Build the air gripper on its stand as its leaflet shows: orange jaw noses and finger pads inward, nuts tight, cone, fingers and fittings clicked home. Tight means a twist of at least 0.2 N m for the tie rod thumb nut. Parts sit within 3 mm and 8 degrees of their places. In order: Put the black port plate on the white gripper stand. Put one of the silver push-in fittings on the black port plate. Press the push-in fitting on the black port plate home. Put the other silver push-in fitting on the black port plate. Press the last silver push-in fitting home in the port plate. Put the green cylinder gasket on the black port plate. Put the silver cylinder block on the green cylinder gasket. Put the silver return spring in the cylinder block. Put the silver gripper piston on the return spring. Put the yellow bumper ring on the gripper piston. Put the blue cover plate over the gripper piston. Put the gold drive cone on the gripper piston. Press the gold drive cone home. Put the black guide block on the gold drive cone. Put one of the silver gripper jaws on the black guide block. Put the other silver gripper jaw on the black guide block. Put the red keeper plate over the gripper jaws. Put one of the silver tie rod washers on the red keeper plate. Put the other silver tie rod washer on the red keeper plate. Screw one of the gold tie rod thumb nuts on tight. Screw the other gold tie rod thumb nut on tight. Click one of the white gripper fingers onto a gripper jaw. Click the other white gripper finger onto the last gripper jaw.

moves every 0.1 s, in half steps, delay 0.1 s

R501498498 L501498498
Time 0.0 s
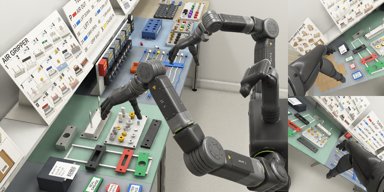C534 R544713631500600500402500519096t515488623i521606624m504606625r487607622l472604602e636689659 L482699519500600500598500481096t515512623i521394624m504394625r487393622l472396602e546697465

hold
R501500498 L501500498
Re502492501 Le501496496
Re503486503 Le502492491
Re505480504 Le503488490
Re505480504 L503502497e502488488
R501500498e505476504 Le505484488
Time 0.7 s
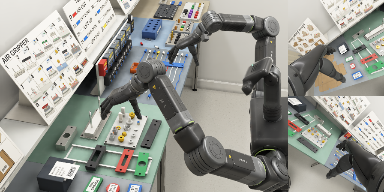C534 R544713631500600500402500519096t515488623i521606624m504606625r487607622l472604602e636686659 L482699519500600500598500481096t515512623i521394624m504394625r487393622l472396602e546695464

Re505472504 Le505482488
Re506468505 Le505480488
Re506466505 Le504478485
Re506464505 Le507476485
Re506462505 Le507474485
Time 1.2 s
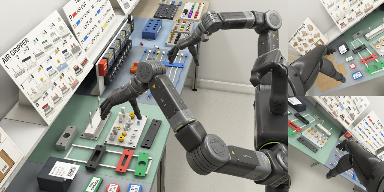C534 R544713631500600500402500519096t515488623i521606624m504606625r487607622l472604602e638679660 L482699519500600500598500481096t515512623i521394624m504394625r487393622l472396602e548690461

Re505460504 Le506474487
Re505460504 Le506474487
Re502460504 Le506474487
Re502460504 Le505474488
Re502460504 Le505474488
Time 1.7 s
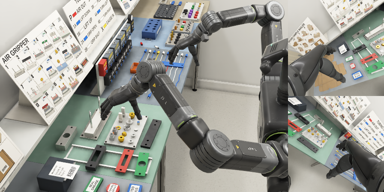C534 R544713631500600500402500519096t515488623i521606624m504606625r487607622l472604602e639667661 L482700519500600500598500481096t515512623i521394624m504394625r487393622l472396602e549682457

Re499462504 Le505474488
Re499460504 Le505474488
Re497460503 Le503474490
Re497460503 Le503474490
Re495462503 L501498498e503474490
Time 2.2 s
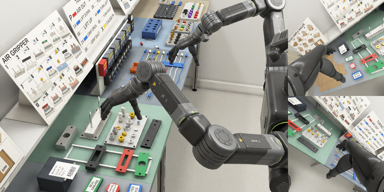C534 R544713631500600500402500519096t515488623i521606624m504606625r487607622l472604602e638659662 L482699519500600500598500481096t515512623i521394624m504394625r487393622l472396602e550677454

Re495462503 Le503472490
Re495462503 Le502472491
R504496498e493464505 L503498500e502474491
Re492464504 Le501474490
Re492468504 Le501478493
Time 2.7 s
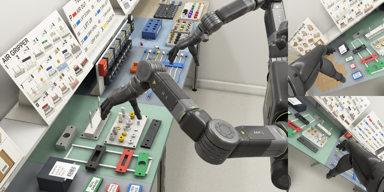C534 R544713631500600500402500519096t515488623i521606624m504606625r487607622l472604602e637650663 L482699519500600500598500481096t515512623i521394624m504394625r487393622l472396602e551670452

Re493476502 L503498497e500484494
Le501488496
R501496498
Re497492500 L503494500e500494500
hold
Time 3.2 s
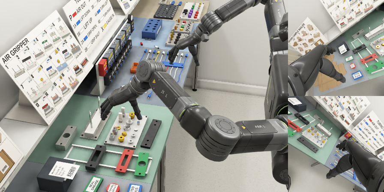C534 R544713631500600500402500519096t515488623i521606624m504606625r487607622l472604602e635644663 L482700519500600500598500481096t515512623i521394624m504394625r487393622l472396602e551666451

hold
hold
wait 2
Lm500502500
Li498500500m500519499r500511501l500502501
L501498498i496500500m500544485r500542494l502524507
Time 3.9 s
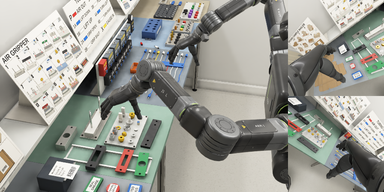C534 R544713631500600500402500519096t515488623i521606624m504606625r487607622l472604602e635643663 L482699519500600500598500481096t515512623i521394624m504394625r487393622l472396602e551666451

Li495500500m501556462r502564467l506554496
Lm502542456r503552448l507562468
Li498500500m502519468r502525453l504539454
Ll501512464
Lm501502493l500500483
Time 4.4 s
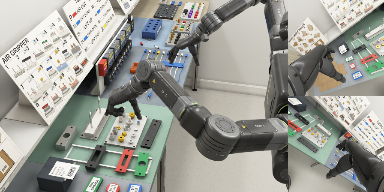C534 R544713631500600500402500519096t515488623i521606624m504606625r487607622l472604602e635643663 L482699519500600500598500481072t515512623i516396624m506456582r490460575l478462577e551666451

Li500501500m500500495r500500497l501500495
R498494506 L506498505t500494501i500506501l501500497
R493492518 L509500518t500489501i500511501
R484504531500504500500 L516518537t500488501i499514501
R477524543500508500500 L523542556t500487500i500514500
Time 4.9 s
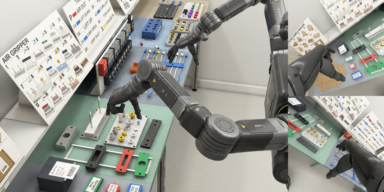C534 R542712633500600500402500519096t515488623i521606624m504606625r487607622l472604602e635644664 L483700522500600500598500481059t515504624i516404625m506456574r490460566l479461560e550666453

R476548547500512500500 L529568571500502500500t500487500i500513500
R474564546502516501500 L529582583t500487500i500512500e475520542
R477566543502516501500 L533590585502502501500t500486500i500513500e473522550
R479554537502512501500 L534590589t500488500i500512500
R484536531 L537590586500502503500t500490500i500512500
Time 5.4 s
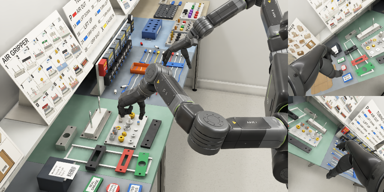C534 R536724644500600500404500529096t515488623i521606624m504606625r487607622l472604602e628647665 L489716539500600500598500480033t515487624i515422625m506456574r490460566l479461560e545670461

R489522525500504500500 L536588588t500492500i500504500
R493512515 L536590588502502501500t500493500i500504500
L536592588502502501500t500495499i500508499m500500499r500499499l500500499e481544581
L533590585502502501500t502479494i503525492m500500497r500499498l500500497e487542583
L534590587502504501500t500499500i500501500m500500501r500499500l501500500e492546587
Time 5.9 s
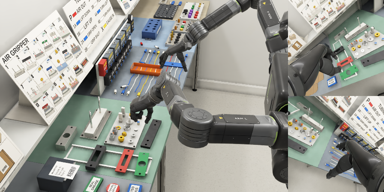C534 R533731650501600500405501532096t515488623i521606624m504606625r487607622l472604602e624650666 L497740562499600500598501479014t515474624i515433625m506456574r490460566l479461560e539680479

R503496497 L534590587t501487497i502509497m500500499r500500499l501500499e498554592
L534588587500502503500t499509503i498486504m500500502r500500501l500500501
L534588584500502503500
L532584582l500500501
L530578573502502501500e525576576
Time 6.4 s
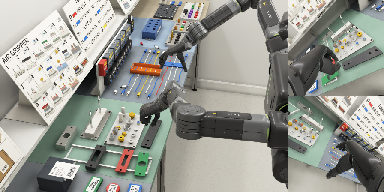C534 R533731650500600500405500532096t515488623i521606624m504606625r487607622l472604602e625650666 L505763584498600500597502476007t515469624i516438625m506456574r490460565l478461559e539694502

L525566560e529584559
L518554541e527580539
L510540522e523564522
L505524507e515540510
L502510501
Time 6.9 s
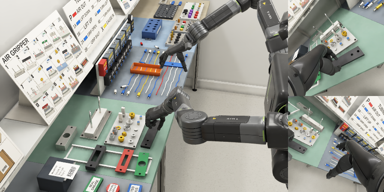C534 R533731650500600500405500532096t515488623i521606624m504606625r487607622l472604602e624650666 L511779598498600500597502476012t515472625i515434625m506456574r490459566l479461560e545712515

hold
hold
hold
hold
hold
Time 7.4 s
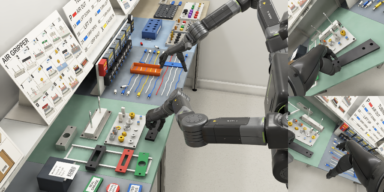C534 R533731650500600500405500532096t515488623i521606624m504606625r487607622l472604602e624649666 L511781599497600501597503476012t515472625i515434625m506456574r490459566l479461560e546714515

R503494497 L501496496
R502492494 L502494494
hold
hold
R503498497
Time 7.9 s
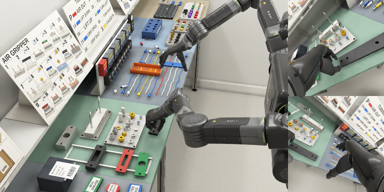C534 R533730649500600500405500532096t515488623i521606624m504606625r487607622l472604602e625649666 L511781599497600501597503476012t515472625i515434625m506456574r490459566l479461560e546714515

hold
L503498497
L501496483e497510485
L500492463e493518465
L498490438500498500500
L495484420
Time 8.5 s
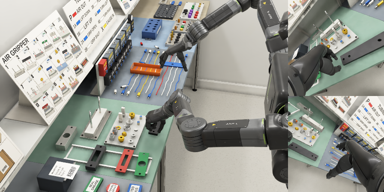C534 R533730649500600500405500532096t515488623i521606624m504606625r487607622l472604602e625649666 L511780594497600501597503476012t515472625i515434625m506456574r490459566l479461560e545716511

L493476400500496500500
L494466387501494498500
L493456381500492497500e485470391
L493450384498494499500e493462394
L494442387498494499500e500460398
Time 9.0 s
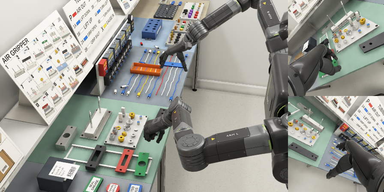C534 R533730649500600500405500532096t515488623i521606624m504606625r487607622l472604602e625649666 L509772568498600501598503480012t515472625i515434625m506456574r490459566l479461560e541713486

L494440387500492497500e509462397
L493440384500492497500e516462398
L495442385500494497500e523462402
L494442387498494499500e530462402
L494442390498494499500e538464406
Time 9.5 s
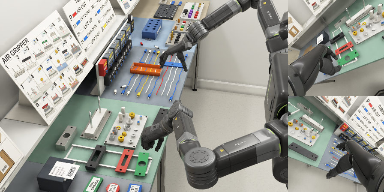C534 R533730649500600500405500532096t515488623i521606624m504606625r487607622l472604602e625649666 L507758540499600501599501486012t515472625i515434625m506456574r490459566l479461560e544704460

L494444395500494497500e543468413
L495450404500496497500e543470424
L497472424
L497490445
L500500469
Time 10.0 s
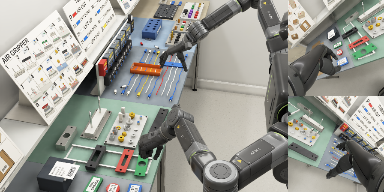C534 R533730649500600500405500532096t515488623i521606624m504606625r487607622l472604602e625649666 L505748516500600501599500489012t515472625i515434625m506456574r490459566l479461560e555696437

hold
hold
L500498500500498500500
hold
hold
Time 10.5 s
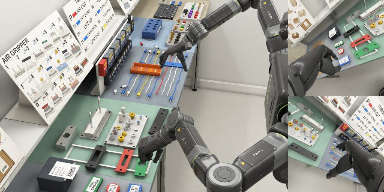C534 R533730649500600500405500532096t515488623i521606624m504606625r487607622l472604602e625649666 L505748514500600500599500490012t515472625i515434625m506456574r490459566l479461560e556696436

hold
L503498500
hold
L503500500
L503500500
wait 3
B501498500
B506493501
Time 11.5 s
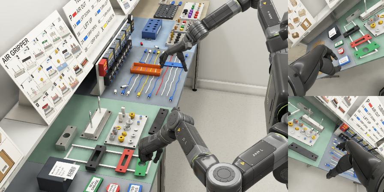C534 R533730649500600500405500532096t515488623i521606624m504606625r487607622l472604602e625649666 L505748515500600500600500490012t515472625i515434625m506456574r490459566l479461560e556696436

B513485502
B520476503
B527467503
B533460504
B538454505
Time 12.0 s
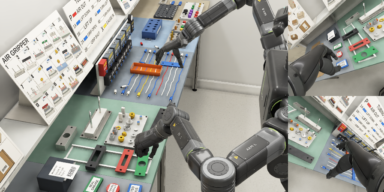C534 R527729658500600501405500532096t515488623i521606624m504606625r487607622l472604602e618649676 L500748523500600501600500491012t515472625i515434625m506456574r490459566l479461560e551696446

B542450505
B544448505
B544447506
B544447506
B543449505
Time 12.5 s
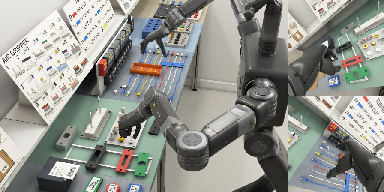C534 R508730686500600500405500530096t515488623i521606624m504606625r487607622l472604602e599649705 L484748551500600501600500493012t515472625i515434625m506456574r490459566l479461560e536696474

B540453505
B535458505
B529464504
B524471503
B517480502
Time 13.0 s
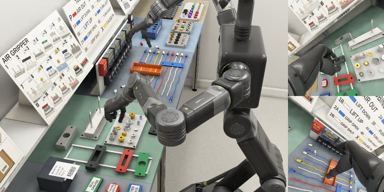C534 R489730712501600500404501528096t515488623i521606624m504606625r487607622l472604602e579649734 L467748577500600500600500495012t515472625i515434625m506456574r490459566l479461560e521696501

B510489501
L502498494
hold
hold
hold
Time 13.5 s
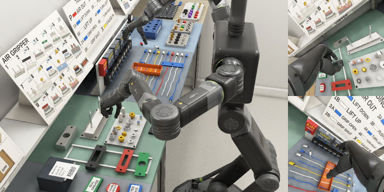C534 R486730716500600500404500528096t515488623i521606624m504606625r487607622l472604602e577649737 L465748581500600500600500495012t515472625i515434625m506456574r490459566l479461560e519696504

hold
hold
hold
hold
hold
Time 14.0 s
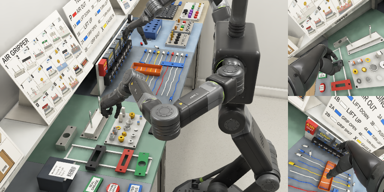C534 R486730716501600500404500528096t515488623i521606624m504606625r487607622l472604602e577649737 L464748581500600500600500495012t515472625i515434625m506456574r490459566l479461560e519696505

Lt500501500i500498500
Lt500508501i500489502m499499508
Lt499522502i502476502m498488532
Lt500533500i506468500m498459548
Lt500532497i506473497m499446540
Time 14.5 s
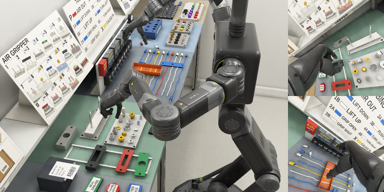C534 R486730716500600500404500528096t515488623i521606624m504606625r487607622l472604602e577649737 L465748581500600500600500495026t515480626i516423627m506456585r490459566l479461560e519696505

Li506483497m502453519
Lm502472503
Li502497499m502487500
hold
hold
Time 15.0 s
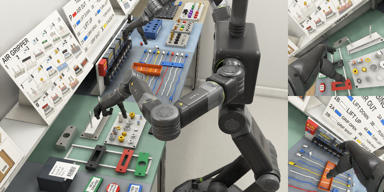C534 R486730716500600500404500528096t515488623i521606624m504606625r487607622l472604602e577649737 L465748581500600500600500495096t515512623i523395624m506396626r490459566l479461560e519696505

hold
L504498501t500498501i500501501
L515494510t500488502i500510502m500506500
L530492520500502500500t500483501i500516501m500512499
L551492536500504500500m500511500
L568500550500506500500t500490500i500509500m500511500
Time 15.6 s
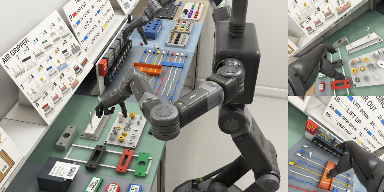C534 R486730716500600500404500528096t515488623i521606624m504606625r487607622l472604602e577649737 L467748583500600500600500494085t515502625i523404626m506400625r490459566l479461560e518696506

L583518563499508502500t500495500i500504500m500512500
L591538566499512502500t500493500i500505500m500512500
L591556566502514501500m500505500e473536548
L588568564502516501500i500504500m500504500e474546552
R501498498 L584572561502514501500t500497500i500502500e475552560
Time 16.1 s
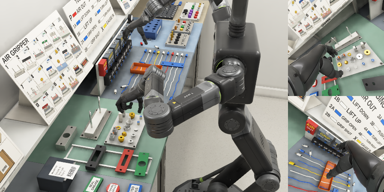C534 R486730716500600500404500528096t515488623i521606624m504606625r487607622l472604602e577649737 L487754598499600500599501486059t515489624i523415625m506417625r490459566l479461560e512702514

L583574560500514500500t501488499i500506500m500507499r500500498l500500498
L581570559500514500500t500498500i500501500m500501500r500501500l501500500
L576566556499512502500t500503500i500501500m500499500r500500501
L565558547502508501500l500500501
L553552537502506501500e500546552
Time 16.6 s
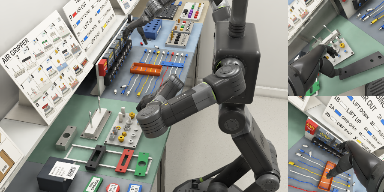C534 R486730716500600500404500528096t515488623i521606624m504606625r487607622l472604602e577649737 L507772613498600500597502474050t515484624i523419625m506420625r490460566l479461559e508717531

L533542520
L519532511500502500500
L507518504
hold
hold
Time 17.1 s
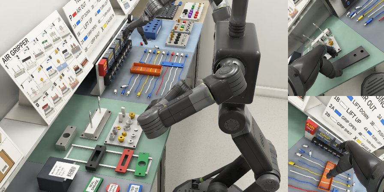C534 R486730716500600500404500528096t515488623i521606624m504606625r487607622l472604602e577649737 L515782619497600501596503472055t515488624i523419625m506418625r490460566l478461560e508725539

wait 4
L500498497
hold
hold
hold
L503506497500502500500
L503514497500504500500
L503518497
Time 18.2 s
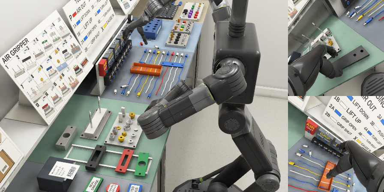C534 R486730716500600500404500528096t515488623i521606624m504606625r487607622l472604602e577649737 L515783619497600501596503471055t515488624i523419625m506418625r490460566l478461560e509725539

L501518498
L501514498
L501510498
L503504497
hold
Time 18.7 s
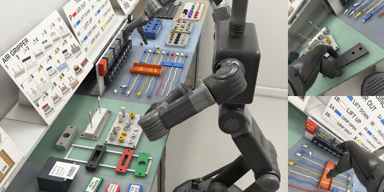C534 R486730716500600500404500528096t515488623i521606624m504606625r487607622l472604602e577649737 L515787619498600501595503470055t515488624i523419625m506418625r490460566l478461560e510727538

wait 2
Lt500493500i500505500m500505500
Lt500488500i500511500m500511500
Lt500487500i500512500m500512500
Lt500489500i500512500m500512500
L501500498t500496499i500502499m500501499r500500499
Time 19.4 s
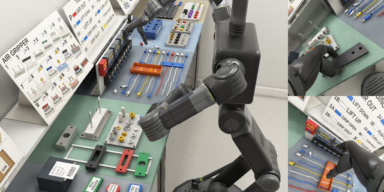C534 R486730716500600500404500528096t515488623i521606624m504606625r487607622l472604602e577649737 L515787619497600501595503470041t515481625i524426626m507426626r490460566l478461560e510727538

Lt501484496i499506498m499505497r500500497l501500498
Lt502472492i499511496m499509495
Lt503471492i499513497m499512496r500500497l501499497
Lt503471492i499515497m500514496r500500497
Lt503472492l501500497
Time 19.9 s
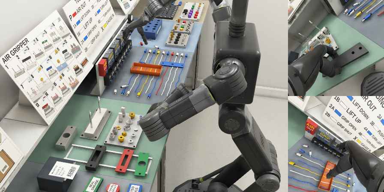C534 R486730716500600500404500528096t515488623i521606624m504606625r487607622l472604602e577649737 L515787619498600501595502470038t515480624i524427625m506426625r490460563l479460557e510727538

Lr500500497l500500498
Lr500500497l500500498
hold
L498496499r500499497l500499498
L493486499
L483472499e490476497
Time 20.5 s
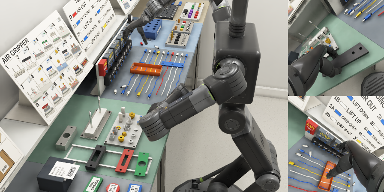C534 R486730716500600500404500528096t515488623i521606624m504606625r487607622l472604602e577649737 L515787619498600501595502470038t515480624i524427625m507427625r490459558l478460553e510727538

L462454499r500499498l500499498e484460491
L439442501502498501500e483450486
L416432500e484444481
L401428500500496500500r499498499e484438481
L395426500e486438486
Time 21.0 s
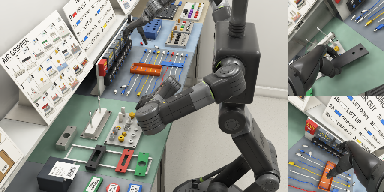C534 R486730716500600500404500528096t515488623i521606624m504606625r487607622l472604602e577649737 L500775619497600501596503471038t515480624i524427626m507427625r490458556l478458551e506718536

L394422502500496500500e488440490
L392422500e490444494
L395424500502496501500e490448499
L392428500502496501500
L391436502502496501500
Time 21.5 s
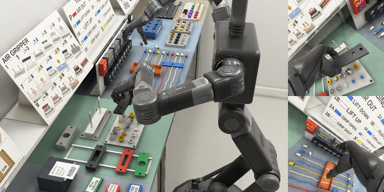C534 R486730716500600500404500528096t515488623i521606624m504606625r487607622l472604602e577649737 L473757620498600500597502474038t515480624i524427626m507427625r490457556l478458551e503703534

L389456501
L395482500502498501500
L409502499e491500532
L428514499502498501500e493502530
L453520500
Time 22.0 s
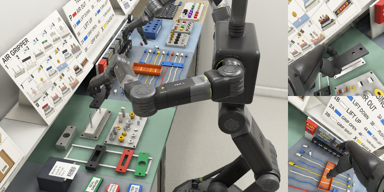C534 R486730716500600500404500528096t515488623i521606624m504606625r487607622l472604602e577649737 L447751621498600501597502476038t515480624i524427626m507427625r490457556l478458551e501699539

L476522498
L491514498
L500504497
hold
hold
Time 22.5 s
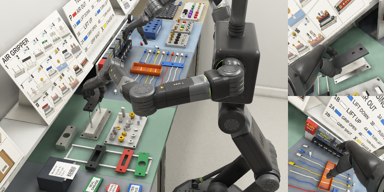C534 R486730716500600500404500528096t515488623i521606624m504606625r487607622l472604602e577649737 L441754621498600501597503476038t515480624i524427626m507427625r490457556l478458551e501700542

hold
Lt504471492i498515496
hold
L503496497
hold
L503496497
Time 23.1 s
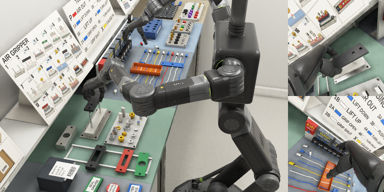C534 R486730716500600500404500528096t515488623i521606624m504606625r487607622l472604602e577649737 L441755621497600501597503476038t516480624i524427625m507427625r490457556l478458551e501701542

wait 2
L505498497501500498500
L505498497501502496500
L504500498
L503500500501500498500
L501502498
hold
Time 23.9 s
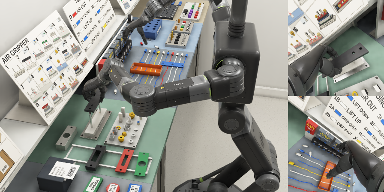C534 R486730716500600500404500528096t515488623i521606624m504606625r487607622l472604602e577649737 L442755621500600501597501476038t516480624i524427625m507427625r490457556l478458551e501701542

L501498496
L502500494
L504500495
L504502498
L504506498
L501510498
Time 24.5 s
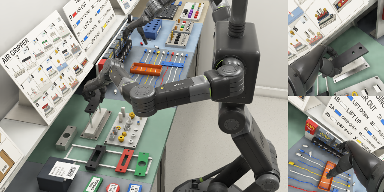C534 R486730716500600500404500528096t515488623i521606624m504606625r487607622l472604602e577649737 L442756621499600502597501476038t516480624i524427625m507427625r490457556l478458551e501701542

hold
L503510497t502471492m499512497
hold
hold
L503504497
L503496497
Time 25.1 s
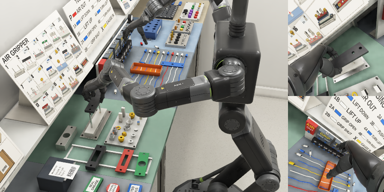C534 R486730716500600500404500528096t515488623i521606624m504606625r487607622l472604602e577649737 L442756621499600502597501476038t516480624i524427625m506427625r490457556l478458551e501702542

L503490497
L503486497
L503486497
hold
hold
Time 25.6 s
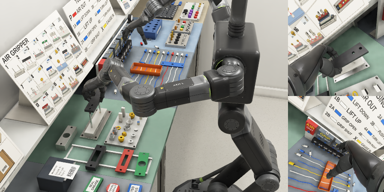C534 R486730716500600500404500528096t515488623i521606624m504606625r487607622l472604602e577649737 L442755621500600502597501476038t516480624i524427625m506427625r490457556l478458551e501701542

L501494498
Lt501471492m500513496
hold
hold
L501498498
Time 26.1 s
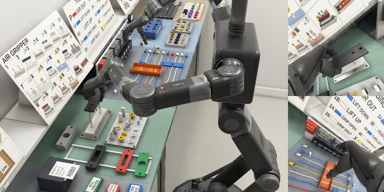C534 R486730716500600500404500528096t515488623i521606624m504606625r487607622l472604602e577649737 L442754621500600502597501476038t515480624i524427625m506427625r490457556l478458551e501701542

L501500498500502500500
L500502500
L500502500
L500502497
L502500494
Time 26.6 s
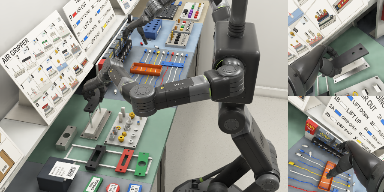C534 R486730716500600500404500528096t515488623i521606624m504606625r487607622l472604602e577649737 L442755621500600501597501475038t514480624i524427625m507427625r490457556l478458551e501701543

L502498494502500501500
L505498497
L504500498
L503502500
L503506500
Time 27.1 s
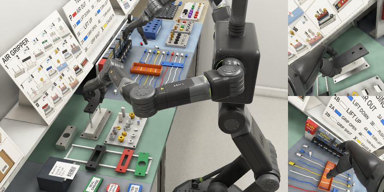C534 R486730716500600500404500528096t515488623i521606624m504606625r487607622l472604602e577649737 L442756621499600502597501475038t514480624i524427625m507427625r490457556l478458551e501702542

L501510498
hold
hold
hold
L501502498t504471492i498514497
L501496498
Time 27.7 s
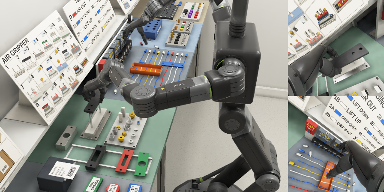C534 R486730716500600500404500528096t515488623i521606624m504606625r487607622l472604602e577649737 L442756621499600502597502475038t514480624i524428625m507427625r490457556l478458551e501702542

L501490498
L503484497
hold
hold
hold
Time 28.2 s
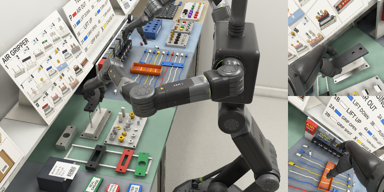C534 R486730716500600500404500528096t515488623i521606624m504606625r487607622l472604602e577649737 L442754621499600502597501475038t515480624i523427625m507427625r490457556l478458551e501701542

hold
hold
L500496500500498500500
L502498501498498499500
L501500498
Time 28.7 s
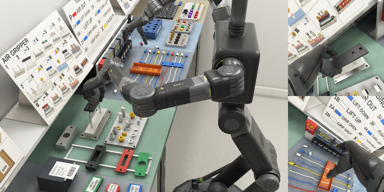C534 R486730716500600500404500528096t515488623i521606624m504606625r487607622l472604602e577649737 L442754621499600502597501475038t515480624i523427625m507427625r490457556l478458551e501701542

L501502496
L502502494e499498502
L504500495e499498502
L504498498e499496502
L504500501
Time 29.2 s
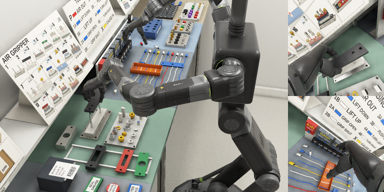C534 R486730716500600500404500528096t515488623i521606624m504606625r487607622l472604602e577649737 L442755621500600501597500476038t515480624i523427625m507427625r490457556l478458551e501701543

hold
L500500500
L500504497
L501508496
hold
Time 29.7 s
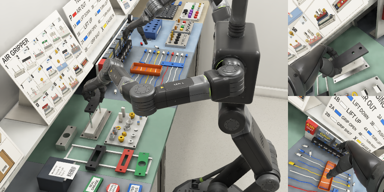C534 R486730716500600500404500528096t515488623i521606624m504606625r487607622l472604602e577649737 L442756621500600501597501476038t515480624i523427625m507427625r490457556l478458551e500701543

Lt502471491
hold
hold
L501502496
L503494497
L503488497
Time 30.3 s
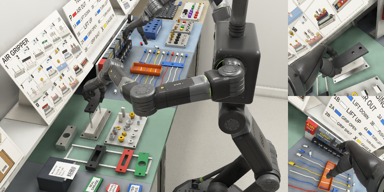C534 R486730716500600500404500528096t515488623i521606624m504606625r487607622l472604602e577649737 L442756621500600501597501476038t515480624i523427625m507427625r490457556l478458551e501701543

L503484497
L503484497
hold
hold
hold
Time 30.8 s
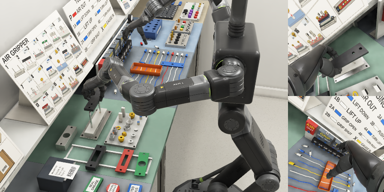C534 R486730716500600500404500528096t515488623i521606624m504606625r487607622l472604602e577649737 L442754621500600501597500476038t515480624i523427625m507427625r490457556l478458551e500700543

hold
L503500497499498502500
L504502495497498503500
L504504495t501471492i499515497
L502502494
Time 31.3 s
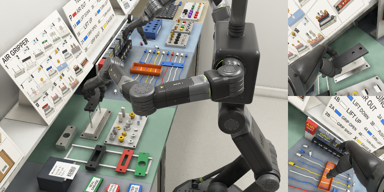C534 R486730716500600500404500528096t515488623i521606624m504606625r487607622l472604602e577649737 L442755621499600500597501477038t515480624i523427625m507427625r490457556l478458551e500700543

L504502495
L504500498
L504500501
L500498503
L499500502
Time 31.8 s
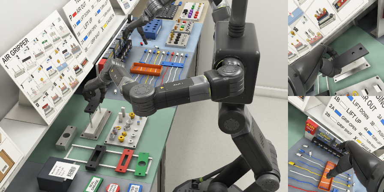C534 R486730716500600500404500528096t515488623i521606624m504606625r487607622l472604602e577649737 L442756621499600500597501477038t514480624i523427626m507427625r490457556l478458551e501701543

L497500497
L501504496
L502508494
L504510495
L504508495500498500500
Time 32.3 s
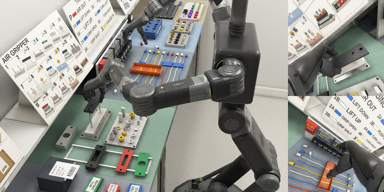C534 R486730716500600500404500528096t515488623i521606624m504606625r487607622l472604602e577649737 L442756621498600500597502477038t513480624i524427626m507427625r490457556l478458551e501701543

Lt504471492
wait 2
L504504495
L502500494
L500500487
L497500479497498500500
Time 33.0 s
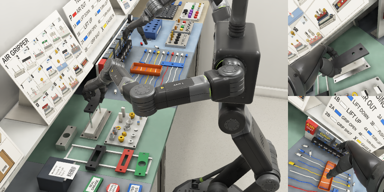C534 R486730716500600500404500528096t515488623i521606624m504606625r487607622l472604602e577649737 L442756621498600500597502477038t514480624i524427626m507427625r490457556l478458551e501701543

L496498471497496500500t505471492
L494498466
L495498472500496500500
L497498479e501496493
Le500492497
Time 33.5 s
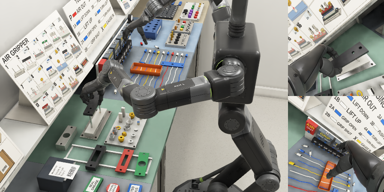C534 R486730716500600500404500528096t515488623i521606624m504606625r487607622l472604602e577649737 L440756615498600499598502480038t516480624i524427626m507427625r490457556l478458551e501701539

hold
hold
hold
L501496498500502500500
L501494498499506502500t502471492
L501492498499508502500
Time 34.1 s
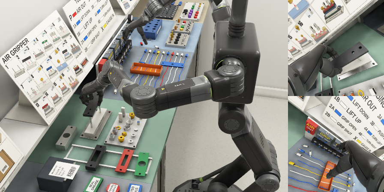C534 R486730716500600500404500528096t515488623i521606624m504606625r487607622l472604602e577649737 L440756614498600499598501480038t516480624i523427626m507427625r490457556l478458551e501700539

L503490497500506500500
L503490497500504500500
L503492497500504500500
L501494498
hold
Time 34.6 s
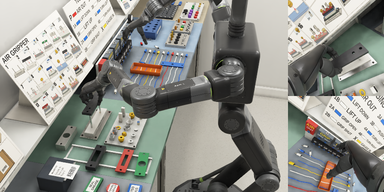C534 R486730716500600500404500528096t515488623i521606624m504606625r487607622l472604602e577649737 L440755614498600498597501475038t516480624i524427626m507427625r490457556l478458551e502700538

hold
Lt501471492
hold
L503496497503500500500
L503494497506500500500
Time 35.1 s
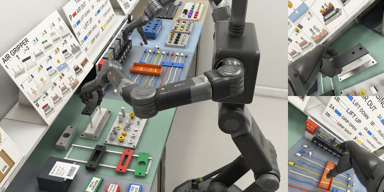C534 R486730716500600500404500528096t515488623i521606624m504606625r487607622l472604602e577649737 L440755614498600498597501474038t515480624i523427626m507427625r490457556l478458551e502700538

L501494496508500499500
L501494496508500499500
hold
hold
L504498498504496498500
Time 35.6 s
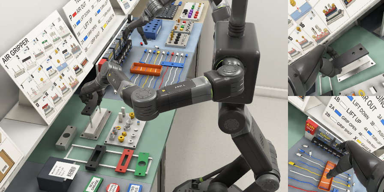C534 R486730716500600500404500528096t515488623i521606624m504606625r487607622l472604602e577649737 L440754614499600503597502474038t515480624i523427626m507427625r490457556l478458551e502700536

L504500498507494498500
L501502498
L500502497
L501502496
hold
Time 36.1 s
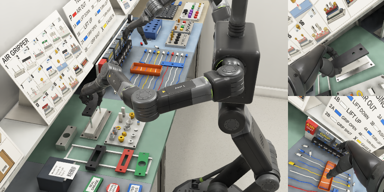C534 R486730716500600500404500528096t515488623i521606624m504606625r487607622l472604602e577649737 L440755614499600506597502477038t515480624i523427626m507427625r490457556l478458551e502701536

L504498498
L504498501
L503500500
L501500498
L500504497
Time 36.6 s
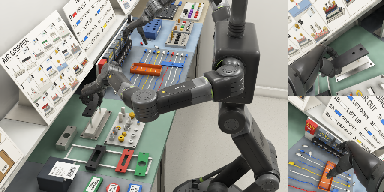C534 R486730716500600500404500528096t515488623i521606624m504606625r487607622l472604602e577649737 L440756614499600506597502477038t515480624i523427626m507427625r490457556l478458551e502702536

L503506497
L503504497
hold
hold
hold
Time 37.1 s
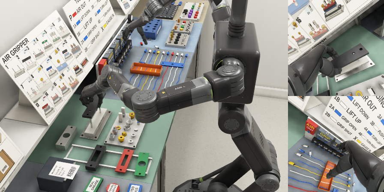C534 R486730716500600500404500528096t515488623i521606624m504606625r487607622l472604602e577649737 L440758614499600506597502477038t515480624i523427626m507427625r490457556l478458551e503703536

L501508498
L501524498
L503542497
L503550497
L503556497e501526511
L503552500e501522511
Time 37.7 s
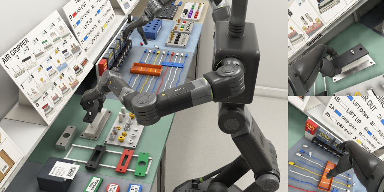C534 R486730716500600500404500528096t515488623i521606624m504606625r487607622l472604602e577649737 L440765614499600506597502477038t515480624i523427626m507427625r490457556l478458551e503707537

L503544500e501522511
L505552497e504526508
L507558495
L508562496
L510562495
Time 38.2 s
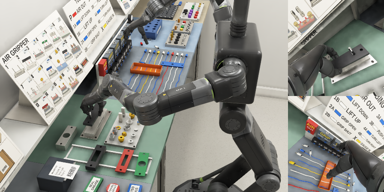C534 R487730716500600500404500528096t515488623i521606624m504606625r487607622l472604602e577649737 L439770615497600503597503475038t514483625i523430625m506430624r489456555l478457549e503709540

hold
hold
hold
hold
L504500493t502485497i500507498m500506498
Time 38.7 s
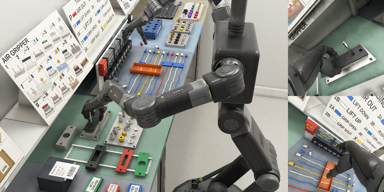C534 R486730716500600500404500528096t515488623i521606624m504606625r487607622l472604602e577649737 L440778615499600504597501476038t512481624i523428626m506428625r490456556l479458550e503712540

L502502494t501500500i500501500m500501500
L504500495t500501500i500499500m500499500
L504500495t500501500i500498500m500498500
L504498495t500501500i500498500m500498500
L503498497t500503500i500497500m500497500
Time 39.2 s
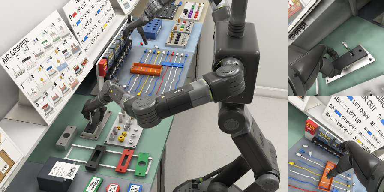C534 R486730716500600500404500528096t515488623i521606624m504606625r487607622l472604602e577649737 L440778616499600505597502476041t512483624i523427626m507427625r490456556l478458550e504712540

L503494500t501507500i500492500m500492500r500502503l501502502
L503488500t502507500i500491500m500492500r500501503l501503504
L504478501t502505500r500502506l501502507
L505470504t502502500m500497500r500501503l500501506
L505462504t501500500r500500502l500501503
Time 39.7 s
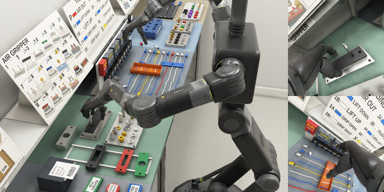C534 R486730716500600500404500528096t515488623i521606624m504606625r487607622l472604602e577649737 L441776616499600506597502477058t514490624i523417626m507418625r490458560l479461554e503712540

L505456504r500500502l500500502
L503452503l500500502
L503454503r500500502e493474502
L503470500r500500502
hold
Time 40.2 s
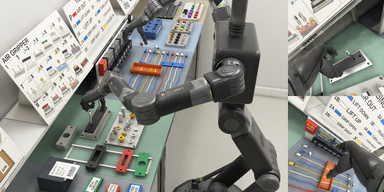C534 R486730716500600500404500528096t515488623i521606624m504606625r487607622l472604602e577649737 L441766618499600506597502477059t515490624i523417626m507417625r490459564l478461559e502707539

Lr500501501
Lr500501501
hold
Li500499500m500501500
Lt500505501i498493501m499510497
Lt500513500i495485500m498530481
Lt500519499i493481498m499536462
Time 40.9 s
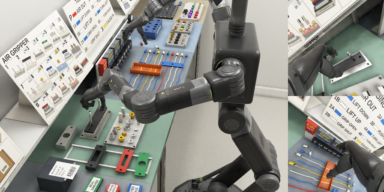C534 R486730716500600500404500528096t515488623i521606624m504606625r487607622l472604602e577649737 L441764618499600506597502477059t515491625i523415626m506419625r490460566l478461560e502706539

Lt501517498i494485497m501528458
hold
Lt500504499
Lm500501494
Lm500499495
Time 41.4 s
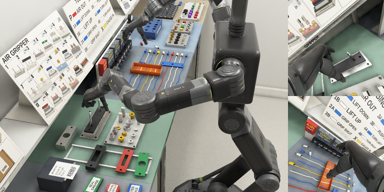C534 R486730716500600500404500528096t515488623i521606624m504606625r487607622l472604602e577649737 L441764618499600506597502477071t515512623i515394624m506457579r490460566l478461560e502706539

hold
hold
hold
L515494497500498500500t500497501i500510502
L534490497500496500500t500491502i500515502
L558488494499488502500t500489501i500517501
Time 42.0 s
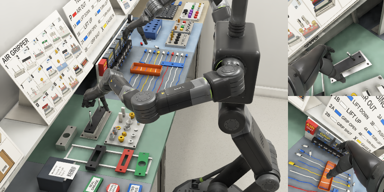C534 R486730716500600500404500528096t515488623i521606624m504606625r487607622l472604602e577649737 L442764618499600506597502477071t515512623i515396624m506456574r490460566l478461560e502706539

L575490492497478500500t500488500i500513500
L596498492497466500500t500490500i500512500e501504498
L609506493496458499500t500489500i500513500e498510512
L617516492496452499500t500487500i500512500e498524527
L614526492496450499500t500489500i500512500e499538541
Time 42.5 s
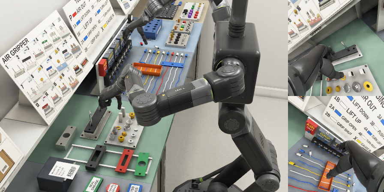C534 R486730716500600500404500528096t515488623i521606624m504606625r487607622l472604602e577649737 L462763616498600504600503499042t515495625i515420625m506456574r490460566l478461559e503707536

L606536493496452499500t500490500i500507500e501544548
L595544494496458499500t500491500i500505500e504548548
L578546495496468499500t500491500i500504500
L559544495496478499500t500497500i500501500
L538538495497488497500t500494499i500509498m500500499r500500499l500500499
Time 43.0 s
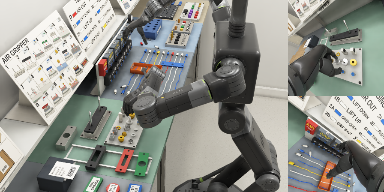C534 R486730716500600500404500528096t515488623i521606624m504606625r487607622l472604602e577649737 L487773615497600500593503538019t515478625i516432626m506456574r490460566l478461559e505720547

L521530497t500498500i499501500m500501500r500500501l501500500
L508518496t500497500i500502500
L503506497500500500500t501487497i502510497m500500499r500500499l501500499
Lt500498500i500498500m500500501r501500500l500500501
L501498498r501500500
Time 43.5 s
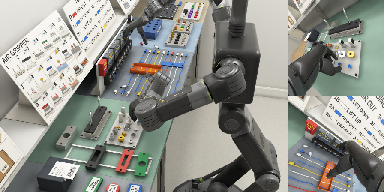C534 R486730716500600500404500528096t515488623i521606624m504606625r487607622l472604602e577649737 L491779615498600499591503541011t515473624i516437625m506457574r490460566l479461559e506723548

Lm500500501r500500501l500500501
L503504497i499497501
L504510495
L505516494
L504518495
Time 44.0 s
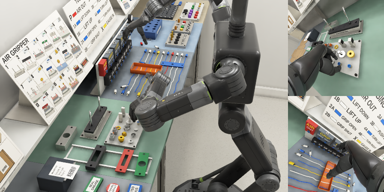C534 R486730716500600500404500528096t515488623i521606624m504606625r487607622l472604602e577649737 L491780614498600498591503541013t515473624i515433626m506457574r490460566l479461560e506724548

L503516497
L501512498
L501508498
hold
hold
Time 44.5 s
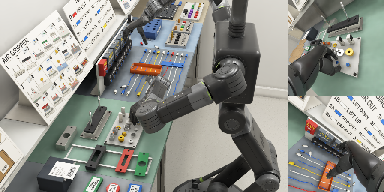C534 R486730716500600500404500528096t515488623i521606624m504606625r487607622l472604602e577649737 L492784614498600499591503541013t515473624i515433626m506457574r490460566l479461560e507725548

hold
Lt500494500i500506500
hold
Li501506500
Lt500495500i501506500
Lt500496500i501506500
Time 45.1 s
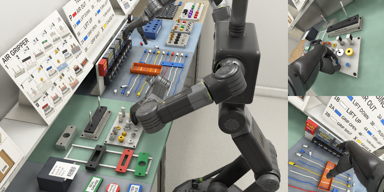C534 R486730716500600500404500528096t515488623i521606624m504606625r487607622l472604602e577649737 L492784614498600499591503541005t515468624i515439626m506457574r490460566l479461560e507726547

Lt500496500i501506500
Lt500496499i500506498l500500499
Lt501490496i502511495m500500497r500500497l500500498
Lt502483493i503517492l501500497
Lt502482493m500500497r500500497
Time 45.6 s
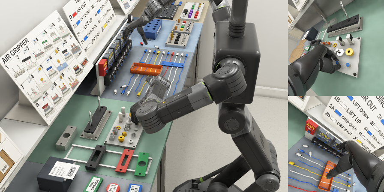C534 R486730716500600500404500528096t515488623i521606624m504606625r487607622l472604602e577649737 L492784614498600499591503541002t515466625i516443626m506457574r490460566l479461559e507726547

Lm500500497r500500497l501499497
Lm500500497r500500497
Lm500500497r500500497l500500498
Lm500500497r500500497l500500498
hold
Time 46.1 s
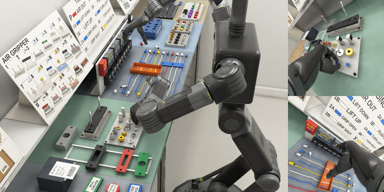C534 R486730716500600500404500528096t515488623i521606624m504606625r487607622l472604602e577649737 L492784614498600499591503541000t515465624i517443625m506456568r490460560l479461555e507726547

L501496498m500500497r500499497l500499498
L501484498
L501468498m500500497l500499498e493484499
L501444496500502500500e484462497
L495428493500506500500m500499498r499499499l500499499e474430494
L476418479500508500500e471402478
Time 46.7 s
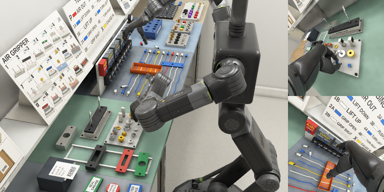C534 R486730716500600500404500528096t515488623i521606624m504606625r487607622l472604602e577649737 L492778614498600499591503540000t515465624i517443625m507456564r490459557l479459552e505722547

L451426461500510500500e483406452
L425452447500512500500r500498499e501438430
L407484442501514498500e513464429
L394500449500514500500e515488442
L386502461500514500500e512496461
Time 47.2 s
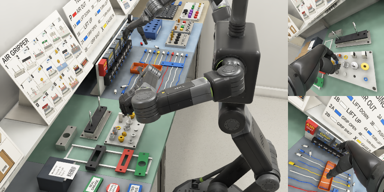C534 R486730716500600500404500528096t515488623i521606624m504606625r487607622l472604602e577649737 L477765605498600499595502531001t515465624i517443625m507455563r490457556l478459551e503704535

L384504473502514501500e507498480
L386502480502514501500e500492497
L392504482500512503500e496496507
L404506484500510503500e494500516
L425516486502508501500
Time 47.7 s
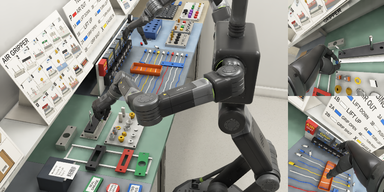C534 R486730716500600500404500528096t515488623i521606624m504606625r487607622l472604602e577649737 L448766598498600499598502520001t515465624i517443625m507455563r490457556l478459551e504703531

L445526490502506501500
L470532495
L488528498
L500518500
hold
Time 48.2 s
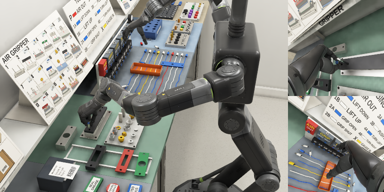C534 R486730716500600500404500528096t515488623i521606624m504606625r487607622l472604602e577649737 L436772596498600500599502516001t515465624i517443625m507455563r490457556l478459551e503706535

hold
hold
L503500500
L503500500498500499500
L503502500
L501504498
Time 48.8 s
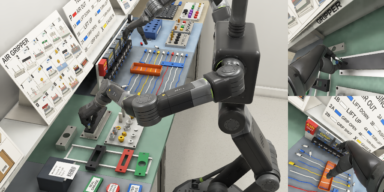C534 R486730716500600500404500528096t515488623i521606624m504606625r487607622l472604602e577649737 L436774597498600499599502516001t515465624i517443625m507455563r490457556l478459551e503707535

L503508497
L503508497
L501508498
L501506498
hold
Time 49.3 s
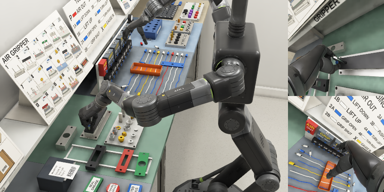C534 R486730716500600500404500528096t515488623i521606624m504606625r487607622l472604602e577649737 L436775597498600499599502516001t515465624i517443625m507455563r490457556l478459551e503708536

Lt503483494i502516494
hold
hold
Lt501492497i501509497
Lt499500500i501500500
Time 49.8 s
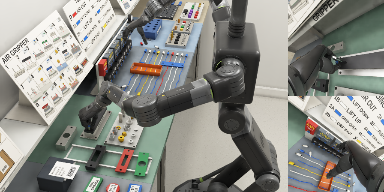C534 R486730716500600500404500528096t515488623i521606624m504606625r487607622l472604602e577649737 L436776597498600499599502516001t516465624i516443625m507455563r490457556l478459551e503708536

L501496498t499501500i500499500
L501492498t499501500i500499500
L500482497t500502500i500498500
L495474496t500503500
L487470494501500498500t500506500i499493499m500500503r500502503l500501502
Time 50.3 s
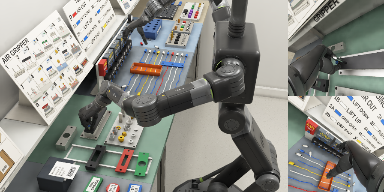C534 R486730716500600500404500528096t515488623i521606624m504606625r487607622l472604602e577649737 L436775597498600499599502516005t515467624i516441626m507455563r490457556l478459551e503707536

L477472493503500497500t500504500m500500505r500501503l501503503
L478488495t500503500i499495500m500503506r500502507l501502505
L485504496m500501506r500500504
L495512496m500499504r500501502
L500512497m500499504r500500502l500500502e499500504
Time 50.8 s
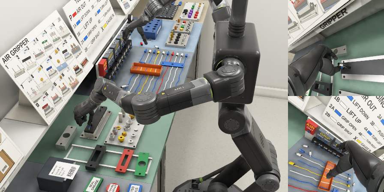C534 R486730716500600500404500528096t515488623i521606624m504606625r487607622l472604602e577649737 L431771596500600500599500516012t515472624i515433625m507457569r490459562l479461556e503706537

L503514500
L503518497r500500502l500500502
L503526497m499500502r500500502l500500502
L502534494t501501501
L502538494498500499500
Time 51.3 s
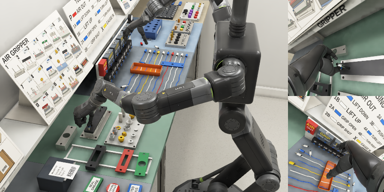C534 R487730716500600500404500528096t515488623i521606624m504606625r487607622l472604602e577649737 L431773596499600501599501516012t514472624i515433626m507457573r490459564l478461559e503706538

L501540493r500501501
hold
L502538494t503502502
L502526494
L502512494
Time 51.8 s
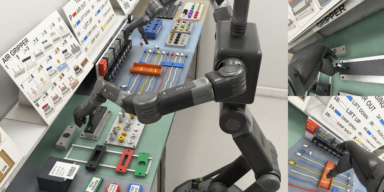C534 R487730716500600500404500528096t515488623i521606624m504606625r487607622l472604602e576649737 L431773596500600501599500515012t513472623i515433626m506457574r490460566l478461560e503707538

L502500494t504503502
L501490496t503503501
L503488497t503503501
Lt500501500
Lt498499499
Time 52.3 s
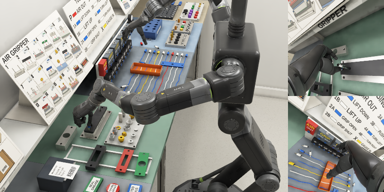C534 R486730716501600500404501528096t515488623i521606624m504606625r487607622l472604602e577649737 L431772596500600500599500516014t517474626i515433626m506457574r490460566l478461560e503706537

hold
hold
Rm500499500
Ri498500500m500485500r500492501l500499501
Ri496500500m500453485r500462496l502480507
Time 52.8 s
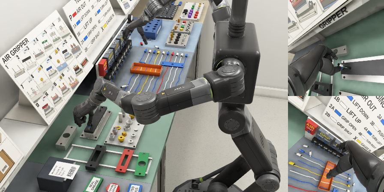C534 R486730716500600500404500528096t515488623i521606624m504606625r487607622l472604602e577649737 L431771596500600500599500516013t515473625i515433626m506457574r490460566l478461560e503706537

Ri495500500m501444465r502437471l505448499
Rm502457453r502445450l507437471
Ri498500500m502481463r502472451l505457452
Rr501495472
Rl501500484
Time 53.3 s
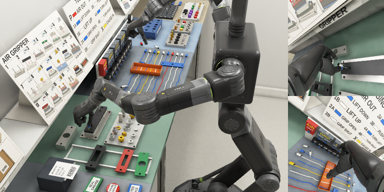C534 R486730716500600500404500528072t515488623i516604624m506544577r489540572l479537570e577649737 L431771596500600500599500516013t515473625i515433626m506457574r490460566l478461560e503706537

Rr500501497l501500498
Rr500500498l501500498 L506488500500502500500
Rl500500498 L509472502500504500500
L520448507500510500500e499472486
Rl500500499 L535428514497522500500e501460477
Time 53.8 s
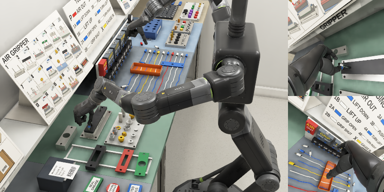C534 R486730716500600500404500528072t515488623i516605624m506543575r490540566l479539561e577649737 L432769596500600500599500514013t515473625i515433626m506457574r490460566l478461560e503705536

L552412523494536500500e507448464
L566404530494548500500
Rl500501499 L584424537493556502500
L602464544493562502500
L610512549492566504500e511498475
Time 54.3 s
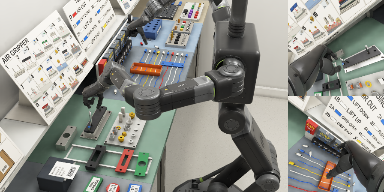C534 R486730716500600500404500528072t515488623i516605624m506543575r490540566l479539560e577649737 L445749602498600496598502482013t515473625i515433626m506457574r490460566l478461560e504694528

L610548549492568504500
L606566548493568505500
L605572547495566503500
L603572545496562505500
L600568543498554506500e498534514
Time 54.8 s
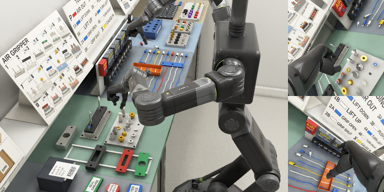C534 R486730716500600500404500528072t515488623i516605624m506543575r490540566l478539560e577649737 L472760615490599492572502431013t515473625i515433626m506457574r490460566l478461560e506698524

L590562539498546506500
L577554533499536504500
L556548524500524503500
L537538513
L517526504500504500500
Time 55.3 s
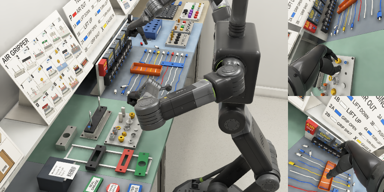C534 R486730716500600500404500528072t515488623i516605624m506543575r490540566l478539560e577649737 L492775624483598495542503409013t515473625i515433626m506457574r490460566l478461560e506707528

hold
hold
hold
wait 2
L503506497
L504514495
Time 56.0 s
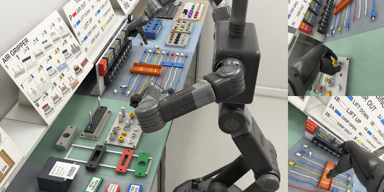C534 R486730716500600500404500528072t515488623i516605624m506543575r490540566l478539560e577649737 L494779625483598495540502409013t515473625i515433626m506457574r490460566l478461560e506710529

L504518495
L503518497
L503514497
L503510497
L501504498
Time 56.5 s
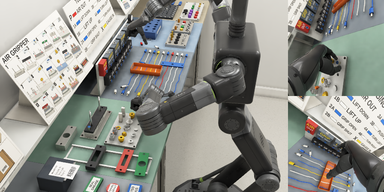C534 R486730716500600500404500528072t515488623i516605624m506543575r490540566l478539560e577649737 L494783625483598495540502409013t515473625i515433626m506457574r490460566l478461560e507713529

hold
L501498498
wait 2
Lt500495500i500506500
hold
Lt500495500
Lt500495500i501506500
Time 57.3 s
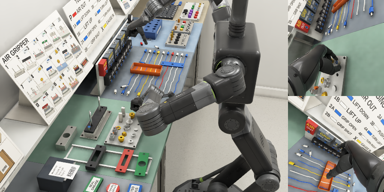C534 R486730716500600500404500528072t515488623i516605624m506543575r490540566l478539560e577649737 L494784625483598495541502409008t515470625i515437626m506457574r490460566l478461560e507713529

Lt500495500i501506500
Lt500495500i501506500
Lt500496499i500505499
Lt501490497i502511496m500500497r500500498l501500498
Lt502484494i503517493r500500497
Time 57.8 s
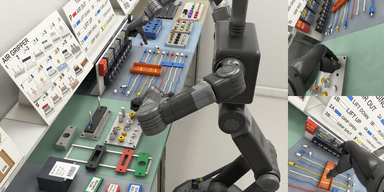C534 R486730716500600500404500528072t515488623i516605624m506543575r490540566l478539560e577649737 L494784625483598495541503409002t515466625i516442627m506456575r490460566l478461560e507713529

Lt502482493i503517492m501500497l501499497
Lt502481493i503518493m501500497r500500497
Lm500500497r500500497l501500497
Lm500500497l500500498
Lm500500497r500500497l500500498
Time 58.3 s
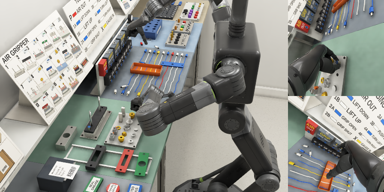C534 R486730716500600500404500528072t515488623i516605624m506543575r490540566l478539560e577649737 L494784625483598495541502409000t515464624i518442626m507456570r490460562l479460556e507713529

Li500519492m500500497l500500498
L503496497
L503484497t503482494m500500497r500499498l500499498
L501466498
L501444498e491462495
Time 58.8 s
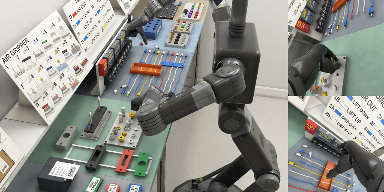C534 R486730716500600500404500528072t515488623i516605624m506543575r490540566l478539560e577649737 L494783625483598495541502409000t515465624i516443626m506456566r490460559l479460553e507713529

L501424498m500499498r499499498l500499499e490448494
L500402497e490432494
L500388497e492424494
L489384501r500498499e494422498
L469398508e495430503
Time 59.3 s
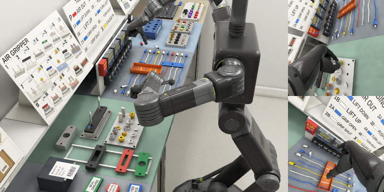C534 R486730716500600500404500528072t515488623i516605624m506543575r490540566l478539560e577649737 L494763625483598495541503409001t515465624i516443626m507455563r490458556l478459551e505699528

L436452517e493464515
L408506525e488498529
L389532529e485516542
L383532529e484516550
L386524529e485512555
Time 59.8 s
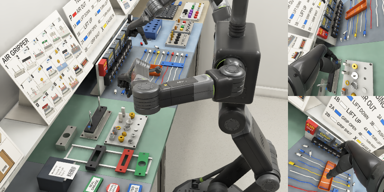C534 R486730716500600500404500528072t515488623i516605624m506543575r490540566l478539560e577649737 L477754630483598495541502409001t515465624i516443626m507455563r490457556l478459551e502692533

L389526526e485516561
L400534522502498501500e489526559
L416542518
L446552512
L469556505
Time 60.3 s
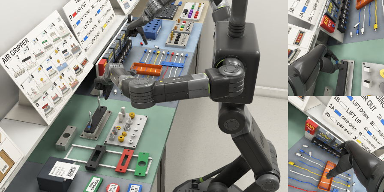C534 R486730716500600500404500528072t515488623i516605624m506543575r490540566l478539560e577649737 L450762637484599495541502409001t515465624i516443626m507455563r490457556l478459551e499697548

L489550501
L498536499
hold
L503506497
hold
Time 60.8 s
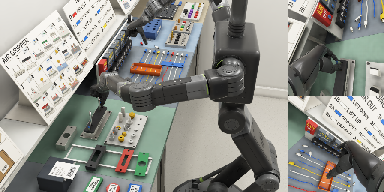C534 R486730716500600500404500528072t515488623i516605624m506543575r490540566l478539560e577649737 L446773638483598495541502409001t515465624i516443626m507455563r490457556l478459551e500704552

hold
hold
L503498500501502498500
L502500501
L502502501503500500500
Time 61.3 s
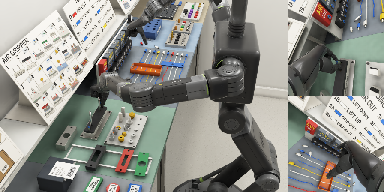C534 R486730716500600500404500528072t515488623i516605624m506543575r490540566l478539560e577649737 L446773638484599496541503409001t515465624i516443626m507455563r490457556l478459551e500704552

L503502500503500500500
hold
L503500497
L503504497
L501506498
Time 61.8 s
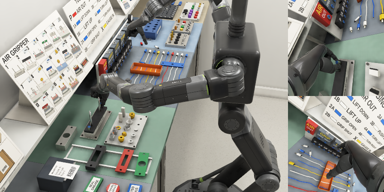C534 R486730716500600500404500528072t515488623i516605624m506543575r490540566l478539560e577649737 L446774639484599497541504409001t515465624i516443626m507455563r490457556l478459551e500705552

L501506498
L501506498
hold
hold
hold
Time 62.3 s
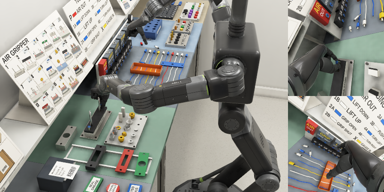C534 R486730716500600500404500528072t515488623i516605624m506543575r490540566l478539560e577649737 L446776639484599497541504409001t516465624i516443626m507455563r490457556l478459551e500707553

Lt502486496i503514495
L503496497t501495499i501505499
L503494497t500501500i500499500
L501492498t500501500i499499500
L500484500t500502499i499499499
L500474503t500502500i499498500
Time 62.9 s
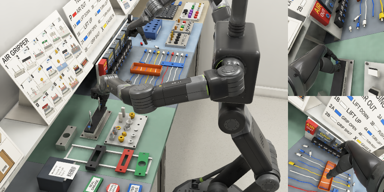C534 R486730716500600500404500528072t515488623i516605624m506543575r490540566l478539560e577649737 L446776639484599497541504409004t515467625i516441626m507455563r490457556l478459551e500706553

L495468512t500505499i499494499m500500502r500501501l500501501e496480515
L492470519t500507500i499492500m500500504r500501502l500501504
L492488519t500504500i500494500m500501504r500502506l500501503
L497504513m500501507r500501504l501501506
L499512504r500503504l501501504
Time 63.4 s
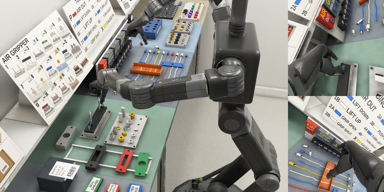C534 R486730716500600500404500528072t515488623i516605624m506543575r490540566l478539560e577649737 L445770642484599497541504409014t515473624i515434626m507455566r490458558l478460554e499703556

L503510500m500499504r500501505l501501504
L503514497i500501500m500500502
L503518497m500500502
L501520498
L501518498m500500502r500500501
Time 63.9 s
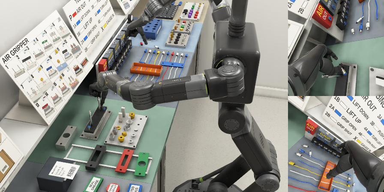C534 R486730716500600500404500528072t515488623i516605624m506543575r490540566l478539560e577649737 L444774643484599497541504409013t515473624i515433626m507456572r490460565l479461559e500706558

L501518496t499501500
L500516494
Lt498505501
L501506493t498506501
L501494493
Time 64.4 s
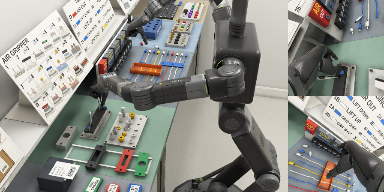C534 R487730716500600500404500528072t515488623i516605624m506543575r490540566l478539560e577649737 L444777644484599497541504409009t516469623i516434626m507456574r490460566l479461559e500708559

L501480493t497508502
L500468494
L501464496t499504501
L504476498t501499500
Lt501497499
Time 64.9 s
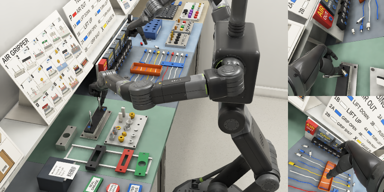C534 R486730716500600500404500528072t515488623i516605624m506543575r490540566l478539560e577649737 L444772643484599497541504409016t514476625i516434626m507456574r490460566l479461559e500705557

Lt501497499
L501498498
hold
L503500497
L503506497
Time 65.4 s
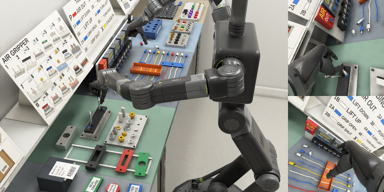C534 R486730716500600500404500528072t515488623i516605624m506543575r490540566l478539560e577649737 L444771643484599497541504409013t515473624i516434626m507456574r490460566l479461559e500705557

L503514497
L501518498
L501522498e500510513
L501524498e501508511
L503522497
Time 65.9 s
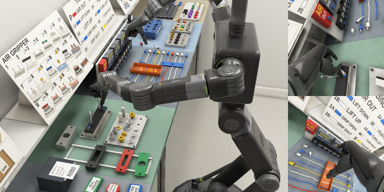C534 R486730716500600500404500528072t515488623i516605624m506543575r490540566l478539560e577649737 L444775643484599497541504409013t515473624i516434626m507456574r490460566l479461559e500707558

L503516497
L503514497
L501514496
L500504494t502500501
L500488494
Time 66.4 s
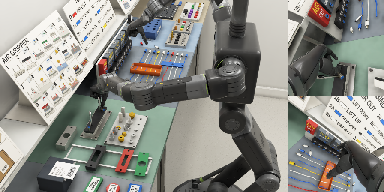C534 R487730716500600500404500528072t515488623i516605624m506543575r490540566l478539560e576649737 L444777643484599497541504409013t513473624i516434626m507456574r490460566l479461559e500707559

L500472497t503501501
L501460498
L503466497t500500499
L504480495t499500500
hold
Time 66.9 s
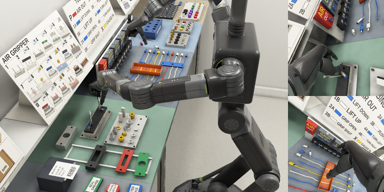C534 R486730716500600500404500528072t515488623i516605624m506543575r490540566l478539560e577649737 L444772643484599497541504409013t516473625i516434626m507456574r490460566l479461559e499704557

hold
hold
L501504498
L503510500
L503518500
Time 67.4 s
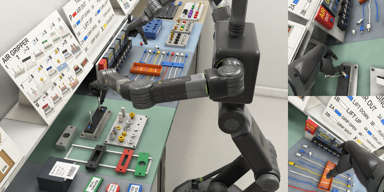C534 R486730716500600500404500528072t515488623i516605624m506543575r490540566l478539560e577649737 L444772643484599497541504409013t515473625i516434626m507456574r490460566l479461559e500705557

L503522497
L501526496
L503528497
L501522498
L501522496
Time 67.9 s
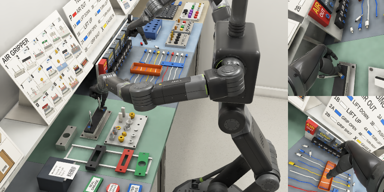C534 R486730716500600500404500528072t515488623i516605624m506543575r490540566l478539560e577649737 L444777643484599497540504409013t515473625i516434626m507456574r490460566l479461559e500708558

hold
L500518494
L500502494t502500500
L500482494t503500500e495482493
L498466496
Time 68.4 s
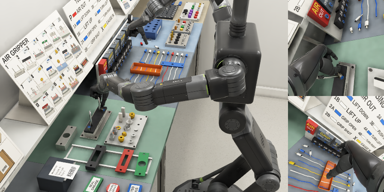C534 R487730716500600500404500528072t515488623i516605624m506543575r490540566l478539560e576649737 L445777643484599496541503409012t514472624i516434626m507456574r490460566l479461559e500708559

L500458497t501500500
L505472497t499500500
Lt499500500
hold
hold
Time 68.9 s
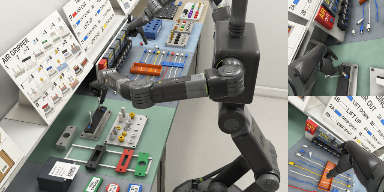C534 R486730716500600500404500528072t515488623i516605624m506543575r490540566l478539560e577649737 L444771643484599497541504409013t515473624i516434626m507456574r490460566l479461559e499704557

hold
L501482498500494497500t500499500i500501500
L503468497502486494500
L502456494508470488500
L505460491514454480500
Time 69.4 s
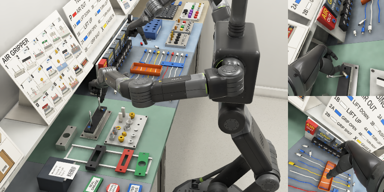C534 R486730716500600500404500528072t515488623i516605624m506543575r490540566l478539560e577649737 L444768643486599497545503411012t515472624i516434626m507456574r490460566l479461559e499702557

L512462486521438476500
L520468480525428474500e501480464
L528478476531424476500
L532490472532424480500
L533498473535424483500
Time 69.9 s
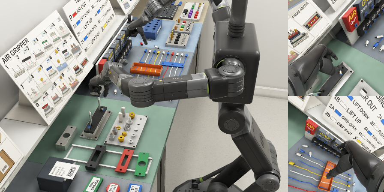C534 R486730716500600500404500528072t515488623i516605624m506543575r490540566l478539560e577649737 L448761640503599512584504446011t515472624i516435626m507456574r490460566l479461559e499698549

L533504473537424487500
L535510474539424494500
L532512472537424500500e518560476
L526514469539424504500e519564490
L513516469538424508500e520566501
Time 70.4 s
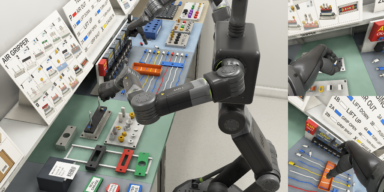C534 R486730716500600500404500528072t515488623i516605624m506543575r490540566l478539560e577649737 L456762635492590543599504510011t515472624i516435626m507456574r490460566l479461559e503710539

L496522473535426514500e519570521
L486526483530430517500e516568543
L485530490524440518500e516560553
L491532495520450517500e521562552
L497534495512468510500e527560536
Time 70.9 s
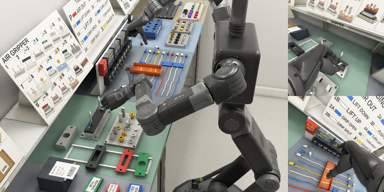C534 R486730716500600500404500528072t515488623i516605624m506543575r490540566l478539560e577649737 L454767629453572551575503566011t515472624i516435626m507456574r490460566l479461559e507726545

L500534494506484505500e527554520
L500520494e516530509
hold
hold
L503498500
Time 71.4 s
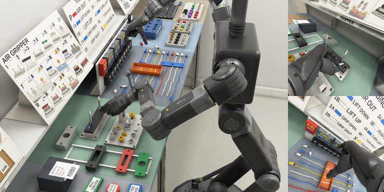C534 R486730716500600500404500528072t515488623i516605624m506543575r490540566l478539560e577649737 L452773629442567547564502577011t515472624i516435626m507456574r490460566l479461559e512736550

hold
hold
L500504500500496500500
L496510502500492500500
L493514505
L490514505
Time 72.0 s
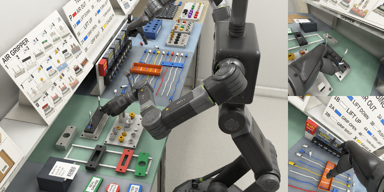C534 R486730716500600500404500528072t515488623i516605624m506543575r490540566l478539560e577649737 L452774629441567545562502579011t515472624i516435626m507456574r490460566l479461559e512737552

L490512505
L493510505
L496508502
L499506502
hold
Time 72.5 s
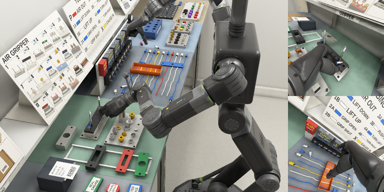C534 R486730716500600500404500528072t515488623i516605624m506543575r490540566l478539560e577649737 L450777631440567545562502579011t515472624i516435626m507456574r490460566l479461559e513738554

hold
hold
hold
Lt499501500
hold
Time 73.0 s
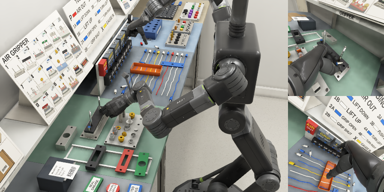C534 R486730716500600500404500528072t515488623i516605624m506543575r490540566l478539560e577649737 L450777631440567545562502579011t516471624i516435626m507456574r490460566l479461559e513738555

Lt499500500i500503499
Lt499496501i500506500
Li500506500
Lt499496500i500505500
Lt500493500i501506500
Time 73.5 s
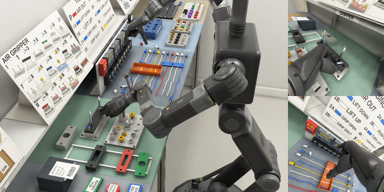C534 R487730716500600500404500528072t515488623i516605624m506543575r490540566l478539560e577649737 L450777631440567545562502579007t515470625i516440626m507456574r490460566l479461559e513738555

Lt500493499i501506500
Lt500492499i500501499
Lt500490499i500500499
Lt500493498i501506498
Lt501487496i502513497m500500498r500499498l500500499
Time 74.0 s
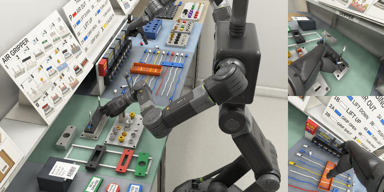C534 R487730716500600500404500528072t515488623i516605624m506543575r490540566l478539560e577649737 L450777631441566545562502578003t515467626i516442626m507456574r490460566l479461559e513738555

Lt501482493i503519494m500500497r500500497l500500497
Lt502478492i504519493m500500497l501500497
Li503517493m500500497r500500497
Lm500500497r500500497l501499498
Lt502484494m500500497l500500498
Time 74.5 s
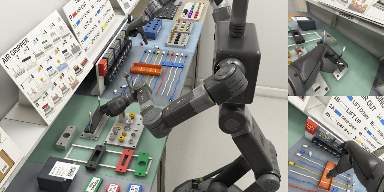C534 R487730716500600500404500528072t515488623i516605624m506543575r490540566l478539560e577649737 L450776632440566545562502578000t514462624i521450625m507456570r490460562l479461556e513738555

Li501515493m500500497r500500497l500500498
Lt502487496m500500497l500500498
hold
L501512496t500487496i503516493m500500497r500499498l500499498
L501506496
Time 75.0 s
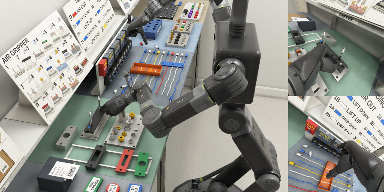C534 R487730716500600500404500528072t515488623i516605624m506543575r490540566l478539560e577649737 L449776631440566545562502579000t515461624i517449625m507456566r490460559l479460553e513737555

L501502496t499488496i503515494m500499497r500499498
L501496496
L501492496498500499500t499488495i503516492r499499499l500499499
L504486495t502486495i502513494
L508482494t503485494r499499499
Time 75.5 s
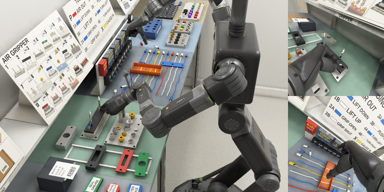C534 R486730716500600500404500528072t515488623i516605624m506543575r490540566l478539560e577649737 L449775631440567545562502579000t513460623i517453623m507455563r490459557l478459551e513737554

L512478489t504486495i502510496r500498499
L514480486t504485495i502512495e495490488
L516484487i502513494
hold
Lt504485494i501514493
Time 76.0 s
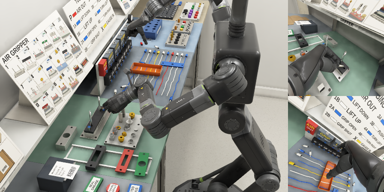C534 R486730716500600500404500528072t515488623i516605624m506543575r490540566l478539560e577649737 L452771629440567544562503579000t513459623i519452625m507455563r490457556l478459551e512735552

L501498498
Lt504487495i500511495
Lt502501500i498495501m500500502
Lt501521504i496469505m500501505r500502502l500500501
Lt499541502i498451501m500502508r500501503l501502502
Lt501546500i498452498m499501509r500502508l500501504
Lt501533497i499471495l501502506
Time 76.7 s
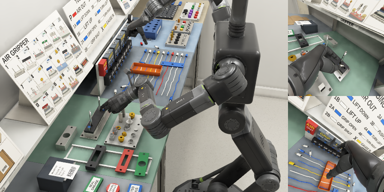C534 R486730716500600500404500528072t515488623i516605624m506543575r490540566l478539560e577649737 L452771629440567544562503579021t514476627i517425629m507456567r490458558l478459552e512736551

Lt502518497i499486496r500501505l500501505
Lt501509497i499496498r500501503l501501504
Lt500504499m500500501r500500502
Li499497499
Lr500500501l500500501
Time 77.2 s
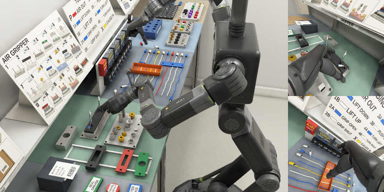C534 R486730716500600500404500528072t515488623i516605624m506543575r490540566l478539560e577649737 L452771629440567544562503579070t515512623i516398625m506456574r490460566l479461559e512736551

hold
Lt500496501i500504501
L501498498498498499500t500490501i500511501
Lt500489501i500511501
L502498501498496496500t500489499i500512496
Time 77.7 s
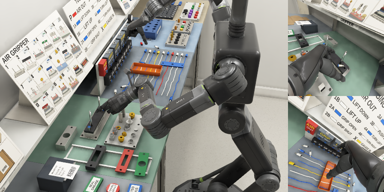C534 R486730716500600500404500528072t515488623i516605624m506543575r490540566l478539560e577649737 L452771629440567544561503579064t515508624i515400625m506457574r490460566l479461560e512736552

L500498500498496496500t500490495i500512488
L500498503498496493500t500488488i501514483
L500498500496494492500t501488484i501511487
L500498503496494492500t501490487i501510493
L499498502495494493500t501489492i501510498
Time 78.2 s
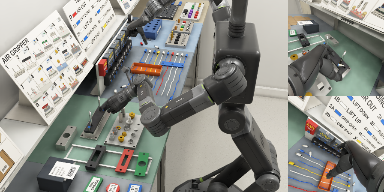C534 R486730716500600500404500528072t515488623i516605624m506543575r490540566l478539560e577649737 L452771630442571540559501581034t516488614i516422609m506457574r490460566l479461560e511735555

L500498503496494492500t501490497i501506499
L500496500496494492500t501495499i501505500
L500498500498494493500i500503500
L500498500497496495500
L500498500497496495500t500499500
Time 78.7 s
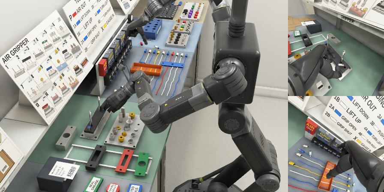C534 R486730716500600500404500528072t515488623i516605624m506543575r490540566l478539560e577649737 L452771630445576535554500584018t517477606i517432608m506457574r490460566l479461560e511734559

L500498500498496496500t500496500
Lt499499500i500501500
L500500500500498497500t500497499i501505499m500500498r500500498l500499499
L496510502t500500499i500501500m501500500r500500499l500499500
L490518505t501496499i501504499m500500499r500500499l500500499
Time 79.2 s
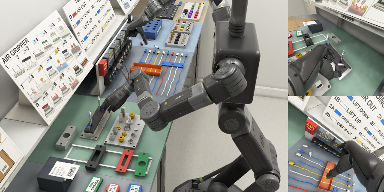C534 R486730716500600500404500528072t515488623i516605624m506543575r490540566l478539560e577649737 L451772631447578532552500585015t517475606i517434608m506457574r490460566l479461559e511734561

L490522505t500499501i499498501m500500501r500500501l500500501
L492516504t500499501
L496508502
Li500499500
hold
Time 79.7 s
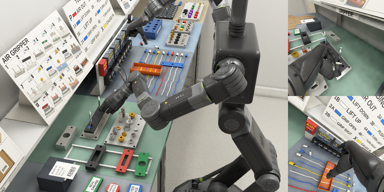C534 R486730716500600500404500528072t515488623i516605624m506543575r490540566l478539560e577649737 L449776632448579532552500586012t517473606i517434608m506457574r490460566l478461560e511735564

L503498497
hold
L500504497
L498514496e499498504
L497520497
L496516502499500502500
L496512502
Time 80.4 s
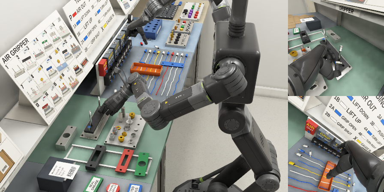C534 R486730716500600500404500528072t515488623i516605624m506543575r490540566l478539560e577649737 L448779632447579532552500586013t517473607i517434608m506457574r490460566l478461560e512735564

L496510502500500500500
L497508500
L499504502
L500506500
hold
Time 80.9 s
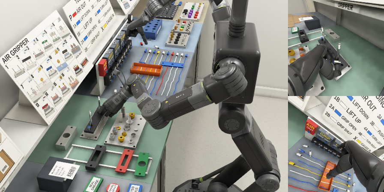C534 R486730716500600500404500528072t515488623i516605624m506543575r490540566l478539560e577649737 L447781633447579532552500586012t517472606i518434608m506457574r490460566l478461560e512736566

hold
Lt500497500i500503500
Lt500496500i500505500
L501506498
L501506498i500504501
Lt500498501i500499501
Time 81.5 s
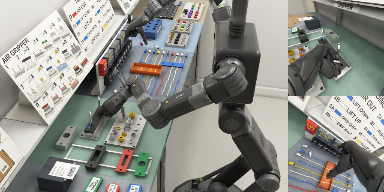C534 R486730716500600500404500528072t515488623i516605624m506543575r490540566l478539560e576649737 L447781633447579532552500586007t518469606i518437607m506457574r490460566l478461560e512736566

hold
Lt500498500
Lt499498500
Lt499498500
Lt499498500
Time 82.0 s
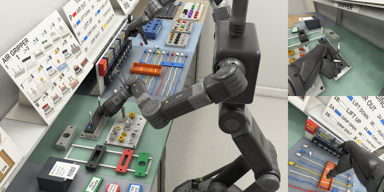C534 R487730716500600500404500528072t515488623i516605624m506543575r490540566l478539560e577649737 L447781633447579532552501586005t518466606i518436607m506457574r490460566l478461560e512736567

Lt499498500
hold
hold
Lt499499500
hold
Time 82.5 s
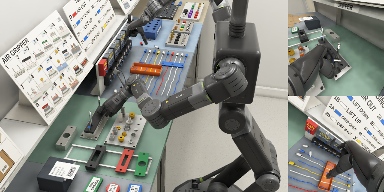C534 R487730716500600500404500528072t515488623i516605624m506543575r490540566l478539560e577649737 L447781633447579532552500586003t518464606i518436607m506457574r490460566l478461560e512736567

Lt499502500i500501500l501500499
Lt499499499i500504499m500500497r500500497l501500497
hold
Lt500499499m500500497r500500497
Lt500498499m500500497r500500497l500500498
hold
Lm500500497r500500497l500500498
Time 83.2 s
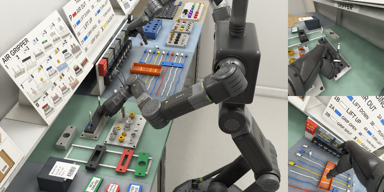C534 R486730716500600500404500528072t515488623i516605624m506543575r490540566l478539560e576649737 L447781633447579532552501586003t518465605i518437607m506457570r490460562l479461556e512736567

Lm500500497r500500497l500499498
hold
Lm500500497r500499498l500499498
L505504497
L507504495
L508504494m500499499r499499499l500499499
hold
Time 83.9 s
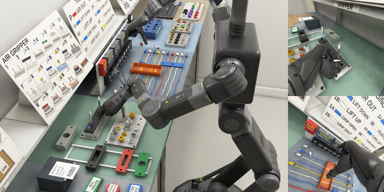C534 R486730716500600500404500528072t515488623i516605624m506543575r490540566l478539560e577649737 L447781633447579532552500586002t518464605i518439606m506457565r490459558l478459553e512736566

L506502492t499498499r500499499
L506502492
Lr500499500
hold
hold
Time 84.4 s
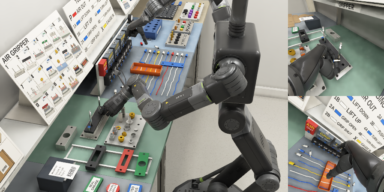C534 R486730716500600500404500528072t515488623i516605624m506543575r490540566l478539560e577649737 L448781632447579532552500586002t518464605i518439606m506456564r490458557l478458552e512736565

Lt500497499i500502500
Lt500496499i500503500r500500499l500500499
Lm500499499r500499499
hold
Lt500496498r500499499
L504500498
L504498498
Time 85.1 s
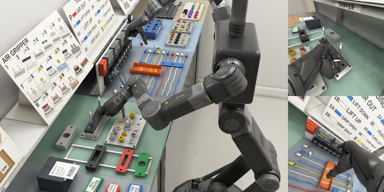C534 R486730716500600500404500528072t515488623i516605624m506543575r490540566l478539560e577649737 L448781632447579532552500586002t518464605i518439607m506455563r490457556l478458551e512736565

L503494500
L503492500
L503490500t500497499
L503492500t499499500i500501500m500501501r500501501l501500501
Lm500501503r500501502l501501502
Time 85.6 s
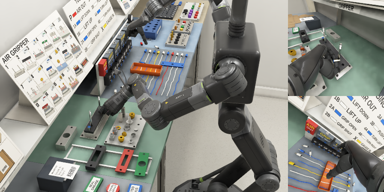C534 R486730716500600500404500528072t515488623i516605624m506543575r490540566l478539560e577649737 L448780632447579532552500586001t518463605i518439607m506455563r490457556l478458551e512736565

Lt500499500r500501503
Lm500501503l500501502
hold
L507496498
L517492496r500501501
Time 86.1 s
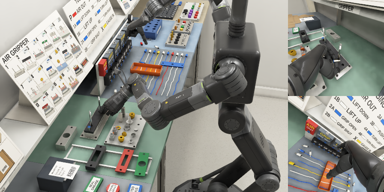C534 R486730716500600500404500528072t515488623i516605624m506543575r490540566l478539560e577649737 L448780632447579532552500586001t518464606i518439608m506456567r490458559l478460554e512736565

L522488495496504502500i500502499l501500501
L525486495489510501500
L523484498480516502500
L521484500475522502500e487480494
L519484503469526503500
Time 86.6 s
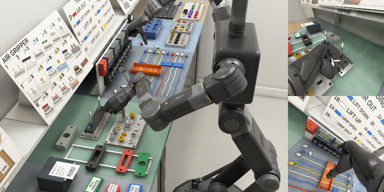C534 R486730716500600500404500528072t515488623i516605624m506543575r490540566l478539560e577649737 L454778632449581528558509581001t518464606i518439608m506457567r490459560l479460555e512736563

L515486504466528503500
L509488508465530504500
L505488510462532505500
L500488513461534503500
L497490516461536503500e484466510
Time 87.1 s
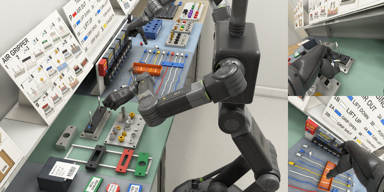C534 R486730716500600500404500528072t515488623i516605624m506543575r490540566l478539560e577649737 L456775634452586515576533556001t518464606i518439608m506457567r490459560l479460555e508730563

L491492516458538503500e482462511
L487494515456538505500e484464513
L484494515456536505500e488468511
L481496516456538505500e488468514
L481498516458538503500e490466512
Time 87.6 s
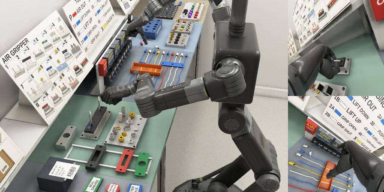C534 R486730716500600500404500528072t515488623i516605624m506543575r490540566l478539560e577649737 L453774638451587497586549514001t518464606i518439608m506457567r490459560l479460555e505722566

L480500514458538503500t500498499
L480498512456538505500l500500499
L479502509456538505500r500499499
L482502506458538503500
L486502504461536503500e491466508
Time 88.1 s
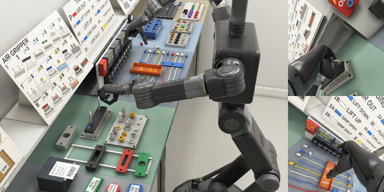C534 R486730716500600500404500528072t515488623i516605624m506543575r490540566l478539560e577649737 L447775641443580481579547461001t518464606i518439608m506457567r490458559l479460554e502713569

L487502500462534505500e492468504
L490502497462532505500e495484496
L494504495463530503500e499500486
L496504492466530503500e499504476
L500504487469528503500e498502477
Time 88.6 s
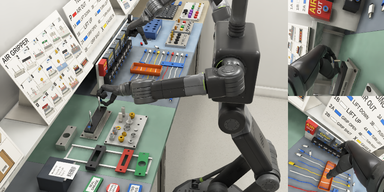C534 R486730716500600500404500528072t515488623i516605624m506543575r490540566l478539560e577649737 L444775641435571473564533431001t518464606i518439608m506457567r490458559l479460554e501709568

L503502484473526504500e498500475
L506500487480520502500e498502480
L507502485489510501500r500501501l500500501e501508480
L508500488e502510486
hold
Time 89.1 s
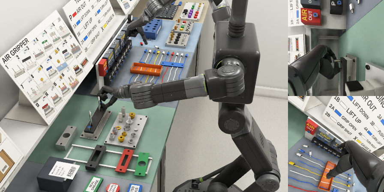C534 R486730716500600500404500528072t515488623i516605624m506543575r490540566l478539560e577649737 L444776637429565472551519416001t518464606i518439608m506457567r490459560l478460554e501710562

L503498497
hold
hold
L500500497492500504500
L498500499484500507500
L500500500
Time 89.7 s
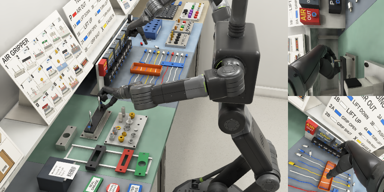C534 R486730716500600500404500528072t515488623i516605624m506543575r490540566l478539560e577649737 L444776637428563469551517416001t518464606i518439608m506457567r490459560l478460555e501710561

L503500500493500502500
L503502497
L503500497500500500500
hold
L501498498
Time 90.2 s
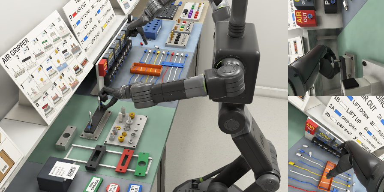C534 R486730716500600500404500528072t515488623i516605624m506543575r490540566l478539560e577649737 L444777637428560467551514415001t518463606i518439608m506457567r490459560l478460555e501711564

hold
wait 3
L504498498502500501500
L504500498
L503502497
L500502497
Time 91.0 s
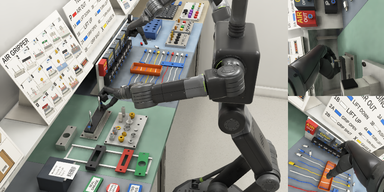C534 R486730716500600500404500528072t515488623i516605624m506543575r490540566l478539560e577649737 L444777637427560467551515415001t518463606i518439608m506457567r490459560l478460555e501711564

L501502498
L501504498
L501504498t501498500i500502499
Lt501499500r500499499
L501500498
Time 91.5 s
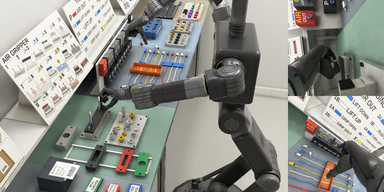C534 R486730716500600500404500528072t515488623i516605624m506543575r490540566l478539560e577649737 L444778637427560467551515415000t518463606i518439607m506457567r490459560l478460555e501712564

hold
hold
Lr500501500
hold
hold
L503498497
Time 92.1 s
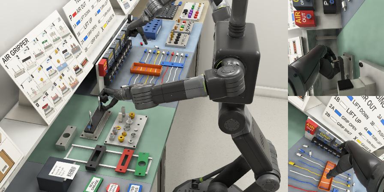C534 R486730716500600500404500528072t515488623i516605624m506543575r490540566l478539560e577649737 L444779637427560467551515415001t518464606i518440607m506457567r490459560l478460555e501712564

L504498498
hold
hold
L503498497
L501498496
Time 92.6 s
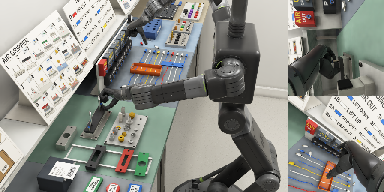C534 R486730716500600500404500528072t515488623i516605624m506543575r490540566l478539560e577649737 L445779637427560467551515415001t518464606i518440607m506457567r490459560l478460555e501712564

hold
L500498497
L500498500
hold
hold
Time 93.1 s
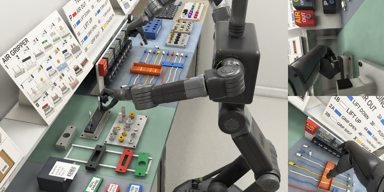C534 R486730716500600500404500528072t515488623i516605624m506543575r490540566l478539560e577649737 L444779637427560467551515415001t518464606i518440607m506457567r490459560l478460555e501712564

hold
Li500501500
L503498497t500499500i500501500
Lt500501500i500499500
Lt500502500i500498500
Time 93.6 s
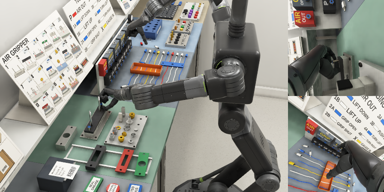C534 R486730716500600500404500528072t515488623i516605624m506543575r490540566l478539560e577649737 L444779637427560467551515415001t518464606i518439608m506457567r490459560l478460555e501712564

L501498498t500503500i500497500
Lt500503500i500497500
Lt500504501m500500502r500500502l500500501
Lt500504500m500500504r500501504l500501503
Lm500500505r500501505l501502503
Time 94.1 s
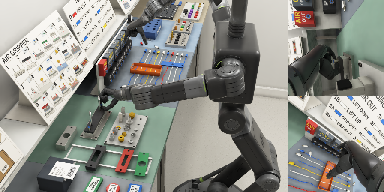C534 R486730716500600500404500528072t515488623i516605624m506543575r490540566l478539560e577649737 L444779637427560467551515415006t518467606i518436607m506457567r490459560l478460555e501712564

Lm500500504r500501503l501501503
hold
hold
Lt499501500
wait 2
Lt500505500i499495500m500500501r500500501
L501496498t500505500l500500501
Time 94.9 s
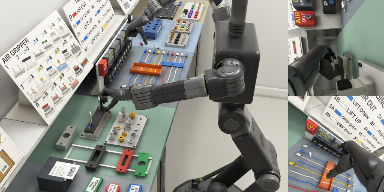C534 R486730716500600500404500528072t515488623i516605624m506543575r490540566l478539560e577649737 L444779637427560467551515415010t517471606i518435608m506457573r491460565l479461559e501712564

L501494498m500500501
L503492500
L503484503503500497500
L505476507505500491500
L502470507511500475500e492466488
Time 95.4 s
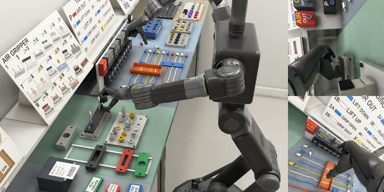C534 R486730716500600500404500528072t515488623i516605624m506543575r490540566l478539560e577649737 L445778637428561467551515415017t517476606i517431608m506457574r491460565l479461559e501712564

L499470504518500457500e490456481
L495464503526500441500e490448468
L496464505530500434500e494462466
L495464503530500434500e498478472
L498468506529502438500
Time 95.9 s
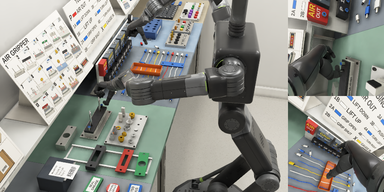C534 R486730716500600500404500528072t515488623i516605624m506543575r490540566l478539560e577649737 L445771640456588479555508417017t517476606i517431608m506457574r491460565l479461560e499702558

L500476513522502458500
L506488518512500476500
L510498513505500491500
hold
L501498498501500498500
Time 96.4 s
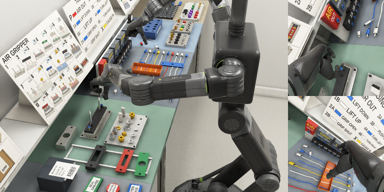C534 R486730716500600500404500528072t515488623i516605624m506543575r490540566l478539560e577649737 L446768644487599494556503417017t517476606i517431608m506457574r491460565l479461560e499701558

hold
hold
hold
Lt500501501i500499502
Lt500506509i498492511
L503498497t500518517i497478517
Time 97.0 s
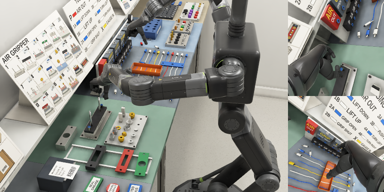C534 R486730716500600500404500528072t515488623i516605624m506543575r490540566l478539560e577649737 L446768644487599494556503418018t517476607i517430609m506457574r491460565l479461560e499701558

Lt500529516i498471514
Lt499530508i501477506
Lt498519501i501486499
Lt498509498
hold
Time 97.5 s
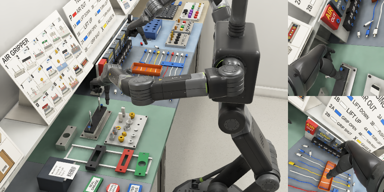C534 R486730716500600500404500528072t515488623i516605624m506543575r490540566l478539560e577649737 L446768644487599494556503417069t516510624i515397624m506457574r491460565l479461560e499701558

hold
hold
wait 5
L500492497t500491502i500503501
L497488497t500485502i500508502
L493492496t500483501i500511501
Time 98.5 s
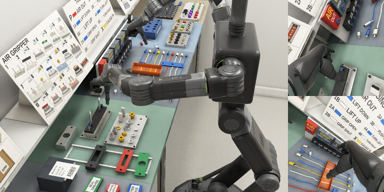C534 R486730716500600500404500528072t515488623i516605624m506543575r490540566l478539560e577649737 L446767644487599494556503417070t515511623i515395624m506457574r491460565l479461560e499701558

L490502497t500487500i500512500
L490512497t500489500i500511500
L491516498t500487500i500512500
L494516498t500490500i500513500
L497512497t500494500i500512500
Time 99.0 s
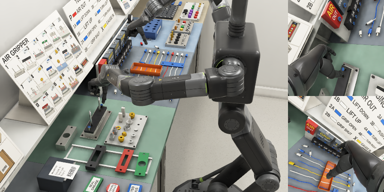C534 R486730716500600500404500528072t515488623i516605624m506543575r490540566l478539560e577649737 L443769644488599494557502418039t515489624i515413625m506457574r491460565l479461560e499702559

L498508499t500497500i500505500
L500508497i500505500
L500508497t500498500
L501510496t500501500i500502500
L501512498t500495499i500506499m500500499r499499499l500500499
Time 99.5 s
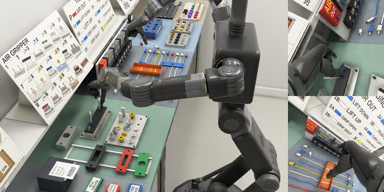C534 R486730716500600500404500528072t515488623i516605624m506543575r490540566l478539560e577649737 L442772644487599494557503418026t515482624i515425625m506457574r491460565l479461560e499704560

L503520497t501492499i501508499m500500497r500500497l500500497
L503524497t501491499i501508499r500500497l501500497
L501530496t502490499i501506499m500500497r500500497
L500534497t502499501i499495501m500500502r500500502l500500502
L498536499t503499501r500499503l500500502
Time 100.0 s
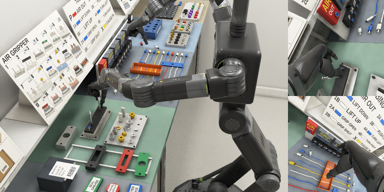C534 R487730716500600500404500528072t515488623i516605624m506543575r490540566l478539560e576649737 L443773643487599494557502418020t512480623i516434624m506457571r490460562l479461557e500706561

L497536497t504499501m500500502
L497534495t506497501m500500502r500500502l500500501
L496520492t507496502l500500501
L498506493t508495502
L497494495t508495502e498490490
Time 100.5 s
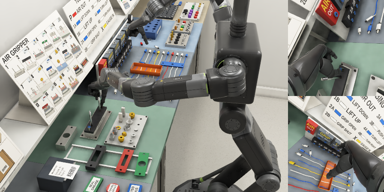C534 R487730716500600500404500528072t515488623i516605624m506543575r490540566l478539560e577649737 L443773644488599493556501417024t512481624i515427626m506457574r490460566l479461559e500705561

L500486497
L501486498t505496500
Lt503496499
hold
Lt498500499
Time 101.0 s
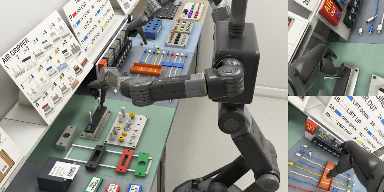C534 R486730716500600500404500528072t515488623i516605624m506543575r490540566l478539560e577649737 L442772644488599494556502417020t519478626i515427626m506457574r490460566l479461560e499703560

Lt496502499
Lt496503500
L503494497t497503500i500499500
L505480494500498500500t499508500i500493500
L512464486500496500500t499509500i500491500
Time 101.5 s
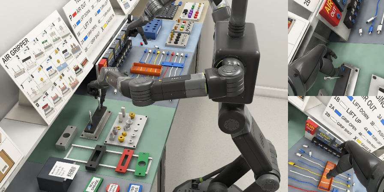C534 R486730716500600500404500528072t515488623i516605624m506543575r490540566l478539560e577649737 L443771644487599494556503417022t516479625i515427626m506457574r490460566l479461560e499703560

L530460465500492500500
L553468440501486498500
L571480416503480497500
L582490404503476497500
L587494398503472497500e528496393
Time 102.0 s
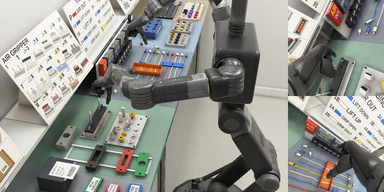C534 R486730716500600500404500528072t515488623i516605624m506543575r490540566l478539560e577649737 L452764633488599494564503423035t515488625i515418626m506457574r490460566l479461560e500698545

L588496399504470495500e533498402
L585496394502468494500e540500403
L578496390502468494500e549504402
L566496383504466495500e559500400
L554496375504466495500
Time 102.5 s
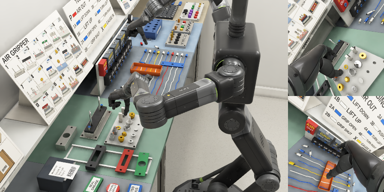C534 R486730716500600500404500528072t515488623i516605624m506543575r490540566l478539560e577649737 L472763607492600495582503442035t515488625i515418626m506457574r490460566l479461560e509698519

L545498370504466495500
L541504372504468495500
L544518374504468495500
L550534382504470498500
L554550393504472498500
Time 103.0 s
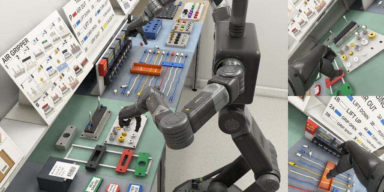C534 R486730716500600500404500528072t515488623i516605624m506543575r490540566l478539560e577649737 L484764576496600498595503468035t515488625i515418626m506457574r490460566l479461560e530698494

L555560405503476500500
L546558424501482498500
L536550442501486498500
L524542460
L514534475500496500500
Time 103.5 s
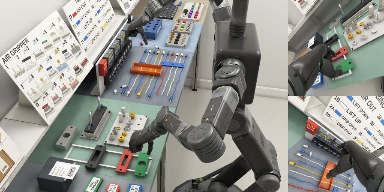C534 R487730716500600500404500528072t515488623i516605624m506543575r490540566l478539560e577649737 L496777554497600500599503487035t515488625i515418626m506457574r490460566l479461560e550700483

L505518491
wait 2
L500498500
hold
L497500500
L494502500500502500500
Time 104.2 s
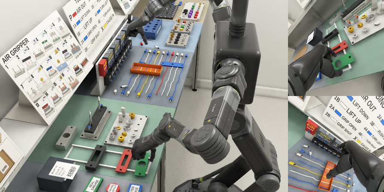C534 R486730716500600500404500528072t515488623i516605624m506543575r490540566l478539560e577649737 L498782551497600500599503489035t515488625i515418626m506457574r490460566l479461560e552700482

L493506502
L496510502
L500514500
L501516498e489498504
L500516500e489500504
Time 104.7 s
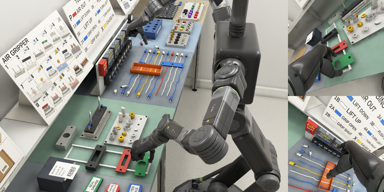C534 R486730716500600500404500528072t515488623i516605624m506543575r490540566l478539560e577649737 L497784551497600500599503488035t515488625i515418626m506457574r490460566l479461560e551701483

L499512502500500500500
L502508501
hold
hold
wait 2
L500500500
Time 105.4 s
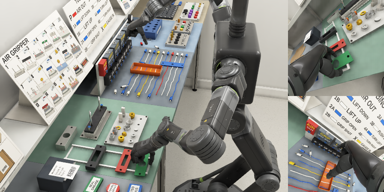C534 R486730716500600500404500528072t515488623i516605624m506543575r490540566l478539560e577649737 L497787551497600500599503488035t515488625i515418626m506457574r490460566l479461560e550701483

L499500502
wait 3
Lt501492500i500505500
Lt501486500i500511500
Lt500486500i500512500
Lt500500499i500513500
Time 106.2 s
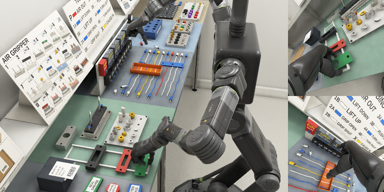C534 R487730716500600500404500528072t515488623i516605624m506543575r490540566l478539560e577649737 L497787551497600500599503488030t515485625i515423626m506457574r490460566l479461560e549701484

Lt501496499i500502499
Lt501489498i501507498m500500498r500500498l500500498
Lt502481497i502511497m500500497r500500497l501500497
Lt502480496m500500497
Lt502479496i501512497m500500497r500500497l501499497
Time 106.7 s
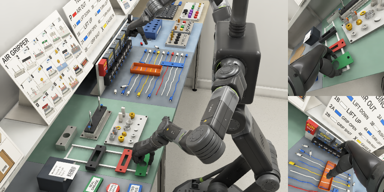C534 R486730716500600500404500528072t515488623i516605624m506543575r490540566l478539560e577649737 L497787551498600500599502488027t514485625i515430625m506457573r490460565l479461558e549701484

Lt501480497m500500497r500500497
Li501513497m500500497l500500498
Lm500500497r500500497l500500498
Lm500500497l500500498
L497496500
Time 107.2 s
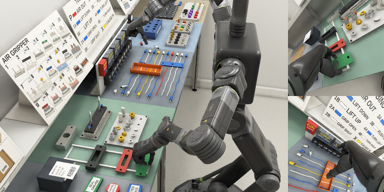C534 R487730716500600500404500528072t515488623i516605624m506543575r490540566l478539560e577649737 L497787551498600500599502488026t514484625i515430625m506457568r491460561l479460554e549701484

L492486506t502481496m500500497r499499498l500499498
L486474514
L472460534500502500500
L459452552i502515496m500499498r500499498l500499499
L442446571500502500500
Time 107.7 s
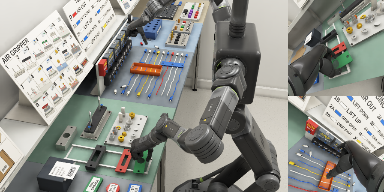C534 R487730716500600500404500528072t515488623i516605624m506543575r490540566l478539560e577649737 L494783554497600500599503487024t515482624i515428625m506457564r490459558l479459552e547701484

L433444582500504500500
L428440588e409492561
L428438588500504500500t501484497m500499500r500498499e412480564
L428438588499506502500
L429438590499506502500
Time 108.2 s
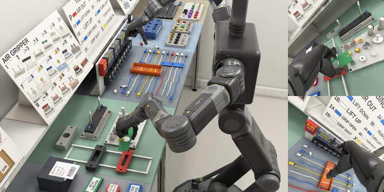C534 R486730716500600500404500528072t515488623i516605624m506543575r490540566l478539560e577649737 L478769574498600500599502484025t515482624i515428625m506456563r490458556l478458551e527700497

L431440588500504500500
L431442588500504500500
L427448593502506501500e441478589
L427460593e445480595
L428478588502504501500
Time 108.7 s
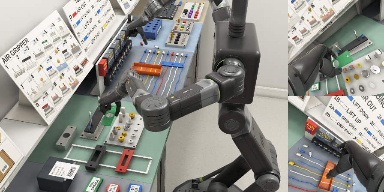C534 R486730716500600500404500528072t515488623i516605624m506543575r490540566l478539560e577649737 L459754598498600500598502480025t515482624i515428625m506455563r490457556l478458551e510695518

L433496582
L445510568
L458516553500502503500
L472520534
L484522518
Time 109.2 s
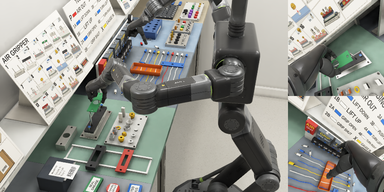C534 R486730717500600500404500528072t515488623i516605624m506543575r490540566l478539560e577649737 L444754618498600500597502477025t515482624i515428625m506455563r490457556l478458551e501695539

L495516506
hold
L501498496
hold
hold
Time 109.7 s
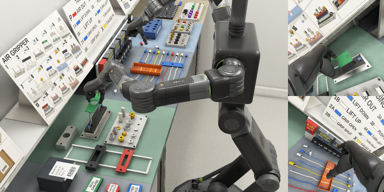C534 R486730716500600500404500528072t515488623i516605624m506543575r490540566l478539560e577649737 L441757620497600500597503477025t515482624i515428625m506455563r490457556l478458551e500698543

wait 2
L501498496
Lt500484497
hold
L503496497
hold
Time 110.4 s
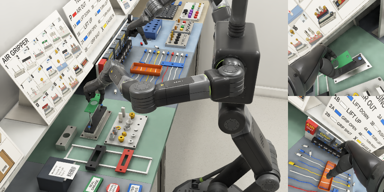C534 R486730716500600500404500528072t515488623i516605624m506543575r490540566l478539560e577649737 L441757620497600500597503477025t514481624i515428625m506455563r490457556l478458551e500698542

hold
L503500497496498502500
L503502500493498505500
L503504500493498505500
L503504500
L503506497t502486497i502512497
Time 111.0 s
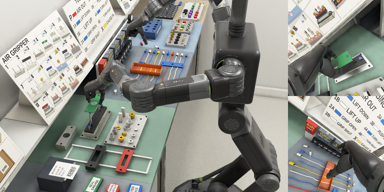C534 R486730716500600500404500528072t515488623i516605624m506543575r490540566l478539560e577649737 L441757620495600497597504478018t514477624i515433624m506455563r490457556l478458551e500698544

L503508497t502492499i501505500
L503508497t500508503i498491504m500502512r500503510l501503509
L501506498e499496504
Lt500501501i499498501m500501508r500502508l500501506
Lt500501501i500499501m500500502l500500502
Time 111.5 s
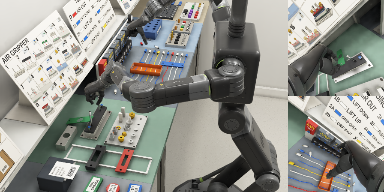C534 R486730716500600500404500528072t515488623i516605624m506543575r490540566l478539560e577649737 L441760620495600496598504478008t515470624i516437625m507457572r490460563l479461558e500698544

Lm500499501r500500501
Lt499503501i499497501
L498492496496518505500t499507500i499493500
L492486494492542509500t500512500i500488500
L489484491487564515500t500516500i500483500
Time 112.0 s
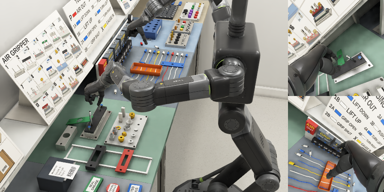C534 R486730716500600500404500528072t515488623i516605624m506543575r490540566l478539560e577649737 L441759620494600496597505474012t515472625i515434626m507456574r490460566l479461560e500698544

L488484490484578518500e507480464
L488486492484582518500e506478471
L488490495484578518500t500503500e503472484
L490496497486574517500e502478491
L493502499487570515500
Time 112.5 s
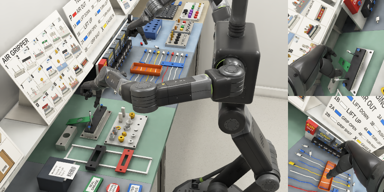C534 R486730716500600500404500528072t515488623i516605624m506543575r490540566l478539560e577649737 L437756619476597492562509422036t515488625i515418626m507456575r490460566l479461560e501693537

L493504499488564514500
L493508499487564515500
L494514500487566515500e502566510
L495522503487566515500e503576521
L493532502490556512500e500562531
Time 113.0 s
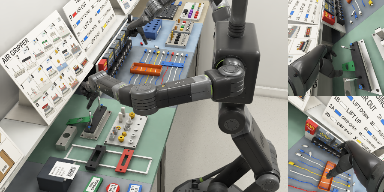C534 R486730716500600500404500528072t515488623i516605624m506543575r490540566l478539560e577649737 L434759620460592501502502400037t515489625i515418626m507456575r490460566l479461560e502702538

L490536502492540509500
L490536502495522506500
L489536501
L485538496
L485536493
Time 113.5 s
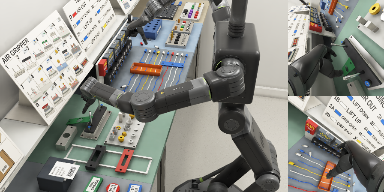C534 R486730716500600500404500528072t515488623i516605624m506543575r490540566l478539560e577649737 L431767621456589507478497403037t515489625i515418626m507456575r490460566l479461560e502709545

L483534489
L483528489
L485522487
L488514490
L492508491
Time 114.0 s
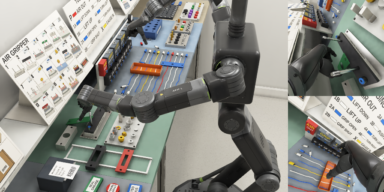C534 R486730716500600500404500528072t515488623i516605624m506543575r490540566l478539560e577649737 L427776619456589507478497403037t515489625i515418626m507456575r490460566l479461560e502715550

hold
hold
hold
L495506496504500498500
L490516497505498497500
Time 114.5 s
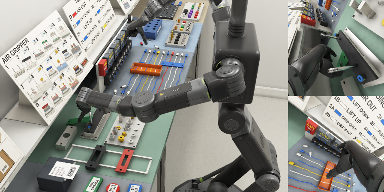C534 R486730716500600500404500528072t515488623i516605624m506543575r490540566l478539560e577649737 L425777618456589507478497403037t515489625i515418626m507456575r490460566l479461560e502715552

L490522499505498497500
L493518502
L494516500
L496512499
L498510499
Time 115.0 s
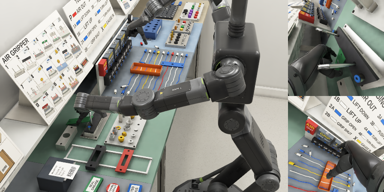C534 R486730716500600500404500528072t515488623i516605624m506543575r490540566l478539560e577649737 L423782618457590510479500402037t515489625i515418626m507456575r490460566l479461560e503718560

L500506497
hold
L501498498
hold
hold
hold
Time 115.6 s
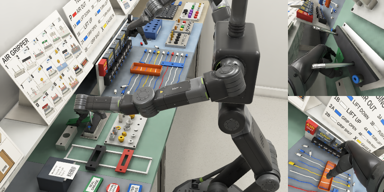C534 R486730716500600500404500528072t515488623i516605624m506543575r490540566l478539560e577649737 L422784619457590509479500402037t515489625i515418626m507456575r490460566l479461560e503718563

Lt500494500i500505500
Lt500488500i500510500
L503496497t500488500i500511500
Lt500489500i500513500
Lt500499499i500505499
Lt501494498i501510497m500500498r500500498l500499499
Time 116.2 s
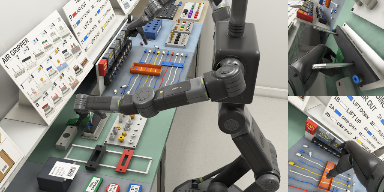C534 R486730716500600500404500528072t515488623i516605624m506543575r490540566l478539560e577649737 L422784619457590509479500402025t515480625i515426627m507456575r490460566l479461560e503718563

Lt501486497i502515496m500500497r500500497l501500497
Lt501483497i502515497
Lt501482497i502515497m500500497r500500497l501500497
Li501507499m500500497r500500497l500500497
Lt500491498i500506499m500500497
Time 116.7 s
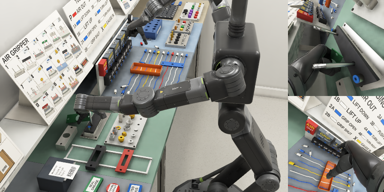C534 R486730716500600500404500528072t515488623i516605624m506543575r490540566l478539560e577649737 L422783619457590509479500402009t515471623i517439623m507456571r490460562l479461556e503718563

Lt501491498m500500497r500500497l500500498
Lt501489497i500506499m500500497l500499498
Lt502487497m500500497r500499497l500499498
L504498498t502486496i501506498m500500497l500499498
L507498498500500497500t502485496i501507498m500500497
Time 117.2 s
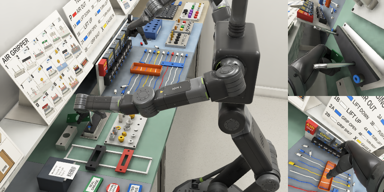C534 R486730716500600500404500528072t515488623i516605624m506543575r490540566l478539560e577649737 L422783619457590509479500402007t515471624i517443623m507455566r491460558l479460553e503718563

L510498498r499499499l500499499
L513500498498500496500i500504500m499500497
L513502498500502494500t503493499i500501501r499499499l500499499
L513502498500502494500t503497500i499499501r500499499l500499499
L511502496t504500501i499498501r500498499
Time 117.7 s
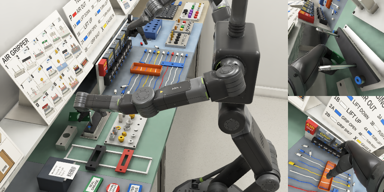C534 R486730716500600500404500528072t515488623i516605624m506543575r490540566l478539560e577649737 L423782619460591509478500402000t513465622i517445623m506455563r490458556l478459551e503717562

Lt505501501i499497501m500501501r500499501l500500501
Lt504502501i499497501m500501503r500500502l501501502
L507504495498500499500t503502500i499497500m500501504r500501503l501501503
Lt502502500m500501504r500501503l501501503
Lm500500504r500501503l500501503
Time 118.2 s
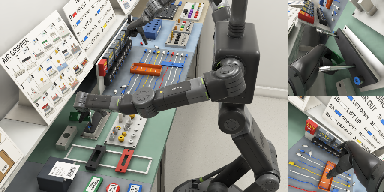C534 R486730716500600500404500528072t515488623i516605624m506543575r490540566l478539560e577649737 L424782619461592508479500402007t515469624i516439625m506456566r490458559l479459553e503717561

L504500498t501500500m500500504r500501503l500501503
Lt501500500r500501503
Li500500501m500500503
Li500501500m500500501r500500501
Lt500499500i500501500m500500499r500499498l500500499
Lt500501500i500500499
Lt500502500i500498500
Lt500502500i500497500
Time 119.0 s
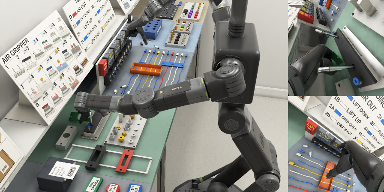C534 R486730716500600500404500528072t515488623i516605624m506543575r490540566l478539560e577649737 L425783619461592508479500402009t515471624i516438625m507456569r490459561l478460556e503718561

Lt500503500i500496500
Lt500508500i500491500m500500502r500500502l500500502
Lt500513500i500485500
Lt500516500i499482500m500501503
Lt500512500m499500503r500500502l501500502
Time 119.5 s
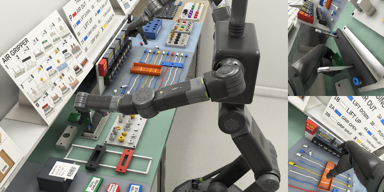C534 R486730716500600500404500528072t515488623i516605624m506543575r490540566l478539560e577649737 L425783619461592508479500402022t515479624i516428625m507456570r490459562l478460557e503718561

Lr500500502
Lt500503500m500499502
Lm500500501r500501501l500500501
Lr500501501
hold
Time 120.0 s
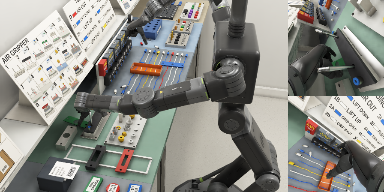C534 R486730716500600500404500528072t515488623i516605624m506543575r490540566l478539560e577649737 L425783619461592508478500402041t515492624i515415625m506457574r490460566l478461559e503718561

Lr500500501
Lr500500501
hold
L503498500
hold
L504498501
L504498501
L503498503
hold
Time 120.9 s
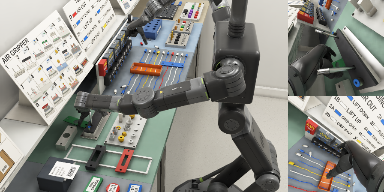C534 R486730716500600500404500528072t515488623i516605624m506543575r490540566l478539560e577649737 L425783619461592508478500402041t515492624i515415625m506457574r490460566l478461559e503718561

L503498503
L503498503
L503498505
L503498503
L503498503
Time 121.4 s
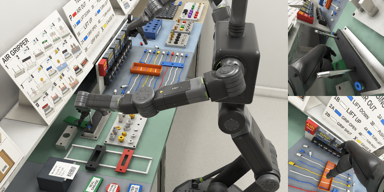C534 R486730716500600500404500528072t515488623i516605624m506543575r490540566l478539560e577649737 L425783621461592508478500402041t515492624i515415625m506457574r490460566l478461559e503718563

hold
L503498500
hold
hold
hold
L500494503505486497500t500497500i500504500
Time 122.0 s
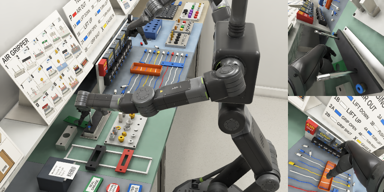C534 R486730716500600500404500528072t515488623i516605624m506543575r490540566l478539560e577649737 L425783621461592508478500402041t515492624i515415625m506457574r490460566l478461559e503718563

L498490509508472494500t500492500i500509500
L495488512509462492500t500488500i500513500e498494477
L494486510509458492500t500489500i500512500
L494486508512454489500t500490500i500511500
L495490506513450488500t500491500i501511500
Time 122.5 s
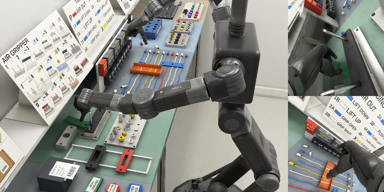C534 R486730716500600500404500528072t515488623i516605624m506543575r490540566l478539560e577649737 L424781624465594504506506400023t515480624i515429625m506457574r490460566l478461559e503717559

L493490502513446488500t500491500i501511500
L493490496513446488500t500490500i500504500
L494494492513444488500t500491500i500504500e489462491
L492496488513444488500t500496500i500503500e489454501
L492498488513444488500t500500499i499500500e489460509
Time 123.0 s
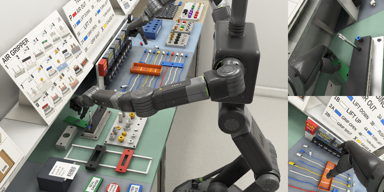C534 R486730716500600500404500528072t515488623i516605624m506543575r490540566l478539560e577649737 L422780623475597500551514415004t515467625i516439625m506457574r490460566l478461559e501712554

L491498489513444488500t500495499i501505499r500500499e493470518
L489500491513446488500t500498500i500501500r499500500e495486522
L485498493513450488500t500496499i501504499r500500499e499494526
L487502494512454489500t500492497i501509497m500500497r500500497l501500498
L487502497509458492500t500498500i500501500m500499500r501500500l501500500
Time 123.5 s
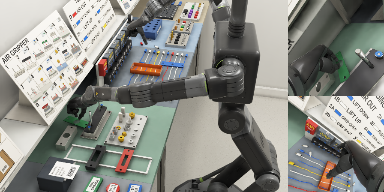C534 R486730716500600500404500528072t515488623i516605624m506543575r490540566l478539560e577649737 L419781622485599502584514448000t515463624i516443625m506457574r490460566l478461559e500705558

L488502498508466494500t500495499i500504499m500500499r500500499l500500499
L490500499507476495500m500500497r500500497l500500497
L496498499503488497500t500504501i499496501m500500501r500500501l500500501
Lr500500502
Lm500500502r500500502l500500502
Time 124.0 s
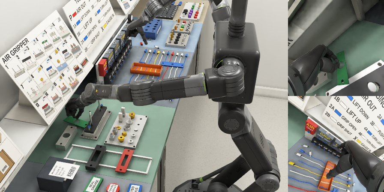C534 R486730716500600500404500528072t515488623i516605624m506543575r490540566l478539560e577649737 L416781622489599503594511469000t515462624i516444625m506456573r490460565l479461559e500707564

Lm500500501r500500501l500500501
hold
R503496497 L501496498
hold
Re504510498 L501496498e497502497
R501496498e507516498 Le495506493
Re510524498 Le493510489
Re511524499 Le493508486
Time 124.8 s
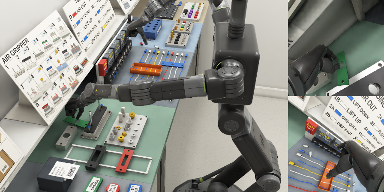C534 R486730716501600500404501528072t515488623i516605624m506543575r490540566l478539560e578651737 L416781622489599503594511468000t515464624i516442625m506456574r490460566l479461560e500707563

R503496497e511528499 L503494497e492512485
Re513530498 Le492514485
Re513534498 Le492514485
Re511538499 Le490516484
Re511538499 Le492516485
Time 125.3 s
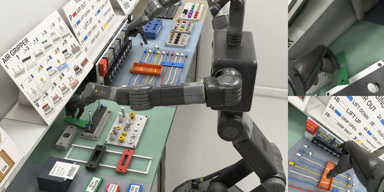C534 R486730716500600500404500528072t515488623i516605624m506543575r490540566l478539560e581658736 L416781622489599503594511468000t515464624i516442625m506456574r490460566l479461560e498710559

Re510538498 Le492516485
Re508536499 Le492516485
Re506534500 L501498498e492516488
R503498497e504530498 Le493514489
Re503524500 L501500498e494512492
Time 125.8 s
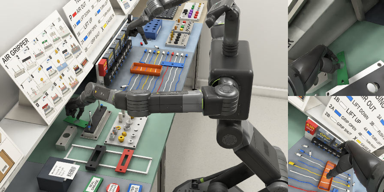C534 R486730716500600500404500528072t515488623i516605624m506543575r490540566l478539560e583667736 L416781622489599503594511468000t515464624i516442625m506456574r490460566l479461560e495714555

Re500518500 Le497510495
R500498497 L503500497
R501500498e498508499 Le498504499
hold
L501500498
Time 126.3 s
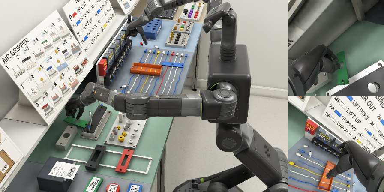C534 R486730716500600500404500528072t515488623i516605624m506543575r490540566l478539560e584671736 L416781622489599503594511468000t515464624i516442625m506456574r490460566l479461560e495716554

hold
hold
hold
L505504497t500496500i500503500
L507508495
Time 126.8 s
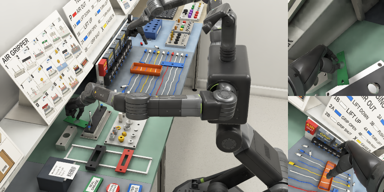C534 R486730716500600500404500528072t515488623i516605624m506543575r490540566l478539560e584672736 L416781622489599503594511468000t515464624i516442625m506456574r490460566l479461560e494716554

L505510494t500496500i501504500
L503512497t500496500i501504500
L501512498i501504500
L501514498t500499500i500501500
L501512498t501493498i501507498m500500499r500500499l500500499
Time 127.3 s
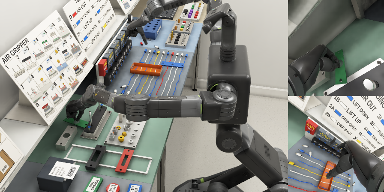C534 R486730716500600500404500528072t515488623i516605624m506543575r490540566l478539560e584672736 L417784621489599503594511468000t515459624i517447626m506456574r490460566l479461560e494717553

L503512497t501487495i502513495m500500497r500500497l500500497
L503508497l501500497
L503506497t500496499i500504499m500500497r500500497l501499497
L501504498t500498499i500503499m500500497r500500497l501499498
L501502498m500500497l500500498
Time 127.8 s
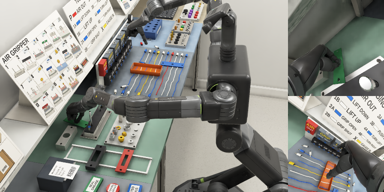C534 R486730716500600500404500528072t515488623i516605624m506543575r490540566l478539560e584672736 L417787621489599503594511468000t515458624i517447626m506456571r491460562l479460556e494719554

Lm500500497r499499498l500500498
L501502498l500500499
Lt501495498i501506498m501500500r500499500
Lt501489496i502511496m500500499r500499500
Lt502485494i503515494m500500498r500499498l500499499
L496502502t501489496i502511496m500500497l500499498
L486502507t501498499i500502499m500500497r500499497
L480502517t500499499i498501499m500499499
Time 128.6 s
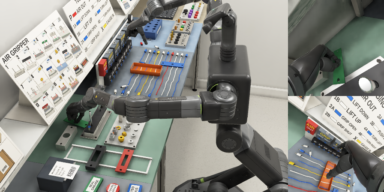C534 R486730716500600500404500528072t515488623i516605624m506543575r490540566l478539560e584672736 L416787622489599503594511468000t515457623i519449626m506456566r490458559l478459553e494720554

L480502527m500500501r500500501l500500501
L489502535t501496498i501504498m500500503r500501502l500501502
L500502540t502490496i502510496
L511502543t503487495i503514494m500500499r500500499l501500499
L515500544t502491497i501510497m500500497r500499497l501499498
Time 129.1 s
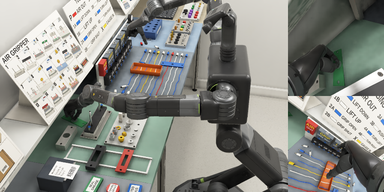C534 R486730717500600500404500528072t515488623i516605624m506543575r490540566l478539560e584672736 L413788628489599503594511468000t514458622i518448625m507456567r490459559l478460554e494723564

L515500541t501495499i499507498e505500538
L511500536t500503502i496499501m500501509r500502508l500502507e504500535
L511500527e504502527
L507502514t501500501i499501500e501504514
Lt503498499i501507497
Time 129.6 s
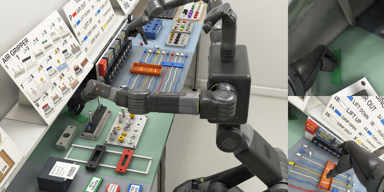C534 R486730716500600500404500528072t515488623i516605624m506543575r490540566l478539560e584671736 L415787638489599503594511468000t513458623i517446626m507457571r490460563l479461558e495723572

Lt503491497i502514495m500500498r500499498l500499498
Lt504486495i503518493m500500497r500500497l501500497
L502502501m500500497r500500497l501499497
L505502512503502500500t504486495m500500497r500500497l501499497
L509504529502506501500t504487496i502512495m500500497r500500497l501500498
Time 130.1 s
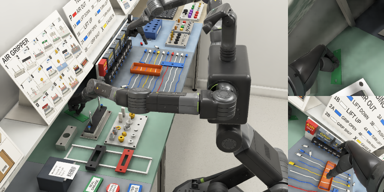C534 R486730716500600500404500528072t515488623i516605624m506543575r490540566l478539560e584672736 L415787639489599503594511468000t512459624i517451625m507457571r490460563l479461557e495723572

L515504547502514501500t504490498i501508497m500500497r500500497l500500498
L519502555502522504500t504491497m500500497r500500497l500500498
L519502558503526505500t504498499i501504499m500500497l500500498
L519502558503526505500i501504499m500499498r499499499l500499498
L520502559502524504500r499498500l500499500e513532537
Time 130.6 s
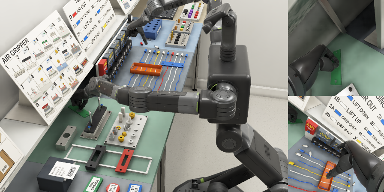C534 R486730716500600500404500528072t515488623i516605624m506543575r490540566l478539560e584672736 L418787650487599506589514456000t511458623i517449626m507457567r491460559l479460553e496725578

L522502558503518503500t503496499i501506498m500499501r499499501l500500501e516534537
L532504548502510501500t503490496i502512495r500499501l500500501e511524525
L543504539t504486494i503515493m500500499r500499499l500500499e505514504
L554502523m500500498r500499498l500499498e497512476
L560500504t503497499i498504498m500500497r500499497e491512455
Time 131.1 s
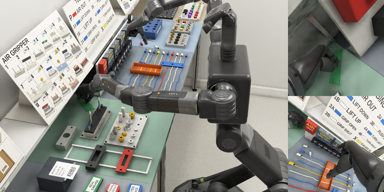C534 R486730716500600500404500528072t515488623i516605624m506543575r490540566l478539560e584671736 L425788663487599509582516446000t512456622i521451625m507456566r490459559l478459554e499731584

L562496489t501506502i495493503m500499498r500499498
L564496483i495495502m500500501r500500501l501500501
L562498482t503505502i498497501m500500503l501501502
L561498484i500497501m500501503r500501503
L560498485t504504501m500501502l500501502
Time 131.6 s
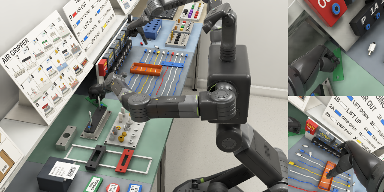C534 R486730716500600500404500528072t515488623i516605624m506543575r490540566l478539560e584671736 L440788662486599509582517446000t509454621i519454623m507456565r490458558l479459553e496732571

L560498485
L557498485i501498501m500500501e498498472
L551498486i501496502e498496477
L540498487i501497501
L529500491500500500500t503504501
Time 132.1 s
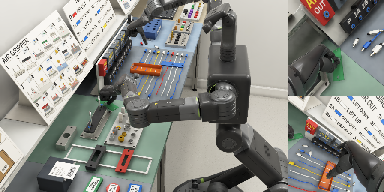C534 R486730716500600500404500528072t515488623i516605624m506543575r490540566l478539560e584671736 L454788659486599509582517446000t509454620i520454624m507456567r490458560l478460555e495732563

L517500496
Li500495502
hold
hold
L514498493
L530498489
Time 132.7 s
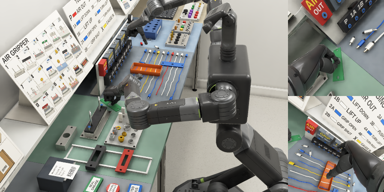C534 R486730716500600500404500528072t515488623i516605624m506543575r490540566l478539560e584671736 L458788658486599509582517446000t510456620i520453624m507456568r490458560l478460555e495733561

L547500485
L554500483t502499500i501503499m500500501r500500501
L557500483m500500499r500500499l501499499e500500484
L555500484t501501501i500501500e500498487
L555500484m500500499r500500499e501500490
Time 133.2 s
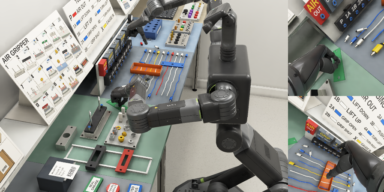C534 R486730716500600500404500528072t515488623i516605624m506543575r490540566l478539560e584671736 L469788654486599510582517446000t512457621i522450625m507456568r490458560l479460554e496733557

L550500485l500500501
L541500485t502498500i500504499m500500501r500500501l500501501
L530500489t502492498i500510496
L515498494t503488496i500514494m500500498r500499499l500500499
L504496498r500499497l500499498
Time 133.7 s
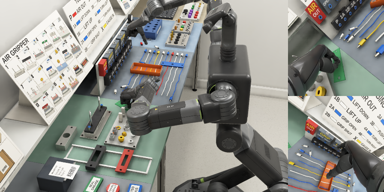C534 R486730716500600500404500528072t515488623i516605624m506543575r490540566l478539560e584671736 L479788652486599510582517446000t512456621i521451625m507456568r490459560l478460555e496735555

L500488500t503491497m500500497
L497476500t504494499i497504498m500499498r500499497l500499498
L498464499m500499498l500499498
L498454499
L498446499i497506497e494464500
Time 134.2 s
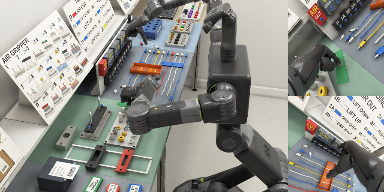C534 R486730716500600500404500528072t515488623i516605624m506543575r490540566l478539560e584671736 L479784652486599509582517446000t512449620i523457623m507455564r490457556l478458552e495733555

L496446499t503498500i497504499m500499498r499499499l500500499
L497464497t502506502i496496501
Li497496501m500500501r500501501l501501501
Li499497501m500501504r500502503l501501503
L501498498m500502505l501501503
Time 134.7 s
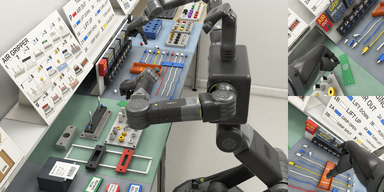C534 R486730716500600500404500528072t515488623i516605624m506543575r490540566l478539560e584671736 L478775652486599509582517446000t509452621i519455623m507454562r490457556l478458550e495727554

Li501497502r500501503l501501503
Lt503505502i501495502
Lt503514504i500481505m500500502
Lt498534505i498459505m500500504r500500502l500500501
Lt501548503i499451502m500500506r500501504l500500502
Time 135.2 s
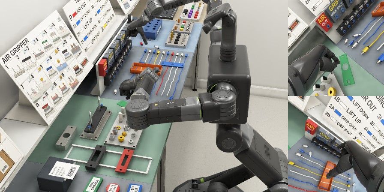C534 R486730716500600500404500528072t515488623i516605624m506543575r490540566l478539560e584671736 L478775652486599509582517446000t509454621i520452625m507456567r490459560l479460554e495727554

Lt503546499i498462497m500500506r500501505l500501504
Lt505531497i499479496r500501505l500501504
Li498485496r500500502
Lt502507498r500500501
Lt501503499
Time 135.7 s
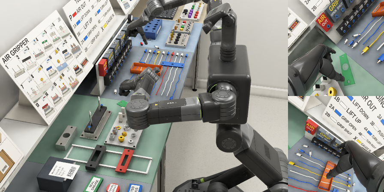C534 R486730716500600500404500528072t515488623i516605624m506543575r490540566l478539560e584671736 L478775652486599509582517446067t513510623i517399626m507456574r490460566l478461559e495727554

hold
hold
Lt501499501i499500500
L500498500500498500500t501487502i499505501
L497498503500494500500t501483501i499511501
L497502503500480497500t500485498i499511501
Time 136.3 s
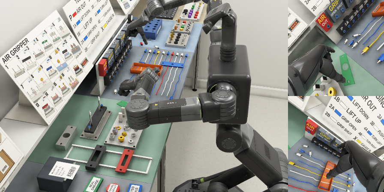C534 R486730716500600500404500528072t515488623i516605624m506543575r490540566l478539560e584671736 L478775652486599509583517446070t515510623i516396624m507456574r490460566l478461559e495727555

L499508504498462496500t500490493i499512496
L500512503497446495500t500490486i500513488
L500512503498434493500t500491488i500512486e506512579
L500514500499426492500t500496500i500505498m500500499e511514586
L500514500499422492500t500499498i500500498m499500500e515518584
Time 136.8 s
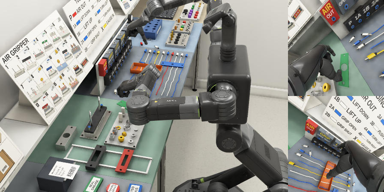C534 R486730716500600500404500528072t515488623i516605624m506543575r490540566l478539560e584671736 L477777653488599503597512478035t515488612i515418615m507456574r490460566l478461559e495729567

L500514500499422492500t498499496i500501496e520518582
L500514500501422490500t500500495i500500495e521502578
L498514499502426491500i500501496e519484571
L498512499502428494500t501501500e519486564
L498512499502438494500t501500499e520494554
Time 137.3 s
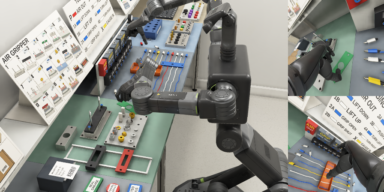C534 R486730716500600500404500528072t515488623i516605624m506543575r490540566l478539560e584671736 L477782653497600499587503549033t515486610i515420610m506456574r490460566l478461559e500730588

L500512500504446495500e519494545
L500514500503462497500e515498531
L499520502501480498500
L497520500
hold
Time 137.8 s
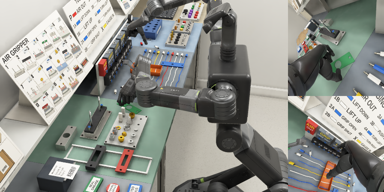C534 R486730716500600500404500528072t515488623i516605624m506543575r490540566l478539560e584671736 L477786654500600500565500576033t515486609i515420609m506456574r490460566l478461559e503731595

hold
L503498497
hold
hold
L503506497
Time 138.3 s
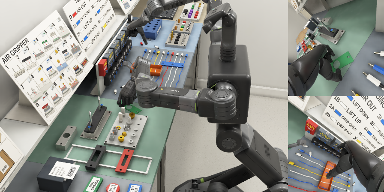C534 R486730716500600500404500528072t515488623i516605624m506543575r490540566l478539560e584671736 L476788654500600500565500576033t516486609i515420609m506456574r490460566l478461559e504732595

L504514498
L504518498
L504516498
L503512497
L501510498
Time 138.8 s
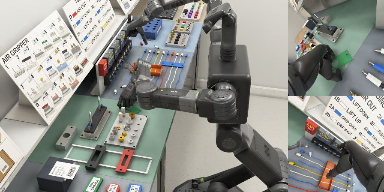C534 R486730716500600500404500528072t515488623i516605624m506543575r490540566l478539560e584671736 L477791654500600500566500576033t515486609i515420609m506456574r490460566l478461559e504734595

hold
Li500500501
L500506497
hold
Lt500501501
L500504497t501494498i501506499
Lt502489498i502512499
L501502498t502488498
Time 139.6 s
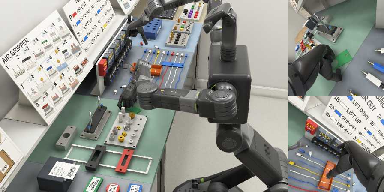C534 R487730716500600500404500528072t515488623i516605624m506543575r490540566l478539560e584671736 L477792654500600500565500576032t515485608i516421609m506456574r490460566l478461559e504734596

Lt501490499
Lt500499499i500502499
Lt500498498i501505498m501500498r500500498l501500499
Lm501500497r500500497l501499498
Lt500496499
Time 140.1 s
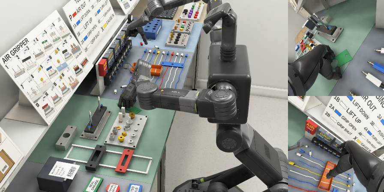C534 R486730716500600500404500528072t515488623i516605624m506543575r490540566l478539560e584671736 L477792654500600500565500576024t517481607i517427608m506456574r490460565l478461559e504734596

Li500505499m500500497r500500497l500500498
Lm500500497l500500498
Lt500495498i501506498m500500497r500499498l500500498
hold
Lt500493498i501508498m500500497r500499498l500499498
hold
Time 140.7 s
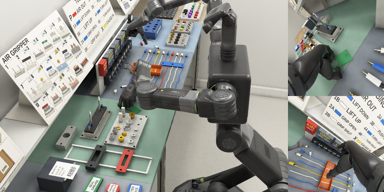C534 R486730716500600500404500528072t515488623i516605624m506543575r490540566l478539560e584671736 L477792654500600500566500576024t517481607i517427607m507456568r490459561l479460555e504734596

Lt500492498i501509498m500500497r500499497l500499498
L501492498
L503478497t500490498i501510497m500499498r500499498l500499498
L501456496
L500434494t500490497m500499498r499499498
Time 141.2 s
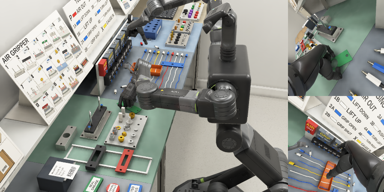C534 R486730716500600500404500528072t515488623i516605624m506543575r490540566l478539560e584671736 L477790654500600500566500576024t517481607i517427608m507456565r490458558l478459553e504734596

L492418488500504500500e488440490
L478404476500510500500e481418473
L461406459500526500500e474420444
L446420443500550500500e469434410
L438434434500568500500e472430387
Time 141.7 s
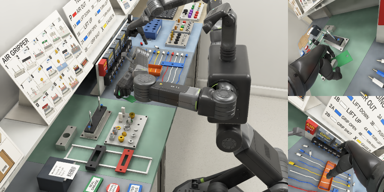C534 R486730717500600500404500528072t515488623i516605624m506543575r490540566l478539560e584671736 L473771650500600500572500570025t516481607i516427608m507455563r489457556l478458552e500719589

L436446433500574500500e480438381
L441452437500576500500
L442456438500576500500
L438462437502572501500
L437474436502564501500
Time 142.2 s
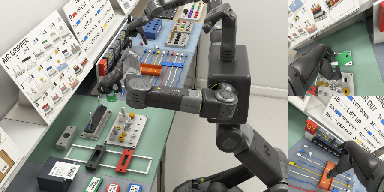C534 R486730716500600500404500528072t515488623i516605624m506543575r490540566l478539560e584671736 L457757634500600500599500514025t516481607i516427608m507455563r489457556l478458552e495707559

L442494438500550500500
L450510447500530500500
L466522463500514500500
L480524478
L492518488
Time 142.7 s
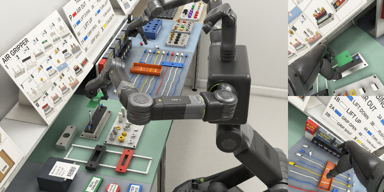C534 R486730716500600500404500528072t515488623i516605624m506543575r490540566l478539560e584672736 L443757621500600500597500477025t516481607i516427608m507455563r489457556l478458552e497710541

hold
L503502497
hold
hold
hold
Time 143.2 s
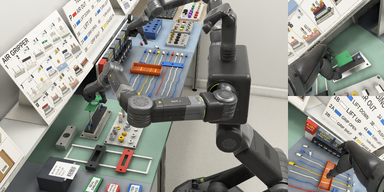C534 R486730716500600500404500528072t515488623i516605624m506543575r490540566l478539560e584672736 L442760620500600500597500477025t516481607i516427608m507455563r489457556l478458552e497712540

L501496498506500500500
L500496497508500499500
L500496497510500501500
L500496497510500501500
L500496497510500501500
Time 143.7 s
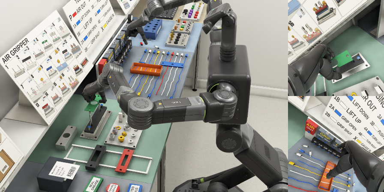C534 R486730716500600500404500528072t515488623i516605624m506543575r490540566l478539560e584672736 L441759620500600505597501477025t516481607i516427608m507455563r489457556l478458552e497713539

L500498497507500501500
hold
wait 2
L503498497501500498500
L504500495
L504502495
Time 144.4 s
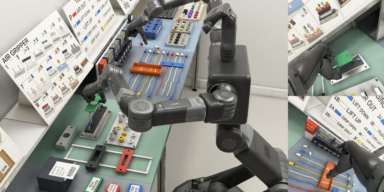C534 R486730716500600500404500528072t515488623i516605624m506543575r490540566l478539560e584672736 L441759620500600509597502477025t516481607i516427608m507455563r489457556l478458552e498714537

L504504498
L501506498
L501508498
L501508498
L503508497
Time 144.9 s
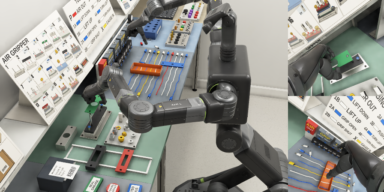C534 R486730716500600500404500528072t515488623i516605624m506543575r490540566l478539560e584672736 L441761620501600510597502477025t516481607i516427608m507455563r489457556l478458552e498716536

hold
hold
hold
L501512498
L501526498
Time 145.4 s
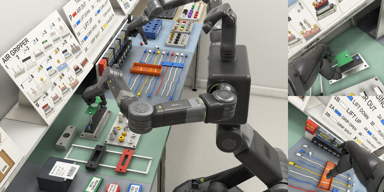C534 R486730716500600500404500528072t515488623i516605624m506543575r490540566l478539560e584672736 L442762620501600510597502477025t516481607i516427608m507455563r489457556l478458552e498716536

L501538498
L501538498
L503542497e500516500
L503542497
L501540498
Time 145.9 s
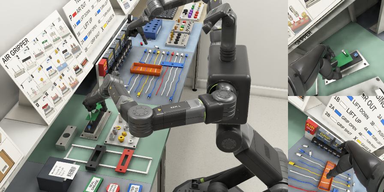C534 R486730716500600500404500528072t515488623i516605624m506543575r490540566l478539560e584672736 L442774620501600509597502477025t516481607i516427608m507455563r489457556l478458552e497721536

L501536498
L501528498
L503520497
hold
hold
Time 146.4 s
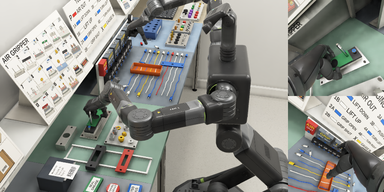C534 R486730716500600500404500528072t515488623i516605624m506543575r490540566l478539560e584672736 L442781620501600509597501477025t516481607i516427608m507455563r489457556l478458552e498725537

L501498498
L501498498
hold
Lt500495498i501505498
L501496498t499500500i500501500
L501494498t500501500i500499500
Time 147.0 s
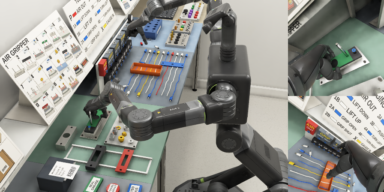C534 R486730716500600500404500528072t515488623i516605624m506543575r490540566l478539560e584672736 L442781620501600510597502477025t516481607i516427608m507455563r489457556l478458552e498725537

Lt500502500i500498500
L503488497t500503500i500497500
L503480497t499506503i499493502m500501504r500501502l501502502
L501464498i499494503m500501506r501503504l500501503
L501450498m500500506r500502506l501502505
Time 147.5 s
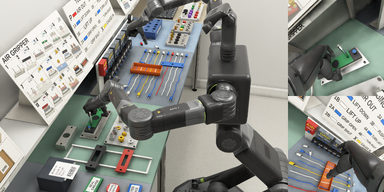C534 R486730716500600500404500528072t515488623i516605624m506543575r490540566l478539560e584672736 L442777620501600510597502477033t515486609i516421610m507456566r490458558l478460553e498723537

L501450498m500500506r500501503e501472496
L503464497m500500505r500500502l500500502e500476500
L501482496m500501504r500500502l500500502
Ll501501502
L500496497m500500501r500500502l501501503
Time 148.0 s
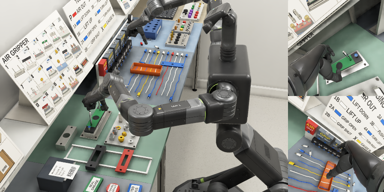C534 R486730716500600500404500528072t515488623i516605624m506543575r490540566l478539560e584671736 L442769620501600510597502477035t515487610i515419611m507456573r490460563l478460557e498719536

Lr500500502
Lr500500502
hold
Lt501501504i500497505m499500505r500500501
Lt501508510i502489511m499496522
Lt501516513i505481513m498473544
Lt500521509i505480508m500448545
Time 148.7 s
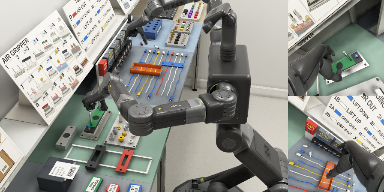C534 R486730716500600500404500528072t515488623i516605624m506543575r490540566l478539560e584671736 L441769620501600510597502477039t516490614i515415617m506457581r490460566l479461560e498719536

Lt499517503i506490503m499444528
Lt500508500i504495499m502463507
Lt499504500i503498500m501482500
hold
hold
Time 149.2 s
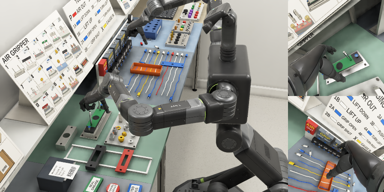C534 R486730716500600500404500528072t515488623i516605624m506543575r490540566l478539560e584671736 L441769620501600510597502477096t516511623i523395624m505397625r490460566l479461560e498719536

Lt500501500
hold
L503494497t500490502i500508502m501504500
L504478498t500484502i500513502m501509500
L506460492t500484501i500515501m500511500
L512442479500502503500t500489500i500510500m500511500
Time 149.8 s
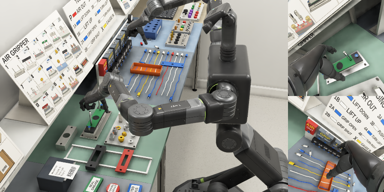C534 R486730716500600500404500528072t515488623i516605624m506543575r490540566l478539560e584671736 L442768620501600509597502477090t515504625i524401626m506398625r490460566l479461560e498718536

L512444455499500507500t500491500i500509500m500512500
L497470424499500510500t500494500i500503500m500512500
L479504395498500512500i500503500m500505500e531506427
L469534388497500510500i500502500m500504500e538516422
L466548392497500513500i500503500e537524432
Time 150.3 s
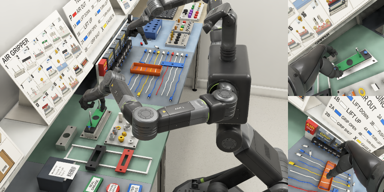C534 R486730716500600500404500528072t515488623i516605624m506543575r490540566l478539560e584671736 L441760606494599509597508476061t515490625i524414626m506415626r490460566l479461560e502716524

L454550406497500513500i500499500m500501500e530528449
L439542427497500513500t500494500i500501500m500503500r500500499l500500499e514524478
L418536464498500512500t499500500m500501500r500500501l500499500e490522518
L409526502499500510500t500495500m500503500r500500499l500500499e471518549
L415524520498500509500t500503500m500499500r500500501l500500501
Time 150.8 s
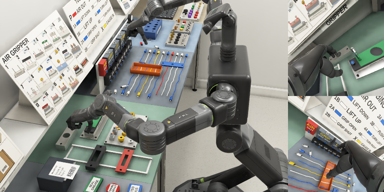C534 R486730716500600500404500528072t515488623i516605624m506543575r490540566l478539560e584671736 L426771586484599506596517476055t515487625i523415626m506417626r490460566l479461559e507721515

L432524518
L457522513499500504500
L478518507
L493510502l501500499
hold
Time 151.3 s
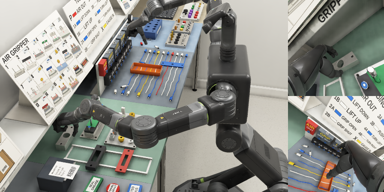C534 R486730716500600500404500528072t515488623i516605624m506543575r490540566l478539560e584671736 L411777589480598505595520475058t515489625i523416626m506417626r490460566l478461560e501725527

hold
hold
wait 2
L502496501
hold
hold
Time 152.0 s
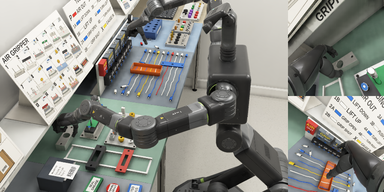C534 R486730716500600500404500528072t515488623i516605624m506543575r490540566l478539560e584671736 L411778590480598505595521476058t515489625i523416626m506417626r490460566l479461559e501726527

L503498500
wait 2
L501504498501498498500
L501510498500498497500
L500516500498498493500
L500518500496500492500
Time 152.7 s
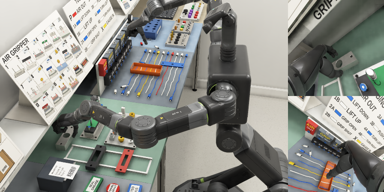C534 R486730716500600500404500528072t515488623i516605624m506543575r490540566l478539560e584671736 L411779590481598505595519477058t515489625i523416626m506417626r490460566l479461559e501726528

L501518498498500493500
L501516498498500493500
L501512498500500494500
L501508498
L501504498
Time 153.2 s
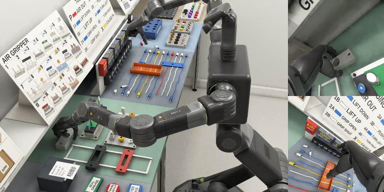C534 R486730716500600500404500528072t515488623i516605624m506543575r490540566l478539560e584671736 L411784590488599503596513476058t515489625i523416626m506417626r490460566l479461559e500728531

L501500498500500500500
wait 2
Lt500499500m500501500
Lt500494500i500505500m500507500
Lt500488500i500510500m500512500
Li500510500m500512500
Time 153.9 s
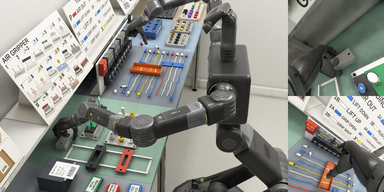C534 R486730716500600500404500528072t515488623i516605624m506543575r490540566l478539560e584671736 L411785590488599503596513476052t515487625i523418626m506420626r490460566l479461559e500728531

Lt500489500i500512500m500513500
Lt500499499i500504499m500502499
Lt501486497i499507498m500508497r500500498l500500499
Lt502472492i499511497m499513494r500500497l500500497
Lt503465489i498515496m499516494
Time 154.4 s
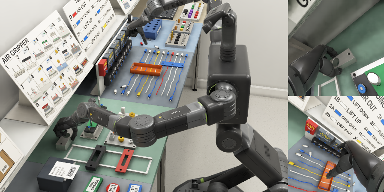C534 R486730716500600500404500528072t515488623i516605624m506543575r490540566l478539560e584671736 L411785590488599503596512476040t515482624i523427625m507427626r490460565l479461559e500728531

Lm499516494r500500497
Lt504465489i498517496m499518494r500500497l501499497
hold
Lr500500497
Lr500500497l500500498
hold
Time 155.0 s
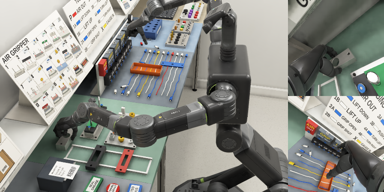C534 R486730716500600500404500528072t515488623i516605624m506543575r490540566l478539560e584671736 L411785590488599503596512476038t515480624i523427625m506427626r490460561l479460554e500728531

Lr500499497l500500498
hold
hold
L505482494t503465489r499499499l500499499
L513466488
L531448476e515468458
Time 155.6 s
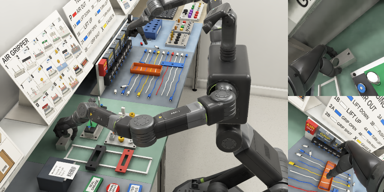C534 R486730716500600500404500528072t515488623i516605624m506543575r490540566l478539560e584671736 L411784590488599503596512476038t515480624i523427625m506427626r490459557l479460552e500728531

L550438466r500498499l500499499
L562434455
L566434453
L562426461
L555416476
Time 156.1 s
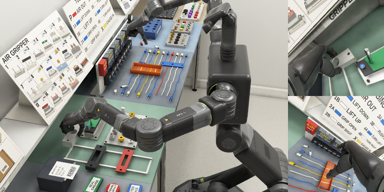C534 R486730716500600500404500528072t515488623i516605624m506543575r490540566l478539560e584671736 L422771581487599503596513476038t515481625i523427625m506427626r490457556l478458550e507720516

L544406495
L535404514e505454497
L531416544
L528440569
L527472589
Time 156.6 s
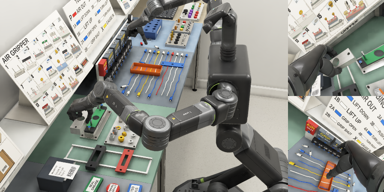C534 R486730716500600500404500528072t515488623i516605624m506543575r490540566l478539560e584671736 L433750581487599503596513476038t515481625i523427625m506428626r490457556l478458550e511711511

L523496593
L524510599e464494564
L523512593500498500500e467492567
L523510585e470496566
L517506572e477502554
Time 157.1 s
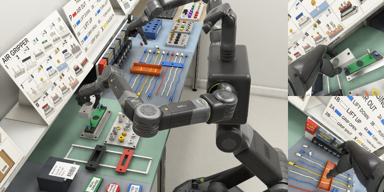C534 R486730716501600500404500528072t515488623i516605624m506543575r490540566l478539560e584672736 L438750605488599503596512477038t515481625i523427625m506428626r490457556l478458550e502709525

L513506553e484500544
L510502535t502465488
L507498516
hold
hold
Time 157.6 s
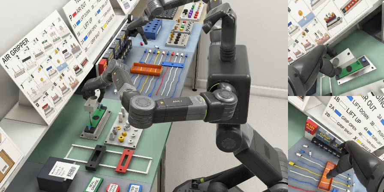C534 R486730716500600500404500528072t515488623i516605624m506543575r490540566l478539560e584671736 L441752618488599503597512477038t515481624i523427625m506428626r490457556l478458550e498709535

hold
L501498498500502497500
L500500500500504497500
L500502500
L500502500
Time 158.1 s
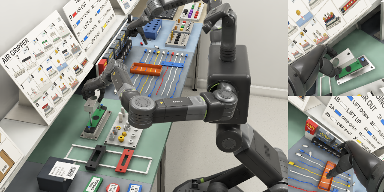C534 R486730716500600500404500528072t515488623i516605624m506543575r490540566l478539560e584671736 L441753618489599503596511475038t515480624i523427625m506427626r490457556l478458550e498709536

L501500498500500500500
L501498496
L502498494
hold
L503498497
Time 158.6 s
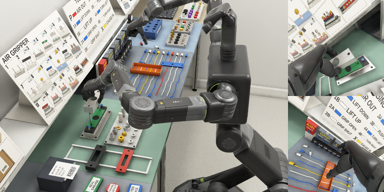C534 R486730716500600500404500528072t515488623i516605624m506543575r490540566l478539560e584671736 L441754618490599503596511475038t515480624i523427625m506427626r490457556l478458550e498710536

L504498498
L504502498
L501504498
L500502497
hold
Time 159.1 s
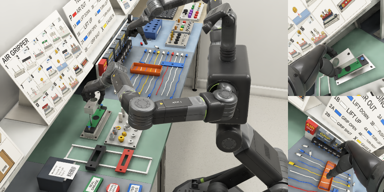C534 R486730716500600500404500528072t515488623i516605624m506543575r490540566l478539560e584671736 L441755618490599503596511475038t515480624i523427625m506427626r490457556l478458550e498711535

hold
L501512498
L501530498
L503552497
L501556498e497524503
L501554498
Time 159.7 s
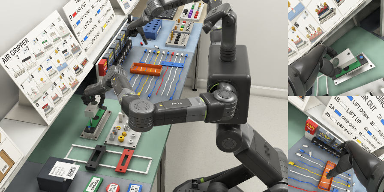C534 R486730716500600500404500528072t515488623i516605624m506543575r490540566l478539560e584671736 L441761618490599503596511475038t515480624i523427625m506427626r490457556l478458550e498714536

L501544498
L503534497t501465488i499516496
L503522497
L503510497
hold
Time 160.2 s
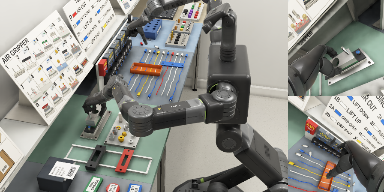C534 R486730716500600500404500528072t515488623i516605624m506543575r490540566l478539560e584671736 L441773618490599503596511475038t514481624i523428625m506428626r490457556l478458550e498720536

L501496498
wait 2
L501498498t500482496i500508498m500509497
L501496498t500499500i500500501m500501500
Lt500501500i500499500m500499500
L501492498t500501500i500498500m500498500
L503480497t500501500i500498500m500498500
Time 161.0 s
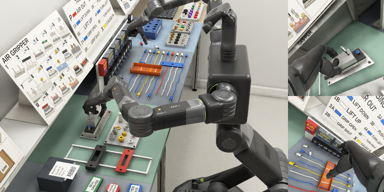C534 R486730716500600500404500528072t515488623i516605624m506543575r490540566l478539560e584671736 L441773618490599503596511476042t514483625i523427626m506427626r490457556l478458550e498720536

L503466497t500502500i500497500m500497500
L503462497t500507500i500493500m500493500r500502504l501502502
L501468498t501505500i500495500r500501503l501502505
L501482498t501502500r500502507l500501504
L501492498r500500504l500501506
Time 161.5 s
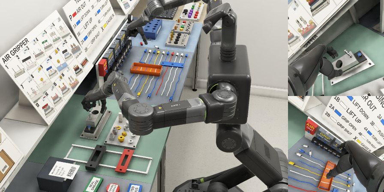C534 R486730716500600500404500528072t515488623i516605624m506543575r490540566l478539560e584671736 L441766618489599503596511475055t514489625i523420626m506419626r490458559l479460554e498717536

Lm501500500r500500504
Lt500499500r500500502l501501504
Lr500500502
Li500498500m500501499
Lt500506501i499492501m499511495
Lt500514500i496483500m498530479
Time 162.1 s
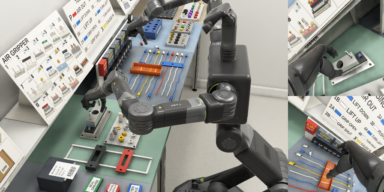C534 R486730716500600500404500528072t515488623i516605624m506543575r490540566l478539560e584671736 L441766618490599503596511475054t515488625i523419626m507419626r490459565l479461559e498717536

Lt500521499i494479498m499535460r500501501
Lt500519498i493483497m501525457
Lm501510474
Lm501502490
Lm500500495
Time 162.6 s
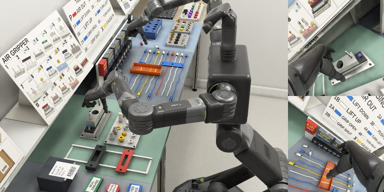C534 R486730716500600500404500528072t515488623i516605624m506543575r490540566l478539560e584671736 L441766618490599503596511475071t515511623i516394624m506457579r490460566l479461559e498717536

hold
L510496495t500491501i500505501
L523490491500502500500t500485502i500511502e506486484
L543486484500508497500t500485501i500511501
L563486478500518497500t500488500i500512500
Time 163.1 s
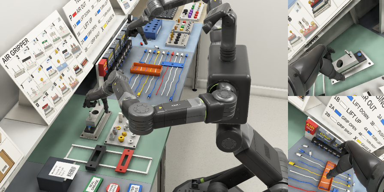C534 R486730716500600500404500528072t515488623i516605624m506543575r490540566l478539560e584671736 L443766617490599503596511475061t515504624i515400625m506457575r490460566l479461559e498716534

L583492471498530496500t500490500i500512500
L601502465498542493500t500488500i500513500
L606518464496546492500t500488500i500513500e539504423
L599534466496546492500t500497500i500503500e537508435
L582544475497540495500t501487498i501513499m501500498r500500498l500499499
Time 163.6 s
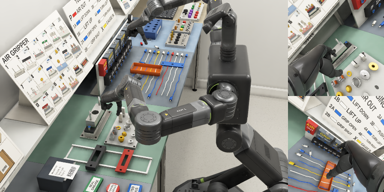C534 R486730716500600500404500528072t515488623i516605624m506543575r490540566l478539560e584671736 L464766610494600503586507450032t515486625i515420625m506457575r490460566l479461559e505715519

L564548481497530495500t500499500i500503500m501500500r500500501l500499500
L542544488498518496500t500498500i500503500r500500501
L523538491m500500501l500500501
L510526495
L504512498500502500500
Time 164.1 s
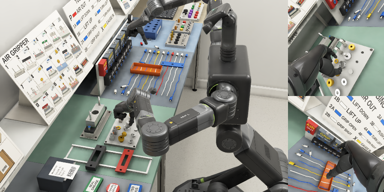C534 R486730716500600500404500528072t515488623i516605624m506543575r490540566l478539560e584672736 L478777606498600502573503432025t515481624i515426625m507457574r490460566l479460559e510720511

hold
L501498498500500500500
hold
hold
L501506498
L500514500
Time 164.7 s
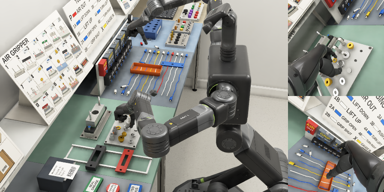C534 R486730716500600500404500528072t515488623i516605624m506543575r490540566l478539560e584672736 L478778606498600502573503431025t515481625i515425625m507457574r490460566l478461560e510721510

L500520500
L501518498
L501514498
L501510498
hold
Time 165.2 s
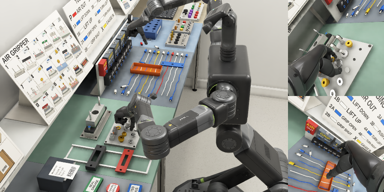C534 R486730716500600500404500528072t515488623i516605624m506543575r490540566l478539560e584672736 L478783606498600502573502431025t515481625i515425625m507457574r490460566l478461560e510723511

hold
hold
Lt500494500i500505500
Lt500488500i500511500
Lt500487500i500511500
Lt500488500i500512500
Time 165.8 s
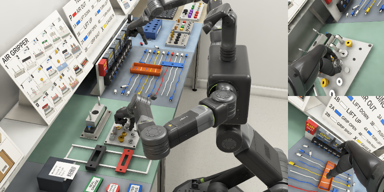C534 R486730716500600500404500528072t515488623i516605624m506543575r490540566l478539560e584672736 L478783606498600502573503431015t515474625i515432626m507457574r490460566l478461560e510724511

Lt500498499i500503499
Lt501493497i501508497m500500498r500500498l500500498
Lt501488495i502513495m500500497r500500497l501500497
Lt502486496
Li502513497m500500497r500500497l501499497
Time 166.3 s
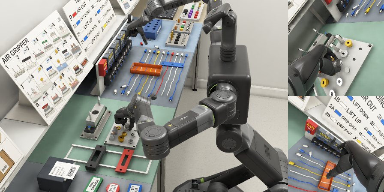C534 R486730716500600500404500528072t515488623i516605624m506543575r490540566l478539560e584672736 L478783606498600502573503431013t515473624i515433625m507457572r490460564l479461557e510724511

Lt501486497m500500497r500500497
Lm500500497l500500498
Lm500500497r500500497l500500498
hold
L500496500m500500497r500499497l500499498
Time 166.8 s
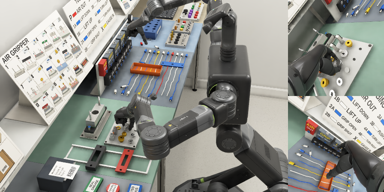C534 R486730716500600500404500528072t515488623i516605624m506543575r490540566l478539560e584672736 L478783606498600502573503431013t515473624i515433625m507456568r490460560l479460554e510724511

L497482500
L487466502m500500497r500499498l500499498
L467448508e489466517
L445436516m500499498r499499498
L422428523
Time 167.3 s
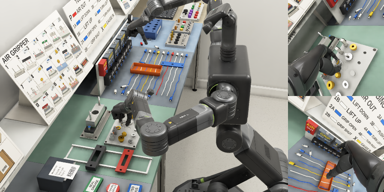C534 R486730716500600500404500528072t515488623i516605624m506543575r490540566l478539560e584672736 L474776607498600502573503431013t515473624i515433625m507456564r490459557l478459552e509720512

L406426528
L399434530
L402448529
L413478526e475492555
L428504520e479502550
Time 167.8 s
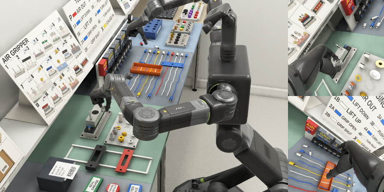C534 R486730716500600500404500528072t515488623i516605624m506543575r490540566l478539560e584672736 L450761615499600502573502431014t515473624i515433625m507455563r490458556l478459551e502713524

L454522511
L478526505
L493520499
hold
hold
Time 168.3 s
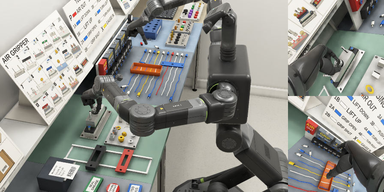C534 R486730716500600500404500528072t515488623i516605624m506543575r490540566l478539560e584671736 L441766617498600502573502431014t515473624i515433625m507455563r490458556l478459551e499715532

hold
L503500497
L503502497500500503500
L503504497
L503504497
L503506497
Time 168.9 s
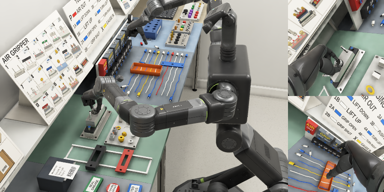C534 R486730716500600500404500528072t515488623i516605624m506543575r490540566l478539560e584671736 L441766617497600502573503431014t515473624i515433625m507455563r490458556l478459551e499716531

L503506497
L501504498
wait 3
Lt501493498i501507498
L503496497t500499500i500501500
L503494497t500501500i500499500
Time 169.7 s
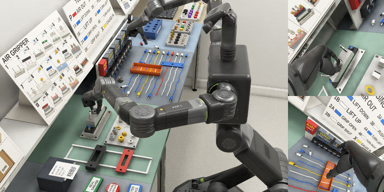C534 R486730716500600500404500528072t515488623i516605624m506543575r490540566l478539560e584671736 L441768617497600502573503431014t515473624i515433625m507455563r490458556l478459551e499716531

Lt500502500i500498500
L501494498t500502500i500498500
Lt500503500i500497500
Lt500505500i500495500m500501504r500501504l500501502
Li500497500m500500506l501502505
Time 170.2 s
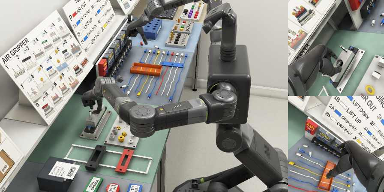C534 R486730716500600500404500528072t515488623i516605624m506543575r490540566l478539560e584671736 L441767617497600502573503431019t515476625i515429626m507455563r490458556l478459551e499716531

Li500498500m500500506r500501507
Lm499500506l500501502
Lm499501505r500500504l500500502
L507492498t500494500i500506500m500500504r500500503l500500504
L518486497i500506500m500500502
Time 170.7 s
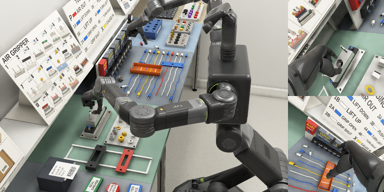C534 R486730716500600500404500528072t515488623i516605624m506543575r490540566l478539560e584671736 L441767617497600502573503431022t515479625i515427626m506457573r490459564l478461557e499716531

L539482497i500506500
L562488498i500503499
L588496498t501494499i501507499m500500499r500500499l501500499e514488468
L606504498498500499500t500499500i500502500m500500501r500500501l501500500e516488466
L615508498t500495499i500505499m500500499r500500499l500500499e515494470
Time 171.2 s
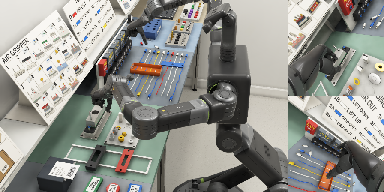C534 R486730716500600500404500528072t515488623i516605624m506543575r490540566l478539560e584671736 L455765617497600502573504431011t515472624i516435625m506457573r490460565l479461559e501714526

L612508501t500501500i499498500m500500501r500500501l500500501e511502478
L595516499e507506485
L578526498e505512488
L549532497e501516496
L527532499l500500499e499518502
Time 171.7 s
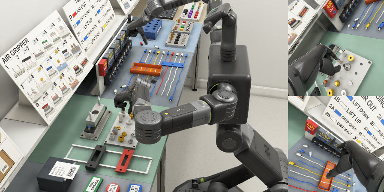C534 R486730716500600500404500528072t515488623i516605624m506543575r490540566l478539560e584671736 L479769617497600501573503431012t515472624i515434625m506457574r490460566l479461560e504715520

L510526501e498514499
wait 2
L501498498
hold
L501500498
L501506496
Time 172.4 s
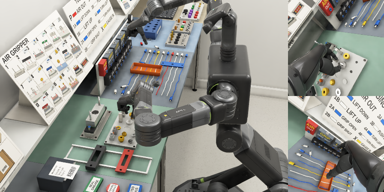C534 R486730716500600500404500528072t515488623i516605624m506543575r490540566l478539560e584671736 L481774617498600501573503431012t515472624i515434625m506457574r490460566l478461559e504717521

L501514493501500498500
L500518494
L500516497
L501514498
L501510498
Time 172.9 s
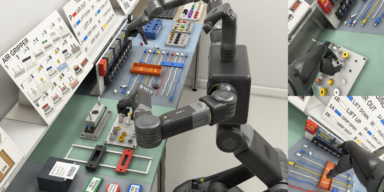C534 R486730716500600500404500528072t515488623i516605624m506543575r490540566l478539560e584671736 L481777617498600502573502431012t515472624i515434625m506457574r490460566l478461559e504720520

L501504498
hold
hold
Lt500496500i500504500
hold
hold
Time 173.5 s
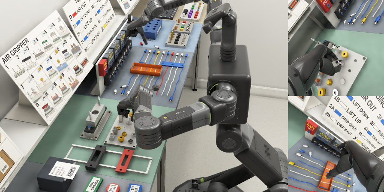C534 R486730716500600500404500528072t515488623i516605624m506543575r490540566l478539560e584671736 L481779617498600502573502431011t515472624i515435625m506457574r490460566l478461559e504721520

Lt500497500i501504500
Lt500497500i501504500
Li500504500
Lt500497500i500504500
Lt500496500i500501500
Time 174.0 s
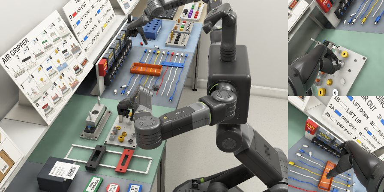C534 R486730716500600500404500528072t515488623i516605624m506543575r490540566l478539560e584671736 L481779617498600502573502431003t515466624i516441625m506457574r490460566l478461559e504720520

Lt500497499i501504499r500500499
Lt501489496i502511496m500500497r500500497l501500498
Lt502483493i503518492
Lt502482493i503518492m500500497r500500497l501499497
Li503518492m500500497r500500497
Lt501482494m500500497l501500498
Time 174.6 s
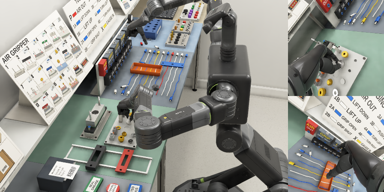C534 R486730716500600500404500528072t515488623i516605624m506543575r490540566l478539560e584671736 L481779617498600502573502431000t516464624i516443625m506456572r490460563l479461557e504720520

Lm500500497r500500497l500500498
Li503517493m500500497l500500498
hold
L501496498t502482493m500500497r500499497l500499498
L501482498
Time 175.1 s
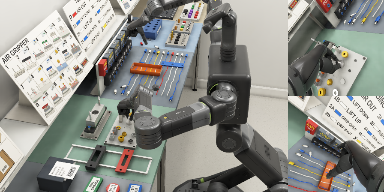C534 R486730716500600500404500528072t515488623i516605624m506543575r490540566l478539560e584671736 L481779617498600502573502431000t515464624i516443625m506456567r490460560l479460554e504721520

L501464498m500500497l500499498
L500440497
L495424496i503518493m500499498r500499499l500499498e504454495
L472416490
L444424486
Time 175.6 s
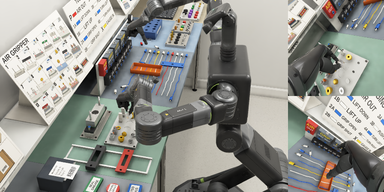C534 R486730716500600500404500528072t515488623i516605624m506543575r490540566l478539560e584672736 L479765616498600502573503431000t515464624i516443625m507455563r490458557l478458551e505712519

L410450489m500500499r500499499
L389478498
L384496504e482504534
L390498509e479500543
L407500508
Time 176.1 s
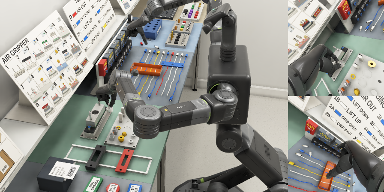C534 R486730716500600500404500528072t515488623i516605624m506543575r490540566l478539560e584671736 L453758616499600502573502431000t515464624i516443625m507455563r490457556l478458550e502710526

L430506506
L453512502
L472514499
L488510498
hold
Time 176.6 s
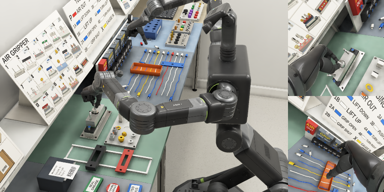C534 R486730716500600500404500528072t515488623i516605624m506543575r490540566l478539560e584671736 L441761617499600502573502431000t515464624i516443625m507455563r490457556l478458550e499713532

L501498498
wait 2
L501500498503500503500
L501502498506500502500
L503504497
L503506497
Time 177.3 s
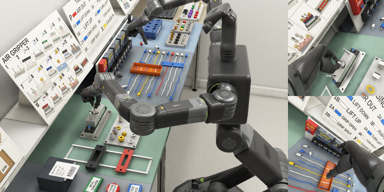C534 R486730716500600500404500528072t515488623i516605624m506543575r490540566l478539560e584671736 L441761618497600503573504431000t515464624i516443625m507455563r490457556l478458550e500714531

L503508500
L501508498
L501508498
L501506498
hold
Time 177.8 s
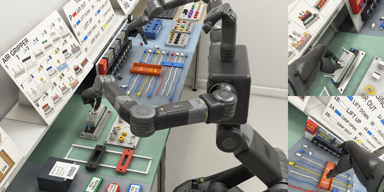C534 R486730716500600500404500528072t515488623i516605624m506543575r490540566l478539560e584671736 L441764618497600504573505431000t515464624i516443625m507455563r490457556l478458550e500715531

hold
hold
L503506497
L503514497
L503514497
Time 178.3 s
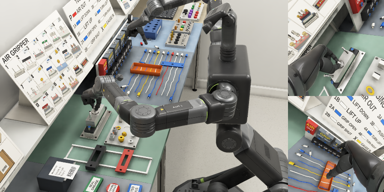C534 R486730716500600500404500528072t515488623i516605624m506543575r490540566l478539560e584671736 L441765618497600504573505431000t515464624i516443625m507455563r490457556l478458550e500716530

hold
L501498498
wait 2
Lt502491497i502509497
L501496498t500499500i500501500
Lt500501500i500499500
L501494498t500501500i500498500
L501486498t500502500i500498500
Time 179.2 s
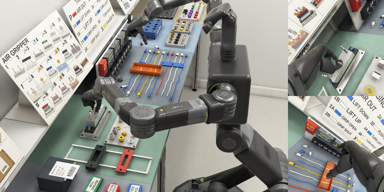C534 R486730716500600500404500528072t515488623i516605624m506543575r490540566l478539560e584671736 L441766618497600504573505431003t515466624i516441626m507455563r490457556l478458550e499717531

L501480498t500502500i499498500
L503494497t500505500i499496500m500501504r500500503l500502503
L503512497t500504500i499496500r500501504l500501503
L503516497m500501508r500502507l501502506
Li500498500l501501503
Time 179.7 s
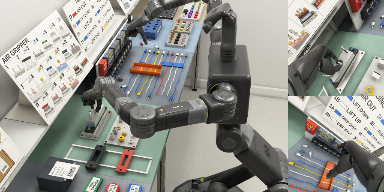C534 R486730716500600500404500528072t515488623i516605624m506543575r490540566l478539560e584671736 L441766617497600504573505431009t515470624i515437626m507456566r490458559l478459553e500717530

Lr499500504l501502503
Lm500499503r500500502l501501503
Lm500500502r500500502
Lt500502500i500498500
Lt500510502i499488502
Lt500524502i499474501m499500501
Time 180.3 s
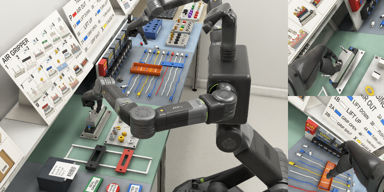C534 R486730716500600500404500528072t515488623i516605624m506543575r490540566l478539560e584671736 L441767618497600504573505431012t515472624i515434626m507457573r490459565l479461558e499717530

Lt500534500i500465499r500500501
Lt501532497i501471496m500500501l500500501
L501498498t500520497m500500501
hold
hold
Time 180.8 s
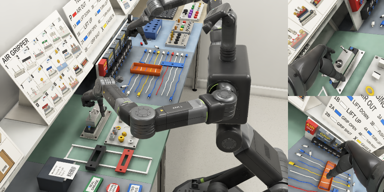C534 R486730716500600500404500528072t515488623i516605624m506543575r490540566l478539560e584671736 L441767618497600504573505431069t515511623i515398625m506457574r490459566l479461559e499717530

hold
L514494493t500494501i499506500
L527490489499498502500t500489501i499511500e507484482
L545490481493496505500t500486500i500512500
L559498477489494507500t500487496i500511492
L573516473484490510500t500488490i501513484
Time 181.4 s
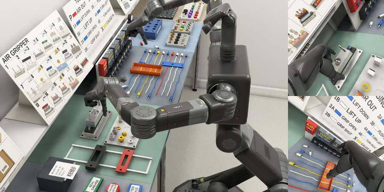C534 R486730716500600500404500528072t515488623i516605624m506543575r490540566l478539560e584672736 L446766616496600502573505432054t515501624i515408625m506457574r490459566l479461559e501715527

L580534471480488512500t501487484i501511484
L574546474480488512500t501490486i502510489
L563554478481488510500t501489491i501509496
L549554486484490507500t500497499i500499500
L535548490488494505500t500494498i500504499m500500499r500500499l500499499e493514515
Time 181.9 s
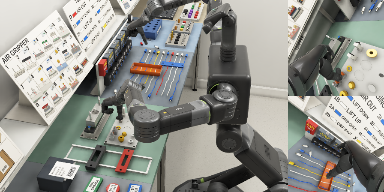C534 R486730716500600500404500528072t515488623i516605624m506543575r490540566l478539560e584672736 L463774609487598486579502439026t516483607i517426607m506457574r490459566l479461559e503715523

L519538493t500497499i500503500m500499500r500501500l500499500
L511528493497498500500m500500501
L505516497t500498500m500500501l500500501
Lt500501500i500501500
L501498498t501496499i501505498m500500498r500500498l500500499
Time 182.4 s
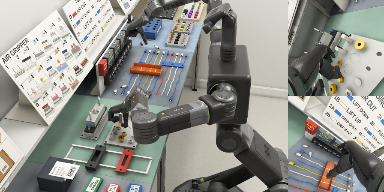C534 R486730716500600500404500528072t515488623i516605624m506543575r490540566l478539560e584672736 L468784607486597480581500442019t516477606i517430607m506456575r490460566l479461559e502719525

Lt501500500i500500501m500500499r500499500l501500500
Lt500498500i500502500
L501502498t500501501i500497501m500500501r500500501l500500501
L503510497500502500500
L503516497i500498500
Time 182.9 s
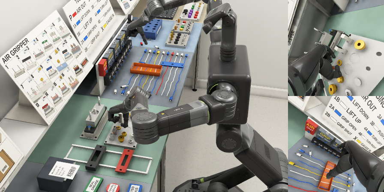C534 R486730716500600500404500528072t515488623i516605624m506543575r490540566l478539560e584672736 L468784607486597480581500442017t517476606i517431608m506457574r490460566l479461560e502720525

L501518496
L501516496
L503512497
L501506498
L501502498
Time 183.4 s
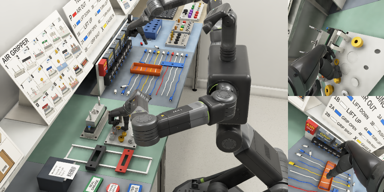C534 R486730716500600500404500528072t515488623i516605624m506543575r490540566l478539560e584672736 L468788607486597480581500441018t517476607i517430608m506457574r490460566l479461560e502722525

L501500498
hold
hold
Lt500495500i500505500
hold
Li500505500
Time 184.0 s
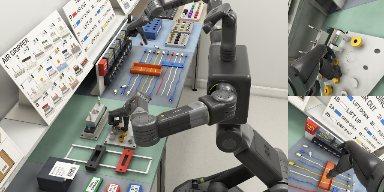C534 R486730716500600500404500528072t515488623i516605624m506543575r490540566l478539560e584672736 L468789607486597480581500441015t517474607i517432608m506457574r490460566l479461560e502722525

Li501505500
Lt500499500i500505500
Lt500498500i500505500
Lt500501499i500501499
Lt501498498i501503498m500500497r500500497l500500498
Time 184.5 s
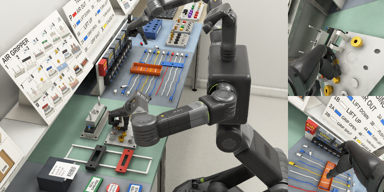C534 R486730716500600500404500528072t515488623i516605624m506543575r490540566l478539560e584672736 L468788607485597480581500441010t517472607i518437608m506457574r490460566l479461560e502722525

Ll501500497
Lt501496499i501504499m500500497r500500497
Lt500496499m500500497r500500497l501499497
Lm500500497r500500497
Li500505498m500500497r500500497l500500498
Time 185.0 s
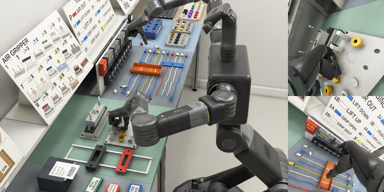C534 R486730716500600500404500528072t515488623i516605624m506543575r490540566l478539560e584672736 L468788607485597480581500441010t518471607i518437608m506456570r490460562l479460556e502722525

L501498498m500500497r500500497l500500498
L497486500
L490470502m500500497r500499498l500499498
L475448508500496500500e495468509
L460432513500492500500e492458519
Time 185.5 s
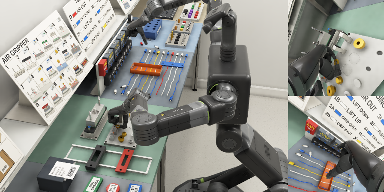C534 R486730716500600500404500528072t515488623i516605624m506543575r490540566l478539560e584672736 L467785607486597480581500441009t518471607i518437608m506456566r491460558l479459553e502721525

L445416522500490500500t499497498m500499499r499499499e488452532
L435410524500488500500e488456539
L430410527502488501500e487460546
L431428526502490501500e487470549
L437462522500492500500e488486545
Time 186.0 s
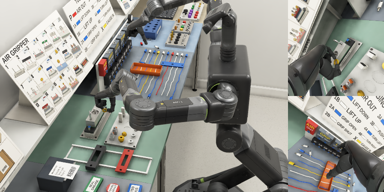C534 R486730716500600500404500528072t515488623i516605624m506543575r490540566l478539560e584671736 L451765613488597479586500449010t517471607i518437608m506456564r490459558l479459553e499710533

L445496519500494500500e489500541
L464518511e491512529
L480522504
L496516499500500503500
hold
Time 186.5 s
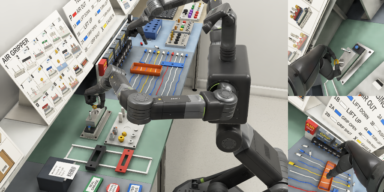C534 R486730716500600500404500528072t515488623i516605624m506543575r490540566l478539560e584671736 L441765617489597479588499452010t517471607i518437608m506456564r490459558l478459553e497710542

hold
hold
hold
L501502498499500502500
L501504498496498502500
L503504500496498502500
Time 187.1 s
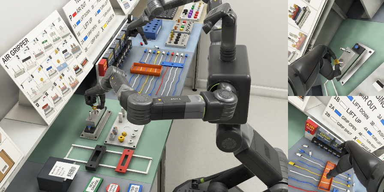C534 R486730716500600500404500528072t515488623i516605624m506543575r490540566l478539560e584671736 L441766617488597478588500452010t517471607i518437608m506456564r490459558l478459553e497711542

L501504498
L501512498
L501520498
L501524498
L501522498
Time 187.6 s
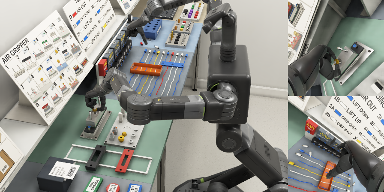C534 R486730716500600500404500528072t515488623i516605624m506543575r490540566l478539560e584671736 L441770618487596476588500453010t517471607i518437608m506456564r490459558l478459553e496713543

hold
L503502497
hold
hold
hold
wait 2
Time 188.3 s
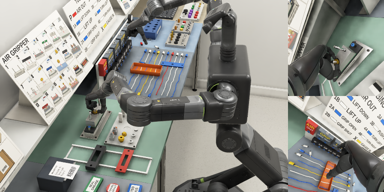C534 R486730716500600500404500528072t515488623i516605624m506543575r490540566l478539560e584671736 L441772617487596476588500453010t517471607i518437608m506456564r490459558l478459553e496714543

L500500497
hold
hold
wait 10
R513496506500502500500t500505501i499495501 Lt500499499i501503499
R525498516500508500500t500511501i499489501 Lt500500499i500501500
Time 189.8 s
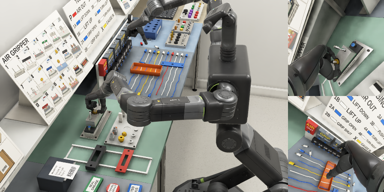C534 R486730716500600500404500528072t515488623i516605624m506543575r490540566l478539560e584671736 L441772617487596476588500453010t517471607i518437608m506456564r490459558l478459553e496714543

R545514530500520500500t500511501i500489501 L503498497t500501500i500499500
R562534545500532500500t500511500i500488497 Lt500502500i500498500
R577554555500548500500t500510495i500487488 L503496497t500503500i500497500
R586564562500560500500t500512487i500488485 L501494498t499503500i499496500
R589566565503570500500t500510485i500496492 L501486498t499505500i499492500m500501504r500500502l500500502
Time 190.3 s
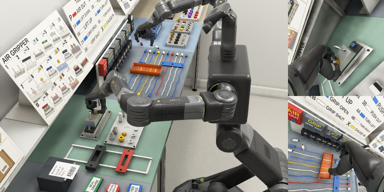C534 R500738727500600499415500553043t515506622i515584618m506543575r490540566l478539560e594677740 L441772617487596476588500453014t517474607i518435608m506456564r490459558l478459553e496714543

R589566565503574500500t499503493i500498495 L503478497t499503500i499495500m500500506r500500504l500500503
R589570565501578498500t500502497i500500499 L503468490m500500506r500501503
R588574564501580498500t500504499i501496498m500500499r500500499l501500499 L504460480500498500500m500500506r500500502l500500503
R583580560501578498500t500502497i500500499r501500500l501500500e496508505 L510448461503494497500r500500502
R576588556501576498500t500500498i500500499r501500500e482518511 L516436440505490497500m500500503r500500502
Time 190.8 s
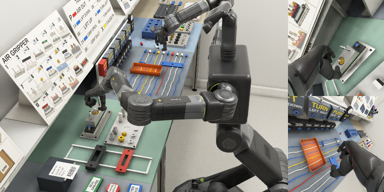C534 R522757744499600499464500593032t515515611i516579610m506543574r490540566l479539559e603682742 L441765615488596476589500454020t516477607i517429608m506456572r490459561l478459556e497711541

R568596550501570498500r500500501e476534519 L520424417508484496500r500500502l500500501
R559598542503562497500m500500501 L526420404511480496500m500500501r500500502e539460417
R548588533501548498500 L528422396512478495500r500500502l500501501
R538572527501534498500 L528426393512476495500r500500502
R524554518501520498500 L529428388512474495500
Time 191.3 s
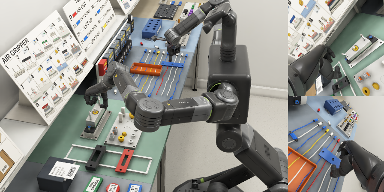C534 R536780755500600500516501599033t515514609i515580610m506543575r490540566l479539560e599691747 L447747594494598483595501468020t516477607i517429608m506456574r490459564l478460558e505703523

R513538509501510498500 L530432387514474496500r500501501l501501501
R506520502 L530436384514474496500
L530442384514476496500e569494428
L532456382511478496500
L533474384510480498500
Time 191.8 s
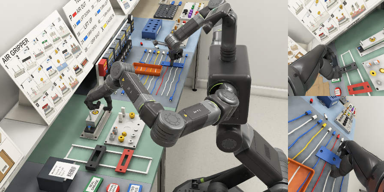C534 R539787757500600500523500597033t515514609i515580610m506543575r490540566l479539560e598698749 L455731566499600495599501489020t516477607i517429608m506456574r490460566l479461559e520701502

L529492398508484499500
L521502416507488498500
L516506438
L511506457
L505504478
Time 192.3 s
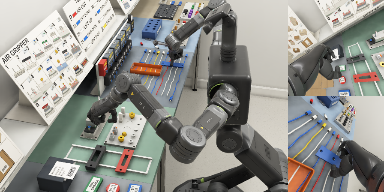C534 R539787757500600500522500597033t515514609i515580610m506543575r490540566l479539560e598698749 L461730544500600501600500500020t516477607i517429608m506456574r490460566l479461559e536707489

hold
hold
hold
hold
R500500500 L497498500
R499500502 L497500500
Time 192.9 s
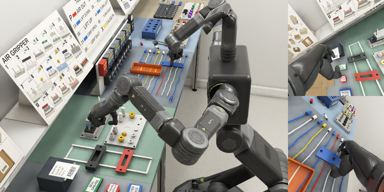C534 R539787757500600500522500597033t515514609i515580610m506543575r490540566l479539560e598698749 L461731543500600500600500500020t516477607i517429608m506456574r490460566l479461559e538708488

hold
hold
hold
R504488498
R510480495502502501500
R511490496502504501500
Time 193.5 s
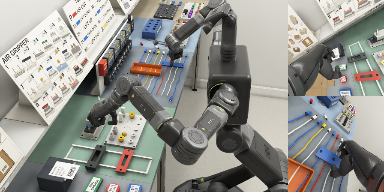C534 R540786757500600500523500597033t515514609i515580610m506543575r490540566l479539560e598697748 L461731543500600500600500500020t516477607i517429608m506456574r490460566l479461559e537708488

R508510496
R504516498
hold
hold
hold
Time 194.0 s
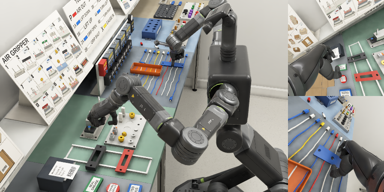C534 R541787757500600501524499597033t515514609i515580610m506543575r490540566l479539560e598696748 L461731543500600500600500500020t516477607i517429608m506456574r490460566l479461559e537708488

R500504497
R500512497497498500500
R498518499
R498518499
R500514500
R500510500
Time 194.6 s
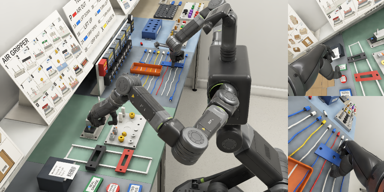C534 R541791756500600499523501597033t515514609i515580610m506543575r490540566l479539560e598699749 L461731543500600500600500500020t516477607i517429608m506456574r490460566l479461559e537708488

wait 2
R500504500500500500500
L499498502
Ri500500501
Rt501505498i501494499
Rt502511498i502489499
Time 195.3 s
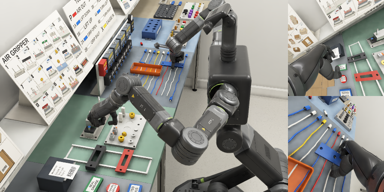C534 R541791756499600500523500597033t515514609i515580609m506543575r490540566l479539560e598700749 L461731543500600500600500500020t516477607i517429608m506456574r490460566l479461559e537707488

Rt502512498i502489499
Rt501504500
Rt500501499i501495498m500500499r500500499l500500499
Rt500505498i501491497m500500497r500500497l500500497
Rt500510497i502488495
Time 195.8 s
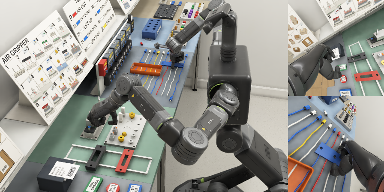C534 R541792756500600500523500597025t517518607i517573608m506543574r490540566l479539559e598700749 L461731543500600500600500500020t516477607i517429608m506456574r490460566l479461559e537707488

Ri501489496m500500497r500500497
Rt500511497m500500497r500500497l501500498
Rm500500497r500500497l501501498
Rm500500497r500500497l501501498
Ri502488496m500500497r500500497l500500498
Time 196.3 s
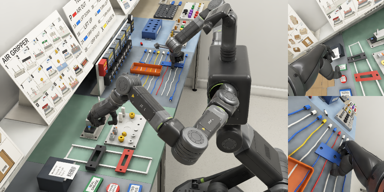C534 R541792756500600500523500597024t516519607i517573608m506543569r490540561l479540555e598700749 L461731543500600500600500500020t516477607i517429608m506456574r490460566l479461559e537707488

hold
Rm500500497r500501497l500500498
Re510514503
Rm500500497l500501498e515530504
Re519536506
Rm500501498r499501499l500501499e520534504
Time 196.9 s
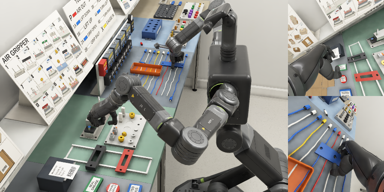C534 R541792756500600500523500597024t516519607i517573608m506543565r490541557l479540552e600703750 L461731543500600500600500500020t516477607i517429608m506456574r490460566l479461559e537707488

Re516530503
hold
Rm500501500r500502499e507522501
hold
Re510522501
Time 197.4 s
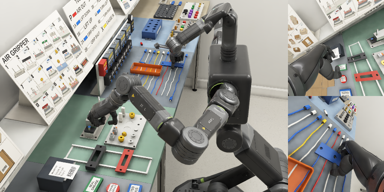C534 R541792756500600500523500597025t516519607i517573608m506545563r490542556l478541551e603709750 L461731543500600500600500500020t516477607i517429608m506456574r490460566l479461559e537707488

hold
Re510520501
hold
Re507516501
hold
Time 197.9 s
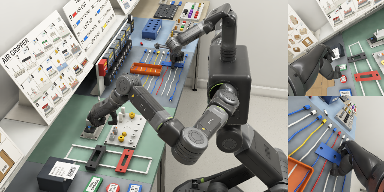C534 R541792756500600500523500597025t516519607i517573608m506545563r490543556l478541551e605713751 L461731543500600500600500500020t516477607i517429608m506456574r490460566l479461559e537707488

Re504514501
R500498500
R500486500
R500468500500498500500
R497442497500494500500
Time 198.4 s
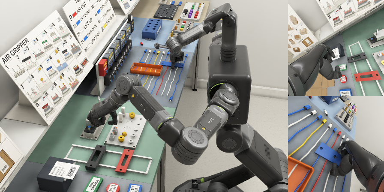C534 R541791756500600500523500597025t516519607i517573608m506545563r490543556l478541551e606716750 L461731543500600500600500500020t516477607i517429608m506456574r490460566l479461559e537707488

R494420492500488500500e528492495
R481408470500482500500
R460412445500478500500
R441436421500474500500
R430456406500472500500
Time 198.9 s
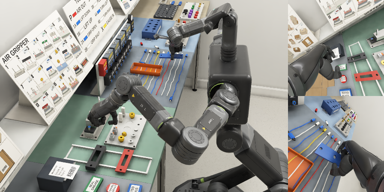C534 R537773751500600500512500599025t516519607i517573608m506545563r490543556l478541551e608715750 L461730543500600500600500500020t516477607i517429608m506456574r490460566l479461559e537707488

R436474412500474500500
R446480425500478500500
R452484433500480500500e426522500
R450482432500478500500e420500495
R447480426500476500500e417482493
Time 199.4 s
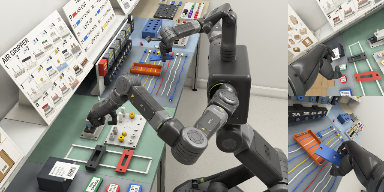C534 R522766730500600500490500600025t516519607i517573608m506545563r490543556l478541551e588723752 L461731543500600500600500500020t516477607i517429608m506456574r490460566l479461559e537707488

R442476420500472500500e409476486
R436476409498468499500e402470477
R429474401497464500500e398458466
R425472397499462502500e402440461
R428474397499462502500e408424451 Le501504498
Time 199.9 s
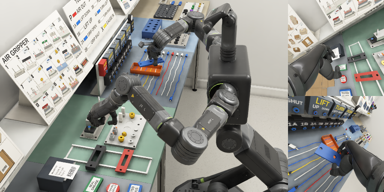C534 R507760709500600500466500594025t516519607i517573608m506545563r490543556l478541551e564716747 L461730543500600500600500500020t516477607i517429608m506456574r490460566l479461559e537707488

R429472398500462500500e413430442
R428470399499464502500e420450440
R428472399499464502500e422472437
R428472399499462502500e430480438
R428472399499462502500e433484433
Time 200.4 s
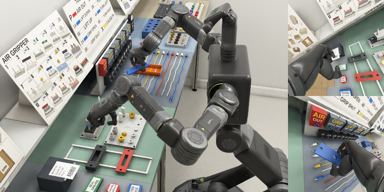C534 R486753681500600500435500576025t516519607i517573608m506545563r490543556l478541551e538701729 L461731543500600500600500500020t516477607i517429608m506456574r490460566l479461559e537707488

R428472399499464502500e439486433
R429476398499466502500e441488427
R429480398499466502500e447490426
R428492397499466502500e450498423
R426502398497468503500e448518422
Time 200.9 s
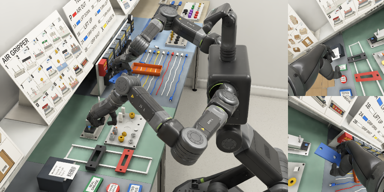C534 R469748658501600500417501555025t516519607i517573608m506545563r490543556l478541551e526698714 L461731543500600500600500500020t516477607i517429608m506456574r490460566l479461559e537707488

R426516398499470502500
R430522404499472502500
R434524407499474502500
R441522418497480503500
R450520432497484503500
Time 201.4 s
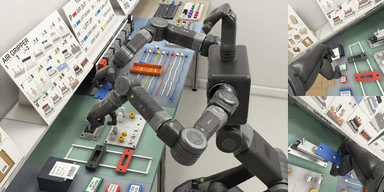C534 R451752632501600500405501532025t516519607i517573608m506545563r490543556l478541551e515703693 L461731543500600500600500500020t516477607i517429608m506456574r490460566l479461559e537707488

R462522446499488502500
R473522467499494502500
R486522483
R495512496
hold
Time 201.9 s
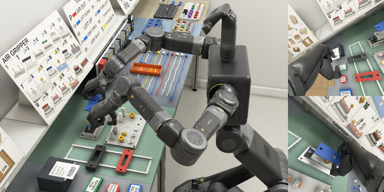C534 R441758619501600500403501523025t516519607i517573608m506545563r490543556l478541551e511709679 L461731542500600500600500500020t516477607i517429608m506456574r490460566l479461559e537707488

hold
hold
hold
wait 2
R505496504
hold
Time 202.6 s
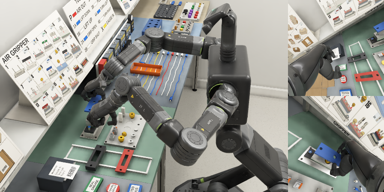C534 R441759619500600500403500523025t516519607i517573608m506545563r490543556l478541551e511709679 L461731543500600500600500500020t516477607i517429608m506456574r490460566l479461559e537707488

hold
hold
R500502506495500503500e501498508
R501504508490502505500
R502504507492502504500
R503502503
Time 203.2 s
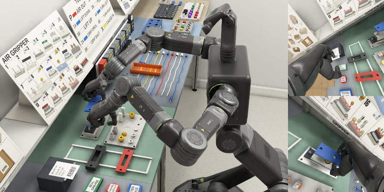C534 R441760620498600497403499524025t516519607i517573608m506545563r490543556l478541551e511709682 L461731542500600500600500500020t516477607i517429608m506456574r490460566l479461559e537708488

R502502501t502511497i502489497
R502502501
R502504501
R502506501
R502508501
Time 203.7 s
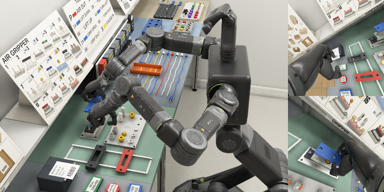C534 R441761620498600495403499524025t517519607i517573608m506545563r490543556l478541551e511710682 L461731542500600500600500500020t516477607i517429608m506456574r490460566l479461559e537708488

R503506503
hold
R502500501
hold
hold
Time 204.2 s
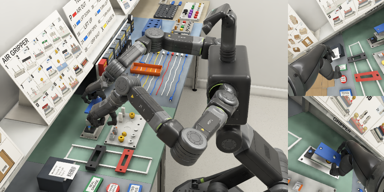C534 R441763620498600495403499524025t517519607i517572608m506545563r490543556l478541551e511711683 L461731543500600500600500500020t516477607i517429608m506456574r490460566l479461559e537708488

R502510501
R502524501
R502536501
R503536503
R502538501
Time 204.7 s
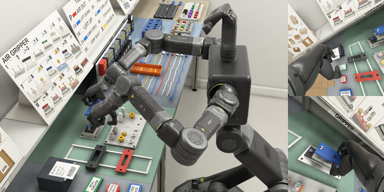C534 R441768620498600495403499524025t517519607i517572608m506545563r490543556l478541551e511713682 L461731543500600500600500500020t516477607i517429608m506456574r490460566l479461559e537707488

R502520501
R503514503
hold
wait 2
Rt500505499i500494498 Lt500498499i500502499
Rt500500499i500499500 L502498504t501496499i501504499m500500498r500499498l500500498
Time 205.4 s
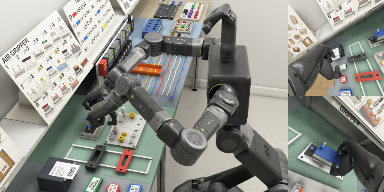C534 R441772619498600495403499524025t517519607i517572608m506545563r490543556l479542551e511716682 L461731543500600500600500500020t516477607i517429608m506456574r490460566l479461559e537708488

R502496504t499499500i500501500 L507500514t500499499i500501499m500501500r500499500l501500500
R502492504t498498500i500502500 L509506529499498502500t500497499i500503499m500500498r500500499l500500499
R502480504t499498501i500502500 L514526549499494502500t500501501i499499501m500500501r500500501l500500501e484496510
R503466505t500497502i500503500 L518550565497492500500i500499501l500500501e476492516
R507444514t500495504i499507503m500499504r500498504l500499502e504466508 L524572580496490499500r500500501e462498526
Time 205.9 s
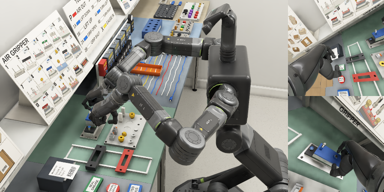C534 R441771619498600495403499524028t516517607i517575608m506545563r490543556l479542551e511716682 L462733547500600500600500502015t517474606i517432607m506457573r490460565l479461558e535707489

R513432524t500497502m500500506r500499503l500498505 L526584590496486499500e445502537
R524426552500500500500i499504502m500500506r500498507l500499504 L526588593496484499500
R537434576501500498500t499500500m500500506 L526590596494482500500
R545440598m500499505r500500504l500500502 L526588596494482500500
R550446605501500498500m500499504r500500502e543468597 L526588593494482500500
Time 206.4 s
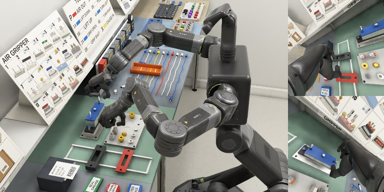C534 R445756629498600496403499525035t516513610i516581611m506545570r490541562l478540556e514707693 L468755569501600496599500514017t517475607i517431608m506456574r490460566l479461559e521707500

R551452606501502498500r500500502 L524586589496484499500
R551450604m500500501l500500502 L524580583497486500500
R550452605503502497500r500500502 L521572571497490500500e449532585
R550450608r500499501 L517562557497492500500
R551452606l501500501e570488578 L512548539
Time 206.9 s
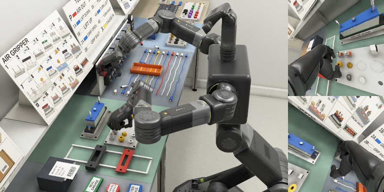C534 R457743655498600497403499526035t515513611i516581611m506544574r490541565l478540558e527701717 L473776590502600492596500527017t517475607i517431608m506456574r490460566l479461559e503715523

R551452606501500498500e577484573 L507536522
R550452605503502500500e576490565 L505518507
R550454605504502498500l500499501e577498560 L503506500
R551462606
R552470609
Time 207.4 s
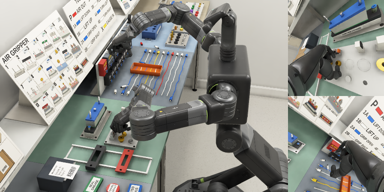C534 R470732683499600498404499527035t515513611i516581611m506544574r490540566l479540559e546699735 L475784596502600491596500528017t517475607i517431608m506456574r490460566l479461559e500719529

R550488605501502498500
R546498600
R543506586
R534506568
R525504550
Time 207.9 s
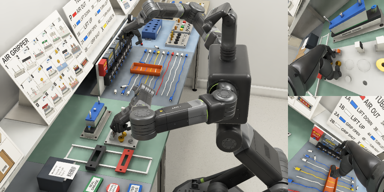C534 R482729709500600499404500528035t515513611i516581611m506544574r490540566l478539560e567705747 L475784596502600491596500528017t517475607i517431608m506456574r490460566l479461559e500719530

R517502535
R510500516
hold
hold
hold
hold
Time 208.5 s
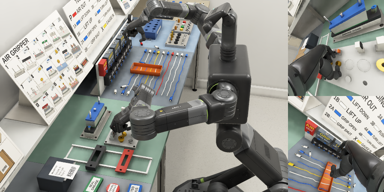C534 R485731717500600499404500528035t515513611i516581611m506544574r490540566l478539560e573708749 L475784596502600491596500528017t517475607i517431608m506456574r490460566l479461559e500719529

R503496497
R502496494 L503496497
hold
L503498497
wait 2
L505500494
L506502492
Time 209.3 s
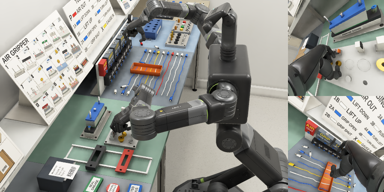C534 R485730716500600499404500528035t515513611i516581611m506544574r490540566l478539560e573708749 L475784596502600491596500528017t517475607i517431608m506456574r490460566l479461559e500719529

L505506491
L502512494501498498500
L503516497
L501516498
L501514498
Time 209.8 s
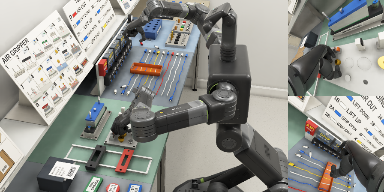C534 R485730716500600499404500528035t515513611i516581611m506544574r490540566l478539560e573708749 L476787595503600492596500529017t517475607i517431608m506456574r490460566l479461559e500720529

L501510498
hold
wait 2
Lt501495499i501505500
hold
Li500505500
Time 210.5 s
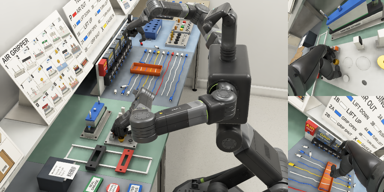C534 R485730716500600499404500528035t515513611i516581611m506544574r490540566l478539560e573708749 L476789595503600492596500529016t517475607i517431608m506456574r490460566l479461559e500722529

Lt500498500i500505500
Li500505500
Lt500503500i500501500
Lt500499499i500503498m500500499r500500499l500500499
Lt500494497i501505496m500500497r500500497l500500497
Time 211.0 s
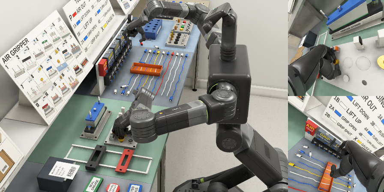C534 R485730716500600499404500528035t515513611i516581611m506544574r490540566l478539560e573708749 L476789595503600492596500529010t517472607i518438608m506457574r490460566l479461559e500722529

Lt501492497i502508496l501500497
Lm500500497r500500497
Lt501492497i502510496m500500497r500500497l501499498
Lm500500497l501499498
Lm500500497r500500497l500500498
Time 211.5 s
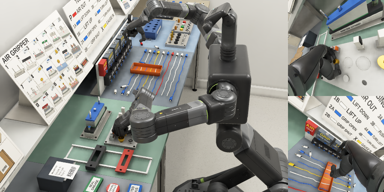C534 R485730716500600499404500528035t515513611i516581611m506544574r490540566l478539560e573708749 L476789595503600492596500529008t518470606i519438608m506456570r490460562l479461556e500722529

Lm500500497r500500497l500500498
hold
Li501511495m500500497r500499497l500499498
L501486498
L501468498500502500500
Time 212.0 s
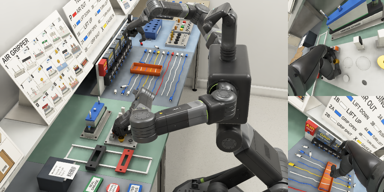C534 R485730716500600499404500528035t515513611i516581611m506544574r490540566l478539560e573708749 L476789595503600492596500529008t518470606i518438608m506456566r490460558l479460553e500722529

L497442503m500499498r500499499l500499499
L491426511500504500500e499458502
Re501494498 L472422534500508500500e492454525
L449426554500510500500r499499499e487458544
L426442563500510500500e483474557
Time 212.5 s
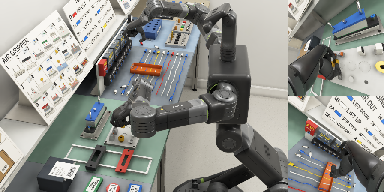C534 R485730716500600499404500528035t515513611i516581611m506544574r490540566l478539560e573708749 L473775598503600492597500526008t518470606i518438608m506455563r490458557l478458551e500714530

L408458559502510501500e485482558
L405470550502510501500
L408474543502508501500
L423484535502506501500
L437492528
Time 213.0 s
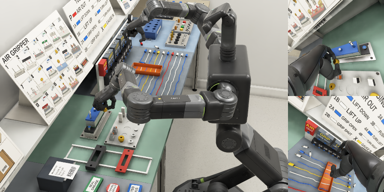C534 R485730717500600499404500528035t515513611i516581611m506544574r490540566l478539560e573707749 L451765613503600491598499518008t518470606i518438608m506455563r490458556l478458551e496710544

L457502516500502503500
L474508509
L490508502
hold
hold
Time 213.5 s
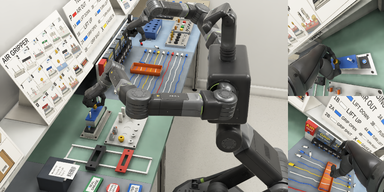C534 R485730716500600499404500528035t515513611i516581611m506544574r490540566l478539560e573707749 L441765617502600491599499516008t518470606i518438608m506455563r490458556l478458551e495712551

hold
L501502496500502500500
L500502494498502499500
L500502494
L503500497498500499500
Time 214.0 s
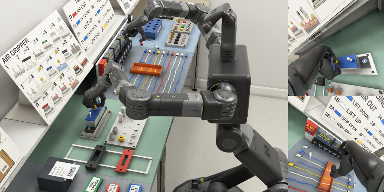C534 R485730716500600499404500528035t515513611i516581611m506544574r490540566l478539560e573707749 L441766617502600491599499515008t518470606i518438608m506455563r490458556l478458551e495712551

L503502497t499492496r500499500
L501502498
L501506498
L501508498
L503510497
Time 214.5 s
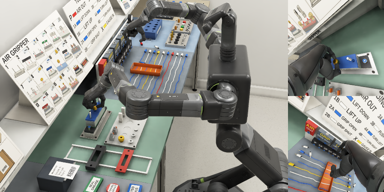C534 R485730716500600499404500528035t515513611i516581611m506544574r490540566l478539560e573707749 L441767617503599490599499515008t518470606i518438608m506455563r490457556l478458551e495712551

L503508497e499498504
hold
hold
L501500498
hold
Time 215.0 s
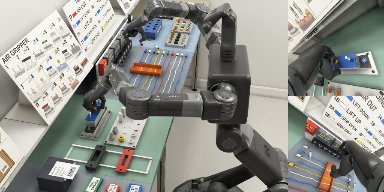C534 R485730716500600499404500528035t515513611i516581611m506544574r490540566l478539560e573707749 L441769617503599490599499516008t518470606i518438608m506455563r490457556l478458551e495712552

hold
Lt500496498i501506497
Lt501500500i500501500
Lt500501500i500499500
Lt500502500i500498500
Lt500503500i500498500
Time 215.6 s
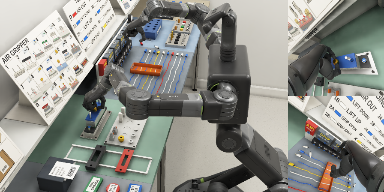C534 R485730716500600499404500528035t515513611i516581611m506544574r490540566l478539560e573707749 L441769617503599490599499515009t518470607i518437609m506455563r490457556l478458551e495713552

Lt499504501i499497500
Lt499506500i499494499m500501504r500502503l500501501
Lt499504500m500502507r500503504l501503503
Lm500502508r500502507l501502505
Li500499500m500500506l500501503
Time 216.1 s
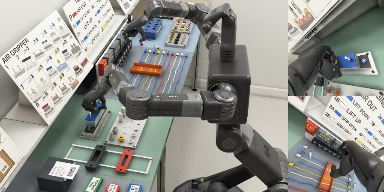C534 R485730716500600499404500528035t515513611i516581611m506544574r490540566l478539560e573707749 L441769617503599490599499515018t517476607i517431608m506457566r490459559l478460552e495713552

L501496498m500499505r500500504l500500502
Ll500500502
L501494498r500500502
Lr500500502
L503490497l501500502
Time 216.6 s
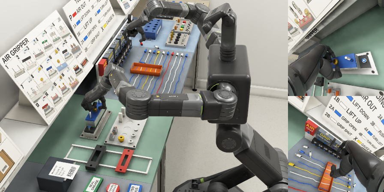C534 R485730716500600499404500528035t515513611i516581611m506544574r490540566l478539560e573707749 L441769617503599490599499515019t517477607i517430608m506456574r490460564l478461557e495712552

L503484497
L503476497
L501474498l500500501
L501482498
L501496498
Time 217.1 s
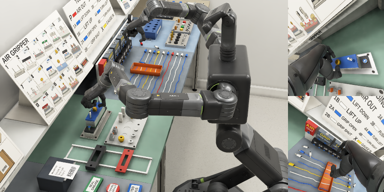C534 R485730716500600499404500528035t515513611i516581611m506544574r490540566l478539560e573707749 L441765617503600490599499515019t517477607i517430608m506456574r490460566l479461559e495711551

L503506497
hold
hold
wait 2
Lt501502504i500497506m500500505
Lt501511513i501486515m499496522
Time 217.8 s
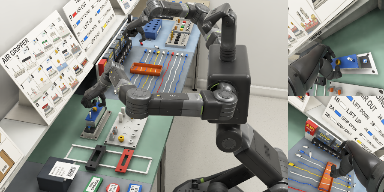C534 R485730716500600499404500528035t515513611i516581611m506544574r490540566l478539560e573707749 L441765617503599490599499515019t517477607i517430608m506456574r490460566l479461560e495711551

Lt500524517i503473516m498473543
Lt499531512i505471510m500448545
Lt500524504i506480502m501444528
Lt498512499i504491499m502463508
Lt498505499m501482500
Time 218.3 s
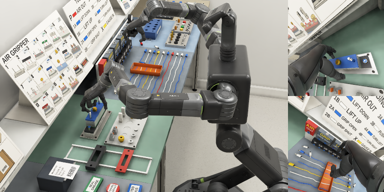C534 R485730716500600499404500528035t515513611i516581611m506544574r490540566l478539560e573707749 L441765617503599490599499515089t517507624i521396625m505412625r490460566l479461560e495711551

hold
hold
hold
L497492497t500490501i501506501m500506500
L494484498t500484501i501511501m500512500
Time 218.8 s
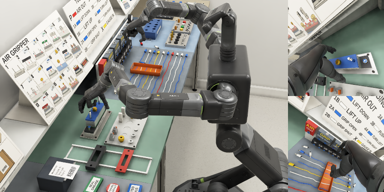C534 R485730716500600499404500528035t515513611i516581611m506544574r490540566l478539560e573707749 L441765617503599490599499515096t515512623i523394624m506394625r490460566l479461560e495711551

L491476498t500484501i500512501m500512500
L488472498t500487500i500512500m500512500
L486472498t500487500i500511500m500512500
L486476498t500486500i500511500m500512500
L487488497t500486500i500511500m500512500
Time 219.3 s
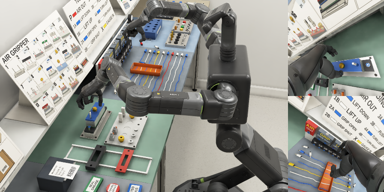C534 R485730716500600499404500528035t515513611i516581611m506544574r490540566l478539560e573707749 L438760617503599490599499516061t515489624i524414626m506413625r490460566l479461560e495709553

L487500497i500512500m500512500
L493506496t500498500i500511500m500511500
L495508496t500499500i500506500m500505500
L500508497i500501500
L500510497t500493499i500503499m500503499r500500499l500500499
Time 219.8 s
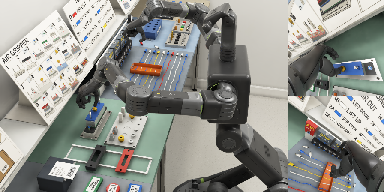C534 R485730716500600499404500528035t515513611i516581611m506544574r490540566l478539560e573707749 L435761617503599490599499516036t515479624i524428626m506428626r490460566l479461560e495709554

L501512498t500501500i500501500m500501500r501500500l501500500
L501514498t500495499i500505499m500504499r500500499l500500499
L501522496t501488498i499506499m500506499r500500497l501500498
L501526496t502485497i499507499m500507498e500504500
L498530493t502500501i500497501m500498501r500500501l500500501e499506502
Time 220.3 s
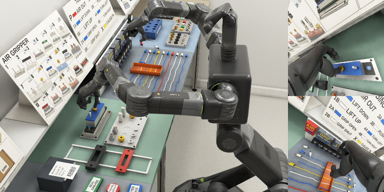C534 R486730717500600499404500528035t515513611i516581611m506544574r490540566l478539560e573707749 L436762617503600491599499515028t513477624i523434624m506433624r490460564l479461558e495711554

L495532493m500495501
R495500496501500498500 L495532493t503503502
hold
L498520493t504502502
L498508493
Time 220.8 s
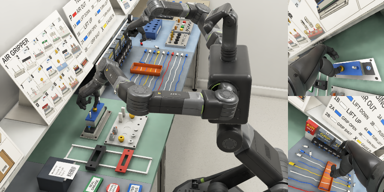C534 R486730716500600500404500528035t515513611i516581611m506544574r490540566l478539560e573707749 L435762617503600492599498515032t513477624i524430626m506429625r490460566l479461559e495710554

L500496494t504502501
L501488496
R501496498 L503486497
Lt500499500
Lt498499499
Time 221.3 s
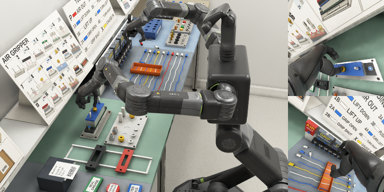C534 R485730716500600499404500528035t515513611i516581611m506544574r490540566l478539560e573707749 L435760617503599490599499516034t517479625i524430626m506429625r490460566l479461559e495709554

hold
hold
L504496480t499504500i500495500m500495500
L511492459500502500500t500510500i500489500m500489500
L515490429502508501500t500510500
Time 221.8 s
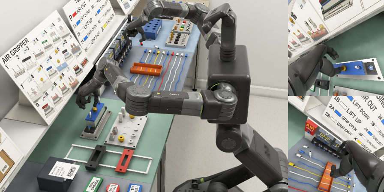C534 R485730717500600499404500528035t515513611i516581611m506544574r490540566l478539560e573707749 L436760613503599490599499515041t515481624i524425626m506425625r490460566l479461559e495709550

L522494409504514501500e522500393
L525508387506520502500e536504371
L528524377506524502500i500499500e550514364
L530538376507528501500
L530546376509528502500
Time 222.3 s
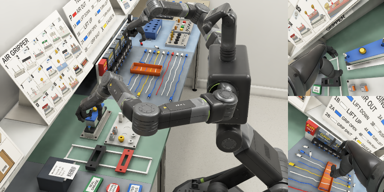C534 R485730716500600500404500528035t515513611i516581611m506544574r490540566l478539560e573707749 L441762589499600494600501500055t515488624i524419626m506418625r490460566l479461559e502710526

L527546381509526502500
L526544386507524501500
L523540402506520500500
L519536422504514501500e561512447
L513532448503508500500
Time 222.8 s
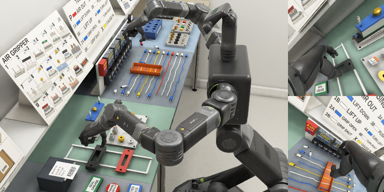C534 R485730716500600500404500528035t515513611i516581611m506544574r490540566l478539560e573707749 L447774562498600500598502479055t515488624i524418626m506418625r490460566l479461559e522718498

L507528470
L505520488
hold
hold
hold
hold
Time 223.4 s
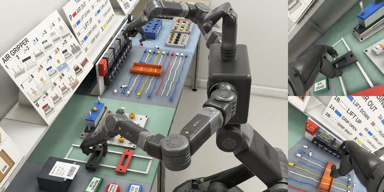C534 R485730716500600500404500528035t515513611i516581611m506544574r490540566l478539560e573706749 L448779557498600501597502477055t515488624i524418626m506418625r490460566l479461559e527719494

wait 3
L499504502
L499512502499502502500
L500520500
L501520498
L501514498
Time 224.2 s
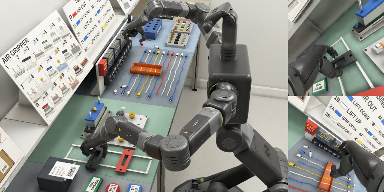C534 R485730716500600500404500528035t515513611i516581611m506544574r490540566l478539560e573706749 L448782557497600500597503476055t515488624i524418626m506418625r490460566l479461559e527720494

L500508500
L500504500
hold
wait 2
Lt500494500i500506500m500505500
Lt500488500i500511500m500511500
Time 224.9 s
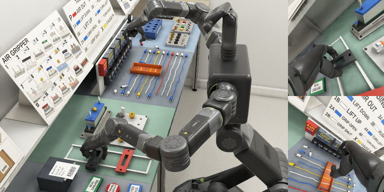C534 R485730716500600500404500528035t515513611i516581611m506544574r490540566l478539560e573706749 L447783557497600500597503476055t515488624i524418626m506418625r490460566l479461559e526721494

Lt500488500i500512500m500512500
Lt500489500i500512500m500512500
Lt500496499i500503499m500501499
Lt501484496i499507497m500505497r500500498l500500498
Lt502472492i498511496m500509495r500500497l501500497
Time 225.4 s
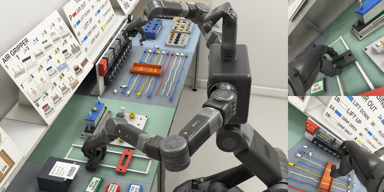C534 R485730716500600500404500528035t515513611i516581611m506544574r490540566l478539560e573706749 L447783557497600500597503476040t515483625i524428626m506428626r490460566l479461559e526721494

Lt502471492i498513497m500512496
Lt503471492i498516497m499514496r500500497l501499497
Lr500500497
Lt503472492l500499498
Lr500500497l500500498
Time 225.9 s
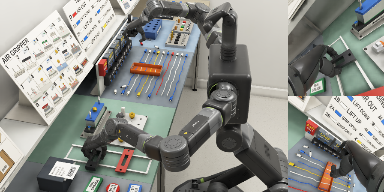C534 R485730716500600500404500528035t515513611i516581611m506544574r490540566l478539560e573706749 L447784557497600500597503476038t515480624i523427626m506427625r490460561l479460555e526721494

hold
L503496500r500499497l500499498
L502484504
L500466513
L498442533r499499498l500499499
L497426553e471470522
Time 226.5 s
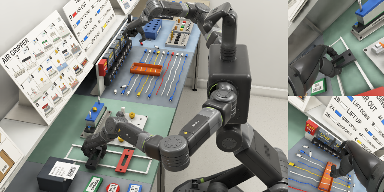C534 R485730716500600500404500528035t515513611i516581611m506544574r490540566l478539560e573706749 L447781558497600500597503476038t515480624i523427626m506427625r490459558l479459552e526721495

L493416576
L490410592r500498499l500500499
L489412603
L491420610
L491430613e440460586
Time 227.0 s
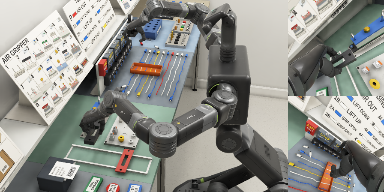C534 R485730716500600500404500528035t515513611i516581611m506544574r490540566l478539560e573707749 L445761577497600500597503476038t515480624i523427626m506427625r490457556l478458551e515713505

L491434616e444460594
L490452614e451466595
L489474609
L491498594
L493512576
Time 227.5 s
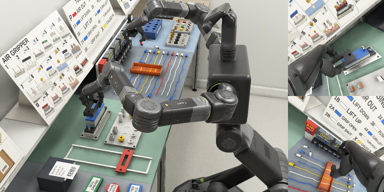C534 R485730716500600500404500528035t515513611i516581611m506544574r490540566l478539560e573707749 L442749608498600500597502476038t515480624i523427626m506427625r490457556l478458551e500705532

L498522546
L499520523
L500512506
hold
hold
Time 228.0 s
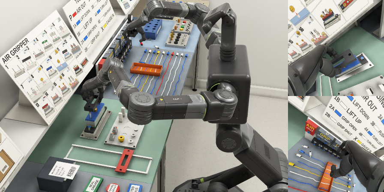C534 R485730716500600500404500528035t515513611i516581611m506544574r490540566l478539560e573707749 L441753618497600500597503476038t515480624i523427626m506427625r490457556l478458551e498707538

hold
hold
Lt501471492m500513496
hold
L504496495
hold
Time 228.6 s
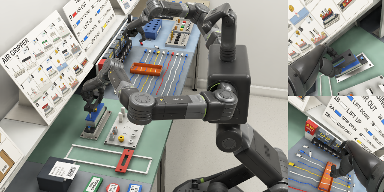C534 R485730716500600500404500528035t515513611i516581611m506544574r490540566l478539560e573707749 L441753618497600500597503476038t514480624i523428626m506427625r490457556l478458551e498707538

hold
L501496498
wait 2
L500498500501496498500
L498500499504494498500
L500502500
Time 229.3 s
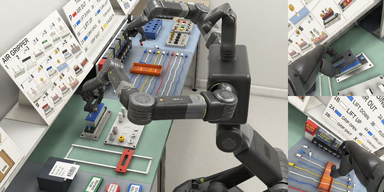C534 R485730716500600500404500528035t515513611i516581611m506544574r490540566l478539560e573707749 L441754618498600501597502478038t514480624i523428626m506427625r490457556l478458551e498707538

L500502500
L500500500t504471492
L498500496
L500500494
L502500494
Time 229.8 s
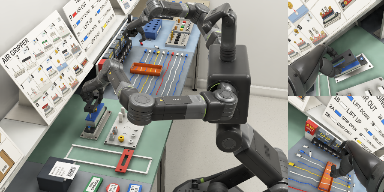C534 R485730716500600500404500528035t515513611i516581611m506544574r490540566l478539560e573707749 L440755618498600502598502479038t515481624i523428626m506427625r490457556l478458551e498708538

L504500495
L505500497
L504504498
L503506500
L500504500
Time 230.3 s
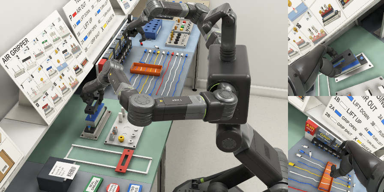C534 R485730716500600500404500528035t515513611i516581611m506544574r490540566l478539560e573707749 L441756618498600502598502479038t515480624i523428626m506427625r490457556l478458551e498709538

hold
hold
hold
L501508498
L501520498e500502500
L500530497
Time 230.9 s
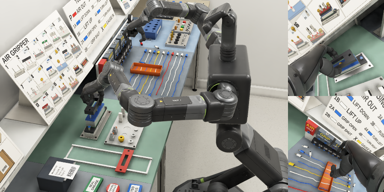C534 R485730716500600500404500528035t515513611i516581611m506544574r490540566l478539560e573707749 L441758618498600502598502478038t515481624i523428626m506427625r490457556l478458551e498709538

L501528498
L501524498
L501516498
L501506498
hold
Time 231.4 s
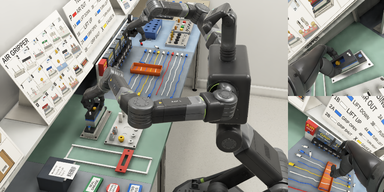C534 R485730716500600500404500528035t515513611i516581611m506544574r490540566l478539560e573707749 L441765618498600502598502478038t514481624i523428626m506427625r490457556l478458551e497712538

hold
Lt503478495i499511498m500510497
Lt501492499i500504499m500503499
Lt500501500i500499500m500499500
L501494498t500501500i500499500
L503486497t500501500i500498500m500498500
L503480497t500501500i500497500m500498500
L503494497t500504500i500494500m500494500r500501501l500501501
L503514497t501505500i500493500m500494500r500501502
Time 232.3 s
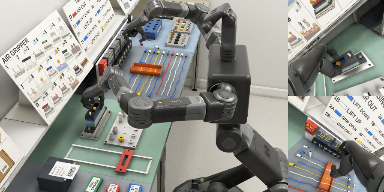C534 R485730716500600500404500528035t515513611i516581611m506544574r490540566l478539560e573707749 L441763618498600502598503479044t514484625i524425626m506425625r490457556l478458551e497711538

Lt501504500i500495500r500502506l500501504
L501506498t501501500r500501504
Lr500502507l501501506
Lt500499500r500501505
L503498497l501501504
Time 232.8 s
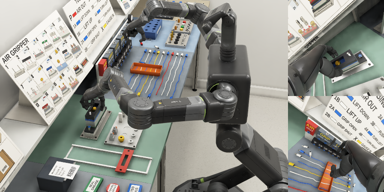C534 R485730716500600500404500528035t515513611i516581611m506544574r490540566l478539560e573707749 L441765618498600502598502479054t515488625i524419626m506419625r490459561l478460555e497712538

Lt500501500i500499500m500501500r500500502
Lt500506501i498493501m499511495
Lt500515501i495484501m499529479
Lt500521499i494479498m499535460
Lt500518498i493484497m500528456
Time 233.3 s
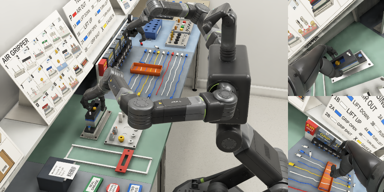C534 R485730716500600500404500528035t515513611i516581611m506544574r490540566l478539560e573707749 L441765618498600502598502479059t515494626i522411627m506429620r490460566l479461559e497712538

Lt500511497i496492497m500524464
Lm501513473
Lm501502493
Lt500501500m500500496
hold
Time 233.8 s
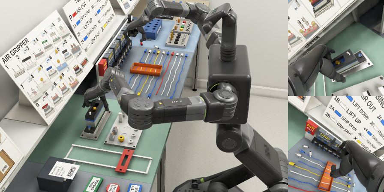C534 R486730716500600500404500528035t515513611i516581611m506544574r490540566l478539560e573707749 L442764617498600502598503479070t515512623i516397625m506457576r490460566l479461559e498712538

hold
hold
hold
L505480494500496500500t500495502i499506501
L509466492500486500500t500489502i499511501
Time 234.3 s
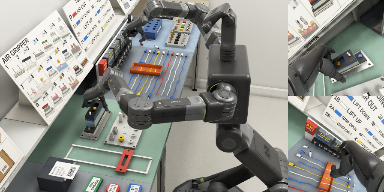C534 R485730716500600500404500528035t515513611i516581611m506544574r490540566l478539560e573707749 L441765618498600502598502479071t515512623i516397625m506456574r490460566l479461559e497712538

L517456486500468500500t500489501i500511500
L528458479500450500500t500488500e501464514
L537466471499432502500t500490500i500506499
L545484465497422500500t500489500i500510500
L547504464498418499500t500488500i500512500
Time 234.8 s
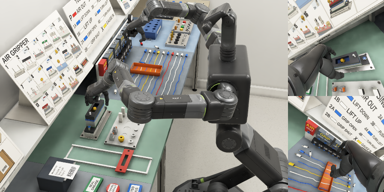C534 R485730716500600500404500528035t515513611i516581611m506544574r490540566l478539560e573707749 L445756614497600501599503511048t515497624i515411625m506456574r490460566l479461559e498706540

L544516464498416499500t500490500i500511500e493496539
L541526467498416499500t500490500i500512500e495480549
L540530468498416499500t500491500i500512500e500458552
Re498498499 L540532468498420499500t500491500i500508500e504456551
L540532468498424499500t500490500i500506500e504466548
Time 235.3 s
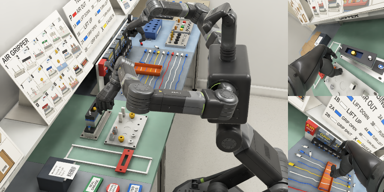C534 R485730716500600500404500528035t515513611i516581611m506544574r490540566l478539560e573707749 L456761606498600499568502574024t515481625i515429626m506457574r490460566l479461559e497702550

L536532470498434499500t500498499i500505499e504476535
L532532472498444499500t501490497i502515496m500500498r500500498l500500499e505478528
L525532477500464497500t500497500i500501500m501500500r500500501l500500501e501494514
L517528486501484498500t500492499i500506499m500500499r500500499l501500500e498506506
L511520491t499503501i498493502m500500501r500500501l500500501
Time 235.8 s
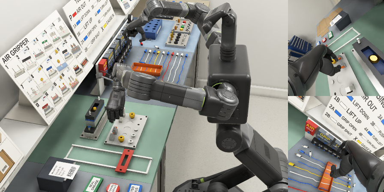C534 R485730716500600500404500528035t515513611i516581611m506544574r490540566l478539560e573707749 L464769599499600497522503598006t516470623i517443624m506457573r490460565l478461559e498695557

L504506495500500500500t499501501i499496501
L501498498
hold
hold
hold
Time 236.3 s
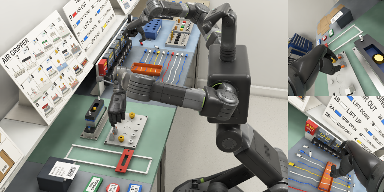C534 R485730716500600500404500528035t515513611i516581611m506544574r490540566l478539560e573707749 L465772598499600497520503598009t515471625i515437626m506456574r490460566l478461560e497697557

L501506498500504500500
L498512499500506500500
L498518499500506500500
L500516500
L501514498
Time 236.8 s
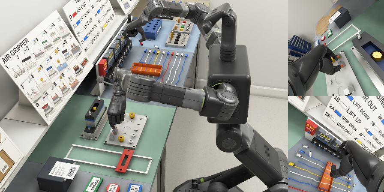C534 R485730716500600500404500528035t515513611i516581611m506544574r490540566l478539560e573707749 L465775599500600497523503597009t515471625i515436626m506456574r490460566l478461560e497698557

L503510497
hold
hold
L500498497
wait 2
Lt500493500i500505500
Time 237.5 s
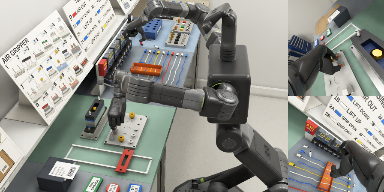C534 R485730716500600500404500528035t515513611i516581611m506544574r490540566l478539560e573707749 L465777599500600497523503597009t515471625i515436626m506456574r490460566l478461560e497699557

hold
Lt500493500i501506500
Lt500494500i501506500
Lt500494500i501506500
Lt500497499i500502499
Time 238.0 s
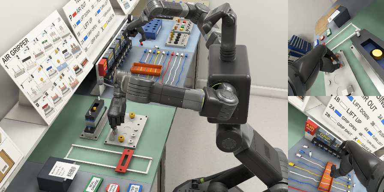C534 R485730716500600500404500528035t515513611i516581611m506544574r490540566l478539560e573707749 L465777599500600497523503597000t515464625i516442626m506456574r490460566l478461560e497699557

Lt501492497i501507497m500500499r500500499l501500499
Lt501487495i502512495m500500497r500500497l501500497
Lt502485494i503515494
Lm500500497r500500497
Lt502485495i503515494m500500497r500500497l501500497
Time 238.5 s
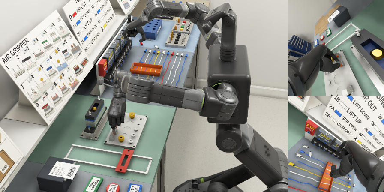C534 R485730716500600500404500528035t515513611i516581611m506544574r490540566l478539560e573707749 L465777599500600497523503597000t515462624i517444625m506456571r490460563l479461557e497699557

Lm500500497
Lm500500497r500500497
Lm500500497r500500497l500500498
hold
L501496498t503485495m500500497r500499498l500499498
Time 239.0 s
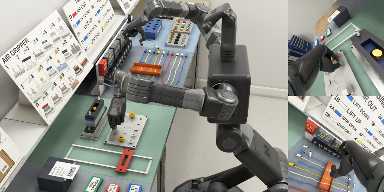C534 R485730716500600500404500528035t515513611i516581611m506544574r490540566l478539560e573707749 L465777599500600497523503597000t514462624i518444626m506456567r490460559l479461554e497699557

L501482498
L501464498
L503442497t504485495m500499498r499499499l500499499
L504424498e514454499
L504404498e526428501
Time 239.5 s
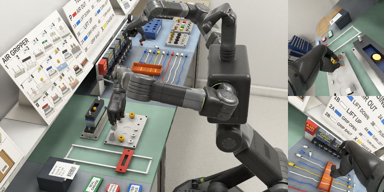C534 R485730716500600500404500528035t515513611i516581611m506544574r490540566l478539560e573707749 L465769599499600497523503597000t515462625i518444626m506456564r490459557l479459552e498696556

L503390497i500515494r500499499l500499499e531422503
L503390497e528436501
L501404498
L501430498
L503458497
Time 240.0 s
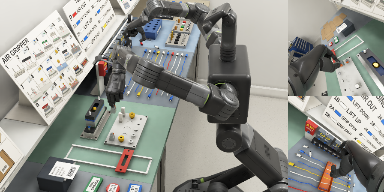C534 R485730716500600499404500528035t515513611i516581611m506544574r490540566l478539560e573707749 L465744599499600497523503597000t516462625i516444625m506455563r490458556l478458551e504681556

L501480498
hold
L501496498
hold
hold
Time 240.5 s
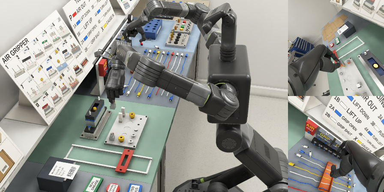C534 R485730716500600500404500528035t515513611i516581611m506544574r490540566l478539560e573707749 L465740599500600497523503597000t516462625i516444625m506455563r490458556l478458551e505678556

L503498497
L504500498500502500500
L506502502500508500500
L508506506500514500500
L512508510502520501500
L517512511502528501500
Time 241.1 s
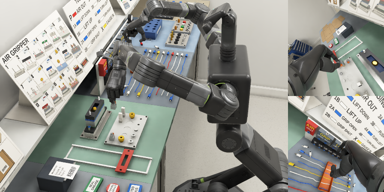C534 R485730716500600500404500528035t515513611i516581611m506544574r490540566l478539560e573707749 L466741600499600497530503595000t516462625i516444625m506455563r490458556l478458551e505678556

L520512517500536500500
L523512519500542500500e505492491
L526512522500548500500e508490488
L530512523500558500500
L535510524500568500500
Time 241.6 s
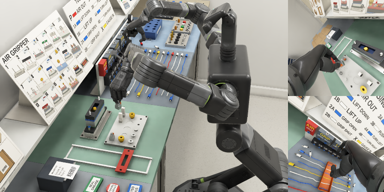C534 R485730716500600499404500528035t515513611i516581611m506544574r490540566l478539560e573707749 L471745605498600498561503579000t516462625i516444625m506455563r490458556l478458551e506677553

L536506525501580498500
L537502524501588498500
L534498518501590498500e503522429
L531494516502588501500t501485494i502514495r500499499e499538421
L525492511502582501500e501546422
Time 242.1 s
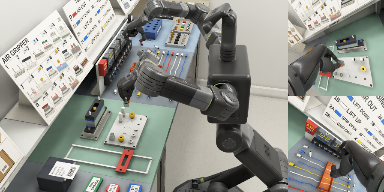C534 R485730716500600499404500528035t515513611i516581611m506544574r490540566l478539560e573707749 L479747612498600499598502519000t516462625i516444625m506455563r490458556l478458551e507679541

L520490507500578500500e504548427
L517490504501572498500e506552431
L515490504501568498500e505554439
L512490502501564498500e506554447
L508488499502562501500e508548457
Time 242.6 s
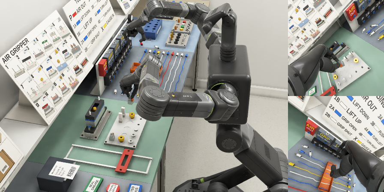C534 R485730716500600499404500528035t515513611i516581611m506544574r490540566l478539560e573707749 L484745614498600501590502456000t515462624i516443626m506455563r490457556l478458551e508691524

L507488498502558501500e507546464
L505488497502556501500e505546473
L504490498500552500500e500544482
L501488498500550500500e499538486
L501488498500548500500e497532495
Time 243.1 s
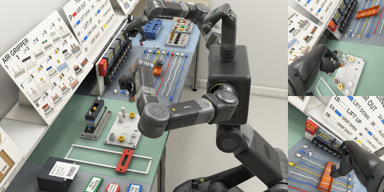C534 R485730716500600500404500528035t515513611i516581611m506544574r490540566l478539560e573707749 L485742614498600502558502419000t515462624i516443626m506455563r490457556l478458551e509703515

L500490497501546498500
L498488496500544500500
L498488496500544500500t501486495i503516494
L497486497500542500500
L497486497500540500500
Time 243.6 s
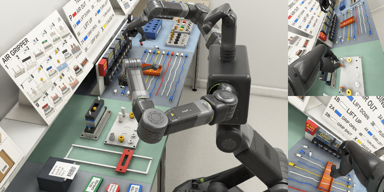C534 R485730716500600500404500528035t515513611i516581611m506544574r490540566l478539560e573707749 L484740614499600502523502403000t515462624i516443626m506455563r490457556l478458551e508709515

L494486498502538501500
L495488496500536500500
L494488495500532500500
L494486498500528500500
L494488498500524500500
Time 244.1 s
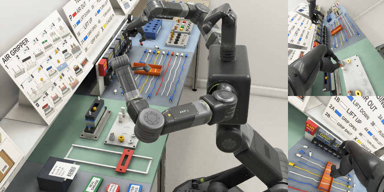C534 R485730716500600500404500528035t515513611i516581611m506544574r490540566l478539560e573707749 L483737614500600503492503400000t515462624i517443626m506455563r490457556l478458551e505712519

L497488497500520500500
L498490496500516500500
L498492496500512500500
hold
hold
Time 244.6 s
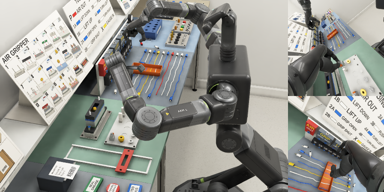C534 R485730716500600500404500528035t515513611i516581611m506544574r490540566l478539560e573707749 L481735613501600503477503403000t515462624i517443626m506455563r490457556l478458551e503713523

L500498500
L487494502
L472490505
L447492510
L427502514
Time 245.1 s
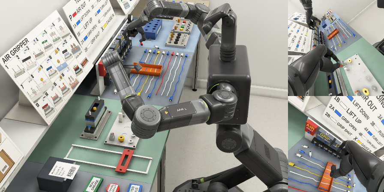C534 R485730716500600500404500528035t515513611i516581611m506544574r490540566l478539560e573707749 L477734614501600503477503403000t515462624i517443626m506455563r490457556l478458551e502712525

L409522520
L401540521e476510571
L404550521e478512576
L414548518e482508574
L427548514
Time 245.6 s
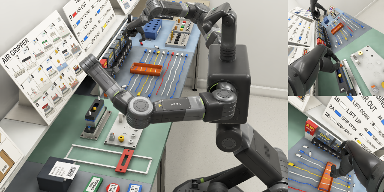C534 R485730716500600500404500528035t515513611i516581611m506544574r490540566l478539560e573707749 L454743620501600503477503403000t515462624i517443626m506455563r490457556l478458551e497714541

L443540512t503486495
L464534506
L480526502
L493512499
hold
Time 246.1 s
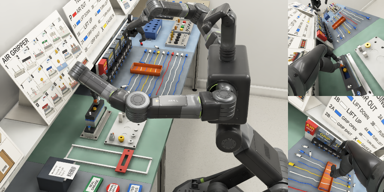C534 R485730716500600500404500528035t515513611i516581611m506544574r490540566l478539560e573707749 L442752623501600503477503403000t516462624i517443626m506455563r490457556l478458551e494717554

hold
hold
L500500497503496500500
L500502497505490497500
L500504497
L500502497
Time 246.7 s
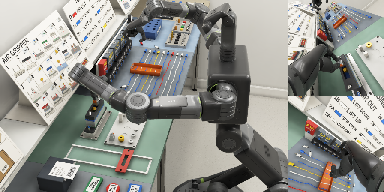C534 R485730716500600499404500528035t515513611i516581611m506544574r490540566l478539560e573707749 L442753623502600505481505402000t516462624i517443626m506455563r490457556l478458551e494719553

L501504498
L504508498
L504508498
L503506497
hold
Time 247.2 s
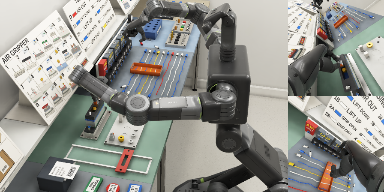C534 R485730716500600499404500528035t515513611i516581611m506544574r490540566l478539560e573707749 L442755623502600505481505402000t516462624i517443626m506455563r490457556l478458551e494720552

hold
hold
L501504498
L501510498
L503514497
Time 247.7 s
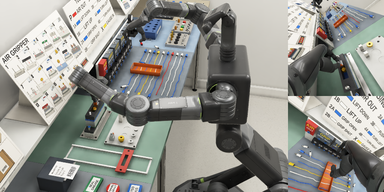C534 R485730716500600500404500528035t515513611i516581611m506544574r490540566l478539560e573707749 L442757623502600505481505402000t516462624i517443626m506455563r490457556l478458551e494720552

L503508497
L503504497
hold
hold
hold
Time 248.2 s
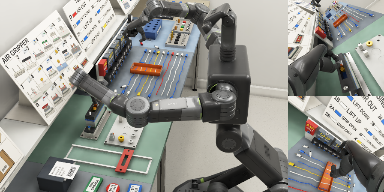C534 R485730716500600500404500528035t515513611i516581611m506544574r490540566l478539560e573707749 L442758623502600505481505402000t516462624i517443626m506455563r490457556l478458551e494722552

hold
L501498498t501490497i501512496
Lt500497499i500504499
L501496498t500501500i500499500
L501492496t500501500
L504480493500496500500t500501500i500498500
L509466487500490500500t500502500i500498500
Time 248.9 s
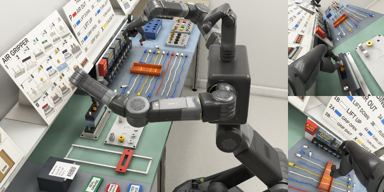C534 R485730716500600500404500528035t515513611i516581611m506544574r490540566l478539560e573707749 L442758623502600505481505402000t515464625i516442626m506455563r490457556l478458551e494722552

L518454473500470500500t500505500i499495500m500500502r500501501l500501501e509476434
L526452457500450500500t500508500i499492500m500500504r500501502
L536470439500432500500t500507500m500501504r500501505l501502505
L541496433500422500500m500501507r500501504l500501504
L542522436500416500500m500500504r500501507l501502504
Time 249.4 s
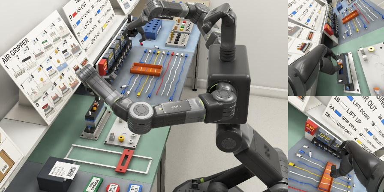C534 R485730716500600499404500528035t515513611i516581611m506544574r490540566l478539560e573707749 L446749615500600504513504401011t515471625i515435626m506456566r490458558l478459552e498717533

L538534446500414500500m500499504l500501505
L536542452498414499500m500500502r500501505
L534544450498414499500m500500502r500500502
L533546449498416499500m500500502e522496468
L532548446500420500500m500500502
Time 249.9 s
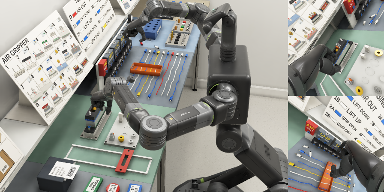C534 R485730716500600499404500528035t515513611i516581611m506544574r490540566l478539560e573707749 L455758601497600502576503435013t515473625i515433626m506456572r490460566l478461559e509715513

L530548449500428500500
L528546455500442500500
L520540467498464499500
L514534478498482499500
L506520490
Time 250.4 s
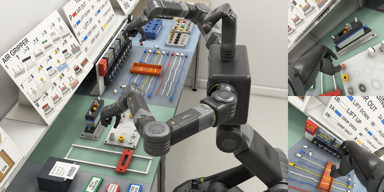C534 R485730716500600500404500528035t515513611i516581611m506544574r490540566l478539560e573707749 L462770589497600501599504484013t515473625i515433626m506456574r490460566l478461559e512718509

hold
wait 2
L501498498
hold
L500500494500504500500
L498504493500510500500
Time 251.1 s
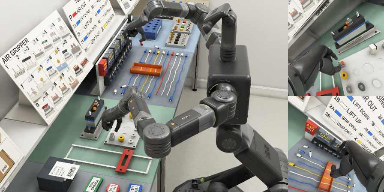C534 R485730716500600500404500528035t515513611i516581611m506544574r490540566l478539560e573707749 L463773588497600500599503487013t515473625i515433626m506456574r490460566l478461559e512720508

L500512494
L501518496
L501522498
L501524498e500504500
L503520500
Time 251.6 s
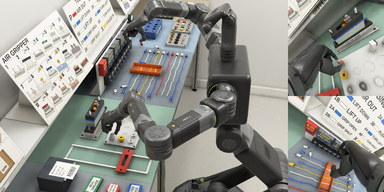C534 R485730716500600500404500528035t515513611i516581611m506544574r490540566l478539560e573707749 L462776587497600500598503482013t515473625i515433626m506456574r490460566l478461559e513721507

L501514498
hold
hold
L503498500
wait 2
L501498498
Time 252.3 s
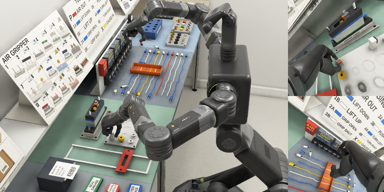C534 R485730716500600500404500528035t515513611i516581611m506544574r490540566l478539560e573707749 L462780587497600500598503482013t515473625i515433626m506456574r490460566l478461559e513722508

Lt500497500i500505500
Lt500494500i500507500
Li501507500
Lt500495500i501507500
Lt500495500i501507500
Lt500495500i500503499
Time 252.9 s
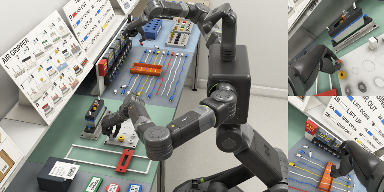C534 R485730716500600500404500528035t515513611i516581611m506544574r490540566l478539560e573707749 L462780587497600500598503482004t515467625i516440627m506456574r490460566l478461559e513722508

Lt500494498i501508497
Lt501488495i502515494m500500497r500500497l501499498
Lt501483493i503520492
Lm500500497l501499497
Lm500500497r500500497
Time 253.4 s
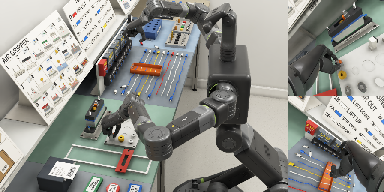C534 R485730716500600500404500528035t515513611i516581611m506544574r490540566l478539560e573707749 L462780587497600500598503482002t515466624i516443626m507456571r490460563l479460558e513722508

Lt502482494m500500497l500500498
Lm500500497r500500497l500500498
hold
L500490500m500500497r500500497l500499498
L496476505
L486454517500502500500
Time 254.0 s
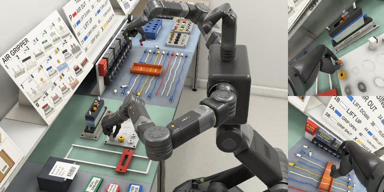C534 R485730716500600500404500528035t515513611i516581611m506544574r490540566l478539560e573707749 L462780587497600500598503482002t515466624i516443626m507456567r490460559l479460554e513722508

L473436529m500500497r499499498l500499498
L460420544500504500500
L451408555e465456554
L444404563500504500500i503518493m500499499r500498499l500500499e463452565
L443412561500504500500e465456572
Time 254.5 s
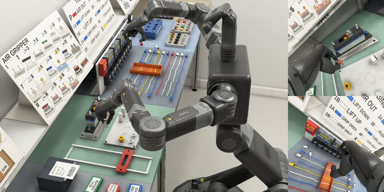C534 R485730716500600500404500528035t515513611i516581611m506544574r490540566l478539560e573707749 L454764596498600500598502480002t515466624i516443626m507456563r490459557l478458552e507715516

L445440558502504501500
L451476555
L464508540
L478522523
L491520508
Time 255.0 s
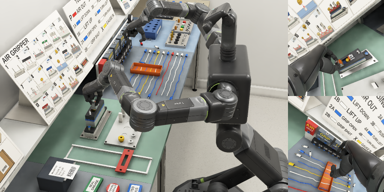C534 R485730716500600500404500528035t515513611i516581611m506544574r490540566l478539560e573707749 L441753611498600501597502478002t515466624i516442626m507455563r490457556l478458551e499710532

L500510500
hold
hold
hold
L500500497
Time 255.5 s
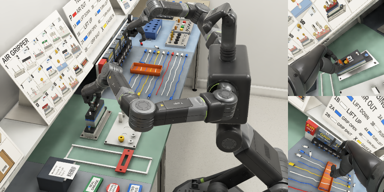C534 R485730716500600500404500528035t515513611i516581611m506544574r490540566l478539560e573707749 L440756612497600501597503478002t515466624i516442626m507455563r490457556l478458551e499711534

L498502499500498503500
L498504499
L501504498
L503506497
L503508497
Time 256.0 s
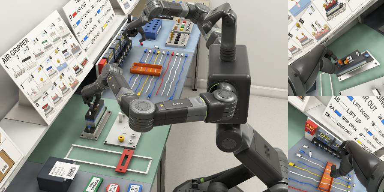C534 R485730716500600500404500528035t515513611i516581611m506544574r490540566l478539560e573707749 L439757612496600501598504479002t515466624i516443626m507455563r490457556l478458551e499712534

L501510498
L501506498
hold
hold
hold
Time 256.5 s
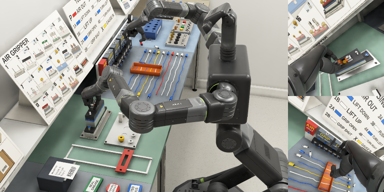C534 R485730716500600500404500528035t515513611i516581611m506544574r490540566l478539560e573707749 L439759612496600501598504479002t515466624i516443626m507455563r490457556l478458551e499713534

L503504497
L501510498
L501510498
hold
hold
Lt502487496i502513496
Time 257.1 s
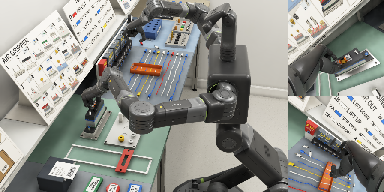C534 R485730716500600500404500528035t515513611i516581611m506544574r490540566l478539560e573707749 L439761612496600501598504479002t515466624i516443626m507455563r490457556l478458551e499714534

L503496497t501496499i501505499
L503494497t500501500i500499500
L503492497t500502500
L505484494t500502500i500498500
L510474485t500502500i500498500e506482487
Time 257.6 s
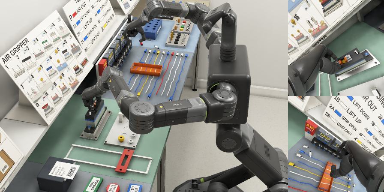C534 R485730716500600500404500528035t515513611i516581611m506544574r490540566l478539560e573707749 L439760612496600501598504479005t515468624i516441626m507455563r490457556l478458551e499714534

L522462468t500505500i499493500m500500502r500501501l500501501
L533458449t500510500i499489499m500499504r500503503l500500503
L549464426t500514500i499484499m500501505r500502506l500501503
L561476410501502498500t500517500i500483500m499502507l501503504
L567504402500502497500t500511500i500488500m499502506r500500503l501502505
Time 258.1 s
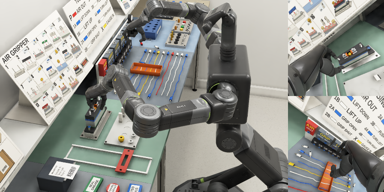C534 R485730716500600499404500528035t515513611i516581611m506544574r490540566l478539560e573707749 L447752601496600501598505479024t515480625i515427625m507455567r490460560l478459554e503710524

L566532404m500501505r500500502l500500503e563516407
L566552407m500500503r500500502l500499503e568524414
L564560410r500500502l501500502e574526419
L564562410500502497500m500500501r500500502l501500501
L562562408r500500502l501500501
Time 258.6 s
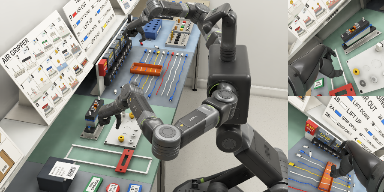C534 R485730716500600499404500528035t515513611i516581611m506544574r490540566l478539560e573707749 L465763575497600501597503478036t515488625i515418625m506457574r490460564l479461559e524716496

L560558414r500500502
L556554422
L546548434
L538544446
L525536464
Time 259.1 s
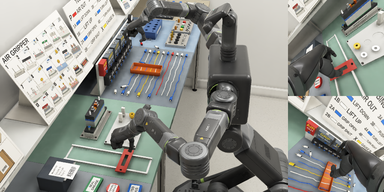C534 R486730716500600500404500528035t515513611i516581611m506544574r490540566l478539560e573707749 L477776558497600501597503477036t515488625i515418625m506457574r490460566l479461560e542720485

L514528480
L504516493
L501506498
hold
hold
hold
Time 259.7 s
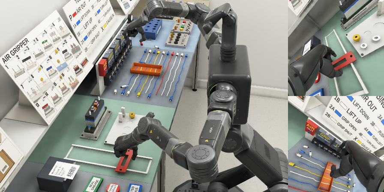C534 R486730716500600500404500528035t515513611i516581611m506544574r490540566l478539560e573707749 L479781554497600501597503477036t515488625i515418625m506457574r490460566l479461560e548721482

hold
hold
L499500502
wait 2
L500498500
hold
L500500500
L497506497
L495514496
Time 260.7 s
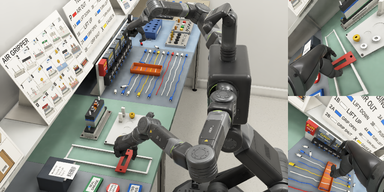C534 R485730716500600500404500528035t515513611i516581611m506544574r490540566l478539560e573707749 L479781554497600501597503477036t515488625i515418625m506457574r490460566l479461560e548721483

L497518497500502500500
L500518500
L500514500
L500510500
hold
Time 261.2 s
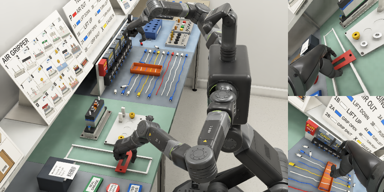C534 R485730716500600500404500528035t515513611i516581611m506544574r490540566l478539560e573707749 L478785554498600501597503476036t515488625i515418625m506457574r490460566l479461560e547722483

hold
hold
Lt500495500i500506500
Lt500489500i500511500
Lt500488500i500512500
Lt500489500i500512500
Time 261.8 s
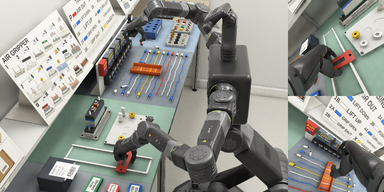C534 R485730716500600500404500528035t515513611i516581611m506544574r490540566l478539560e573707749 L478786554497600501597503476029t515484625i515423626m506457574r490460566l479461560e547722483

Lt500498499i500504499
Lt501491498i502511498m500500498r500500498l500500498
Lt502484496i503517495m500500497r500500497
Lt502481496i503518496m500500497l501500497
Lt501480495i502520495m500500497r500500497
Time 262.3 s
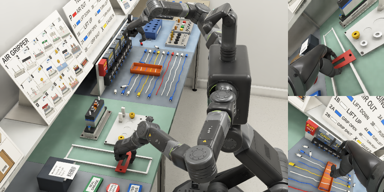C534 R485730716500600500404500528035t515513611i516581611m506544574r490540566l478539560e573707749 L478786554497600501597503476024t515481624i516428625m506457572r490460564l479461558e547722483

Lm500500497r500500497l501500498
Lt501480496m500500497l500500498
Lm500500497r500500497l500500498
hold
L500496500t502480496m500500497r500499497l500499498
L498486506
L491472516m500500497r500499498l500499498
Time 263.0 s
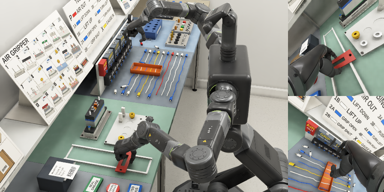C534 R485730716500600500404500528035t515513611i516581611m506544574r490540566l478539560e573707749 L478786554498600501597503476024t515481624i515428625m506456566r490460559l479460554e547722483

L480458536
L468448554
L455440575m500499499r499499499l500499499e413484547
L449434588e401474561
L447432594
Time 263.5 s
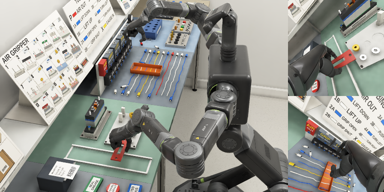C534 R486730716500600500404500528035t515513611i516581611m506544574r490540566l478539560e573707749 L472776564497600501597503476024t515481624i515428625m506456563r490459557l478459552e535721488

L445430595r500499499l500500499
L444430597
L445432595
L445436595
L444442597e438466597
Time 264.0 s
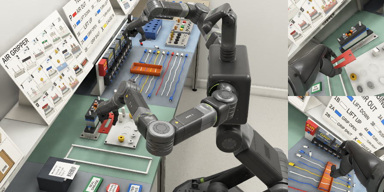C534 R485730716500600500404500528035t515513611i516581611m506544574r490540566l478539560e573707749 L456757591498600501597502476024t515481624i515428625m506456563r490458556l478458551e509712513

L444462597e445472602
L449484591e454486597
L457506576e465504581
L464516561e474508567
L476522537
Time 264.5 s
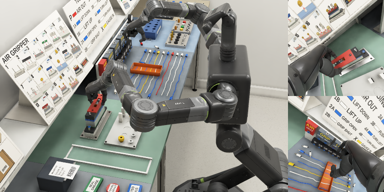C534 R485731717500600500404500528035t515513611i516581611m506544574r490540566l478539560e573707749 L444752612498600500597502476024t515481624i515428625m506456563r490458556l478458551e500709532

L487522518
L496514505
hold
hold
hold
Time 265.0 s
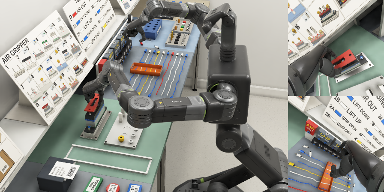C534 R485730716500600500404500528035t515513611i516581611m506544574r490540566l478539560e573707749 L441756618498600501597502476024t515481624i515428625m506456563r490458556l478458551e497711538

hold
hold
L503498497500498500500
L502496494
L503496497500500500500
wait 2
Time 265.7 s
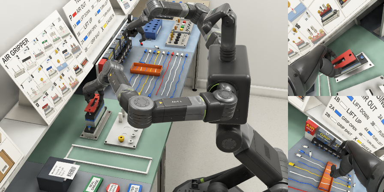C534 R485730716500600500404500528035t515513611i516581611m506544574r490540566l478539560e573707749 L441756617498600501597502477024t515481624i515428625m506456563r490458556l478458551e498711538

hold
L500498497500502497500
L500500497501502496500
L500502497
L503504497501500498500
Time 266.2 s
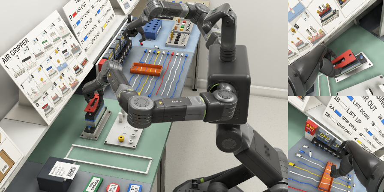C534 R485730716500600500404500528035t515513611i516581611m506544574r490540566l478539560e573707749 L441756618500600501597501476024t515481624i515428625m506456563r490458556l478458551e497711538

L503506497
L503508497
L501508498
L501506498
L501502498
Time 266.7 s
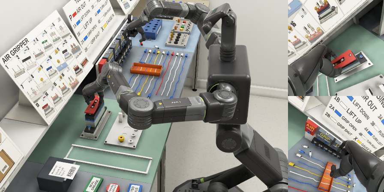C534 R485730716500600500404500528035t515513611i516581611m506544574r490540566l478539560e573707749 L441759618500600501597500476024t515481624i515428625m506456563r490458556l478458551e497712538

hold
hold
L500500497
L500502497
L503504497
hold
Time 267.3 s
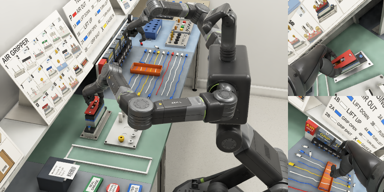C534 R485730716500600500404500528035t515513611i516581611m506544574r490540566l478539560e573707749 L441760617500600501597500476025t515481624i515428625m506456563r490458556l478458551e497713538

hold
L501500498
L501502498
L503504497
L503506497
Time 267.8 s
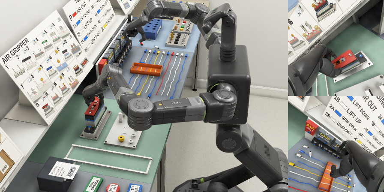C534 R485730716500600500404500528035t515513611i516581611m506544574r490540566l478539560e573707749 L441761617500600501597500476024t515481624i515428625m506456563r490458556l478458551e497713538

L503508497
L501506498
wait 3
Lt500490498i501510498
L501496498t500501500i500501500
Li500499500
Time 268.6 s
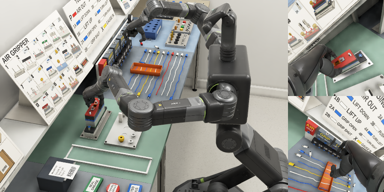C534 R485730716500600500404500528035t515513611i516581611m506544574r490540566l478539560e573707749 L441762617500600501597500476026t515482624i515427625m506456563r490458556l478458551e497714538

L503492497t500501500i500498500
L508482494t500501500i500498500
L516468490t500502500i500498500
L535454480t500505500i500493500m500501504r500500503l500501503
L558450468t500504500i500494500m500500506r500501504e516472459
L584474453499500502500i500496500m500500507r500502507l501502506e525478440
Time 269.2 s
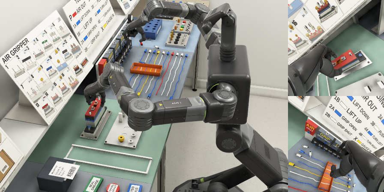C534 R485730716500600499404500528035t515513611i516581611m506544574r490540566l478539560e573707749 L444757616500600501597500476031t515485625i515423625m506456564r490458556l478459551e498712535

L602510445m500500506l501501504e531498427
L606546443499498502500m500501505r500500504l500500503e531518429
L603566443r500500502l500500502e532532435
L599576448t500499500m500500502r500500502l501501502e532532441
L592574450500500500500r500500502l501501502
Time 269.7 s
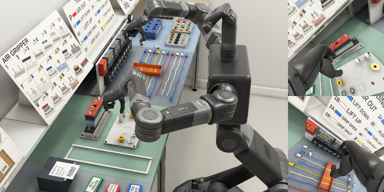C534 R485730716500600499404500528035t515513611i516581611m506544574r490540566l478539560e573707749 L467761603498600501597502477035t515488624i515419625m506457573r490459564l478460557e505713518

L580562458r500500502
L567556465
L543544477
L524536487
L511520493
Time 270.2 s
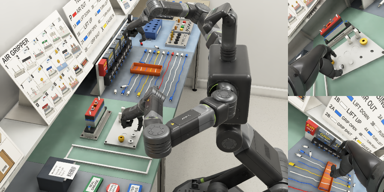C534 R485730716500600500404500528035t515513611i516581611m506544574r490540566l478539560e573707749 L485776594497600501597503477034t515487624i515419625m506456574r490459566l479461559e512721508

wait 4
L500498500
hold
hold
hold
L503508497t500495500i500506500
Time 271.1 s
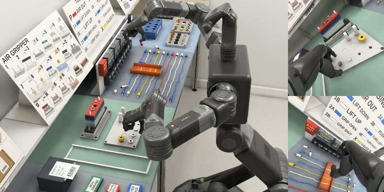C534 R485730716500600500404500528035t515513611i516581611m506544574r490540566l478539560e573707749 L486779593498600501597502477034t515487624i515419625m506456574r490459566l479461559e513722508

L502516494t500490500i500510500
L502520494t500495500i500505500r500500499
L500516497t500499500r500501500
L501514498t500497500i500503500
L501510498t500495499i501507499
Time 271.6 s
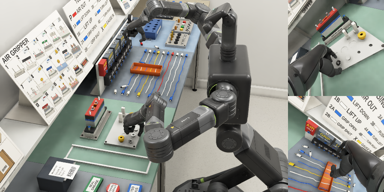C534 R485730716500600500404500528035t515513611i516581611m506544574r490540566l478539560e573707749 L486783593498600501597502477025t515481625i515426626m506456574r490460566l479461559e513724508

L501506498t501488498i502513498m500500497r500500498l500499498
Lt500499500i500501500m500500501r500499500l500500501
Lt500495499i500504499m499500500r500499499l500500499
Lt499504501i498494501m500500502r500500501l500500501
Li499497501
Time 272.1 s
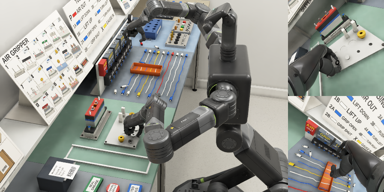C534 R485730716500600500404500528035t515513611i516581611m506544574r490540566l478539560e573707749 L486784593498600501597502477013t515473624i516434624m506457574r490460565l479461559e513725508

Lt499498501i499501501
Lt500496500i500504500
Lt500495500i500506500
Lt500495500i500506500
Lt500496500i500505500
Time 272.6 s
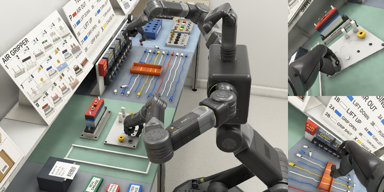C534 R485730716500600500404500528035t515513611i516581611m506544574r490540566l478539560e573707749 L486784593498600501597502477010t515471624i515435626m506457574r490460566l478461559e513725508

Lt500496500
Lt501497499i501505499
Lt501493498i502508497m500500497r500500497l501500498
hold
Lt500491498i501509498m500500497r500500497l501500497
Lm500500497r500500497
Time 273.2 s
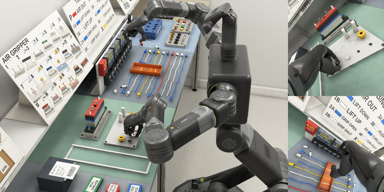C534 R485730716500600500404500528035t515513611i516581611m506544574r490540566l478539560e573707749 L486784593498600501597502477008t515470624i516438625m507456572r490460564l479461558e513725508

Lm500500497r500500497l500500498
Lt501492498m500500497r500500497l500500498
L501496498
L500486500m500500497r500499498l500499498
L496470499e497478503
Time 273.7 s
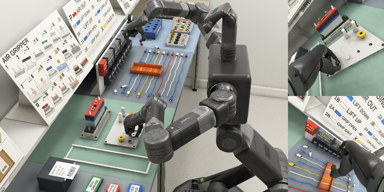C534 R485730716500600500404500528035t515513611i516581611m506544574r490540566l478539560e573707749 L486784593498600501597502477008t515470625i515438626m507456568r490460560l479461555e513725508

L482452503
L465440507m500499498r499499499l500499499
L441430513500498500500
L425428515
L412426517r500499499e481464529
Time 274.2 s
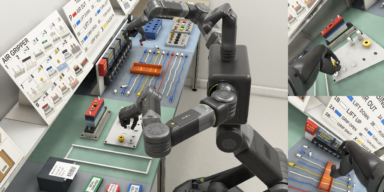C534 R485730716500600500404500528035t515513611i516581611m506544574r490540566l478539560e573707749 L479772594498600501597502477008t515470625i515438626m507455565r490459558l478459553e511718509

L408426519e480460533
L405428519
L406434518
L409452517
L415472517
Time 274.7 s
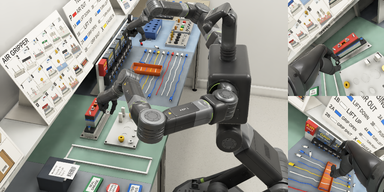C534 R485730716500600500404500528035t515513611i516581611m506544574r490540566l478539560e573707749 L456755600498600500597502478008t515470625i515438626m507455564r490458558l478459553e506710518

L426496513
L441514510e484508531
L465524504e490510518
L483524501e495508509
L494514498
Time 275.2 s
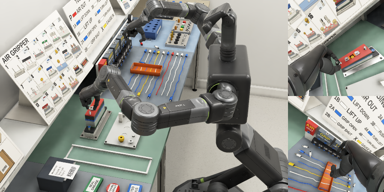C534 R485731716500600500404500528035t515513611i516581611m506544574r490540566l478539560e573707749 L439754603498600500597502478008t515470625i515438626m507455564r490458557l478459553e501710527

hold
hold
hold
L500500500500502500500
L499502502498502499500
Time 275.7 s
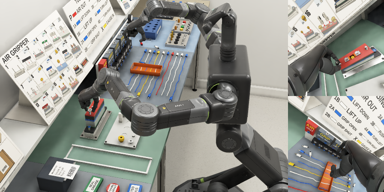C534 R485730716500600500404500528035t515513611i516581611m506544574r490540566l478539560e573707749 L438756603498600500597502478008t515470625i515438626m507455564r490458557l478459553e501711527

L499502502
L501502498
L503502497
L503502497
L501504498
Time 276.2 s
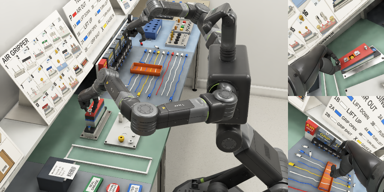C534 R485730716500600500404500528035t515513611i516581611m506544574r490540566l478539560e573707749 L437757604498600500597501477008t515470625i515438626m507455564r490458557l478459553e501711528

L500508497
L501508498
L503508497
hold
hold
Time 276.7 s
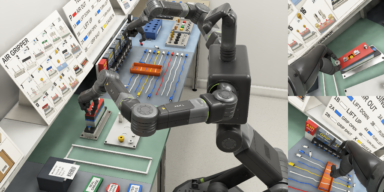C534 R485730716500600500404500528035t515513611i516581611m506544574r490540566l478539560e573707749 L437759604498600500597502477008t515470625i515439626m507455564r490458557l478459553e501712528

L501500498
Lt500496499i501504499
Lt499499500i500501500m500500501
Lm500501502r500500501l501501501
Lt500499500m500501503r500500502
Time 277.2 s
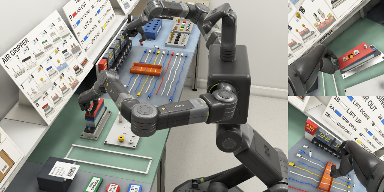C534 R485730716500600500404500528035t515513611i516581611m506544574r490540566l478539560e573707749 L437760604498600500597501477000t515465623i516445625m507456565r490458558l478459553e501713528

L503496497t500498500l500501502
Lr500500502
Li500502500l500500501
hold
Li500503499m500500501
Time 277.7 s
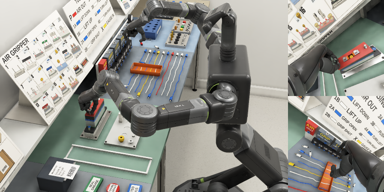C534 R485730716500600500404500528035t515513611i516581611m506544574r490540566l478539560e573707749 L438759604498600500597501477000t515464624i516444625m507456567r490458560l478460555e501713528

Lt500497500
L501494496i501503499
L503488497
L503484497
L501482498t500497499i500504499
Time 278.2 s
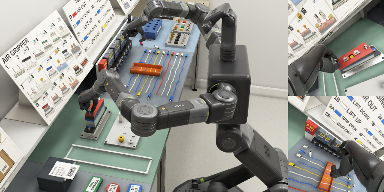C534 R485730716500600500404500528035t515513611i516581611m506544574r490540566l478539560e573707749 L438758604498600500597501477000t515464624i517445625m507456568r490458560l478460555e501712528

L501484498
Lt501497499
hold
hold
L503496500497500500500
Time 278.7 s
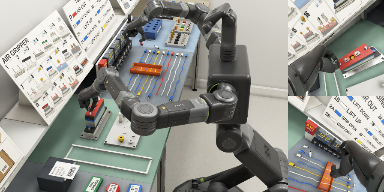C534 R485730716500600500404500528035t515513611i516581611m506544574r490540566l478539560e573707749 L437756604498600500597502477000t516463624i516446625m507456568r490458560l478460555e501711528

L503492503494500500500t500497499
L503490505493500502500
L502492504493500502500
hold
hold
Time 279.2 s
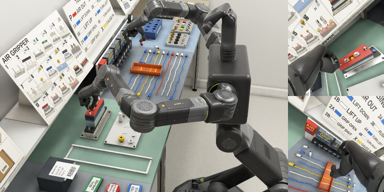C534 R485730716500600500404500528035t515513611i516581611m506544574r490540566l478539560e573707749 L438755605498600495597501477000t516463624i516446625m507456568r490458560l478460555e500710530

hold
L503498497
hold
L504490498i500503499m500500499
L505482497t500496499r500500499
L512476495502500501500
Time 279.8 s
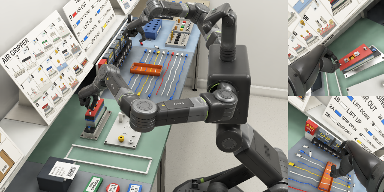C534 R485730716500600500404500528035t515513611i516581611m506544574r490540566l478539560e573707749 L438755605498600495597501477000t516463624i516446625m507456568r490458560l478460555e500709531

L524476494502500504500t501496499l501500499
L536484491503500505500
L545500491505500507500i501504499
L545522491504500508500m500500499e513506469
L543538492505500510500r500500499
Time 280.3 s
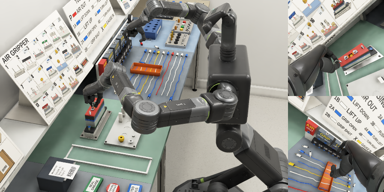C534 R485730716500600499404500528035t515513611i516581611m506544574r490540566l478539560e573707749 L444751604494600497597505477000t516462624i516446625m507456567r490458559l479460554e502709526

L541546492505500510500t500495499
L537550490507500511500i500504499
L537552490505500512500m500499499l500499499
L536552491505500512500t501494498i501506498
L536550491505500510500
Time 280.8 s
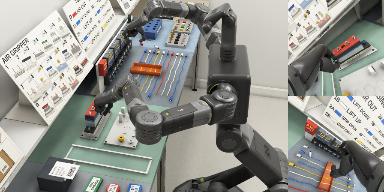C534 R485730716500600499404500528035t515513611i516581611m506544574r490540566l478539560e573707749 L454764602483599501596517477000t516462624i516447625m507456566r490458559l479459553e506717518

L535550493505500510500r500499499
L535548493505500510500e510530485
L531546495504502508500t501493498m500500499e508526491
L524540494503502505500
L518534494
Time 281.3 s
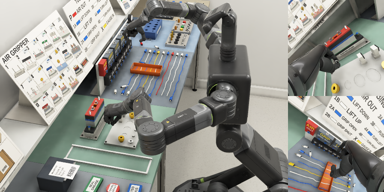C534 R485730716500600500404500528035t515513611i516581611m506544574r490540566l478539560e573707749 L461775601476597505594524478000t516462624i517447625m507455565r490458558l479459553e508723515

L511526496l500500499
L507520498
L503514500
L503512500
L501508498
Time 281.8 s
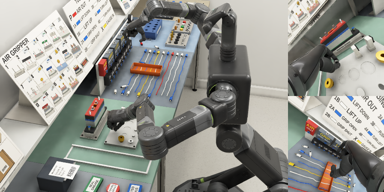C534 R485730716500600500404500528035t515513611i516581611m506544574r490540566l478539560e573707749 L464782600475597506594526478000t516462624i517447625m507455565r490458558l478459552e508727514

L501506498
hold
hold
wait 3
L500500497
hold
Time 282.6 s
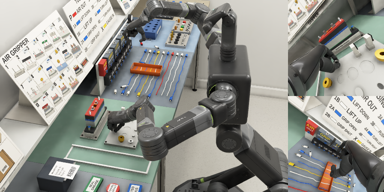C534 R485730716500600500404500528035t515513611i516581611m506544574r490540566l478539560e573707749 L464784601475597506594525478000t516462624i517447625m507455565r490458558l478459552e508728514

hold
L501500498
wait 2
Lt501497499i500503499
L501498498t500501500i500501500
Li500499500
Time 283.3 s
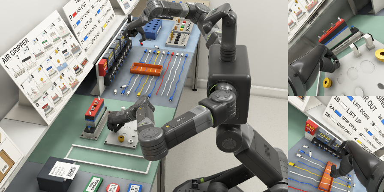C534 R485730716500600500404500528035t515513611i516581611m506544574r490540566l478539560e573707749 L464784600475597506594525478000t516461624i517447625m507455565r490458558l478459552e508728514

Lt500502500i500499500
Lt500503500i500498499
Lt500504500i500497500
Lt500511501i499490500m500501503r500501503l500501502
Lt499518500i498485500m500502504r500502505l500501503
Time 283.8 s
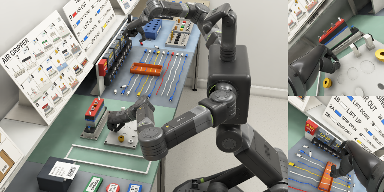C534 R485730716500600500404500528035t515513611i516581611m506544574r490540566l478539560e573707749 L464784600475597506594525478000t516463624i517444625m507455565r490458558l478459552e508728514

Lt499526500i499482500m500500503r500500504
Lt499527499i499486500m499500502r499500503
Lt499524499m499500506r500500502l501502503
Lt499520499r500500502l501502503
Lt499516500r500500502
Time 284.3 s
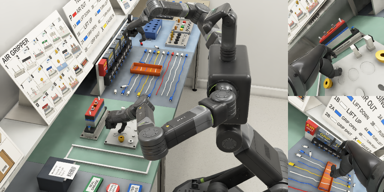C534 R485730716500600500404500528035t515513611i516581611m506544574r490540566l478539560e573707749 L463783601475597506594526478030t516484623i515423625m506457570r490459563l478460555e508728514

L503506497t499512501r500500502l500500502
Lt499510501
L505506497t499508501r500501501
Ll500499501
L504506495500500503500t499507500
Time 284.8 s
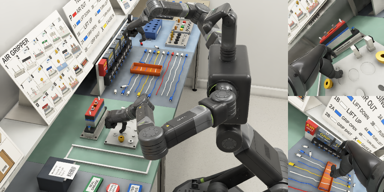C534 R485730716500600500404500528035t515513611i516581611m506544574r490540566l478539560e573707749 L463782601475597506594525478035t515489623i515422625m506457574r490459566l479462559e508728514

L504506495t499506500
L507506495t499504500
Lt498503500
L505504497t498502500
L505502497t498502501
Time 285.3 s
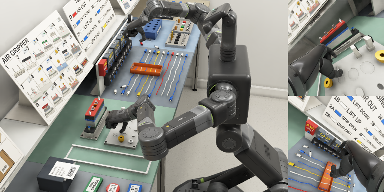C534 R485730716500600500404500528035t515513611i516581611m506544574r490540566l478539560e573707749 L464782601474596506594526478033t516487623i515422625m506457574r490460566l478461559e509728514

L507502495t498502501
L507500495t499502501
L507498495t499502500
L507494495t499502500
L505486497
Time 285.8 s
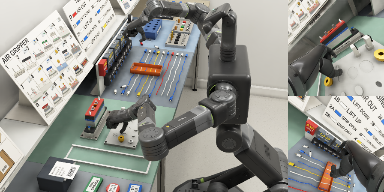C534 R485730716500600500404500528035t515513611i516581611m506544574r490540566l478539560e573707749 L465782600475597506594526478032t515486624i515422625m506457574r490460566l478461559e509728513

L504474498t500499500e498480499
L501464498t500497500
L501468498t501497500
L501482498
hold
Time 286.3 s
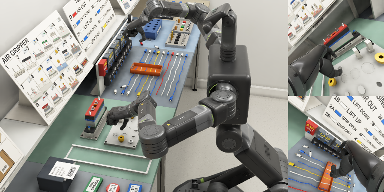C534 R485730716500600500404500528035t515513611i516581611m506544574r490540566l478539560e573707749 L465776600474596506594527478031t515485624i515422625m506457574r490460566l478461559e509724513

hold
L510494488498502499500t500498500i500503500
L521488478500508497500t500495500i500505500
L529486469498524493500
L533492468496540489500t500496500i500505500
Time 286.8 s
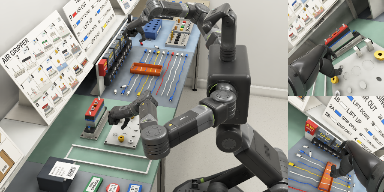C534 R485730716500600499404500528035t515513611i516581611m506544574r490540566l478539560e573707749 L468775598476597507593525474026t515482624i515426625m506457574r490460566l478461559e511723510

L535500464492554485500t500497500
L537506463490562484500t500499500i500502500
L534508463490564484500t500494499i500506499m500500498r500500498l501500498e550468456
L533510468489560485500t500501500i500501500m500499500r500500501l501500500
L530510471491552489500t500497500i500504500r500500499
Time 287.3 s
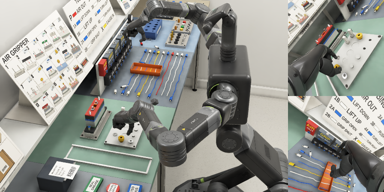C534 R485730716500600500404500528035t515513611i516581611m506544574r490540566l478539560e573707749 L477776589492599506572510432018t515477624i515431625m506457573r490460565l479461559e524718496

L529514472492544491500t500501501i500498501m500500502r500500501l500500501
L525514477494526495500i500499500m500500501
L522512480497512497500
L515506489
hold
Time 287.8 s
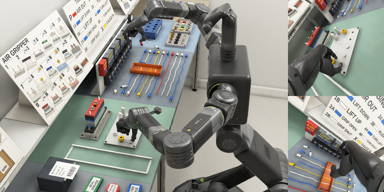C534 R485730716500600500404500528035t515513611i516581611m506544574r490540566l478539560e573707749 L483779583498600503553503415019t515477625i515430625m506456574r490460566l479461559e529716492

L503500500
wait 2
L498506496
L498514493
L500518494
L501518498
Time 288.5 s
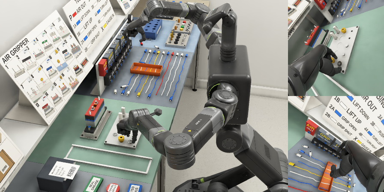C534 R485730716500600500404500528035t515513611i516581611m506544574r490540566l478539560e573707749 L484781582498600502553503415019t515477625i515430625m506456574r490460566l479461559e530716492

L500514500
L500510500498500499500
L501506498
hold
hold
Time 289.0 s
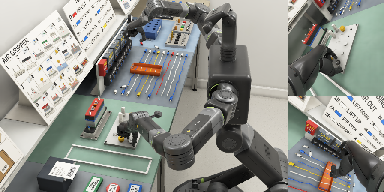C534 R486730716500600500404500528035t515513611i516581611m506544574r490540566l478539560e573707749 L484783582499600502553502415019t515477625i515430625m506456574r490460566l479461559e529717492

Lt500495500i500504500
hold
Lt500495500i500504500
Lt500494500i500504500
Lt500495500i500504500
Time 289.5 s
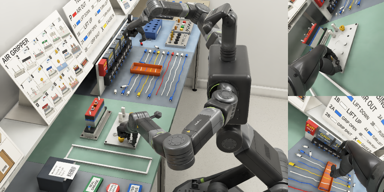C534 R486730716500600500404500528035t515513611i516581611m506544574r490540566l478539560e573707749 L484784582499600502553502415012t515472625i516434625m506456574r490460566l479461559e529717492

Lt500495500i500505500
Lt500498499i500503500
Lt500494498i500504499m500500499
Lt500491497i500507498m500500497r500500497l500500497
hold
Lt500491498i501507498m500500497r500500497l501500497
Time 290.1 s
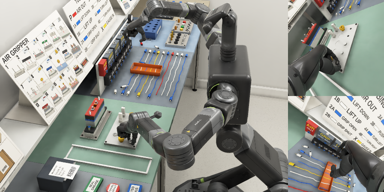C534 R485730716500600500404500528035t515513611i516581611m506544574r490540566l478539560e573707749 L484784582499600502553502415008t515470624i515437626m506456573r490460565l479461559e529717492

Lm500500497r500500497l501499498
Lm500500497r500500497l501499498
Lm500500497l500500498
Lm500500497r500500497l500500498
L500498500
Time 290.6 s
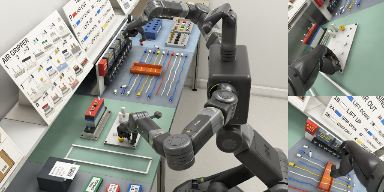C534 R485730716500600500404500528035t515513611i516581611m506544574r490540566l478539560e573707749 L484784582499600502553502415008t515469624i515437625m506456568r490460560l479460554e529718492

L500486500m500500497r500499498l500499498
L496470502
L482452509
L466440516r499499499e480472514
L444430526
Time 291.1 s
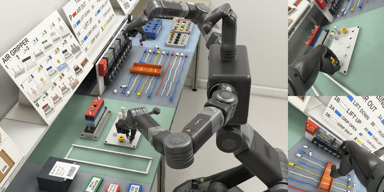C534 R485730716500600500404500528035t515513611i516581611m506544574r490540566l478539560e573707749 L481778583499600502553502415008t514469624i515437625m506456565r490459558l479459552e529716492

L426428534
L414426540
L411428540
L411430540e447468563
L413436541
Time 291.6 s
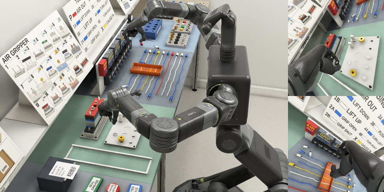C534 R485730716500600500404500528035t515513611i516581611m506544574r490540566l478539560e573708749 L462760592499600502553502415007t514469624i515436625m506456565r490458557l478459552e517709503

L414452540
L419476536t502493499r500499500
L430498530
L445514524
L467524514
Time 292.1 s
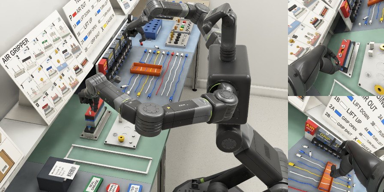C534 R485730716500600500404500528035t515513611i516581611m506544574r490540566l478539560e573707749 L441753602500600502553502415008t515469625i515437625m506456565r490458558l478459552e505706520

L482522506
L496512499
hold
hold
hold
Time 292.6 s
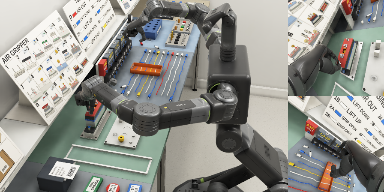C534 R485730716500600500404500528035t515513611i516581611m506544574r490540566l478539560e573707749 L438757603499600502553502415008t515469625i515437625m506456565r490458558l478459552e503709524

L501500498497500503500e499488504
L500500500493500505500e499484507
L502498501493500505500
L503500500
L503502497
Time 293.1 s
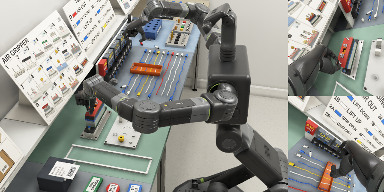C534 R485730716500600500404500528035t515513611i516581611m506544574r490540566l478539560e573707749 L437757604496600498553500415008t515469625i515437625m506456565r490458558l478459552e503706525

L501504496
hold
hold
hold
L501500498
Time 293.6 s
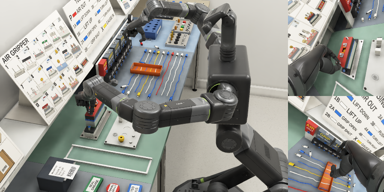C534 R485730716500600500404500528035t515513611i516581611m506544574r490540566l478539560e573707749 L437758603496600498553500415007t516469625i515437625m506456565r490458558l478459552e503707525

L501502498
L501504498
hold
L503502500
hold
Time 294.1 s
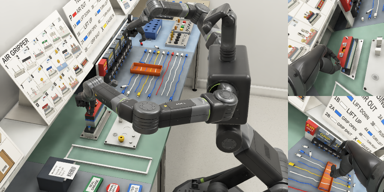C534 R485730716500600500404500528035t515513611i516581611m506544574r490540566l478539560e573707749 L437759603496600498553500415007t516469625i515437625m506456565r490458558l478459552e503707525

hold
hold
L501496498t500494498i501505499
Lt500498500i500501500
Lt500501500i500499500
Lt500501500i499498500
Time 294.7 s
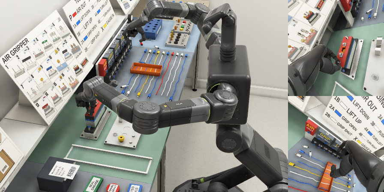C534 R485730716500600500404500528035t515513611i516581611m506544574r490540566l478539560e573707749 L437759603496600498553500415008t515470625i516437625m506456565r490458558l478459552e503707525

Lt501502500i500498500
Lt500502500i500497500
Lt500507500i500495500m500500502r500501501l500500501
Lt500505500m500502504r500500503
Lt500503499m500502504r500500504l500502505
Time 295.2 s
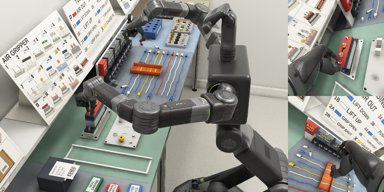C534 R485730716500600500404500528035t515513611i516581611m506544574r490540566l478539560e573707749 L437759603496600498553500415015t515475625i515432625m506456566r490458558l478459553e503707525

Lm500502504r500501504
Lm500500502r500500503l500500503
Lm500500502r500500502l500500503
L503496497m500500502r500500502l501500502
Lm500500502
L501492498r500500502l501500501
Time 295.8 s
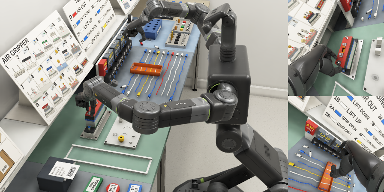C534 R485730716500600500404500528035t515513611i516581611m506544574r490540566l478539560e573707749 L437759603496600498553500415017t515476624i515430625m506458571r490458564l478461558e503707525

L501488498m500499502r500501501
L501480498r500501501
L508470496r500501501
L516464493m500499501
L542472488m500499501
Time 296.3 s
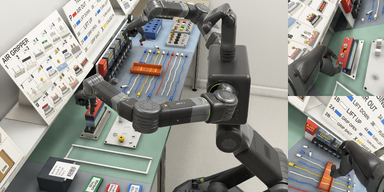C534 R485730716500600500404500528035t515513611i516581611m506544574r490540566l478539560e573707749 L438756603496600498553500415017t515476624i515430625m506458573r490460566l479461559e503706525

L564486483
L579512478e534494445
L578530477e533500449
L568536479e528504458
L551528486
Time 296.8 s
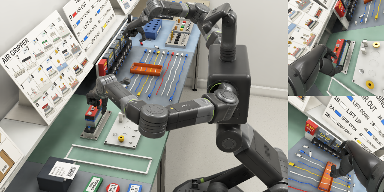C534 R485730716500600500404500528035t515513611i516581611m506544574r490540566l478539560e573707749 L452755599496600498553501415017t515476624i515430625m506457574r490460566l479461559e509704514

L528512492
L514506496
hold
hold
hold
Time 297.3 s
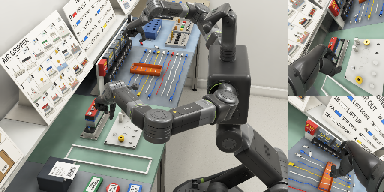C534 R485730716500600500404500528035t515513611i516581611m506544574r490540566l478539560e573707749 L459759598496600498553501415017t515476624i515430625m506457574r490460566l479461559e512705510

Lt500501500i500498500
Lt499508502i499490502
Lt499521502i499477501
Lt500531500i500470499
Lt501528497i501475496
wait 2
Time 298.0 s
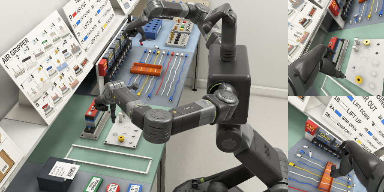C534 R485730716500600500404500528035t515513611i516581611m506544574r490540566l478539560e573707749 L459759598496600498553500415062t515505625i515399625m506457574r490460566l479461559e512705510

hold
hold
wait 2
L505502497500498500500t500493501i500501500
L508510496500492500500t500487501i500507500
L512526495501476498500t500485500i500510500
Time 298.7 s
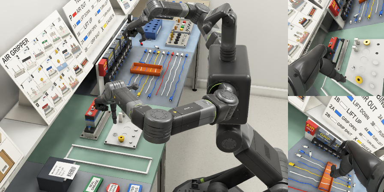C534 R485730716500600500404500528035t515513611i516581611m506544574r490540566l478539560e573707749 L459760597496600498553500415067t516511623i515400625m506457574r490460566l479461559e512705510

L514540496501460498500t499487495
L517548496501446498500t499488488i499508491
L515552497503436497500t500488484i500511484
L514552496503434497500t501490487i501511483
L512550495504438498500t501489493i501510490e481520523
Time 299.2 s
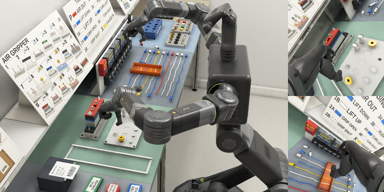C534 R485730716500600500404500528035t515513611i516581611m506544574r490540566l478539560e573707749 L463770597499600498580500440036t515488614i515417618m506457574r490460566l479461559e512706510

L511546496503448500500t501490497i501510496e481518523
L511542496503458500500t500497499i499499501
L510536498500476500500t500496499i500501499m500500497r500500497l500500498
L505528497500490500500t500501500i500504500m499500500r500500501l500500501
L503516497t501500500i501506499m500500501r500500501l500500501
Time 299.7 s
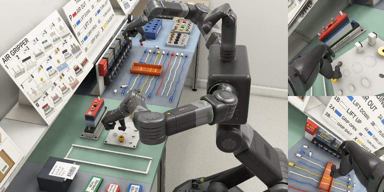C534 R485730716500600500404500528035t515513611i516581611m506544574r490540566l478539560e573707749 L465782596500600500597500476021t516477606i516425609m506457574r490460565l479461559e507712515

L503506497t501499500l500500501
Li500502499m500499500r500500499l500500499
Lt500499500i500501500r500500499l501500500
Li500502500
L500502497t500499500i500500501m500500501r500500501
L498510496t500499500
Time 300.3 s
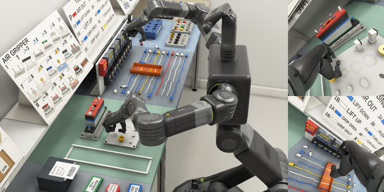C534 R485730716500600500404500528035t515513611i516581611m506544574r490540566l478539560e573707749 L465784596500600500597500477017t517475606i517432608m506456574r490460565l479461560e507713515

L498516493i500499500
L500518494
L503516497
L503512500
L503508500
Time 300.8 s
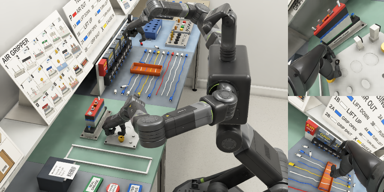C534 R485730716500600500404500528035t515513611i516581611m506544574r490540566l478539560e573707749 L465788595500600500597500477016t517474606i517431608m506456575r490460566l479461560e507715515

L501502498
hold
hold
Lt500495500i500505500
hold
hold
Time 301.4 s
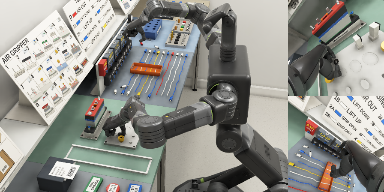C534 R485730716500600500404500528035t515513611i516581611m506544574r490540566l478539560e573707749 L465789595500600500597500477013t517472606i517433608m506456575r490460566l479461560e507716516

Li501505500
Li501505500
Lt500503500i500501500
L501500498t501500499i500501499m500500499r500500499l500500499
Lt501498498i500502498m500500497r500500497l500500497
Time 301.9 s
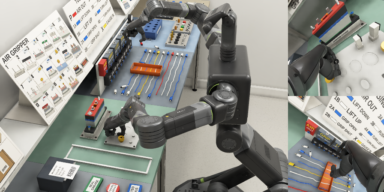C534 R485730716500600500404500528035t515513611i516581611m506544574r490540566l478539560e573707749 L465789595500600500597500477009t517471606i518438608m506456574r490460566l479461560e507716516

L501500498t501496499i501504499
L501500498m500500497r500500497
Lt500497499m500500497r500500497l501500497
L501502498i500504499m500500497
Lm500500497r500500497
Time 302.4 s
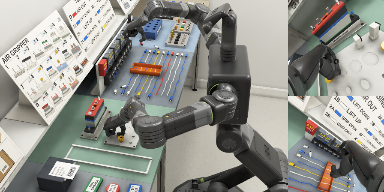C534 R485730716500600500404500528035t515513611i516581611m506544574r490540566l478539560e573707749 L465789595500600500597500477008t518470606i518438608m506456570r490460562l479461556e507716516

Lm500500497r500500497l500499498
hold
Lm500500497r500499498
Ll500499499
L501500498
L500490500
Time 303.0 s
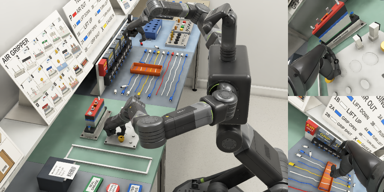C534 R485730716500600500404500528035t515513611i516581611m506544574r490540566l478539560e573707749 L465789595500600500597500477008t518470606i518438608m506456565r490459558l479459553e507716516

L499476502r499499499
L495452509
L490432518
L487412528e492450525
L479402537499498502500
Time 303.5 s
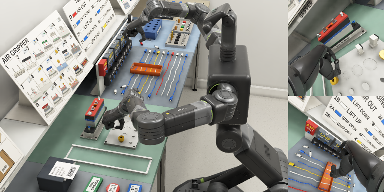C534 R485730716500600500404500528035t515513611i516581611m506544574r490540566l478539560e573707749 L463779598500600500597500477008t518469606i518438608m506456565r490459558l479459553e507712516

L469404552
L462420567
L454442579
L453462583e473484590
L457480579e476490584
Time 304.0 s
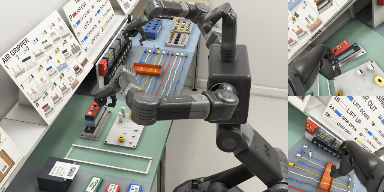C534 R485730716500600500404500528035t515513611i516581611m506544574r490540566l478539560e573707749 L454760614500600499597500478007t518469606i518438608m506456565r490459558l479459553e502702530

L460486569
L468494554
L474500543
L484506528
L493510515
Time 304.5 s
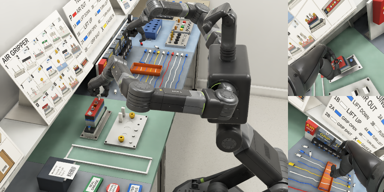C534 R485730716500600500404500528035t515513611i516581611m506544574r490540566l478539560e573707749 L445758630500600499597500478007t518469606i518438608m506456565r490459558l479459553e497701548

L497508503
hold
hold
hold
L503498497506500502500
L504498498512502502500
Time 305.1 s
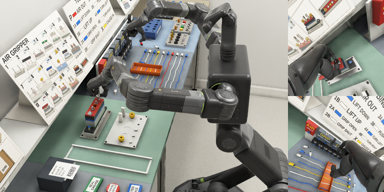C534 R485730716500600500404500528035t515513611i516581611m506544574r490540566l478539560e573707749 L444760631500600499597500478007t518469606i518438608m506456565r490459558l479459553e496703551

L503500497512502502500t499499499i501505497r500499500
L503500497
L503502497
L501502498
L501502498
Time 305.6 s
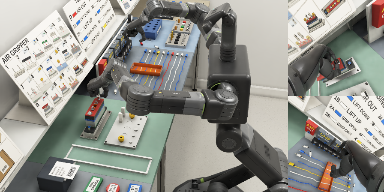C534 R485730716500600500404500528035t515513611i516581611m506544574r490540566l478539560e573707749 L444760631499600506597503477008t518470607i518438608m506456565r490458558l479459553e496704548

hold
hold
L503498497
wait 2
L503500497
L503502497
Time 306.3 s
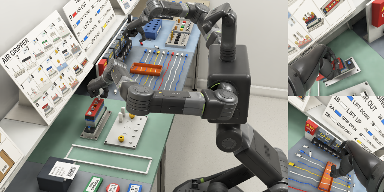C534 R485730716500600500404500528035t515513611i516581611m506544574r490540566l478539560e573707749 L444760631499600506597503477008t518470607i518438608m506456565r490458558l479459553e496705548

L503504497
L501506498
L501506498
L501506498
L503506497
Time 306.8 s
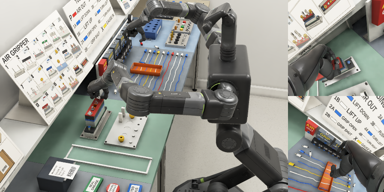C534 R485730716500600500404500528035t515513611i516581611m506544574r490540566l478539560e573707749 L444762631499600505597503477008t518470607i518438608m506456565r490458558l479459553e496706548

L503506497
hold
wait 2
Li500502499
Lt499500500i500501500
Lt500501500i500499500
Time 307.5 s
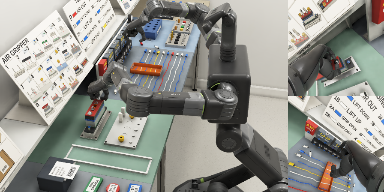C534 R485730716500600500404500528035t515513611i516581611m506544574r490540566l478539560e573707749 L444764631499600506597503477008t518470607i518438608m506456565r490458558l479459553e496706548

Lt500502500i500498500
Lt500503500i499497500
Lt500506500i499493500m500500504r500500502l500501502
Lt500504500m500500506r500500504l500500503
Lm500501507r500501504l500501503
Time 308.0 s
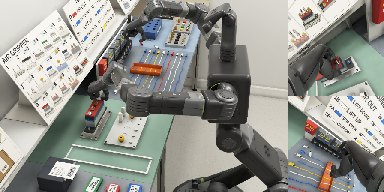C534 R485730716500600500404500528035t515513611i516581611m506544574r490540566l478539560e573707749 L444764631499600506597503477013t517473607i517435608m506456565r490458558l478459553e496706548

Lm500500505r500500504l500500503
Lm500500503r500500502
Lm500500502r500500502l500500502
L501496498r500500502
Lm500500501
L501494498r500501501l501500501
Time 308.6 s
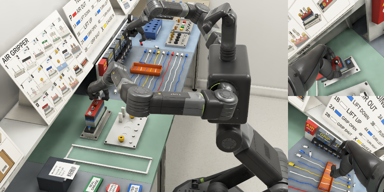C534 R485730716500600500404500528035t515513611i516581611m506544574r490540566l478539560e573707749 L444764631499600506597503477017t517476607i517430608m506457574r490458564l478460558e496706548

L503490497r500501501
L503482497e502484504
L506474492r500501501l500501501
L511464483
L518466473
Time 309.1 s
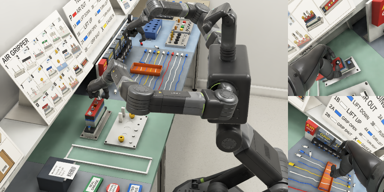C534 R485730716500600500404500528035t515513611i516581611m506544574r490540566l478539560e573707749 L445761631499600506597503477017t517476607i517430608m506457574r490460566l479460559e497704547

L521476466
L520490470
L513496482
hold
hold
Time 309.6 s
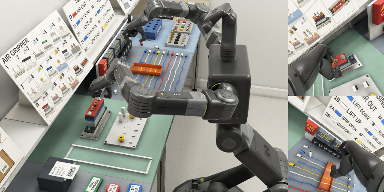C534 R485730716500600500404500528035t515513611i516581611m506544574r490540566l478539560e573707749 L449756625498600506597503477017t517476607i517430608m506457574r490460566l478461560e498701540

hold
hold
Lt500502504i500496506m500500504
Lt500511513i501485515m499496522
Lt500525517i502473516m499473543
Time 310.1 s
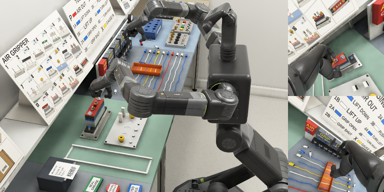C534 R485730716500600500404500528035t515513611i516581611m506544574r490540566l478539560e573707749 L449756625499600506597503477019t517477609i517428611m506457577r490460566l478461560e498701540

Lt499532512i506473510m500448545
Li506480502m501444528
Lt498512500
Lt499505499i502496499m501482500
Li501499500
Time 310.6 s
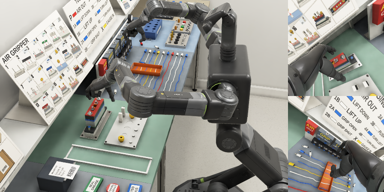C534 R485730716500600500404500528035t515513611i516581611m506544574r490540566l478539560e573707749 L449756625499600506597503477096t516510624i523395624m506398625r490460566l478461560e498701540

hold
L503496497t499497501i500507501m500503500
L505486491t499491501i500512501m500510500
L511474481500498500500t500489501i500512501m500512500
L526470460500494500500t500488500i500512500m500512500
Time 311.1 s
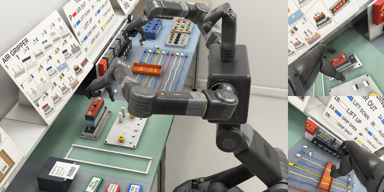C534 R485730716500600499404500528035t515513611i516581611m506544574r490540566l478539560e573707749 L449755624499600506597503477089t515506625i524404625m506401625r490460566l478461560e499701540

L540480440497490500500t500489500i500512500m500512500
L552506421497486500500t500489500i500511500m500512500e526490435
L555534413497484500500t500487500i500511500m500512500
L557556412496482499500t500488500i500511500m500512500
L554566415494480500500t500489500i500505500m500505500
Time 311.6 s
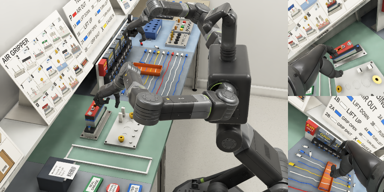C534 R485730716500600499404500528035t515513611i516581611m506544574r490540566l478539560e573707749 L461758605497600503599503489049t515486624i524423626m506421625r490460566l478461560e505700523

L553568419496480499500t500497500i500504500m500505500
L548564425496484499500t500498500m500503500e523526454
L540556437497488500500i500502500m500502500
L531548451497492500500t500494499i500504499m500503499r500499498l501500498
L521538466498494499500t500499500i500501500m500501500r500499500l501500500
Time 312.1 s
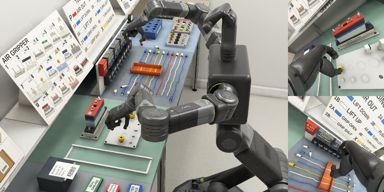C534 R485730716500600499404500528035t515513611i516581611m506544574r490540566l478539560e573707749 L471772589497600500600503502040t515481625i524427626m506426625r490460566l478461559e510706513

L512530479t500499500i500499500
L506516492r500500501l500500501
Li500499500
hold
hold
L503506497
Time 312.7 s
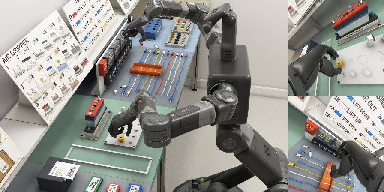C534 R485730716500600500404500528035t515513611i516581611m506544574r490540566l478539560e573707749 L473777585498600500600503503038t515479624i524427625m506427625r490459566l479461559e511710510

L501514496
L501520496
L500518497
L501514498
L503510500
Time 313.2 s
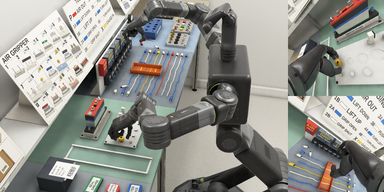C534 R485730716500600500404500528035t515513611i516581611m506544574r490540566l478539560e573707749 L473781585498600499600502503038t515479624i524427625m506427625r490459566l479461559e511712510

hold
hold
hold
Lt500495500i500505500m500505500
hold
Lt500495500i500505500m500505500
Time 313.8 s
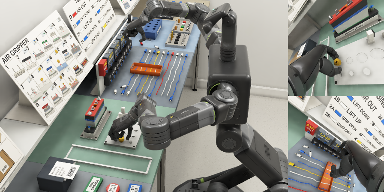C534 R485730716500600500404500528035t515513611i516581611m506544574r490540566l478539560e573707749 L473782585498600499600502503033t515477624i524429625m506429625r490459566l479461559e511713510

Lt500496500i500505500m500505500
Lt500496500i500505500m500505500
Lt500496500i500505500m500505500
Lt500499500i500501500m500501500
Lt500493498i499503499m500503498r500500499l500500499
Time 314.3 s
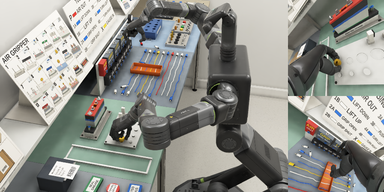C534 R485730716500600500404500528035t515513611i516581611m506544574r490540566l478539560e573707749 L473782585497600500600503503024t515473625i524435626m506435626r490459566l479461559e511713510

Lt501486496i499506498m500506497r500500497l500500497
Lt501483494i499508497m500508496l501500497
Lt501484495r500500497
Lt501484495i499509497m499509497r500500497l501499498
Li499508498l501499498
Lt501486497i499507499m499508498r500500497l500500498
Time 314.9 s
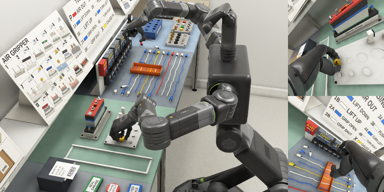C534 R485730716500600500404500528035t515513611i516581611m506544574r490540566l478539560e573707749 L473783585498600499600502503021t515471624i524436625m506435625r490460562l479460556e511713510

Lt501489497i499506499m500506498r500500497l500500498
L500496500l500500498
L496486502r500499497l500499498
L489470504l500499498e499480504
L474454512e494472513
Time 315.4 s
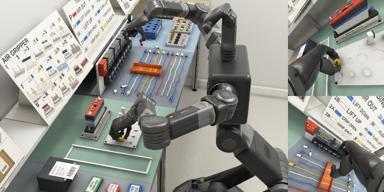C534 R485730716500600500404500528035t515513611i516581611m506544574r490540566l478539560e573707749 L473781585498600500600502503021t515472624i524436626m506435625r490459558l479460552e511712510

L458442522e490466518
L439430532t501486497m500507498r499499499l500499499e483466533
L425420539t502485496i499507498m500508497e482462540
L421422541t502483495i498508497e477464552
L421418541r500499499e480462551
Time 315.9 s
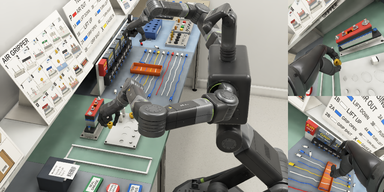C534 R485730716500600500404500528035t515513611i516581611m506544574r490540566l478539560e573707749 L457763594498600499600502503021t515471624i524436625m507435625r490458556l478458551e507702519

L425420539
L432428534i499508498m499509497
L440450530
L450474525
L469500515
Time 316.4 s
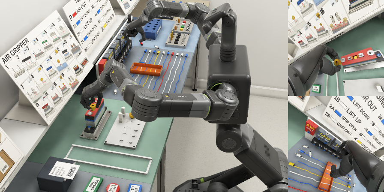C534 R485730716500600500404500528035t515513611i516581611m506544574r490540566l478539560e573707749 L441749602498600499600502503021t515471624i523436625m506435625r490457556l478458551e503697530

L488516505
L500514497
hold
hold
hold
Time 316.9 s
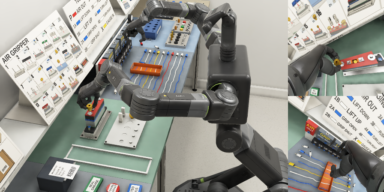C534 R485730716500600500404500528035t515513611i516581611m506544574r490540566l478539560e573707749 L438751604498600499600502503021t515471624i524436625m506435625r490457556l478458551e501699534

hold
L498504499499502502500
L499506502496502502500
L500506500
L501502498497500500500
L503502497
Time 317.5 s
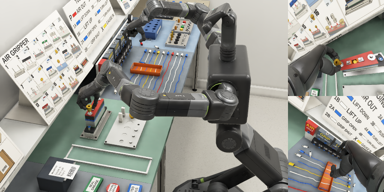C534 R485730716500600500404500528035t515513611i516581611m506544574r490540566l478539560e573707749 L438753604497600497600503502021t515471624i524436625m506435625r490457556l478458551e501699535

L503502497
L501506498t500484495m500509496
L501508498
hold
hold
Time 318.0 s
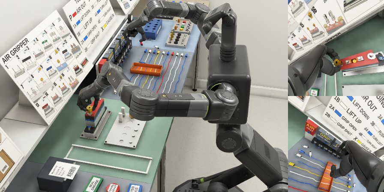C534 R485730716500600500404500528035t515513611i516581611m506544574r490540566l478539560e573707749 L438755604497600497600503502021t514472624i523437625m506436625r490457556l478458551e500700535

L505502497502498510500t501487497i499505499m500506498e503492497
L510504495502494520500t500496499i500502499m500502499
L512506492501492527500t500501500i500499500m500499500
L512508492501490530500t500502500i500499500
L512508492501492530500t500503500i500499500m500499500
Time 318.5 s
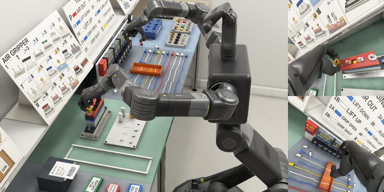C534 R485730716500600500404500528035t515513611i516581611m506544574r490540566l478539560e573706749 L438755603483599497598517506023t514472624i524434626m506433626r490457556l478458551e501699533

L514506496502494525500t500503500i499499500m500498500
L518504513500496516500t500506500i499496499m500494499r500501501l500501501
L521500531t500507500i499494499m500492499r500503503
L522498542t501505500i500495499m500493499r500502506l501502505
L522496539r500501504l501501504e493494536
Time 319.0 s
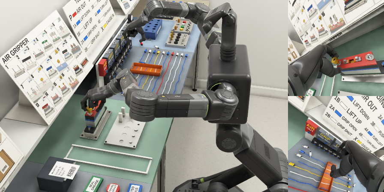C534 R485730716500600500404500527035t515513611i516581611m506544574r490540566l478539560e573707749 L441757606469595497594531511040t514479624i523427625m505421626r490459558l478459552e500701534

L528498526i500499500m501505498r500500503l501502504e496492520
L535498509i500501500m501507498r500499504l500501505e500492506
L534496484m500507498
L528498466m500505499r500499503
L516500453m499504500r500500502
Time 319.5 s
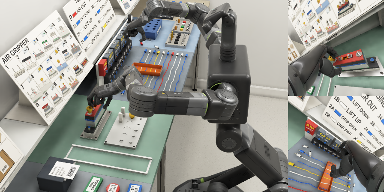C534 R486730717500600499404500528035t515513611i516581611m506544574r490540566l478539560e573707749 L448756610469595497594531510041t515481624i524425625m508425624r490459564l478461559e500700538

L506502447m499501501
L496502446m499499502r500501501
L486500454m499498502
L474500472i500496501m500498501
L467500493i500495501e499496504
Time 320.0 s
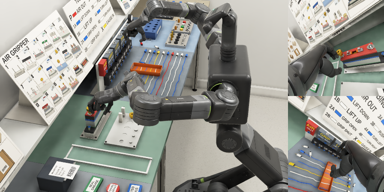C534 R486730716500600500404500528035t515513611i516581611m506544574r490540566l478539560e573707749 L447756598469595497594531510037t515480624i523430624m506427625r490460566l478461560e503701527

L467500514i501493501
L472500534i502491501
L483500548i503491501
L495498559
L507496551i502503500
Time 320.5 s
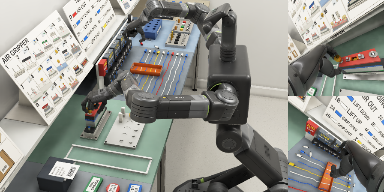C534 R485730716500600500404500528035t515513611i516581611m506544574r490540566l478539560e573707749 L441757603469595496594531511043t515480624i524420626m506424626r490460566l478461560e501701532

L518496544i500504500
L528496526i499504500m500507499
L535498509m500509498e501490508
L533498486e505494488
L527500468i500501500m499504499e509496474
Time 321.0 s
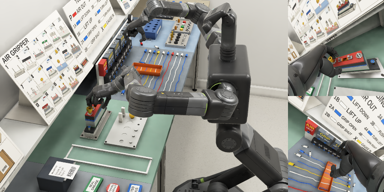C534 R486730717500600499404500528035t515513611i516581611m506544574r490540566l478539560e573707749 L446757611469595497594531510040t515481624i524425626m507426625r490460566l478461560e499700539

L516500453m499502499
L507502446
L494502448m499497501
L485500456m500497501
L474498472m500497501
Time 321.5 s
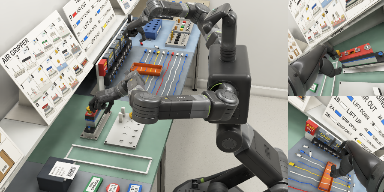C534 R485730716500600500404500528035t515513611i516581611m506544574r490540566l478539560e573707749 L449757601469595497594531510036t515480624i524430625m506429624r490460566l478461560e502700529

L467500493i500494500
L467500514i500492500e491498523
L472500534i501489501e486494538
L481498550i502489501m500499500
L494498560i502495501
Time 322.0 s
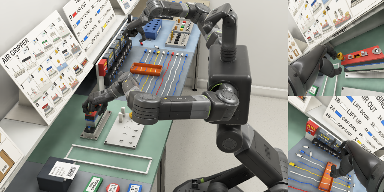C534 R485730715500600500404500527035t515513611i516581611m506544574r490540566l478539560e573707749 L442757600469595496594531512042t515480624i522421625m506426625r490460566l478461560e502700530

L506496552i502502500
L518496544i501504500
L529496527i500505500m501507499
L536496510m500509499
L533498486m500507499
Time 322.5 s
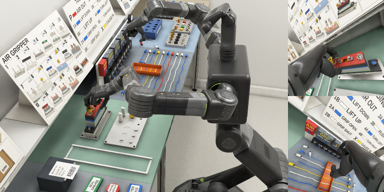C534 R485730717500600499404500528035t515513611i516581611m506544574r490540566l478539560e573707749 L445757611469595497595531510042t515481624i524424626m507423626r490460566l478461560e499701539

L524498468i500501500m500505499
L515500452m499502499e514494462
L507502446e516492459
L496502449m499497501
L486500454m500496501
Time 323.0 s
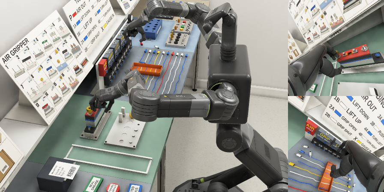C534 R485730716500600500404500528035t515513611i516581611m506544574r490540566l478539560e573707749 L450757603469595497594531510037t515480624i524428625m506430624r490460566l478461560e502700532

L474498472
L465500491i500494500
L467500517
L473500535i501492501
L484498550i502493501
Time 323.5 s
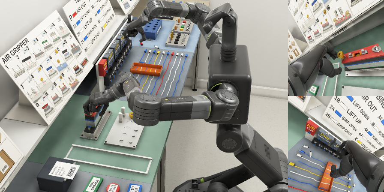C534 R485730716500600500404500527035t515513611i516581611m506544574r490540566l478539560e573707749 L443757598469595496594531512039t515480624i522426625m506426625r490460566l478461560e503701528

L495496559
L507496551i502503500e488496545
L518496544i500503500e490492539
L529496527i500504500m501507499
L535496509m500509498
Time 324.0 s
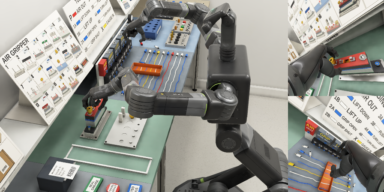C534 R485731717500600499404500528035t515513611i516581611m506544574r490540566l478539560e573707749 L443757610469595496595531511044t515480624i524423626m507421626r490460566l478461560e499701538

L533498486
L526498469m499504499
L515500455
L507502448
L503502463m499497501
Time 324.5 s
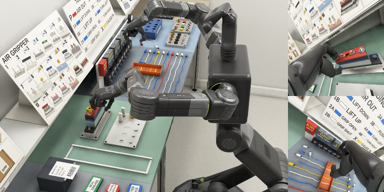C534 R486730717500600499404500528035t515513611i516581611m506544574r490540566l478539560e573707749 L449757605469595497594531510037t515481624i524425626m507431624r490460566l478461560e501700534

Lm500496501
L498498496
Li499497500
Lm500499500
L496498489i500495500
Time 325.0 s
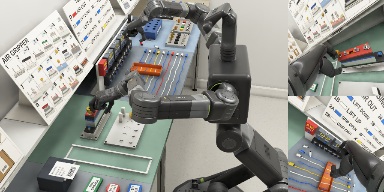C534 R485730716500600499404500528035t515513611i516581611m506544574r490540566l478539560e573707749 L450757602469595497594531510038t515480624i523428625m506426625r490460566l478461560e502701530

L491498474e509494484
L480498468
L470498480i500492501
L465498501i500491501
L468500525i501490501
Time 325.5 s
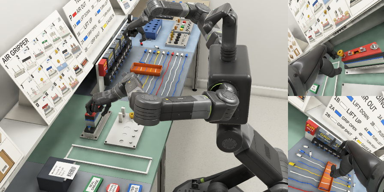C534 R486730716500600500404500527035t515513611i516581611m506544574r490540566l478539560e573707749 L446757598469595496594531511038t515480624i522429625m506426625r490460566l478461560e503700527

L479500543i502492501
L492498553
L501496548i502502500
L512496544i500504500e489496541
L524496534i500505500m501506499e494492529
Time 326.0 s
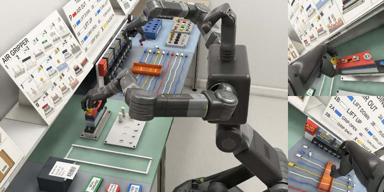C534 R485730716500600500404500528035t515513611i516581611m506544574r490540566l478539560e573707749 L441757607469595496594531511046t515480624i524420626m506420626r490460566l478461560e500701535

L534498518i499505500m501508499
L535498496m500508499
L531498476m499506499
L521498460m499504499
L511502449
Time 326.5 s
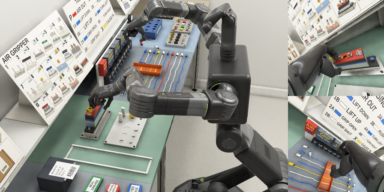C534 R486730717500600499404500528035t515513611i516581611m506544574r490540566l478539560e573707749 L449757609469595497594531510038t515481624i524425626m507429625r490460566l478461560e500700537

L500502448m499498500
L492502451m499497501e515498463
L481502460m500496500
L470502480i500495500m500497500
L466500506i500494500m501498500
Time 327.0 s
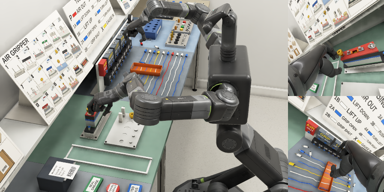C534 R486730716500600500404500528035t515513611i516581611m506544574r490540566l478539560e573707749 L447757598469595497594531510037t515480624i523430625m506427625r490460566l478461560e503700527

L470500527i501492501
L479498543i502492501
L490498555i502494501
L502496554i502501500
L512496547i501503500m500502500e488496542
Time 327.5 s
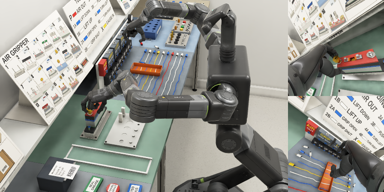C534 R485731716500600500404500528035t515513611i516581611m506544574r490540566l478539560e573707749 L441758606469595496594531511045t515480624i524421626m506420626r490460566l478461560e500701535

L523496535i500504500m500506499e493492533
L533498517i500504500m499508499
L530500502m499507499
Lm499506499
hold
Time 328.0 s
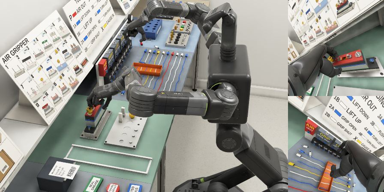C534 R486730717500600499404500528035t515513611i516581611m506544574r490540566l478539560e573707749 L447758611469595497594531510040t515481624i524425626m506427625r490460566l478461560e499700539

L500498497
Lm500500499
L502498494m500499500
L511498483m500498500
L519498469
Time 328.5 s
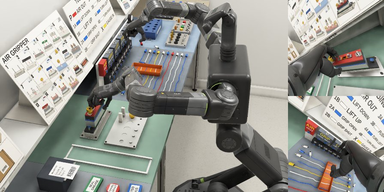C534 R485730716500600499404500528035t515513611i516581611m506544574r490540566l478539560e573707749 L447758611469595497595531510039t515480624i524425626m507429624r490460566l478461560e499700539

L516498453m499498501
L507500443m498498501
L495502438m498496502e519500450
L483502443m499497501e518500457
L460498466m500499500e508500481
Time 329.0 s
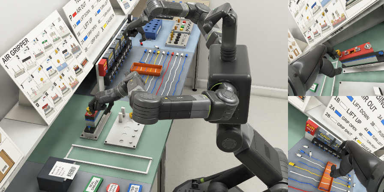C534 R485730716500600500404500527035t515513611i516581611m506544574r490540566l478539560e573707749 L449757599469595497594531510038t515480624i524430625m506426626r490460566l478461560e502700529

L447498497i500497500e494506510
L466496521e488502527
L494498535m501500500e487496534
L508498543
L507496548i500503500
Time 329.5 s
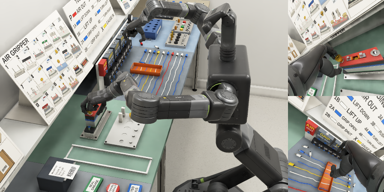C534 R485730716500600500404500528035t515513611i516581611m506544574r490540566l478539560e573707749 L441758601469595496595531511042t515480624i524422626m506425625r490460566l478461560e502701530

L511498546i500505500
L518498541i500504500m500505499
L526498525i500501499m500508498
L531496510500498500500m499509498
L511496509502484494500i500499500
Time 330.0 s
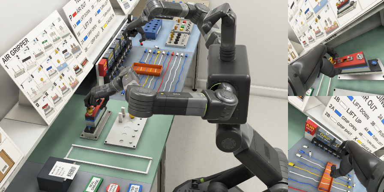C534 R485731717500600499404500528035t515513611i516581611m506544574r490540566l478539560e573707749 L444758611469595497595531510040t515480624i524427625m507424626r490460566l478461560e499701539

L483494514503470487500
L461496506503464484500m500501500e488500561
L452494491504462485500m500498500e492502546
L461492472506462487500m500497501e495504527
L476492461507462485500e497504516
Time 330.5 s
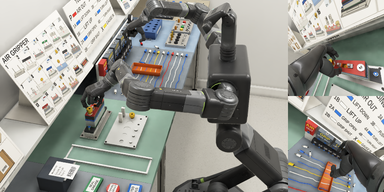C534 R485731717500600499404500528035t515513611i516581611m506544574r490540566l478539560e573707749 L438757612481598493591520536039t515480624i524426625m506428625r490460566l478461560e497701549

L494492461509462487500
L503490469509462487500
L508496478509460487500
L506496484510458488500
L505498491506472492500
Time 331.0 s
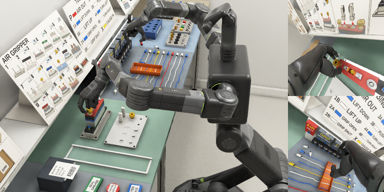C534 R485730716500600500404500528035t515513611i516581611m506544574r490540566l478539560e573707749 L438756604497600497572504569040t515481624i524426625m506426626r490460566l478461560e496703553

hold
L503496497500498500500
hold
hold
hold
Lt500498500i500503500m500503500
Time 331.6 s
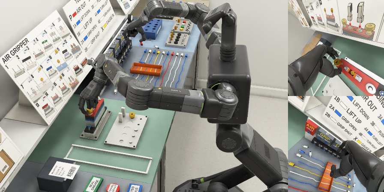C534 R485730716500600500404500528035t515513611i516581611m506544574r490540566l478539560e573707749 L438756604498600498569502573040t515481624i524426625m506426626r490460566l478461560e496703554

Lt500496500i500505500m500505500
Lt500496500i500505500m500506500
Lt500496500i500505500m500506500
Lt500497501i500505500m500506500
Lt500497501i500505500m500506500
Lt500496500i500505500m500500499
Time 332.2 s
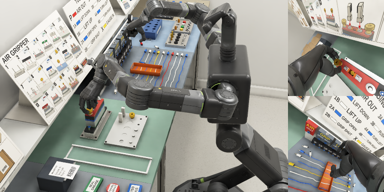C534 R485730716500600500404500528035t515513611i516581611m506544574r490540566l478539560e573707749 L438756604498600498569502573028t515476624i524433625m506433626r490460566l478461560e496703554

Lt500494500i500501500
Lt500494499
Lt500499500i499502500m500501500
Lt501485495i498512497m500510497r500500498l501499499
Lt503470487i497520493m500518493r500500497l501500497
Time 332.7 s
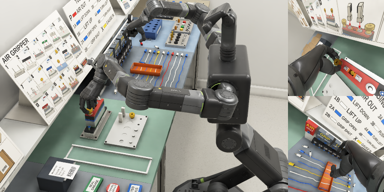C534 R485730716500600499404500528035t515513611i516581611m506544574r490540566l478539560e573707749 L438756604498600498569502573023t515471625i524434626m506433625r490460566l478461560e496703554

L501500498500502500500t505459479i497525490m499522490
L501498498500512500500t504466484i497520492m499517492r500500497l501500497
L501498498500524500500t503468486i496519493m500516493r500500497l501499497
L501498496500536500500t504465483i494518492m501518491e507492461
L501498496502546501500r500500497l500500498
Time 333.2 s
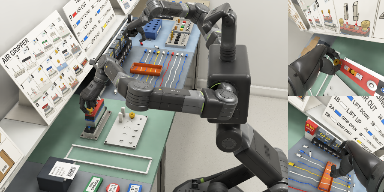C534 R485730716500600499404500528035t515513611i516581611m506544574r490540566l478539560e573707749 L438756604498600498578503562018t517469624i525438625m505435625r490460561l479460555e496703550

L503498497502560501500t504461480i495521491m500520490l500500498
L503498497500570500500t502461480r500499497l500500498
L504498495500574500500t500462480l500499498e517500430
L504498495500574500500t498462480
L504498495500574500500t496462480i499523490m501518491r499499498
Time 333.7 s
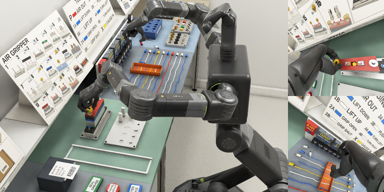C534 R485730716500600499404500528035t515513611i516581611m506544574r490540566l478539560e573707749 L438756604497600500600503509016t522468623i521437625m505437624r490459558l479460552e500703535

L501498496500574500500
L501498496503576500500t495463480r500499499l500499499
L501498496503576500500t494462480i496520491r500498499
L501498498502576501500e509518474
L501496498500572500500
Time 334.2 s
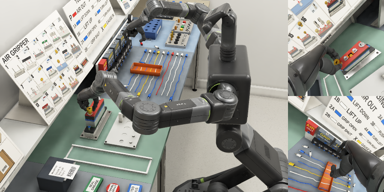C534 R485730716500600500404500528035t515513611i516581611m506544574r490540566l478539560e573707749 L438756604498600501588502452016t522469624i525438625m508436624r490458556l478459551e503707525

L501496496502556501500
L500498497502540501500
L501496496502528501500t492462480i496519492
L495496490500524500500i497512495m497519491
L493498489500524500500
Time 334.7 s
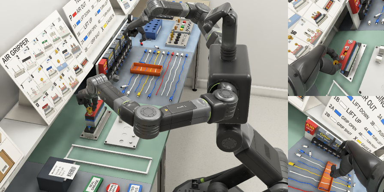C534 R486730717500600499404500528035t515513611i516581611m506544574r490540566l478539560e573707749 L439756605499600503562503422008t521464622i522446622m509437624r490457556l478458551e503711523

L486496486499526502500t501467482i499509496
L486498483499542502500t499476486i498514495m497520491
L486498483499560502500i498515494
L487498484499570502500t497477487
L489498482499572502500t496477486i499518492m504518491
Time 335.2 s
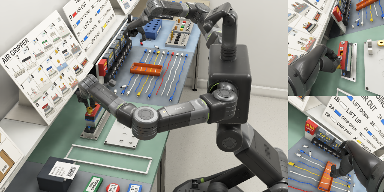C534 R486730717500600500404500528035t515513611i516581611m506544574r490540566l478539560e573707749 L439756605500600503528503404000t525450618i520445624m501442624r490457556l478458551e501716527

L489498482499572502500
L490498484499568502500t494478487i496521491m503517491
L496498483497544500500t492477487i488520491m497518491
L496498480499518502500i489522491
L493498484i493524489e499490507
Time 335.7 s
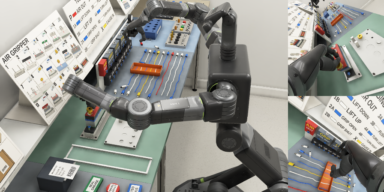C534 R486730717500600499404500528035t515513611i516581611m506544574r490540566l478539560e573706749 L439756605500600503477503403000t529446617i528441626m503446623r490457556l478458551e496719544

L493498484498498499500t493479486i491525489m502516491
Li493526488m501517491
hold
Li495526488
L502500494500500500500t492479486
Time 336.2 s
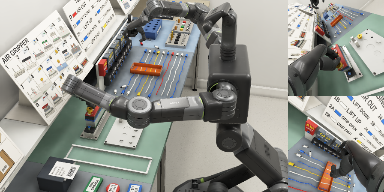C534 R485730717500600499404500528035t515513611i516581611m506544574r490540566l478539560e573707749 L438756606500600504476504403000t530446617i525441626m506446624r490457556l478458551e496718545

hold
L502498491t493478486i494527488m499516490
L502498488
L503498497500500500500
L503498497t495477485i493528487
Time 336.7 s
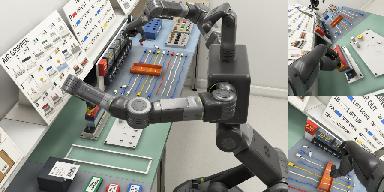C534 R485730716500600499404500528035t515513611i516581611m506544574r490540566l478539560e573707749 L438756606500600505475505403000t526446618i525441627m505451622r490457556l478458551e496718545

Lt495477484i493528488m500513492
Lt496478483i493527488
hold
L503498497500500500500t497479483i494527488
Lt497480483
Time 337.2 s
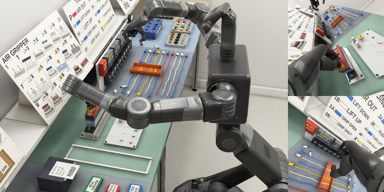C534 R485730716500600499404500528035t515513611i516581611m506544574r490540566l478539560e573707749 L438756607500600506474506404000t524446617i524441627m505454621r490457556l478458551e495718545

Li493526489
Lt497480483i493524490
Lt498480483
Lt502492492i494509495m500503497r500500501l500500501
Lt499515504i499493502m500488503r500503503l501501503
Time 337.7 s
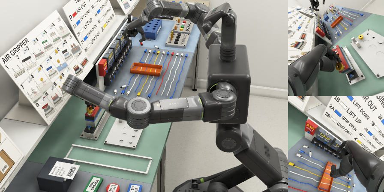C534 R485730716500600500404500528035t515513611i516581611m506544574r490540566l478539560e573707749 L438756608500600507474507404000t517442612i525451624m505456620r490457556l478458551e495718546

Lt497534509i501476504m500478505r500503506l501502507
Lt497539509i503476503m500472505r500502505l500502505
Li502478502m500475505r500500504l500501503
Lt498532508i500490500r500500502l500500502
Lt499534509i499497500m501497501r500500502
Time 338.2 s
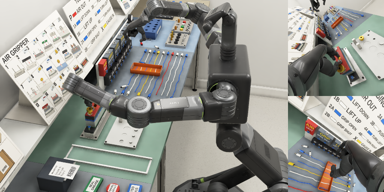C534 R486730717500600499404500528035t515513611i516581611m506544574r490540566l478539560e573707749 L439755609500600507474507404018t515460616i526425627m505428625r490460562l478461557e495718546

Lt500535509i499500499r500500502
Lt501535508i499502499r500500502l500500501
Lt501535507r500500502
Lt502537506l500500501
Lt502538505i499501499
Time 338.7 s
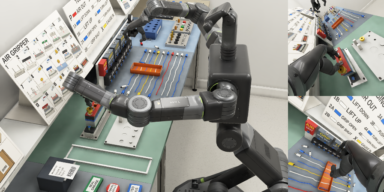C534 R486730717500600499404500528035t515513611i516581611m506544574r490540566l478539560e573707749 L439753610499600508474507404021t515462620i525425627m506427625r490460565l478461559e495718547

Lt503540504
L496518473496496499500t503543503
L494516461491490498500t503545502i500501500
L490516450490478497500t503547501
L492514451490458497500t503551501
L495516459493436496500t503553501i500501500
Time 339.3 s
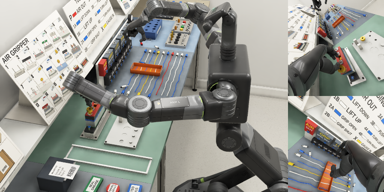C534 R486731717500600499404500528035t515513611i516581611m506544574r490540566l478539560e573706749 L438753609500600506479506402018t516460620i524427626m506427625r490460566l478461559e496717544

L501524477497416497500t504537498e529498410
L504502501502408501500t498485501e528476424
L508492509502408501500t496471502
L506496508500410500500t496471501
L503496503500412500500t498484499
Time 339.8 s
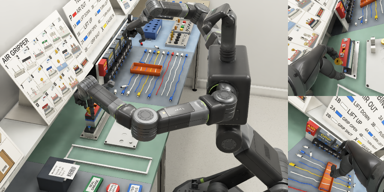C534 R485730716500600500404500527035t515513611i516581611m506544574r490540566l478539560e573707749 L437756603499600502547502412053t517495625i524428626m506427625r490460566l478461559e502714525

L501498498500412500500e504476498
L503498497502408501500
L501500498502402501500t500499500
L500496500500398500500
L502498501500394500500
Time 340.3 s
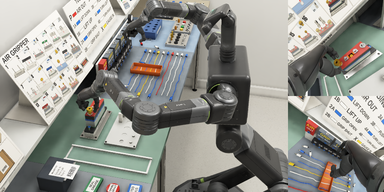C534 R485730716500600500404500528035t515513611i516581611m506544574r490540566l478539560e573707749 L438756603497600501595503470037t515479624i524428626m506427625r490460566l478461559e502707526

L503498500500396500500
L503500500500400500500e478480597
L501498498498410499500
L501496498498422499500
L504500498498444499500
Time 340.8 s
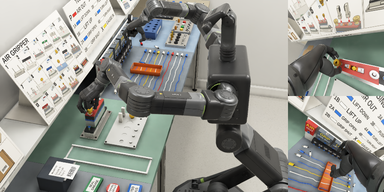C534 R485730716500600500404500528035t515513611i516581611m506544574r490540566l478539560e573707749 L437756604497600499585503553037t515479624i524428626m506427625r490460566l478461559e497703546

L504500498498472499500e497500534
hold
hold
hold
L501498498t500498500i500504500m500502500
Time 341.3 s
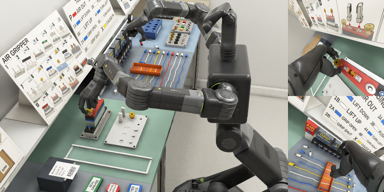C534 R485730716500600500404500528035t515513611i516581611m506544574r490540566l478539560e573707749 L438756604498600498569503572037t515479624i524428626m506427625r490460566l478461559e496704554

Lt500495500i500506500m500505500
Li500506500m500505500
Lt500496500i500507500m500505500
Lt500496500i500506500m500505500
Lt500496500i500502500m500501500
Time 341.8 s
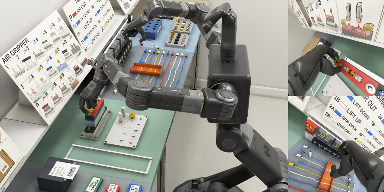C534 R485730716500600500404500528035t515513611i516581611m506544574r490540566l478539560e573707749 L438756604498600498569503572026t515474624i524434626m506432626r490460566l478461559e496704554

Lt500496500
Lt500495499i499506499m500504499
Lt502479493i497515495m499513495r500500498l501500498
Lt504465484i496523491m499521491r500500497
Lt505460480i496526489m499523489l501500497
L504498498500510500500t505460479r500500497
L503498497500522500500r500500497l501500498
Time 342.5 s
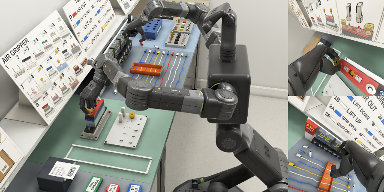C534 R485730716500600500404500528035t515513611i516581611m506544574r490540566l478539560e573707749 L438756604498600498569503572017t515469624i526439625m506435625r490460563l479460557e496704554

L501498496502536501500i490514494m499524488l500500498
L501498493503544500500m499526487r500500497l500500498
L502496491501556498500e512492439
L503498490500566500500t504464481i494516492r500499497l500499498
L505498488500574500500
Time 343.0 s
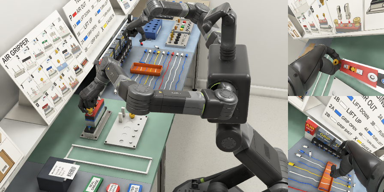C534 R485731717500600499404500528035t515513611i516581611m506544574r490540566l478539560e573707749 L437756605498600499588502547012t518466623i525444624m509433626r490460559l479460554e497703545

L506498487500574500500t499466482l500499498
L506498484498572499500t498470483i496516493m494524489r500499498l500499498
L509498484500568500500t496478488m494521490e518510445
L509496484500548500500t496479488m497521490r499499499l500499499
Lt496479487i493520491m504521490r499498499
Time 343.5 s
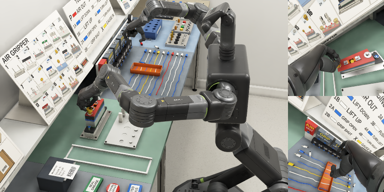C534 R485731717500600499404500528035t515513611i516581611m506544574r490540566l478539560e573707749 L437756606498600501599502486000t525450617i526445624m501439624r490459556l478459551e501705530

L507496485500504500500t494479487
Lt494479487i492523490m502522490
Li494524489m497523489
L504496495500500500500t494478486i495525488
Lt494477486m497524488
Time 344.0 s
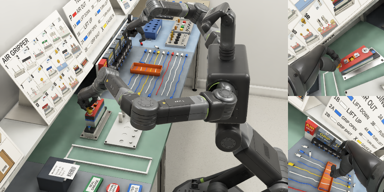C534 R485731717500600499404500528035t515513611i516581611m506544574r490540566l478539560e574707749 L437756605497600501597503476000t527449618i524443626m508440626r490457556l478458551e502706528

Li493525489
hold
Lt498477485i494526488m499523487
Lt496482489i494521490m499519489r500500501l500500501
Lt492501499i497505496m500505495r500503503l501502504
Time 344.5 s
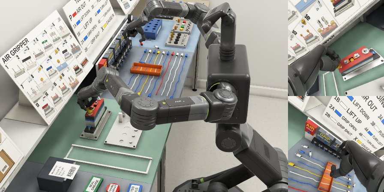C534 R485730716500600499404500528035t515513611i516581611m506544574r490540566l478539560e573707749 L437755606497600502597504476000t526449619i524443627m505442626r490457556l478458551e502706528

Lt490524505i501486501m501490499r501503506l501502506
Lt490531505i501482501m501486500r500501506l501502507
Lt489534506i500486500m501486500r500500504
Lt487533505m500492501r500500502l500501503
Lt490520501m500498500r500500502
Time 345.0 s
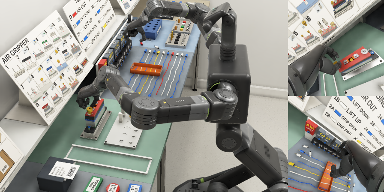C534 R486730717500600499404500528035t515513611i516581611m506544574r490540566l478539560e573707749 L438755606497600501597503476027t520471622i524428627m506429625r490459562l479461558e502705528

L498500499t498502501r500500502
Lt502494500m500501500r500500502
Lt503491501i500501500r500500502
hold
Lt501497500
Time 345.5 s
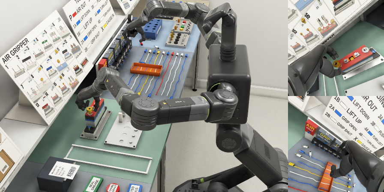C534 R485730716500600499404500528035t515513611i516581611m506544574r490540566l478539560e573707749 L437756605497600501597503476040t514482624i523427626m506427625r490460565l478461559e501706529

hold
L501498496500498500500
L503498490498490499500
L507498485498480499500
L509498487500472500500
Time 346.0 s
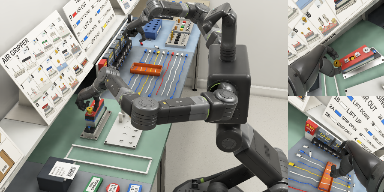C534 R485730716500600500404500528035t515513611i516581611m506544574r490540566l478539560e573707749 L437756604498600500598502480036t515478624i523428626m506427625r490460566l478461560e501706529

L506498490500470500500
L504498493500472500500
L501498496500478500500
L503498497500486500500
L503498497
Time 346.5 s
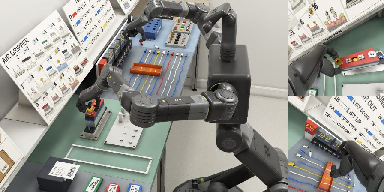C534 R485730716500600500404500528035t515513611i516581611m506544574r490540566l478539560e573707749 L438756602498600500600502503036t515478624i523428626m506427625r490460566l478461560e501705531

hold
hold
L500498503500502500500
L499498504500504500500
L499498504
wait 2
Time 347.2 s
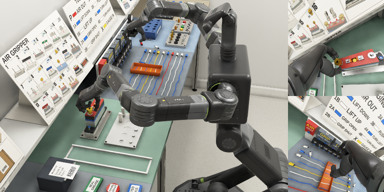C534 R485730716500600500404500528035t515513611i516581611m506544574r490540566l478539560e573707749 L438756603498600500600502503036t515478624i523428626m506427625r490460566l478461560e500705532

hold
Lt500496500i500506500m500505500
hold
Li500507499m500505500
Lt500496500i500507499m500505500
L503498497i500502500m500505500
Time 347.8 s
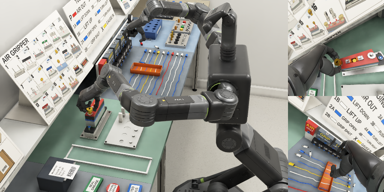C534 R485730716500600500404500528035t515513611i516581611m506544574r490540566l478539560e573707749 L438756603498600500600502502027t515475624i524433626m506433625r490460566l478461560e500705532

Lt500496500m500505500
Lt500496500m500501500
Lt501494499i499505499m500504499
Lt502479493i498514496m500511495r500500498l500499498
Lt504466485i497521492m499519491r500500497l501500497
Lt505462482i497523491m499521489l501499497
Lt505462482i497524491m499521490r500500497l501499497
Lr500500497
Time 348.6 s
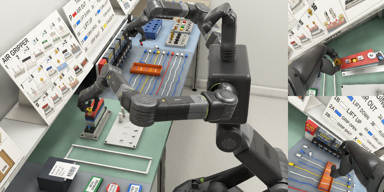C534 R485730716500600500404500528035t515513611i516581611m506544574r490540566l478539560e573707749 L438756603498600500600502502019t514470624i524435625m506437625r490460563l479461557e500705532

Ll500500498
Lt505462481i495522491r500500497l500500498
hold
L503498500499506502500r500499497l500499498
L503498500499512502500
L501498498502514501500e505498488
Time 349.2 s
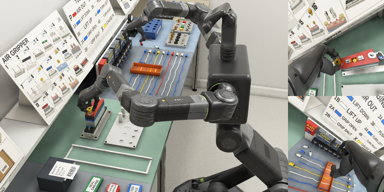C534 R485730716500600500404500528035t515513611i516581611m506544574r490540566l478539560e573707749 L438756603498600499600502502018t515469624i527437625m508436625r490459559l479460553e500705532

L501498498503516500500t505463481r499499498l500499498
L501496498500516500500
L503496500500516500500
L503498500500516500500
L503498500500514500500
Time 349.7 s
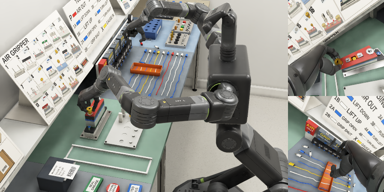C534 R485730716500600500404500528035t515513611i516581611m506544574r490540566l478539560e573707749 L438756603497600500599503489018t518470624i527437625m508438625r490458556l478458551e501705529

L503496500500510500500
hold
Lr500499500
hold
hold
L504498501502506501500
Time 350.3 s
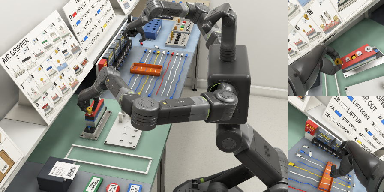C534 R485730716500600500404500528035t515513611i516581611m506544574r490540566l478539560e573707749 L438756602498600500598502482018t519470624i527436626m508438625r490458556l478458551e502705528

L504498501502512501500
L504496501500516500500t500462482m497518491
L503496503500516500500
L503498503500516500500
L501496498500516500500
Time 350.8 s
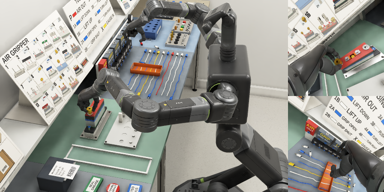C534 R485730716500600500404500528035t515513611i516581611m506544574r490540566l478539560e573707749 L438756603497600500596503473016t519469624i527436626m504439625r490457556l478458551e502706527

Lt499463482i494523491
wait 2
Lt498464482m502518491
Lt497472488i495517494m502515493
Lt499490497i498506498m501505498
Lt501500500i500499500m501500500
Lt500501500i500498500m500499500
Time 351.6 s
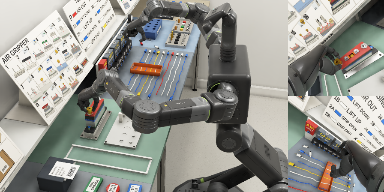C534 R485730716500600500404500528035t515513611i516581611m506544574r490540566l478539560e573707749 L438756603498600500594502467017t519470624i528437626m503439625r490457556l478458551e502707526

L503498497t500501500i500498500m500498500
Lt499501500i500498500m500497500
Lt499505500i499495500m500494500r500501501l500501501
Lt497508500i499493500m502491500r500503503
Lt496506500i497495500m503494500r500502506l501502505
Lt497502500l501501504
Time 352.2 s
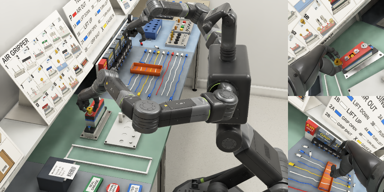C534 R485730716500600500404500528035t515513611i516581611m506544574r490540566l478539560e573707749 L438756603497600500594503467029t519476624i527430626m503432625r490459557l478459551e503707526

Lt498500500i498500500l501502504
Li499501500m501500500r500500502l500501504
Lr500500502l500500504
Lr500500502
Lr500500502
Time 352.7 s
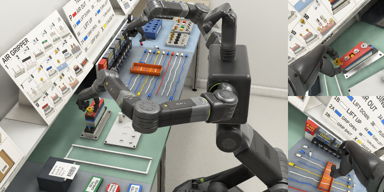C534 R485730716500600500404500528035t515513611i516581611m506544574r490540566l478539560e573707749 L438756603497600500594502467034t516478624i524429626m506429625r490460563l478461558e503707526

Lr500500502
L501498496502496501500
L500498494502488501500
L501498493500486500500
L501498496500486500500
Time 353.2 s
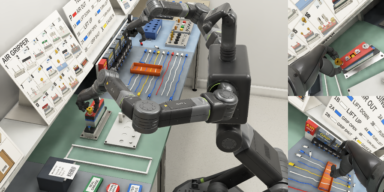C534 R485730716500600500404500528035t515513611i516581611m506544574r490540566l478539560e573707749 L438756602497600501596503472034t516478624i524429626m506429625r490460566l478460559e503707526

L503498497500490500500
hold
hold
hold
Lt501486500i497508500
Lt503473495i497516495
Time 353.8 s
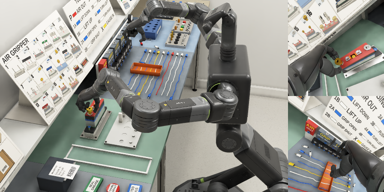C534 R485730716500600500404500528035t515513611i516581611m506544574r490540566l478539560e573707749 L438756602497600500597503477034t516478624i524429626m506429625r490460566l478460559e502706526

Lt503472494i498516495
Lt505468489i499516495
Lt506465485i499516495
hold
hold
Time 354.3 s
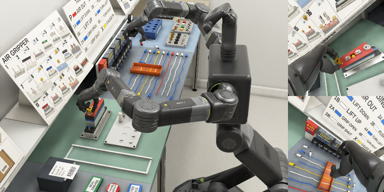C534 R486730716500600500404500528035t515513611i516581611m506544574r490540566l478539560e573707749 L438756602497600500597503477021t515466625i523431626m506429625r490460566l478460559e502706526

Lt506469486
Li498519494
hold
L496496499
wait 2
L496496499500506500500e503494497
L494496500500512500500e503494497
L494496500502516501500
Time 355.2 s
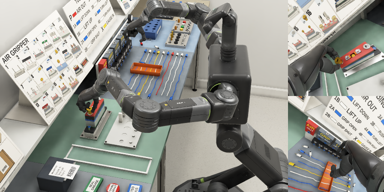C534 R486730716500600500404500528035t515513611i516581611m506544574r490540566l478539560e573707749 L438756602498600500596502473021t515465624i524431626m506429625r490460566l478460559e503706526

L494496500502516501500
L496496502502516501500
L496496502502516501500
L496496502502516501500
L496496502502514501500
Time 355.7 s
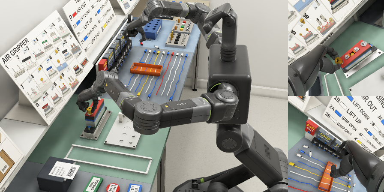C534 R486730716500600500404500528035t515513611i516581611m506544574r490540566l478539560e573707749 L438756602498600501592502462021t516466624i524431626m506429625r490460566l478460559e503707524

hold
hold
L497496503500502500500
hold
hold
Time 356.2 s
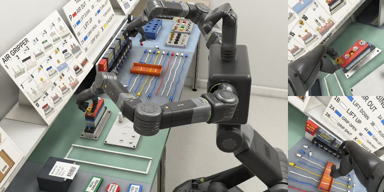C534 R486730716500600500404500528035t515513611i516581611m506544574r490540566l478539560e573707749 L438756602498600501591502458021t517466624i524431626m506429625r490460566l478460559e503707524

hold
L497496503502506501500
L496496502502512501500
L496496502502516501500
L495496503502516501500
L496496505502516501500
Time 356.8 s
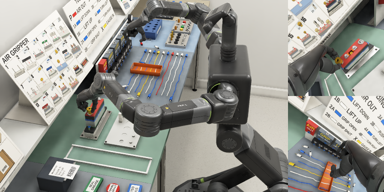C534 R486730716500600500404500528035t515513611i516581611m506544574r490540566l478539560e573707749 L438756601498600501586502450021t518466625i524431626m506429625r490460566l478460559e504708523

L496496505502516501500
L496496505502516501500
L497496503502516501500
hold
hold
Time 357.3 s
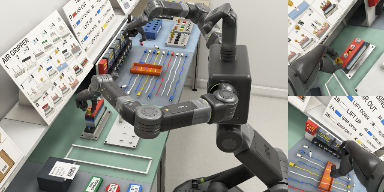C534 R485730716500600500404500528035t515513611i516581611m506544574r490540566l478539560e573707749 L438756601498600502580502440021t520466625i524430626m506429625r490460566l478460559e504710522

L499496504499502502500
hold
hold
L497496503502508501500
L496496505502514501500
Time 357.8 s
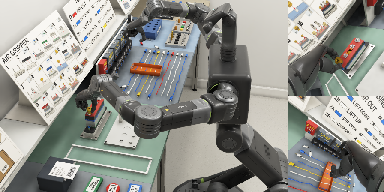C534 R485730716500600500404500528035t515513611i516581611m506544574r490540566l478539560e573707749 L438756601498600501580502440021t520466625i524430626m506429625r490460566l478460559e504710522

L496496505502516501500
L498496506502516501500
L499496504502516501500e499502502
L499496504500516500500
L499496504500516500500
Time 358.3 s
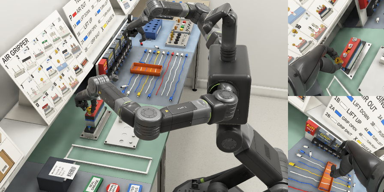C534 R485730716500600500404500528035t515513611i516581611m506544574r490540566l478539560e573707749 L437756601498600501572502430022t522466625i523430626m506429625r490460566l478460559e504711522

L499496504502516501500
L496496502502512501500
hold
hold
hold
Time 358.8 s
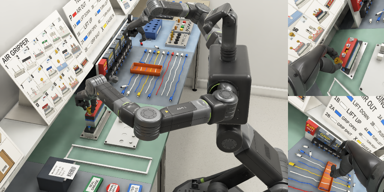C534 R486730716500600500404500528035t515513611i516581611m506544574r490540566l478539560e573707749 L438756602499600501565502424021t521466625i524431625m506429625r490460566l478460559e503712523

Lt500484494i499509498
Lt501500500i500501500
Lt500501500i500499500m500499500
Lt499501500i500498500m500498500
Lt499500499i500497500m500497500
L500498500t499500499i500496500m500496500
Lt496507499
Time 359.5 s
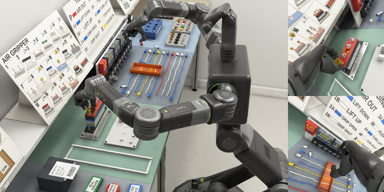C534 R485730716500600500404500528035t515513611i516581611m506544574r490540566l478539560e573707749 L437756602498600502565502424028t522471625i524428626m506427625r490460566l478460559e503712523

Lt494508499i499499500m500499500
L501498498500494500500t492508499i499502500m500502500
L503498497500482500500t496503500m500503500
L504498495500480500500i500502500m500504500
L503496497502488501500t500499501
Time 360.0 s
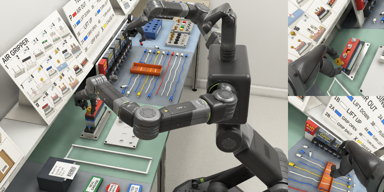C534 R485730716500600500404500528035t515513611i516581611m506544574r490540566l478539560e573707749 L437756602498600501570502429037t515479624i523428625m506427625r490460566l478460559e503711523

Lt500499500m500501500
hold
hold
Lt502485500i498510501
Lt505465492i497521493
Lt507458483i498521493
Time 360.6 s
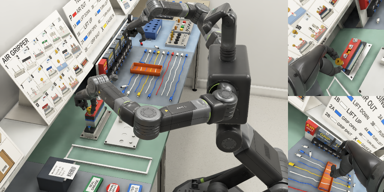C534 R485730716500600500404500528035t515513611i516581611m506544574r490540566l478539560e573707749 L437756602498600502572503431024t516470625i522433626m506428625r490460566l478460559e504711522

Lt509454472i499521492
L502498501500500500500t509455471
Li498521493
L501496508t509461474
Li496524492
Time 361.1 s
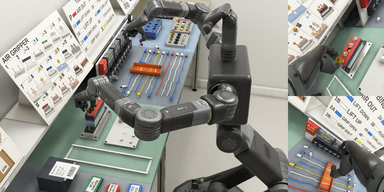C534 R485730715500600500404500527035t515513611i516581611m506544574r490540566l478539560e573707749 L437756600498600502573502432018t515461622i525428626m506428625r490460566l478460559e504711522

Lt509463475i496525492
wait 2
L498496512500506500500
L498496512500510500500
L498496512500512500500
L500496513500514500500
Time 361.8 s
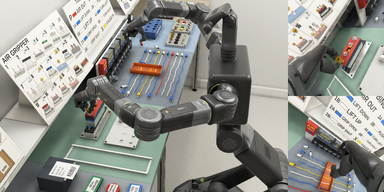C534 R486730716500600500404500528035t515513611i516581611m506544574r490540566l478539560e573707749 L437756600498600501570502429018t515461622i525428626m506428625r490460566l478460559e504711522

L500496513500516500500
L500496513500516500500
Le496500507
hold
hold
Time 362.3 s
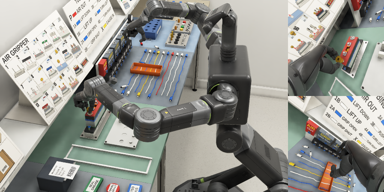C534 R485730716500600500404500528035t515513611i516581611m506544574r490540566l478539560e573707749 L437756600498600501564502423018t517461622i525428626m506428625r490460566l478460559e503713522

hold
Lt503479490i498513497
L501494514t499500500i500501500
Lt500501500i500499500m500499500
L502492510t501500499i500498500m500498500
L505482507t502498499i500496500m500497500
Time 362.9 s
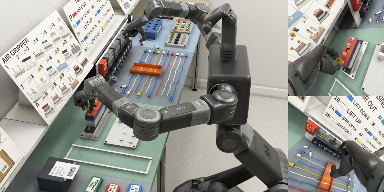C534 R485730716500600500404500528035t515513611i516581611m506544574r490540566l478539560e573707749 L437756602498600501563502422025t515468624i525428626m506428625r490460566l478460559e503712523

L509470508501494498500t502497499i500496500m500496500
L529462519502478501500t501507500i500496500m500494500
L549464529500460500500t500512501i499499500m500497500e510454495
Re502498501 L570476535500446500500t499512501i499502499m500500499e504456501
L575490538498436499500t499506501i499504499m500503500e497464519
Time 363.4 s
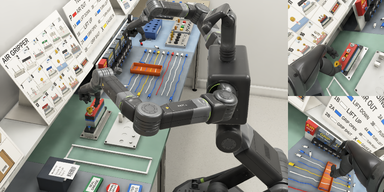C534 R485731716500600500404501528035t515513611i516581611m506544574r490540566l478539560e573707749 L445749607498600501580502439040t516477624i524424626m506422625r490460566l478460559e504705523

L576494543500428500500m500504500
L573502541500422500500t499501500
L571500540502418501500
L570504538500420500500e478470594
L568514537500420500500e479478608
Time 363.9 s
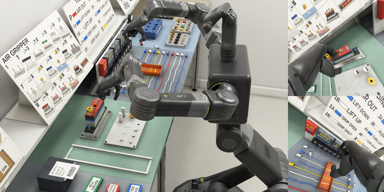C534 R485730716500600500404500528035t515513611i516581611m506544574r490540566l478539560e573707749 L461749616497600500600503494038t515480624i523427625m506426625r490460566l478460559e501698533

L565526534498420499500e482488611
L559542529498420499500e488496613
L552556526500420497500e496496612
L546570523500422497500e502502609
L538574520500428500500e506512602
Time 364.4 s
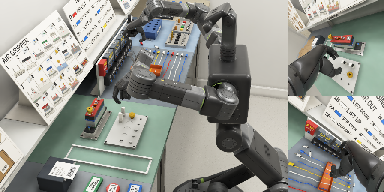C534 R485731716500600500404500528035t515513611i516581611m506544574r490540566l478539560e573707749 L476759624498600498580503559038t515480624i523427625m506426625r490460566l478460559e498695560

L534568516500438500500e502528578
L529568512500448500500e496556557
L522552508500468500500e493562530
L513542503500486500500e494550516
L506522500e498524506
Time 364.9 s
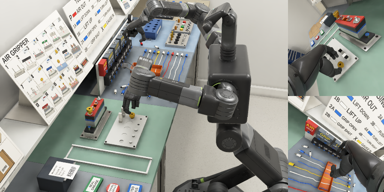C534 R485731716500600500404500528035t515513611i516581611m506544574r490540566l478539560e573707749 L483775628499600497548503588038t515480624i523427625m506426625r490460566l478460559e498704577

Le499512504
hold
L501496498501500498500
L501496498
L503500497
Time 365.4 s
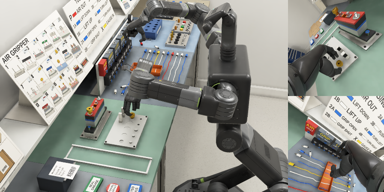C534 R485730716500600499404500528035t515513611i516581611m506544574r490540566l478539560e573707749 L483777628499600497547503588038t515480624i523427625m506426625r490460566l478460559e497708578

L505508497
L505514494
L504518495
L503516497
L501512498
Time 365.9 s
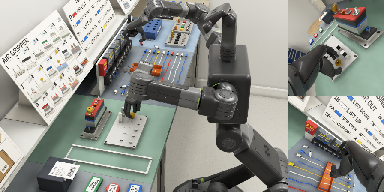C534 R485730716500600500404500528035t515513611i516581611m506544574r490540566l478539560e573707749 L484781628499600498547503588038t515480624i523427625m506426625r490460566l478460559e497709577

L501508498e499516502
hold
hold
hold
Lt500496500i500504500m500504500
Lm500505500
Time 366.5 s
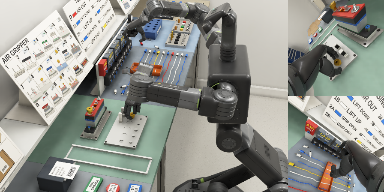C534 R485730716500600500404500528035t515513611i516581611m506544574r490540566l478539560e573707749 L484782628499600498547503588037t515479624i523427625m506427625r490460566l478460559e497712577

Lt500496500i500504500m500505500
Lt500496500i500504500m500505500
Li500504500m500505500
Lt500496500i500504500m500505500
Lt500496500i500504500m500505500
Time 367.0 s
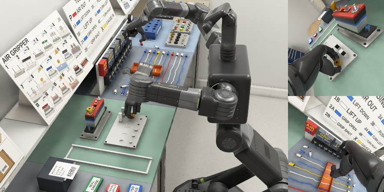C534 R485730716500600500404500528035t515513611i516581611m506544574r490540566l478539560e573707749 L484782628499600498547503588025t515474624i523433625m506434625r490460566l478460559e497712577

Lt500499500i500504500m500499500
Lt500498500i500501500m500502499
Lt501491498i499503499m500505498r500500498l501500499
Lt501485496i499506498m500508497r500500497l501500497
Lt501488497i499505499m500506498
Lt501488497i500506499m500507498r500500497
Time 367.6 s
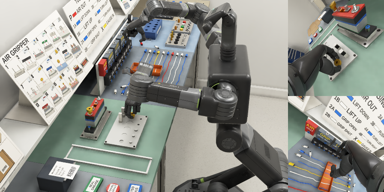C534 R485730716500600500404500528035t515513611i516581611m506544574r490540566l478539560e573707749 L484782628499600498547503588022t515472624i523435625m506436625r490460564l479460558e497712577

Li499506498r500500497l501500498
Lt501488497i499507498l501500498
Lt501487497m499508497r500500497l500500498
Ll500500498
Lt501486496r500499497l500500498
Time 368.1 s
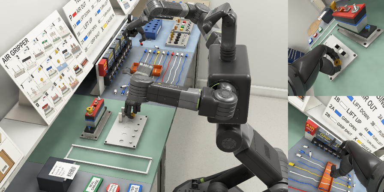C534 R485730716500600500404500528035t515513611i516581611m506544574r490540566l478539560e573707749 L484782628499600498547503588021t515472624i524436625m506436625r490460560l479460555e497712577

L501486498l500499498e503482503
L501468498500504500500i499507498r500499498l500499498e506460505
L501440498500516500500t501485496i499508498m500508497r500499499e513420498
L500420497500532500500r500499499l500499499e516410487
L481398494500550500500t501483495m500509497l500499499e515412463
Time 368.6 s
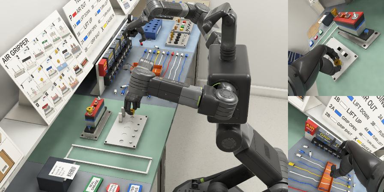C534 R485731716500600499404500528035t515513611i516581611m506544574r490540566l478539560e573707749 L484775628499600498554502584021t515472624i524435625m506436625r490459557l478459552e498704578

L461392493500566500500r499499499e514426441
L427406496500576500500r499499499e508450428
L401436502500580500500e500484429
L386460508500574500500
L385468512502568501500
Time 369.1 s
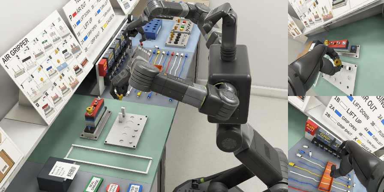C534 R485730716500600500404500528035t515513611i516581611m506544574r490540566l478539560e573707749 L467753628498600498592502539021t515472624i524436625m506436626r490458556l478458551e500689563

L402480511502554501500
L418486510502538501500
L442498506502522501500
L465508504502510501500e495514509
L483510501e497508510
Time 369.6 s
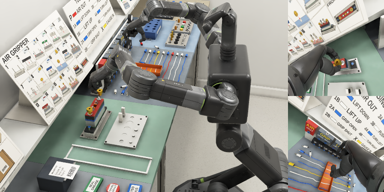C534 R485730716500600500404500528035t515513611i516581611m506544574r490540566l478539560e573707749 L446750631498600499600502504021t515472624i524436625m506436626r490458556l478458551e498693557

Le500498506
hold
hold
L503500497
hold
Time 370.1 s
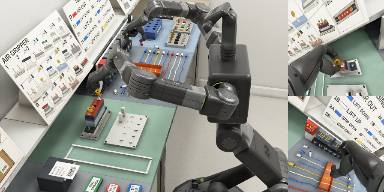C534 R485730716500600500404500528035t515513611i516581611m506544574r490540566l478539560e573706749 L445751632498600499600502503021t515472624i524436625m506436626r490458556l478458551e498694558

hold
L503500497
L503502497
L503504497
L501506498
L501508498
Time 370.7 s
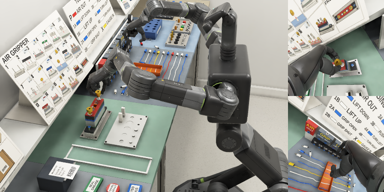C534 R485730716500600500404500528035t515513611i516581611m506544574r490540566l478539560e573706749 L445752631498600500600502503021t515472624i524436625m506436626r490458556l478458551e498694558

L501508498
L503506497
hold
L501498498
hold
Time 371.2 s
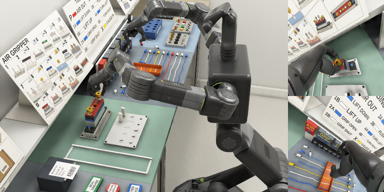C534 R485730716500600500404500528035t515513611i516581611m506544574r490540566l478539560e573706749 L445754631498600499600502503021t515472624i524436625m506437626r490458556l478458551e498695558

hold
L505500497499498510500t500490497i499505498m500505498
L508504496499496520500t500498500i500501500m500501500
L512506495498492527500t500501500i500499500m500499500
L514508493498490530500t500502500i500499500m500499500
L514508493498490530500t500502500i500499500m500499500
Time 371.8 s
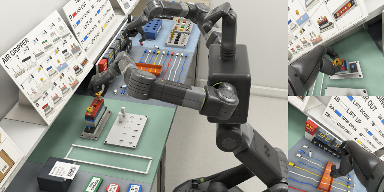C534 R485730716500600499404500528035t515513611i516581611m506544574r490540566l478539560e573706749 L445755631484599498598516507024t515472624i524433626m506435626r490458556l478458551e498694558

L514506499499492526500t500503500i500499500m500498500
L517504514500496516500t500507500i499495499m500491499r500501502l500501502
L521502531t500507500i499493499m500489499r500501504l501502503
L522500539m500491498l501502505e503496542
L522496539r500501506l501501503e505494541
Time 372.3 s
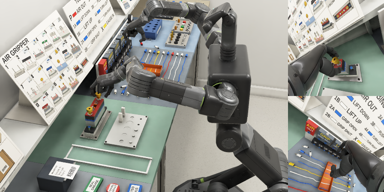C534 R485730716500600500404500527035t515513611i516581611m506544574r490540566l478539560e573707749 L448757635469595497594531512044t515480624i524425625m506418626r490459559l478460554e498695564

L528496526i500501500m500504498
L535496509m500507499r500501505l500500502
L534496484m500507499r500500502
L527498465m499507499r500500502
L515498452m499505500l500500502
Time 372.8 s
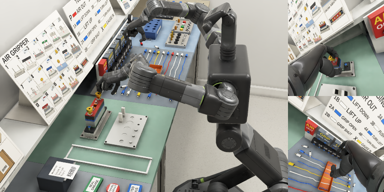C534 R485730717500600499404500528035t515513611i516581611m506544574r490540566l478539560e573707749 L455756638469595497595531510042t515481624i523425625m508424624r490460565l478461557e499693567

L505500444m498502501r500500501
L496502446
L486500454m500498501l501500501e503492469
L474500472i500496501e502496486
L467500493i500495501
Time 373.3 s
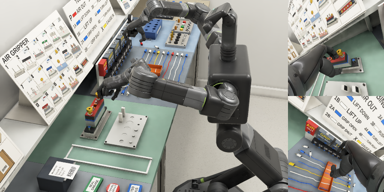C534 R485730716500600500404500528035t515513611i516581611m506544574r490540566l478539560e573707749 L455756626469595497594531511038t515481624i523429625m506427625r490460566l478461559e499692556

L469500515i501495501
L473500532i502493501
L484498547i503493501
L496498554
L508496549i501503500
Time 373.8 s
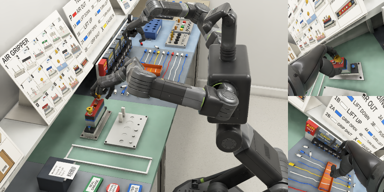C534 R485730716500600500404500528035t515513611i516581611m506544574r490540566l478539560e573707749 L448757632470595496594531512043t515481624i524421626m506425626r490460566l479461559e498694560

L518496541i500504499
L527496523i499504499m500507498
L535498506m500508498e504492511
L534498484m499507498
L528498466m499507499
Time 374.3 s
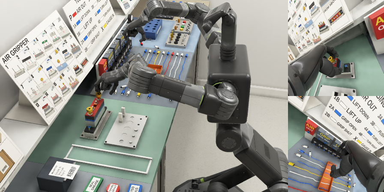C534 R485731717500600499404500528035t515513611i516581611m506544574r490540566l478539560e573707749 L453757639469595497594531511041t515481624i524425625m507424625r490460566l479461559e498694567

L517498452
L505500444
L494502448m499498501
L487500457m500497501e503492469
L476500472i500495501m500496501e502496486
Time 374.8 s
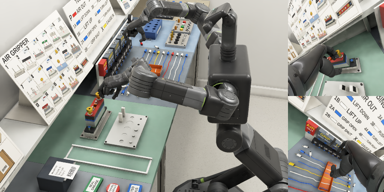C534 R485730716500600500404500528035t515513611i516581611m506544574r490540566l478539560e573707749 L456757628469595497594531511036t515481624i524430624m506429625r490460566l479461559e499692557

L468498491i500494501
L467500514i500492501
L472500534500500500500i501490502
L481500547i502491501
L495498556
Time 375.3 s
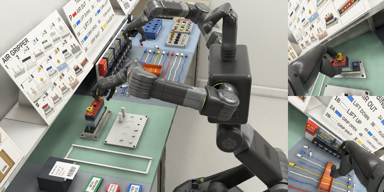C534 R485730716500600500404500527035t515513611i516581611m506544574r490540566l478539560e573707749 L449757629469595496594531512043t515481624i522420626m506426625r490460566l479461559e498693558

L507496548i502502500
L519496540i501504500
L529496522i500505500m501507498
L535498506m501508497e505488512
L534496484m500508498e504486493
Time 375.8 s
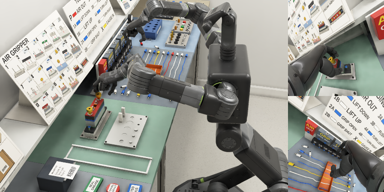C534 R485730717500600499404500528035t515513611i516581611m506544574r490540566l478539560e573706749 L451757639469595496594531511043t515481624i524425626m507421626r490460566l479461559e498695567

L529498469m499507498e501492477
L517498452m498504499e500494463
L505502444m498501500e501492459
L496500446m499498501
L487500457m500497502
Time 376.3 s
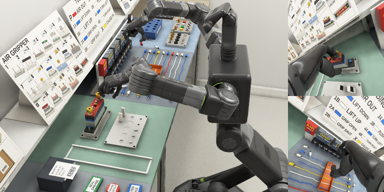C534 R485730716500600500404500528035t515513611i516581611m506544574r490540566l478539560e573707749 L456757631469595497594531511037t515481624i524429625m506430624r490460566l479461559e499692561

L475500474i500495500m500496501
L467500493i500494500m500497501
L467500514i500492500
L473500532i501490501
L483498548i502491501
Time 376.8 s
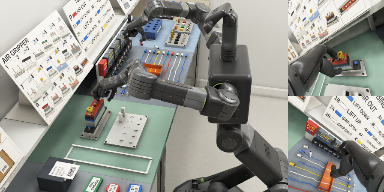C534 R485730716500600500404500527035t515513611i516581611m506544574r490540566l478539560e573707749 L450757626469595496594531512039t515481624i521427625m506426625r490460566l479461559e498693557

L495496556
L508496549i502502500e501504545
L518496541i501504500m501503499e503498542
L529496525i500504500m501507498
L535496506i499504500m500509498
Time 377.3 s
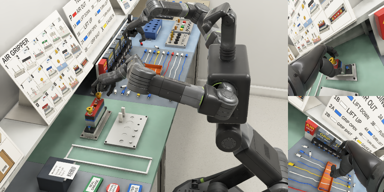C534 R485730717500600499404500528035t515513611i516581611m506544574r490540566l478539560e573707749 L450757638469595496594531511045t515481624i524423625m507421626r490460566l479461559e498695567

L534498484m500507498
L526498467
L516500453m499502500
L507500448
L501502464m498497502
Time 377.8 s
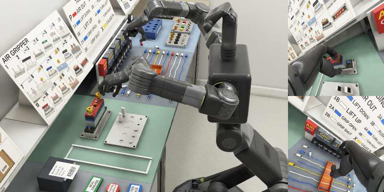C534 R486730717500600500404500528035t515513611i516581611m506544574r490540566l478539560e573706749 L456757633469595497594531511038t515481624i523426625m507430624r490460566l479461559e498693563

Lm499497501
L500498497i500497500
Lm501498500
Li500496500
L495498488i501496501
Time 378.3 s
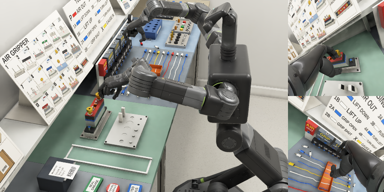C534 R485730716500600499404500528035t515513611i516581611m506544574r490540566l478539560e573706749 L457757630469595496594531511039t515481624i523428625m506426625r490460566l479461559e498693559

L489498473i501495501e502494479
L480498468e503494481
L470500480i500492501
L466500503i500491501
L468500525i501490501
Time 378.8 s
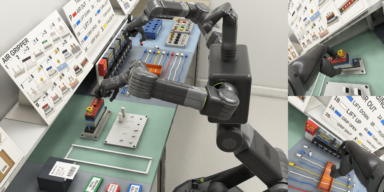C534 R486730716500600500404500527035t515513611i516581611m506544574r490540566l478539560e573706749 L453757626469595496594531511039t515481624i523429625m507426625r490460566l479461559e499692556

L479498540
L491498550i502498500
L502498547i501502500
L513498543i500504500
L524498531i500505500m500506499e504496529
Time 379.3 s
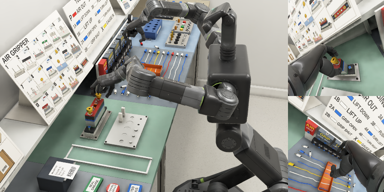C534 R485731716500600499404500528035t515513611i516581611m506544574r490540566l478539560e573707749 L448758635469595496594531512046t515481624i524420626m506420626r490460566l479461559e498695564

L533498517i499505499m500508498
L526496506m499509498
L509498508m499509498
L482498503
L461500490m500499500
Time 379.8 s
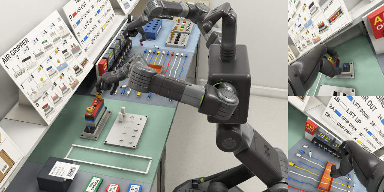C534 R486730716500600500404500528035t515513611i516581611m506544574r490540566l478539560e573707749 L452757640469595496594531511039t515481624i523426625m506429624r490460566l479461559e499694569

L461498469m500497501
L477498447m500496501
L501496443e502486452
L518496460
L524496494
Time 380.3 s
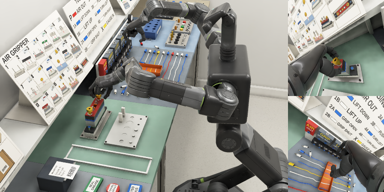C534 R485730716500600500404500528035t515513611i516581611m506544574r490540566l478539560e573707749 L446758631469595497594531511040t515481624i523426625m506426625r490460566l479461559e498695561

L513500524
L509498542i500504500
L512498544i500505500
L523498535m501506499
L534498518i500501500m501508498
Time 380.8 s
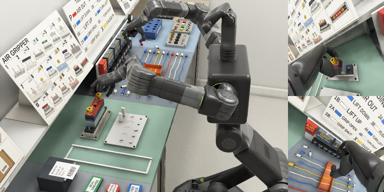C534 R485731716500600500404500528035t515513611i516581611m506544574r490540566l478539560e573707749 L449758637469595496594531512043t515481624i524426625m506419627r490460566l479461559e498695565

L525496511500494497500i500499500m500510498
L501494514502482491500i500499500m499510497
L474494509504474485500m499507498e502512544
L457494498504470483500m499501500e503512534
L456494481503470484500m500497501e502512520
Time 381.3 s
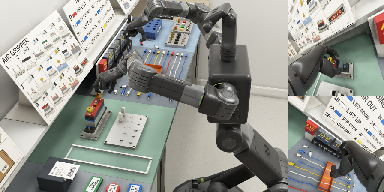C534 R486730716500600500404500528035t515513611i516581611m506544574r490540566l478539560e573707749 L449757641477597494594524523038t515481624i524426625m507430624r490460566l479461559e499696572

L469494468504470485500m500496501e499510510
L486494464507470485500m500497501e498508499
L496490465509470487500e498504499
L503494471509468487500e500504503
L505494478509464487500
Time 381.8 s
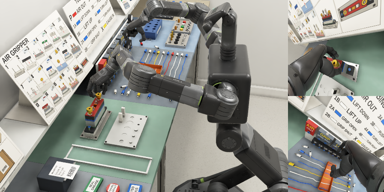C534 R485730716500600500404500528035t515513611i516581611m506544574r490540566l478539560e573706749 L444756634491600496587510549040t515481624i524426625m506426625r490460566l479461559e498698574

L505494488506470490500
hold
L503498497
L503498497500500500500
hold
Lt500497500i500503500m500503500
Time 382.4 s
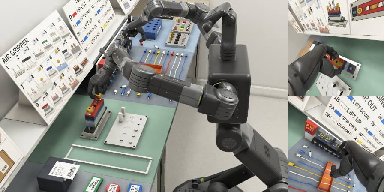C534 R485730716500600500404500528035t515513611i516581611m506544574r490540566l478539560e573706749 L445756632498600498578503563040t515481624i524426625m506426625r490460566l479461559e498699576

Lt500495500i500505500m500505500
Li500505500m500505500
Lt500496500i500505500m500505500
Lt500496500i500505500m500505500
Lt500496500i500505500m500505500
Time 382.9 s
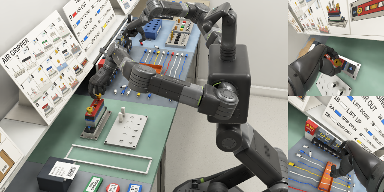C534 R485730716500600500404500528035t515513611i516581611m506544574r490540566l478539560e573706749 L445756632498600498578503562029t515476624i524432625m506432625r490460566l479461559e498700576

Lt500496500i500505500m500505500
Lt500496500i500505500m500500499
Lt500499500i500501500m500501500
Lt501488497i499506498m500507497r500500499l500500499
Lt502478492i498511496m499513495r500500497l500500497
Lt502477492i498512496
Lt502477492i498513496m500513495r500500497
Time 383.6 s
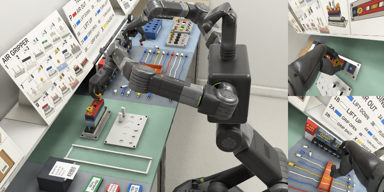C534 R485730716500600500404500528035t515513611i516581611m506544574r490540566l478539560e573706749 L445756632498600498578503562020t516471624i524436625m506436625r490460564l479461557e498700576

L504496495500510500500r500500497l501499498
L504496495500520500500l501499498
L504496495502528501500r500500497l501499498
L504496495502532501500t501478492m499512495r500499497l500500498
L504498495500534500500l500500498
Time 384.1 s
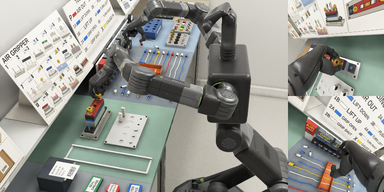C534 R485730716500600499404500528035t515513611i516581611m506544574r490540566l478539560e573706749 L445756632497600499586503551019t516471624i524436626m507436625r490460560l479459554e498699572

L503498497500536500500t501475491i497515495m499514495r500499497l500500498
L503498497500536500500t501472489i497516494m499515494l500499498
L503496497500536500500t502469487i497518494m499517493r500499498e500494466
L503498497500534500500
L501498496500534500500t501469487i497518493r500499499
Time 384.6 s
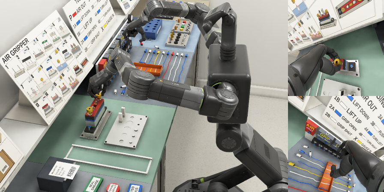C534 R485730716500600499404500528035t515513611i516581611m506544574r490540566l478539560e573707749 L445756632497600499598503519019t517470624i524437626m506437625r490458557l478459551e497698561

L501498496500534500500r500498499
L501498496500536500500
L502498494501536498500
L502498494501534498500
L502498494500534500500e502504473
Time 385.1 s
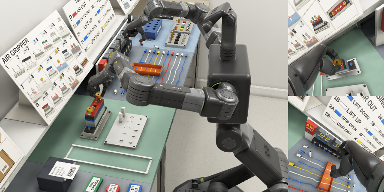C534 R485730716500600499404500528035t515513611i516581611m506544574r490540566l478539560e573707749 L445756632497600500600503492019t516470624i523437625m506437625r490457556l478459551e497699555

L501496496500534500500
L501496496500536500500
L501498496500534500500
L501498496500534500500
L501496496500534500500
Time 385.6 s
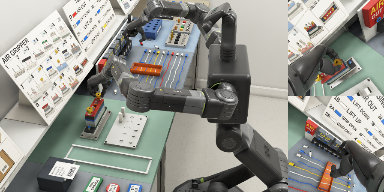C534 R485730716500600500404500528035t515513611i516581611m506544574r490540566l478539560e573707749 L445756632497600501593503463019t516470624i523437625m505437625r490457556l478459551e497701548

L500496494501536498500
L500498494501536498500e500512484
L501496496502534501500
L501496496502534501500t500469487m500515493
L500498494500534500500
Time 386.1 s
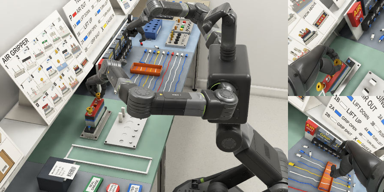C534 R485730716500600500404500528035t515513611i516581611m506544574r490540566l478539560e573707749 L445756631498600502577503437019t516470624i523437625m505437626r490457556l478459551e497704543

L500496494500536500500
L500496494500536500500
L500498494500534500500
L500498494500534500500
L500496497501534498500e498518506
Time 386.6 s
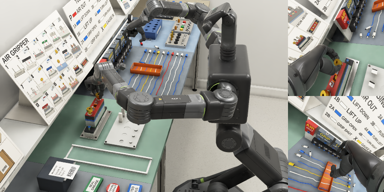C534 R485730716500600499404500528035t515513611i516581611m506544574r490540566l478539560e573707749 L445756631498600502555503416019t516470624i523437625m506437625r490457556l478459551e497709541

L500496497501526498500
L500498497500518500500
L500496497500514500500t499469487
L501496496500512500500
L501496496500512500500
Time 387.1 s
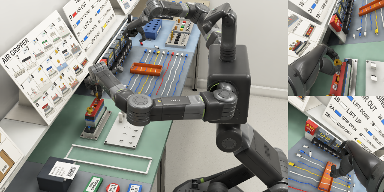C534 R485730716500600500404500528035t515513611i516581611m506544574r490540566l478539560e573707749 L445756631499600503538503407019t516470624i523437625m506437625r490457556l478459551e496712543

L500496497500512500500
hold
L503498497500498500500
hold
hold
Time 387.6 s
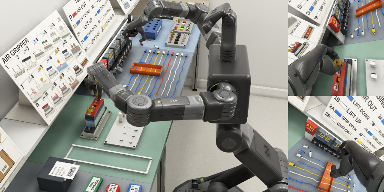C534 R485730716500600500404500528035t515513611i516581611m506544574r490540566l478539560e573707749 L445756631499600502534503406019t516470624i523437625m506437625r490457556l478459551e496713543

Lt498469487i498517494
hold
L503496497500502500500t499465484i498519492m500517491
L501496496500510500500t500463482i497520492m500519491
L498496496500518500500t500462482m499519490
L500496497500520500500t501462482m498520490
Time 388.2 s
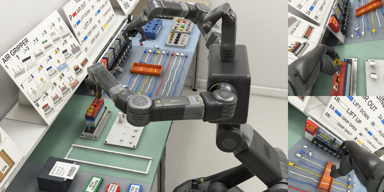C534 R485730716500600500404500528035t515513611i516581611m506544574r490540566l478539560e573707749 L445756631499600502532502405018t515470624i525437625m507436625r490457556l478459551e496714544

L501496496502520501500
L500496497502520501500i497520492
L500496497500522500500
L500496497500522500500
L500496497500520500500
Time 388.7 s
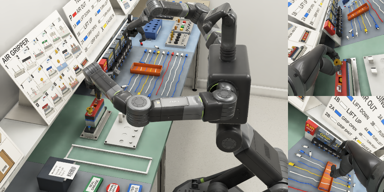C534 R485730716500600500404500528035t515513611i516581611m506544574r490540566l478539560e573707749 L445756631500600503516503401018t515470624i525437625m505437625r490457556l478459551e495716547

L500496497502514501500
hold
hold
L500496497500500500500
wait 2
L500496497500508500500
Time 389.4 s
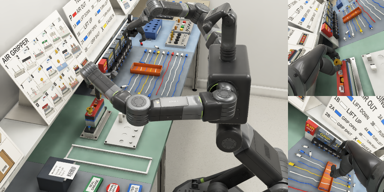C534 R485730716500600500404500528035t515513611i516581611m506544574r490540566l478539560e573707749 L445756631500600503506503400018t516470624i526438625m505437625r490457556l478459551e495717549

L500496497500516500500
L500496497502520501500
L498496499502520501500
L498496499499522502500i494520492
L498496499499522502500
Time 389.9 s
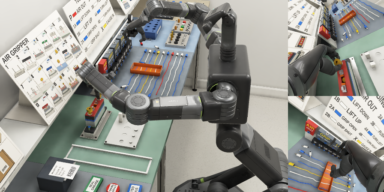C534 R485730716500600500404500528035t515513611i516581611m506544574r490540566l478539560e573707749 L445756631500600503495503400017t517469624i526438625m505437625r490457556l478459551e495718552

L498496499500522500500
L498496499500520500500t497463482i497522491
L497496497499520502500
L497496497500518503500
L497496497502512501500
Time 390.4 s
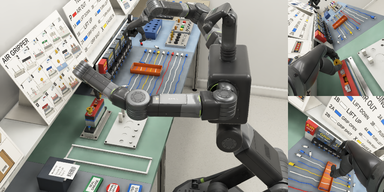C534 R485730716500600500404500528035t515513611i516581611m506544574r490540566l478539560e573707749 L445756631501600502477502403018t519470624i523437625m505437625r490457556l478459551e494718559

Lt494463482
hold
hold
L501498498500500500500t492463482
hold
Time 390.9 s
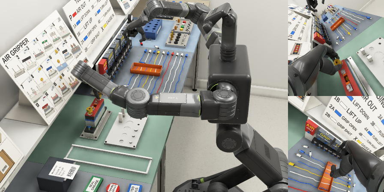C534 R485730716500600500404500528035t515513611i516581611m506544574r490540566l478539560e573707749 L445756631501600503473503404017t520470624i523437625m505437625r490457556l478459551e494718561

hold
hold
L498496499t496466484i498518492m500518491
L497494497t495484495i499508497m501508497
L497494497500498503500t500501500i499500500m501500500
Li499498500m501499500
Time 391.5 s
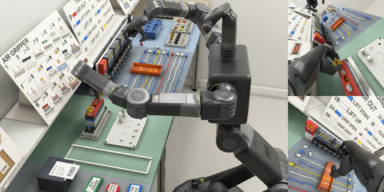C534 R485730716500600500404500528035t515513611i516581611m506544574r490540566l478539560e573707749 L445756631501600502473503404017t519470624i525438625m504437625r490457556l478459551e494718561

L497494497500498500500t499501500i499498500m500498500
L500494497500494500500t498501500i499499500m499498500
L501494498500480500500t499503500i499498500m499497500
L503498497500464500500t497507500i500494500m500494500r500502504l500501501
L501500496500450500500t496507500i500494500m501495500l501502505
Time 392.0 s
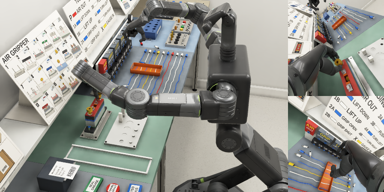C534 R485730716500600499404500528035t515513611i516581611m506544574r490540566l478539560e573707749 L444755631500600502479502402025t519473624i523433626m504434626r490457556l478459551e494718559

L504500495502442501500t497503500i500496500m502497500r500502507l500501504
L503498497502442501500t498500500i501500500r500500504l500501503e508484444
L503498497502444501500i500501500r500500502l500500502
L500498497500440500500r500500502
L500498494501438498500l500500502
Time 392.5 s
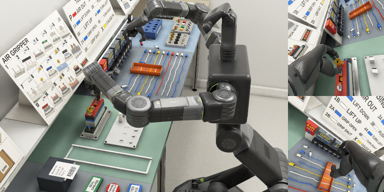C534 R485730716500600500404500528035t515513611i516581611m506544574r490540566l478539560e573707749 L444756631499600502525502403035t516478624i524428626m506429626r490459562l478460556e496716545

L501496496503458500500
Lr500500502l500500502
L501498498
hold
L501498498500500500500r500501501l501500501
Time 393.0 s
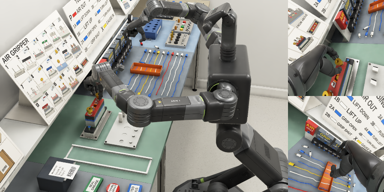C534 R485730716500600500404500528035t515513611i516581611m506544574r490540566l478539560e573707749 L444756631498600503552503415034t515478624i523429626m506429626r490459565l478460559e497712541

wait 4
L503498497
hold
hold
hold
Lt501485500i498510501
Lt505464491i498521493
Lt507457483i498521493
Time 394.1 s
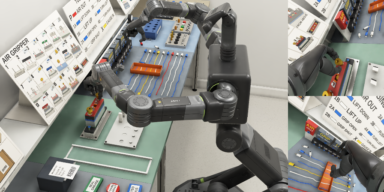C534 R485730716500600500404500528035t515513611i516581611m506544574r490540566l478539560e573707749 L444756631498600503552503415026t516472625i522432627m506429626r490460566l479461559e497712541

Lt509454473i498521493
L501496498t509454470i498521492
Lt508455469i498522493
Lt508456468
L498494509500500500500t509458467
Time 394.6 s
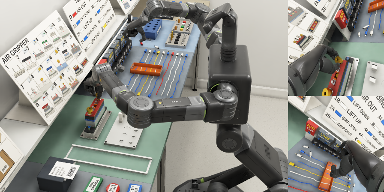C534 R485730716500600500404500527035t515513611i516581611m506544574r490540566l478539560e573707749 L444756629499600502552503415018t515461622i526427626m506429626r490460566l479461559e497712540

Lt510458466
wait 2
L498494512500506500500
L497494513500512500500
L498494514500514500500
L498494514502516501500
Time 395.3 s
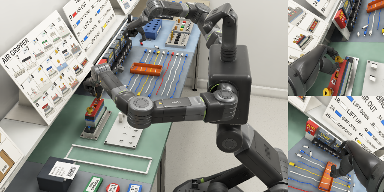C534 R486730716500600500404500528035t515513611i516581611m506544574r490540566l478539560e573707749 L444756628499600502548502413017t514459621i526426627m506429626r490460566l479461559e497713541

L498494514502516501500
L500494516500516500500
L500494516499516502500
L500494516499518502500
L501494514500518500500
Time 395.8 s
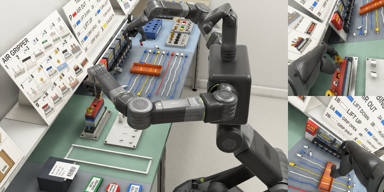C534 R485730716500600500404500528035t515513611i516581611m506544574r490540566l478539560e573707749 L444756628499600502539502408017t515459621i526426627m506429626r490460566l479461559e496715542

L503496515500516500500
hold
L503494515500506500500
hold
hold
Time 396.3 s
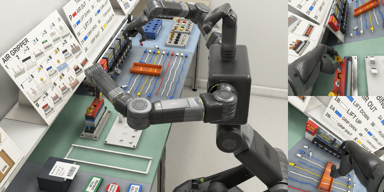C534 R485730716500600500404500528035t515513611i516581611m506544574r490540566l478539560e573707749 L443756628499600502530502405017t516459620i525425627m506429626r490460566l479461559e496716544

L504494517502508501500e497494513
L504494517502514501500
L504494517500516500500
L504494517500516500500
L504494517500516500500
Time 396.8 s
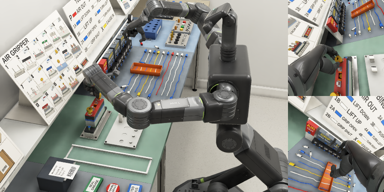C534 R485730716500600500404500528035t515513611i516581611m506544574r490540566l478539560e573707749 L443756628500600503524503403017t517459620i525425627m506429626r490460566l479461559e496716545

L504494517500514500500
hold
hold
Lt507487484
hold
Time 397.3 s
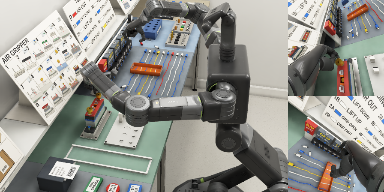C534 R485731717500600499404501528035t515513611i516581611m506544574r490540566l478539560e574707749 L443756632500600503515503401000t518430602i525436624m506429626r490460566l479461559e495717548

Li496518494
Li496519493
hold
Li496520492
L503498497
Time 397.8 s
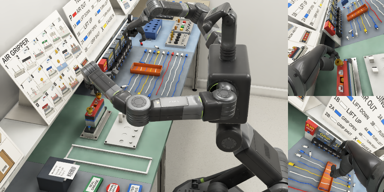C534 R485730717500600500404500528035t515513611i516581611m506544574r490540566l478539560e573707749 L444755632500600503515503401000t518428600i526436624m506429626r490460566l479461559e495717548

hold
hold
Li494518492
hold
Li495519492
L500494494i495519492
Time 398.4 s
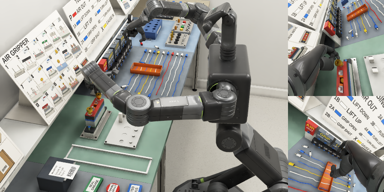C534 R485730716500600499404500528035t515513611i516581611m506544574r490540566l478539560e573707749 L444755632500600503515503401000t519427599i526438623m506429626r490460566l479461559e495717548

L500492494
L501484496i493517492
L501476496i494518491
L504466493
L509460492i495514493
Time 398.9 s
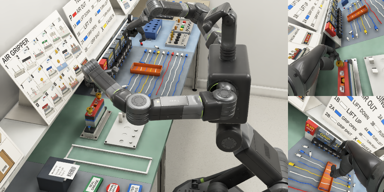C534 R485730716500600500404500527035t515513611i516581611m506544574r490540566l478539560e573706749 L444752631500600503515503401000t521423594i525451617m506429626r490460566l479461559e495715548

L533462489500498500500
L562470482502496501500
L573482476502494501500e517486430
L565492476
L541498485
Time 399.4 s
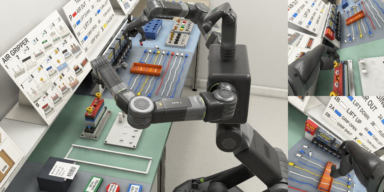C534 R485730716500600499404500528035t515513611i516581611m506544574r490540566l478539560e573707749 L455746628499600503518503402000t521422594i524453616m506429626r490460566l479461559e497712538

hold
hold
hold
hold
hold
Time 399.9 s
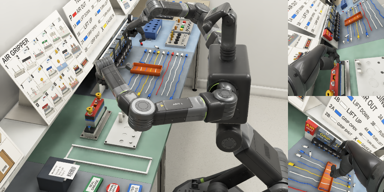C534 R485731716500600499404500528035t515513611i516581611m506544574r490540566l478539560e573707749 L459746627499600503518503402000t521422594i524453616m506429626r490460566l479461559e498712535

hold
Lt502498497i499502501m500502499
Lt498515516i502487509m499513491
Lt491550531i499464513m499525473
Lt492579528i493449506m500524460
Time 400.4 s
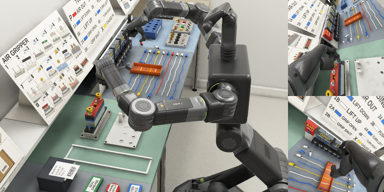C534 R485730716500600500404500528035t515513611i516581611m506544574r490540566l478539560e573707749 L459746627500600503518503402000t520426599i527446622m506437620r490460566l479461559e498712535

Lt494577518i493455499m501513461
Lt499550501i495475495m501503480
Lt501522496i495490496m500502492
Lt502509498m500500495
Lm500500495
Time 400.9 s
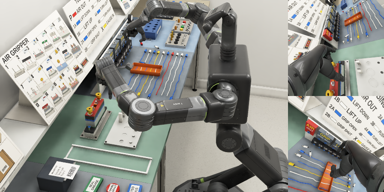C534 R485730716500600500404500528035t515513611i516581611m506544574r490540566l478539560e573707749 L459746627499600503518503402068t514510623i518396625m506457579r490460566l479461559e498712535

hold
Lt501500501i499496499
hold
hold
L508498499500494500500t500497501i499502501
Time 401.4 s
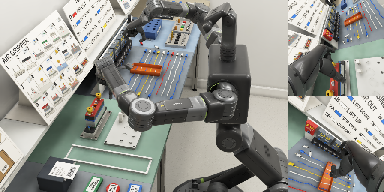C534 R485730716500600500404500528035t515513611i516581611m506544574r490540566l478539560e573707749 L459746627500600503518503402072t515513623i516395624m506456574r490460566l479461559e498712535

L514500502500486500500t500493501i499508501
L517508501500468500500t500487501i500511501
L517514501500450500500t500486500i500511500
L517518501500432500500t500488500
L517520501500422500500t500488500i500508499
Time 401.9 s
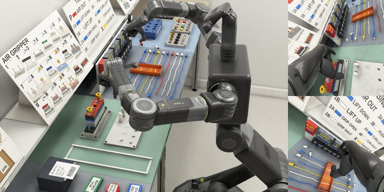C534 R485730716500600500404500528035t515513611i516581611m506544574r490540566l478539560e573707749 L462748628499600503543503410051t515498624i515409626m506456574r490460566l479461559e500709532

L516520503500418500500t500486500i500512500e500462518
L516518503500418500500t500487500i500513500
L513516503500416500500t500489500i500513500
L512518502500416500500t500491500i500512500
L512516502500416500500t500492500i500507500e485486574
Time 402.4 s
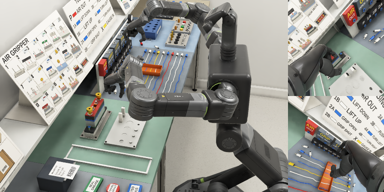C534 R485730716500600500404500528035t515513611i516581611m506544574r490540566l478539560e573706749 L465753629498600501591502460025t515481624i515425625m506457574r490460566l479461559e499702537

L514516502500416500500t500499500i500505500e488488582
L514516502500416500500t500498500i500503500e490496586
L514518502500416500500t500498499i500504499e493502586
L513518500498416499500t501484496i502516496m500500498r500499498l500500498
L513518500498416499500t500499500i500501500m500500501r499500500l500501500e502502588
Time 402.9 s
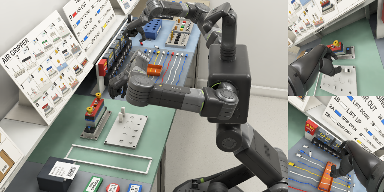C534 R485730716500600500404500528035t515513611i516581611m506544574r490540566l478539560e573706749 L468758630497600500595503531015t515475624i515433625m506457574r490460566l479461559e496700556

Re500502500 L514520502498418499500t501490498i501509498m500500499r500500499l500500499e512482588
L514520502500418500500t500506502i499492502m500500501r500500501l500500501e517476585
L513516503500420500500i499495501e511508567
L514520502500424500500e503542555
L513522500501434498500e499552544
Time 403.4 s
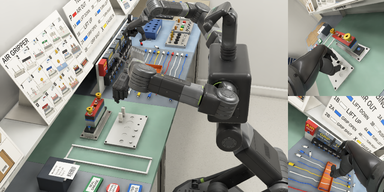C534 R486730716500600500404500528035t515513611i516581611m506544574r490540566l478539560e573706749 L471763631498600498552503586011t515472624i516434625m506457574r490460566l479461559e499699576

L508520499500448500500e503534537
L508522499500466500500t500501500e504522527
L511524499e501516517
L508516499500496500500
hold
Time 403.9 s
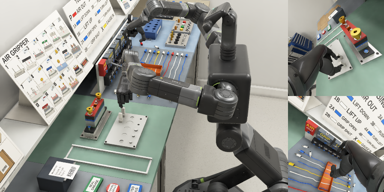C534 R485730716500600500404500528035t515513611i516581611m506544574r490540566l478539560e573706749 L473769631499600497521503598013t515473624i515433625m506457574r490460566l479461559e499707583

hold
hold
hold
L501508496500504500500
L501516496503506500500e495518496
L503524497e495526496
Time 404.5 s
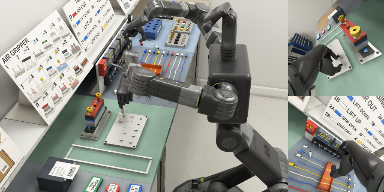C534 R485730716500600500404500528035t515513611i516581611m506544574r490540566l478539560e573706749 L473771631499600497522503597014t515473624i515433625m506457574r490460566l479461559e499708584

L503522497500502500500e497528500
L501518498
L501512498
hold
hold
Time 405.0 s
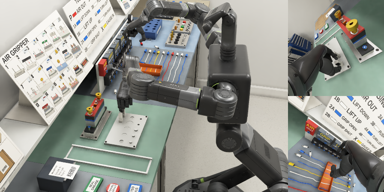C534 R485730716500600499404500528035t515513611i516581611m506544574r490540566l478539560e573707749 L473776631500600497524503597014t515473624i515433625m506457574r490460566l479461559e498713583

hold
Lt500498500i500502500
Lt500495500i500504500
hold
Lt500496500i500504500
Lt500496500i500504500
Li500504500
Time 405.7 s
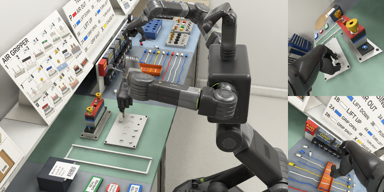C534 R485730716500600500404500528035t515513611i516581611m506544574r490540566l478539560e573707749 L473776631499600497524503597007t515469624i515437625m506457574r490460566l479461559e498714583

Lt499496500i500504500
Lt500496499i501504499
Lt502485494i503515494m500500498r500500498l500500498
Lt503474489i505525488m500500497r500500497
Lt504471487i505528486m500500497l501500497
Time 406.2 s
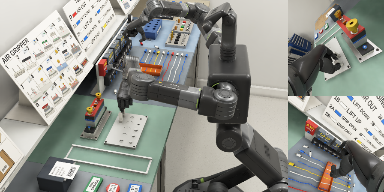C534 R485730716500600500404500528035t515513611i516581611m506544574r490540566l478539560e573707749 L473776631499600497524503597003t515466624i516441625m506457574r490460566l479461559e498714583

Lm500500497r500500497
Lm500500497r500500497l501499498
Lm500500497l500500498
Lm500500497r500500497l500500498
hold
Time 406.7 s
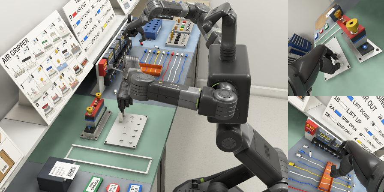C534 R485730716500600500404500528035t515513611i516581611m506544574r490540566l478539560e573707749 L473776631499600497524503597001t515465624i516442625m506456568r491460561l479460555e498714583

L501492498500502500500m500500497r500500497l500499498
L498482496500506500500
L494470495502518501500m500500497r499499498l500499498
L487464494502536501500
L482460493500554500500
L479460490500568500500i505527487m500499498r500499499l500499499e501436459
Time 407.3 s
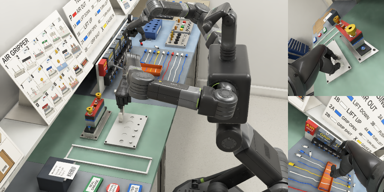C534 R485730716500600499404500528035t515513611i516581611m506544574r490540566l478539560e573707749 L471771630499600498536502593001t515465624i516442625m506456564r490459557l478459552e497710580

L478462489500574500500e503430447
L478462489500578500500e503442437
L481464492500580500500r500499499e500468429
L481466492502580501500e499484421
L481466492502580501500
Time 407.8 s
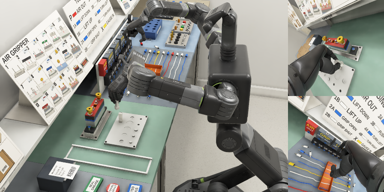C534 R485730716500600499404500528035t515513611i516581611m506544574r490540566l478539560e573707749 L466762629498600498585502553002t515465624i516441625m507455562r490458556l478458551e498697566

L482468490500580500500
L482466493500580500500
L482468493500580500500e511500423
L484470491502578501500e512506427
L482468490502580501500e513508435
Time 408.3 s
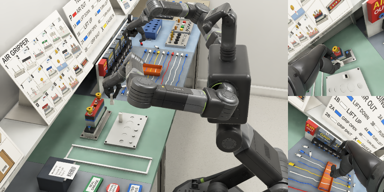C534 R485730716500600499404500528035t515513611i516581611m506544574r490540566l478539560e573707749 L461755627498600500599502486002t515465624i516441625m507455562r490458556l478458551e499696545

L482472490501580498500
L478468492501580498500
L478470492500580500500
L478468492502580501500
L477468491502580501500
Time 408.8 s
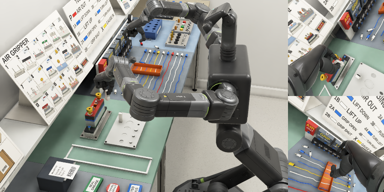C534 R485730716500600500404500528035t515513611i516581611m506544574r490540566l478539560e573707749 L455747626498600501561502421002t515465624i516441625m507455562r490458556l478458551e500702533

L473470488502580501500
L469476487500580500500
L468486488500574500500
L469498490502564501500
L472510490502554501500
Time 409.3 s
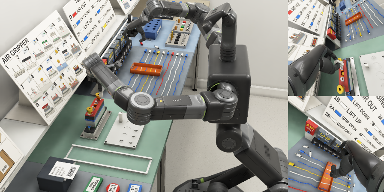C534 R485730716500600500404500528035t515513611i516581611m506544574r490540566l478539560e573707749 L448741624500600503506503400002t515465624i516441625m507455562r490458556l478458551e497709542

L477518491499538502500
L485522493499520502500
L492518494
L498510493
hold
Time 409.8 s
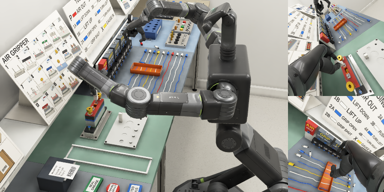C534 R485730716500600499404500528035t515513611i516581611m506544574r490540566l478539560e573707749 L443746622501600503477503403002t515465624i516441625m507455562r490458556l478458551e495712554

hold
hold
L503498500
Le500492503
L503502497502496501500
L503502497503492500500
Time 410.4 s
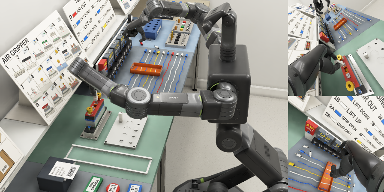C534 R485730716500600500404500528035t515513611i516581611m506544574r490540566l478539560e573706749 L442746622500600503477503403002t515465624i516441625m507455562r490458556l478458551e495712553

L503508497
L501506498
L501506498t505472487r500499500
L501506498
L503506497
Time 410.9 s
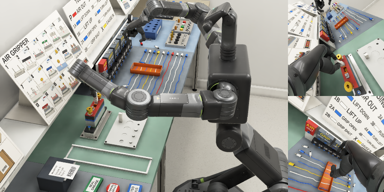C534 R485730716500600500404500528035t515513611i516581611m506544574r490540566l478539560e573706749 L442748622500600504481504402002t515465624i516441625m507455562r490458556l478458551e495713552

L503506497
L503504497
hold
hold
hold
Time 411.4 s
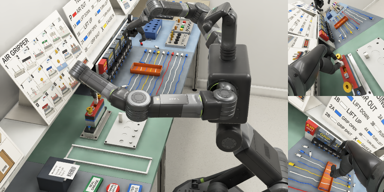C534 R485730716500600500404500528035t515513611i516581611m506544574r490540566l478539560e573706749 L442750622500600504481504402001t516465623i516441625m507455562r490457556l478458551e495714552

L501504498
L501512498
L503516497
L503520497
L501526498
L500530497
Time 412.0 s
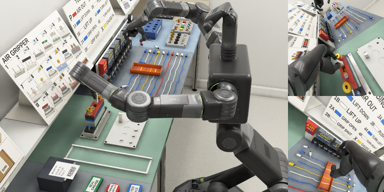C534 R486730716500600500404500528035t515513611i516581611m506544574r490540566l478539560e573706749 L443751622500600505481505402001t516464623i516441625m507455562r490457556l478458551e495715551

Lt503473488
hold
L500520497
L500510497
L501502498
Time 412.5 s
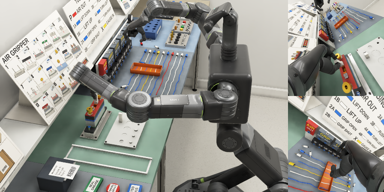C534 R486730716500600500404500528035t515513611i516581611m506544574r490540566l478539560e573706749 L443751622500600505481505402001t516465623i516441625m507455562r490457556l478458551e495715551

L501498498
L503498497
hold
hold
L503498497t501485495i502515495
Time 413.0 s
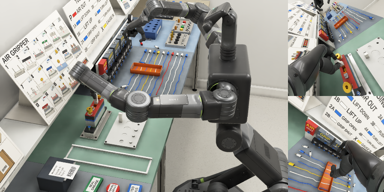C534 R485730716500600500404500528035t515513611i516581611m506544574r490540566l478539560e573706749 L442750622500600504481504402002t516465623i516441625m507455562r490457556l478458551e495715552

Lt501500500i500501500
L501496498t500501500i500499500
L501492498t500501500i500499500
L501480498500496500500t500501499i500498499
L505468497502490501500t500502500i500498500
L517460496502472501500t500507500i500494500m500501504r500502503l501502502e507476451
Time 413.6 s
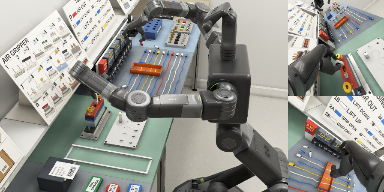C534 R485730716500600500404500528035t515513611i516581611m506544574r490540566l478539560e573706749 L442749622501600504482504402006t515468624i516439625m507455562r490457556l478458551e495714552

L531466495500454500500r500503504l501502503
L545492493498436499500m500501508r500502506l501502506
L552522494500426500500m500500504
L552542494501422498500t500500501m500500506l500501503
L548540496503426500500m500500505r500500502l500500502e523464454
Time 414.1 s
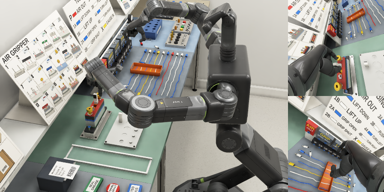C534 R485730716500600499404500528035t515513611i516581611m506544574r490540566l478539560e573707749 L450746621498600502524503403015t515474624i516433625m507457569r490460562l479461556e499709534

L544538498501428498500m500501503r500500502l500500502e515464479
L542538497501428498500m500500502r500500502e505490494
L544546495500426497500r500500502e495508509
L544544495500424500500l500500501e489510522
L545546496500426500500e485506537
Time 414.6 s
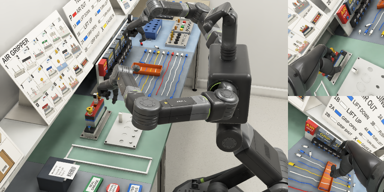C534 R485730716500600499404500528035t515513611i516581611m506544574r490540566l478539560e573706749 L461757621498600502577503436014t515474625i516433625m507457574r490459565l479461559e502705528

L542546497500436500500r500500501e483510538
L534540497500452500500e485512540
L524538497500474500500e490514528
L515528497500488500500
L508514496
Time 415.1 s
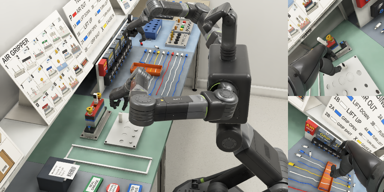C534 R485730717500600499404500528035t515513611i516581611m506544574r490540566l478539560e573707749 L470768620497600501598503478014t515474625i516433625m507457574r490460566l479461560e499707535

hold
hold
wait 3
L500498500
hold
hold
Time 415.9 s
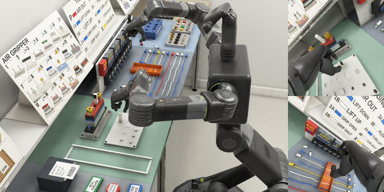C534 R485730716500600500404500528035t515513611i516581611m506544574r490540566l478539560e573707749 L470770620497600501598503480014t515474625i516433625m507457574r490460566l479461560e498708536

hold
L502508494500502500500
L501520493500504500500
L502528494500504500500
L501530496
L503528497
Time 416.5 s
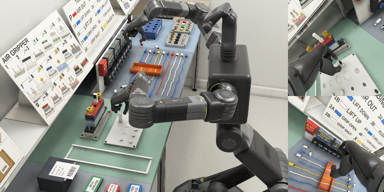C534 R485730716500600500404500528035t515513611i516581611m506544574r490540566l478539560e573707749 L470773620497600500597503478014t515474625i516433625m507457574r490460566l479461560e498710536

L501524498
L501516498
L501510498
hold
hold
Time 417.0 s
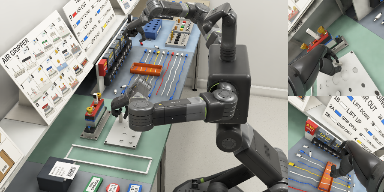C534 R485730716500600500404500528035t515513611i516581611m506544574r490540566l478539560e573707749 L470779620497600501597503477014t515474625i516433625m507457574r490460566l479461560e498714536

hold
Lt500494500i500504500
hold
Lt500494500
Lt500495500i500504500
Lt500495500i500504500
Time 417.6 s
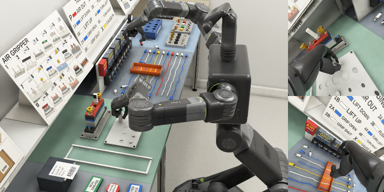C534 R485730716500600500404500528035t515513611i516581611m506544574r490540566l478539560e573707749 L470779620497600501597503477007t515468625i516436625m507457574r490460566l479461560e498714536

Lt500495500i500504500
Lt500494498i500505499
Lt501483493i502516494m500500498r500500498l500500498
Lt503473488i505526488m500500497r500500497l501500497
Lt504470486i506529486m500500497
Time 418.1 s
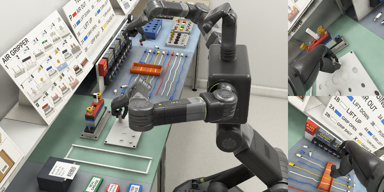C534 R485730716500600500404500528035t515513611i516581611m506544574r490540566l478539560e573707749 L470779620497600501597503477002t515465624i515438626m507457574r490460566l478461559e498714536

Li506529486m500500497r500500497l501499497
Lm500500497r500500497
Lm500500497l500500498
Lm500500497r500500497l500500498
hold
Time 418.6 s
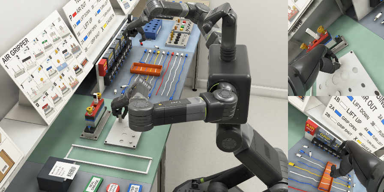C534 R485730716500600500404500528035t515513611i516581611m506544574r490540566l478539560e573707749 L470779620497600501597503477001t515464624i516440625m507456568r490460560l479460555e498714536

Lm500500497r500500497l500499498
L498486496
L494470495m500500497r500499498l500499498
L480450493
L468438491e506462492
L454422487m500499499r499499499l500499499e509456489
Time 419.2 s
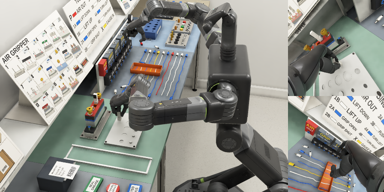C534 R485730716500600500404500528035t515513611i516581611m506544574r490540566l478539560e573707749 L467773619497600501597503478001t515464624i516440625m507456564r491459557l479459552e499710534

L446412483e511454491
L439404482
L436404483r500498499
L436418483
L437436481
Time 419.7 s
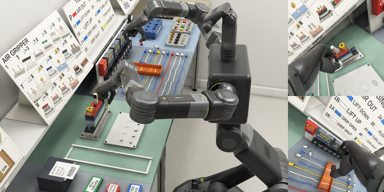C534 R485730716500600500404500528035t515513611i516581611m506544574r490540566l478539560e573706749 L454753616497600501597503477002t515464624i516440625m507455563r490458556l478458551e501701533

L442470482
L449502483
L467522490
L484524494e496506502
L497514497e500502500
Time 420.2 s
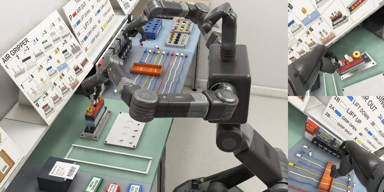C534 R485730716500600500404500528035t515513611i516581611m506544574r490540566l478539560e573707749 L441748613498600501597502477002t515464624i516440625m507455563r490457556l478458551e500701534

hold
hold
hold
hold
L503502497500502503500
L504506498502502504500
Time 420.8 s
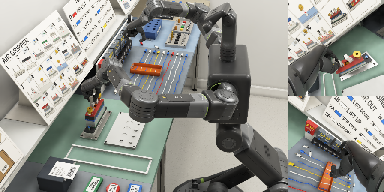C534 R485730716500600500404500528035t515513611i516581611m506544574r490540566l478539560e573707749 L440750612497600501597503477002t515464624i516440625m507455563r490457556l478458551e500702534

L504508498502500504500
L504506498
L503508497
L503508497
L501510498
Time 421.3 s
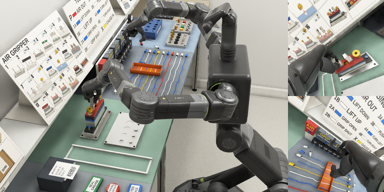C534 R485730716500600500404500528035t515513611i516581611m506544574r490540566l478539560e573707749 L440751613495600501597505477002t515464624i516440625m507455563r490457556l478458551e500703534

L501506498
hold
hold
hold
L501506498
L501512498
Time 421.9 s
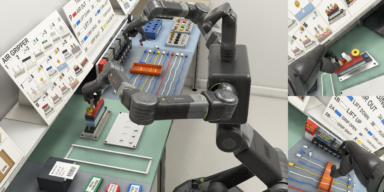C534 R485730716500600500404500528035t515513611i516581611m506544574r490540566l478539560e573707749 L440753613495600501597505477002t515464624i516440625m507455563r490457556l478458551e500704533

L503518497
L503522497
L503528497
L501530496
L500530497
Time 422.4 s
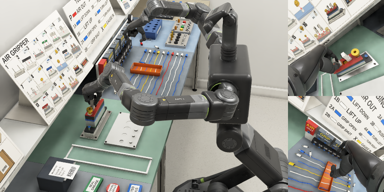C534 R486730716500600500404500528035t515513611i516581611m506544574r490540566l478539560e573707749 L440754613494600502597507477001t515464624i516440625m507455563r490457556l478458551e500705533

L500530497
L500522497
L500512497
L500504497
L501500498
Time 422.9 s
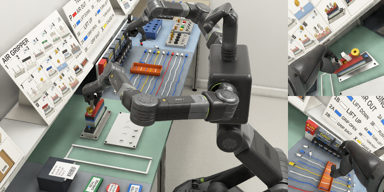C534 R486730716500600500404500528035t515513611i516581611m506544574r490540566l478539560e573707749 L440754613494600502597506477001t515464624i516439625m507455563r490457556l478458551e500705533

L501500498
L501500498
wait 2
Lt501484495i502515495
L501498498t500501500i500501500
Li500499500
L503496497t500501500i500498500
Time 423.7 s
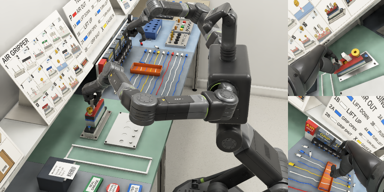C534 R485730716500600500404500528035t515513611i516581611m506544574r490540566l478539560e573707749 L440754613495600501597505477004t515466624i515439625m507455563r490457556l478458551e500705534

L503490497t500501500i500498500e503486500
L503482497t501502500i500498500e503486500
L501484498t501507500i500495500m500500502r500502504l500501503
Lt500506500i500496500m499501507r500501503
Li500498500m499500505r500502507l501502506
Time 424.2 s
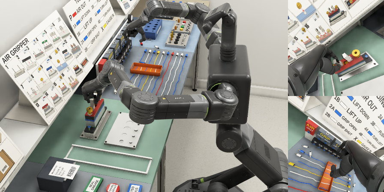C534 R485730716500600500404500528035t515513611i516581611m506544574r490540566l478539560e573707749 L440752613495600501597505477011t516470624i515434625m507455564r490458558l478459552e500703534

Lm500501504r500501504l500501503
Lm500500502r500500504l500500503
L503488497t500505500i500495500m500500502r500500502l500500502
L504470498t500511500i500490500m500500502r500500502
L515448494t500516500i500485500m500500502r500500502
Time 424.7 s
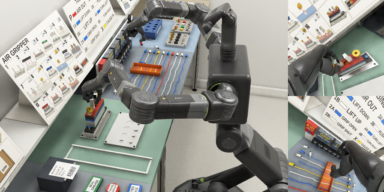C534 R485730716500600500404500528035t515513611i516581611m506544574r490540566l478539560e573707749 L440751613495600501597505477017t515475624i516430625m506456570r490459564l478460557e500703534

L535430490500500497500t500513500i500487500m500500504r500500502l500500501
L565430482498500496500r500501501
L597442475500500494500r500501501e528460461
L614464471498500493500l501501501e532466453
L614482471e529478456
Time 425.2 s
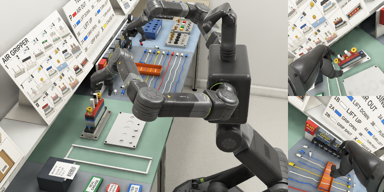C534 R485730716500600499404500528035t515513611i516581611m506544574r490540566l478539560e573707749 L455736609497600501597503477039t515490624i515416625m506456574r490460566l478460559e504695528

L596498477498500496500e521492466
L572506483e516496472
L544508488
L522508493500500497500
hold
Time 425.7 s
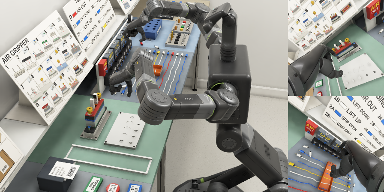C534 R485730716500600499404500528035t515513611i516581611m506544574r490540566l478539560e573707749 L474736605499600500597501477040t515491624i515416625m506456574r490460566l479461559e510692520

hold
L501498498
hold
hold
hold
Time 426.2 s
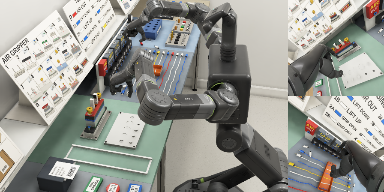C534 R485730716500600500404500528035t515513611i516581611m506544574r490540566l478539560e573707749 L474737605500600500597500477040t515491624i515416625m506456574r490460566l479461559e510692520

hold
hold
hold
hold
hold
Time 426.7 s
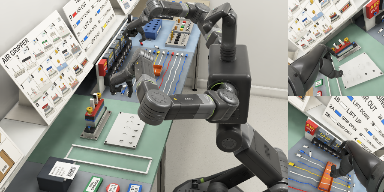C534 R485730716500600500404500528035t515513611i516581611m506544574r490540566l478539560e573707749 L474737605500600500597500477040t515491624i515416625m506456574r490460566l479461559e510692520

done
